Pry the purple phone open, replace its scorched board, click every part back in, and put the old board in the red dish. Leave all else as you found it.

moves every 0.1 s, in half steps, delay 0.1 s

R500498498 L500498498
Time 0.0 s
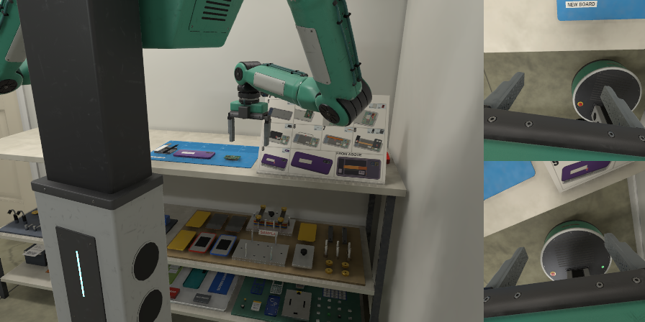C518 R505577538501600500590500456110e555530460 L399567571500600499590499456110e336518504

B502504500
B508514502
B515527503
B521539504
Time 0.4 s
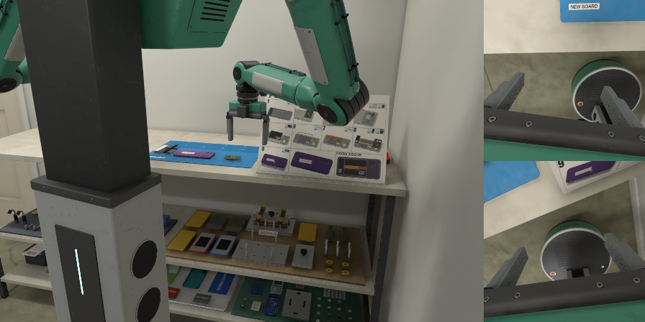C518 R503577541500600501590500456110e553530463 L397566574500600500590500456110e334518506

B526547505
B528552506
B528551506
B525546505
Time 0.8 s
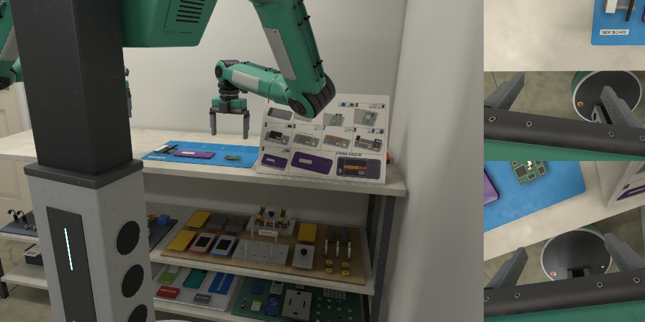C518 R487577562501600500590499457110e540530482 L381567593500600499590499457110e321518522

B521537504
B515527503
B507513502
hold
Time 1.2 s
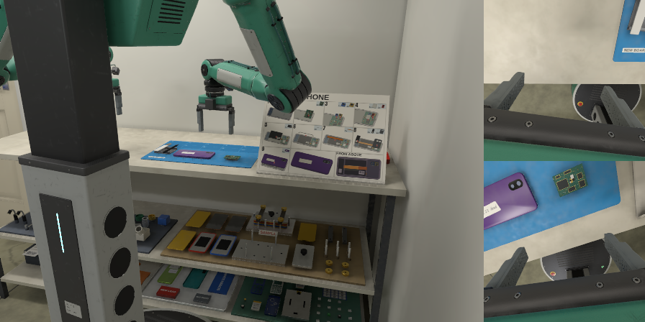C518 R476577576501600500591499458110e529530498 L369567606501600499591499458110e309518535

hold
hold
hold
L497502503
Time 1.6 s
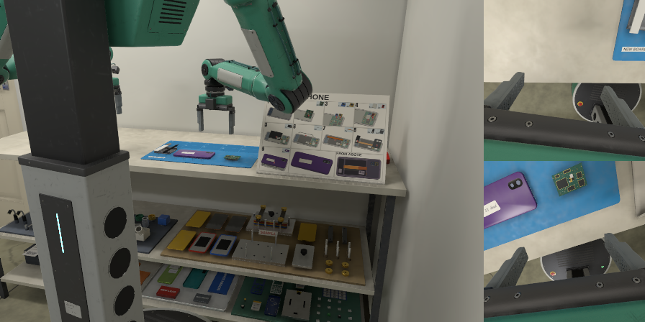C518 R477577575500600500591500458110e529530498 L370566605500600499591499458110e308518535

hold
hold
hold
hold
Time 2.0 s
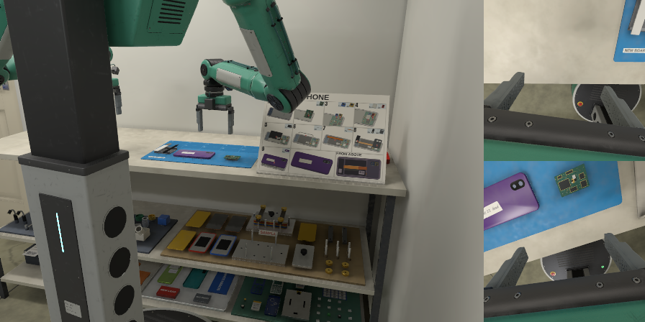C518 R476577575501600500591500458110e528530499 L370567605500600499591499458110e308518536

hold
R517486514502476499500 L531482536500506498500
R536472529506450499500 L564466570501512494500
R549460536508436500500 L585452583501516494500
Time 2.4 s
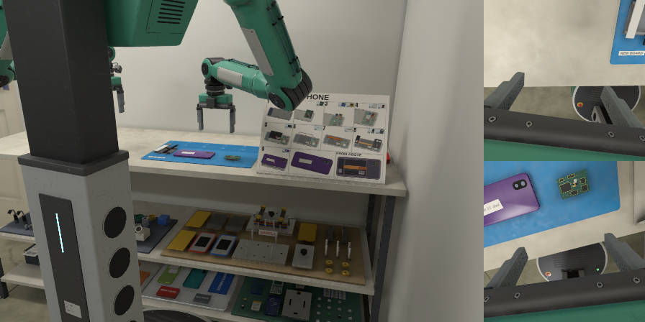C518 R478575577501600502595499469110e529529499 L374564610502600500590498455110e310519538

R545452535508432500500 L589448576501520496500
R538446529508434500500 L589438568503524497500
R530450523508442502500 L591430560503526497500e571472592
R516470512504466501500 L595422553503530497500e559446600
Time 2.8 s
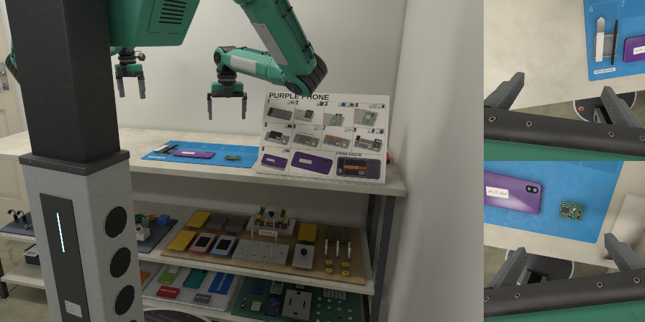C518 R487566585499600507599500517110e539519504 L393553627505600500581496442110e326520557

R508488502502488500500 L598416547502532499500e557430599
L600412539502536500500e562424594
L602404530503542503500e563410591
L605398516503548505500e566398587
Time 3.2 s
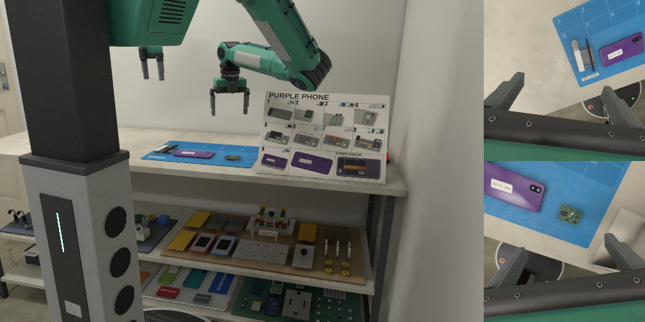C518 R488563586498600509596500527110e542516505 L413536637504600499564497423110e339506578

L605394506504554507500e569382582
L603396489503564513500e574368572
L599402472500572518500e579360559
L584428446495582523500e578362545
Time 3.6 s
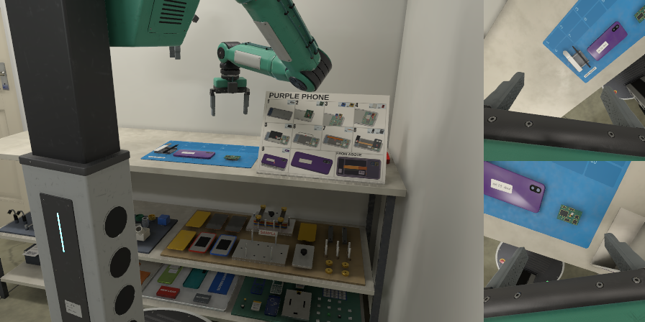C518 R488563586498600509596500527110e542516505 L435514638496600501525502403110e353482595

L562468426489588528500e570384526
L523528417484580525500e542444512
L489580415477566519500
L464612426475544509500
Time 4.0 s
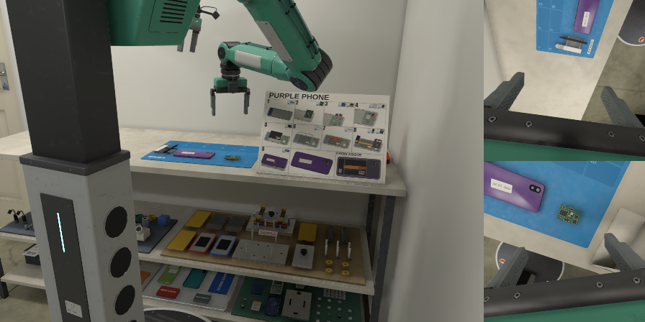C518 R489563586498600509596500527110e542516505 L445513623478598500467493406110e366459601

L455616438478524499500
L450618449484508490500
L453616456489498485500e436554477
L451612470497486479500e424562466
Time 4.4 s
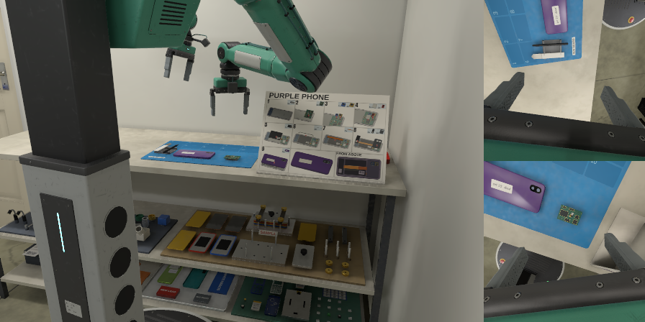C518 R488563586498600509596500527110e542517505 L436538611479597490452481414110e358471599

L449608488504476472500
L442598513513464468500
L441580534518460467500
L461544528514472476500
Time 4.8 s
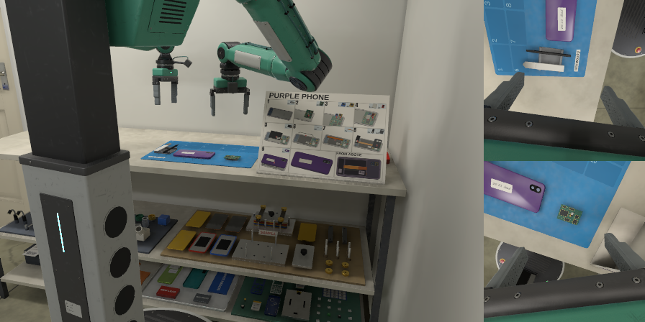C518 R488563586498600509596500527110e542516505 L425560610501600493467493406110e339482590

L485514511
hold
hold
hold
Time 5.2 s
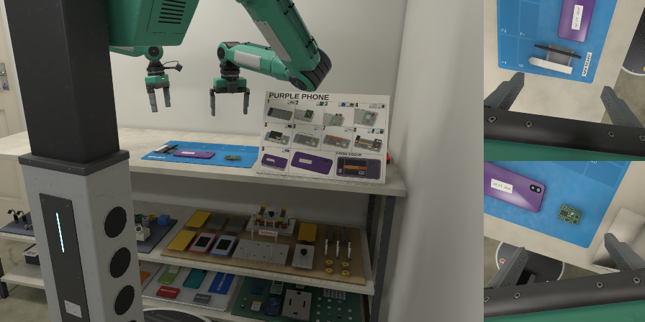C518 R489563586498600509596500527110e542516505 L421564613509600497475499403110e331484586

hold
R497496497 L499496496
R499496496 L499494496
hold
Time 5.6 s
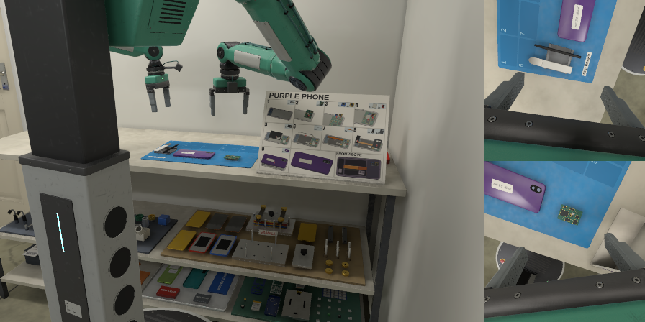C518 R488563586498600509596500527110e542516505 L421564613509600497475499403110e331484586

R501498496
hold
hold
B502504505
B506514518
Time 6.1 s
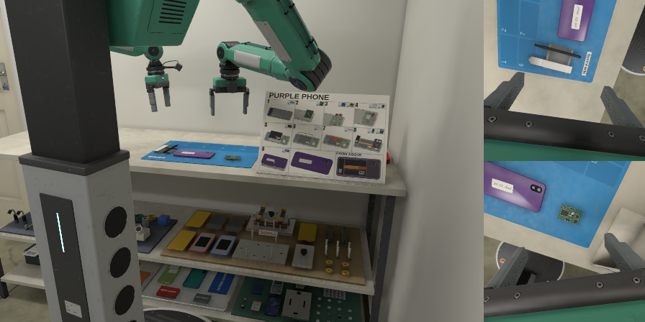C518 R488563586498600509596500527110e542516505 L421564613509600497475499403110e330484586

B510525531
B511529534
B508522525
hold
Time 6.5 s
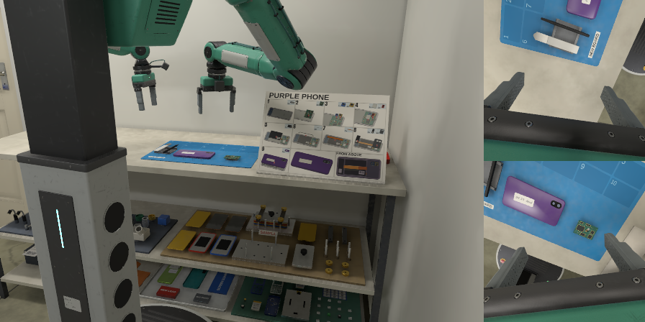C518 R472563597497600508594500534110e532516520 L403564619509600498482499402110e315484585

hold
hold
L507496496
hold
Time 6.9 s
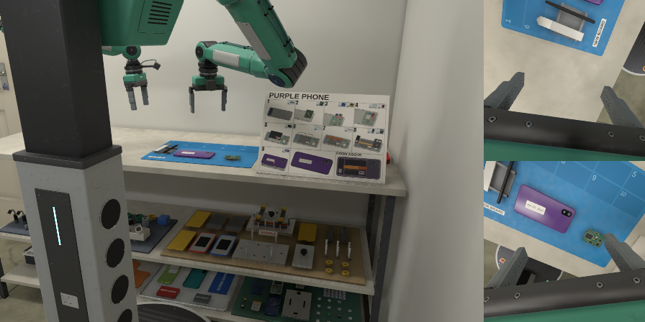C518 R469563598497600509593500536110e530516523 L400563619509600498484500401110e311484585

hold
hold
hold
hold
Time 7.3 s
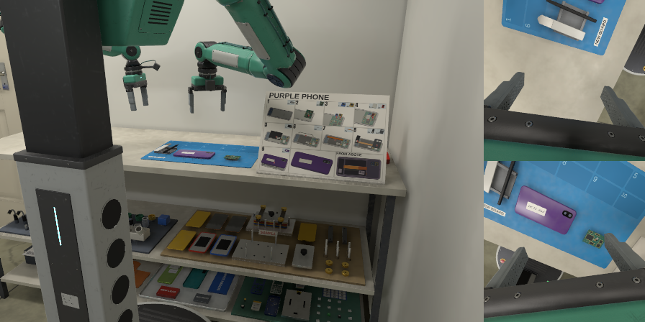C518 R467563600497600508593500536110e529516524 L398564621509600498484499401110e311484585

hold
R489532502498476500474 L511518498500478498460
R476566505497452497500 L521540499499454494460
R470590505495438497500 L530552497500442492460
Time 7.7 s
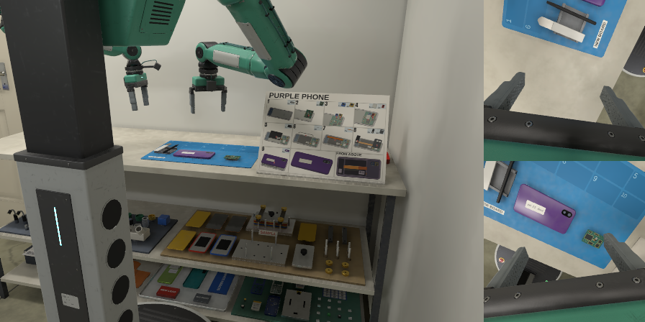C518 R467565599496600508591500542098e529517524 L400565620509600499490500401098e312485584

R470594505497432497500 L534554496502438490460
R470598503497430497500 L536558496504434491472
R470596503497430495500 L536560496504432491500
R472590504499436496500 L535562498506428491500
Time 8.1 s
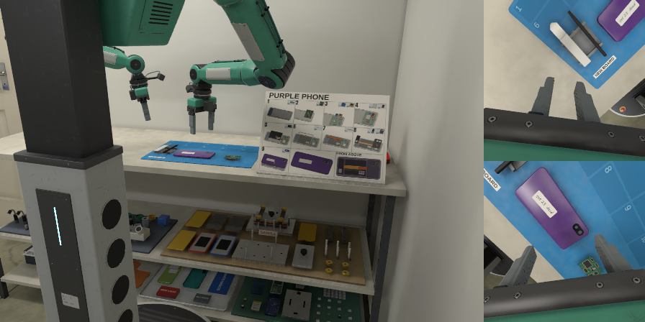C518 R461586601497600502561500579084e521518528 L406577620515599505534500406030e315494583

R476576505499444496500 L533562497506428491500e538554486
R487544501500466498500 L533558497508432494500e540552487
R496514499 L530554497507436496500
R503500497 L528550496507440496500
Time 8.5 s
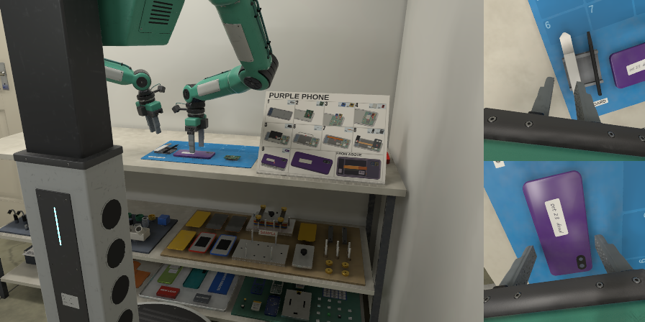C518 R456602603500600500526500596084e510519532 L413591620515597517576500435030e323506579

L523544497509448496500
L513526497507468497500
L504508499
L500498500500498500500
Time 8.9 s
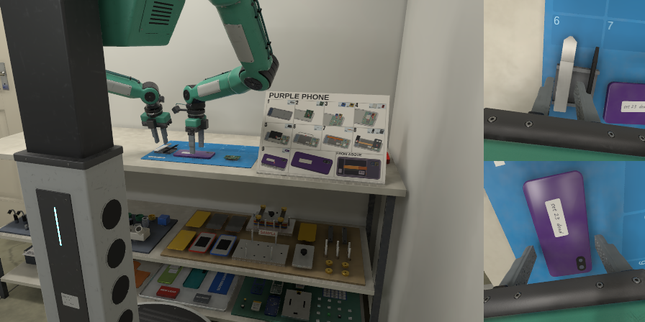C518 R456602602500600500526500597084e511519532 L418600620510596526594500466030e330515575

L500498498
hold
hold
hold
hold
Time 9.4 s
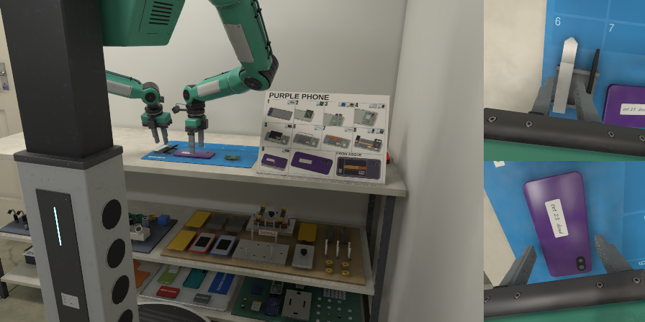C518 R456602602500600500526500597084e511519532 L418600620509596526594500467030e330515575

hold
R502498499
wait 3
L502510500
L503524503
L504526501
L502520500
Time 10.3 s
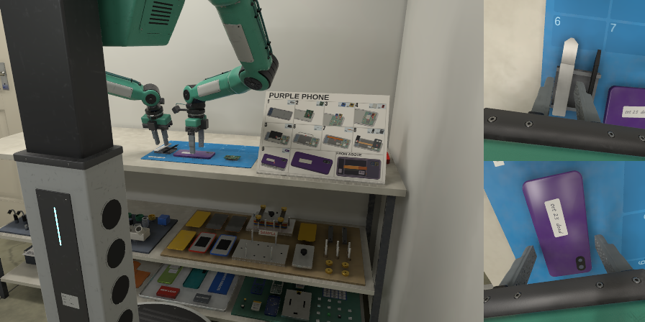C518 R456602603500600500526500597084e511519532 L418603620509596526594500467030e331516575

hold
hold
L500498498
L500498498
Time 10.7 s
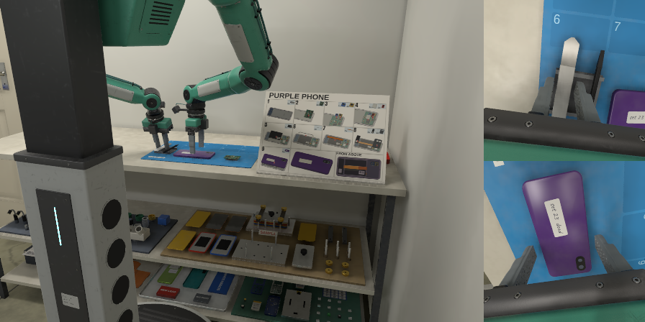C518 R456602603500600500526500597084e511519532 L418606621509596526594500467030e332517574

hold
hold
hold
L502498499
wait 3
L500496498502500500470
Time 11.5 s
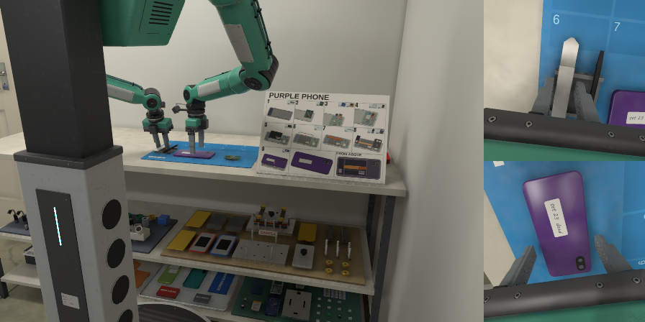C518 R456602603500600500526500597084e511519532 L418606621509596526594500467030e333518574

hold
hold
hold
L500490498
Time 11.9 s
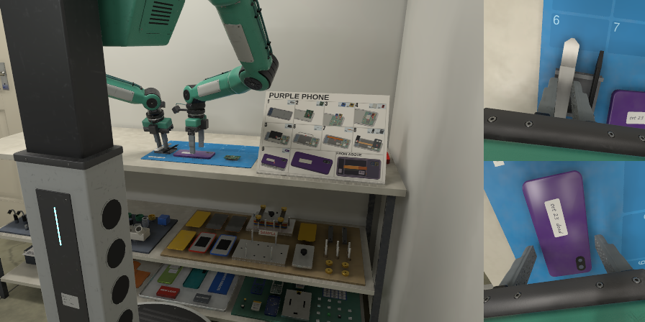C518 R456602603500600500526500597084e511519532 L418606621509596527594500467020e333518574

L500476498
L500474498
L503484497
hold
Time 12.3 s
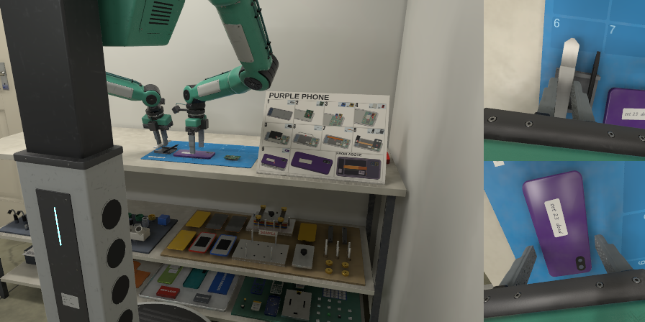C518 R456602603500600500526500597084e511519532 L418602621509596527594500467020e331517575

hold
hold
R500508498500498500500
R499516498
R499520496
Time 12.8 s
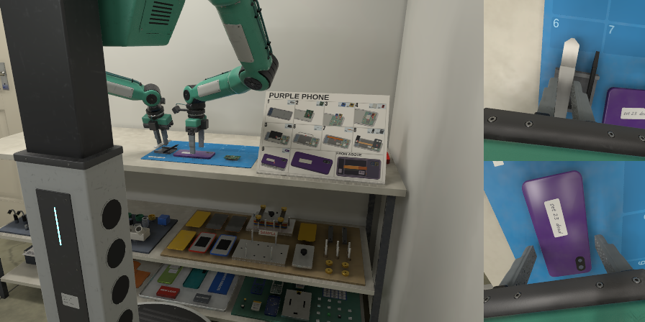C518 R456602603500600500526500597084e510520532 L419602621509596527594500467020e331516575

R499516498
R500510498 L500498498
hold
hold
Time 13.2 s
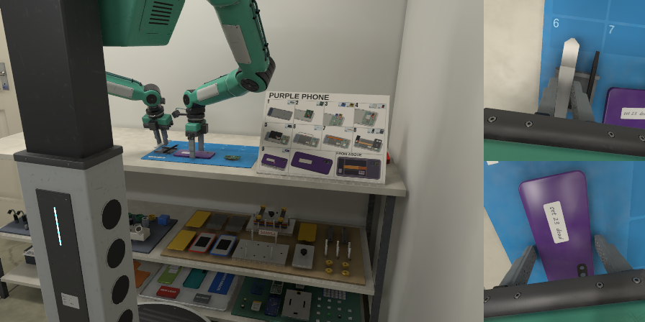C518 R456606602500600500525500597084e508521532 L419602621509596527594500467020e331516575

hold
R500498498500500498460
R500498498500500498460
R500498498500500500460
R502498499500500500490
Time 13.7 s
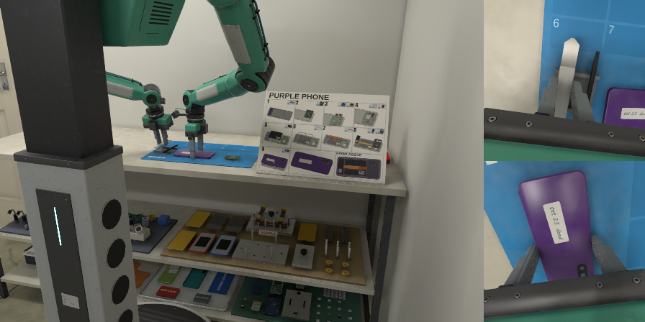C518 R456606602501600500525500597075e508521532 L419602621509596527594500467020e331516575

R501496494500498500490 L500498492500512502500e500490508
R500496490500496500490 L500498482498532501500
R500496484500494500500 L500496475498548501500
R499496477500490500500 L497496469498558501500
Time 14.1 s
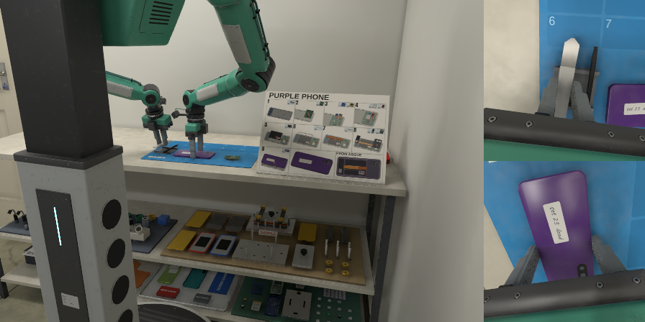C518 R456606602500600500524500597075e508521531 L419602619511596525590501457020e330515576

R498496473500488500500 L497494467498562501500
R499498471500488502500 L496496464496566501500
R500498475500490502500 L498496465498568501500e491470521
R498498481500492500500e509498496 L496496464497570503500
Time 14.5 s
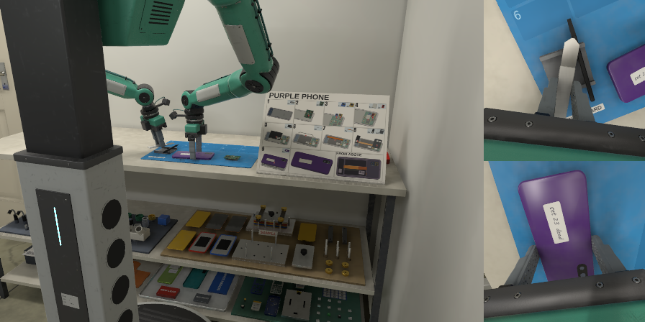C518 R455606597500600500516500599075e512521529 L418602613520597516563500422020e326510578

R499498487500494500500e506496501 L496496464497568503500
Re501496502 L496496466499564504500
R501498496 L495496468499560504500
L497494470499556504500
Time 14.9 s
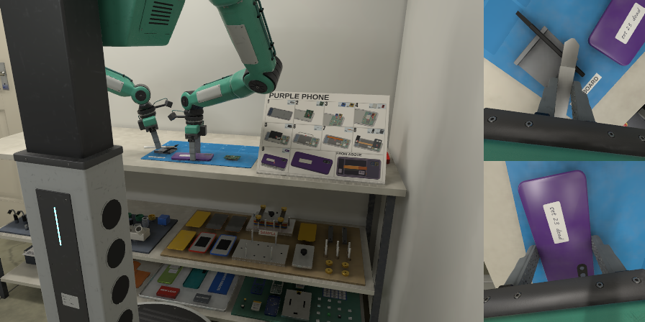C518 R455606594500600500512500599075e513521529 L417601606522597504518500402020e324504582

L495496476500542502500
L499496487500520500500
hold
hold
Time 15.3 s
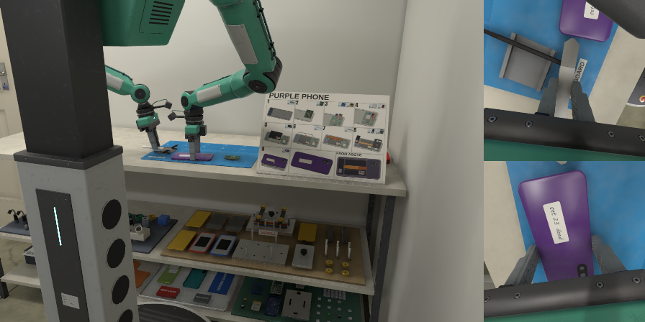C518 R455606594500600500512500599075e513521529 L416601602521598497488500401020e325501583

hold
L500504482501500504500
L499510467502500509500
L499516471
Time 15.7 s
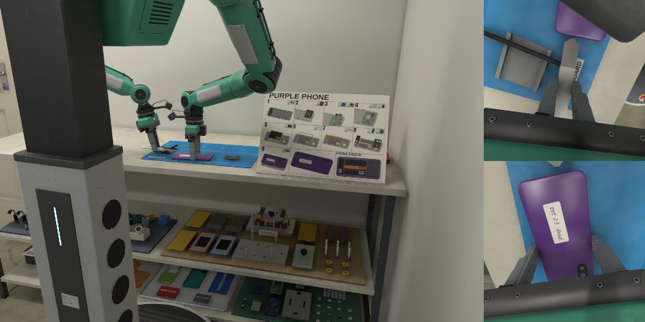C518 R455606594500600500512500599075e513521529 L416602599519598497488499401020e325502583

L499518487
L500516498
L504508499
L509502496
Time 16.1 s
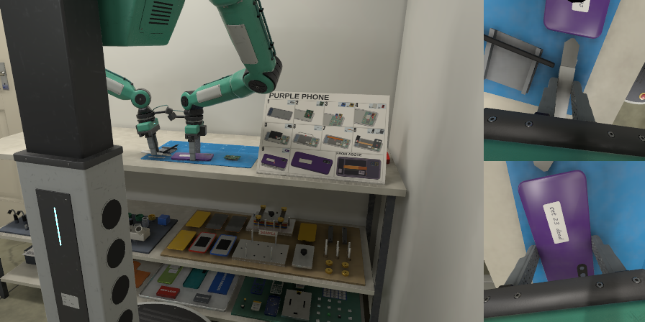C518 R455606594500600500512500599075e513521529 L416605597518598498488500401020e326504582

L511500496
L509500496
L507500497
L505502497
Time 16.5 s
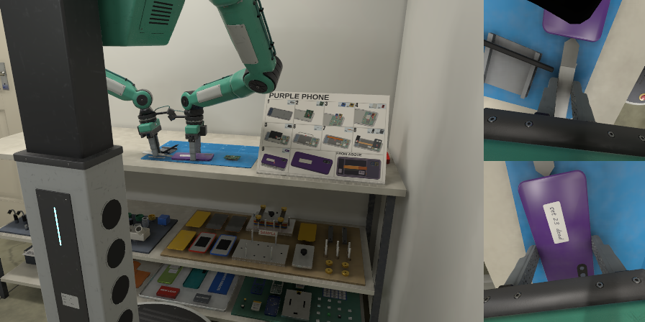C518 R455606594500600500512500599075e514521529 L417606597517598498488500401020e328505582

hold
L505502497
L505504497
hold
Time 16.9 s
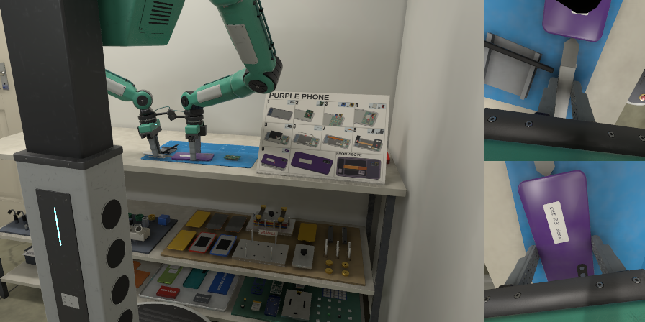C518 R455606594500600500512500599075e514521529 L417606597518598498488500401020e328505582

L500502498
L505502497
L507500496
L511498496
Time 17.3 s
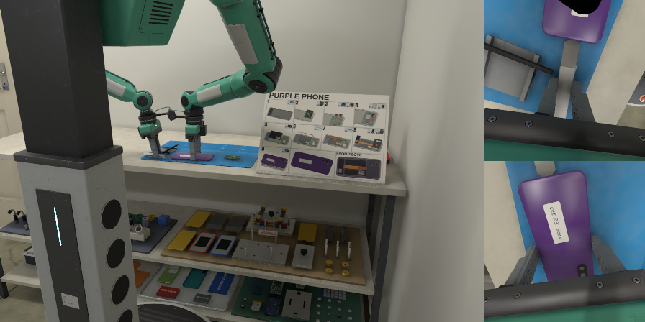C518 R455606594501600500512500599075e514521529 L418607597518598498488500401020e328506582

L513496497
L513498497
L511498496
hold
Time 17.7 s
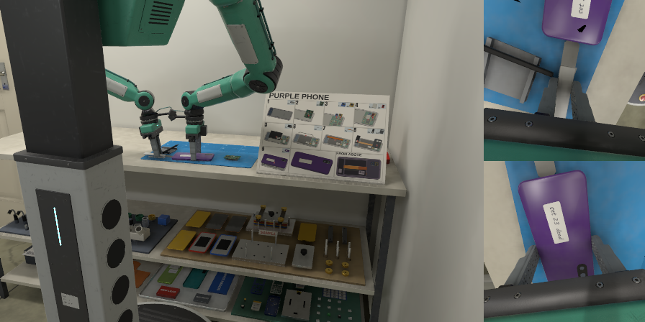C518 R456606594501600500512500599075e514521529 L418607597517598498489500401020e329506583

hold
L501498496
L497498497500500500500
L497494497502500509500
L499488498502500517500
L502486499503500521500
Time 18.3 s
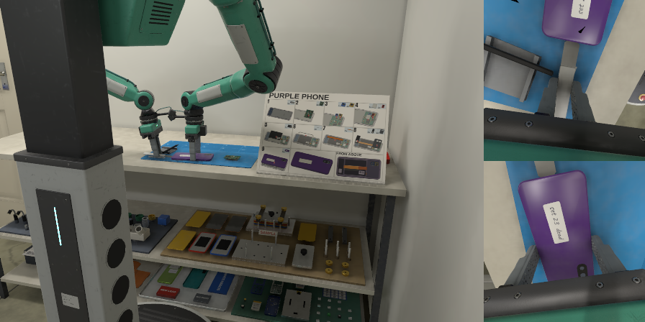C518 R455606594500600500512500599075e513521529 L418606597515599498489500401020e329506583

L504486499503502521500
L505486497503500521500
L503488497504500519500
L502490499501500513500
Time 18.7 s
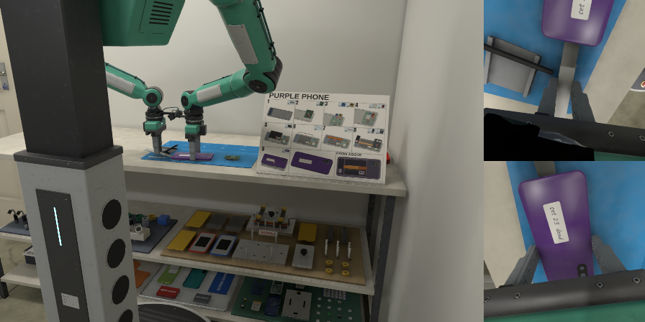C518 R455606594500600500512500599075e513521529 L418604597500600500489500401020e336505586

hold
hold
hold
L494496499
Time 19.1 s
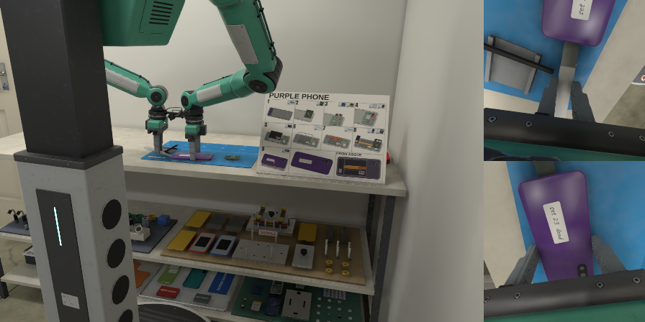C518 R455606594500600500512500599075e514521529 L418603597494600500489499401020e339505587

L486492499
L477490501e483486504
R505500497 L473490502500500498500
R511496496 L477494509500500484500
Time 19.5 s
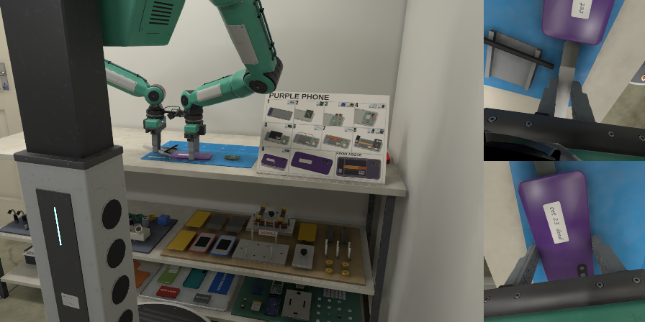C518 R454606595498600500512500599075e514521529 L416602597496600500488499401020e337504587

R515488497 L484498517497500469500
R506476499 L494498519495500458500
R500470500 L500498518496500456500
R500480498 L500498510497500470500
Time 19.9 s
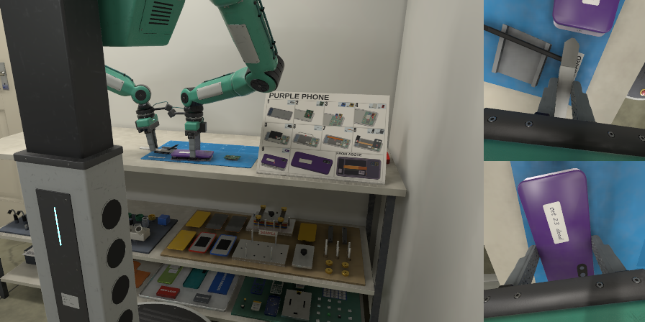C518 R455603594500600500512500599075e515520529 L414602600519598497488500401020e325502583

L501498504
hold
hold
R510496510502522500500 L504496507502478500500
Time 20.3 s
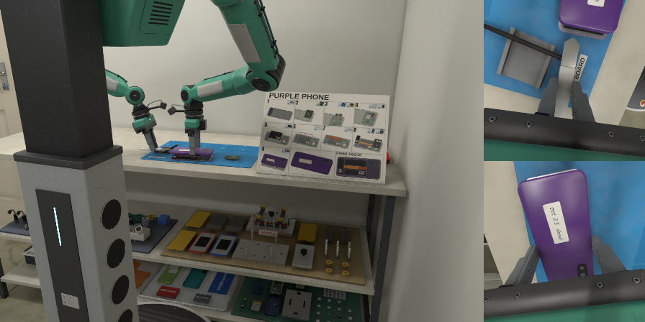C518 R455601594500600499512501599075e516520529 L414602602528596496488499401020e321502581

R519494523500544500500 L506492518500456500500
R526494531500554500500 L509492525500444500500
R527494533500556498500 L510492529500442500500
R529494533500562498500 L510494529500436502500e513518495
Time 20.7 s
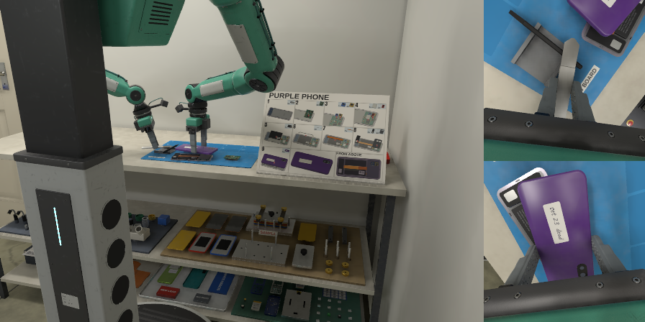C518 R459600600500600500542500591075e515520529 L415601606528596505520499402020e320504580

R531494536500566500500 L509494533501432502500e518520494
R532498538500568500500 L509496531502430500500e521526490
R534498541500568498500 L509498531500430500500
R532500538500568498500 L507500530500434500500
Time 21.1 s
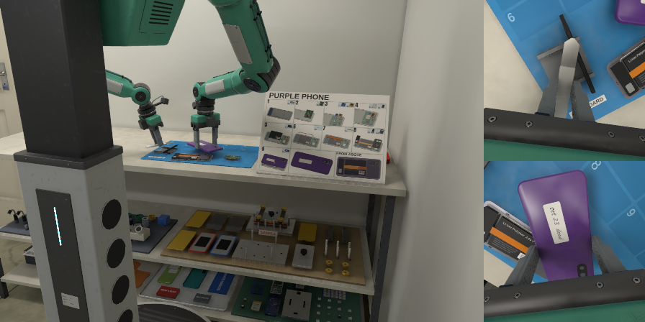C518 R465600608500600499580501561075e511521530 L417600613521596517564499423020e323508578

R532500538502566500500 L508500527500438500500
R529502535502562500500e477488521 L507500524500442500500
R530502531500560498500 L506502520500450500500
R526502531500556498500 L504512511502470500500
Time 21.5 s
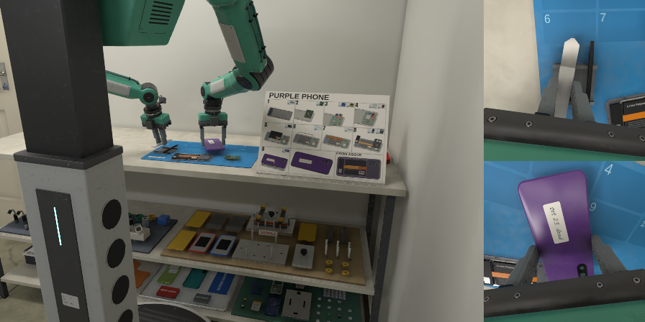C518 R472601617500600499599500517075e507519533 L418601619512596524591499459020e329514576

R523506526500548500500 L501520502502490500500
R513516515500530500500 L500520498
R505526503 L500514498500500500500
R500524498 L500508498
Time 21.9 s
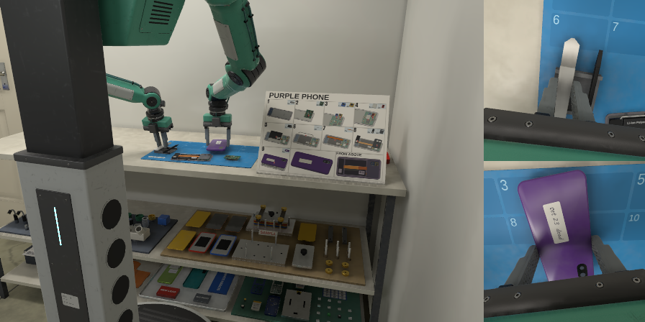C518 R476604622500600499599500488075e501517537 L419605620509596525594499467020e332517574

R503518497
hold
hold
hold
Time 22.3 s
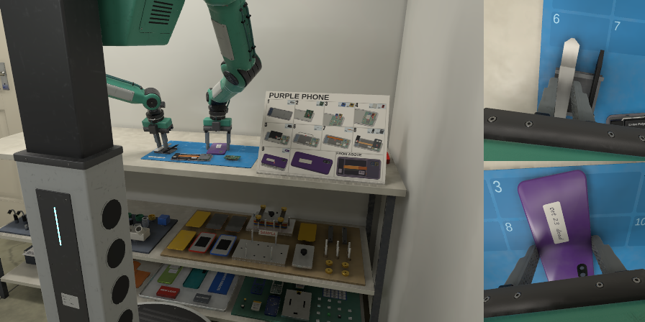C518 R476607622500600499599500488075e498517538 L418606621509596525594499467020e333518574

R501500496500500500510 L501498496500500500510
hold
hold
R500496498
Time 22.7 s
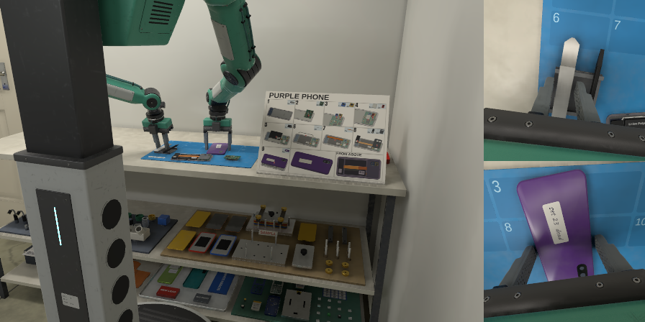C518 R476607621500600499599500488085e497517538 L418606620509596525594499467030e333518574

R500486498 L500486498
R500464498 L500466498
R498462489502488500500 L512462493504512499500e493484513
R493478476502468500500 L529478480509532496500e496488509
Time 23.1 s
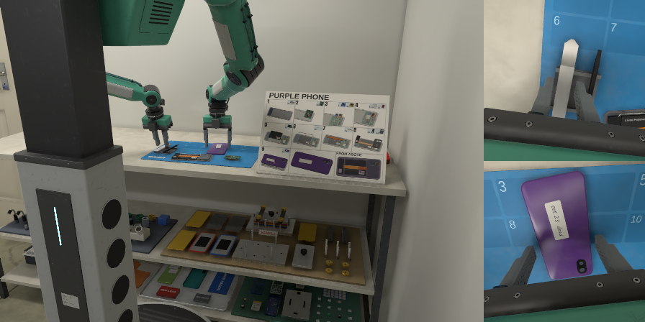C518 R476603622500600499599500489085e500517537 L418602620510596525594499466030e331517574

R490494465500452500500 L542494469514548493500e499494504
R486498462500444500500 L548500462516558491500e498496501
R484498461500442500500 L553500457515562489500e499496504
R485500460500438500500 L558498454514566485500e500492508
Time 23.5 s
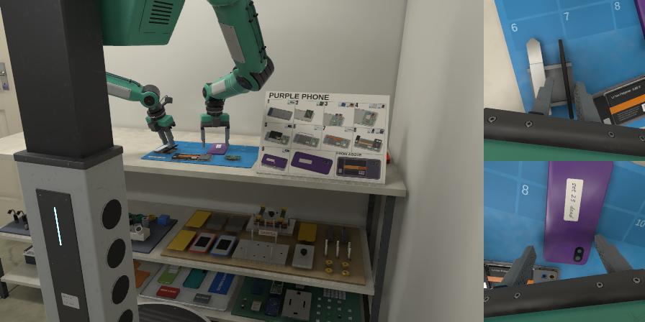C518 R473602615501600500597499524085e507520533 L427601614525593529576500435030e330515576

R483498457500434502500 L563498451514570483500e505486513
R482498455500430502500 L561498448513570480500e512480521
R484498453500430500500 L559498448509568479500
R482500455500432500500e529496490 L555498449505564481500
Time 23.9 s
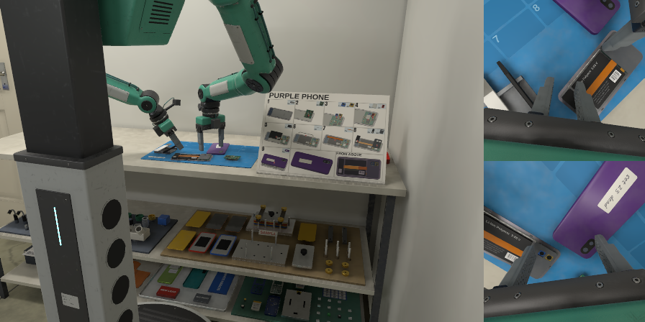C518 R469602606501600500574499568085e513521529 L440601604549585518535500406030e331512578

R485500460500440502500e524494495 L548498454502556482500
R489498467500450502500 L538496461499546485500
R488498471500458502500 L532496468499538487500e557450548
R488498471500458500500 L521496480500526492500e542468530
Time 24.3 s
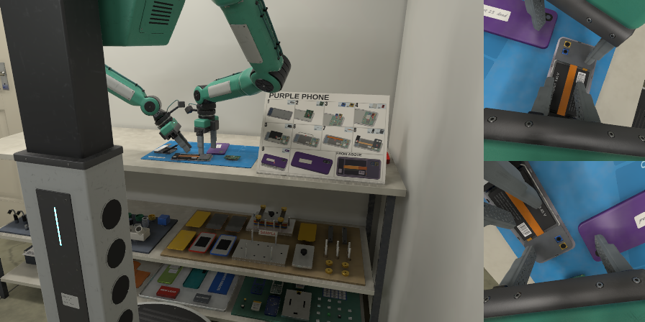C518 R466602598500600500540500592085e519520527 L449601595562578498497500400030e338504587

R489498469500454500500 L509498490501512496500e522486513
R489496475500464500500
R495498487500482500500
hold
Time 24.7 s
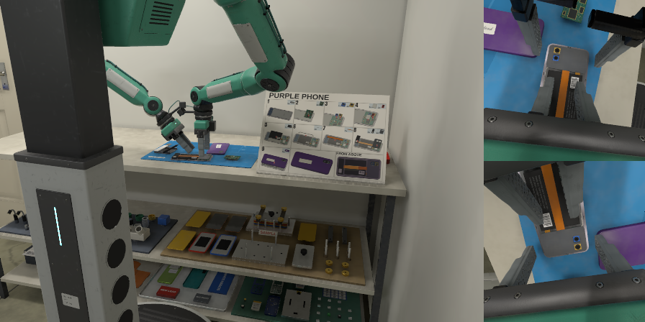C518 R464602593500600500513500599085e522519526 L451601594564576493488501401030e344500591

hold
hold
hold
hold
L499496494
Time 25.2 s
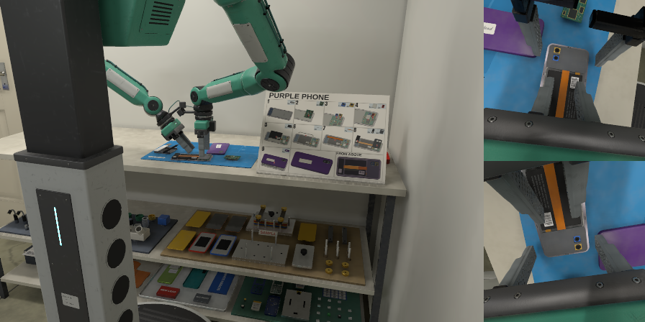C518 R464602593500600500512500599085e522519526 L451601594564577493488500401030e344500591

hold
hold
R500498498500500500491 L501500496500500500503
R502502499 L497508495
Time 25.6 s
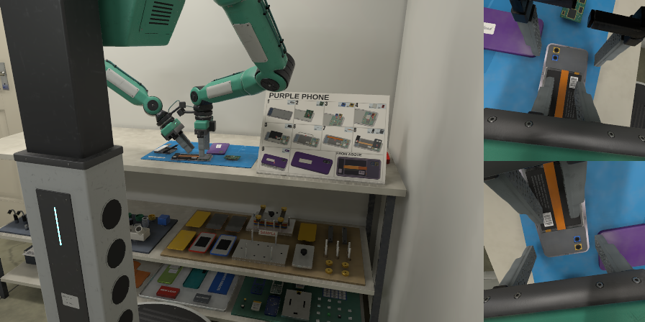C518 R464602593500600500512500599085e522519526 L451601593564577493488500401030e343500591

R503508497502500500500 L495514497
R503510497 L497518497
R500510498 L499518496
R500514498 L501518496
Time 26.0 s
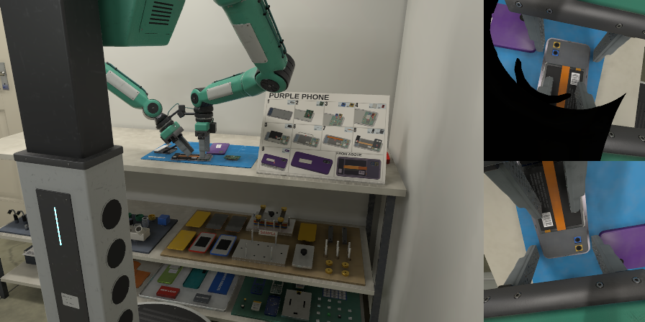C518 R465604593500600501512499599076e522520525 L450604593564577492488500401033e344501590

R500516498 L500516498
R500512498 L500518498
hold
hold
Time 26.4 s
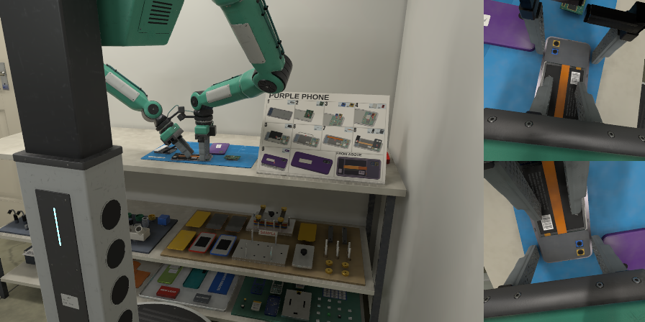C518 R464606593500600501512499599076e520521525 L450605593565576492488500401033e344503589

hold
hold
hold
R502498500
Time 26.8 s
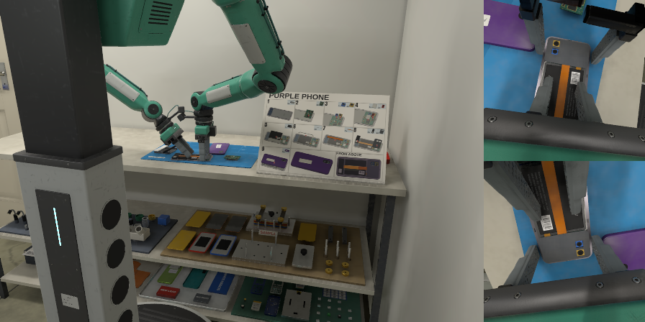C518 R464606593500600501512499599076e520521525 L450605593565576492488500401033e344503589

R501498502
hold
hold
hold
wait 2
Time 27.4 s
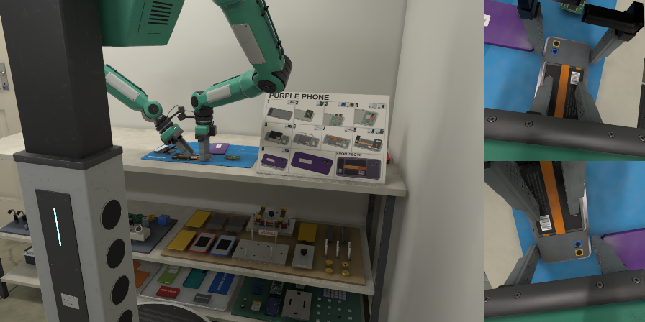C518 R464606593500600501512499599076e520521525 L451605593565576492488500401033e344503589

hold
R500500498500500500460
R500500498500500500460
R500500498500500500460
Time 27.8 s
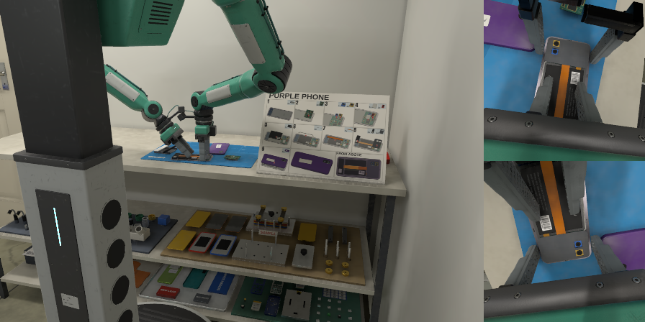C518 R464606593500600501512499599068e520521525 L451605593565576492488500401033e344503589

R500500500500500500490
R500498500500500500490
R500494500500500500490
R500486500
R502478499
R502472499
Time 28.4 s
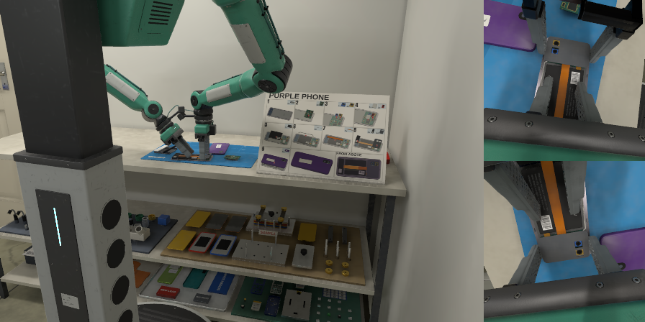C518 R464605593500600501512499599067e521520525 L451605593565576492488500401033e344503589

R502476500
hold
hold
hold
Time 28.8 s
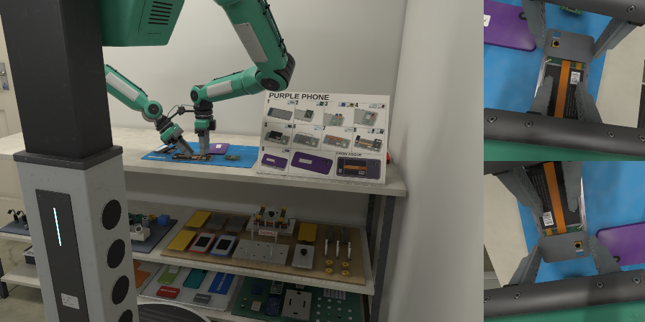C518 R464601593500600501512499599067e522519526 L451605593565576492488500401033e344503589

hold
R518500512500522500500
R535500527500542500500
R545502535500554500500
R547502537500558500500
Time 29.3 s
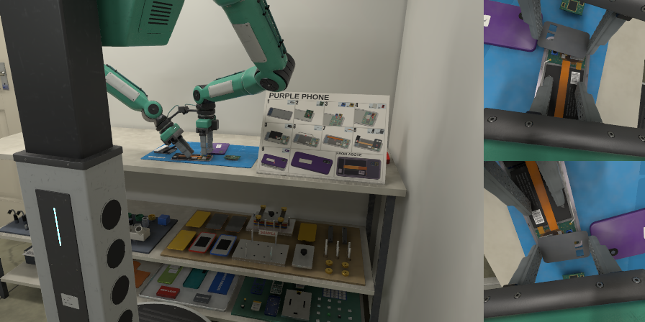C518 R468601596500600501527499596067e522520525 L451605593565576492488500401033e344503589

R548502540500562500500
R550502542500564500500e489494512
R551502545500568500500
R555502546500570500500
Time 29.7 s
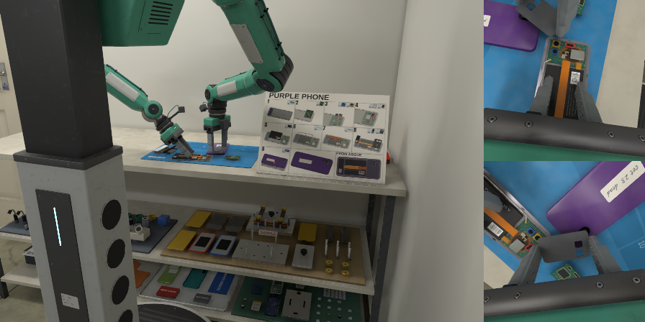C518 R478602605500600500566500575068e520520527 L451605593565576492488500401033e344503589

R556502544502568500500
R554502543502566499500
R550502542500564498500
R546502539500560500500
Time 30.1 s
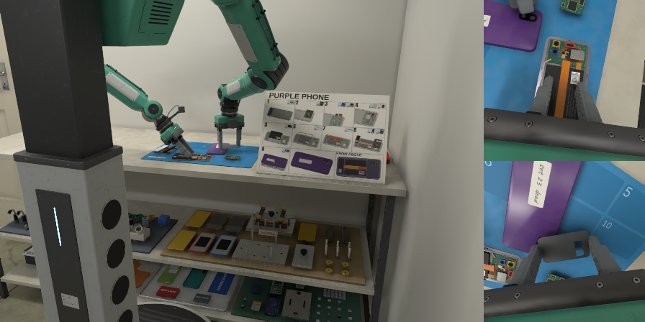C518 R489602614500600500594500533067e517518530 L451605593565576492488500401033e344503589

R541502534500554500500
R538502531500548498500
R524510520502530499500
R509518506
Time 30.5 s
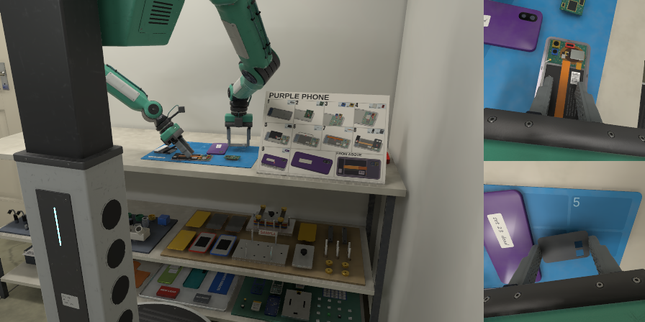C518 R498603622500600500600500492067e510515536 L451605593565576492488500401033e344503589

R502520499
R500516498500500500500
R500510498
hold
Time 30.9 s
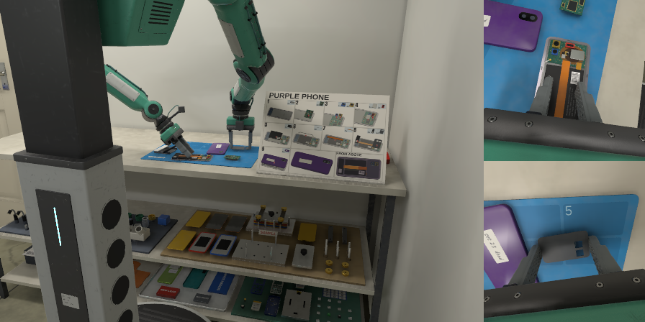C518 R499607623500600501599500488067e507515538 L451605593565576492488500401033e344503589

hold
hold
hold
hold
hold
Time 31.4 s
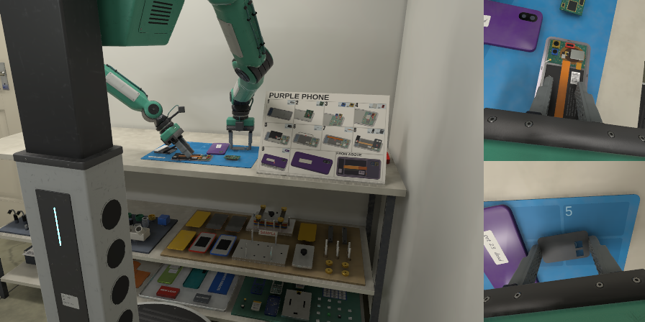C518 R499607623501600501599500488067e506515538 L451605593565576492488500401033e344503589

hold
hold
R500502498500500500510
R500502498500500500508
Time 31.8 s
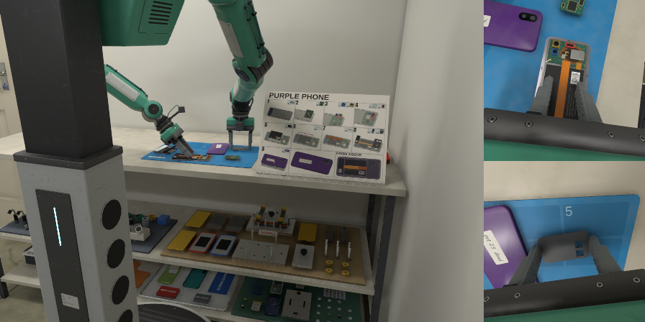C518 R499607623501600501599500488067e506515538 L451605593565576492488500401033e344503589

hold
hold
R500498498
R500482498 L499500496
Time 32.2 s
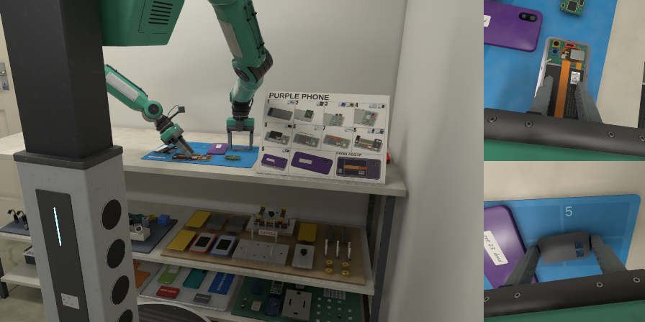C518 R499607623501600501599499488075e506515538 L451605593565576492488500401033e344503589

R500464498 L497474495
R488464491506486499500e542504479 L489468495502500519500
R464480479515466499500 L474482498505500540500
R446494467522450501500 L463500500507500557500e546466525
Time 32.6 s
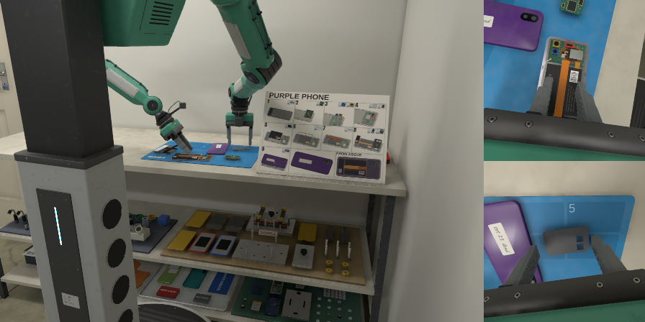C518 R497602623501600504600499495075e513516535 L449601593558581493488500401033e343499592

R438498467526444504500 L454506504509500568500e567464528
R432498466525440508500 L454504506509500568500e580466525
R426498464526436510500 L454504504508500563500e584476517
R421496461527434515500 L467500503506500546500
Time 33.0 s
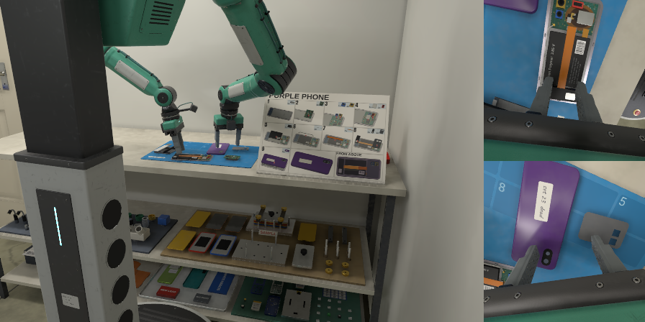C518 R484601616493598520593499536075e522521523 L439602595516599498488500401033e354492597

R416498456525430518500 L484498500503500523500
R413496457524430522500
R416494456521432523500
R420496455517436524500
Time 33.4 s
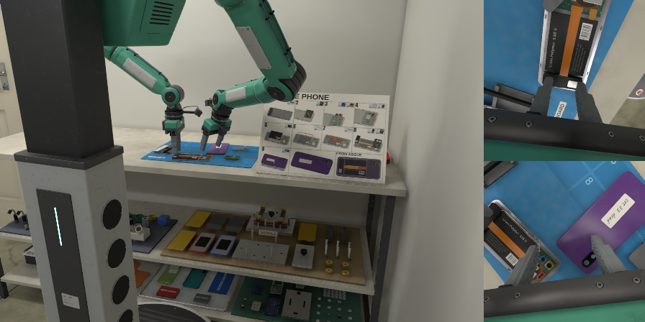C518 R466601607467590528564500577075e528525515 L436602595500600500488500401033e362490598

R426496458513440524500
R429494459509442525500
R434494458507446524500
R454494469506460518500
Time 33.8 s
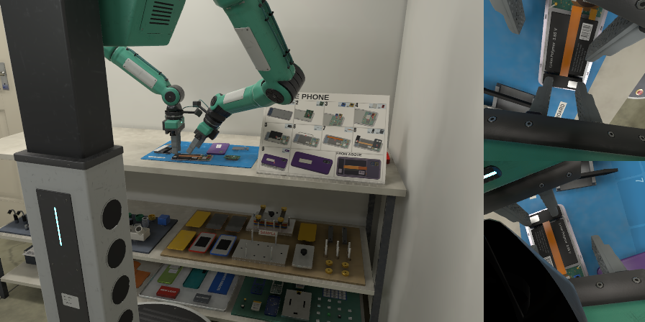C518 R451600598443581515525500597075e526526513 L436602595500600500488500401033e362490598

R479496485
R497498497500496502500
hold
hold
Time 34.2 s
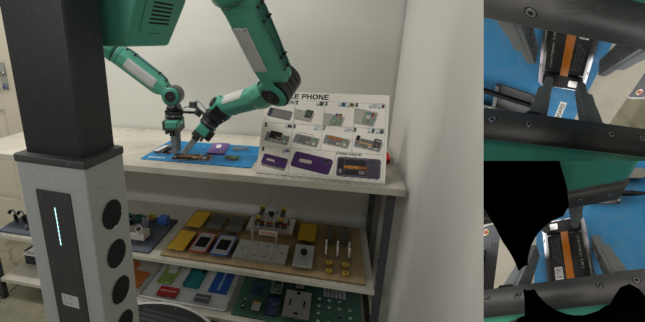C518 R446600595437577508512499599075e524528514 L436602595500600500488500401033e362490598

R500498498
hold
R499500496 L498500500
R499500496
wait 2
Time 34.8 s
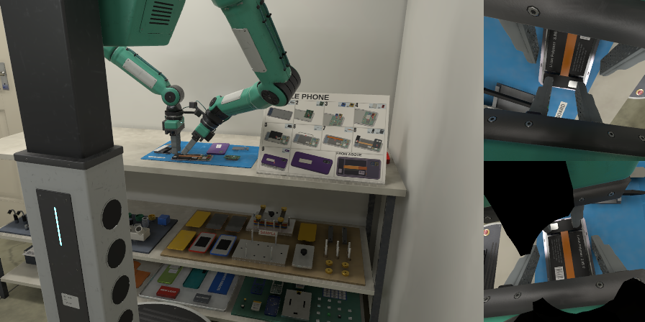C518 R446600595437577508512500599075e524528513 L436603595500600500488500401033e362490598

R500498498500500500460 L500498498500500500534
R500498498500500500460
R500498498500500500464
hold
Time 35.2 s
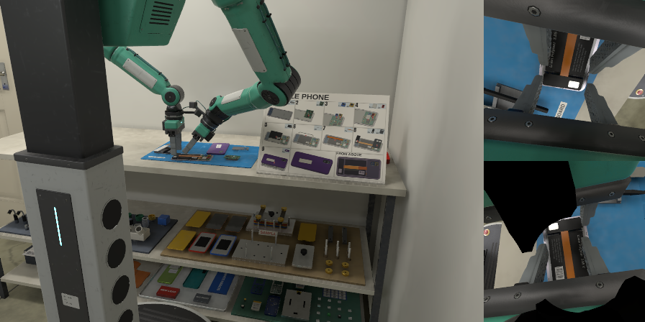C518 R446600595437577508512500599037e524528513 L436603595500600500488500401067e362490598

R500500500 L499502498
R500508502 L496508501501500502500
R500514502 L491516502
R500518500 L494518501
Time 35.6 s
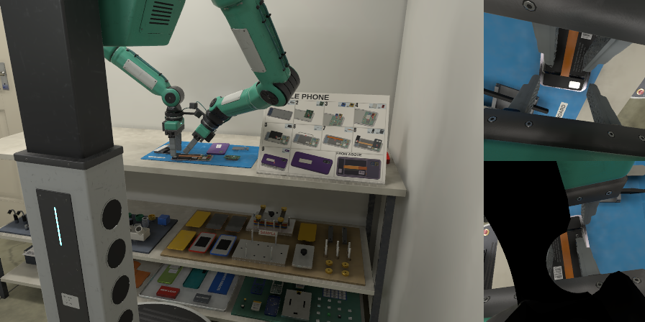C518 R446601596437577508512500599033e523528514 L436604596499600500488500401067e363490598

R500518500 L496518499
R500518498 L500510498
R500518498
R501516496500500500500
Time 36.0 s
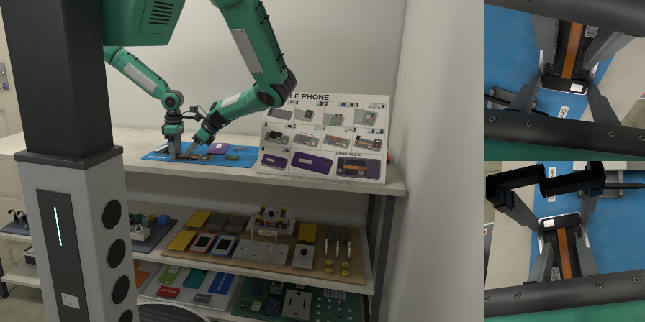C518 R446604596436577508512500599033e521529514 L435607596499600501488500401067e363493597

hold
R501516496
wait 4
L500498502
hold
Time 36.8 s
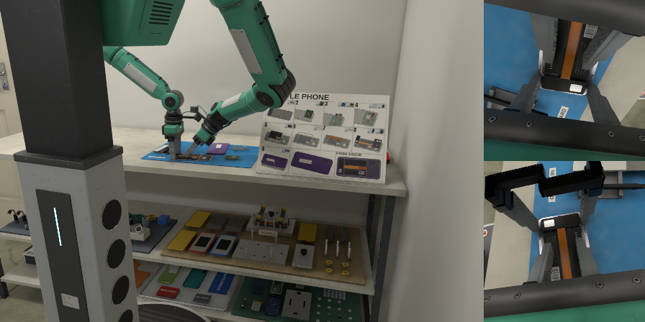C518 R446604596435576508512499599033e520529514 L435607596499600501488500401067e363493597

L500498500
hold
hold
L500498500500500500460
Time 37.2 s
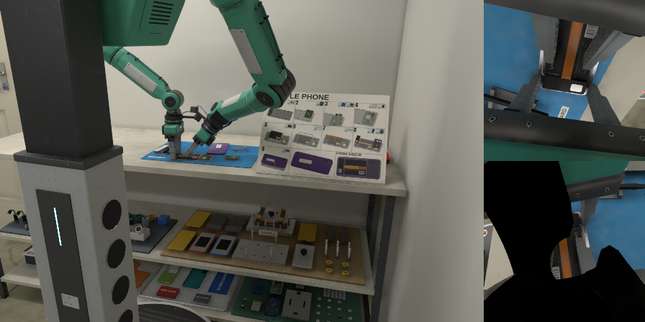C518 R446604596435576508512499599033e520529514 L435607596499600501488500401067e363493597

L500498500500500500460
L500498500500500500460
L500500500500500500490
L500500500500500500490
L500494498500500500490
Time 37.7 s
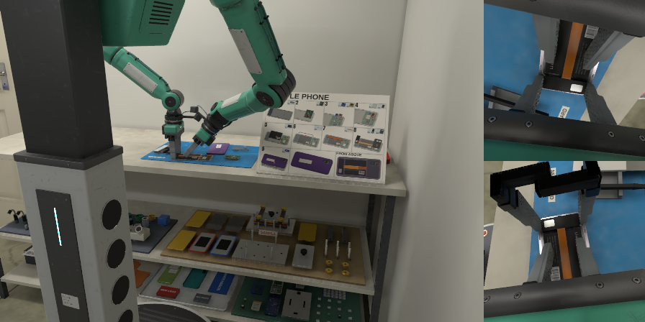C518 R446604596435576508512499599033e520529514 L435607596499600500488500401059e363493597

L499486498
L498478500
L500472500
L500476500
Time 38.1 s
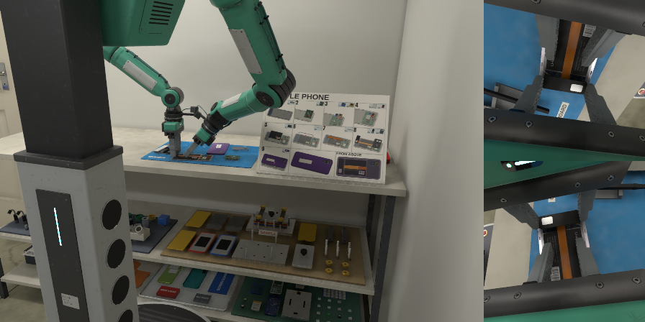C518 R446604596435576508512499599033e520529514 L435604596499600501488501401059e362491597

hold
hold
hold
hold
hold
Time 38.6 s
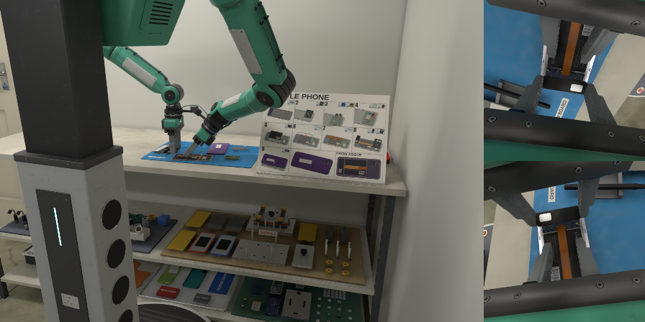C518 R446604596435576508512499599033e520529514 L435601596499600500488500401059e362490598

L499500504
L499500533
L497502565e508494502
L494502587e510494502
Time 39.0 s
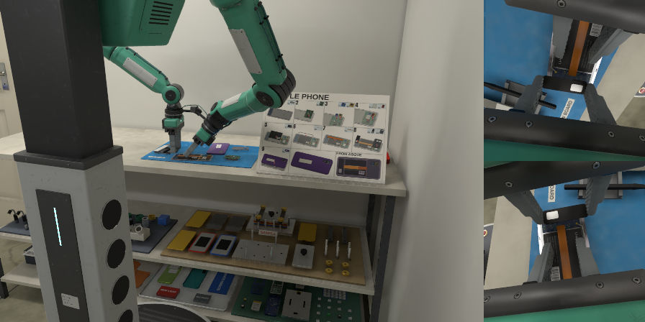C518 R446604596435576508512499599033e520529514 L435602600499600500488500401059e362490598

L494502595
L495504601
L494504605
L495504603
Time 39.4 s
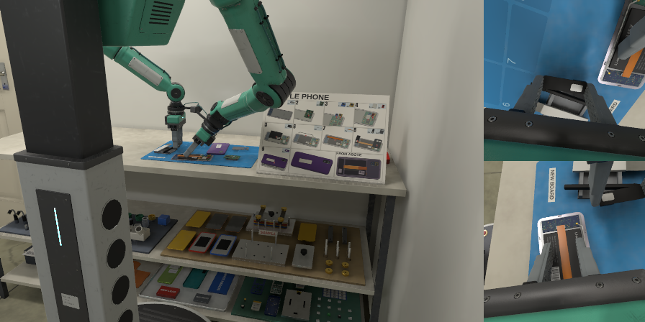C518 R446604596435576508512499599033e520529514 L434603621499600500488500401059e364490598

L494504597e539518491
Re494498507 L496504589e548520488
L498504580e552522481
L497512547
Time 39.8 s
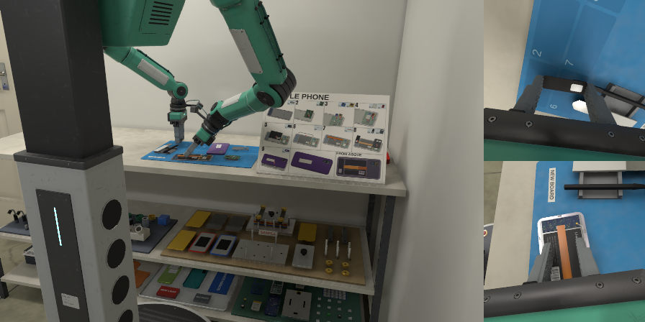C518 R446604596435576508512499599033e521529514 L433603642499600500488500401059e371493596

L497520514
L498520500
L499516498
L500510498
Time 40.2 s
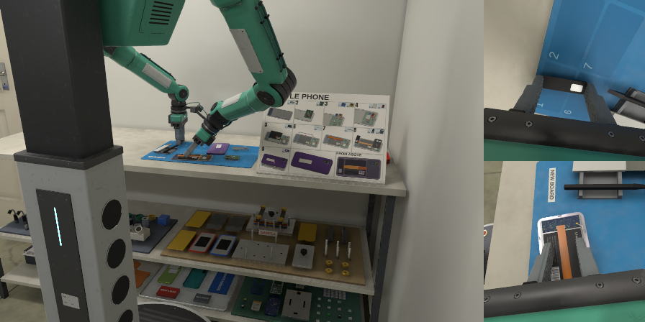C518 R446604596435576508512499599033e521529514 L432607646499600500488500401059e377498593

hold
L500502498
L500502498500500498500
hold
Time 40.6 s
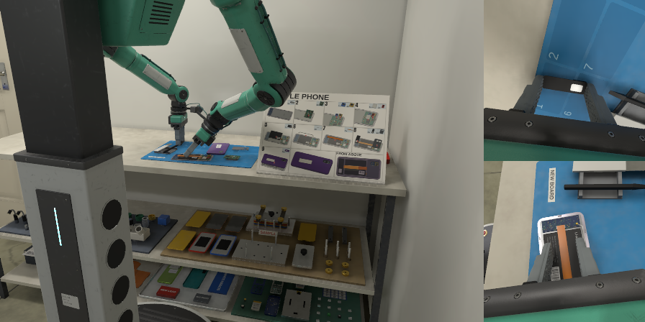C518 R446604596435576508512499599033e521529514 L432608646499600500488500401059e378499593

hold
hold
L500502498500500500510
L500502498500500500508
hold
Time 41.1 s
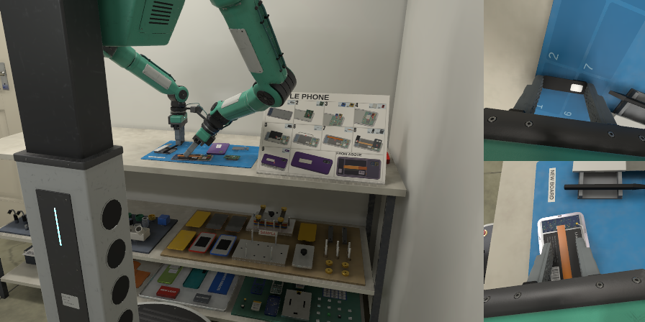C518 R446604596435576508512499599033e521529514 L433608646500600500488500401065e378499593

hold
L500498498
L500480498
L499462494
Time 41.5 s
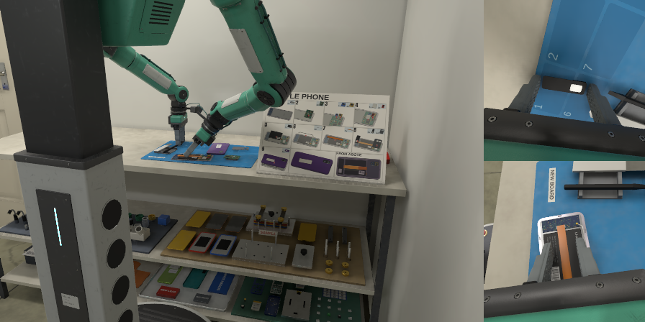C518 R446604596435576508512499599033e521529514 L433608645500600500488500401067e378499593

L501466467
L505486433e465474517
L508498412e471478512
L508498403e475482511
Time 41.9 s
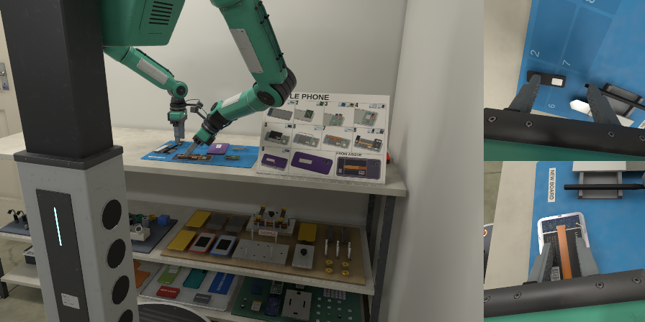C518 R446604596435576508512499599033e521529514 L433603636500600501488501401067e370493597

L510498394
L509500391500500502500
L508500395
L508498401
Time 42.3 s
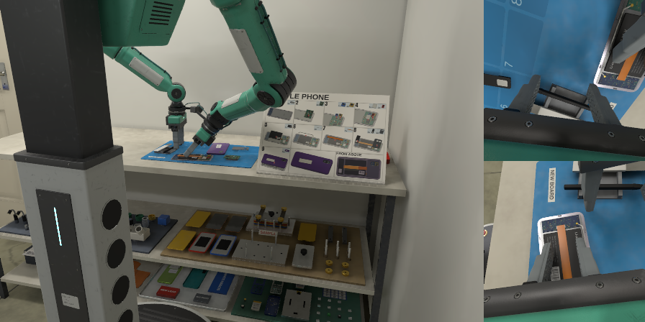C518 R446604596435576508512499599033e521529514 L435602614499600501488501401067e365489598

L509498408e504500499
L509500418e506498499
L505500450
L500500482
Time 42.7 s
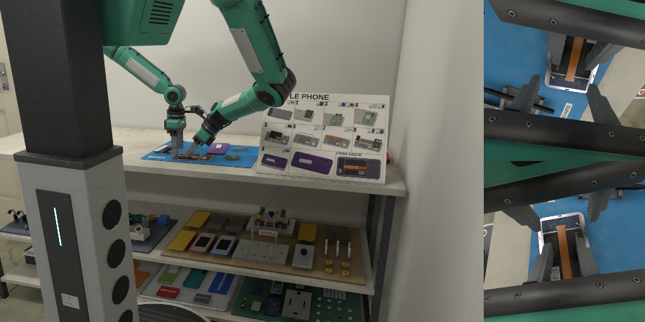C518 R446604596435576508512499599033e521529514 L437602596499600501488501401067e365489598

hold
hold
hold
hold
hold
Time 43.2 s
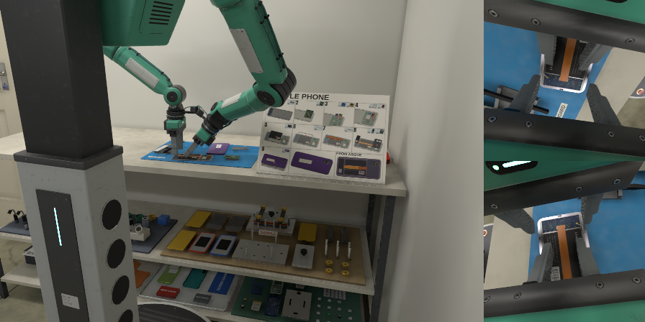C518 R446604596435576508512499599033e521529514 L437602595499600501488500401067e365489598

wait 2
L500500500500500500460
L500500500500500500460
L500498498500502500462
hold
L498500500
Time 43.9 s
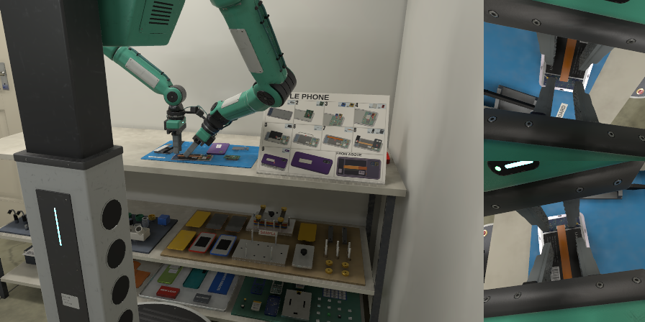C518 R446604596435576508512499599033e521529514 L437602595499600500488500401021e365489598

L496508501
L491518502
L491522502500500498500
L496520501
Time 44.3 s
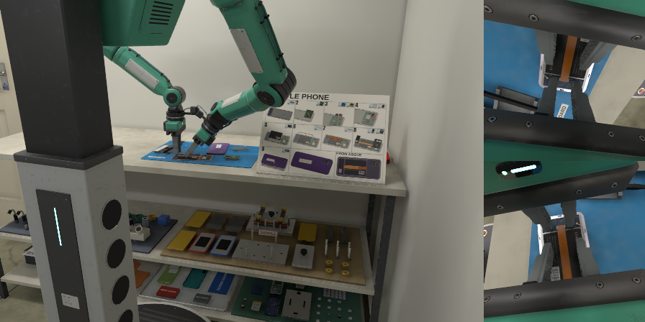C518 R446604596435576508512499599033e521529514 L436604596499600500487500401021e365490598

L498514500
hold
hold
hold
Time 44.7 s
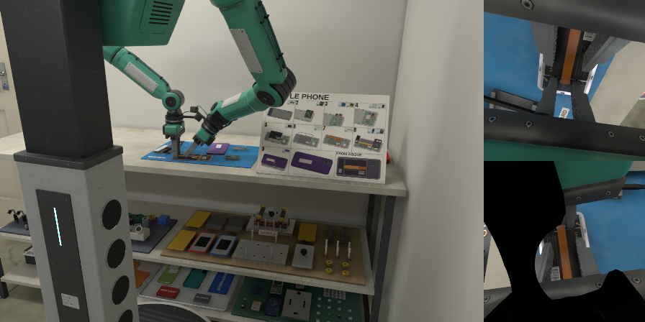C518 R446604596435576508512499599033e521529514 L436607596500600501487501401021e364492597

L500502500500500500480
hold
hold
hold
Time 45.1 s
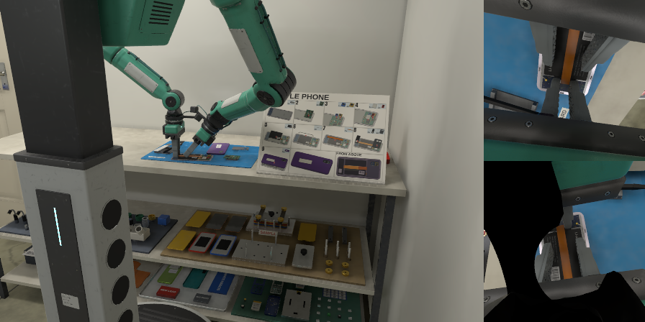C518 R446604596435576508512499599033e521529515 L436607596500600500487500401013e364492597

hold
L500496500
L500486500
L500476500
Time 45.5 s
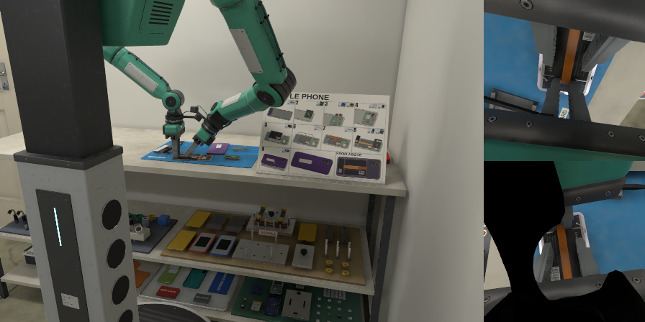C518 R446604596435576508512499599033e521529515 L436607596500600500487500401013e364492597

L500470500
L500478498
hold
hold
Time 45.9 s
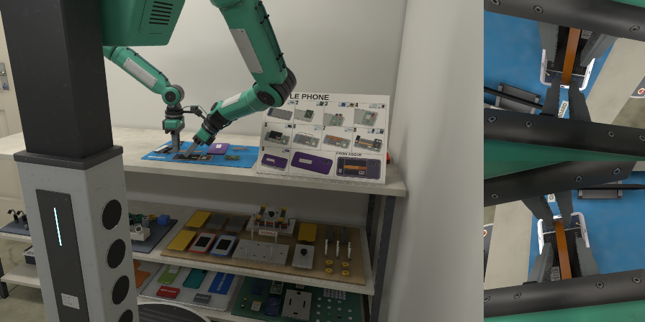C518 R446604596435576508512499599033e521529514 L436602596500600501487501401013e363489598

hold
hold
hold
hold
R501474494
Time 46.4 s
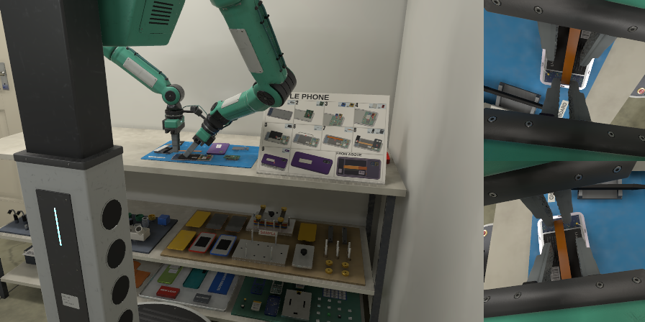C518 R446604596435576508512499599033e521529514 L436602596500600501487501401013e363489598

R508436494499504498500 L501498504
R533440489500528498500 L501498529
R563478476500552500500 L504502554500502500500
R581500467500564500500 L508504574e521502499
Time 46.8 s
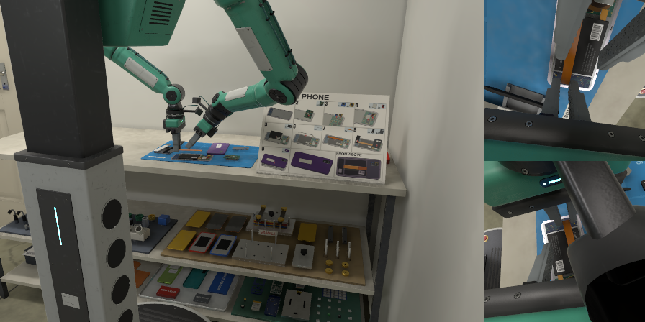C518 R451596595438577516525500597033e529526511 L436602601500600500487500401013e363489598

R579500471500562500500 L510506580e526506496
R550500481500540502500 L508504582e526508496
L502508570e524514493
R498500500500502500500 L502514544
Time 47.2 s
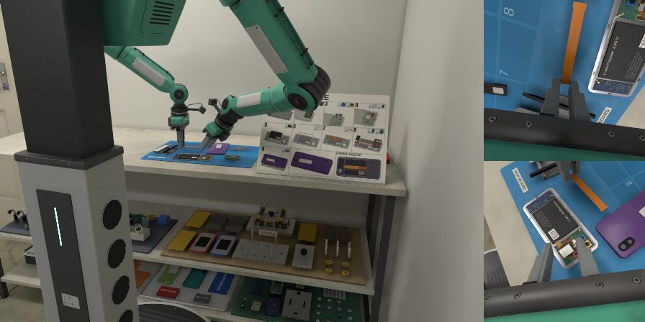C518 R464596590447576537557500582033e539527494 L438603617499600500486500401013e367490598

L499520514
L499520498
L499514496
R500498498 L500508498500502500500
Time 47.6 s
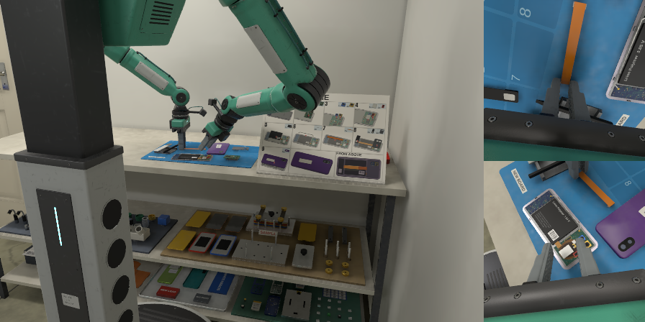C518 R464596590447577537557500582033e539528493 L438608621500600500486500401013e370494596

hold
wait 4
R498500500
hold
hold
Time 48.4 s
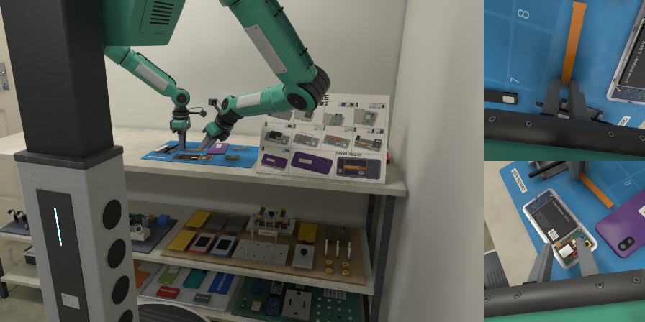C518 R464596590447577537557500582033e539528493 L438608621500600500485500401013e370494596

hold
R498498500500500500467 L499500498500500500510
L499500498500500500508
hold
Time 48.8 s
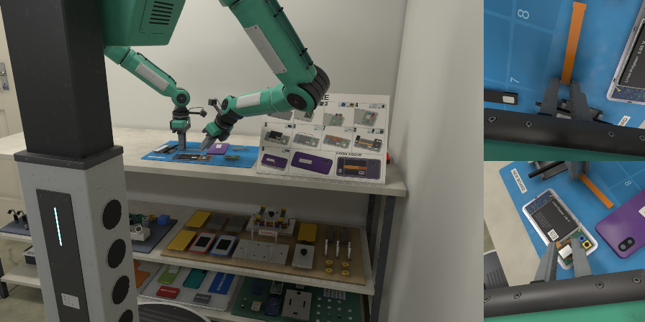C518 R464596590447577537557500582010e539528494 L438608621500600500485500401023e370494596

hold
R499508498 L499490498
R499522498 L499468498
R499524498 L501462494500488500500
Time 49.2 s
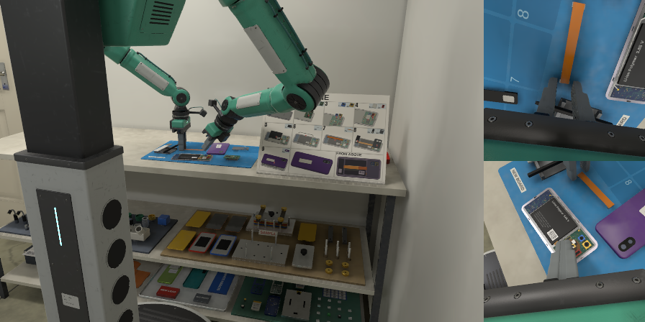C518 R464597590447577537557500582000e539528494 L438607621500600500485500401021e370493596

R499512498 L506478483500468500500
L509494471500452500500e506500499
L512498466500444500500e509504498
L514498466500440500500e507504497
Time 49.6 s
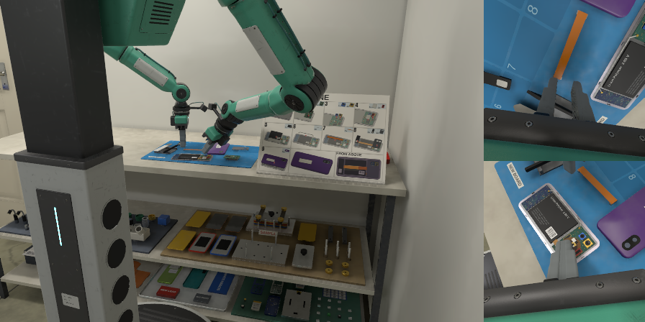C518 R464600590447577537557500582000e538529494 L440603617500600500511500401021e368491598

L512498464500434500500e505508497
L513498462500432500500e505510495
L515498460500430500500e506514493
L515498460500430500500e506514493
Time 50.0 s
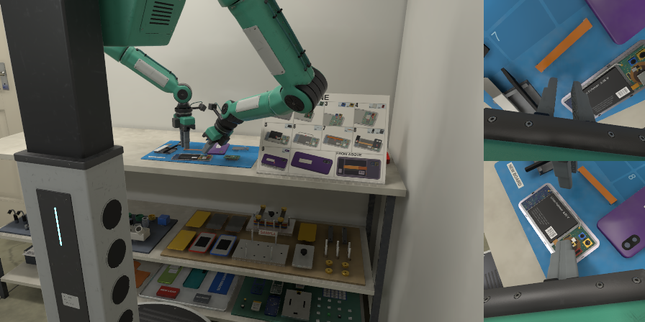C518 R464600590447577537557500582000e538529494 L443603610500600500556500417021e369492597

L515498462500430500500e506514493
L514498464500434500500
L514498464500438500500
L512498466500442500500
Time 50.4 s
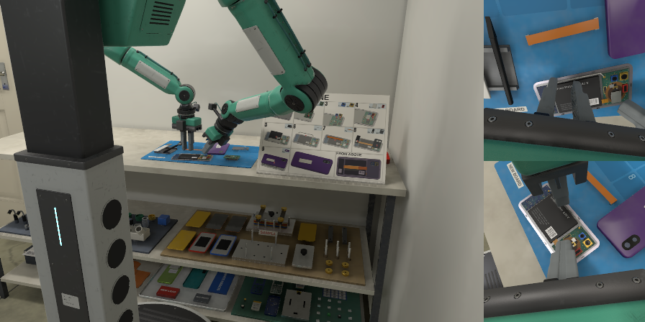C518 R464600590447577537557500582000e538529494 L447603601499600500591501459021e370495595

L511498470500446500500
L507498477500458500500e507508496
L503498488
L500498498
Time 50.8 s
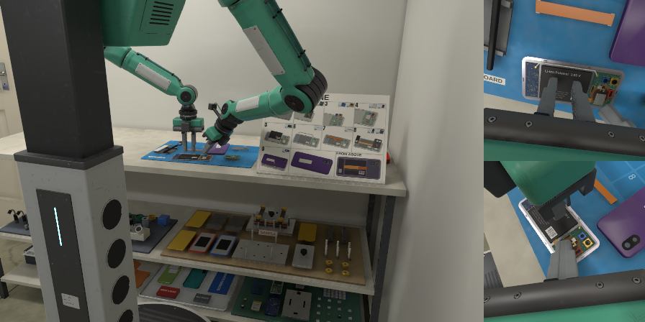C518 R464600590447577537557500582000e538529494 L449602597499600500599501487021e370497594

L499500498500500500500
hold
hold
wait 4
L498498500500500500540
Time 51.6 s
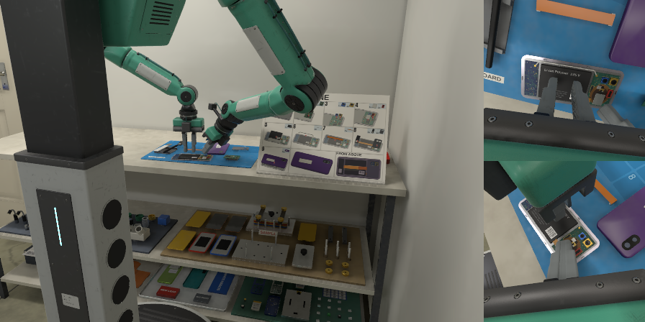C518 R464600590447577537557500582000e538529494 L449603597499600500599501487021e370497594

L499498498500500500540
L499498498500500500540
L499498498500500500528
hold
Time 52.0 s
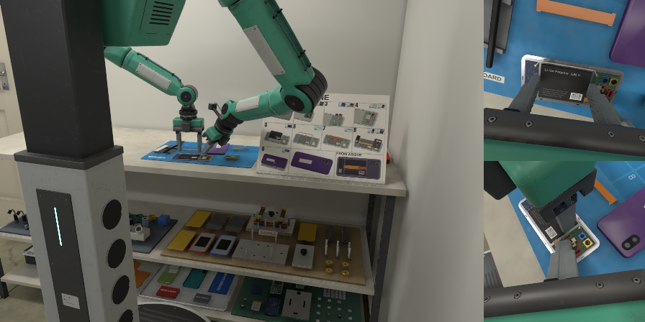C518 R464600590447577537557500582000e538529494 L449603597499600500599501487078e370497594

hold
R499502498 L499504496
R500510498500502498500 L498514491500500498500
R500518498 L498520489
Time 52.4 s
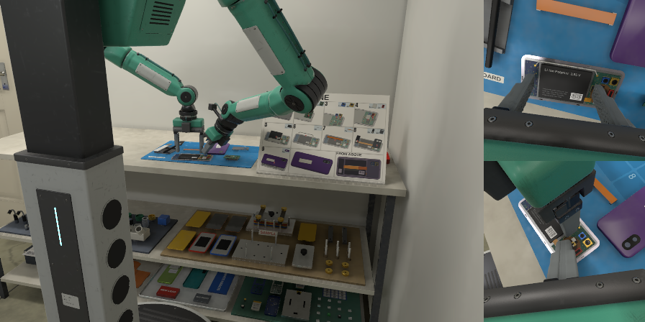C518 R464601590447577537557500582000e538529494 L449603596499600500599501487083e370497594

R499520498 L497520495
R499520498 L499514498
R499520498 L499506498
R500516498
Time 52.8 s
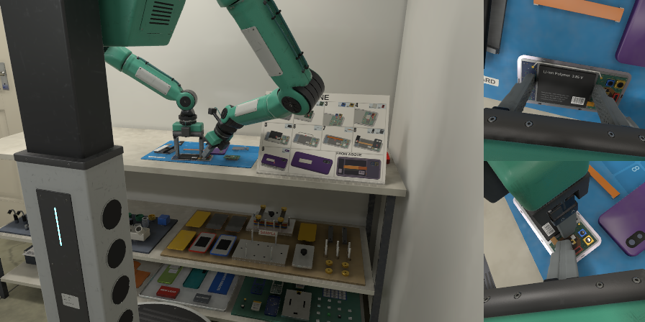C518 R464604590448577538558499581000e536530494 L448607595500600500599500487083e371500593

hold
R500516498
hold
hold
hold
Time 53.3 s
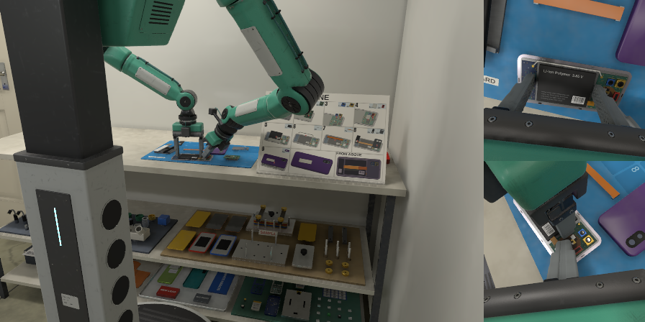C518 R464604590447576538558500581000e536530494 L448607595500600500599500487083e371500593

hold
hold
L500502500500500500460
L500502500500500500460
L498502500500500500460
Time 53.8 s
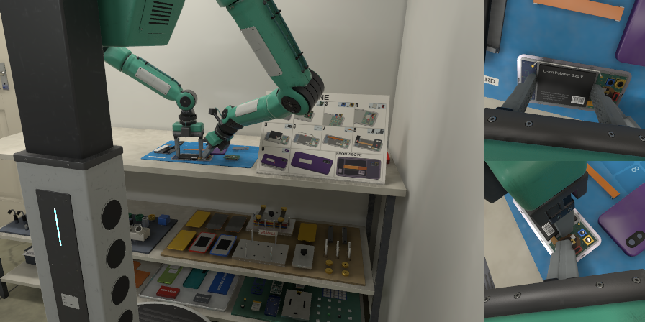C518 R464604590447576538558500581000e536530494 L449607595500600500599500487076e371500593

L498502500500500500490
L498500500500500500490
L498494500500500500490
L498484500
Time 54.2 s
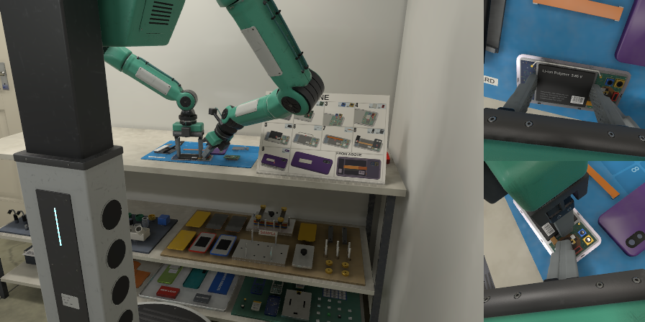C518 R464604590447576538558500581000e536530494 L449607595500600500599500487075e371500593

L498474500
L498472500
L500480500
L500490500
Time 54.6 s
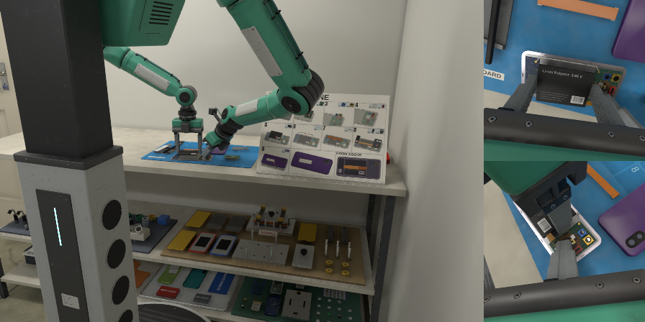C518 R464604590447576538558500581000e536530494 L448602595500600500599500487075e369498594

hold
hold
hold
hold
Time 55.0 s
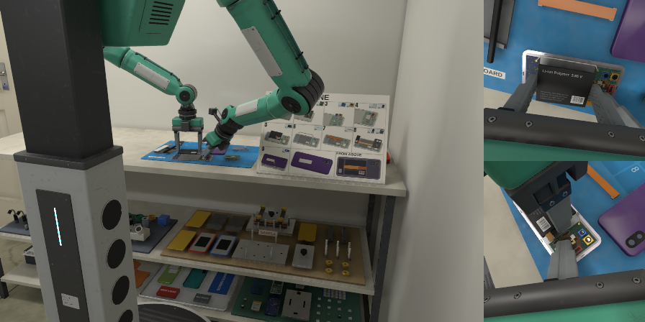C518 R464604590447576538558500581000e536530494 L448602595500600500599500487075e369498594

R499516496 L500500500
L501500502
hold
hold
hold
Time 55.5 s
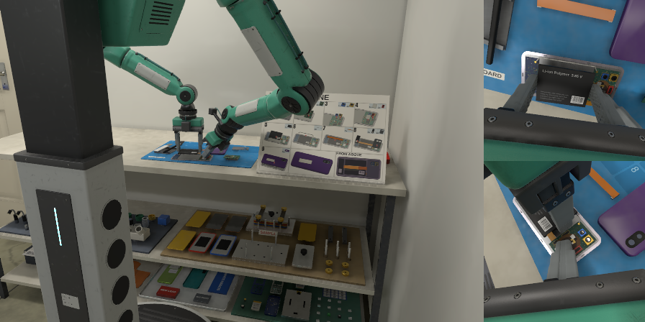C518 R464604590447576538558499581000e536530494 L449602595500600500599500487075e369498594

hold
hold
hold
hold
hold
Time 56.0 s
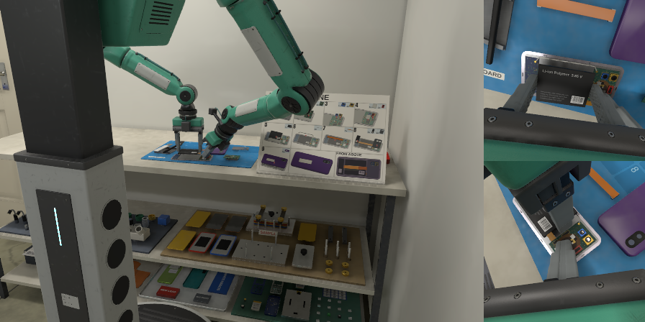C518 R464604590447576538558499581000e536530494 L449602595500600500599500487075e369498594

hold
hold
hold
hold
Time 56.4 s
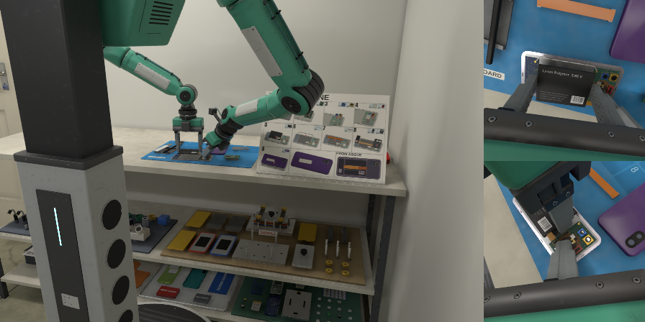C518 R464604590448576538558499581000e536530494 L449602595500600500599500487075e369498594

hold
hold
hold
hold
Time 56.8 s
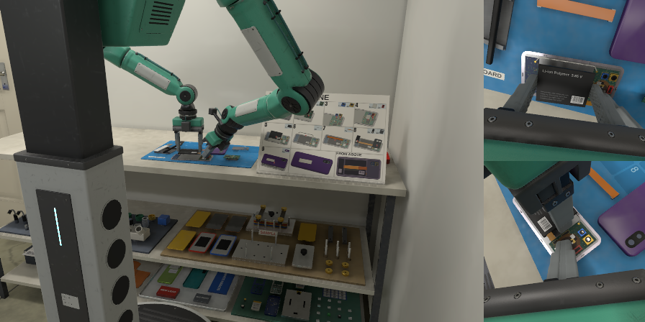C518 R464604590448576538558499581000e536530494 L449602595500600500599500487075e369498594

hold
hold
hold
L499500531
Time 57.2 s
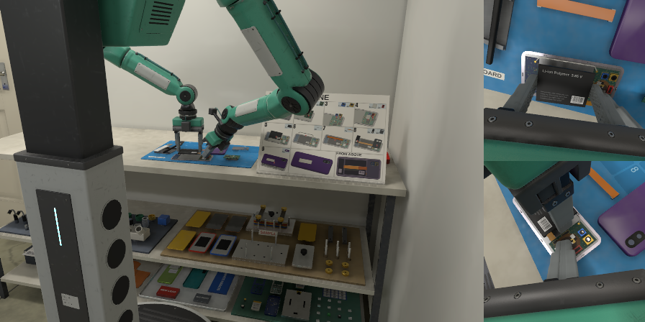C518 R464604590448576538558499581000e536530494 L449602595500600500599500487075e369498594

L502502564e512494501
L503502587e518494500
L501502593e523498499
L501502595e528504494
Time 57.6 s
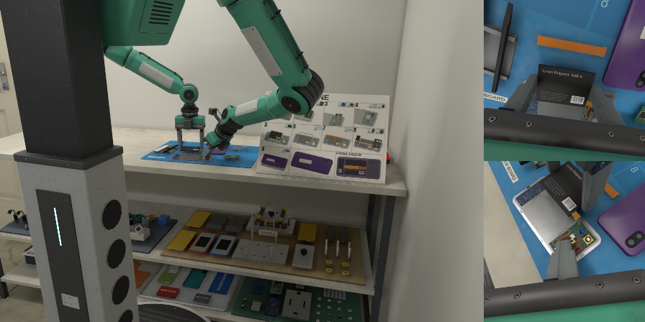C518 R464604591448576538558499581000e536530494 L449602609499600500599501487075e372497594

L503502595e535506492
L502504589e540508487
L501504574e542510485
L500510543
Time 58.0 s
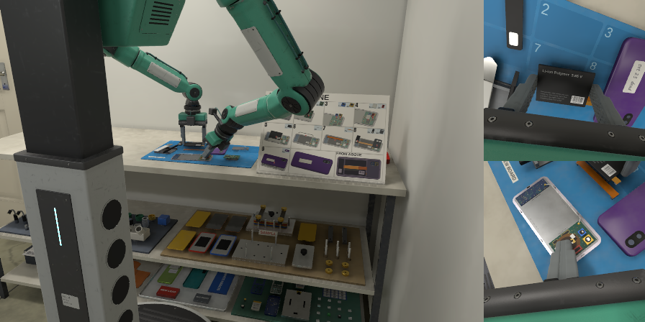C518 R464604591448576538558499581000e536530494 L450603629500600500599500487075e378498593

L498518516
L500520500
L498516500
L499510498
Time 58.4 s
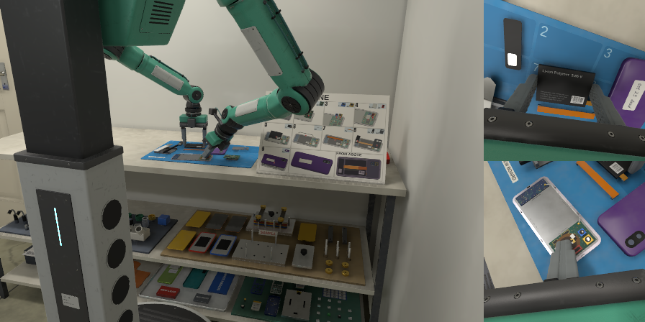C518 R464604591448576538558499581000e536530494 L450607632500600500599500487075e384501590

hold
L499500498500498500500
hold
hold
L500502500500500500510
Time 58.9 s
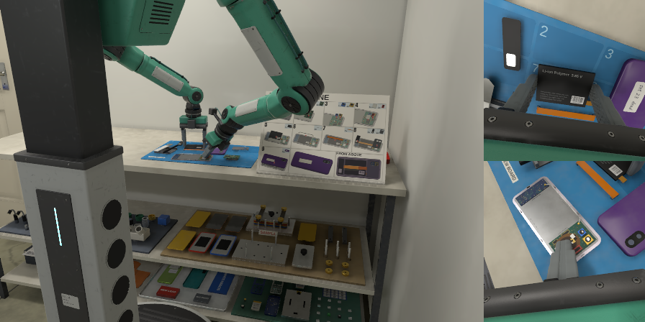C518 R464604591448576538558499581000e536530494 L450608632500600500599500488075e384501590

L500502500500500500508
hold
hold
R499512496 L498496500
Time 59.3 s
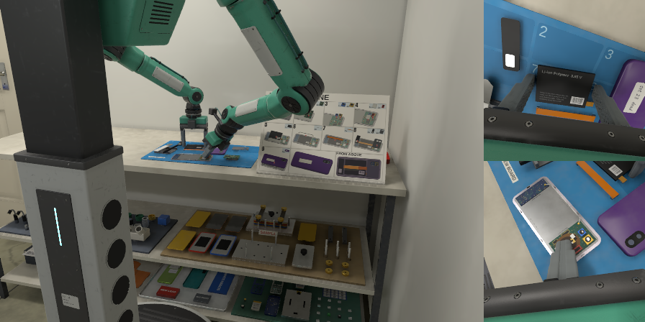C518 R464604591447576538558499581000e536530494 L450608632500600500599500488083e384502589

R499490496 L498478500
R497470497498496500500 L497460495500502500500
R479470510500472500500 L488466473500516500500
R464488521500448498500 L478486446500530500500e453484516
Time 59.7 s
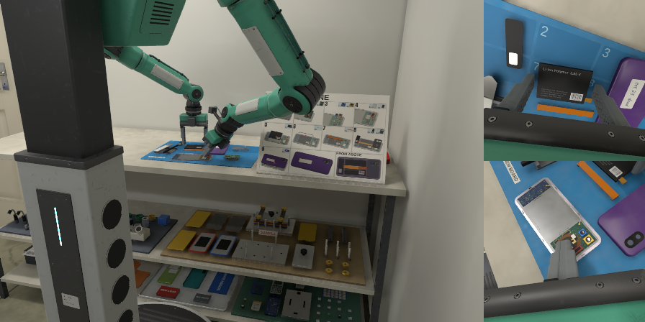C518 R464602590447576537557500582000e537529494 L450604633500600500599500487083e381499592

R456498529500436500500 L469498429500538500500e451486515
R459500527500438500500 L466500424500542500500e452486512
R474498516500460500500 L467500419498544500500e455490508
L469498419498544500500e462492506
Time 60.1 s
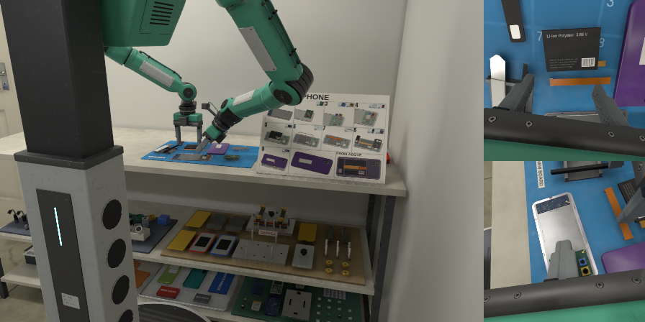C518 R456601596437577513520500598000e530526511 L444603619500600501593500462083e370495595

L470498423500540500500e468492505
L476498433500536500500
R502500499500500500500 L485500460500522500500
R500500500
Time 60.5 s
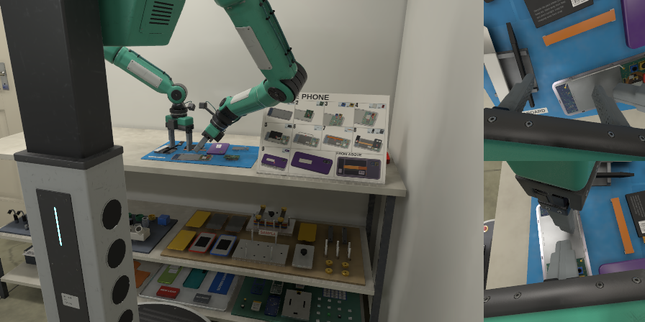C518 R455601596437577509513500599000e528525513 L438602604500600501577500436083e362493597

L499500498
hold
hold
hold
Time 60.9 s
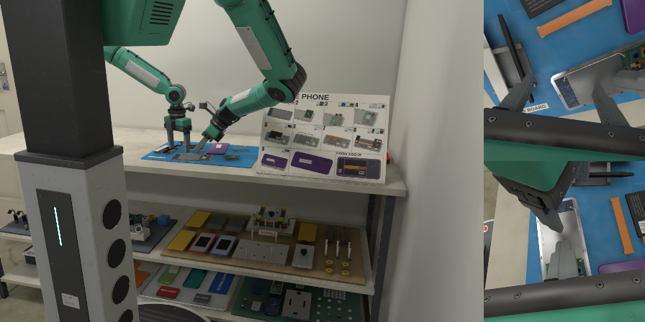C518 R455601596436577508513500599000e528525513 L438602602500600500575500434083e361493597

hold
R500498498 L501498496
hold
hold
hold
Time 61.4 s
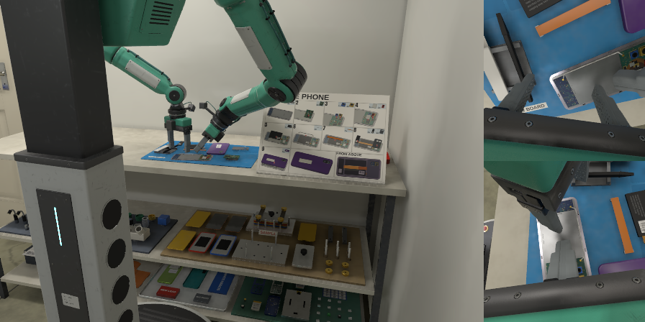C518 R455601596436577508513500599000e528525513 L438602602500600500575500434083e362493597

L498498500500500500460
L498498500500500500460
L498498500500500500460
L500498498500500500460
L500498498500500500476
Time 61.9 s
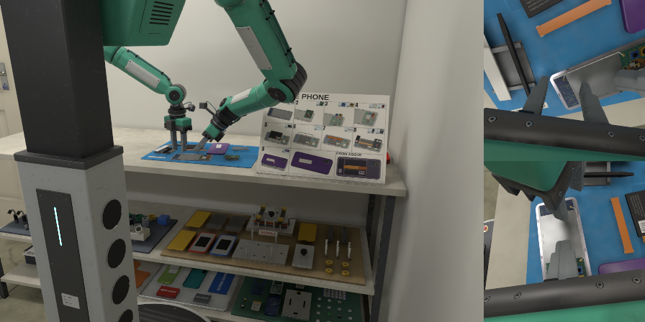C518 R455601596436577508513500599000e528525513 L438602602500600500575500434037e361493597

hold
R499502498 L497504497
R498512500500498500500 L493514494500500502500
R498518500 L491522494
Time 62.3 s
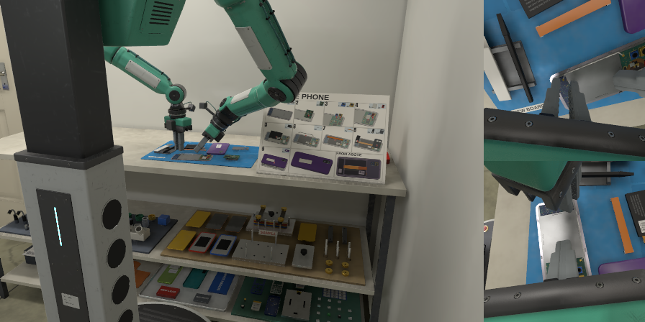C518 R455601596436577508513500599000e528525513 L438603602500600500575500434013e361493597

R498520500 L495522495
R499518498 L499514498
R499516498 L500506498
R500512498
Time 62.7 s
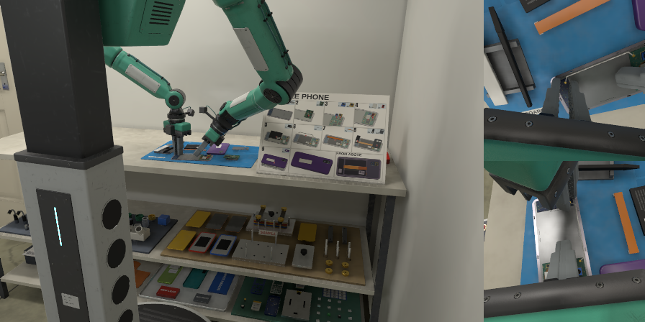C518 R455605597436577508512500599000e525527514 L437607601499600500575500434013e362496595

hold
hold
hold
hold
L500502498500498500487
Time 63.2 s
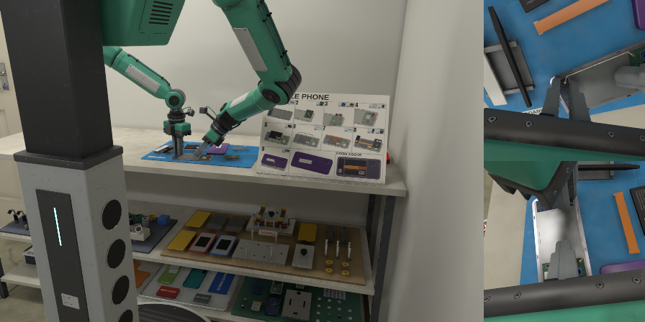C518 R455605597436576508512500599000e524527514 L437607601499600500575500434013e362496595

hold
L498502500
hold
L498498500
L498490500
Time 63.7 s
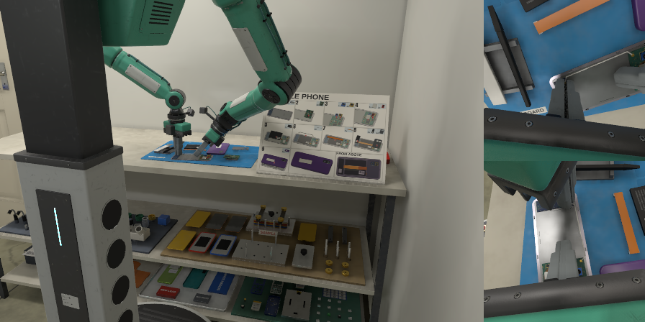C518 R455605597436576508512500599000e524527514 L437607601500600500576500435002e362496595

L500478500
L500470500
L500474500
L500486500
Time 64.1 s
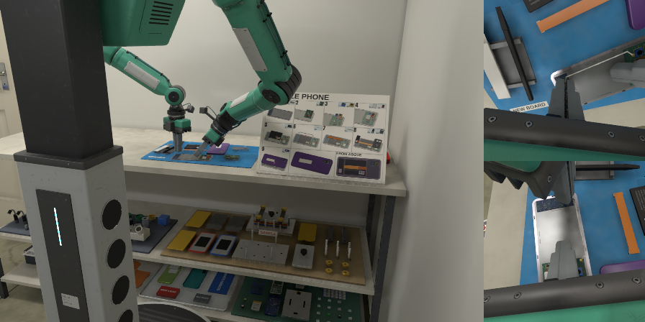C518 R455605597436576508512500599000e524527514 L437603601499600500576500435002e361494596

hold
hold
hold
hold
L498500500
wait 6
L503506540500504500500e516498502
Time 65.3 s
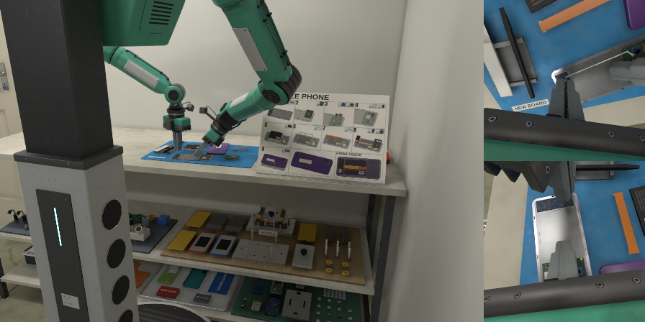C518 R455605597436576508512500599000e524527514 L437602601499600500576500435002e360493596

L508514574500508498500e527500500
L507518559e524510495
L502522519
L498522500
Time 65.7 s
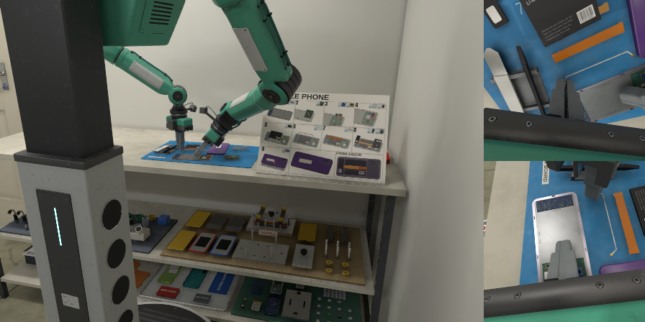C518 R455605597436576508512500599000e524527514 L438605612500600499573500432002e364494596

L498516500
hold
L500502498
hold
hold
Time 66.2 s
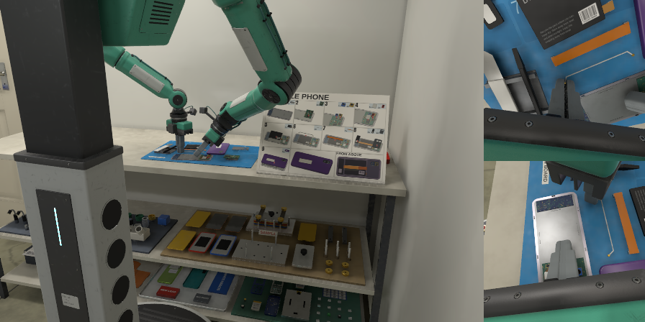C518 R455605597436576508512500599000e524527514 L438608612500600500573500432002e365496595

L500500498500500500511
hold
hold
R501512496
R501500496 L498488500
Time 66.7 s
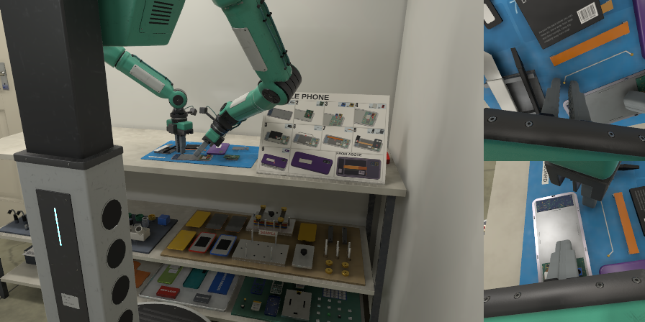C518 R455605597436576508512500599000e524527514 L438608611500600500573500432013e365496595

R501476496 L498468500
R506468493499500485500 L503462497505510495500
R511480486496500464500 L511478486514528485500
R516496477492500445500 L518494475520542476500e473492502
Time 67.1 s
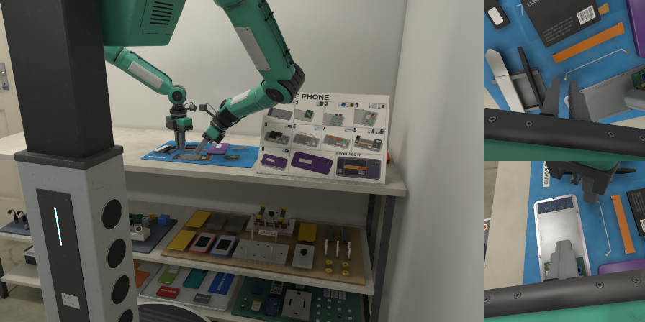C518 R456602597439579508512500599000e527525514 L438603612501600501572500430013e362493597

R522502474491498434500 L518498473521550470500e467496501
R526500477491498432500 L521498470520554466500e460502497
R525500479493500435500 L522498466517556461500e456506494
R518496486495500452500 L525496465511556460500e463504493
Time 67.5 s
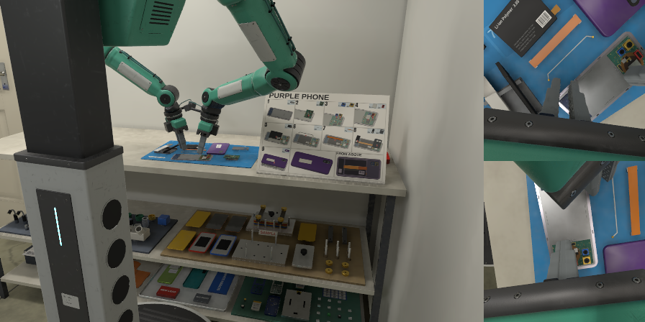C518 R460602592478598502512500599000e528518523 L442603607524596512543500410013e355492597

R508496492498500475500 L523494462508556459500e480494499
L524496460505552460500e515472514
L523494462502548464500
L516494473500536473500
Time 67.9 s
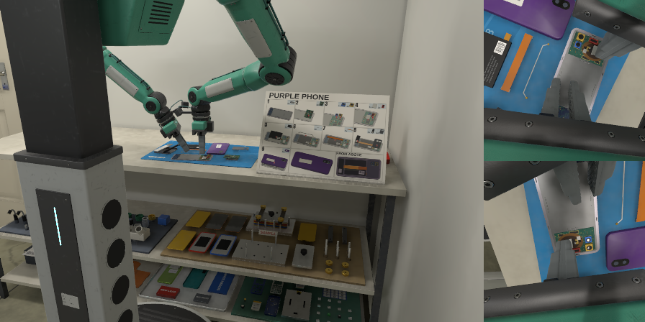C518 R462602590501600501512499599000e524515528 L447602599554584502504499400013e350491597

L506494491499516487500
hold
hold
hold
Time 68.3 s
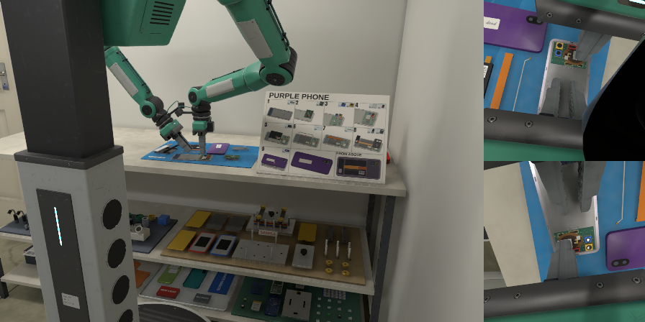C518 R462602590500600500512500599000e524515528 L449601596564577492488500401013e359483600

hold
hold
R500500498 L501500496
L501498494
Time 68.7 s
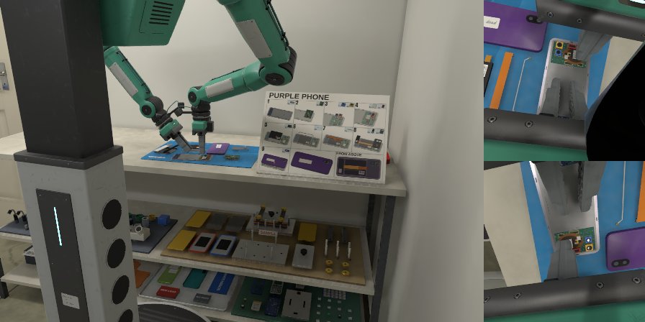C518 R462602590500600500512500599000e524515528 L449602596564577492488499401013e360483600

R500500498
hold
hold
R499498498500500500529 L499500498500500500487
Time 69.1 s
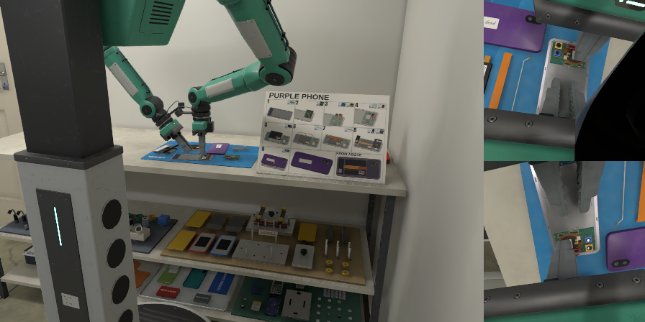C518 R462602590500600500512500599000e524515528 L449601596564577492488499401013e359484600

hold
L500498498
hold
R502500499
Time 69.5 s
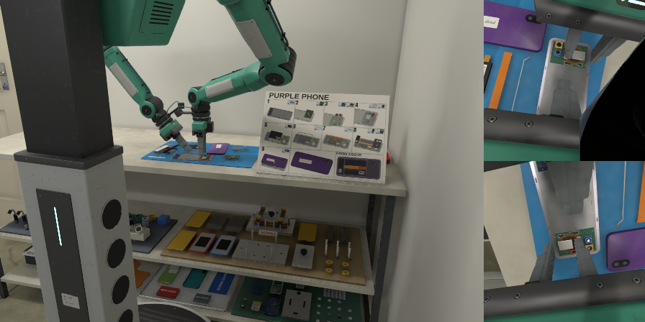C518 R462602590500600500512500599029e524515528 L449602596564577492488499401000e360483600

R507508497 L499502496
R509518498500498500500 L499506496502498499500
R507522497 L501510496
R503520497 L499510498
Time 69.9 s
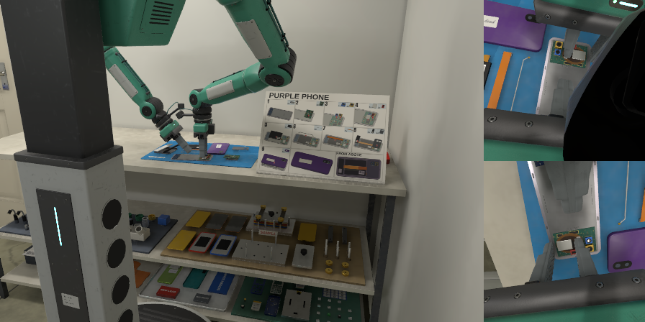C518 R464605590500600500511500599029e523516528 L449603596564577493489500401000e357486599

L500512498500500500500
R500502498 L500516498
L500514498
L500510498
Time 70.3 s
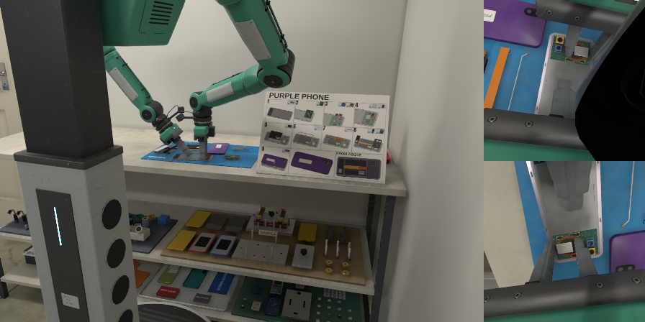C518 R464606590500600500511500599029e523517528 L449606596564576493489500401000e360488599

L501510496
hold
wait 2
R500502498500500500471
hold
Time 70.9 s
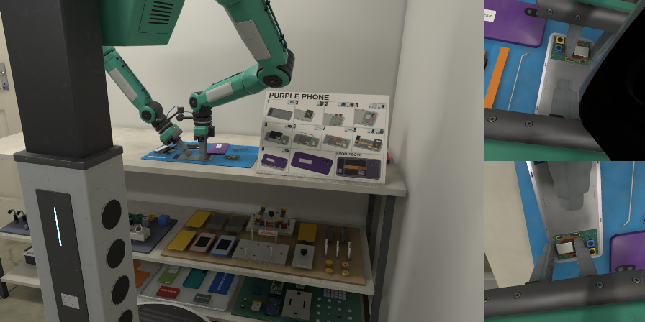C518 R463606590500600500511500599029e523517528 L449606596565576493489500401000e360488599

hold
hold
R500496498
R500488498
R502478500
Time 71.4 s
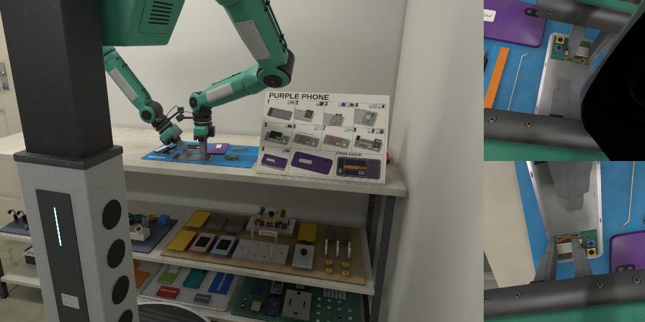C518 R463606590501600500511500599021e523517528 L449606596565576493489500401000e360488599

R500472498
R500474500
hold
hold
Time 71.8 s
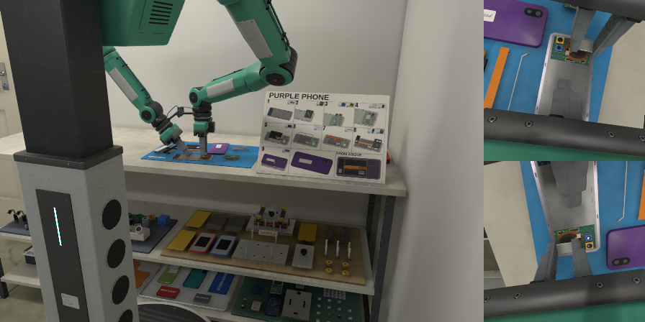C518 R464602590501600500511499599021e525515528 L449606596565576493489500401000e360488599

hold
hold
hold
R500498500
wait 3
R526502494
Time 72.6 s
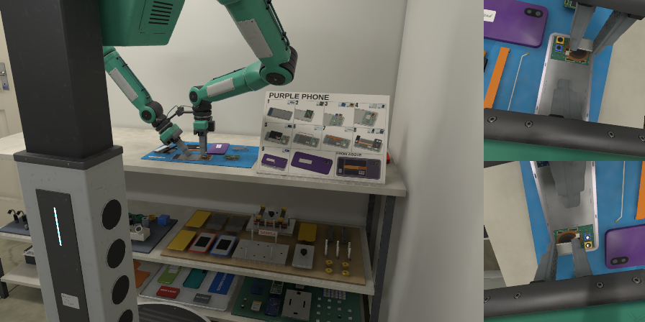C518 R463601590500600500511500599021e525515528 L449606596565576493489500401000e360488599

R552506489e532490485
R564508488500502502500e539488480
R558508489
R537516492
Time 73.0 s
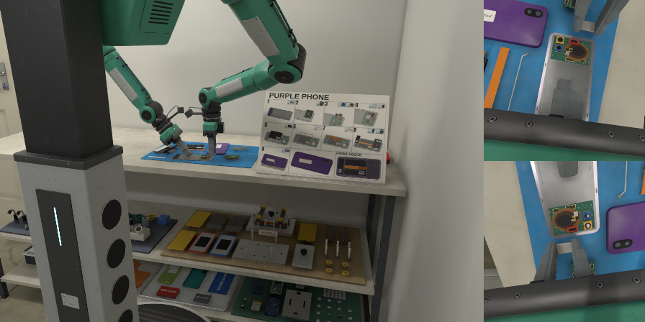C518 R474603589500600500512500599021e531514525 L449606596565576493489500401000e360488599

R513522495
R500520498
R498516500
hold
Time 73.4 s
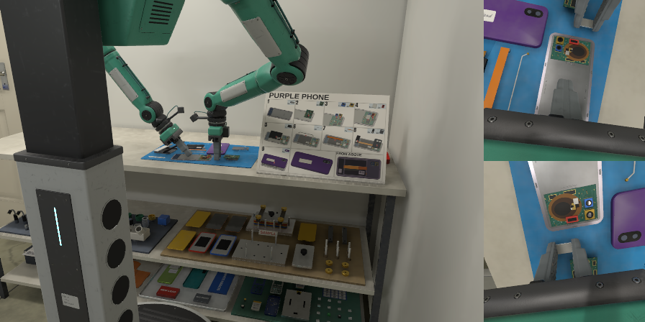C518 R477607588500600500512500599021e532514523 L449606596565576493489500401000e360488599

R500502498
hold
R500500498
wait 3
R500500500500500500510
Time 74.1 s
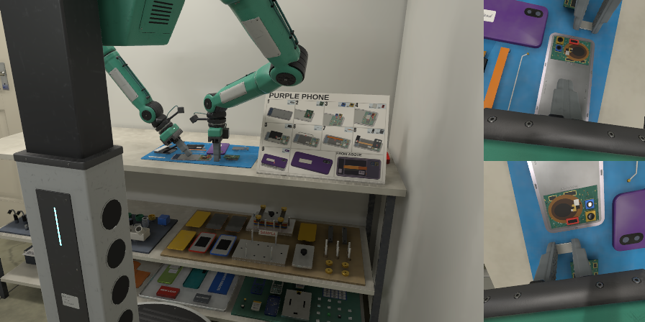C518 R477607588500600500512500599021e531515523 L449606596565576493489500401000e360488599

R500500500500500500508
hold
hold
R500488498
R500468498
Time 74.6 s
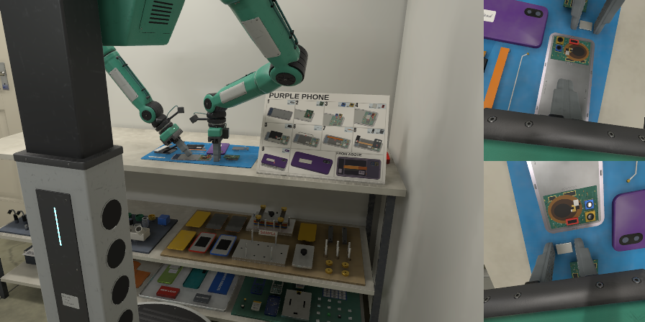C518 R476607588500600500512500599029e531515523 L449606596565576493489500401000e360488599

R487462511
R457478533
R437492549
R432496554500498498500
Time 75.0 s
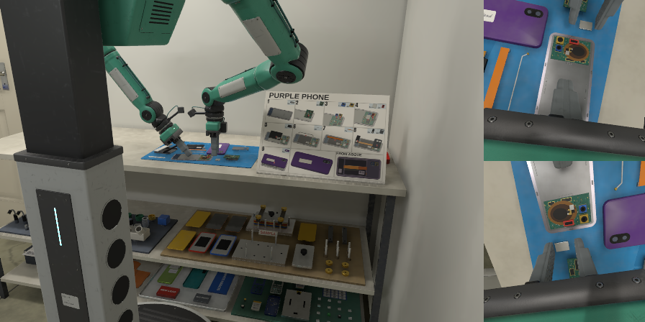C518 R473602591500600500512500599029e530514526 L449606596564576493489500401000e360488599

R447498541
R473498518
hold
L499510496
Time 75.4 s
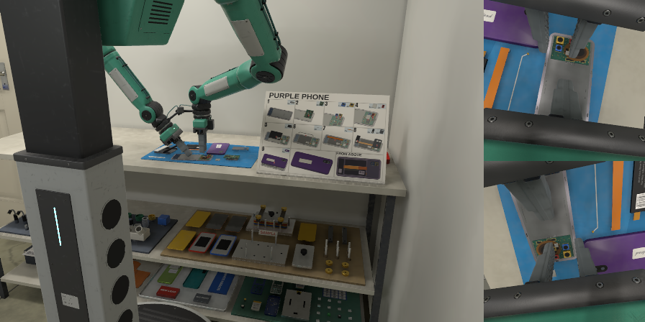C518 R462602600501600500511500599029e518514533 L449606596565576493489500401000e360488599

hold
hold
hold
R507504497500500500488
R513510499
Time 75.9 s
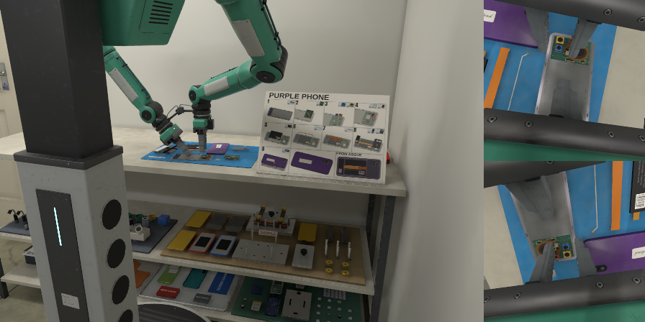C518 R462602600501600500511500599029e518514533 L449606596565576493489500401000e360488599

R511514498
R502512499
R498514500
R500516500
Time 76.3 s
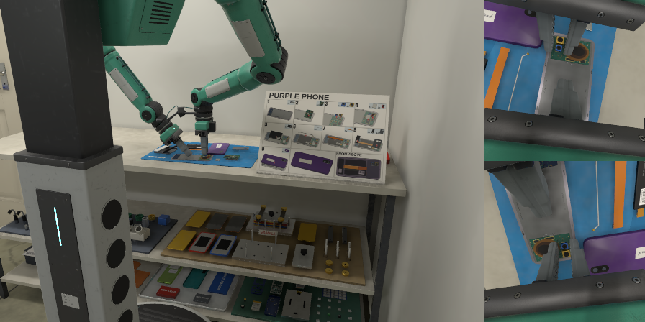C518 R464604599501600500511500599017e518515532 L449606596565576493489500401000e360488599

R500512498
hold
hold
hold
R500502498500502500483
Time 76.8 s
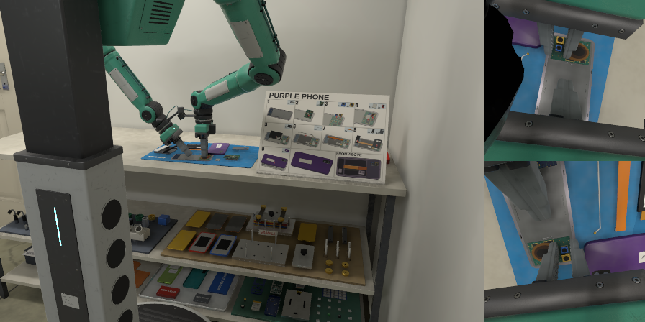C518 R464606599501600500511500599017e517516532 L449606596565576493489500401000e360488599

hold
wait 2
R500500498
R500494498
R500484498e506490508
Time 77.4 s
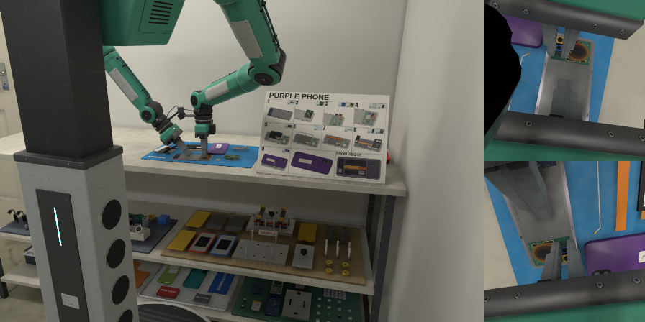C518 R464606599501600500512500599009e517516532 L449606596565576493489500401000e360488599

R500474500
R502470500
R500480498
hold
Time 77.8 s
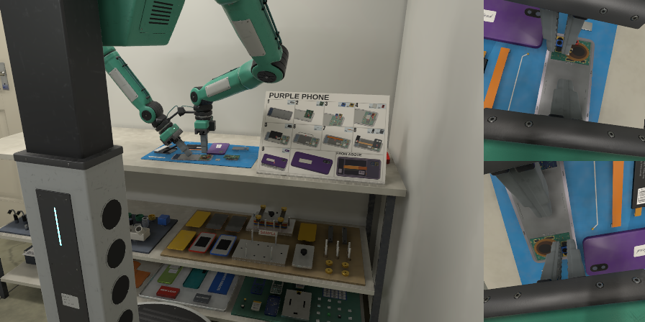C518 R464602599501600500512499599009e519514533 L449606596565576493489500401000e360488599

hold
hold
R528502496
R555506492
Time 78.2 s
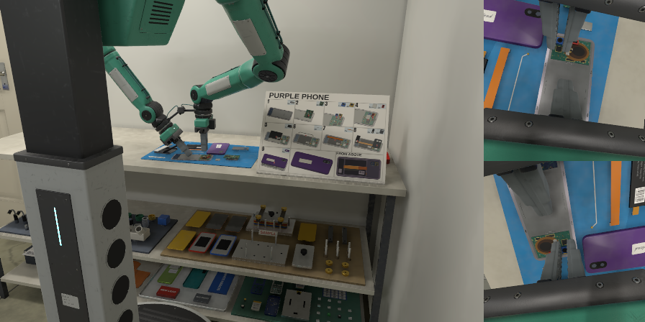C518 R464601599501600500512500599009e520513533 L449606596565576493489500401000e360488599

R570508490
R562510490
R539516493
R515522495
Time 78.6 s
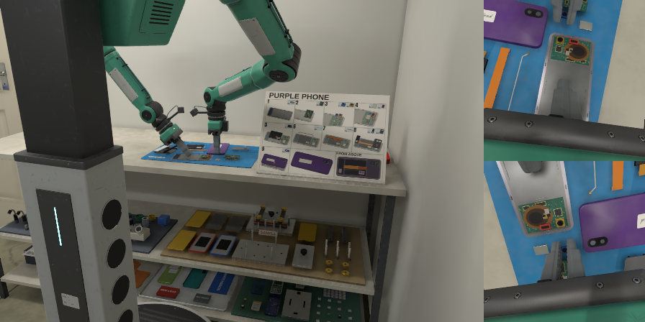C518 R477603598500600500512500599009e527513529 L449606596565576493489500401000e360488599

R500520498
R498516500
hold
R500502498
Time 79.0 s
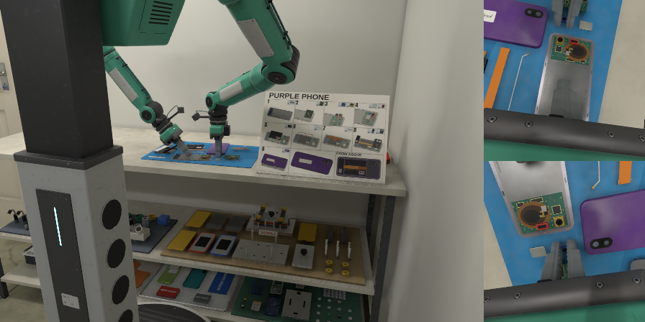C518 R478607598501600500512500599009e526514528 L449606596565576493489500401000e360488599

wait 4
R500502498
hold
hold
hold
R500502498498500500510
hold
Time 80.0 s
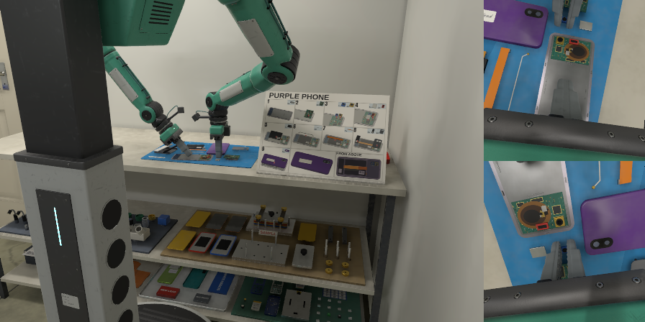C518 R478607597501600500512499599009e526515528 L449606596565576493489500401000e360488599

hold
R502488500
R502468500502498500500
R498464501502484500500
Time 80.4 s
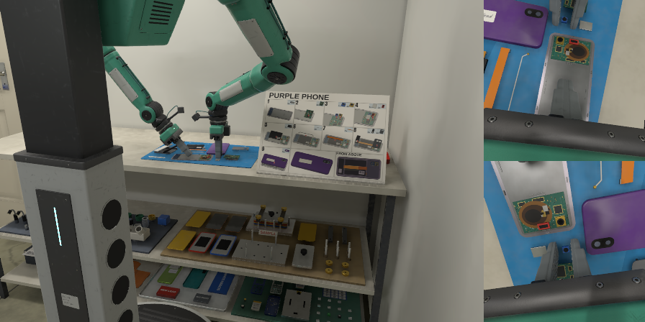C518 R478607597501600499512500599019e526514528 L449606596565576493489500401000e360488599

R492480500500464500500e503482515
R488496499498450500500e494484519
R487498501500444500500e494486517
R486498499500440502500
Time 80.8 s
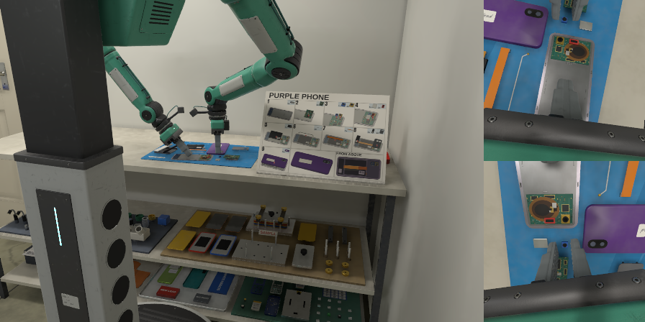C518 R477602598501600500489500599019e528511530 L449606596565576493489500401000e360488599

R486498499500436500500
R486498499500432500500
R486498499500430500500
R485498501500432500500
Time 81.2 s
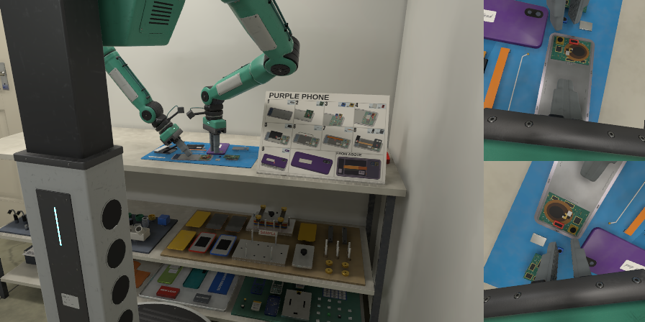C518 R473602598501600500445500584019e527508533 L449606596565576493489500401000e360488599

R485498501500432500500
R486498499500436500500
R488500499500438500500e490486516
R488498499500444500500e490486516
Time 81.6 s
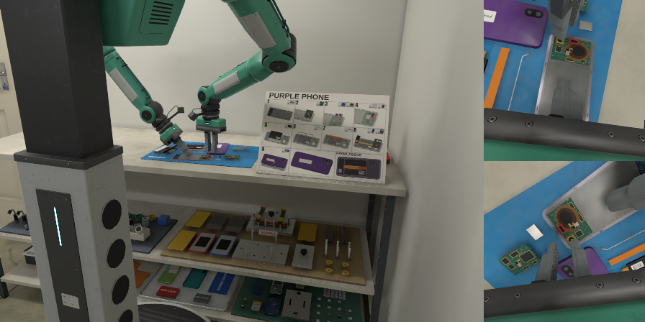C518 R470602598501600500412501547019e525506535 L449606596565576493489500401000e360488599

R490498500500448500500e493488513
R492500498500464500500 Le522498501
R498498500500484500500
hold
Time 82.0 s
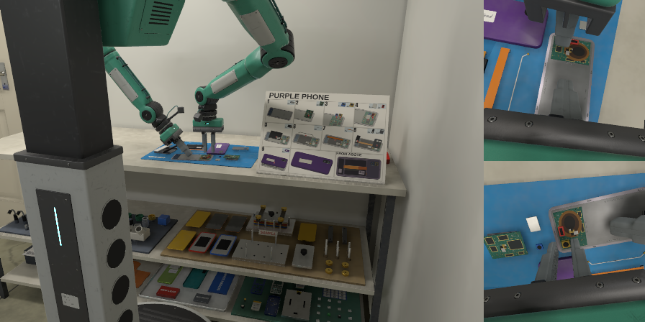C518 R468602598501600500401501513019e524504538 L449606596565576493489500401000e360488599

hold
R501510504501500502500
R500518508
R501522506
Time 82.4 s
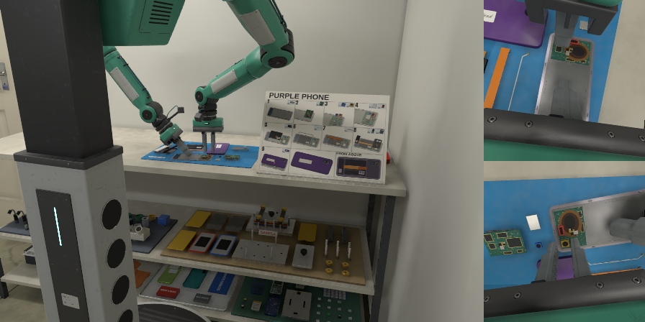C518 R468603598501600501401501511019e524504538 L449606596565576493489500401000e361487599

R500520502
R500512498
hold
hold
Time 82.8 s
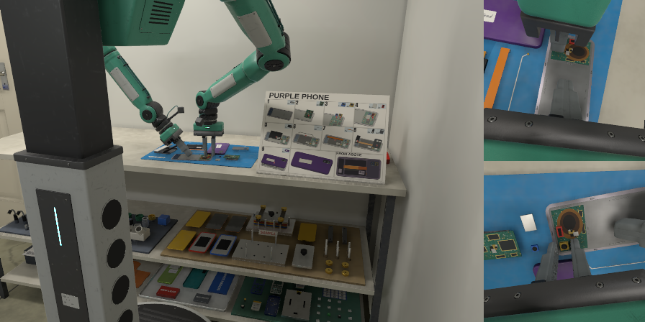C518 R468606599500600501401500511019e522506538 L449606596565576493489500401000e361487599

hold
R500502498500502500481
hold
hold
hold
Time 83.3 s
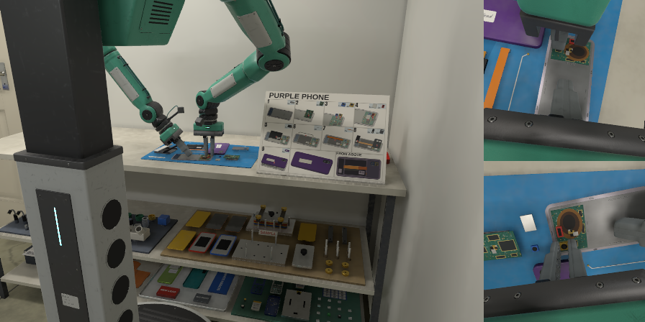C518 R468606599500600501401500512011e522506538 L449606596565576493489500401000e361487599

R500498498
R500490498
R500478498
R500470498
R500476498
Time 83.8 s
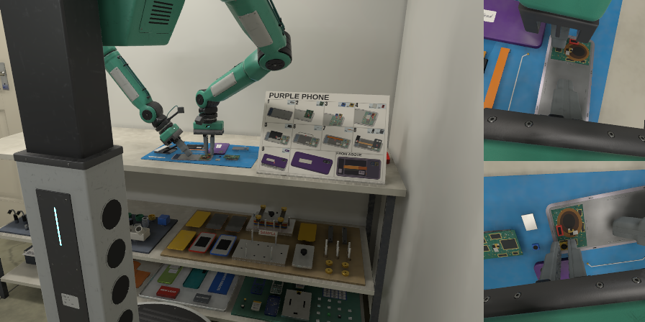C518 R468604599500600501401500512011e523505538 L449606596565576493489500401000e361487599

R502488500
hold
hold
hold
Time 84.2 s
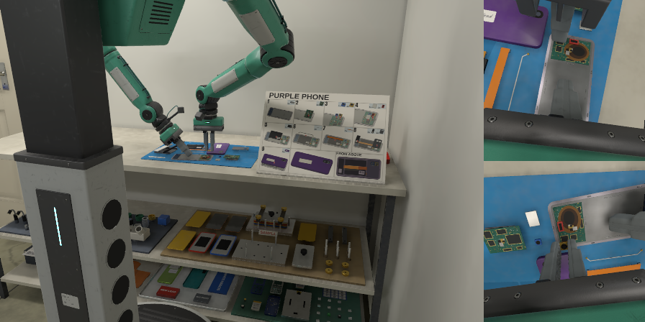C518 R468601599500600501401500512011e524504538 L449606596565576493489500401000e361487599

R517502461
R536506422
R549508405500500502500
R545508412498500501500 L499510496
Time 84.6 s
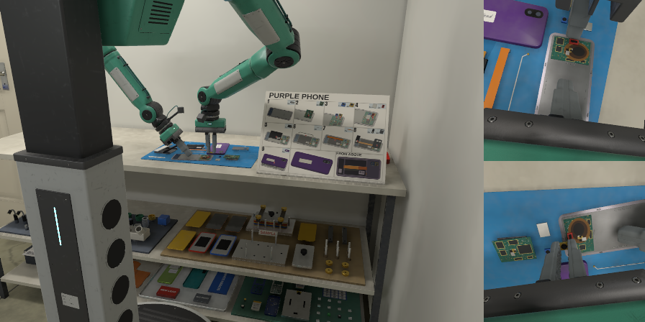C518 R472602592501600501401500512011e531504534 L449606596565576493488500401000e361487599

R528516443
R507522479
R499522498
R498516500
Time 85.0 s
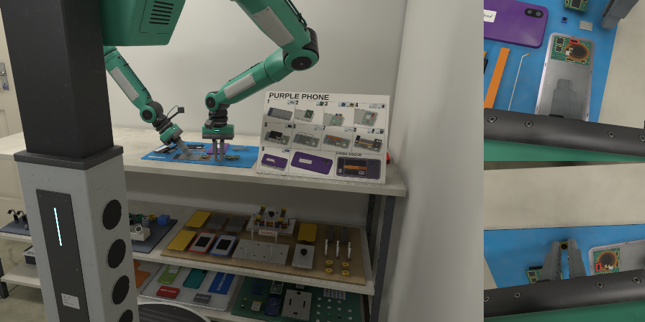C518 R478605580500600500401500512011e539505527 L449606596565576493489500401000e361487599

R500510500
hold
hold
R500500498500500500510
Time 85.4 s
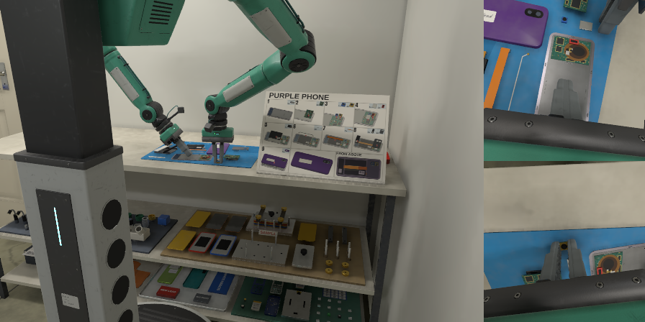C518 R478607580500600500401500512011e538506527 L449606596565576493489500401000e361487599

R500500498500500500508
hold
hold
R500498500
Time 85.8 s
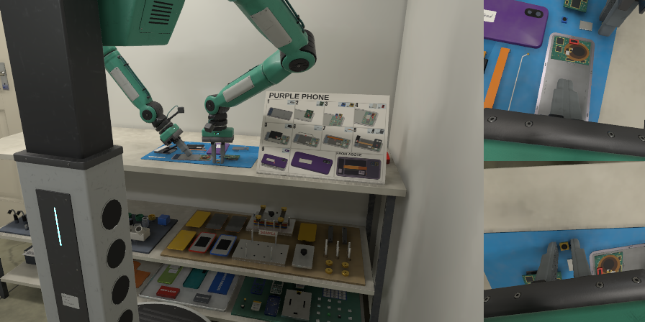C518 R478607580500600500401500512019e538506526 L449606596565576493489500401000e361487599

R500480500
R497462503
R482468525e488484524
R463486545
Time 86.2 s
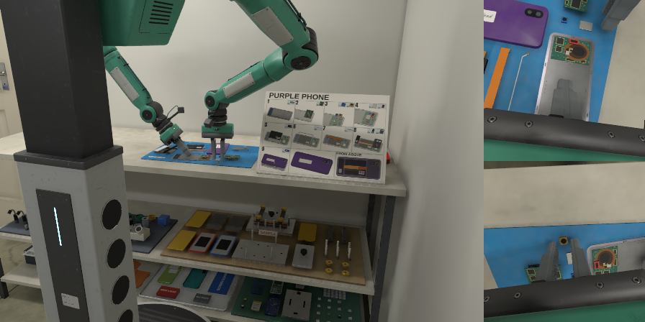C518 R478603580500600500401500512019e539504527 L449606596565576493489500401000e361487599

R452496557500498500500
R455498553
R472498534502500499500
hold
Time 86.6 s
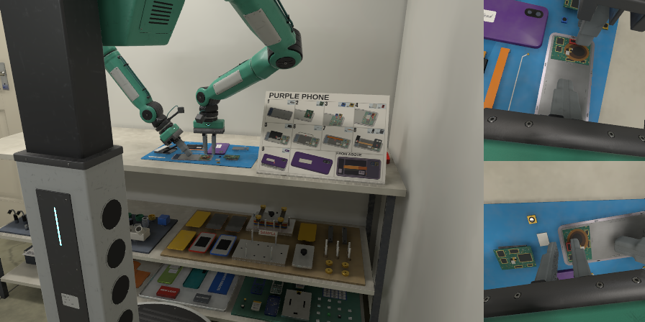C518 R468602592500600500401500511019e530504535 L449606596565576493489500401000e361487599

hold
hold
R501504502500500500496
R503508507
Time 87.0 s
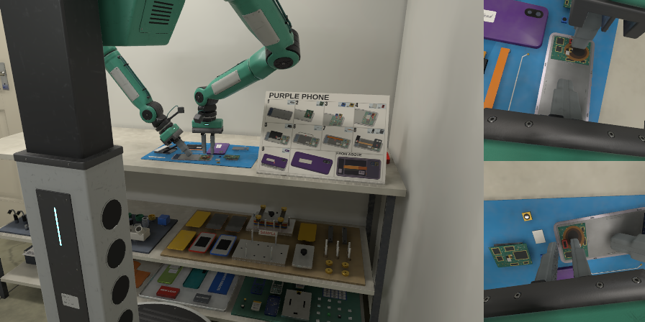C518 R468602592501600501401500511019e528504536 L449606596565576493489500401000e361487599

R501510506
R500512502500500502500
R500516498
R500516498
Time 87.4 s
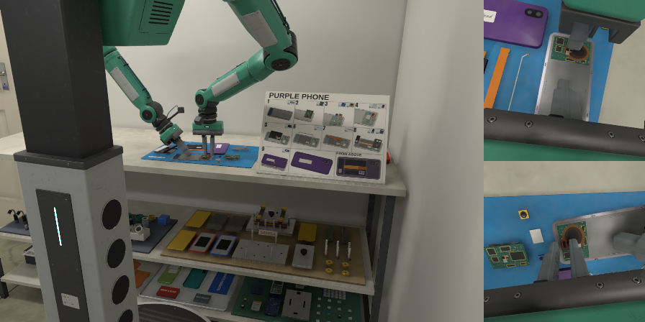C518 R468605593500600501401500511015e526505536 L449606596565576493489500401000e361487599

R500510498
hold
hold
R502502500500500500485
hold
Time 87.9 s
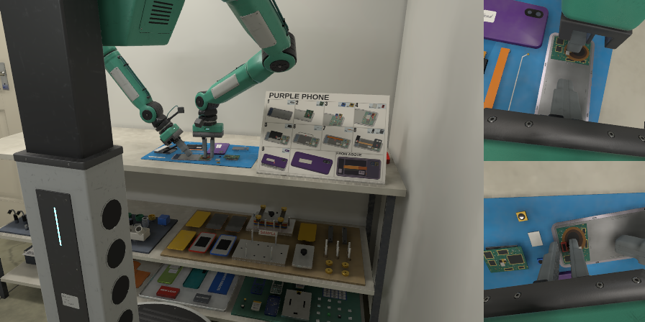C518 R468606593500600501401500511015e525506535 L449606596565576493489500401000e361487599

hold
hold
R500498498
R500490498
R500478498
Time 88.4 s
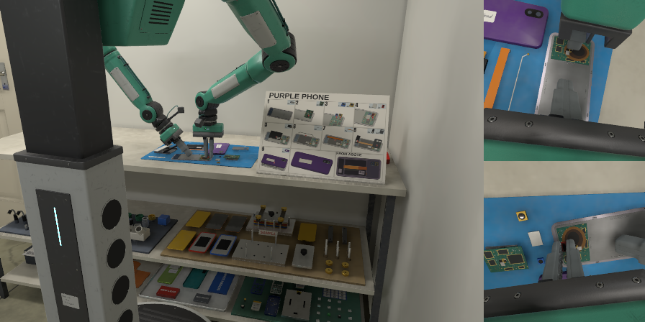C518 R468606593500600501401500511007e525506535 L449606596565576493489500401000e361487599

R502470500
R500476500
R500488498
hold
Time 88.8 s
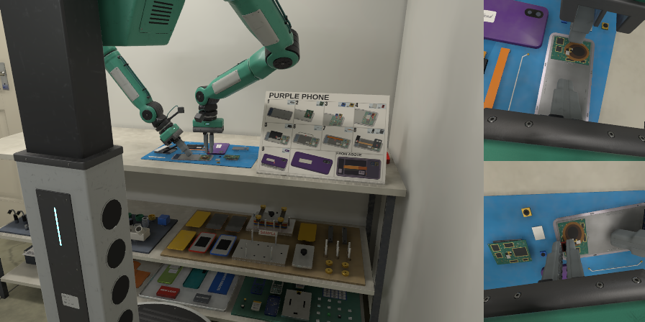C518 R468601593500600501401500511007e528504536 L449606596565576493489500401000e361487599

R500498500
hold
hold
hold
R536502469
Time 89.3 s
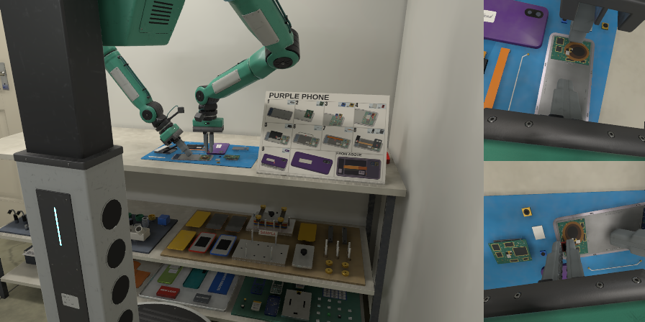C518 R468601594500600501401500511007e528504536 L449606596565576493489500401000e361487599

R571506442e567488460
R590510429
R581510435498500501500
R549516458
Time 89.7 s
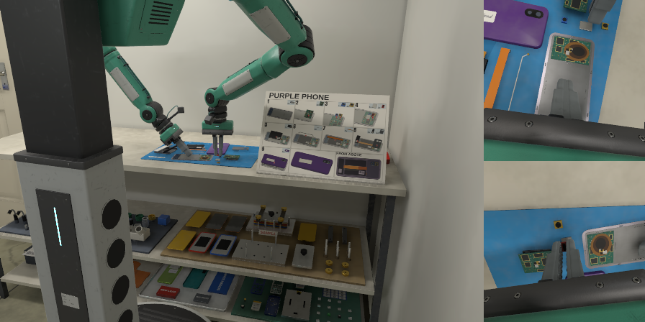C518 R480602584500600501401500511007e539502528 L449606596565576493489500401000e361487599

R518520484
R501522496
R498516500
R498508500
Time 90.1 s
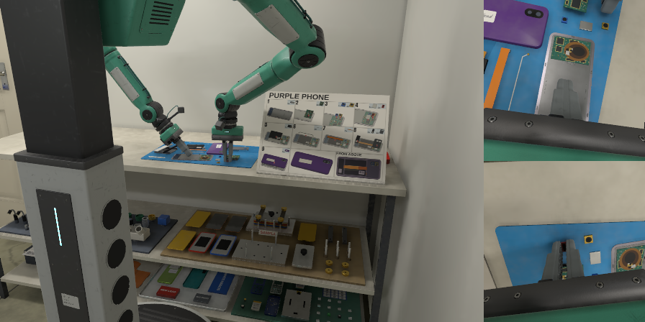C518 R487606579499600500401499511007e543503524 L450606596565576493489500401000e361487599

R500502500
hold
hold
R500502500500502500510
R500502500500502500508
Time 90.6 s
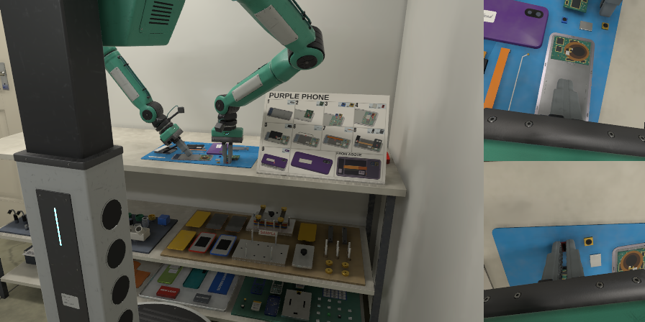C518 R486607579499600500401499511007e543503524 L450606596565576493489500401000e361487599

R500500500500500500500
hold
R500488498
R500468498
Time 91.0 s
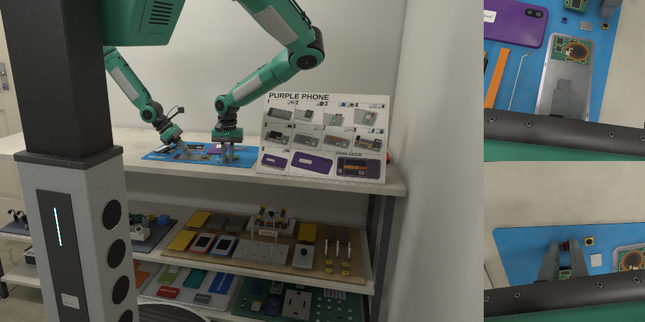C518 R487607579500600500401500512015e543503524 L450606596565576493489500401000e361487599

R487464513
R461478534
R438494554
R427498565500500498500
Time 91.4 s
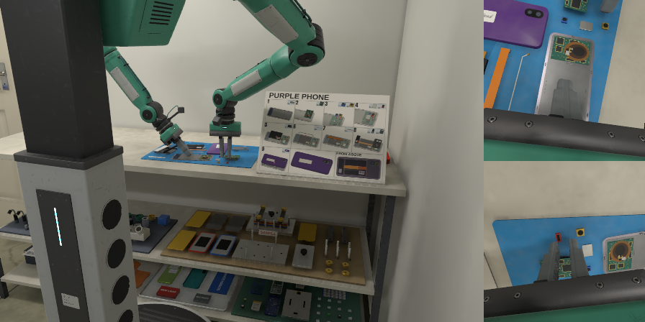C518 R483602582499600500401499512015e542502526 L450606596565576493489500401000e361487599

R427498565
R431498560
R451498542
R477498519
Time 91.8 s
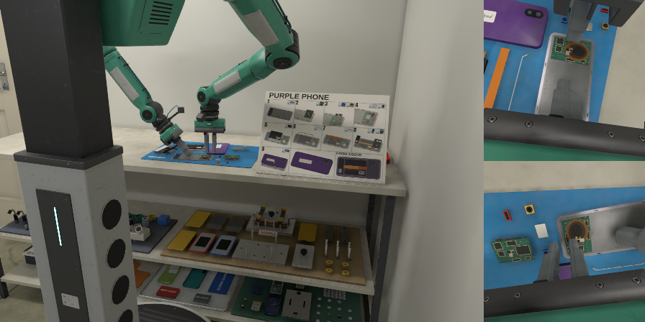C518 R468602596500600500401500512015e526504537 L450606596565576493489500401000e361487599

hold
R500498498502498500500
hold
hold
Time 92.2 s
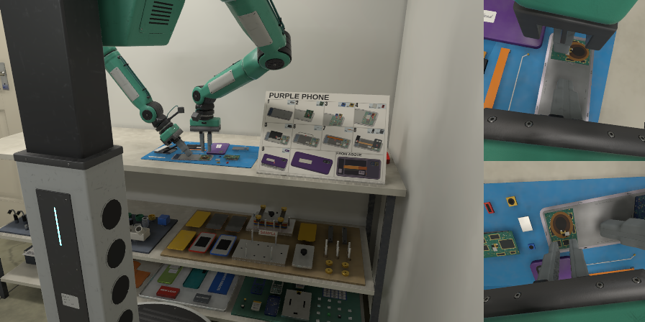C518 R465602598500600500401500511015e522505538 L450606596565576493489500401000e361487599

R502500499500500500532
hold
R500498498
hold
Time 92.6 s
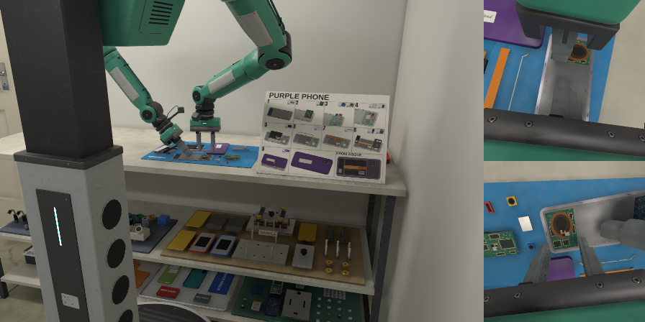C518 R465602598500600500401500511047e522505538 L450606596565576493489500401000e361487599

R501506502e492498506
R503518507
R500524508502500500500
R499522504
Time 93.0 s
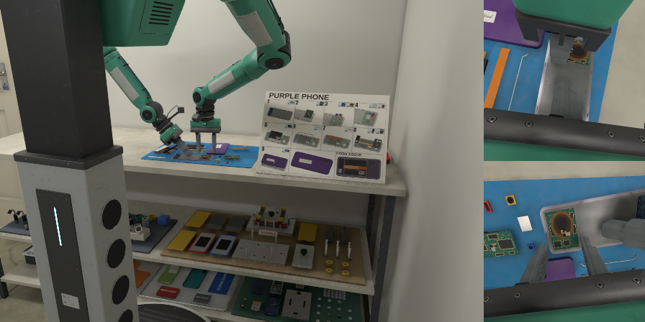C518 R466604599500600500401500511047e521505539 L450606596565576493489500401000e361487599

R500516500
hold
hold
R500502498
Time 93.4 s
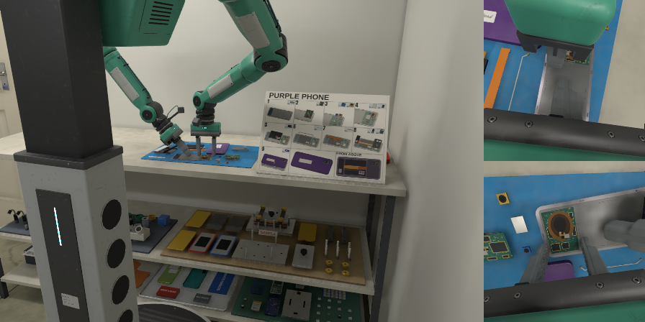C518 R465607600500600501401500511047e519507539 L450606596565576493489500401000e361487599

hold
R500502498500500498460
R500502498500500498460
R500502498500500500460
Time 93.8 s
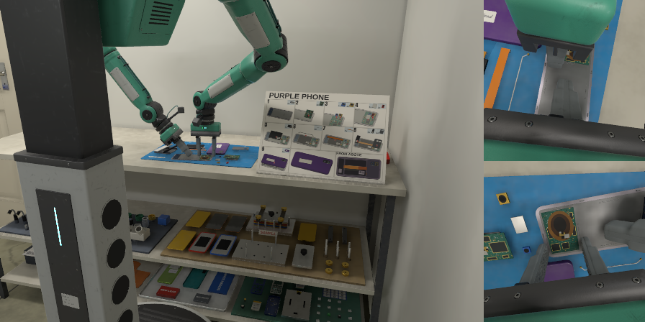C518 R465607600500600501401500511039e519507539 L450606596565576493489500401000e361487599

R500502498500500500490
R500500498500500500490
R500494498500500500490
R500484498
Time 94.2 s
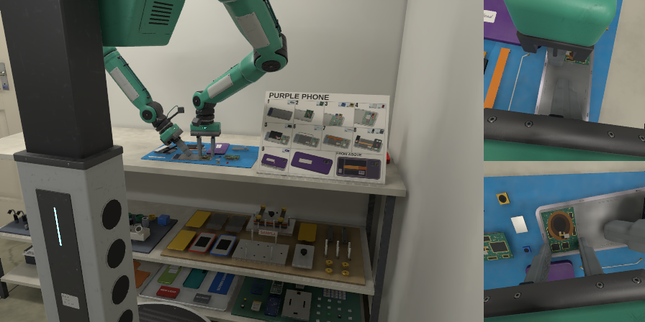C518 R465607600500600501401500511039e519507539 L450606596565576493489500401000e361487599

R500472498
R502472500
R500482498
hold
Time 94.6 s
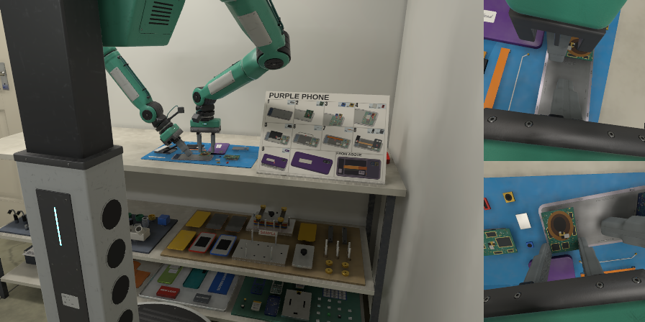C518 R466602600500600501401500511039e522504539 L450606596565576493489500401000e361487599

hold
R505498503 L497506495
R533500516 L497488495
R567502530 L493468494501500506500
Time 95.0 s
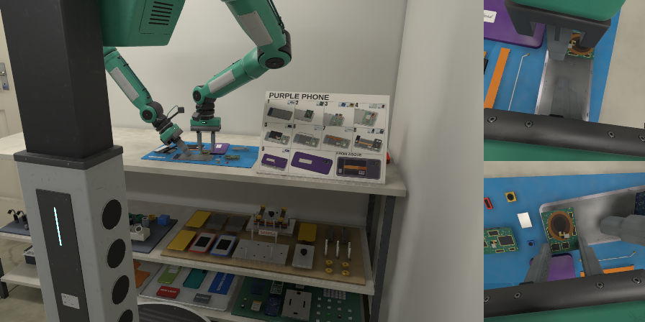C518 R466602600500600501401500511039e522504539 L450606596565576493489500401000e361487599

R591504540500502502500 L476468490502500525500
R599504541 L449482480506500546500
R595502540 L434490475508500561500e494474507
R583504533 L424490474509500570500e501490502
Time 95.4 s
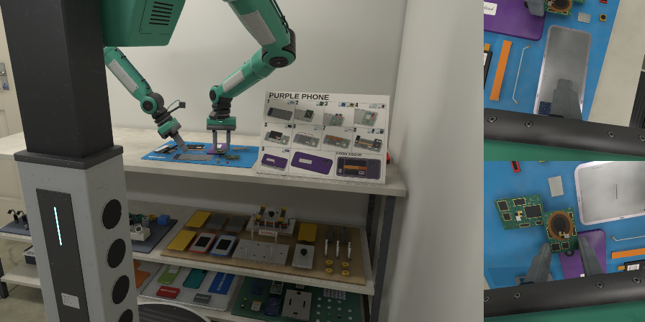C518 R483603608499600500401499512039e526503538 L444601595550586494489500401000e356482601

R549512519 L425488477507500567500e511506498
R517520506 L433488478507500559500e512520494
R500520498 L458492486504500536500e507518496
R499514498 L483496494501500515500e507510497
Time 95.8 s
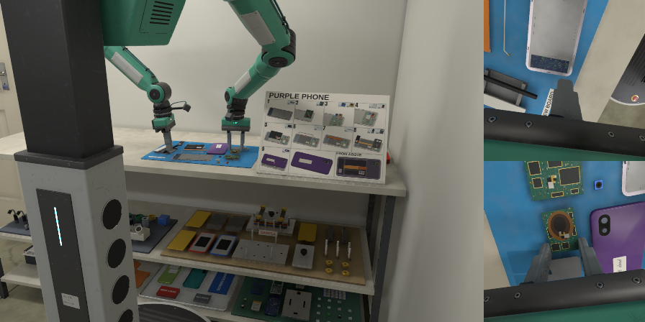C518 R494605613499600500401499512039e525504538 L429599590507600500489500401000e356482600

R499508498
hold
hold
hold
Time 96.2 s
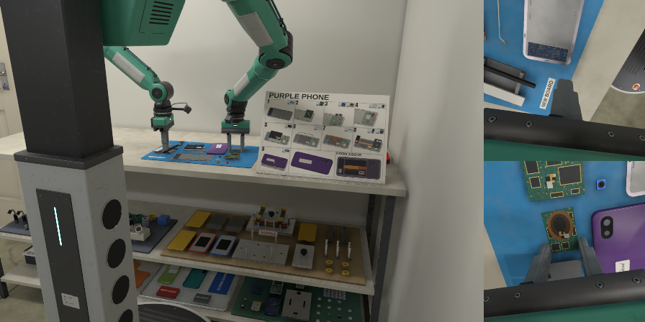C518 R494607613500600501401500512039e523505538 L427599590500600500489500401000e356483600

hold
R499502498500500500510
R499502498500500500508
R503502497 L500498498
hold
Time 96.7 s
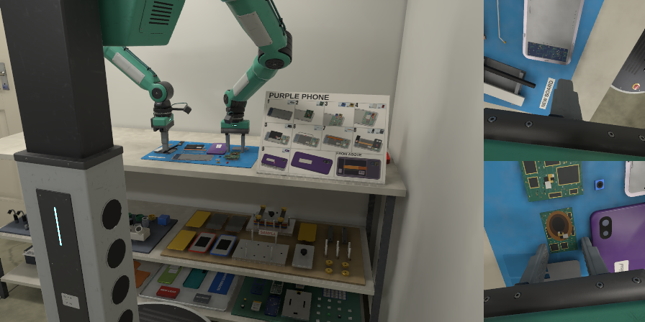C518 R494607613500600500401500512047e523505538 L427599590500600500489500401000e356483600

R503498497 L501498504
R503480497 L499500533
R501462496500506502500 L498498563
R496466493500528500500e516484502 L498498580
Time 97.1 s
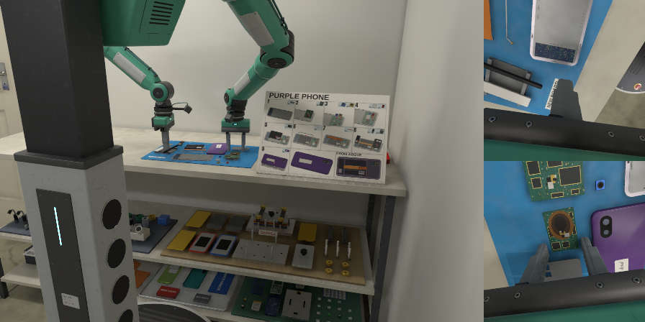C518 R494605613500600501401500512047e524504538 L427599594500600500489500401000e356483600

R491486488500552500500e506496499 L499498576
R489496485500566500500e501506496 L497498547
R490498483500570500500e499508494
R490498483500572500500
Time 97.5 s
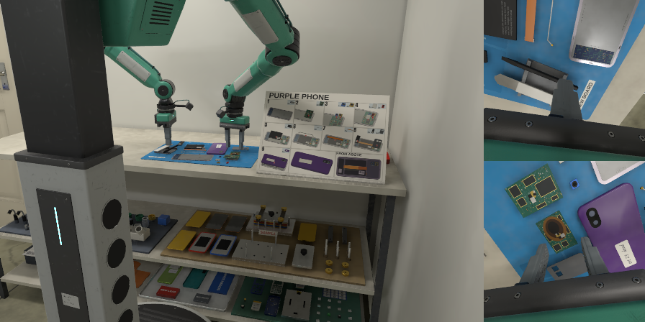C518 R493602611500600501413500549047e528502537 L426599607500600500489500401000e356482601

R490496483500574500500
R490496483498576500500
R492498482498578500500
R492498482500582500500
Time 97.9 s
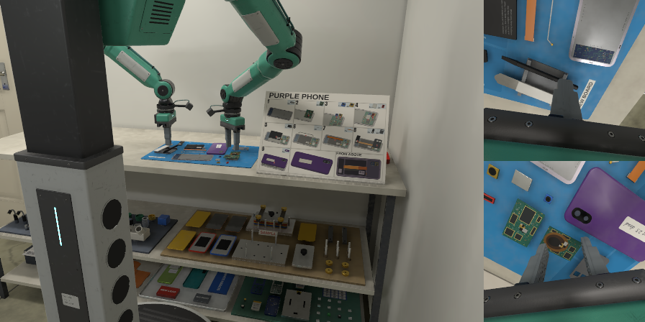C518 R490602608500600500451500587047e529504535 L426599607500600500489500401000e356482601

R492496482500584500500e504510491 L500498498
R492496482500586500500e502510492
R494498482500588500500e500514490
R494498480498592500500
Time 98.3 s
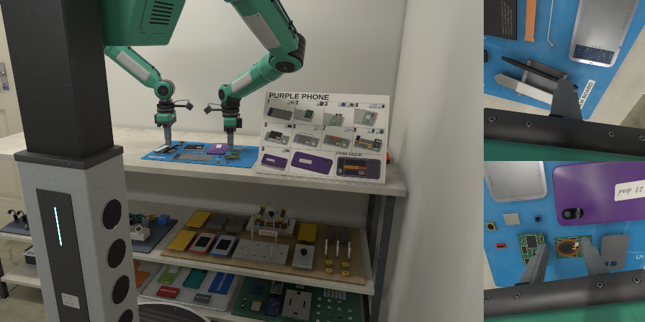C518 R489601604500600500511500599047e531506532 L426599607500600500489500401000e356482601

R494496480498592500500
R498498481500594500500
R500498482500596500500
R502498482500596500500e502518482
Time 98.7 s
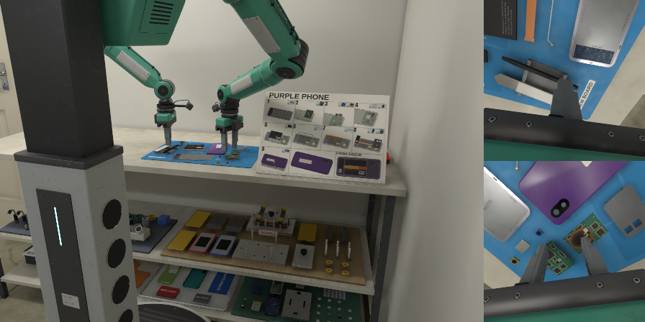C518 R488601601500600500572500569047e532510527 L426599607500600500489500401000e356482601

R502496482500594500500e502516484
R504496482500594500500e501518480
R506498481498594500500e499520477
R508498481498592500500e499522477
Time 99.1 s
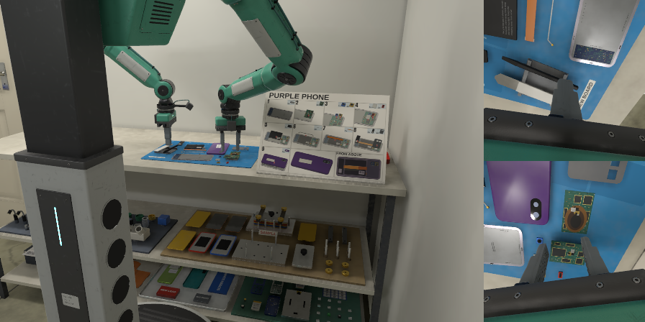C518 R489601597500600500600500498047e534515521 L426599607500600500489500401000e356482601

R510498484500590500500e499522477
R510498484500588498500e499520477
R510498484500586500500
R511496486500582500500
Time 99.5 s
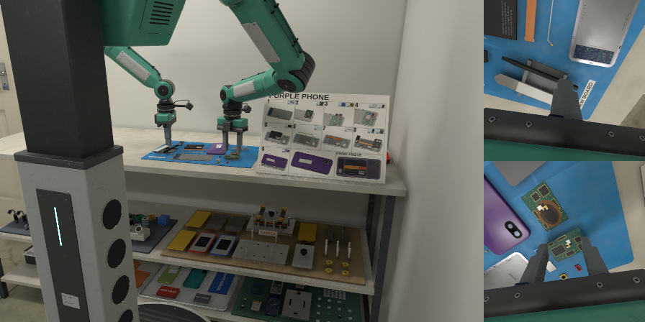C518 R491601594500600500583500444047e534519516 L427599607500600500489500401000e356482601

R513498487500580500500
R513498487500576500500
R511498486500574498500e496514481
R511498486500572498500
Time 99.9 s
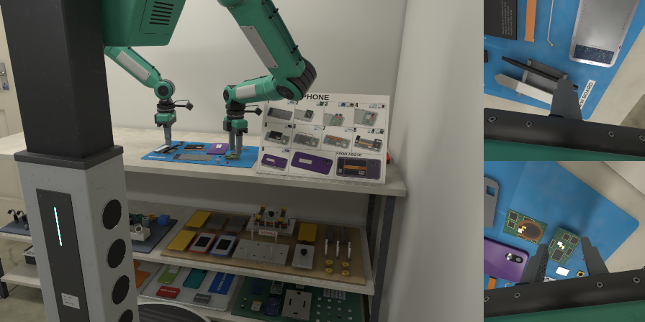C518 R494601591500600500533500405047e534524509 L426599607500600500489500401000e356482601

R513496489500572500500
R513498487500570500500
R511498488500564500500
R506498491500538500500
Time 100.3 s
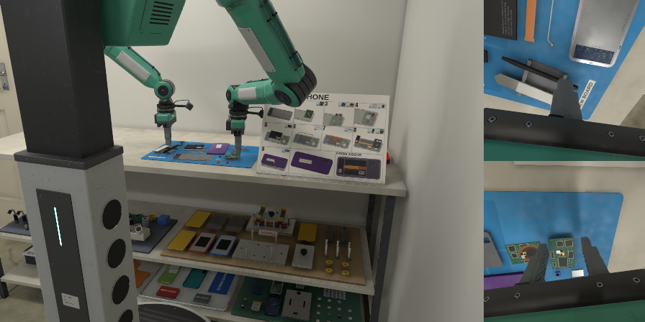C518 R497600589500600500488500401047e533527505 L427599607500600500489500401000e356482601

R501498496500514500500
hold
hold
hold
hold
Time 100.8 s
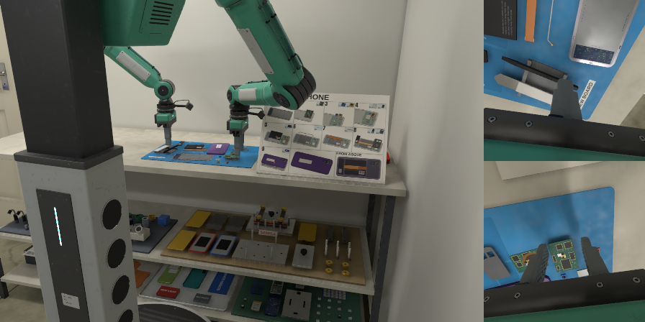C518 R497600589500600500476500403047e532528503 L427599607500600500489500401000e356482601

R498496500
L498498500
hold
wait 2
R494510507500492500500
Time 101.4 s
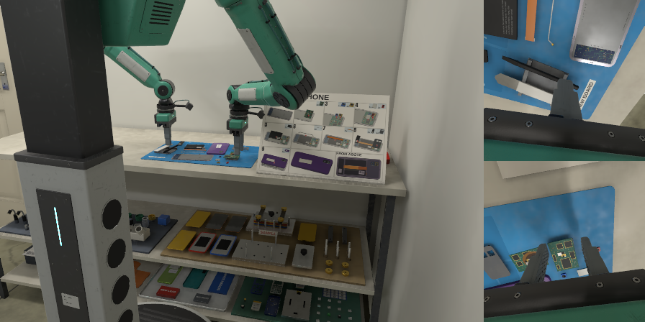C518 R497600589500600500476500403047e532528504 L426599607500600500489500401000e356482601

R489522514500486500500e484496527
R489524512500488498500
R495520503
R499512498
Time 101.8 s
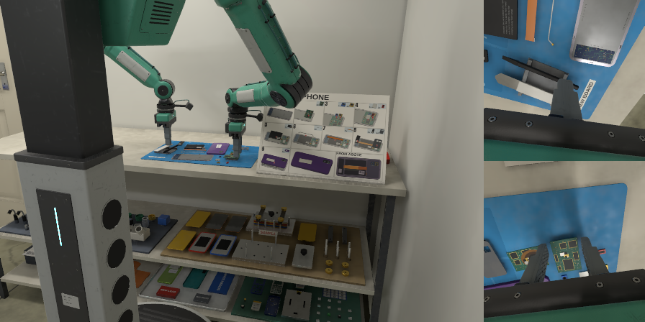C518 R496604591500600500483500401047e530528507 L426599607500600500489500401000e356482601

hold
hold
hold
R500498498500500500460
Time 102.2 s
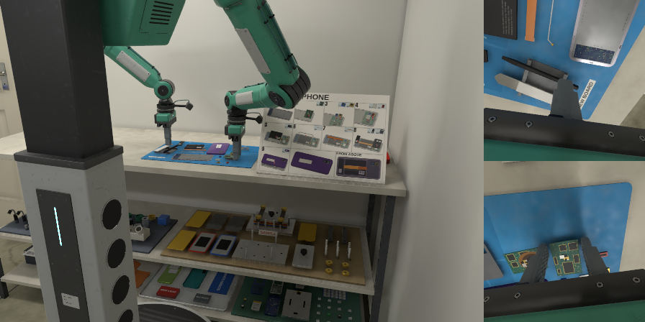C518 R496606591501600500483500401047e529528507 L426599607500600500489500401000e356482601

R500498498500500500460
R500498498500500500460
hold
R500494498
R500478498
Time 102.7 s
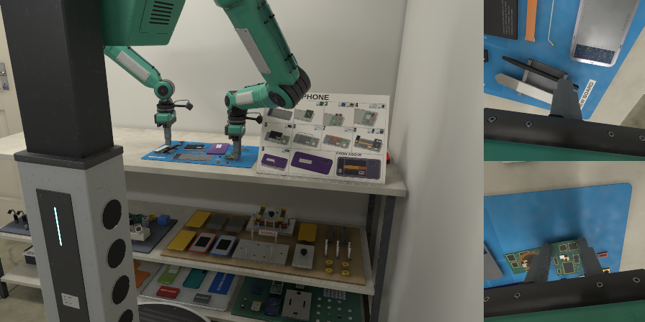C518 R496606591501600500483500401039e529528507 L426599607500600500489500401000e356482601

R500462498
R498470500
hold
hold
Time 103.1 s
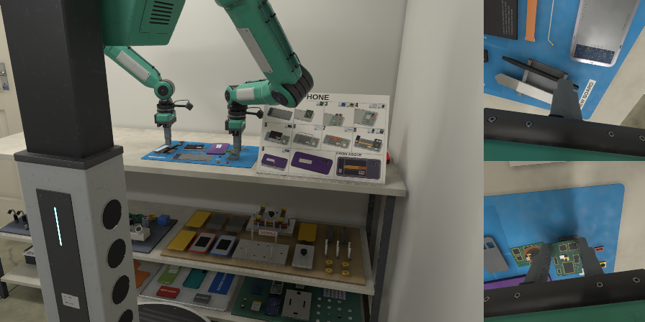C518 R496601591501600500483500401039e531527506 L426599607500600500489500401000e356482601

hold
R485498503500478500500
R470498505500456500500
R463498510500444500500
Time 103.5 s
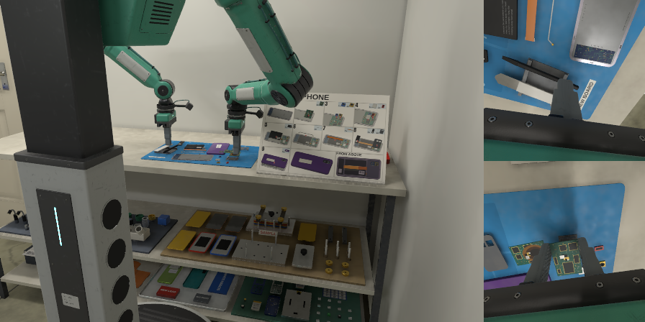C518 R495601591501600500489500401039e531527507 L426599607500600500489500401000e356482601

R461500509500440502500e490486533
R459502509500436502500e489484537
R457502510500432500500
R455500510500430500500
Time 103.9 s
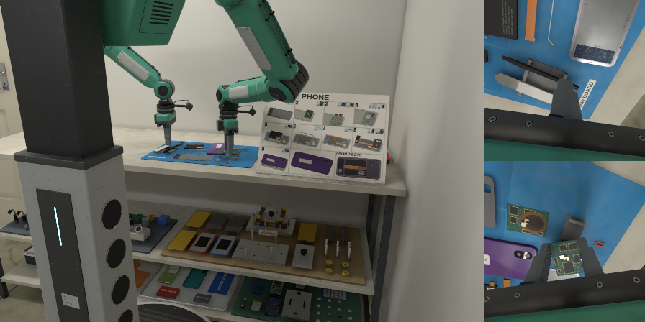C518 R486601594500600500533500405039e529525513 L426599607500600500489500401000e356482601

R453500510500428500500
R452500512500430500500
R454502512500432500500
R458500511501434502500e477484536
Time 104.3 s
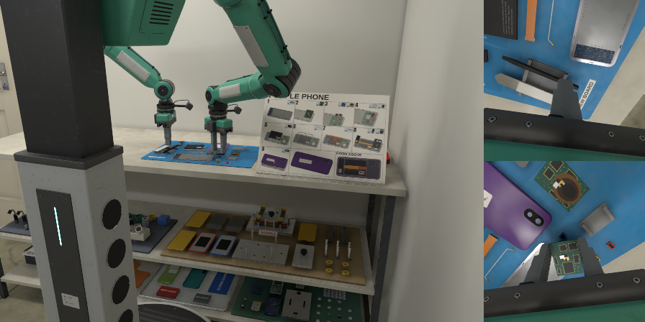C518 R477602596501600500576499434039e524523520 L426599607500600500489500401000e356482601

R461500507500438502500e480484532
R463500508500442500500e477486530
R468500507500450500500
R481498504502468500500
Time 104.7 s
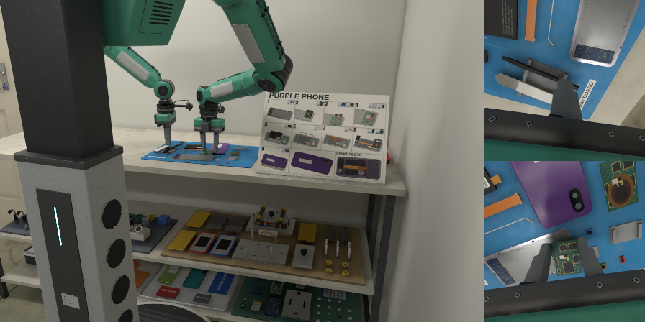C518 R468603599501600500597499475039e520520527 L426599607500600500489500401000e356482601

R494498501
hold
hold
R499508498
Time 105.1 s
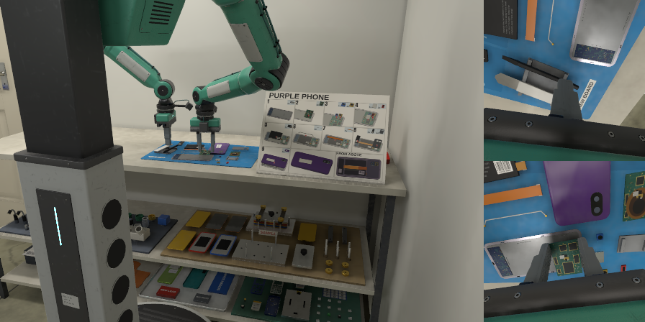C518 R465603600500600500599500489039e518519528 L426599607500600500489500401000e356482601

R498516500498502500500
R498516500
R500510500
R500506498
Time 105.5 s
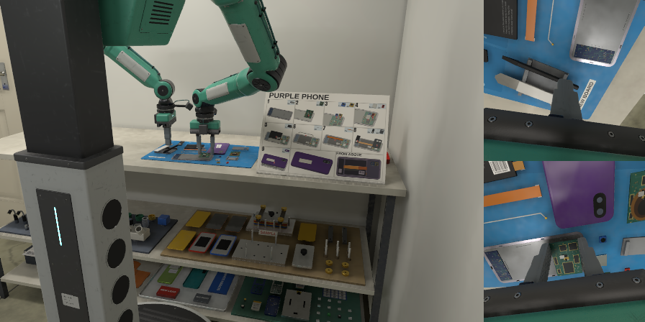C518 R465605600501600499599499488039e516520529 L426599607500600500489500401000e356482601

R500504498
hold
hold
hold
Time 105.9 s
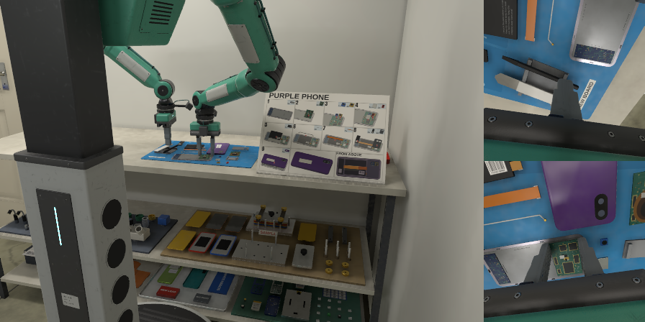C518 R465607600501600499599499488039e515520529 L426599607500600500489500401000e356482601

R500498498500500500510
R500498498500500500508
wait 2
R500488498
R500470498
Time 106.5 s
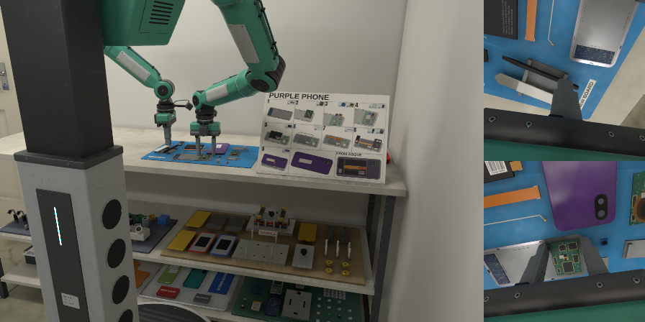C518 R465607600501600499599499488047e515520529 L426599607500600500489500401000e356482601

R500466498
R500480498
hold
hold
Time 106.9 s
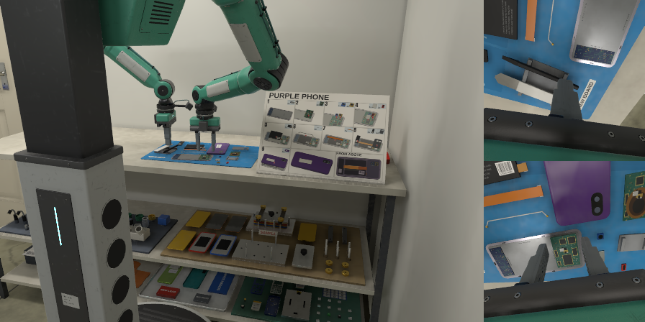C518 R465602600501600500599499488047e518519529 L426599607500600500489500401000e356482601

R500498498500500500460
R500498498500500500460
R500498498500500500461
hold
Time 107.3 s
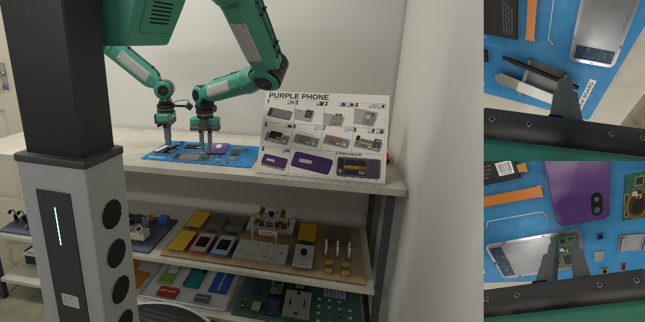C518 R465602600501600499599499488006e518519529 L426599607500600500489500401000e356482601

hold
hold
R499500494
R494510480502500500500
R491522467
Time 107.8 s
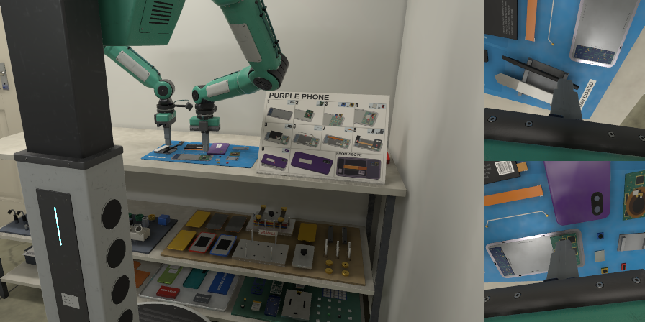C518 R465602600501600499599499488000e517519529 L426599607500600500489500401000e356482601

R494524474
R499516487
R503508497
hold
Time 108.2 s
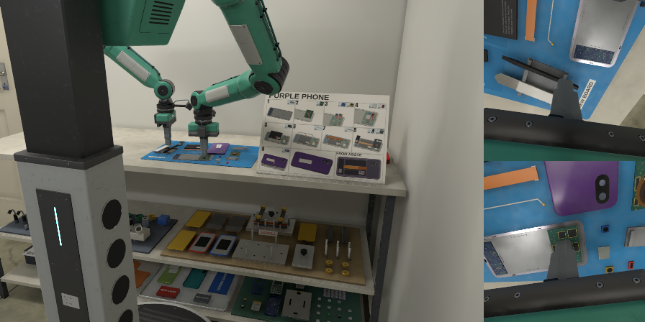C518 R464606595500600500599500488000e518522526 L426599607500600500489500401000e356482601

R507504497
hold
R507504497
hold
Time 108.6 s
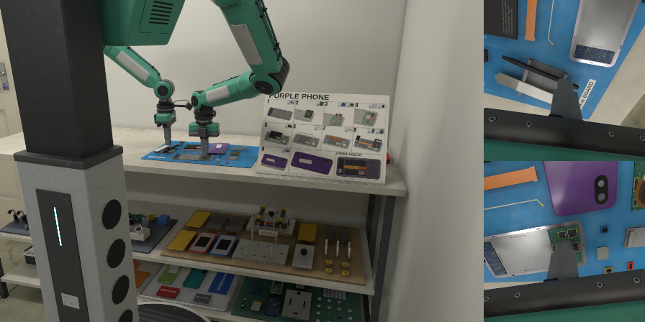C518 R464606596500600500599500488000e518522525 L426599607500600500489500401000e356482601

R503502495
R504502493
R502502490
R503502488
hold
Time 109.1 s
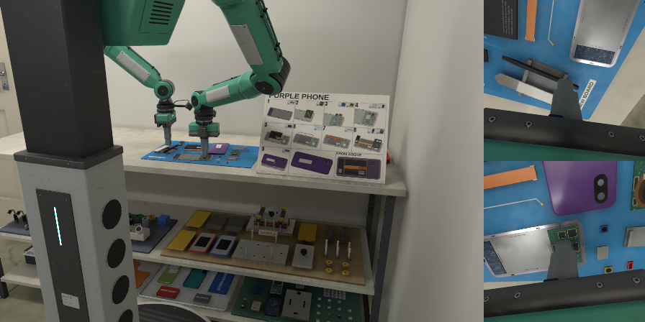C518 R464606595500600500599500488000e519522525 L426599607500600500489500401000e356482601

R501498496e501494506
R501482496
R501466496
R500470498
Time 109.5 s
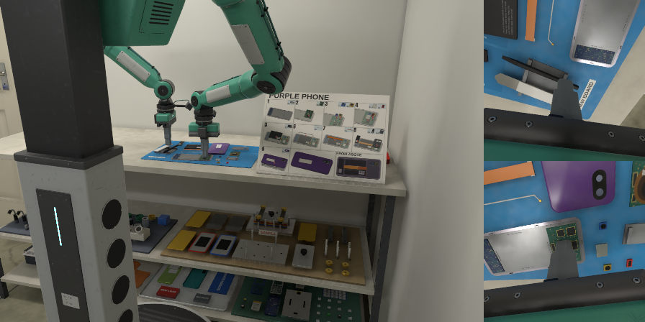C518 R465605594501600500599499488000e520521525 L426599607500600500489500401000e356482601

hold
hold
hold
R526498484500500500515
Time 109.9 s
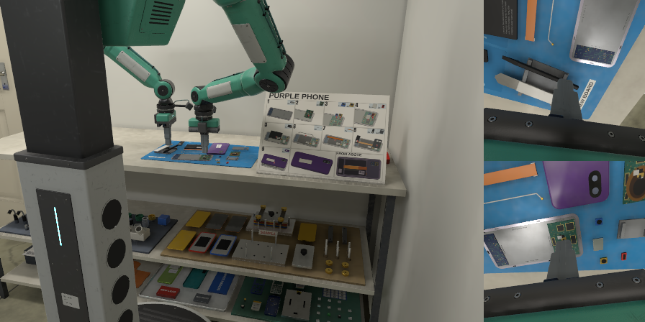C518 R465602594500600500599500488000e521520525 L426599607500600500489500401000e356482601

R553498465
R572500453
R575500450e564490453
R574500454e562486455
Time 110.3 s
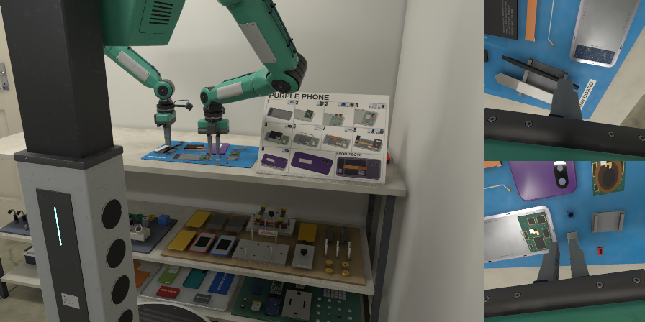C518 R476602587500600500599500488015e530520519 L426599607500600500489500401000e356482601

R563500459500502500500e550488460
R536500476
R512500491
hold
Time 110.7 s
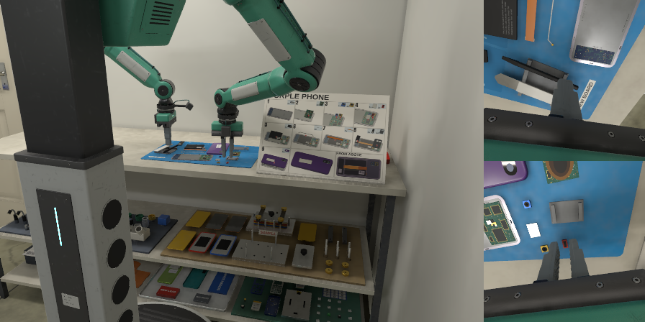C518 R487602581500600500599500487015e541517511 L426599607500600500489500401000e356482601

hold
R498512491500498500500
R497524487
R496526489500498500500
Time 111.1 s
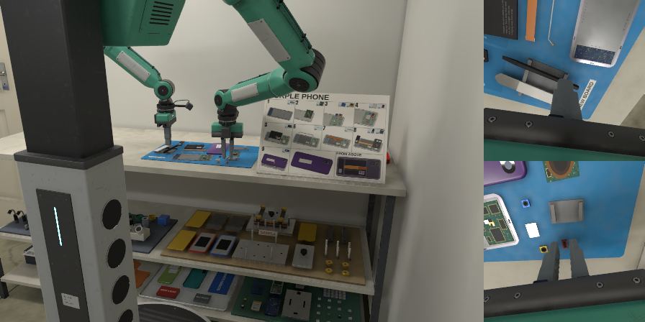C518 R487604580500600500599500488015e540518511 L426599607500600500489500401000e356482601

R499518496
R500510498
hold
hold
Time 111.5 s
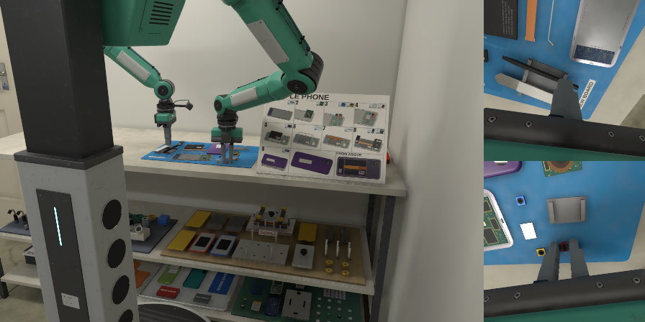C518 R486607579500600500599500489015e539519510 L426599607500600500489500401000e356482601

R500502500500500500485
hold
hold
R499502498
R499490498
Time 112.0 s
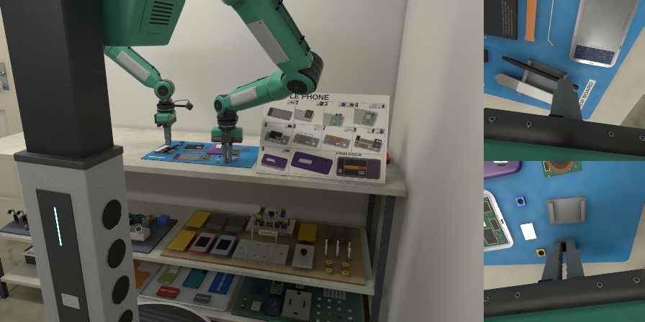C518 R487607579500600500599500489007e539519510 L426599607500600500489500401000e356482601

R499470498
R500464500
R500478498
hold
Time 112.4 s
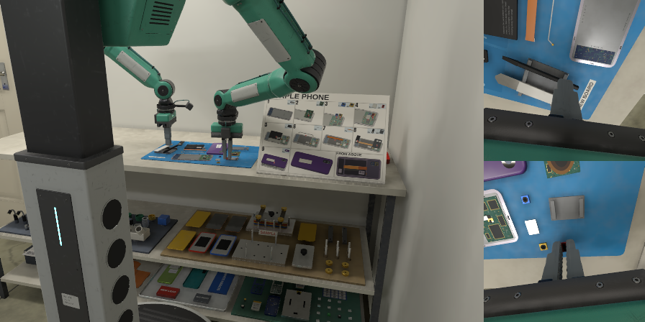C518 R486603579500600500599500489007e541518510 L426599607500600500489500401000e356482601

hold
hold
R463498526
R428496555
R409494567e417506575
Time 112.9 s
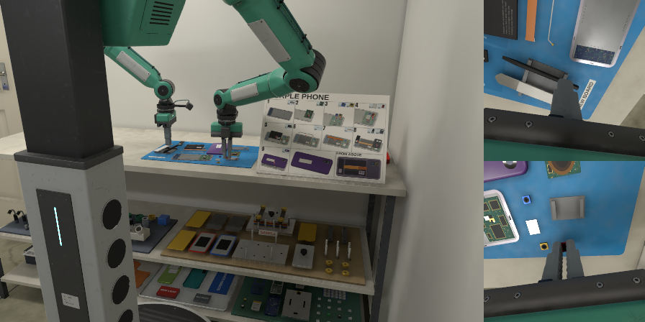C518 R484603581500600500599500489007e539519512 L426599607500600500489500401000e356482601

R416496563e421502568
R448496537502500499500
R483496510
hold
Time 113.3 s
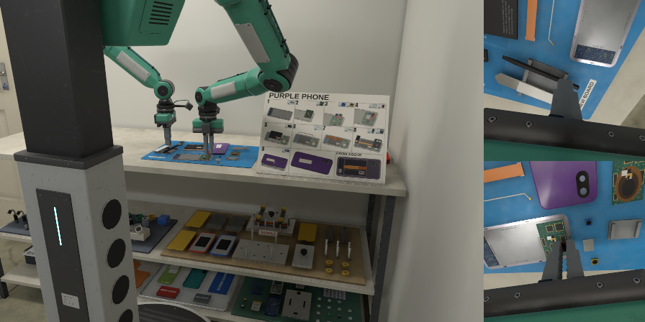C518 R468602593501600500599499489007e524520524 L426599608500600500489500401000e356482601

hold
hold
hold
R499508498
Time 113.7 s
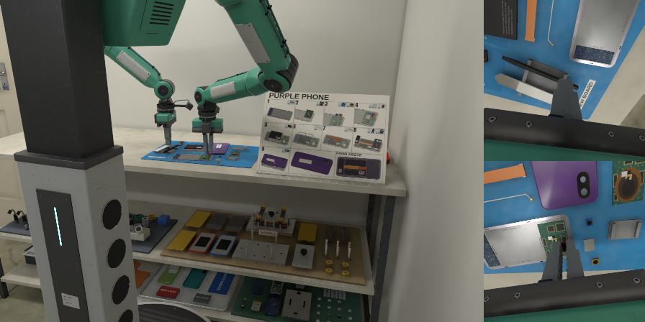C518 R468602593501600501599499489007e524520524 L426599607500600500489500401000e356482601

R499516498
R500518498
R500512498
R500508498
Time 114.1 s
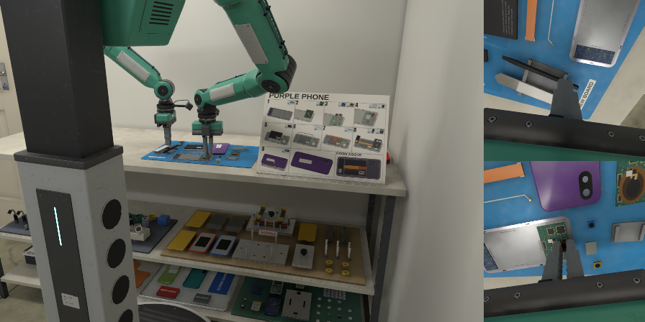C518 R468605593501600500599499489007e523521524 L426599607500600500489500401000e356482601

hold
R500500498
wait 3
R500500498
hold
hold
R500500498500500500510
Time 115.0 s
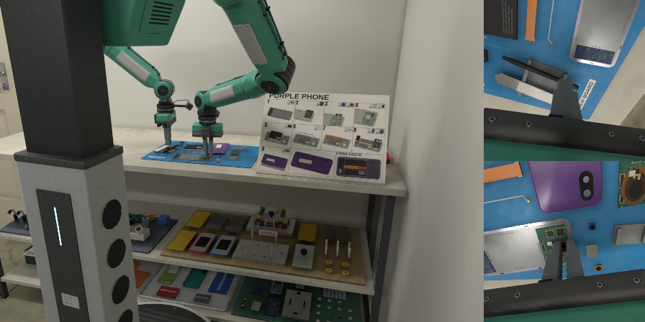C518 R468606593501600501599499489007e522521524 L426599607500600500489500401000e356482601

R500500498500500500508
R500500498
hold
R500488498
R500470498
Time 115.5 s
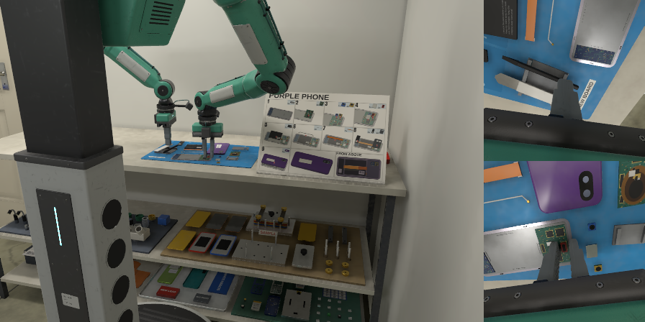C518 R468606593501600500599499489015e522521524 L426599607500600500489500401000e356482601

R511466486
R529482462
R544500444498500501500
R547504439500502502500e551496456
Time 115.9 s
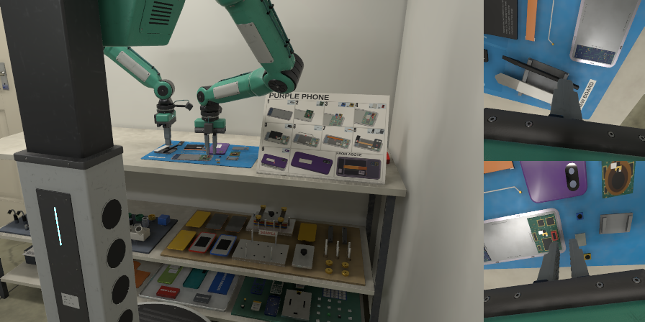C518 R472602588501600500599499489015e528520521 L426599607500600500489500401000e356482601

R537502453500502502500
R518500475
hold
R498498500
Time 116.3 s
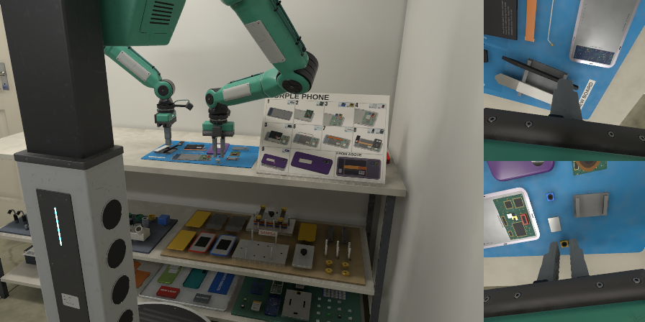C518 R478602581500600500599500488015e536519514 L426599607500600500489500401000e356482601

hold
R499502496500500500504
R498508489
R498514489500498498500
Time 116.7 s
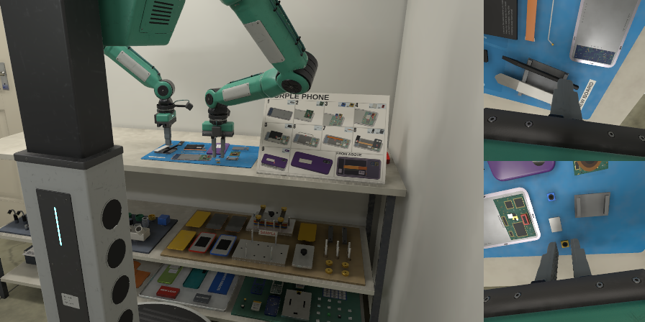C518 R478603581500600500599500488019e536519514 L426599607500600500489500401000e356482601

R499514494
R499514498
R500518498
R500514498
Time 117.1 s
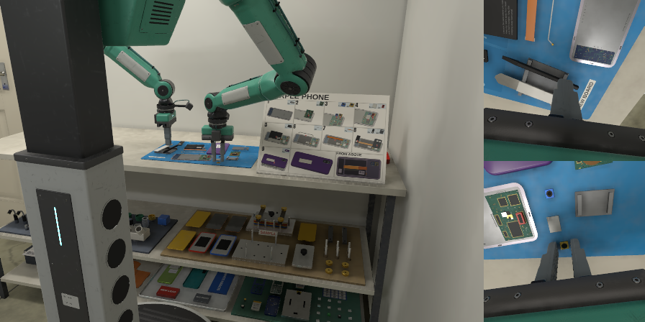C518 R478606580500600500599500489019e535521513 L426599607500600500489500401000e356482601

R500506498
hold
hold
hold
R499502498500500500481
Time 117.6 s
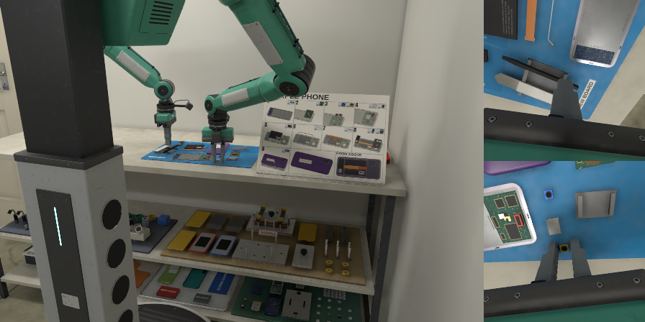C518 R478607580500600500599500489019e534521513 L426599607500600500489500401000e356482601

hold
hold
hold
R500498498
R500482498
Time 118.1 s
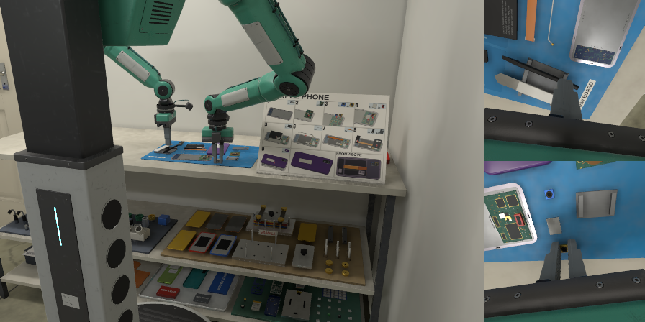C518 R478607580500600500599500489011e534521513 L426599607500600500489500401000e356482601

R500464498
R500468498
hold
hold
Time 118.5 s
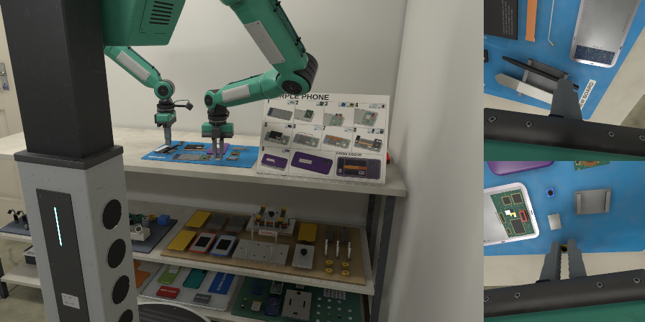C518 R478603580500600500599500489011e536520513 L426599607500600500489500401000e356482601

hold
R500498500
hold
R500498500
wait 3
R479496536
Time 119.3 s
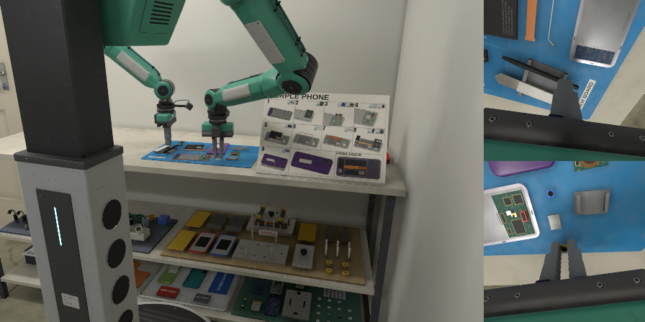C518 R478603580500600500599500489011e536520513 L426599607500600500489500401000e356482601

R463496573
R452494594e425492577
R456496584
R472496551502500499500
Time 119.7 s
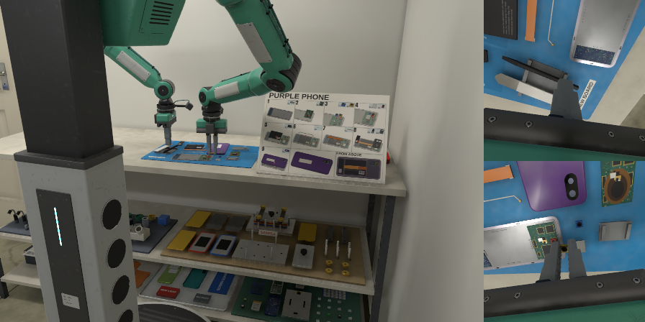C518 R471602595500600499599500489011e526519523 L426599607500600500489500401000e356482601

hold
R501498496
hold
hold
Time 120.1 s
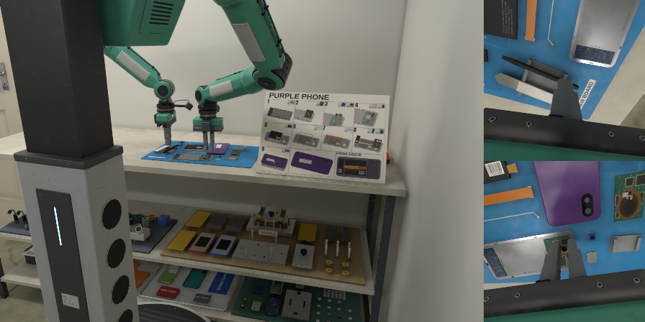C518 R468602599501600500599499489011e520519528 L426599607500600500489500401000e356482601

hold
hold
hold
hold
R501508496
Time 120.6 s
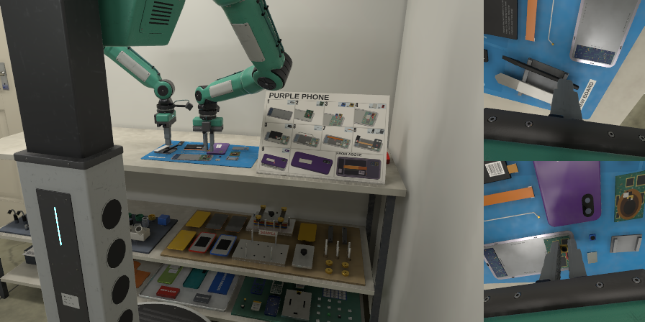C518 R468602599501600500599499489011e520519528 L426599607500600500489500401000e356482601

R499518496
R499518496
R500512498
R500506498
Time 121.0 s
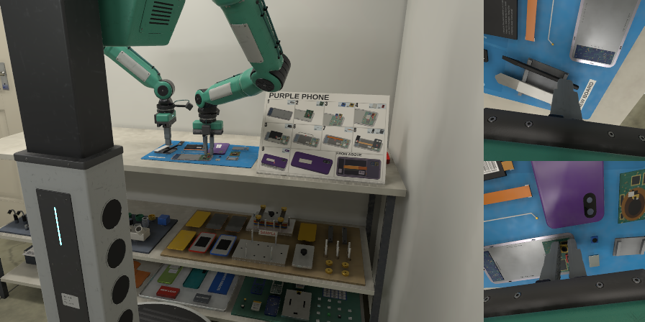C518 R468605599501600500599499489011e519520527 L426599607500600500489500401000e356482601

R500504498
hold
hold
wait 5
R502498499500500500510
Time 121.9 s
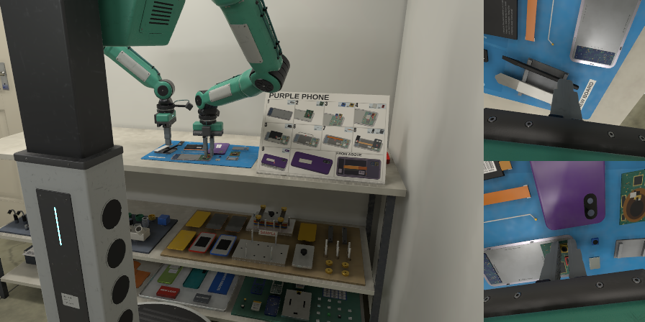C518 R468606599501600500599499489011e518520527 L426599607500600500489500401000e356482601

R502498499500500500506
hold
hold
R499488498
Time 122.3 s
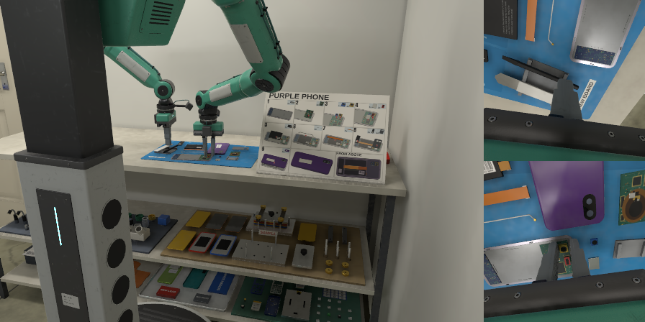C518 R468606599501600500599499489017e518520527 L426599607500600500489500401000e356482601

R499468498
R503464497500490500500
R507480496500470500500
R509496496500452500500
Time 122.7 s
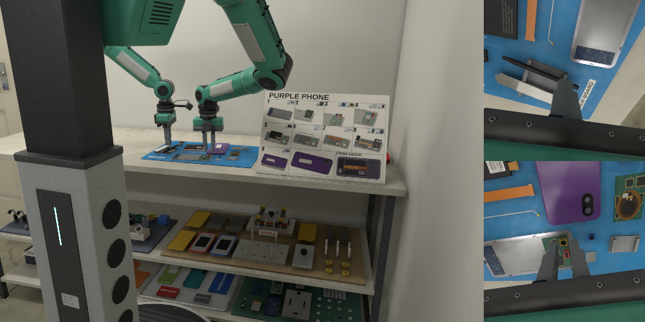C518 R469601599501600500600499494017e521519527 L426599607500600500489500401000e356482601

R511500496500444502500e509482512
R511500496500440502500e511480513
R513500497500436500500
R512500494500434500500
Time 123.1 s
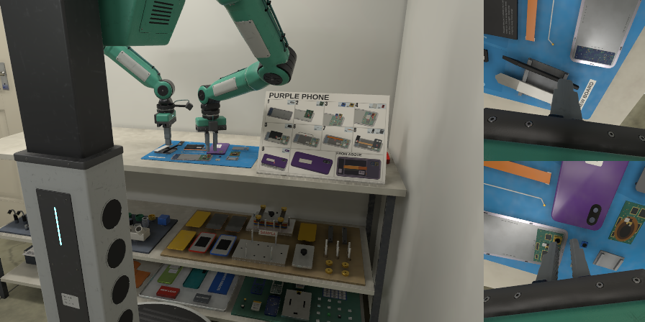C518 R471602598500600500591500541017e524515529 L426599607500600500489500401000e356482601

R513498497500432500500
R513498495500432502500
R512498494500432502500
R513498497500434500500e508482510
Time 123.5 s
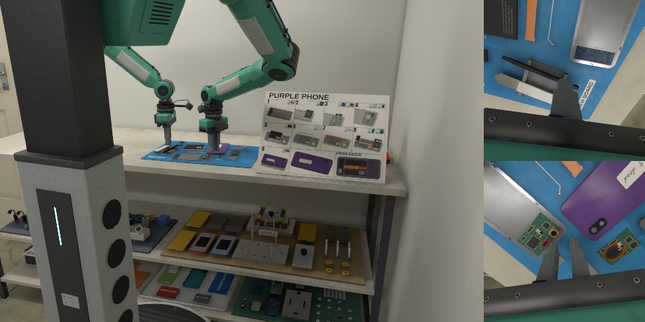C518 R474602598500600500565500576017e526512530 L426599607500600500489500401000e356482601

R511500496500438500500e506482512
R511500496500444500500e506484508
R510498494500446500500e507488506
R507498496500460500500e503492505
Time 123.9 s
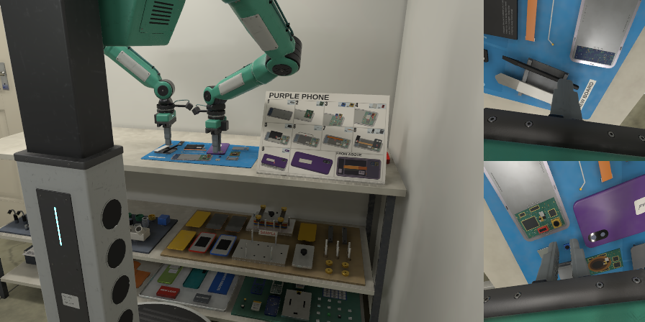C518 R476602598500600500526500597017e529509532 L426599607500600500489500401000e356482601

R502498499500480502500
hold
hold
hold
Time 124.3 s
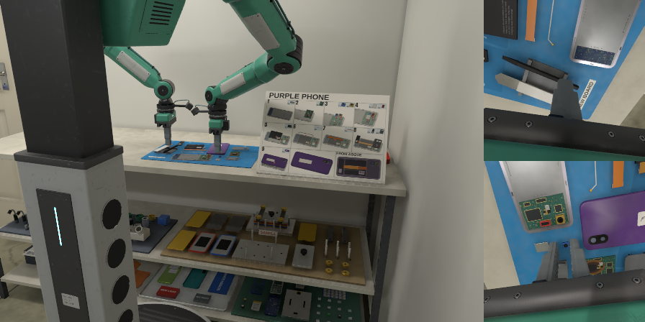C518 R477602598499600499512501599017e529507532 L426599607500600500489500401000e356482601

R505512497502500499500
R509524496
R507526496
R502520499
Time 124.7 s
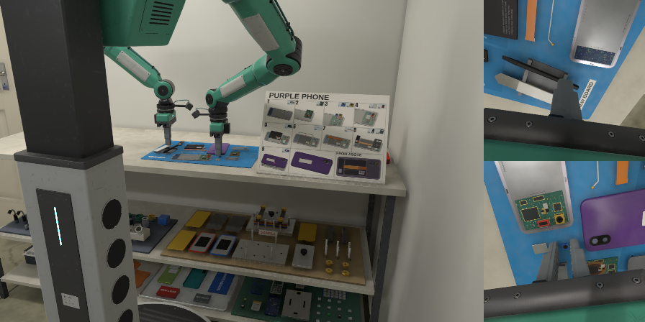C518 R478605597500600500512500599017e529509531 L426599607500600500489500401000e356482601

R499512498
hold
hold
R500500498500500500483
hold
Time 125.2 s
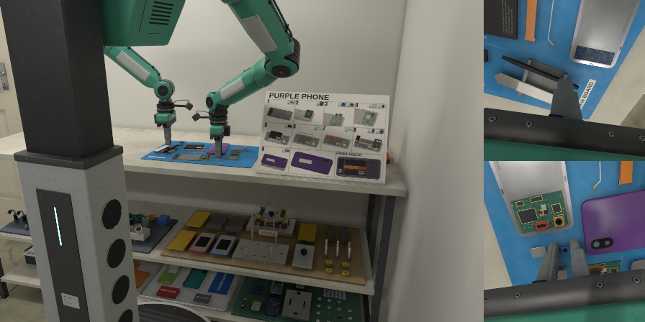C518 R478607597500600501512499599017e528510531 L426599607500600500489500401000e356482601

hold
hold
R500498498
R500480498
R500464498
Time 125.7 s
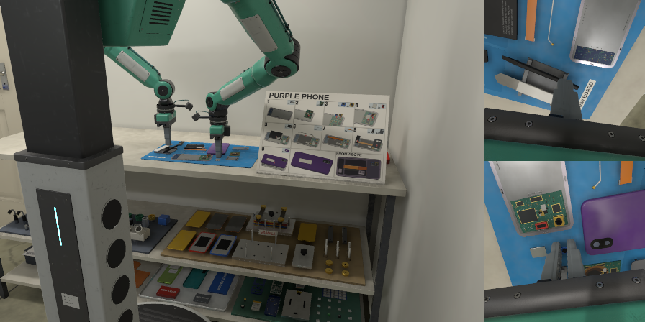C518 R478607597500600500512500599009e528510531 L426599607500600500489500401000e356482601

R500468498
hold
R500496498
hold
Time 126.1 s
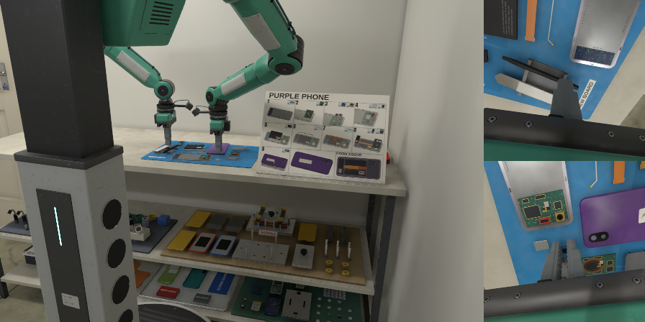C518 R478602597500600500512500599009e530508531 L426599607500600500489500401000e356482601

R496498499
R473498502
R447496506
R433496507e451504528
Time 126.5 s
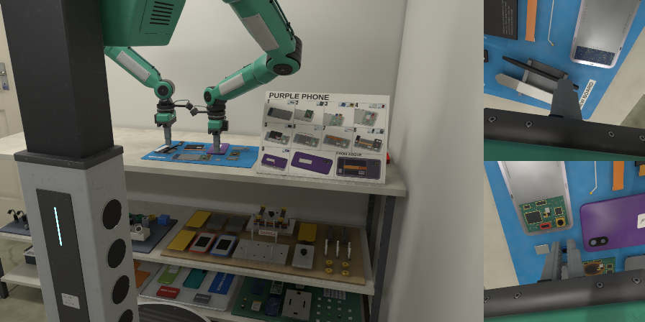C518 R474602598500600500512500599009e529508532 L426599607500600500489500401000e356482601

R435496507
R460496505502500499500
R486498499
hold
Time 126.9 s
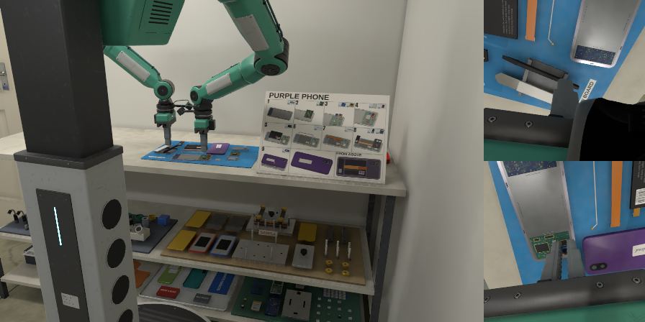C518 R463602600501600501512499599009e520509536 L426599607500600500489500401000e356482601

hold
R501508496
R499516496
R499516498
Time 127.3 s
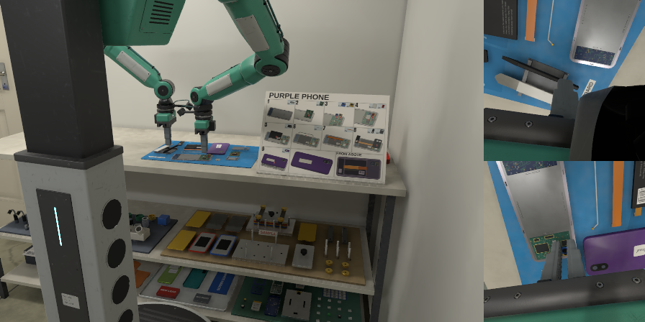C518 R464603599501600501512499599009e520509536 L426599607500600500489500401000e356482601

R500512498
R500506498
R500504498
hold
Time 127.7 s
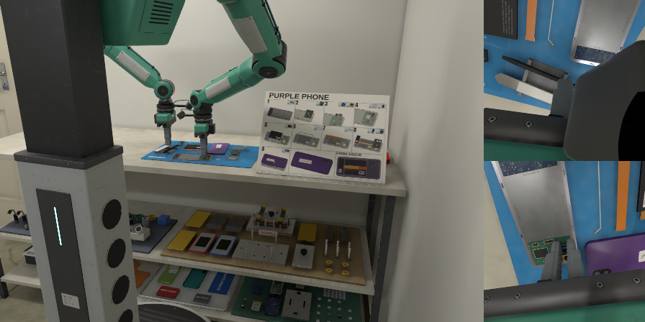C518 R463606599501600501512499599009e518511536 L426599607500600500489500401000e356482601

hold
hold
R500498498500500500510
R500498498500500500508
hold
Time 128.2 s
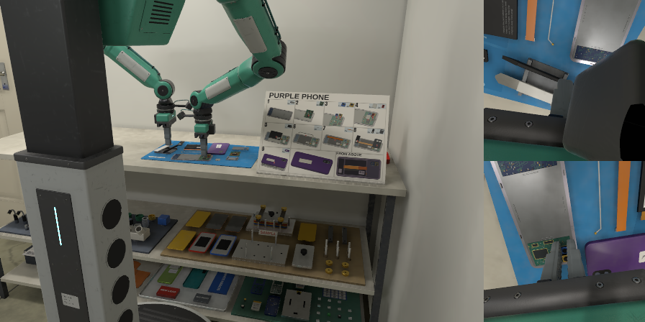C518 R463606599501600501512499599015e518511536 L426599607500600500489500401000e356482601

hold
R500486498
R500468498
R515466487
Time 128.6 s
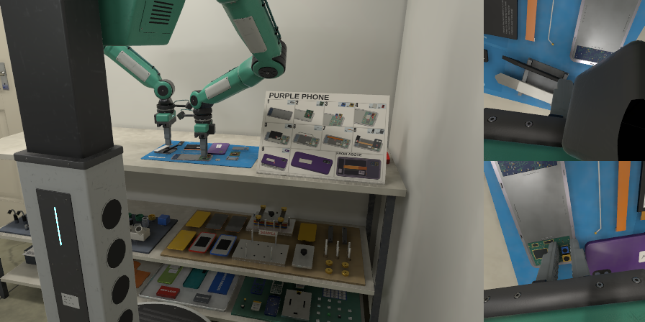C518 R463605599501600501512499599017e519511536 L426599607500600500489500401000e356482601

R535484465
R553500449498502501500
R558504444e558494464
R545502457
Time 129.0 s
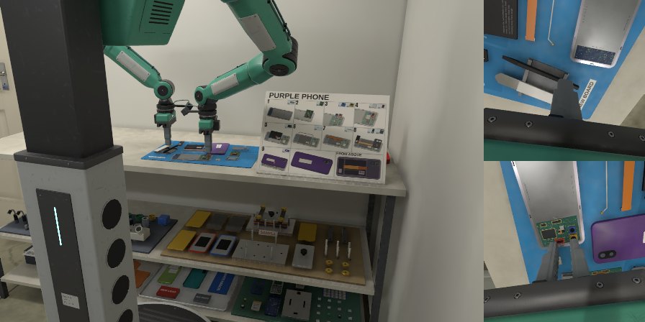C518 R471602592500600500513500599017e531508529 L426599607500600500489500401000e356482601

R521500478
hold
hold
hold
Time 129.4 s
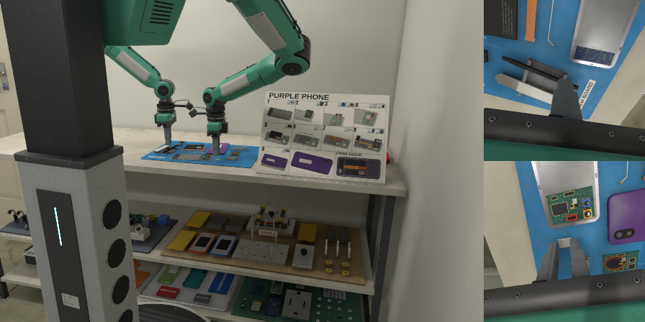C518 R476602588500600500512500599017e534508528 L426599607500600500489500401000e356482601

hold
R505506497500500500512
R507512497
R505516497500498502500
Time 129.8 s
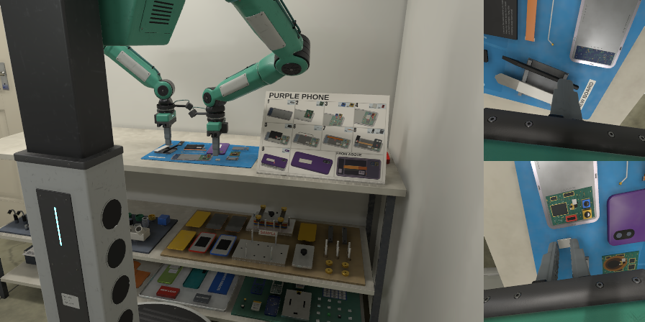C518 R476603588500600500513500599023e534508527 L426599607500600500489500401000e356482601

R500514498
R500516498500500500500
R500516500
R499510498
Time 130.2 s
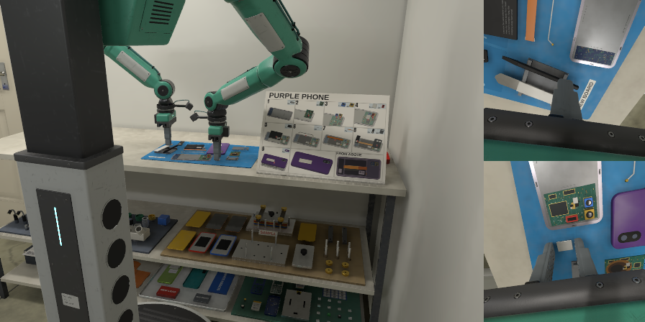C518 R477606588499600500512501599029e533510527 L426599607500600500489500401000e356482601

hold
hold
R500502498500500500471
hold
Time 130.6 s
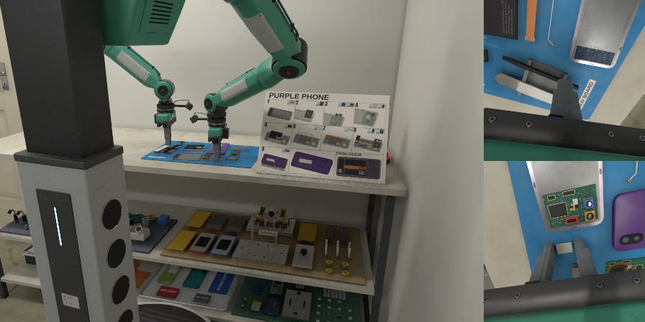C518 R477607588500600500512500599029e532510527 L426599607500600500489500401000e356482601

hold
hold
R501500496
R501482496
R501466496
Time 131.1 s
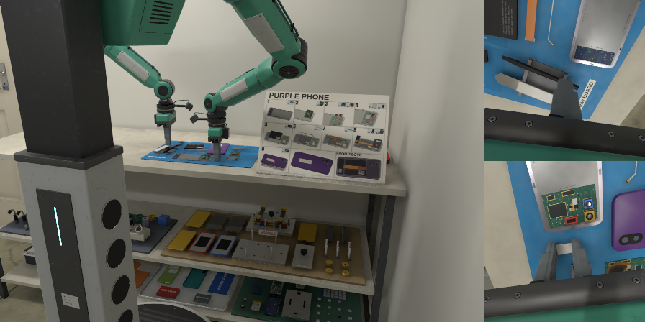C518 R477607588500600500512500599021e532510527 L426599607500600500489500401000e356482601

R500468498
hold
hold
hold
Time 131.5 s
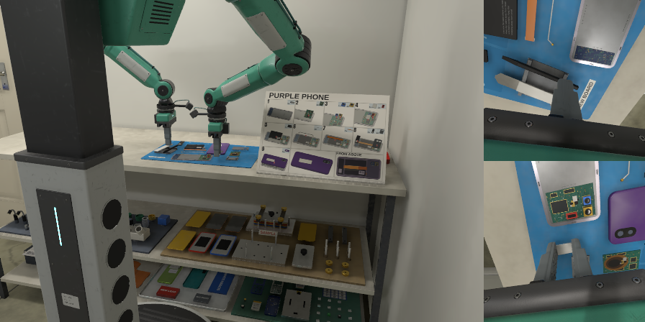C518 R477603588500600500512500599021e535508527 L426599607500600500489500401000e356482601

R474498504
R449496509
R434494509
R441494507502500499500
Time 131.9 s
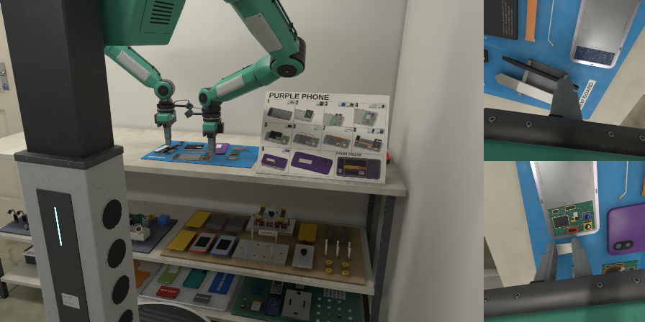C518 R470602589500600500512500599021e531509529 L426599607500600500489500401000e356482601

R465496502
R488498499
Re496496507
hold
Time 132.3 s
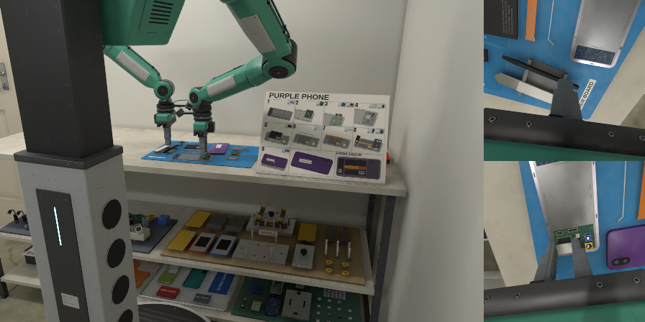C518 R463602590500600501512499599021e526511531 L426599607500600500489500401000e356482601

hold
R499506498
R499516498
R499516498
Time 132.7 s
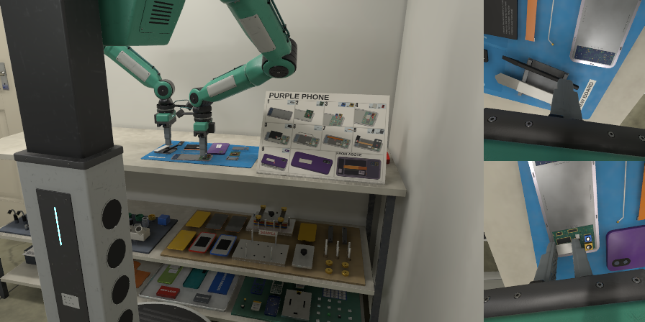C518 R463603590500600501512499599021e526510532 L426599607500600500489500401000e356482601

R500512498
R500508498
R500504498
hold
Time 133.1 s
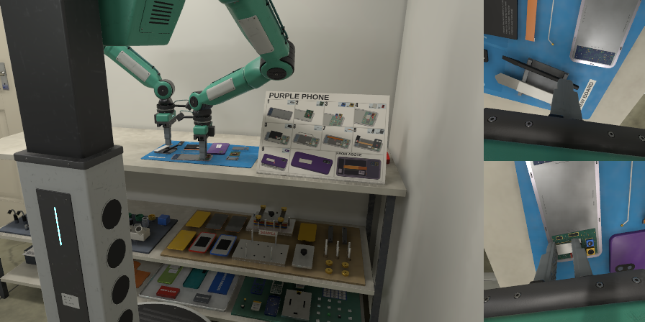C518 R463606590500600501512499599021e524512532 L426599607500600500489500401000e356482601

hold
R500500498500502500510
R500500498500502500508
hold
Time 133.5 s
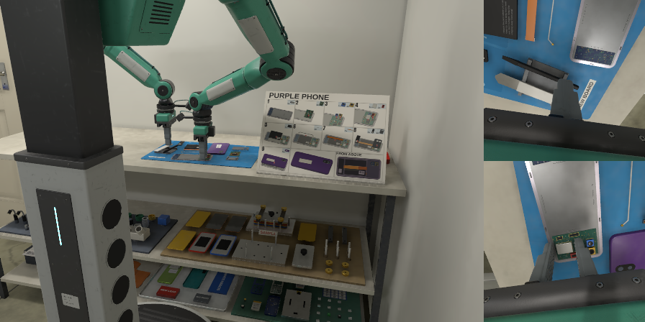C518 R463606590500600501513499599031e524512532 L426599607500600500489500401000e356482601

hold
R500494498
R500478498
R500464498
R499478498500498500500
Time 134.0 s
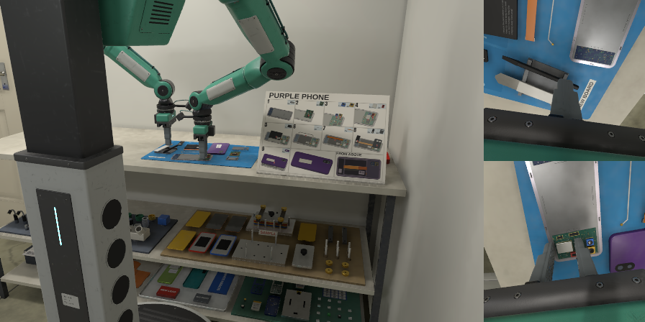C518 R463605590500600500513499599029e525511532 L426599607500600500489500401000e356482601

R499500498
R499508498
hold
hold
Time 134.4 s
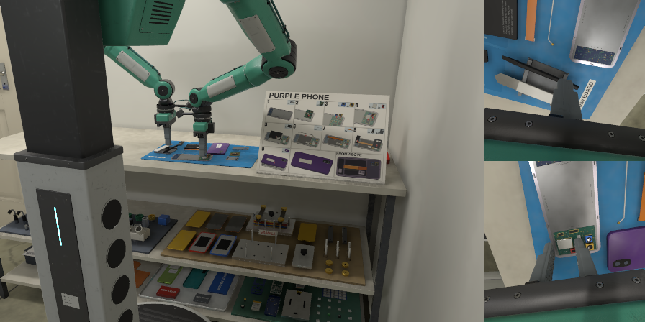C518 R463603590500600500512500599029e525511532 L426599607500600500489500401000e356482601

hold
R500498498500500498471
hold
hold
hold
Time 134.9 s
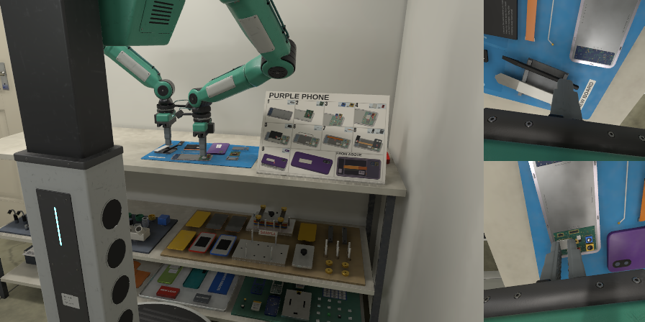C518 R463603590501600500512499599000e525511532 L426599607500600500489500401000e356482601

R500510498
R500528498500498500500
R500532498
R500518498
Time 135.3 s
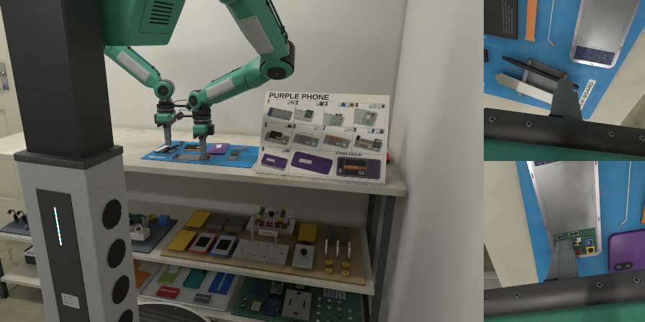C518 R463606590501600500511500599000e523512532 L426599607500600500489500401000e356482601

R500508498
R501494496
R512486503
R529486515
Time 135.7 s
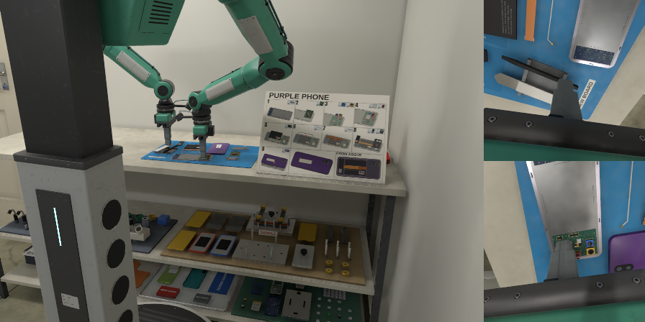C518 R463606590501600500511500599000e524512532 L426599607500600500489500401000e356482600

R531498515
R517518506
R504522501e487504505
R500516498
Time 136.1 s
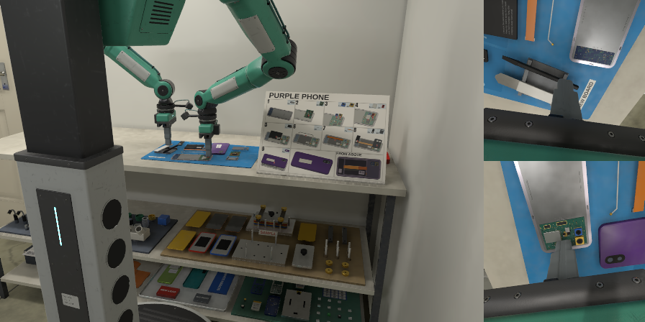C518 R468606593501600500511500599000e525511532 L426598607500600500489500401000e356482601

R500508498
R500492498
R502486509
R503486530
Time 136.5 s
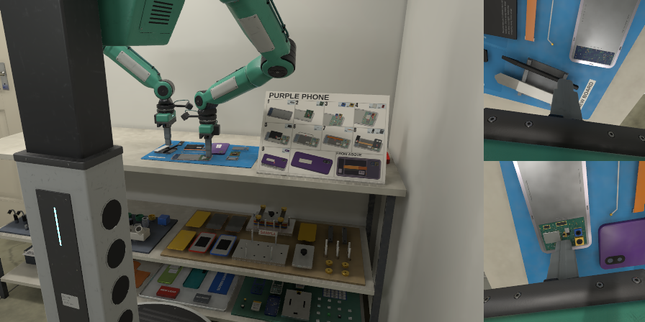C518 R468605593501600500511500599000e525510532 L426599607500600500489500401000e356482600

R503500531
R500518516
R500522502
R500516498
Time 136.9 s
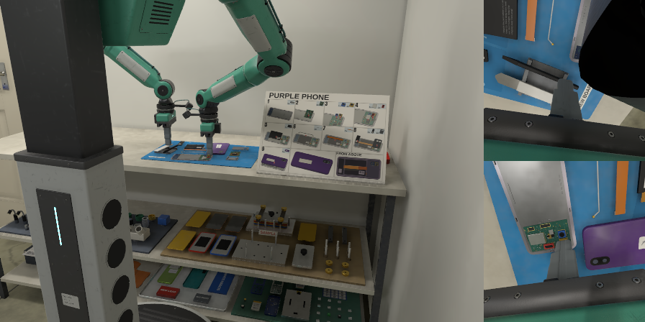C518 R469605599501600500511500599000e522510535 L426598607500600500489500401000e356482601

R500508498
R500494498
R488488499
R467488501
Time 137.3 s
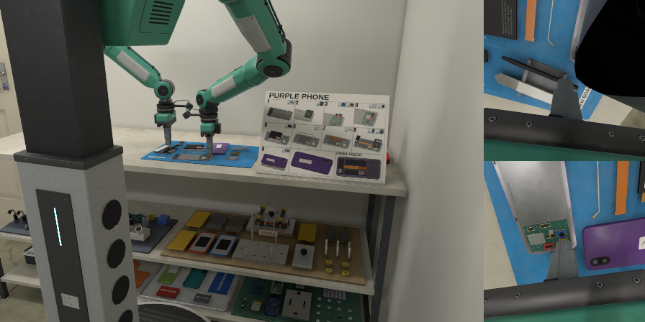C518 R469605599501600500511500599000e522510534 L426599607500600500489500401000e356482600

R461500499
R480518497
R497522497
hold
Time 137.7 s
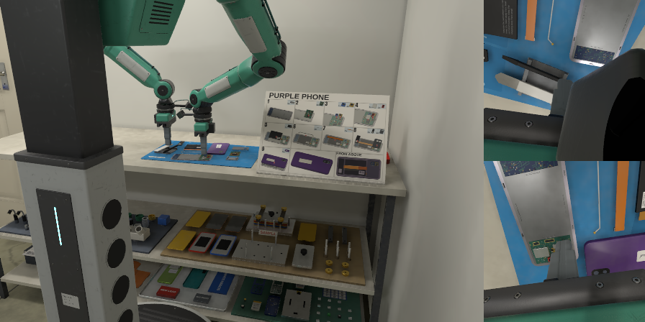C518 R463605599501600500511500599000e518511536 L426598607500600500489500401000e356482601

R502504499
R503484497
R501474496e513486505
R500478498
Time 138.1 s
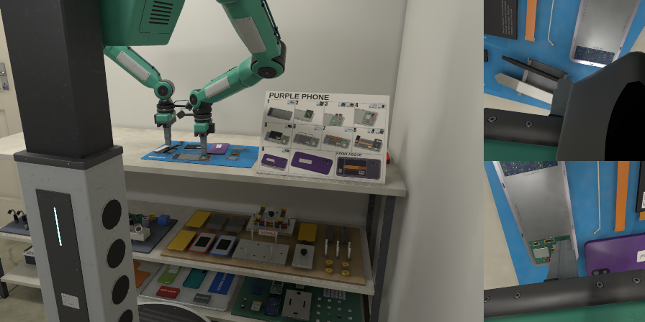C518 R463605599501600500511500599000e519511536 L426599607500600500489500401000e356482601

hold
hold
hold
R545490502 L512502503500476500513
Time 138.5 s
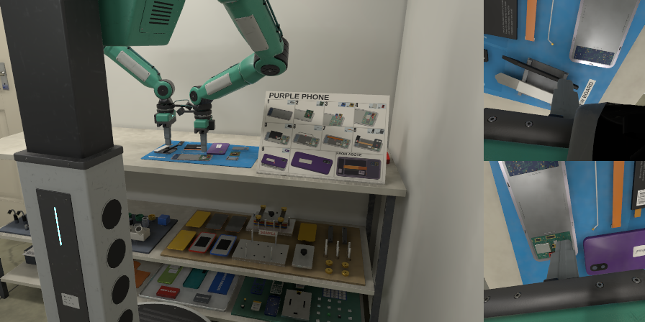C518 R463602599501600500511499599000e520509536 L426599607500600500489500401000e356482601

R589482506 L523506507500452500500
R615478510 L532508512500436502500e530520495
R605480508 L536508512502430500500e534520494
R565486505 L536508512502428500500e531524491
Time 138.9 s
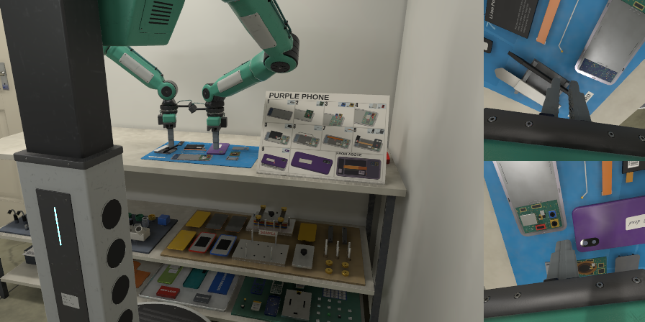C518 R478599601501600500511499599000e529506533 L430600609500600500518500402013e359485600

R522494501 L532508513500430500500e529526490
R499498498 L528508513500434500500e529524490
L524506510500442498500e525520491
L515504506500466498500
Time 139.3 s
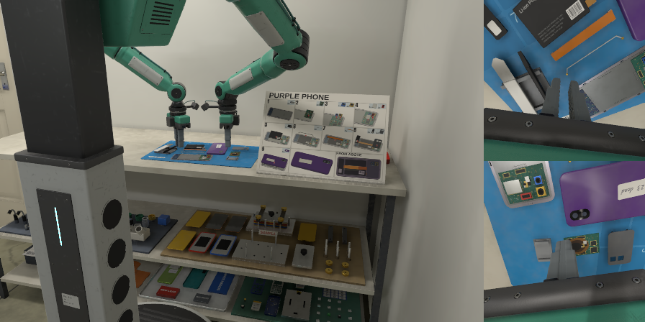C518 R486598602501600500511500599000e534504531 L437602612499600500564500424013e365489598

L506500501500488500500
L500498498
hold
hold
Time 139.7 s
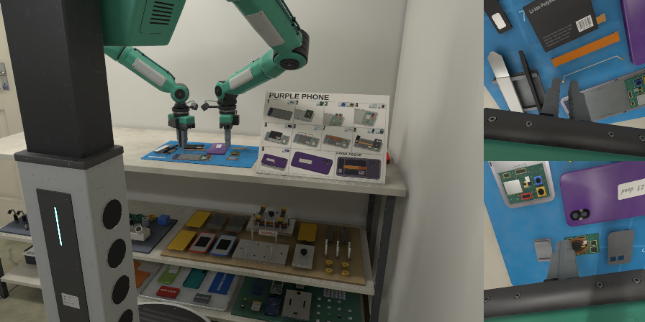C518 R487598602501600500511500599000e534504531 L440603613500600500576500435013e367491598

hold
L492512492
L487524487502502500500
L489528487
L497520495
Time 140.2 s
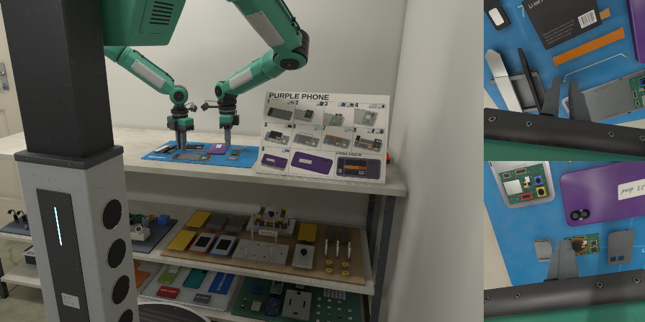C518 R486598602501600500511500599000e534504531 L438605612499600500575500434013e366492597

L500510498
hold
hold
L499502498500500498497
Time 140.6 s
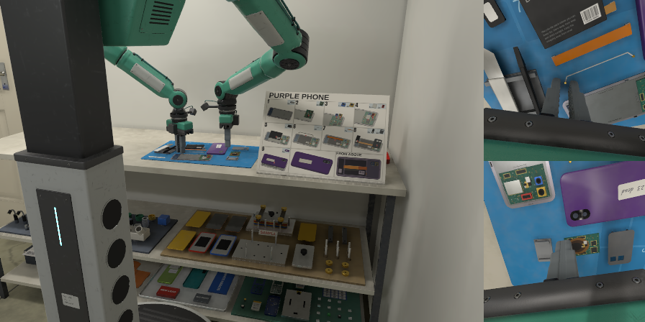C518 R486598602501600500511499599000e534504531 L438608612500600500575501434013e367494596

hold
L499502498500500500497
hold
L501502496500500500497
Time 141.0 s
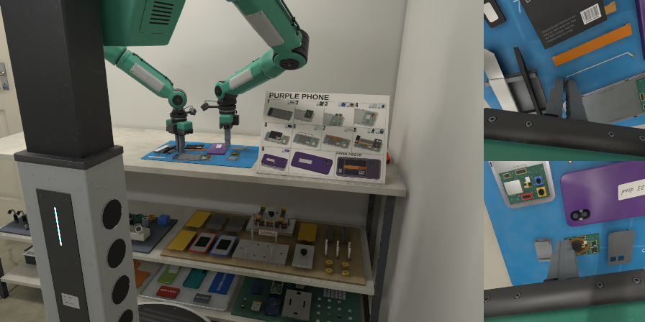C518 R486598602501600500511500599000e534504531 L438608612500600500575500434006e366494596

hold
L499502498
hold
L499492498
L499472498500500500508
L500464498
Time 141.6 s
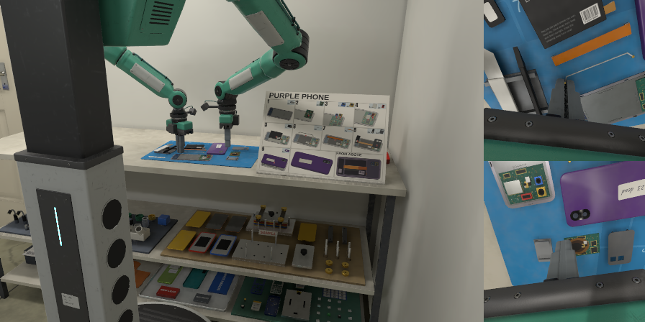C518 R486598602501600500511500599000e534504531 L438608612500600500575500434002e366494596

L500476498
hold
hold
hold
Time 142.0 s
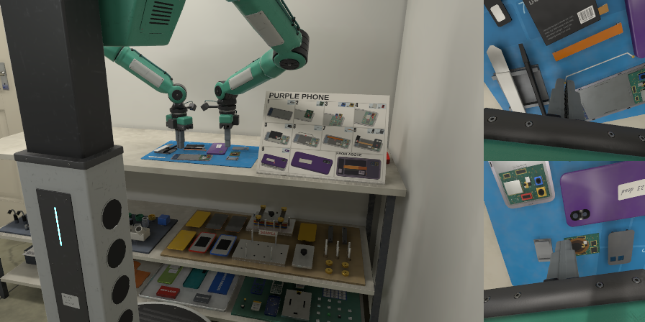C518 R486598602501600500511500599000e534504531 L438603612500600500575500434003e364491597

hold
hold
L495496458502498500500e500496502
L493494424502496500500e493494503
L493494441
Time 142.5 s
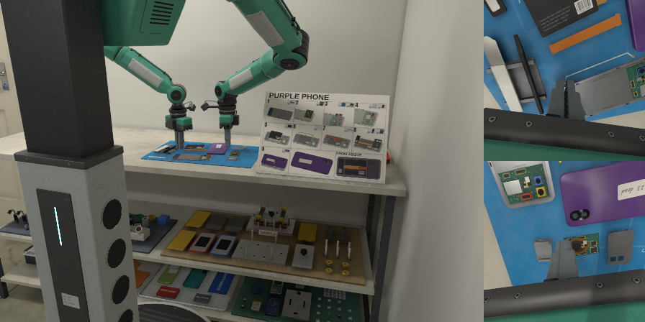C518 R486598602501600500511500599000e534504531 L437603606500600501575501434003e364491598

L497496479
hold
L500500498
L500500498
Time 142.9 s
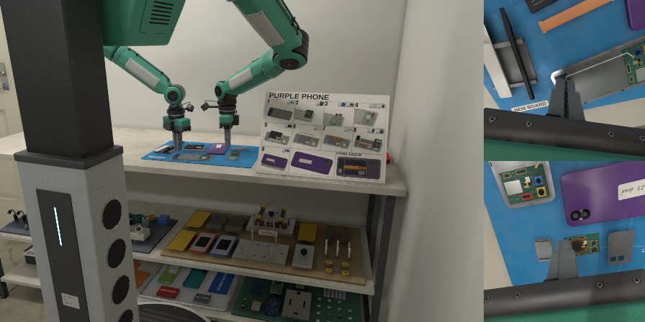C518 R486598602501600500511500599000e534504531 L437603601500600501576501435003e363490598

L499506498500500502500
L498514500
L500516500
L500512500500498500500
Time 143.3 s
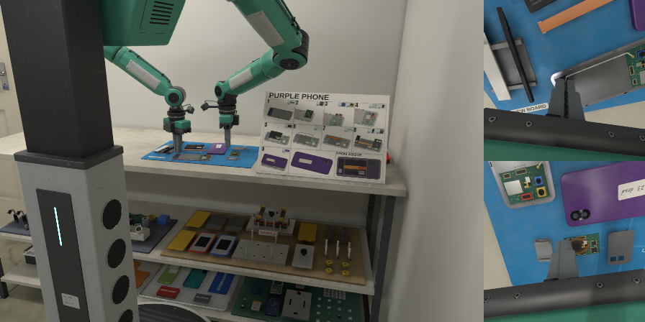C518 R486598602501600500511500599000e534504531 L437605602499600500576501435003e364491597

L500508500
hold
L499500498
hold
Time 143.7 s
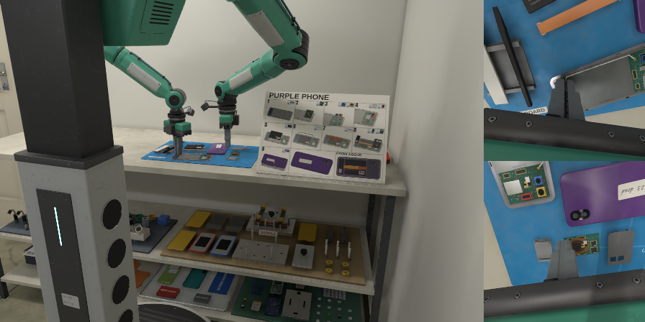C518 R486598602501600500511500599000e534504531 L437607602499600500577501436003e364493597

hold
hold
L500498498500500500510
hold
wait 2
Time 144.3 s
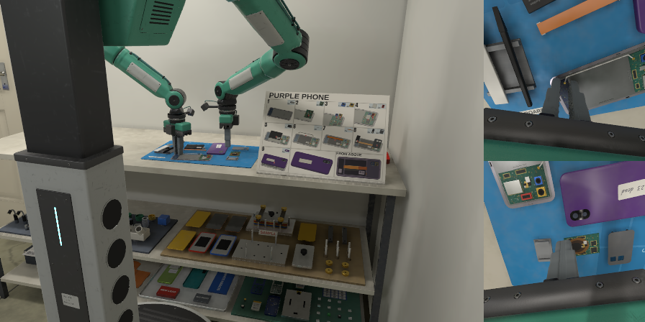C518 R486598602501600500511500599000e534504531 L437607602499600500577501436013e364493597

L499488498
L499470498
L512468501
L534486502
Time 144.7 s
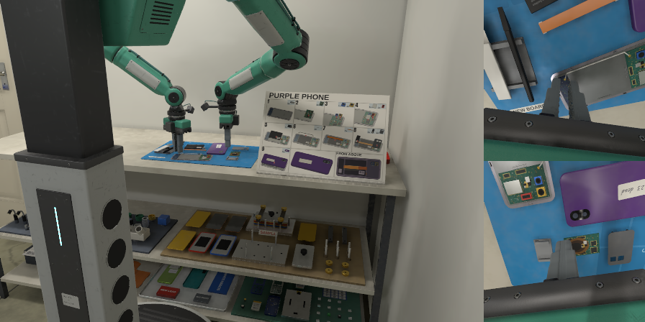C518 R486598602501600500511500599000e534504531 L437603602499600501577501436013e363491597

L553504502498500500500e553510494
L559508503
L546504505
L520502501
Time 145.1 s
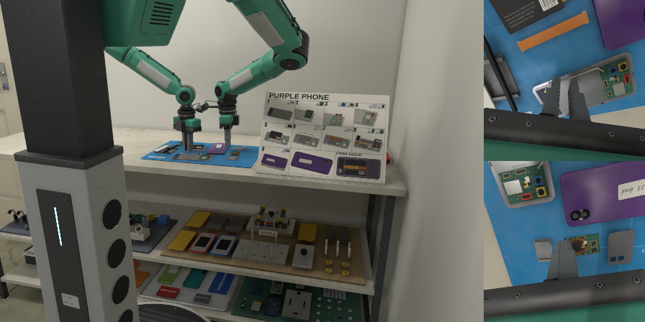C518 R487598602501600500511500599000e534504531 L448604603499600499577500436013e372492597

hold
hold
hold
hold
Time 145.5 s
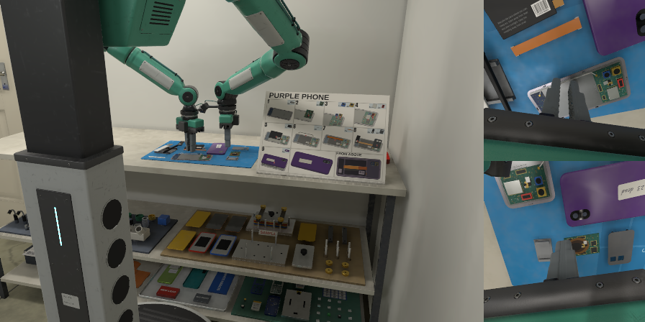C518 R486598602501600500511499599000e534504531 L449604603499600500577500436013e374493596

L500498498500500500487
hold
hold
hold
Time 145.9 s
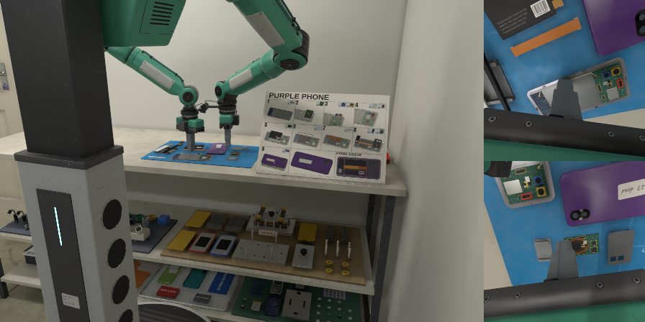C518 R486598602501600500511500599000e534504531 L449604603499600499577500436000e374493596

L499500498
L500516500
L500530500
L500524498
L499510498502500499500
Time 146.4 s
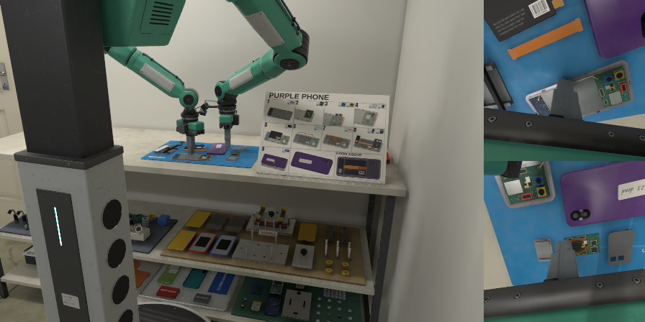C518 R486598601501600500511499599000e534504531 L449606603499600499577500436000e375495595

L499492498
L499472498
L500470498
hold
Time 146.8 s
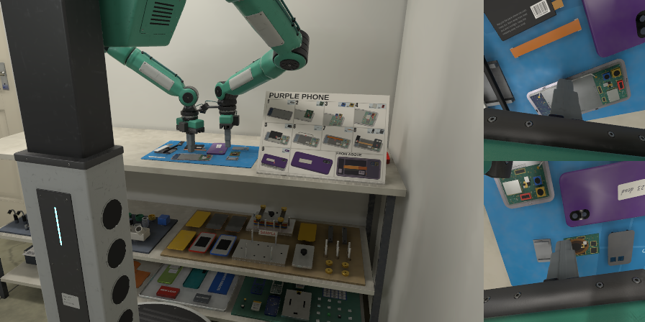C518 R487598602501600500511500599000e534505531 L449603603500600500577500436000e374494596

L499496496
hold
L499498504500496500540
L500498537500480500540e509500498
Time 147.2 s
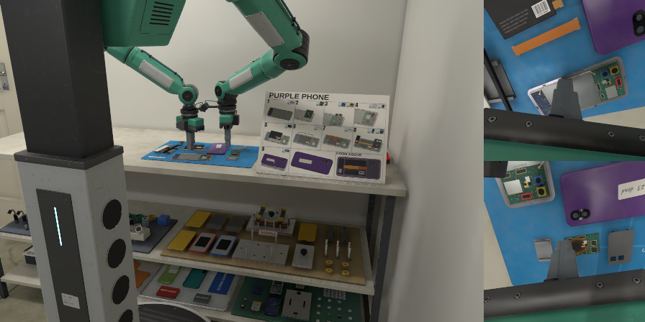C518 R487598602501600500511499599000e534504531 L449603603500600500577501436002e374493596

L502498572500462500540e515502495
L503496595500448500540e523510491
L501498601500444500531e530516486
L502498597500446498500e539518484
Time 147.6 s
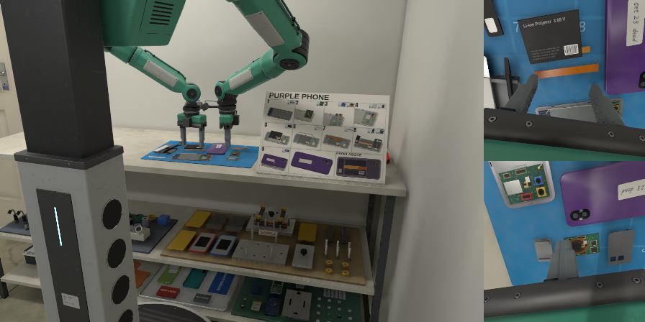C518 R486598602501600500511500599000e534504531 L450603619499600500592501461083e376494595

L501498584500452498500e543518483
L501498549500472498500
L500496516502490500500
hold
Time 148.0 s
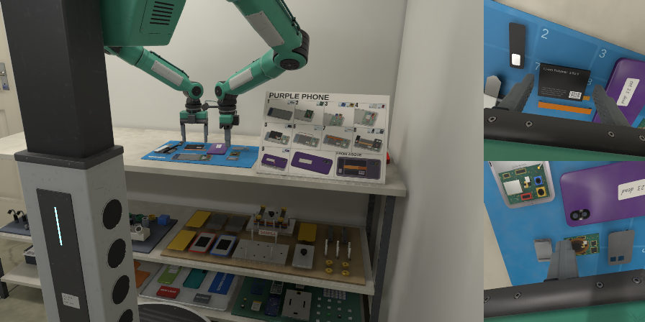C518 R486598602501600500511500599000e534504531 L450603634500600499599500488084e383496593

L499496498
hold
hold
L497510493
L496522489
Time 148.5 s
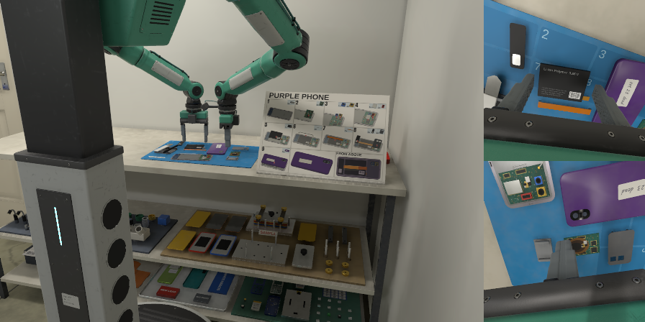C518 R486598602501600500511500599000e534504531 L450603634500600500599500488084e383496593

L496524489
L497518495
L499510498
hold
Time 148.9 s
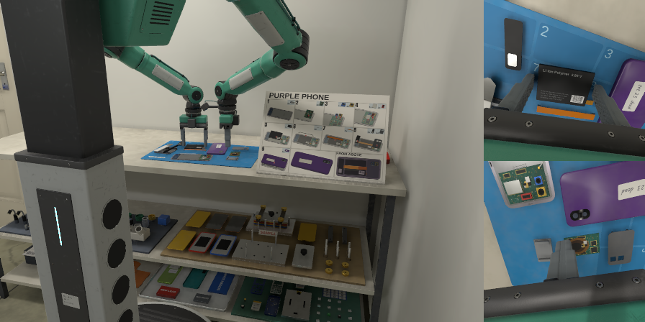C518 R486598602501600500511500599000e534504531 L450607633500600500599500488084e384499591

L499498498
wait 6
L498498500500500500460
L498498500500500500460
L497498497500500500460
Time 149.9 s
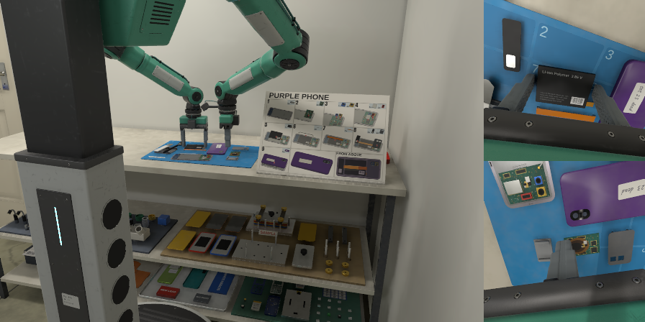C518 R486598602501600500511500599000e534504531 L450608633500600500599500488076e385500591

L499498498500500500490
L499486498500500500490
L499466498500500498490
L499462498
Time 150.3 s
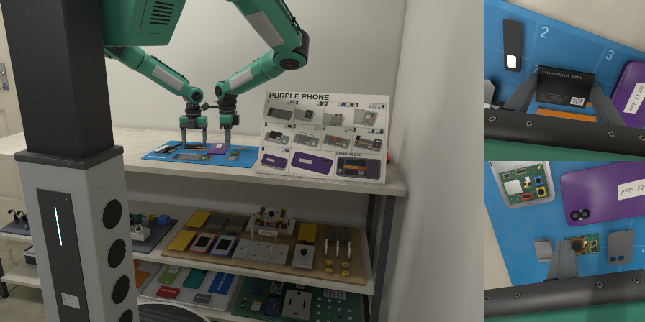C518 R486598602501600500511500599000e534504531 L450607633500600500599500488075e384499591

L499478498
L499494496
hold
hold
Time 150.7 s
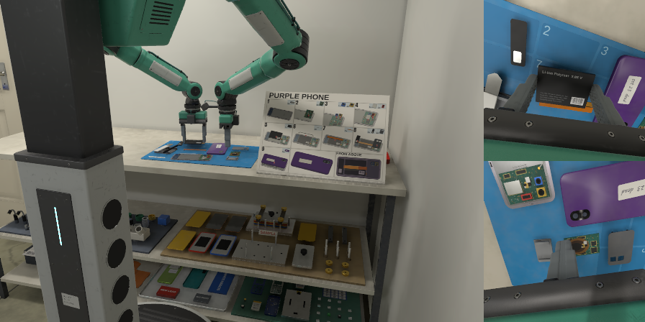C518 R486598602501600500511500599000e534504531 L449603633501600500599499488075e381497593

hold
hold
L497496467
L497496434e479490510
L496498413500500502500e477488509
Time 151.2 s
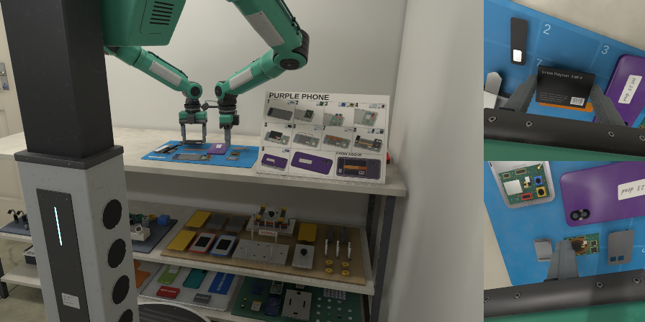C518 R486598602501600500511500599000e534504531 L449603630501600500599499488075e379496594

L495498406e480492508
L496500403e483498504
L497498405
L496498411
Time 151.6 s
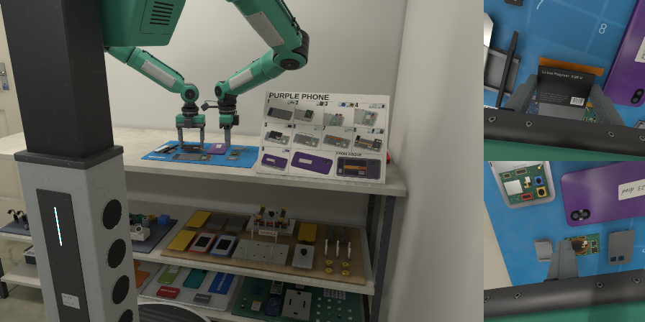C518 R486598602501600500511500599000e534504531 L449603609500600500599500488075e373494596

L496498421
L497498452
L498498481
hold
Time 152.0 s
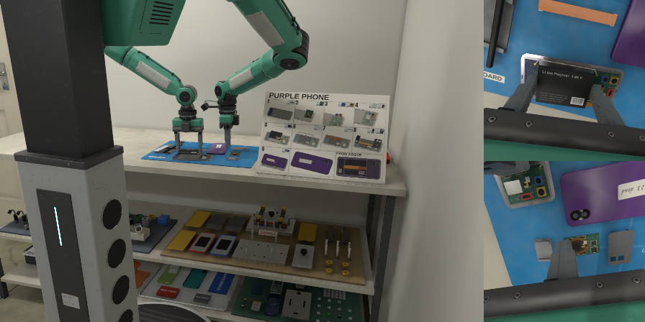C518 R486598602501600500511500599000e534504531 L448603596500600500599500488075e371494596

hold
hold
hold
L499506498
L499516498e512508494
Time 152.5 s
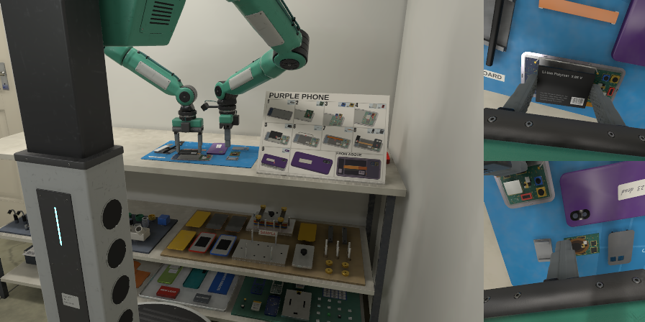C518 R486598602501600500511500599000e534504531 L448603596500600499599500488075e371495596

L500516498
L500510500
L499506498
L499504498
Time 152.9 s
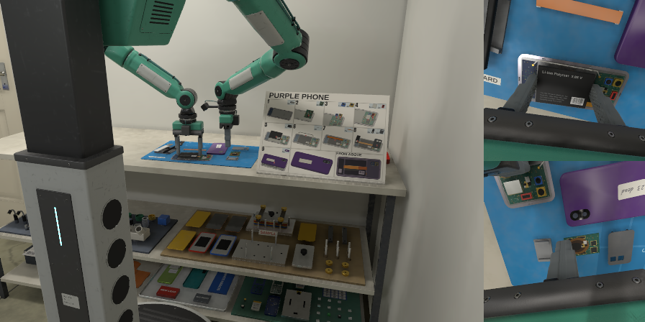C518 R486598602501600500511500599000e534504531 L448606596500600499599500488075e373496595

hold
hold
hold
L500498500502500500510
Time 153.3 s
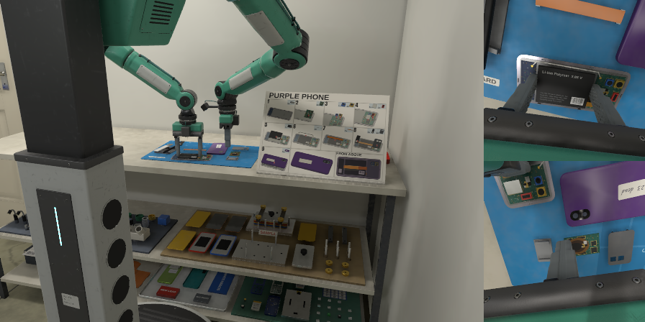C518 R486598602501600500511500599000e534504531 L448607596500600500599500488075e373496594

L500498500502500500508
hold
hold
L499488498
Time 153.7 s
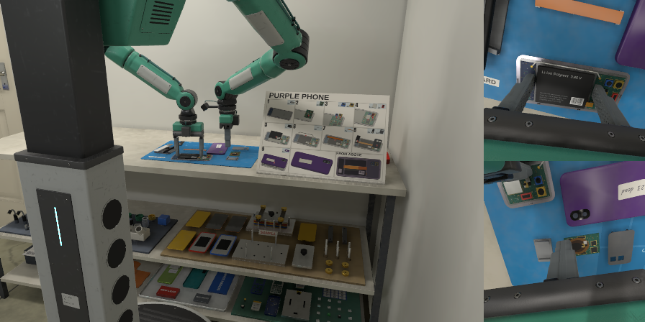C518 R486598602501600500511500599000e534504531 L448607596499600500599501488083e373496594

L499470498
L501470496
L506490491
L507506489
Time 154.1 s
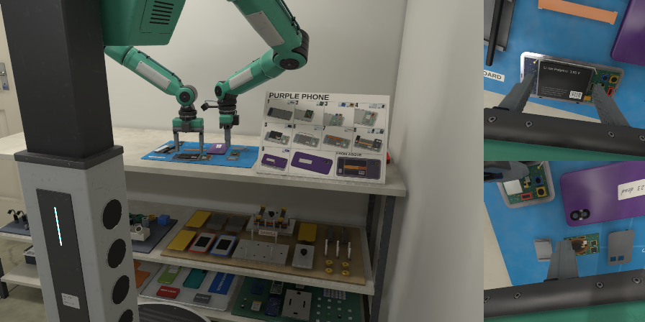C518 R486598602501600500511500599000e534504531 L448603596500600500599501488083e372494596

hold
L501500496
hold
hold
L499498498500500498460
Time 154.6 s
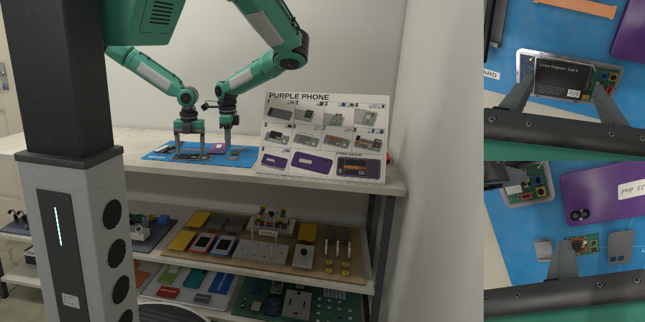C518 R486598602501600500511500599000e534504531 L449604595499600500599501488083e373495595

L500498498500500498460
L500498500500500500460
L500498498500500500460
L499498498500500500460
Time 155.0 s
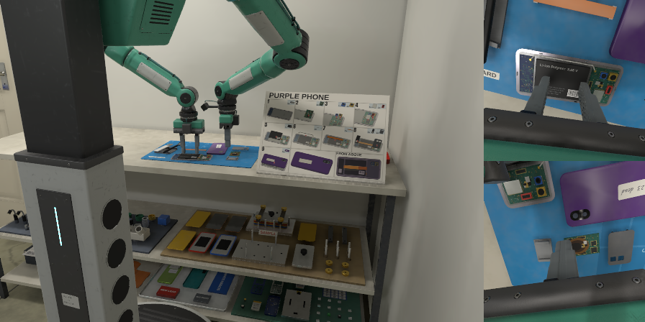C518 R486598602501600500511500599000e534504531 L449604595500600500599500488031e373495595

L499498498500500500479
hold
hold
L499510498
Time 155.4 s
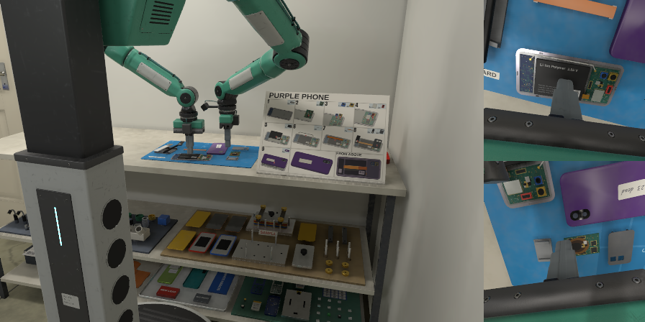C518 R486598602501600500511500599000e534504531 L449604595500600500599500488000e372495595

L499528498
L499532498500498500500e515518489
L499520498
L499506498
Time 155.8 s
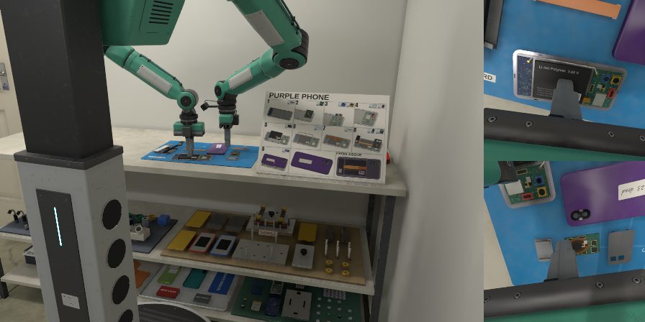C518 R486597601501600501511499599000e533504531 L449606595500600500599500489000e374497594

L499482498
L499472498
L498476500
L497490495
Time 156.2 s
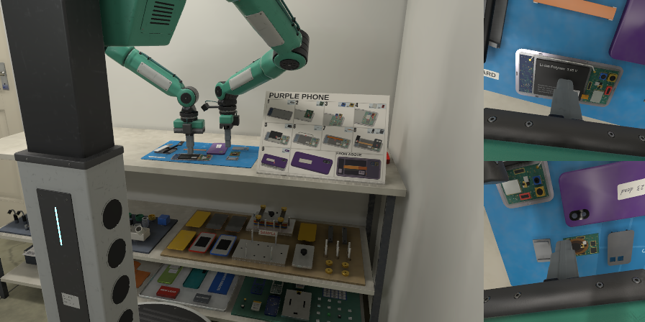C518 R487598602501600500511500599000e533504531 L450603595500600500599500489000e373495595

hold
hold
L495498511500522500521
L490498524500544500500
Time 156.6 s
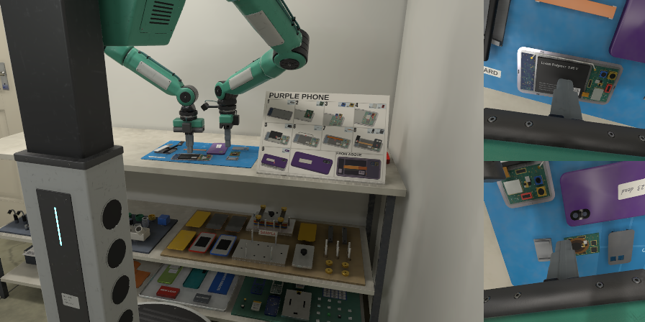C518 R487598602501600500511500599000e534504531 L449603595500600500599500487000e372495595

L487498532500554500500e503484507
L487498532500558500500e504484507
L486496534500562500500e503486507
L484498535500566500500e499490504
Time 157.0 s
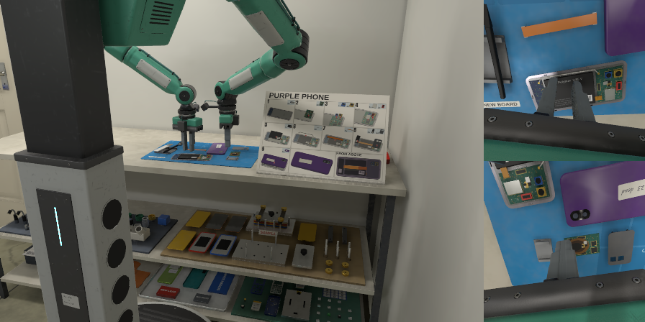C518 R486598602501600500511500599000e534504531 L447603602500600500586500449021e372492597

L483498539500568500500e499490504
L485498540500570500500e500494502
L485498538500570500500e500494502
L484498535500568500500e500498500
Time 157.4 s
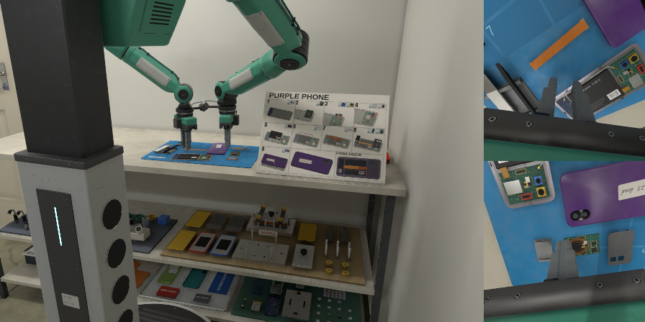C518 R486598602501600500511500599000e534504531 L444603610500600499550499414021e371489598

L484498533502564500500e500498500
L487498532502560499500
L487498530500556498500
L488498526500550500500
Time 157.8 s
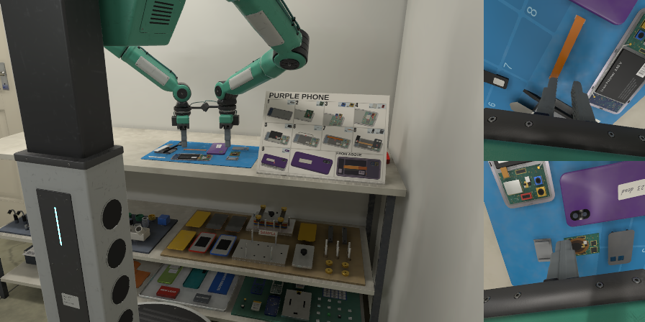C518 R486598602501600500511500599000e534504531 L441603618500600500506500400021e371488598

L493498515500532500500
hold
hold
L500498498
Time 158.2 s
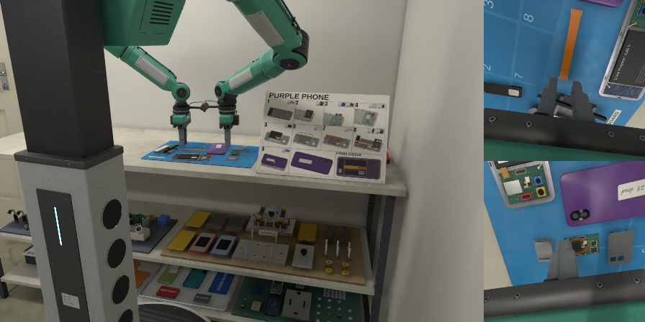C518 R486598602501600500511500599000e534504531 L439603620500600499487499401021e370488598

L498500500
L496512501502500500500
L493524503e516514493
L496526499e518516492
L498520500e514518491
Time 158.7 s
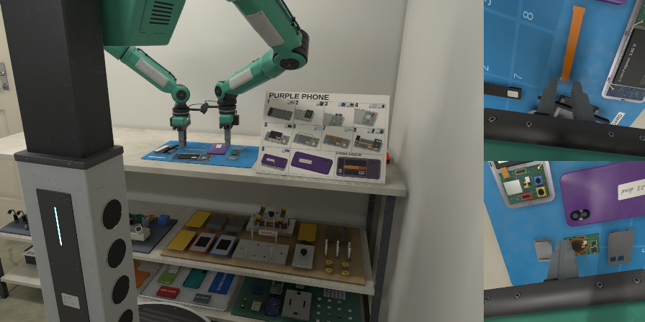C518 R486598602501600500511500599000e534504531 L439606621500600500487500401021e372490597

L499510498e508514494
Le505508497
hold
hold
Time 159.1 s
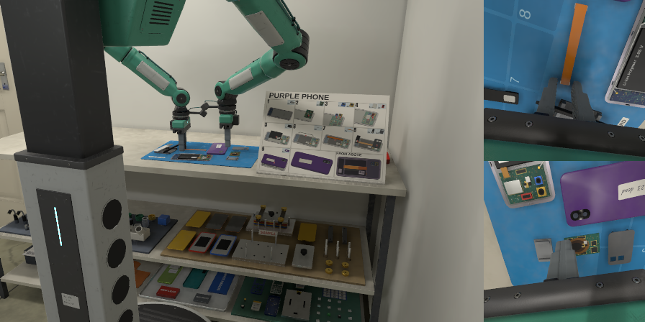C518 R486598602501600500511500599000e534504531 L439608621500600500487500401021e372491597

L499502498500500500479
hold
hold
hold
L498498500
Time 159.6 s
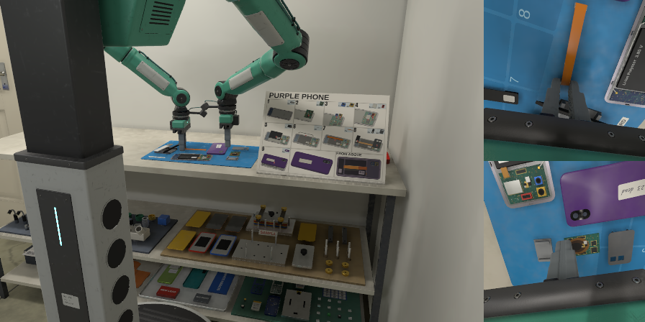C518 R486598602501600500511499599000e534504531 L439608621500600500487500401013e372491597

L498482500
L498464500
L500468498
L499486496
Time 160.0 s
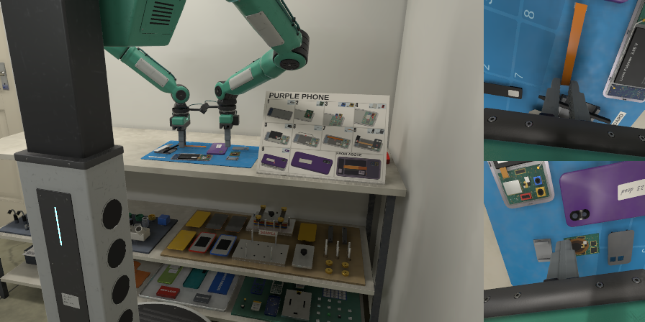C518 R486598602501600500511500599000e534504531 L438604622500600500487500401013e370489598

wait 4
L500498498
hold
hold
L500498498
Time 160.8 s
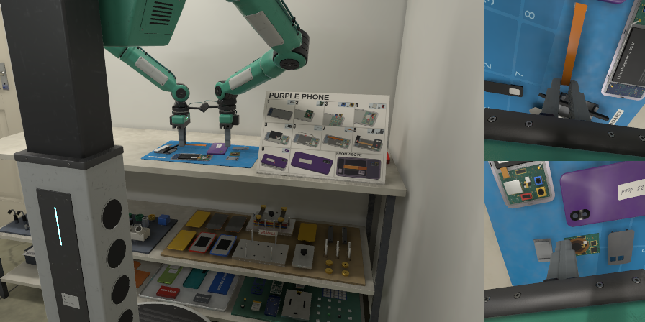C518 R486598602501600500511500599000e534504531 L439603621500600500487500401013e370488598

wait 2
L493498449
L488498401e483490504
L485496379e485488505
L486494390e491496502
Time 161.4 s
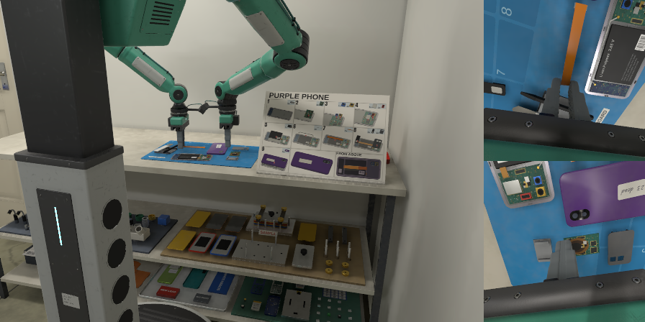C518 R486598602501600500511500599000e534504531 L438603611500600500487500401013e368487599

L490498428
L496500472
L499500496500498502500
hold
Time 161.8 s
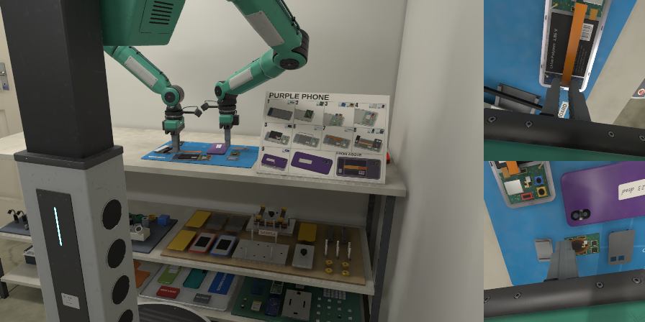C518 R486598601501600500511500599000e533504531 L436603596500600500487500401013e366486599

L499498498500500500500
hold
hold
L498506500
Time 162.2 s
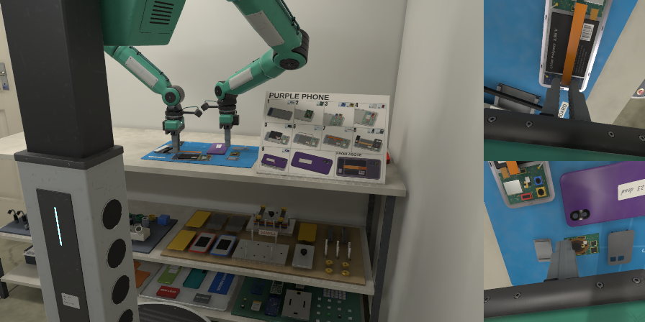C518 R486598602501600500511500599000e533504531 L436603596500600500488500401013e366486599

L498514501
L498514500
L500510500
L500506498
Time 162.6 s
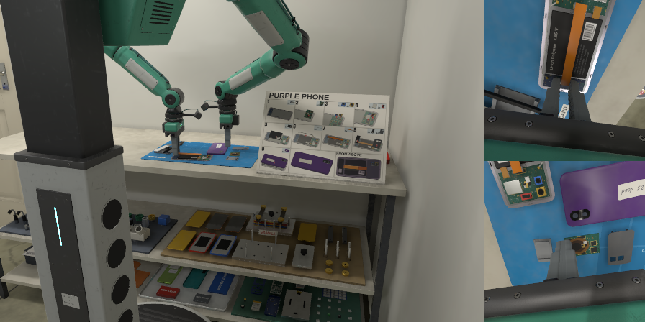C518 R486598602501600500511500599000e534504531 L436605596500600500488500401013e366488599

L499504498
hold
hold
hold
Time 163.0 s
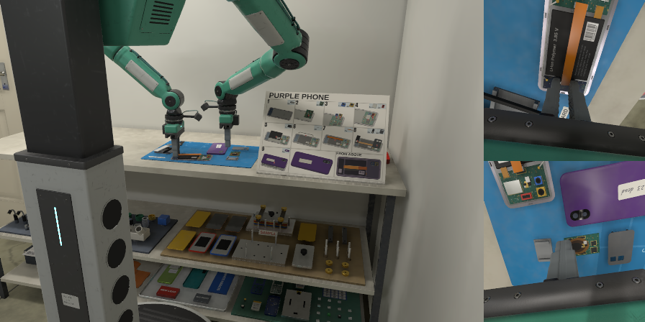C518 R486598602501600500511500599000e534504531 L435607597500600500488500401013e366489598

L500498498500500502510
L500498498500500500508
hold
hold
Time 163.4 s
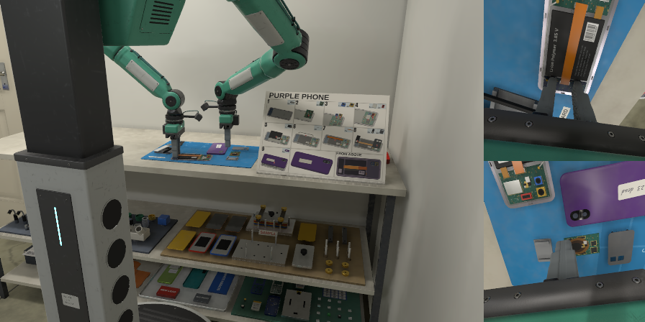C518 R486598602501600500511500599000e534504531 L436607597499600500488500401021e367489598

L499488498
L499470498
L513468497
L536486494
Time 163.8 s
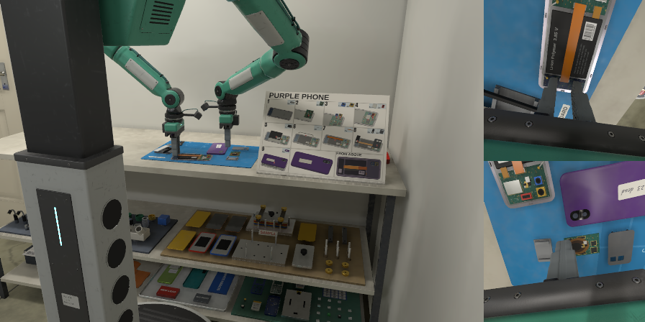C518 R486598602501600500511500599000e533504531 L435604596500600500488500401021e365487599

L553502492500500502500e555510492
L560508489
L547504492
L522500495
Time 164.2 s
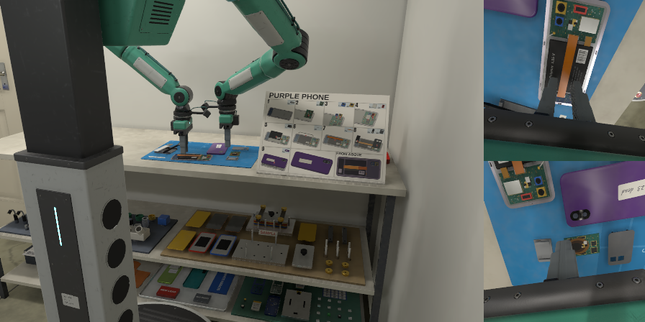C518 R486598602501600500511500599000e533504531 L445603595499600500488500401021e374488598

L502498499
hold
hold
hold
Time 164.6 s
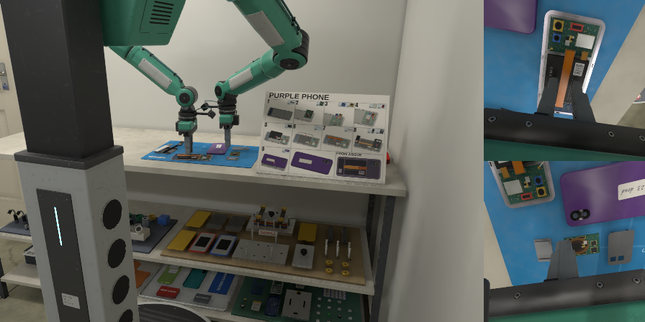C518 R486598602501600500511500599000e534504531 L448604595499600500488500401021e377489597

L499498498500500500479
L499498498
hold
hold
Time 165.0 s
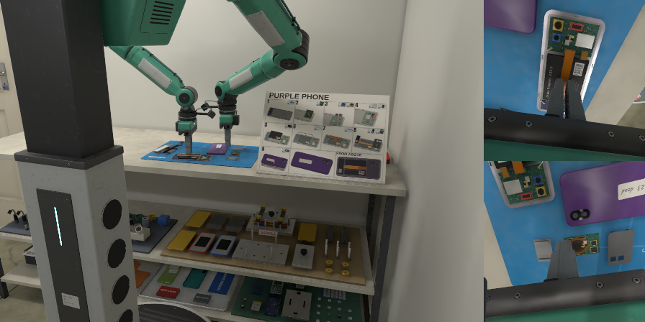C518 R487598602501600500511500599000e534504531 L448604595499600500488500401000e376489597

L500502498
L500516498
L500530498
L498524500500500498500
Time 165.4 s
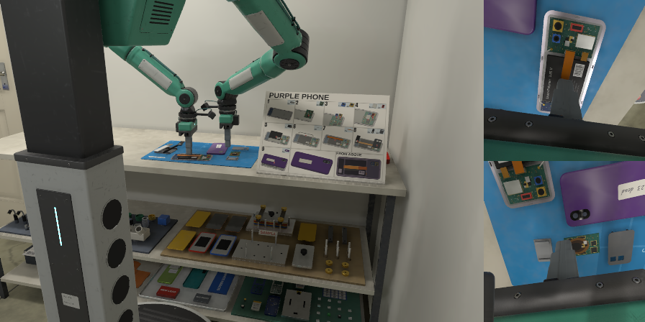C518 R486598602501600500511500599000e534504531 L448605595499600500488500401000e377490597

L498512500
L498494500
L498476500
L500474500
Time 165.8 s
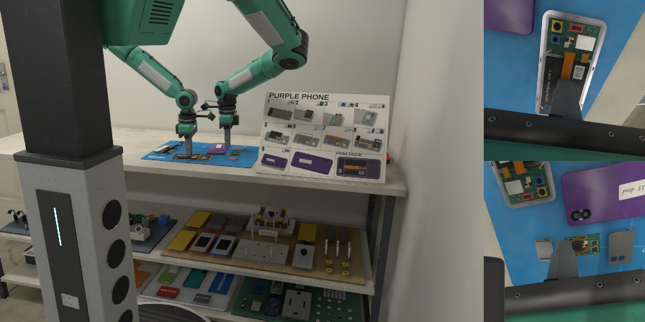C518 R486598601501600500511500599000e533504531 L448606595500600500488500401000e377491596

L499482498
Le508494502
hold
hold
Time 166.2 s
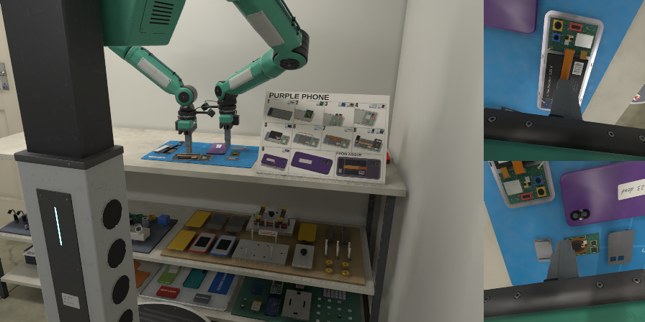C518 R486598602501600500511499599000e534504531 L448603595500600500488500401000e376488598

hold
hold
L488498532500500500540
L480498567502500500540
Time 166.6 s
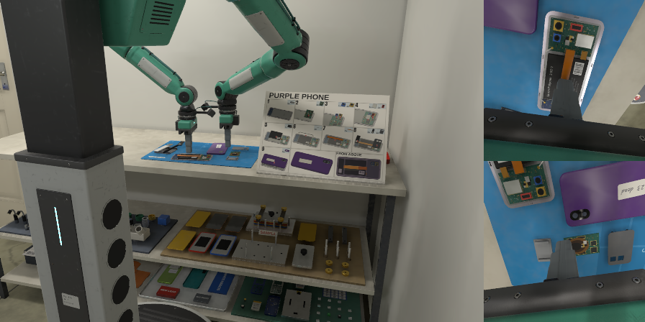C518 R486598602501600500511500599000e534504531 L448603595500600500488500401000e376488598

L473498590500500500540
L470498596500500500540
L468498603500500500527
L470498604e501508496
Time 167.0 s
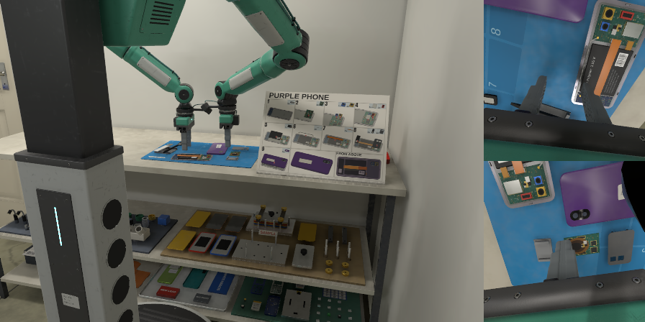C518 R486598602501600500511500599000e534504531 L443603612499600500488500401059e372488598

L468498603e506510493
L471496598e514516491
L473498590e524522487
L478498579
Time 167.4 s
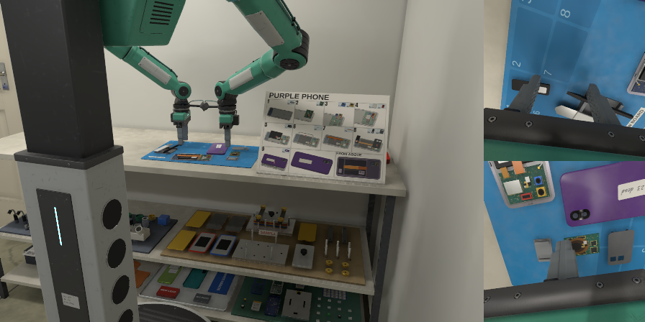C518 R486598602501600500511500599000e534504531 L437603634499600499488499401067e373490597

L485498546
hold
hold
hold
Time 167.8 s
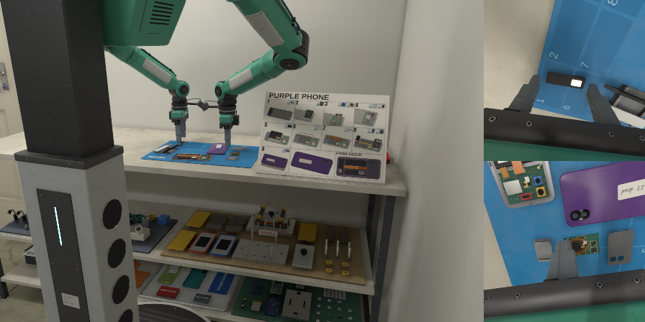C518 R486598602501600500511500599000e534504531 L434603645500600499488499401067e376493596

hold
hold
L497510497502504499500
L493520494
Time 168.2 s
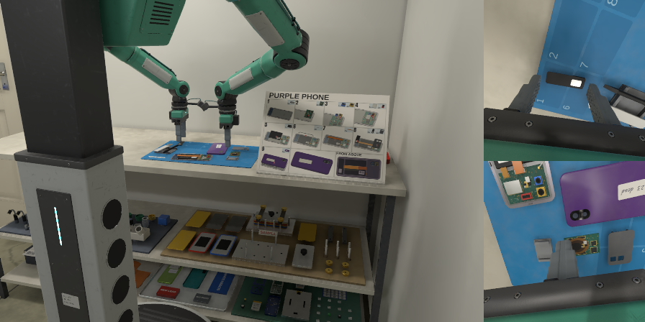C518 R486598602501600500511500599000e534504531 L434603645500600500488500401067e376493596

L493524494500504500500
L497518497500502500500
L499510496
hold
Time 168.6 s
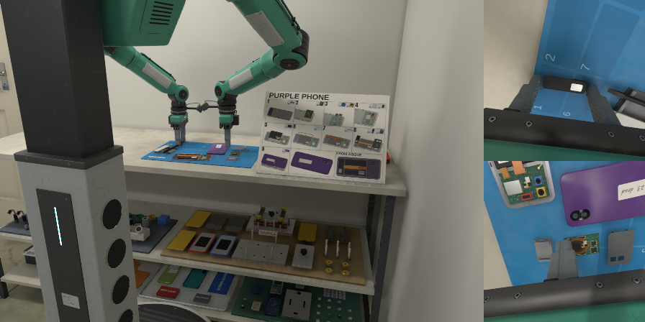C518 R486598602501600500511500599000e534504531 L433608645500600500485500401067e377497594

hold
L499498498500500500460
L499498498500500500460
L499498498502500500460
L499498498502500500490
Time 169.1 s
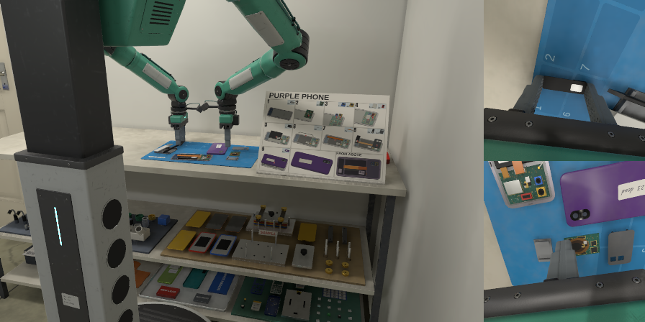C518 R486598602501600500511500599000e534504531 L433608645500600500485500401059e377497594

L499494498500500500490
L499478498500500500490
L500462498
L499468498
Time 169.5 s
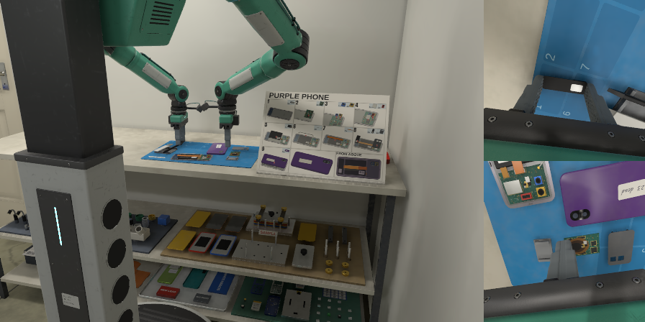C518 R486598602501600500511500599000e534504531 L433605645500600501485501401059e375494596

L499486496
hold
hold
L502498466e493490504
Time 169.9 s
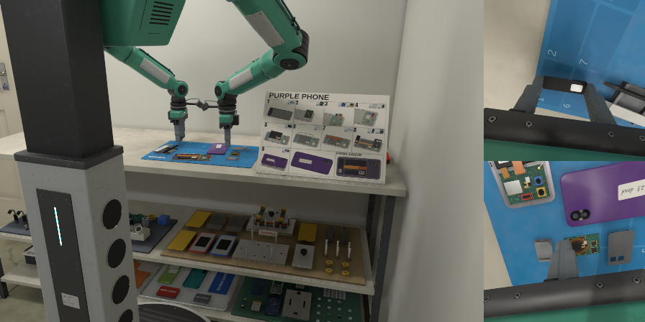C518 R486598602501600500511500599000e534504531 L433603645500600500485500401059e374493596

L504496431e475480511
L502496410500498500500e469478511
L502496402e473484508
L503498398e480486506
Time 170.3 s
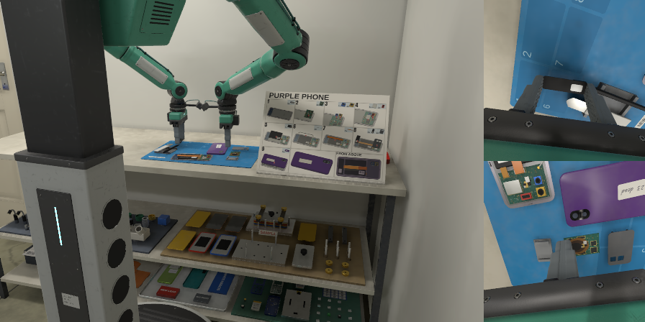C518 R486598602501600500511500599000e534504531 L434603634500600501486501401059e369489598

L503498396498498500500e487492503
L503498396e491494502
L503498400e496498501
L503498406e500502500
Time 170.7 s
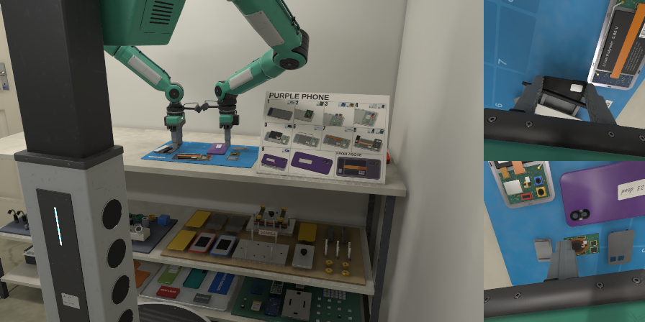C518 R486598602501600500511500599000e534504531 L434602612500600501487501401059e365486600

L502498418e502504499
L501498451
L500498482
L499498498500498500500
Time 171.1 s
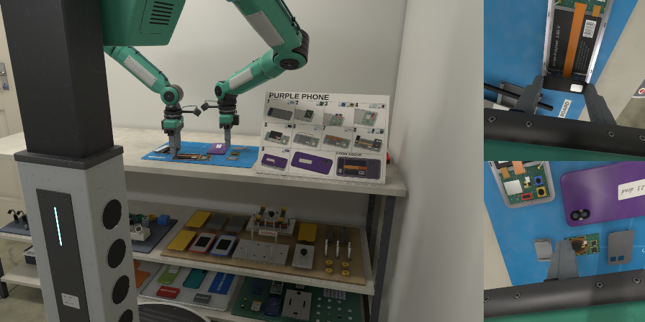C518 R486598602501600500511500599000e534504531 L435602597500600501487501401059e364486600

hold
hold
L499510498500500502500
L499518498
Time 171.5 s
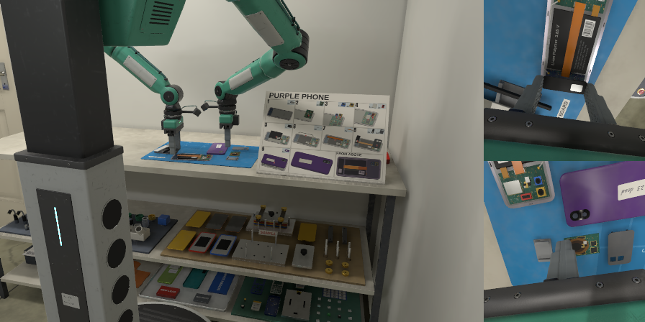C518 R486598602501600500511500599000e534504531 L435602597500600500488500401059e364486600

L499518498
L498512500
L499508498
L499504498
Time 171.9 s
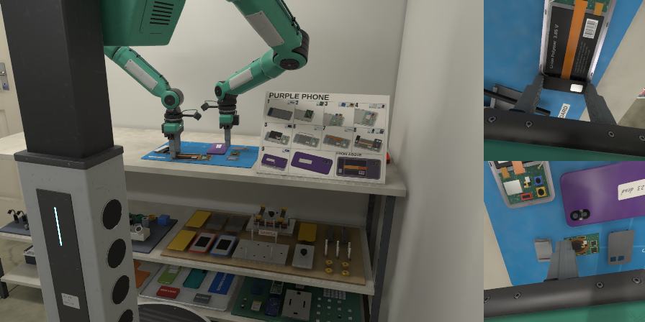C518 R486598602501600500511500599000e534504531 L435606596499600500488500401059e366489598

hold
hold
L500500498500500500510
L500500498500500500508
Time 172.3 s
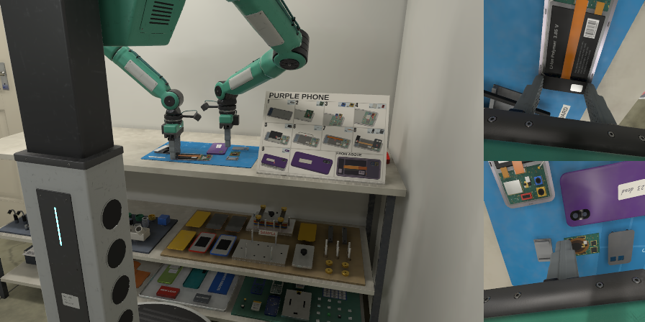C518 R486598602501600500511500599000e534504531 L435607596499600500488500401059e366489598

hold
hold
L499488498
L499468498
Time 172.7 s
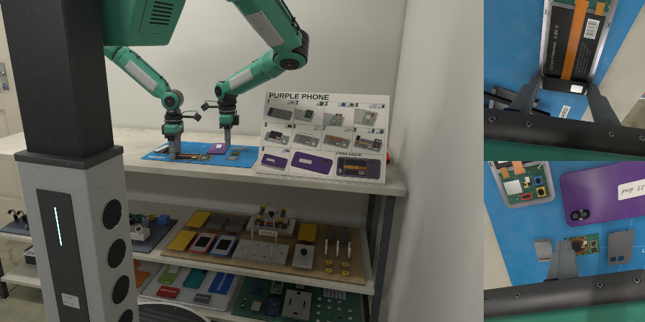C518 R486598602501600500511500599000e534504531 L435607596499600500488500401067e366489598

L500468500
L502490499
L503506497
hold
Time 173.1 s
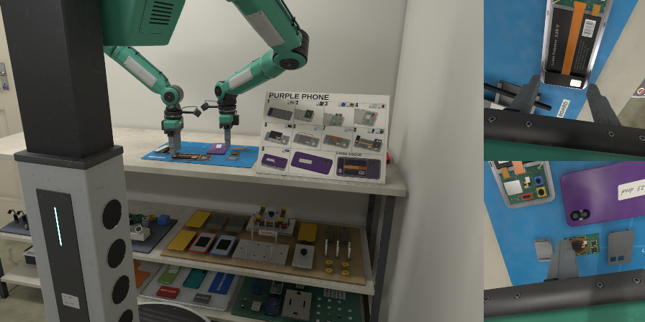C518 R486598602501600500511500599000e534504531 L435603596499600500488500401067e364487599

L500500500
hold
hold
L500498498500500500460
L500498498500500500460
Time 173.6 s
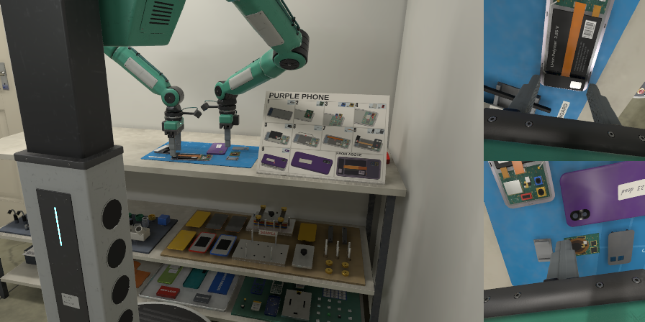C518 R486598602501600500511500599000e534504531 L435604596499600500488500401067e365487599

L499498498500500500460
L499498498500500500469
hold
hold
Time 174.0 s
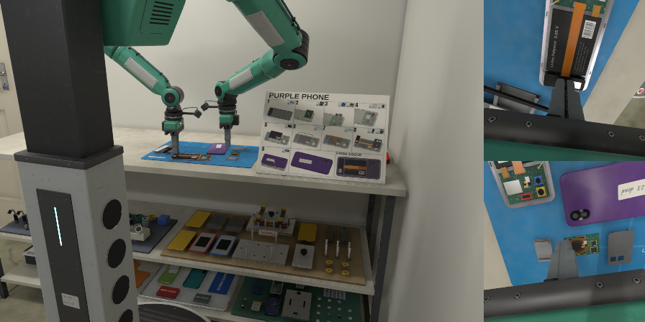C518 R486598602501600500511500599000e534504531 L435604596499600500488500401000e365487599

L500508498
L499528498e516516493
L499532498
hold
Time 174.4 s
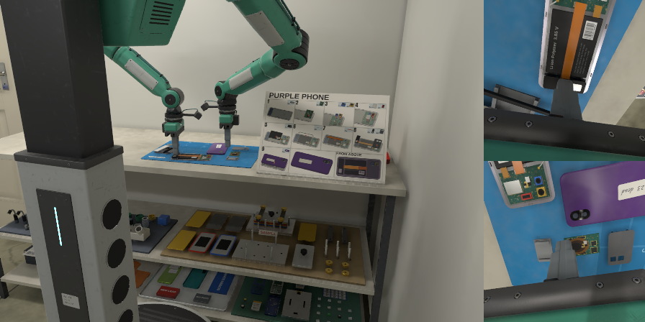C518 R486598602501600500511500599000e534504531 L435606596499600500488500401000e366488599

L497508497
R500500502500502500500 L497486497
L499474498
hold
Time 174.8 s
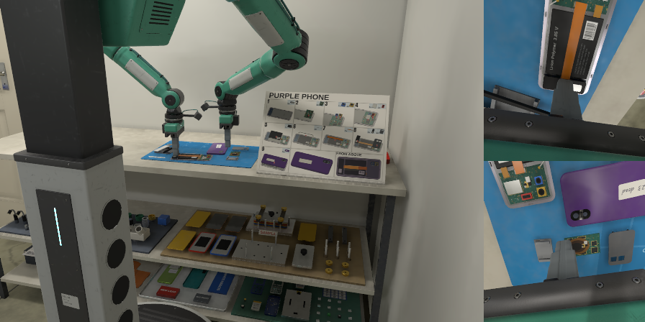C518 R486598602501600500512500599000e533505531 L435605596499600500488500401000e366488599

L499490496
hold
hold
R506502510500520500540 L481490520
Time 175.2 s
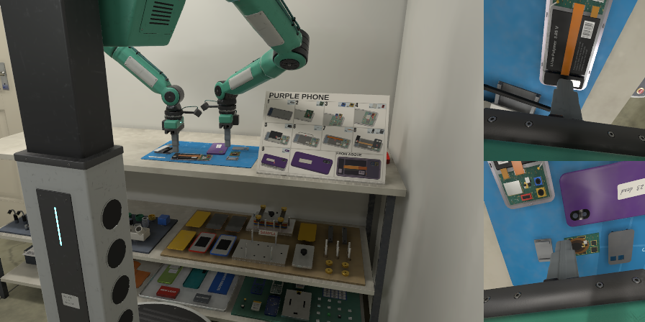C518 R486598602501600501512499599000e534504531 L435603596499600500488500401000e365486599

R512504521500542500540 L463482543
R515502526500554500540e479506510 L455478553
R515502526500558500540e479504512 L458480548
R518502529500562500531e475506513 L473486529
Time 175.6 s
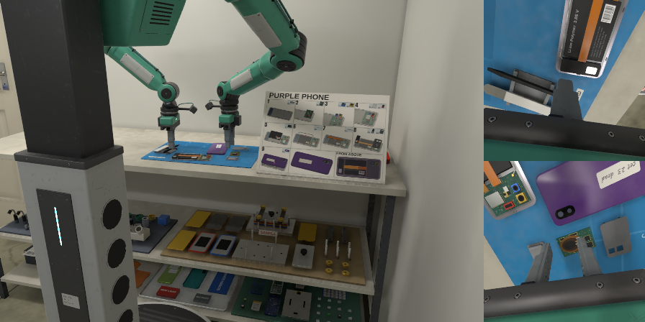C518 R489599605501600500536500593044e531505532 L429600604499600500488500401000e359483600

R519504531500566500500e471510512 L490494508
R519506531500568500500e468510513
R521506532500570500500e466508515
R519504533502570500500e465504519
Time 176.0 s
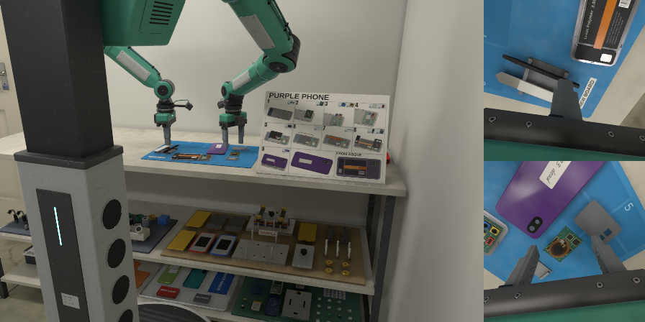C518 R493600612500600499575500566075e527507534 L426599608499600500488500401000e356482601

R518502531502566499500
R518502531500562498500
R518502529500560500500
R515502526502556500500
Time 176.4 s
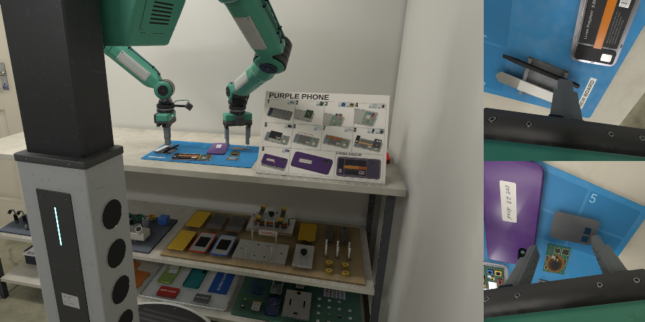C518 R497601620500600499598500522075e520508538 L426599608499600500488500401000e356482601

R513502522502550500500
R509500512500530498500
R503498503500510498500
hold
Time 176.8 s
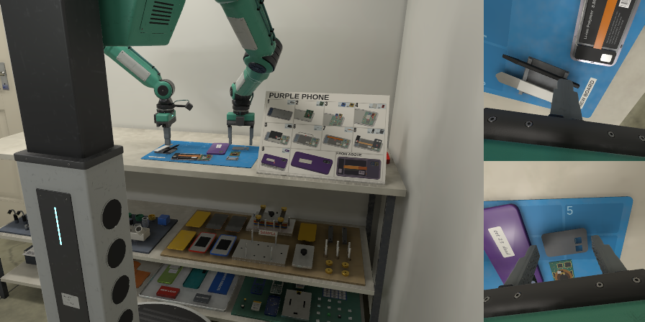C518 R499602625500600500599500488075e513508541 L426599608499600500488500401000e356482601

hold
hold
hold
R499496496
hold
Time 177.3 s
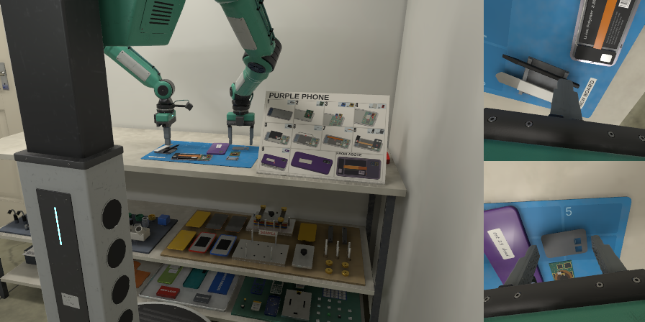C518 R499602625500600500599500487075e513508541 L426599608499600500488500401000e356482601

hold
hold
R500508492
R498518489
R498522491
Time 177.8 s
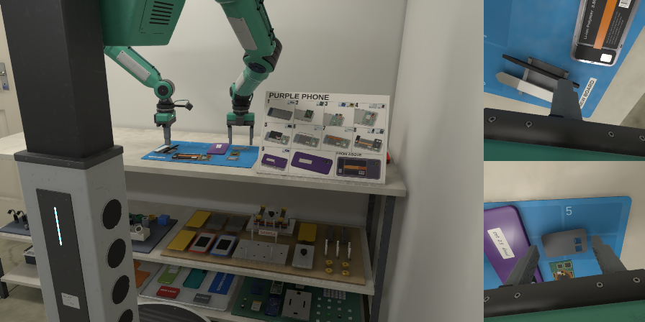C518 R499603624500600500599500488075e513508540 L426599608499600500488500401000e356482601

R499518494
R499510496
hold
hold
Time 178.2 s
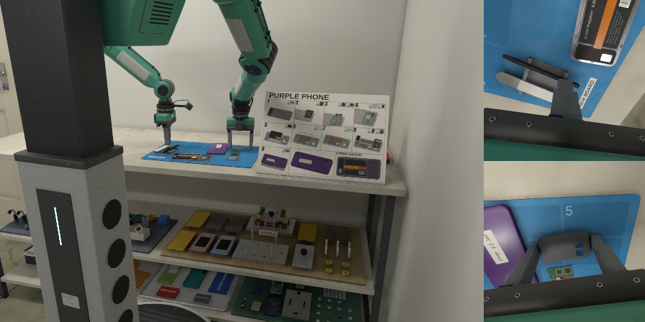C518 R499607623500600500599500488075e510509541 L426599608499600500488500401000e356482601

hold
R501496496502500500460
R501496496502500500460
R501498496500500502460
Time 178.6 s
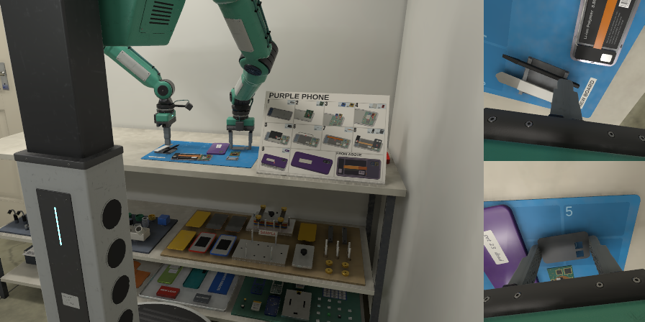C518 R499607624500600501599500488067e511509540 L426599608499600500488500401000e356482601

R499498496500500500490
R499486498500500500490
R501466496500500500490
R501462496 L500498498
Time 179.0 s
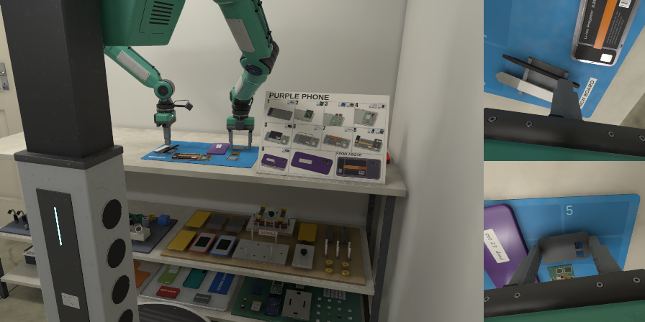C518 R499605624500600500599500488067e511509540 L426599608499600500488500401000e356482601

R501478496
hold
hold
hold
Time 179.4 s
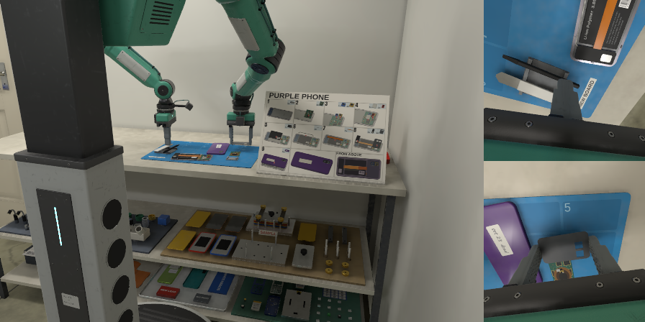C518 R499602623500600500599500488067e516508539 L426599608499600500488500401000e356482601

hold
hold
R483498484500480500500
R466498470500458500500e516500491
R456498461500446500500
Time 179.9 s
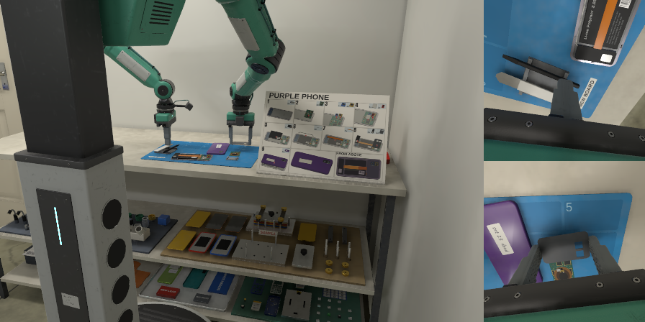C518 R498602623500600500600500493067e516509539 L426599608499600500488500401000e356482601

R456496461500442500500
R452498458500438500500
R449498455500434500500
R447498453500432500500
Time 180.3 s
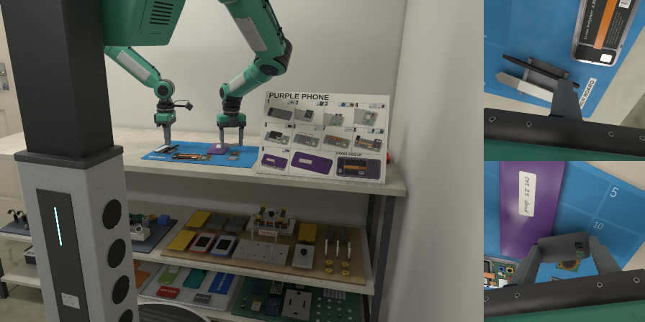C518 R489602615500600501594499535067e522509536 L426599608499600500488500401000e356482601

R445498452500430502500e507498497
R445498452500430502500e504496501
R449498455500434500500e499496504
R450500458500438500500
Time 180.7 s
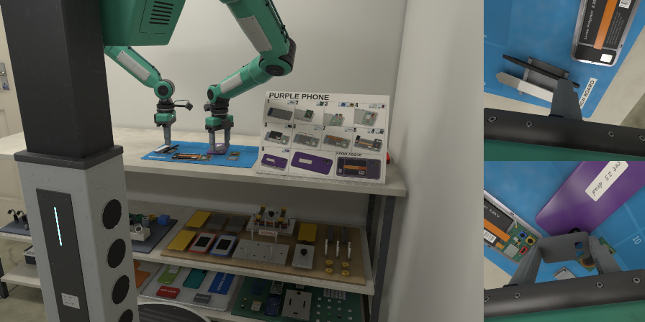C518 R477602605500600501564500576067e524509534 L426599608499600500488500401000e356482601

R454498461500440500500
R457498463500444500500
R463498467500450500500
R476498478500470500500
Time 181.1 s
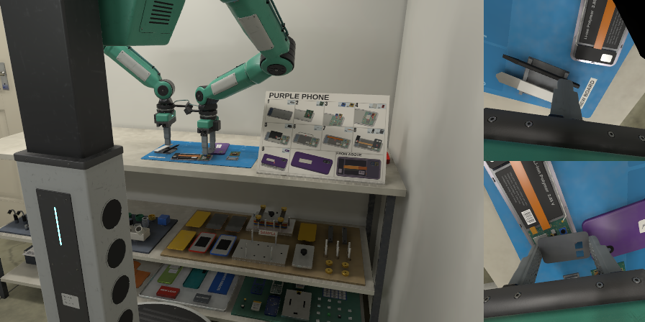C518 R467602597500600501525499597067e524509534 L426599608499600500488500401000e356482601

hold
hold
hold
hold
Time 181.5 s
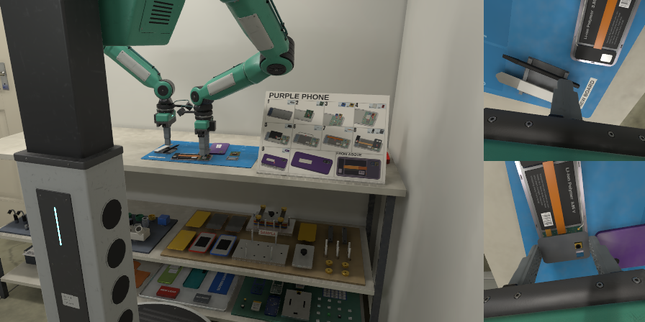C518 R464602594500600501512499599067e524509534 L426599608499600500488500401000e356482601

R500508498
R501516496500498498500
R499518496
R499512498
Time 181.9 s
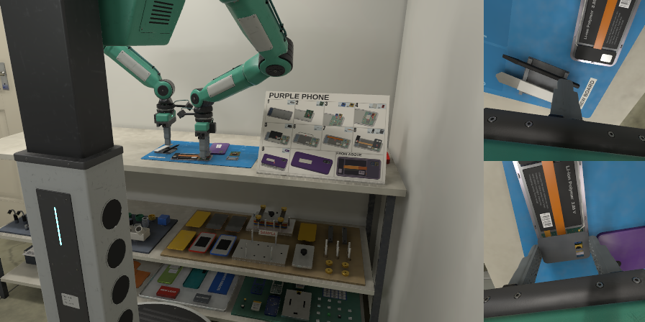C518 R464604594501600501511499599067e523509534 L426599608499600500488500401000e356482601

R500508498
R500504498
hold
hold
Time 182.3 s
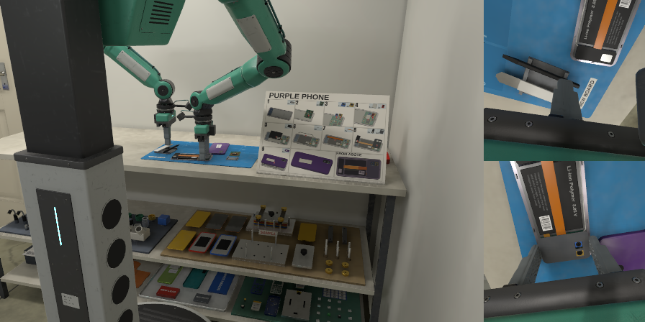C518 R464606594501600501511499599067e522510534 L426599608499600500488500401000e356482601

hold
R502498499502500500510
R502498499502500500508
hold
R499498498
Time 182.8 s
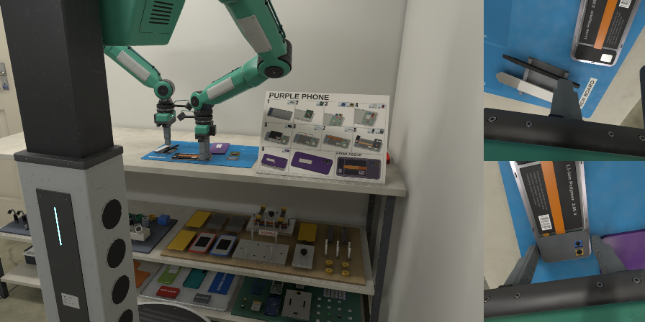C518 R464606594501600501511499599075e522510534 L426599608499600500488500401000e356482601

R499488498
R499468498
R500468498
R500492498498500500500
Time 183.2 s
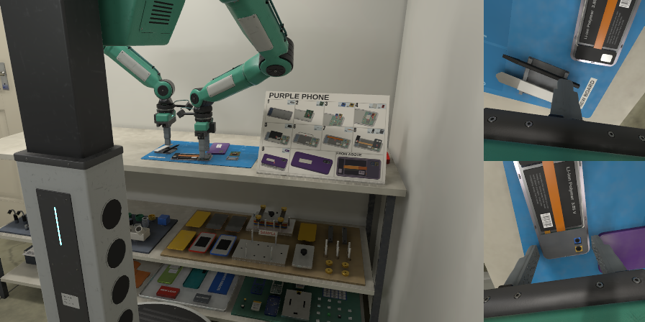C518 R464602594501600502511498599075e524509534 L426599608499600500488500401000e356482601

R500508498
hold
hold
hold
R501498496500500502460
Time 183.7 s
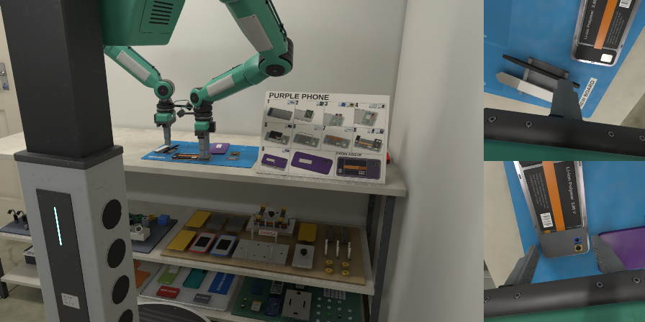C518 R464603594501600500511499599075e523509534 L426599608499600500488500401000e356482601

R500498498500500502460
R500498498500500500460
R500498498500500500460e498494508
R500498498500500500465
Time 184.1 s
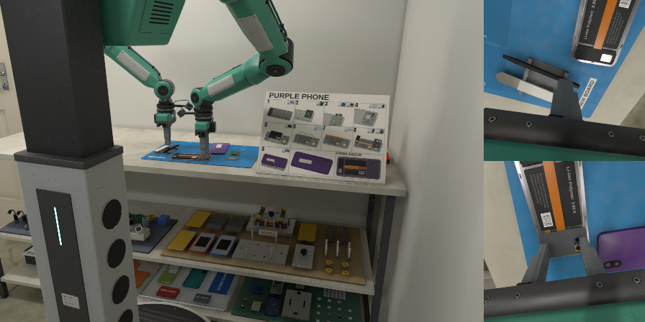C518 R464603594501600500511500599035e523509534 L426599608499600500488500401000e356482601

hold
hold
hold
R500500498
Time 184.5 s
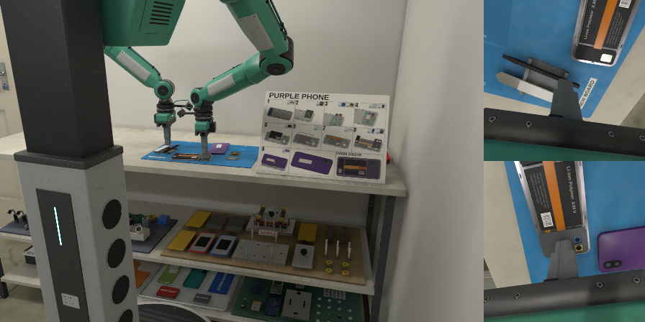C518 R464603594501600500511500599000e524508535 L426599608499600500488500401000e356482601

R500518498
R500534498
R501526496
R501516496
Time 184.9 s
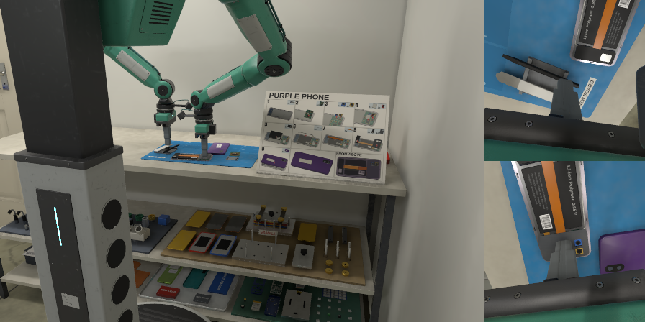C518 R464605594501600500511500599000e522510535 L426598607499600500488500401000e356482601

R501496496
R501476496
R500474498
R501484496502500500500
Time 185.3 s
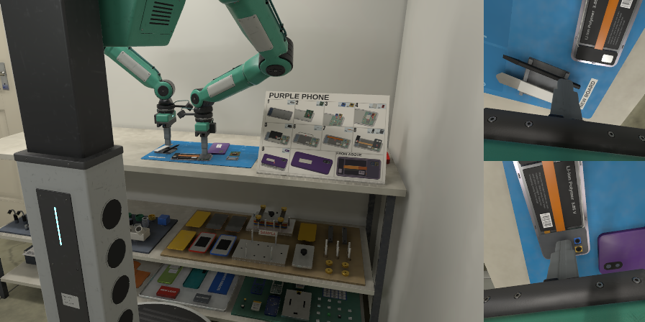C518 R464603595501600500511500599000e523509535 L426599608499600500488500401000e356482601

hold
hold
hold
hold
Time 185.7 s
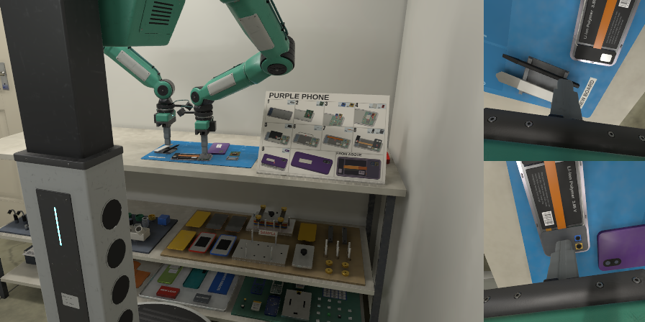C518 R464602594500600501511499599000e524509534 L426598608499600500488500401000e356482601

R500498500
R500498500
hold
hold
R505498513500520500540 L484502480500500500540
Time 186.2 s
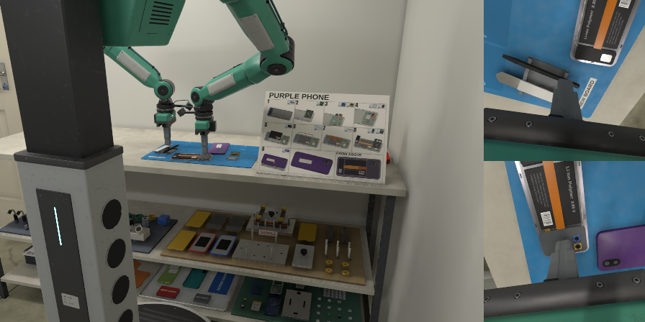C518 R464602594500600501511499599000e524508535 L426599608499600500488500401000e356482601

R512498527500542500540 L468504462500500500540e478496499
R513498534500554500540 L458504451500500498540e472498498
R514498536500558500540 L463502457500500498533e463508493
R517498541500562500540 L476502472e473516492
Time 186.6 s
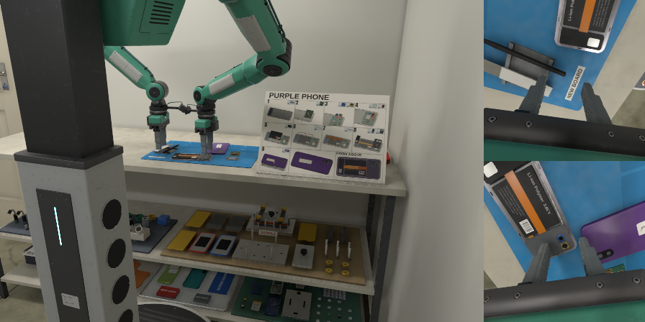C518 R467602601500600500540500591052e522509535 L419599600500600500488500401061e352481601

R517498543500566500522
R518498545500568500500
R521498544500570500500
R518496545500570500500e463496520 L501498496
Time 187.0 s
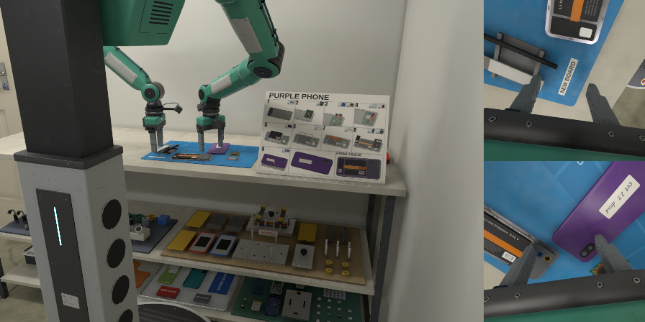C518 R470602610500600500579500561084e516511537 L417600598500600500488500401065e348482599

R517496543500568500500
R517496541502562499500
R516498539502558499500
R516498537500556500500
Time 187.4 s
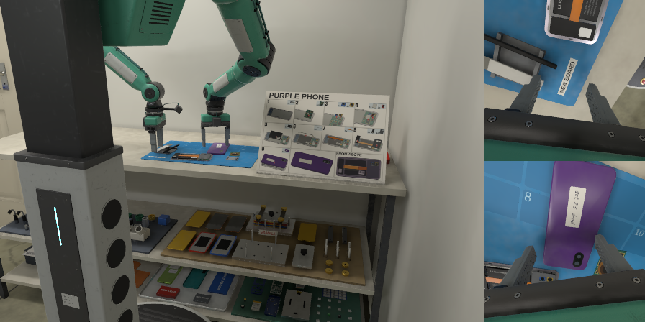C518 R474602620500600500598500517084e509510540 L417600598500600500488500401065e348482599

R514496530500550500500
R509496516500530500500
hold
hold
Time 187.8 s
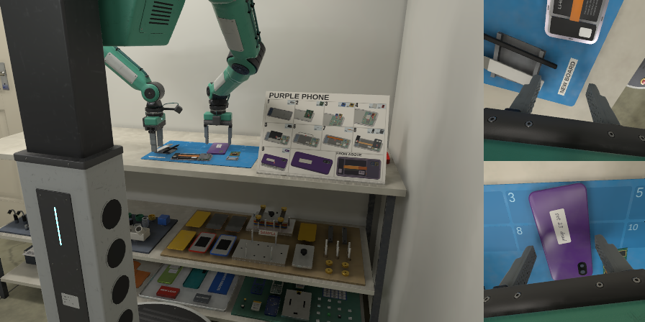C518 R476602626499600499599501488084e501509544 L417600598500600500488500401065e348482599

R501498496502500499500
hold
R501498496500500500500
hold
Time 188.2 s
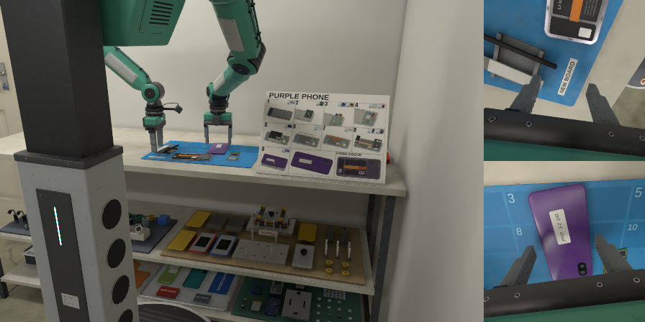C518 R476602626500600500599500488084e502509544 L417600598500600500488500401065e348482599

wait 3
R501496496
R501494496
hold
hold
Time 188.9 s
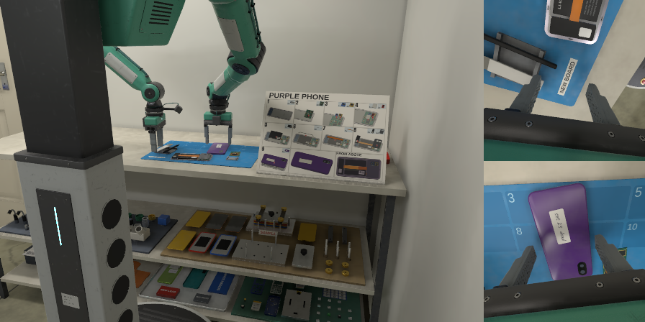C518 R476602625500600500599500488084e502509544 L417600598500600500488500401065e348482599

hold
R502508492
R502520490
R500524492
R499518496
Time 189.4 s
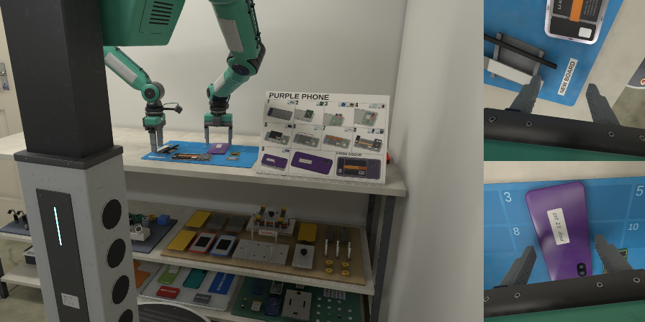C518 R476604625500600500599500488084e501510543 L417600598500600500488500401065e348482599

hold
R501500496
hold
hold
R501496496500502500460
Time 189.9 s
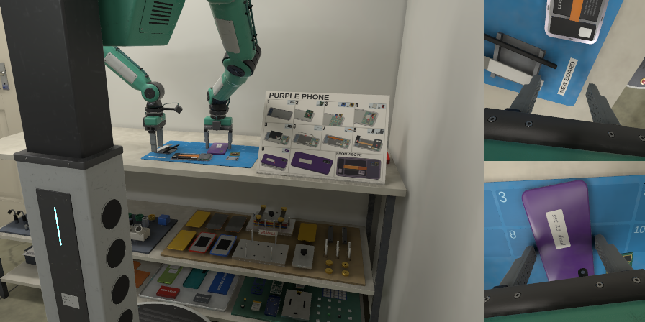C518 R476607625500600500599500488084e498511543 L417600598500600500488500401065e348482599

R501496496500502500460
R501496496502500500460
R501498496502500500490
R503494497500500500490
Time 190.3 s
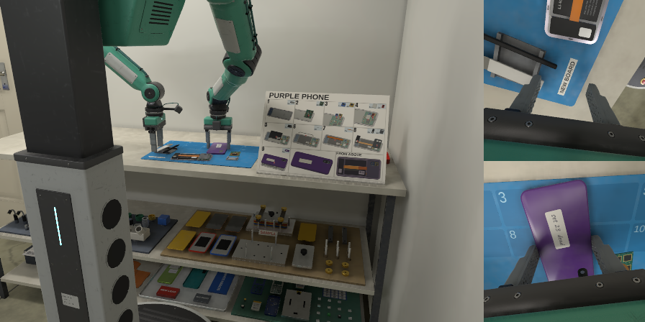C518 R476607625500600500599500487075e499511543 L417600598500600500488500401065e348482599

R501478496500500500490
R500462498
R501468496
Re500490508
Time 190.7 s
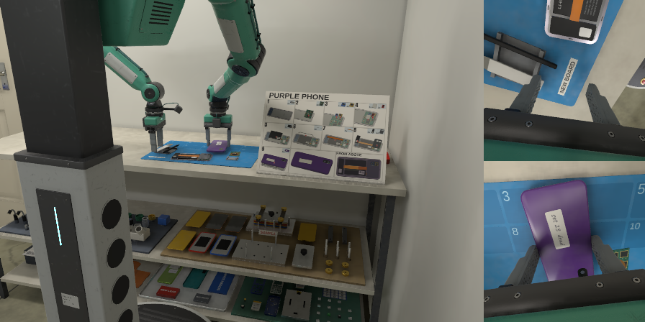C518 R476603625500600500599500487075e503510543 L417600598500600500488500401065e348482599

hold
hold
hold
hold
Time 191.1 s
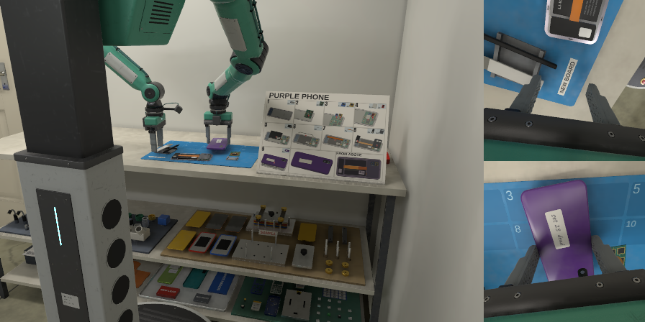C518 R476601625500600500599500487075e504509543 L417600598500600500488500401065e348482599

R493496488500478500500
R483496478500456500500
R478498470500446500500
R479498468500442500500
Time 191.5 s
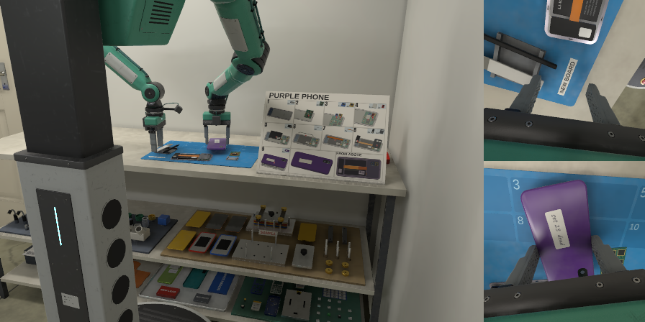C518 R474601623500600500600500503075e505509542 L417600598500600500488500401065e348482599

R475496467500438500500
R473496467500434500500e513496499
R471498467500432500500
R473496467500432500500
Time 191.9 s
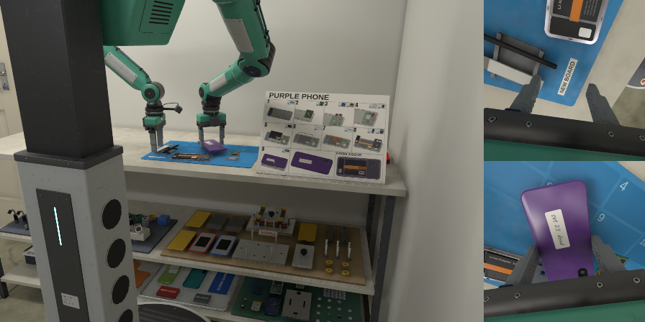C518 R468601615501600500585499552075e510510540 L417600598500600500488500401065e348482599

R473498465498432500500
R473498465500432500500
R473498467500436500500
R476496470500440500500e505492505
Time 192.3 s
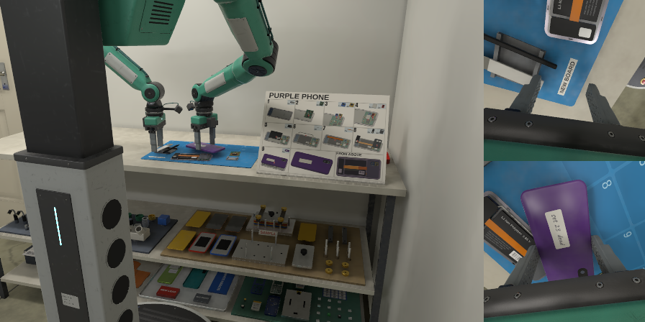C518 R463601609501600500555499584075e512510539 L417600598500600500488500401065e348482599

R478496472500444498500
R481498475500450498500
R490498483500470500500
hold
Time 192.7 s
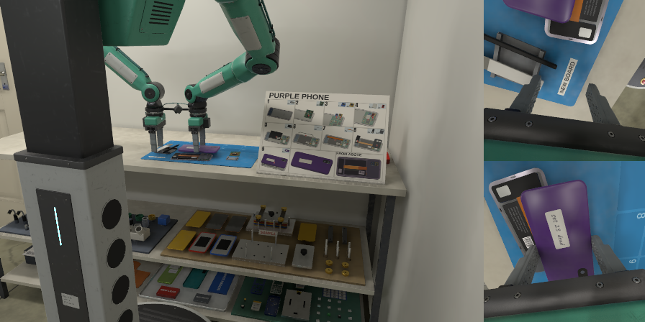C518 R458601604502600501516499599075e514508540 L417600598500600500488500401065e348482599

hold
R500498498
R499498498500500500500
hold
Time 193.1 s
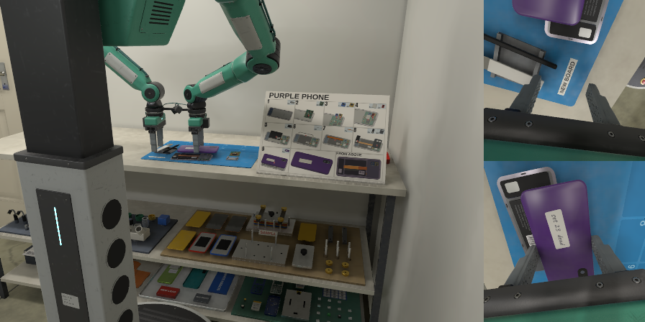C518 R458601603502600501512499599075e514508540 L417600598500600500488500401065e348482599

R494500490
R485506476
R478512464
R474514461
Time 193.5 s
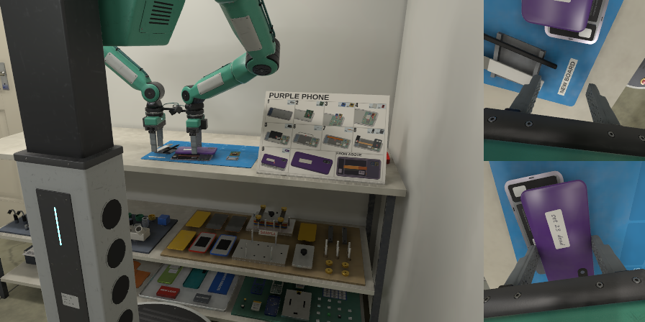C518 R455602600502600501511499599075e514509539 L417600598500600500488500401065e348482599

R478512470
R490510483
R497508495
R500506498
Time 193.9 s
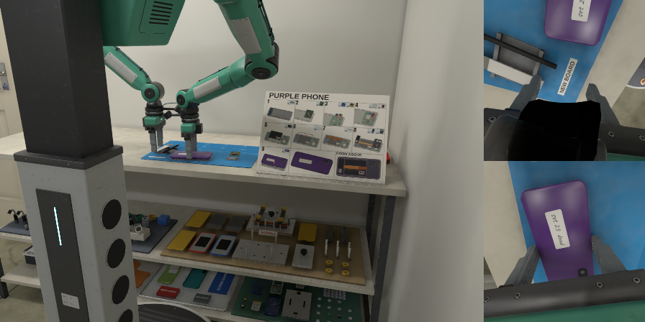C518 R452605595502600501511499599075e513512538 L417600598500600500488500401065e348482599

R500504498
R502504499502500500500
hold
R502504499
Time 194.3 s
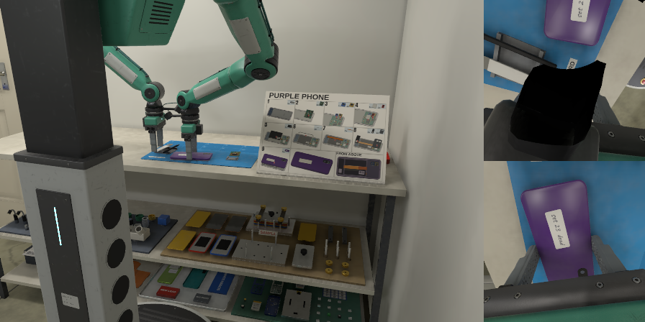C518 R452606596501600501511499599075e513512537 L417600598500600500488500401065e348482599

hold
hold
R502504499502500499510
hold
hold
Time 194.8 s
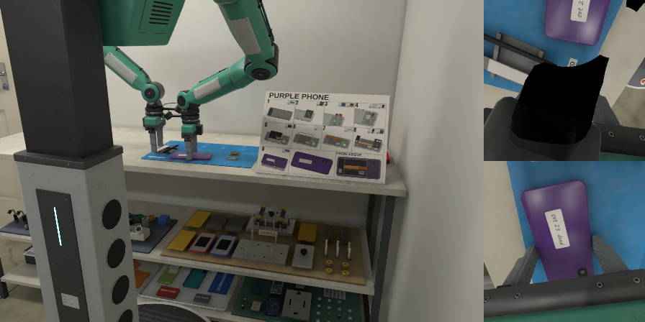C518 R452606596501600501511499599085e513512537 L417600598500600500488500401065e348482599

R499498498500500498500
R501486496
R500468498 L500498498
R500468498e510484509
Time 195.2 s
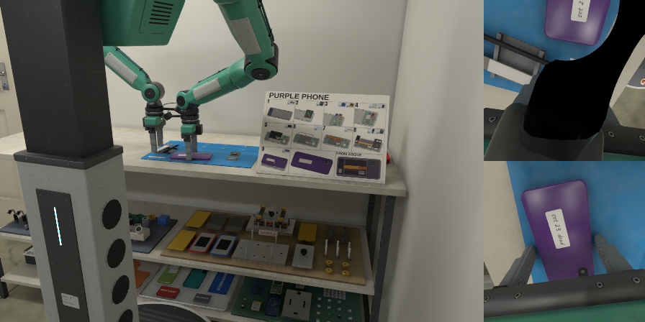C518 R452605596502600501511499599085e513512537 L417600598500600500488500401065e348482600

R499490498500500502500e501492506
R499506498
R499504498500500502500
hold
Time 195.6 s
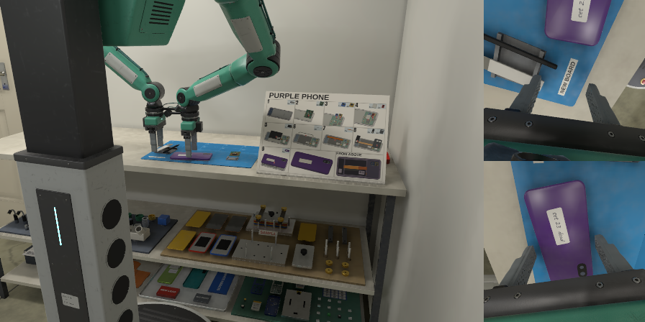C518 R451603596501600501511499599085e514511538 L417600598500600500488500401065e348482599

R500498498
hold
R500498498500500500461
hold
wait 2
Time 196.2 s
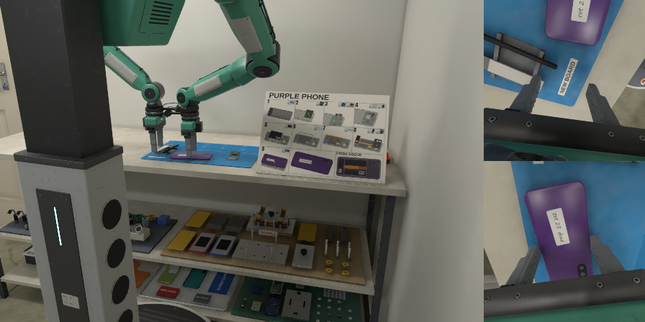C518 R451603596501600501511499599061e514511538 L417600598500600500488500401065e348482599

hold
hold
R500504498
R499514498500500502500
R499522498
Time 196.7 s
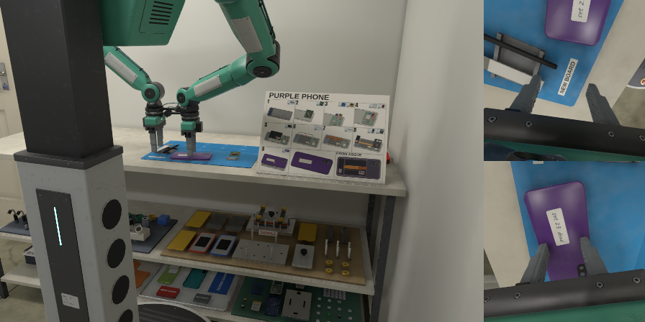C518 R451603596501600501511499599046e514511538 L417600598500600500488500401065e348482599

R500526498
R500532498
hold
R502514499
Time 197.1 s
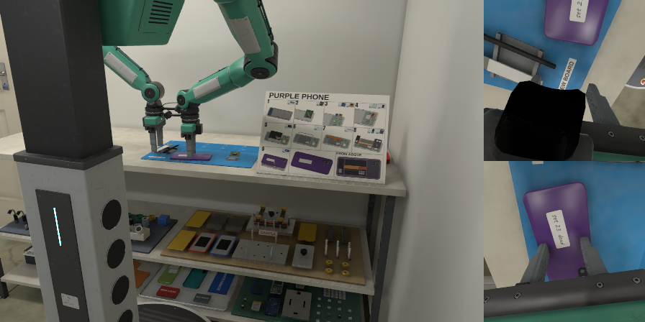C518 R451605596500600501511499599045e512512538 L417600598500600500488500401065e348482599

R502486499
R502472499
R500474498500498500500
hold
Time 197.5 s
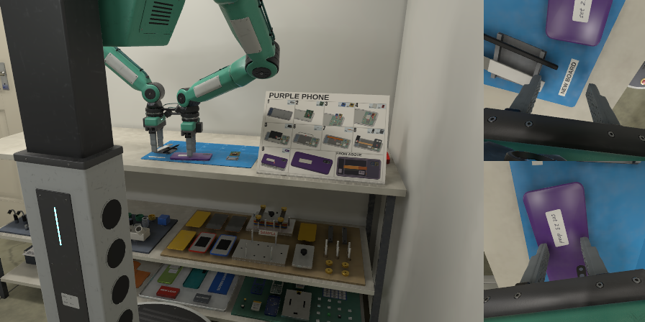C518 R451603596500600500511500599046e514511538 L417600599500600500488500401065e348483600

hold
hold
hold
hold
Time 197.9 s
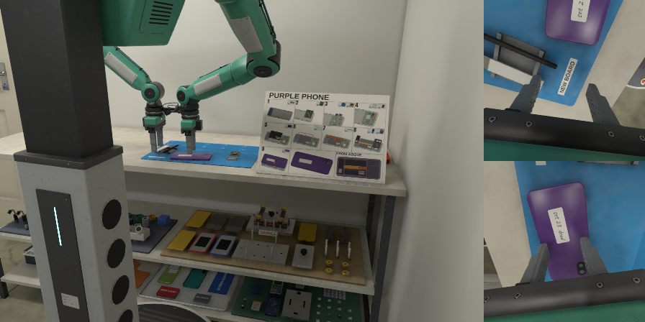C518 R451602596500600500510500599046e514510538 L417600598500600500488500401065e348482599

R500500500
hold
hold
hold
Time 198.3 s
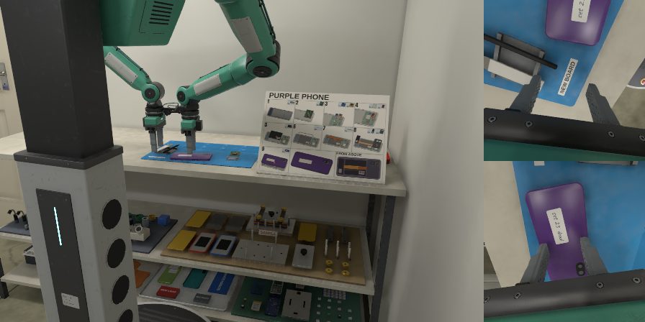C518 R451602596500600500510500599046e514511538 L417600598500600500488500401065e348482599

R511490472500506500500 L500498498502500500482
R519480445500510500500
R525476426500512500500e562494471
R527478420500512500500 L507498497500496500500
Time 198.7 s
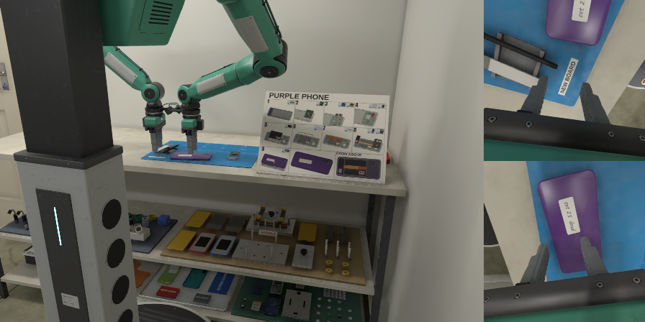C518 R453599589500600500515500599046e519511536 L417600598500600501488500401047e348482600

R530482413500516500500 L531496499500482500500
R533486401498522500500 L559494501500464500500
R538492390498528500500 L578494502500454500500
R542500382500532500500 L584494501500452500500e566522497
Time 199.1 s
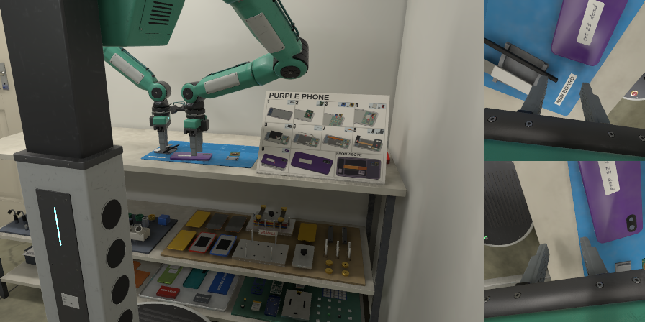C518 R460596570500600500529500596046e533510526 L426599599500600500506500400047e352484599

R545512375500538500500 L588494502500448500500e571522494
R546524371500542502500 L592496503500444500500e575526488
R546540373498544500500 L596498502500442500500e580530484
R546552381498544500500 L598500502500442498500e583528480
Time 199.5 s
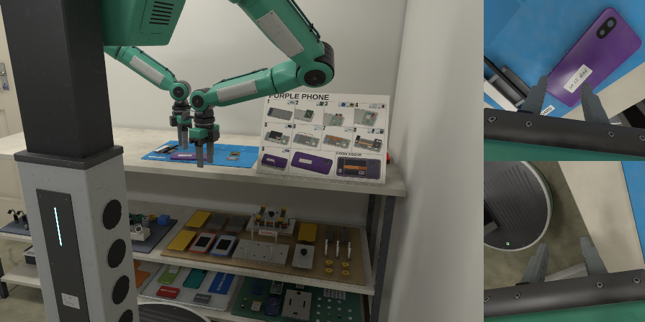C518 R470600543499600501555500584046e547514507 L445599600499600500544500410047e366489598

R541566393500540500500 L600502505500440498500
R538576406500536500500 L600504505500440500500
R532584425500530500500 L596506504502442500500
R526584442500524500500e493520457 L592508503502444499500
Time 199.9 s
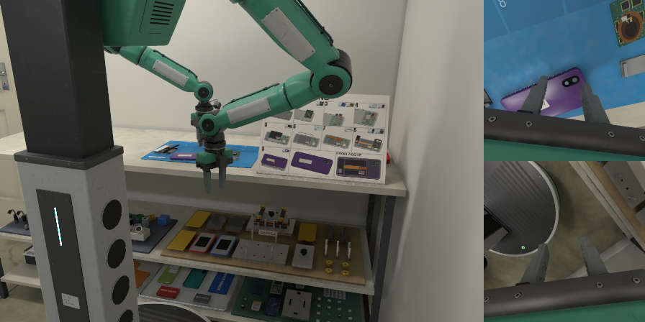C518 R479615522500600500576500565046e553518486 L466600601499600499578500438047e384496593

R520582457500518500500 L585508505502446499500
R515578469500514500500 L581510504500450498500
R511572478500512500500 L577510503500454498500e599516437
R509564486500510498500 L569508504502458500500
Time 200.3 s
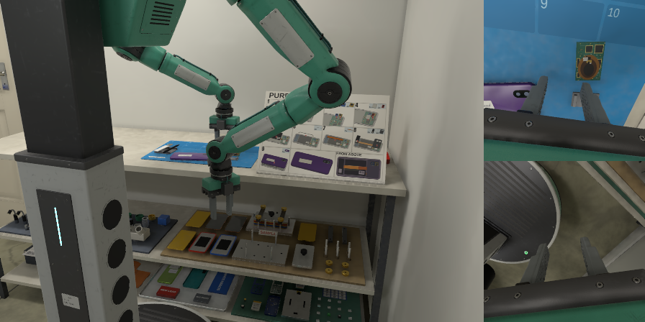C518 R484632514499600500584500554046e550523478 L485602602500600499596500472047e403501583

R504538493 L541502501502474500500
R501512496500502500500 L513500499
L495498503502500499500
hold
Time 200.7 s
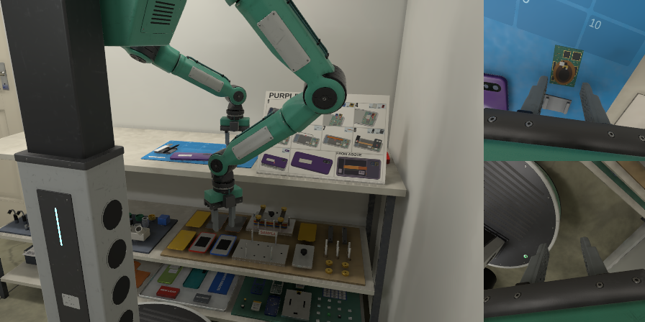C518 R485639512500600500586500551046e547526477 L493603602499600500599501488047e416502573

hold
hold
hold
R496498499
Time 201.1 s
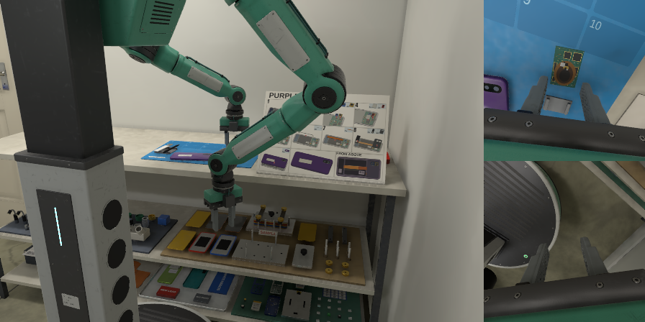C518 R485639512500600500586500551046e547526477 L493603602500600500599500488047e416502574

L496496501
hold
hold
hold
L496510493
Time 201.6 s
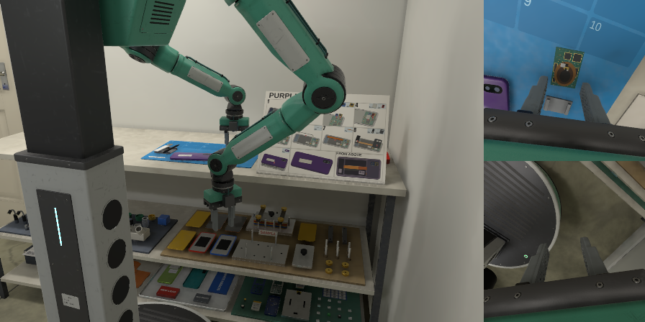C518 R484639512500600500586500551046e547526477 L493603602500600500599500488047e416502574

L496524491
L496526493
L497520495
hold
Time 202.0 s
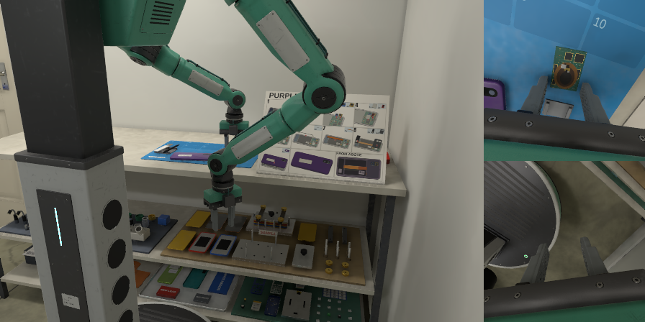C518 R484639512500600500586500551046e547526477 L492607601500600500599500488047e418505570

R498498500 L497504497
hold
hold
L497504497500500500460
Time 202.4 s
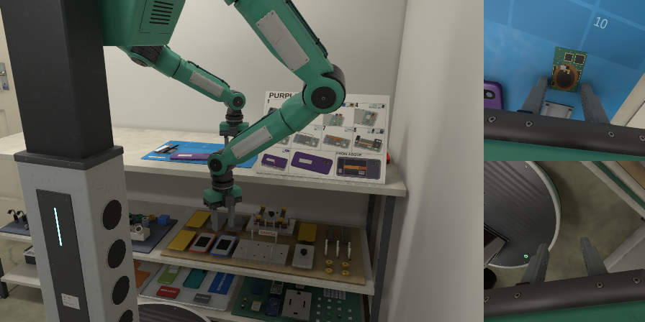C518 R484639512500600500586500551046e547526477 L492608602500600500599500488047e419505569

L497504497500500500460
L496504499500500500490
L497504497500500500490
L497500497500500500490
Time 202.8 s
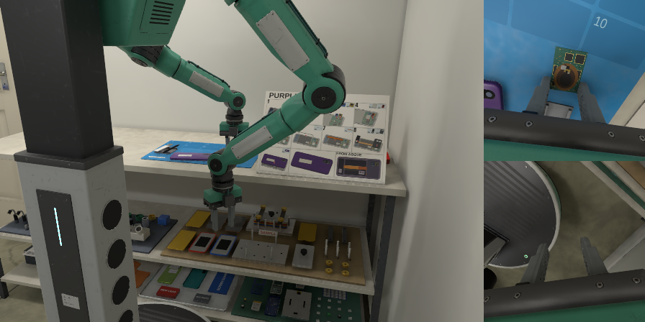C518 R484639512500600500586500551046e547526477 L493608601500600500599500488039e419505569

L497484497
L497466497
L496466501
hold
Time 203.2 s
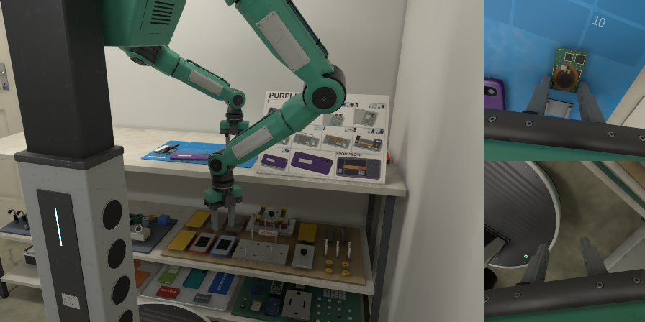C518 R485639512500600500586500551046e547526477 L493605601500600500599500488039e416504572

hold
hold
L479466493500506500500e464478541
L457436490500510500500e427458576
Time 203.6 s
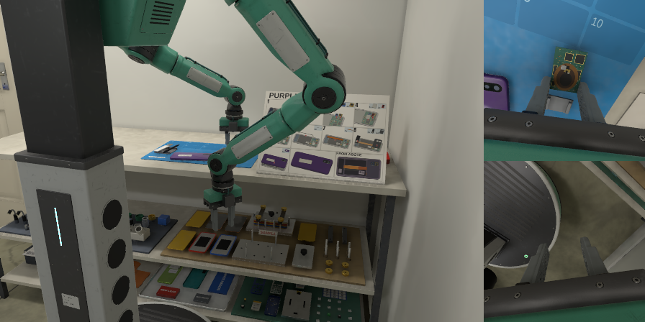C518 R484639512500600500586500551046e547526477 L492603601500600500599500488039e415503574

L440420492500512500500e416450579
L439418488498512500500e421448566
L438414486500514500500
L436410485500516502500
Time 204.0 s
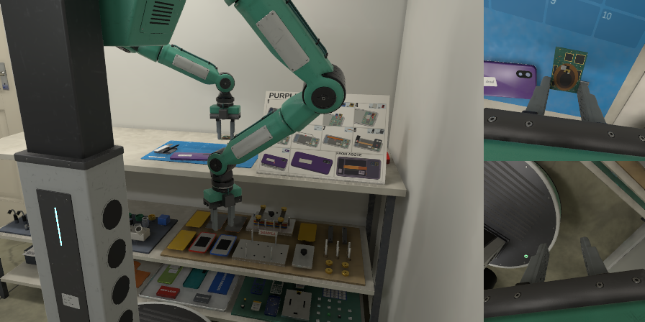C518 R484639513500600500586500551046e547526477 L482589599501600501598500480039e398493590

L431406486500516502500
L427404487498516501500
L421402486498516500500e420436535
L420402483500516500500
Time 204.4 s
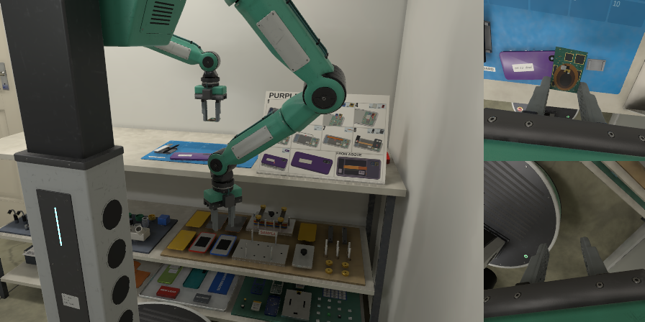C518 R484639512500600500586500551046e547526477 L469570596500600501595500468039e381481599

L418404483500516502500
L418408483500516502500
L420414483498516501500
L420420483498516501500e421444504
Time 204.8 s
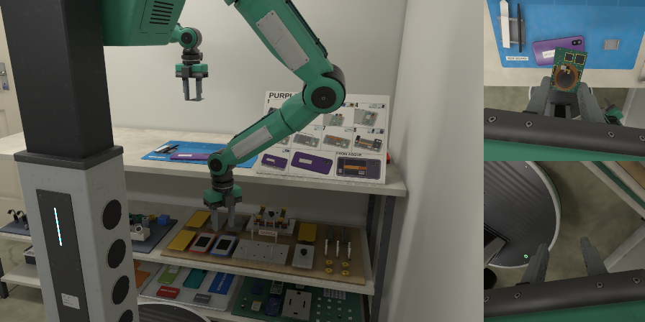C518 R484639512500600500586500551046e547526477 L452550593500600501591500458039e363468604

L422426484500514502500
L424434484500514500500
L422444482500512500500
L425454485500510502500
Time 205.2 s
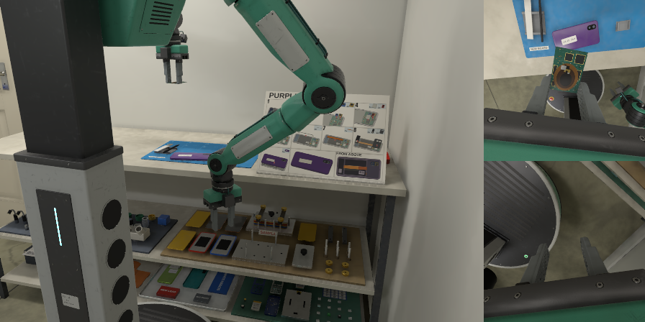C518 R484639512500600500586500551046e547526477 L436535590500600500585500448039e346458604

L453472489500508502500
L482490496
hold
hold
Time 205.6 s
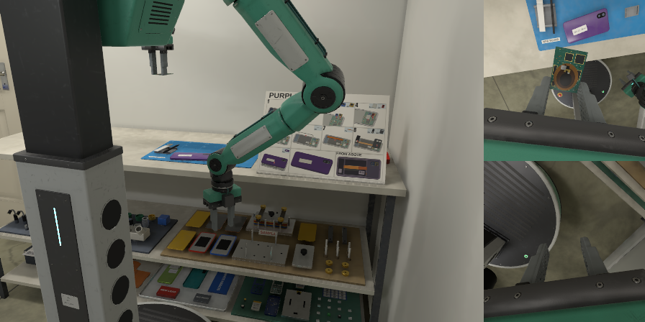C518 R484639512500600500586500551046e547526477 L426529588500600500582500443039e336454602

hold
hold
hold
hold
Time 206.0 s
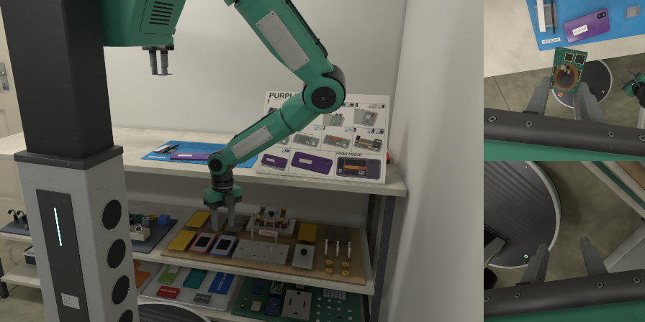C518 R484639512500600500586500551046e547526477 L426529588500600500582500443039e336454602

L499500498
hold
hold
hold
B501500498
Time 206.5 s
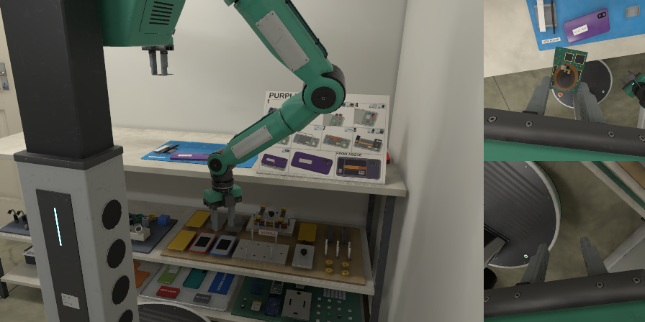C518 R484639512500600500586500551046e547526477 L426529588500600500582500443039e336454602

B502498492
L500498498 B504495484
B507492475
B509490466
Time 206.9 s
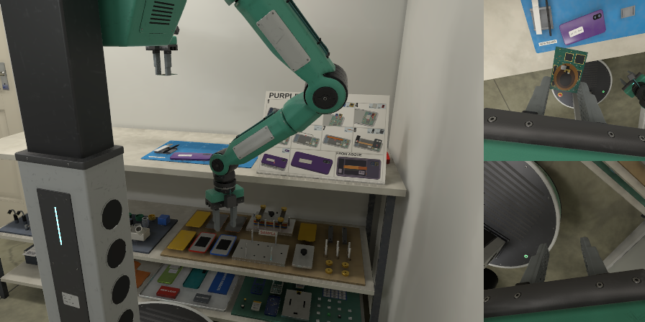C518 R487639511500600500588500548046e548526474 L431529588500600500581500441039e340455604

B511487458
B513485450
B515482443
B516480436
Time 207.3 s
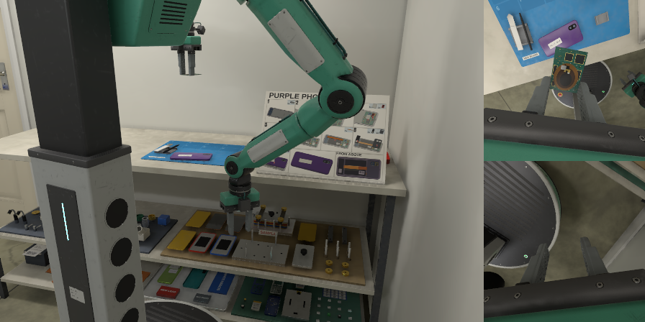C518 R499639504500600500593500536046e555526461 L454529588500600500572500431039e363455615

B518479431
B519478426
B519476422
B520474419
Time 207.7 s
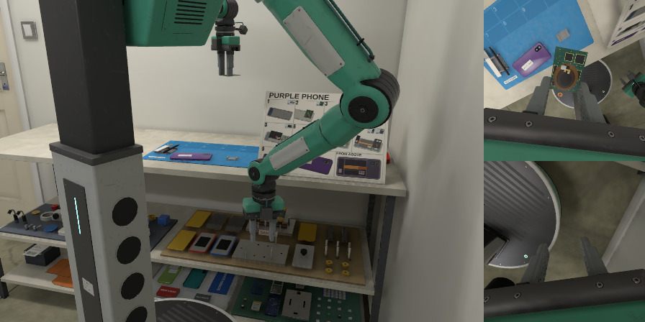C518 R516639490500600500599500516046e561526437 L490529581500600500556500417039e405454626

B521474417
B521474416
B521474416
B521474417
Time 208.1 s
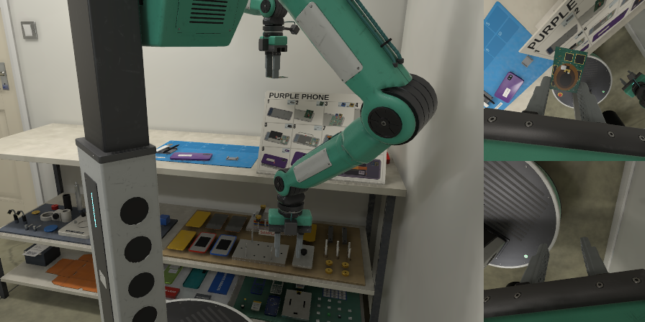C518 R532639468500600500600500491046e563526407 L529529564500600500534500406039e457454628

B520475419
B519476422
B519477426
B518478431
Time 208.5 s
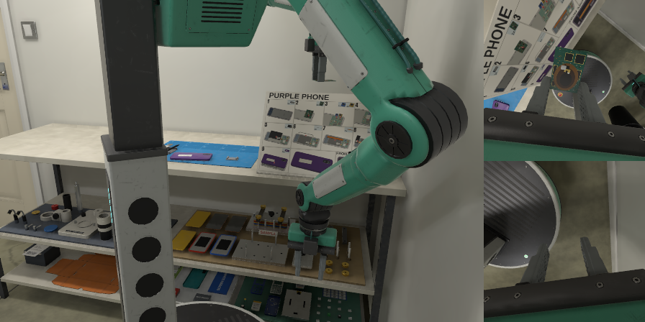C518 R542639445500600500595500468046e557526378 L561529539500600500511500401039e507454618

B516480436
B514482442
B513485449
B512487456
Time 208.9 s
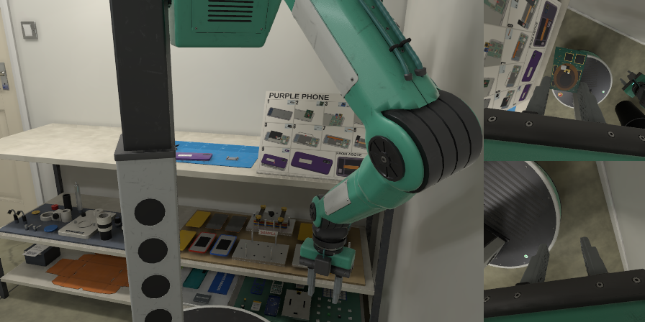C518 R545639426500600500587500451046e547526356 L581529514500600500493500400039e544454601

B509489465
B507492473
B505495483
B503498491
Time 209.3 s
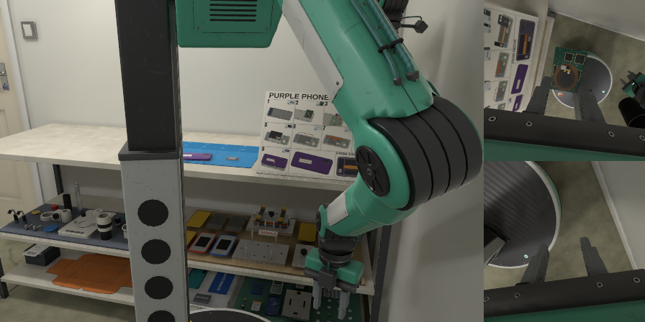C518 R546639415500600501582501443046e540526344 L590529500500600501483501401039e564454589

hold
hold
hold
hold
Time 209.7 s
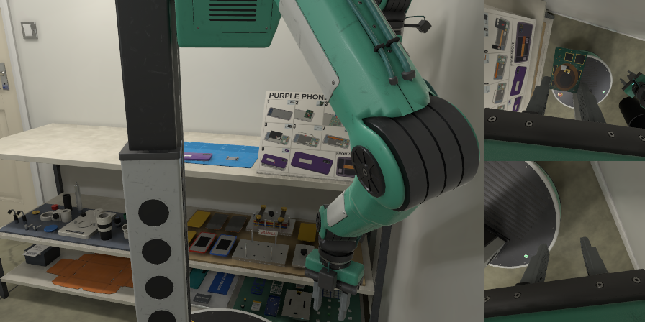C518 R546639415500600500582500442046e539526343 L591529499500600500482500402039e567454587

hold
L504498528
L511496558
L513494577
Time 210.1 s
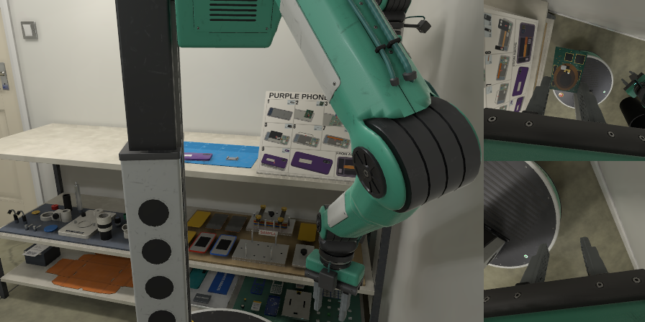C518 R546639415500600500582500442046e539526343 L592529503500600500482500402039e565454588

L514494581
L517494586e445490551
L520494591502502500500e446488545
L522492600e440490548
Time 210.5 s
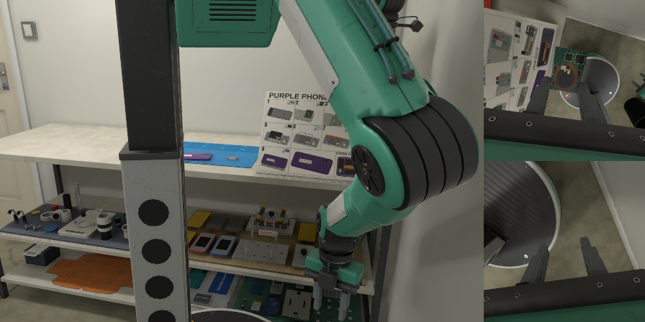C518 R546639415500600500582500442046e539526343 L595528521500600500482500402039e554453600

L524492610e434494546
L526492619500502498500e432496544
L528492626e434496536
L531492630500502500500e442496530
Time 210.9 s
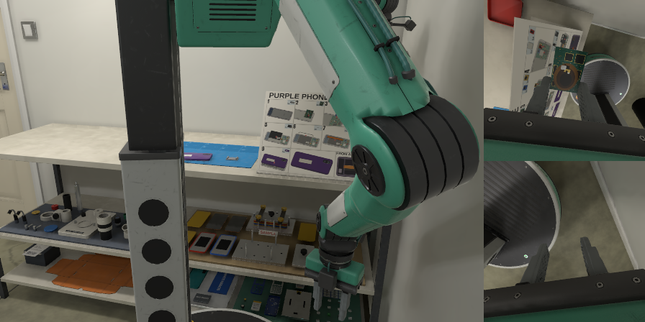C518 R546639415500600500582500442046e539526343 L601527545500600500480500402039e540452609

L535494633e451498524
L537502634502502500500e465502517
L537512634502502499500e475506511
L535532623502502499500e489512504
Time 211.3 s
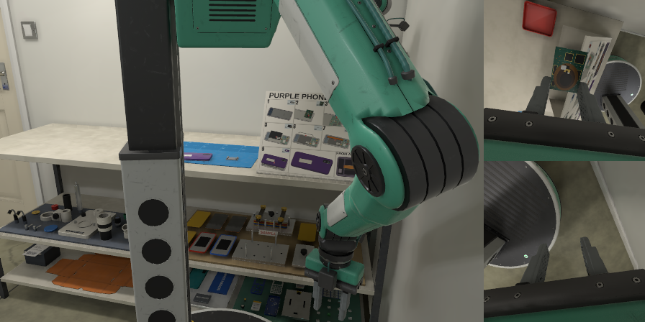C518 R546639415500600500582500442046e539526343 L609527573499600500479500402039e528451615

L532552610502502499500e502518499
L529574581e521526490
L522592554502502499500e530530486
L514598530e535534483
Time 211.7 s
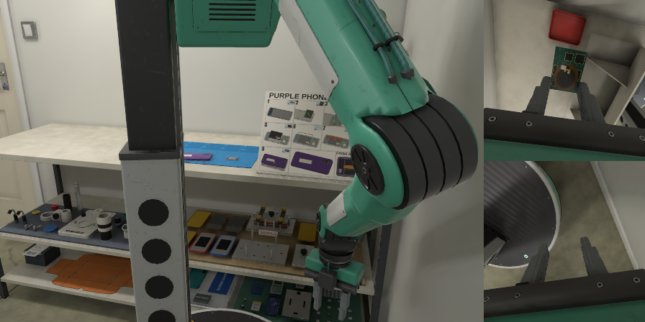C518 R546639415500600500582500442046e539526343 L615539595500600500478500403039e528455615

L509596512e531538482
L504588501e533536481
L500582498500502500500
L501576496
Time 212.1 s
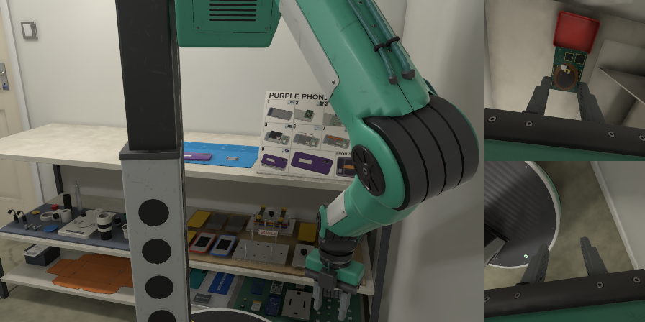C518 R546639415500600500582500442046e539526343 L617560598500600500477500403039e534462612

L501566496
L499540494500500498500
hold
hold
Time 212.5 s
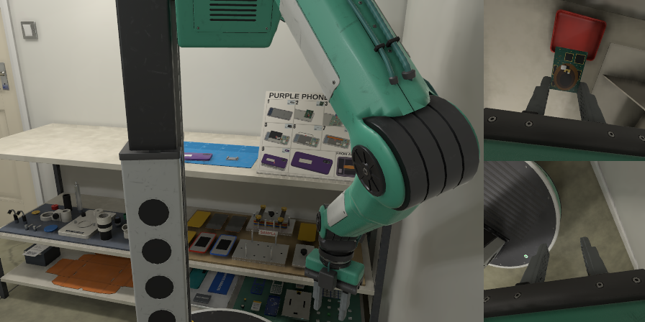C518 R546639415500600500582500442046e539526343 L618571598500600500476500403039e538468609

hold
hold
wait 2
L501496494
hold
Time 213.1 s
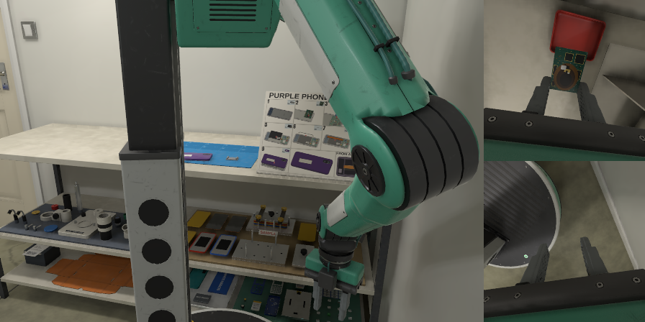C518 R546639415500600500582500442046e539526343 L618571598500600500476500403039e538468609

hold
hold
L503522495
L510548492500502500500
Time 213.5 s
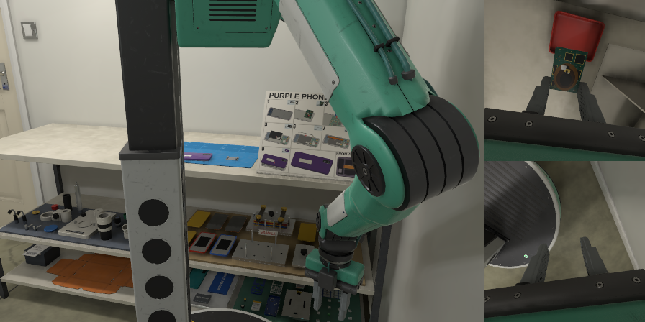C518 R546639415500600500582500442046e539526343 L618571597500600500476500403039e538468609

L513568489e541538466
L517570488500504500500
L515572487
L513572487
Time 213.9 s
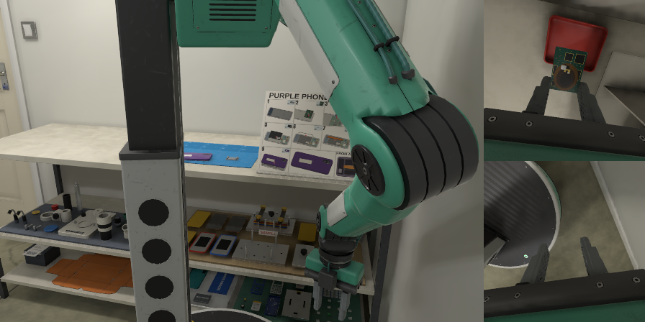C518 R546639415500600500582500442046e539526343 L621584595500600500475500403039e545476603

L513566489500502498500
L512560491500504500500
L508556494
L501554496
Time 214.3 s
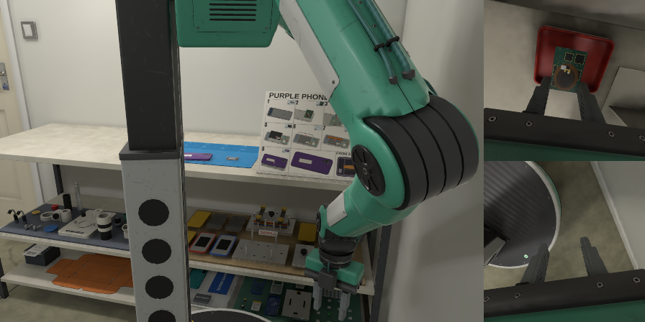C518 R546639415500600500582500442046e539526343 L625599593499600499473499404039e550487594

L499538498502500499500
L496520499
L496506499
hold
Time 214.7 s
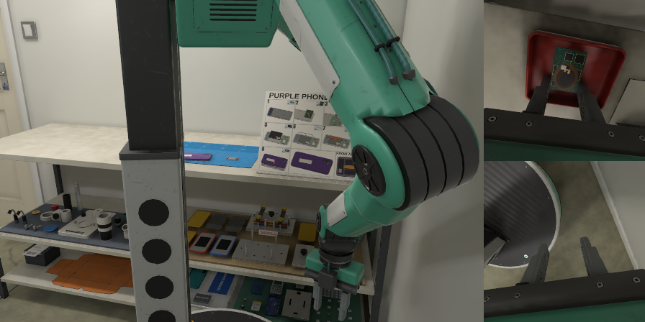C518 R546639415500600500582500442046e539526343 L625608593499600500472500404039e553494588

hold
L498502500500500500510
L498502500500500500507
hold
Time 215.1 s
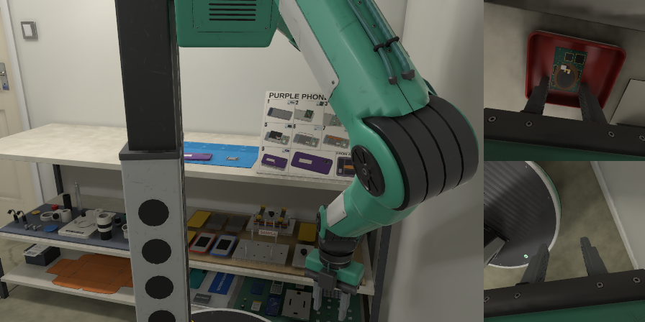C518 R546639415500600500582500442046e539526343 L625608593500600500472500404049e552494588

hold
L498496500e507494497
L498462500
L496424499
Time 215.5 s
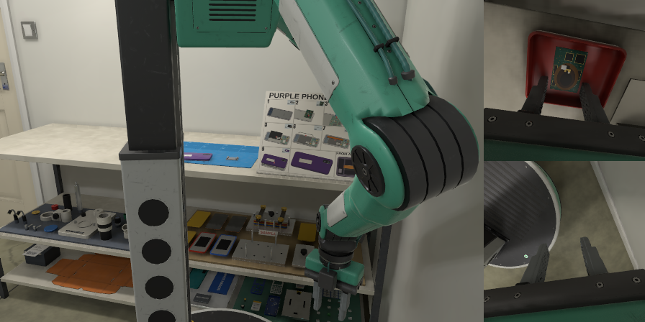C518 R546639415500600500582500442046e539526343 L625607593500600500472500404046e553493588

L486404507500498500500
L476406515
L470402522500496500500e459434554
L469396526e455432551
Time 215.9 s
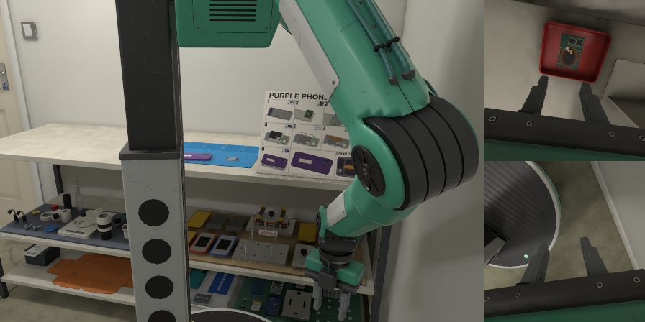C518 R546639415500600500582500442046e539526343 L622589595500600500473500404046e547481599

L470400524498496500500e455440545
L473412520
L483446510
L493480503
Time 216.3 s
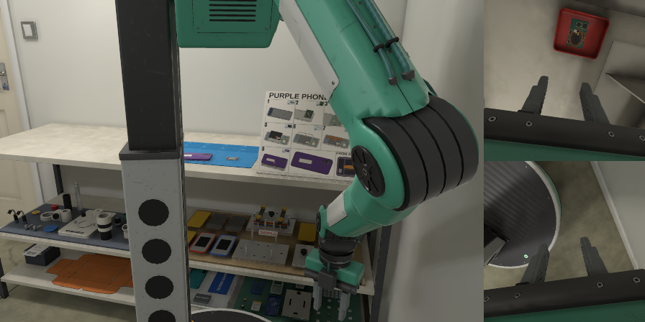C518 R546639415500600500582500442046e539526343 L616569600501600500476500403046e536468610

L499498498
hold
hold
hold
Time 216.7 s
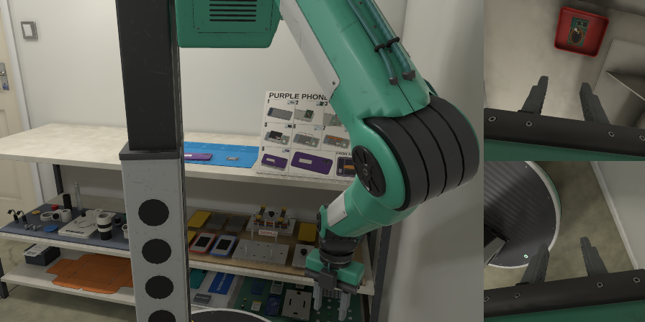C518 R546639415500600500582500442046e539526343 L616569601500600500476500403046e535467610

hold
hold
hold
hold
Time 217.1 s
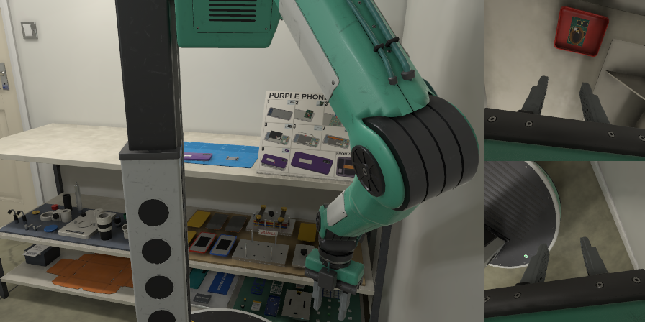C518 R546639415500600500582500442046e539526343 L616569601500600500476500403046e535467610

hold
hold
hold
hold
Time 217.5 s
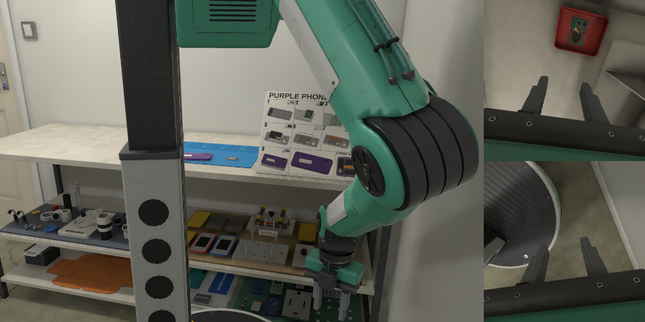C518 R546639415500600500582500442046e539526343 L616569601500600500476500403046e535467610

done
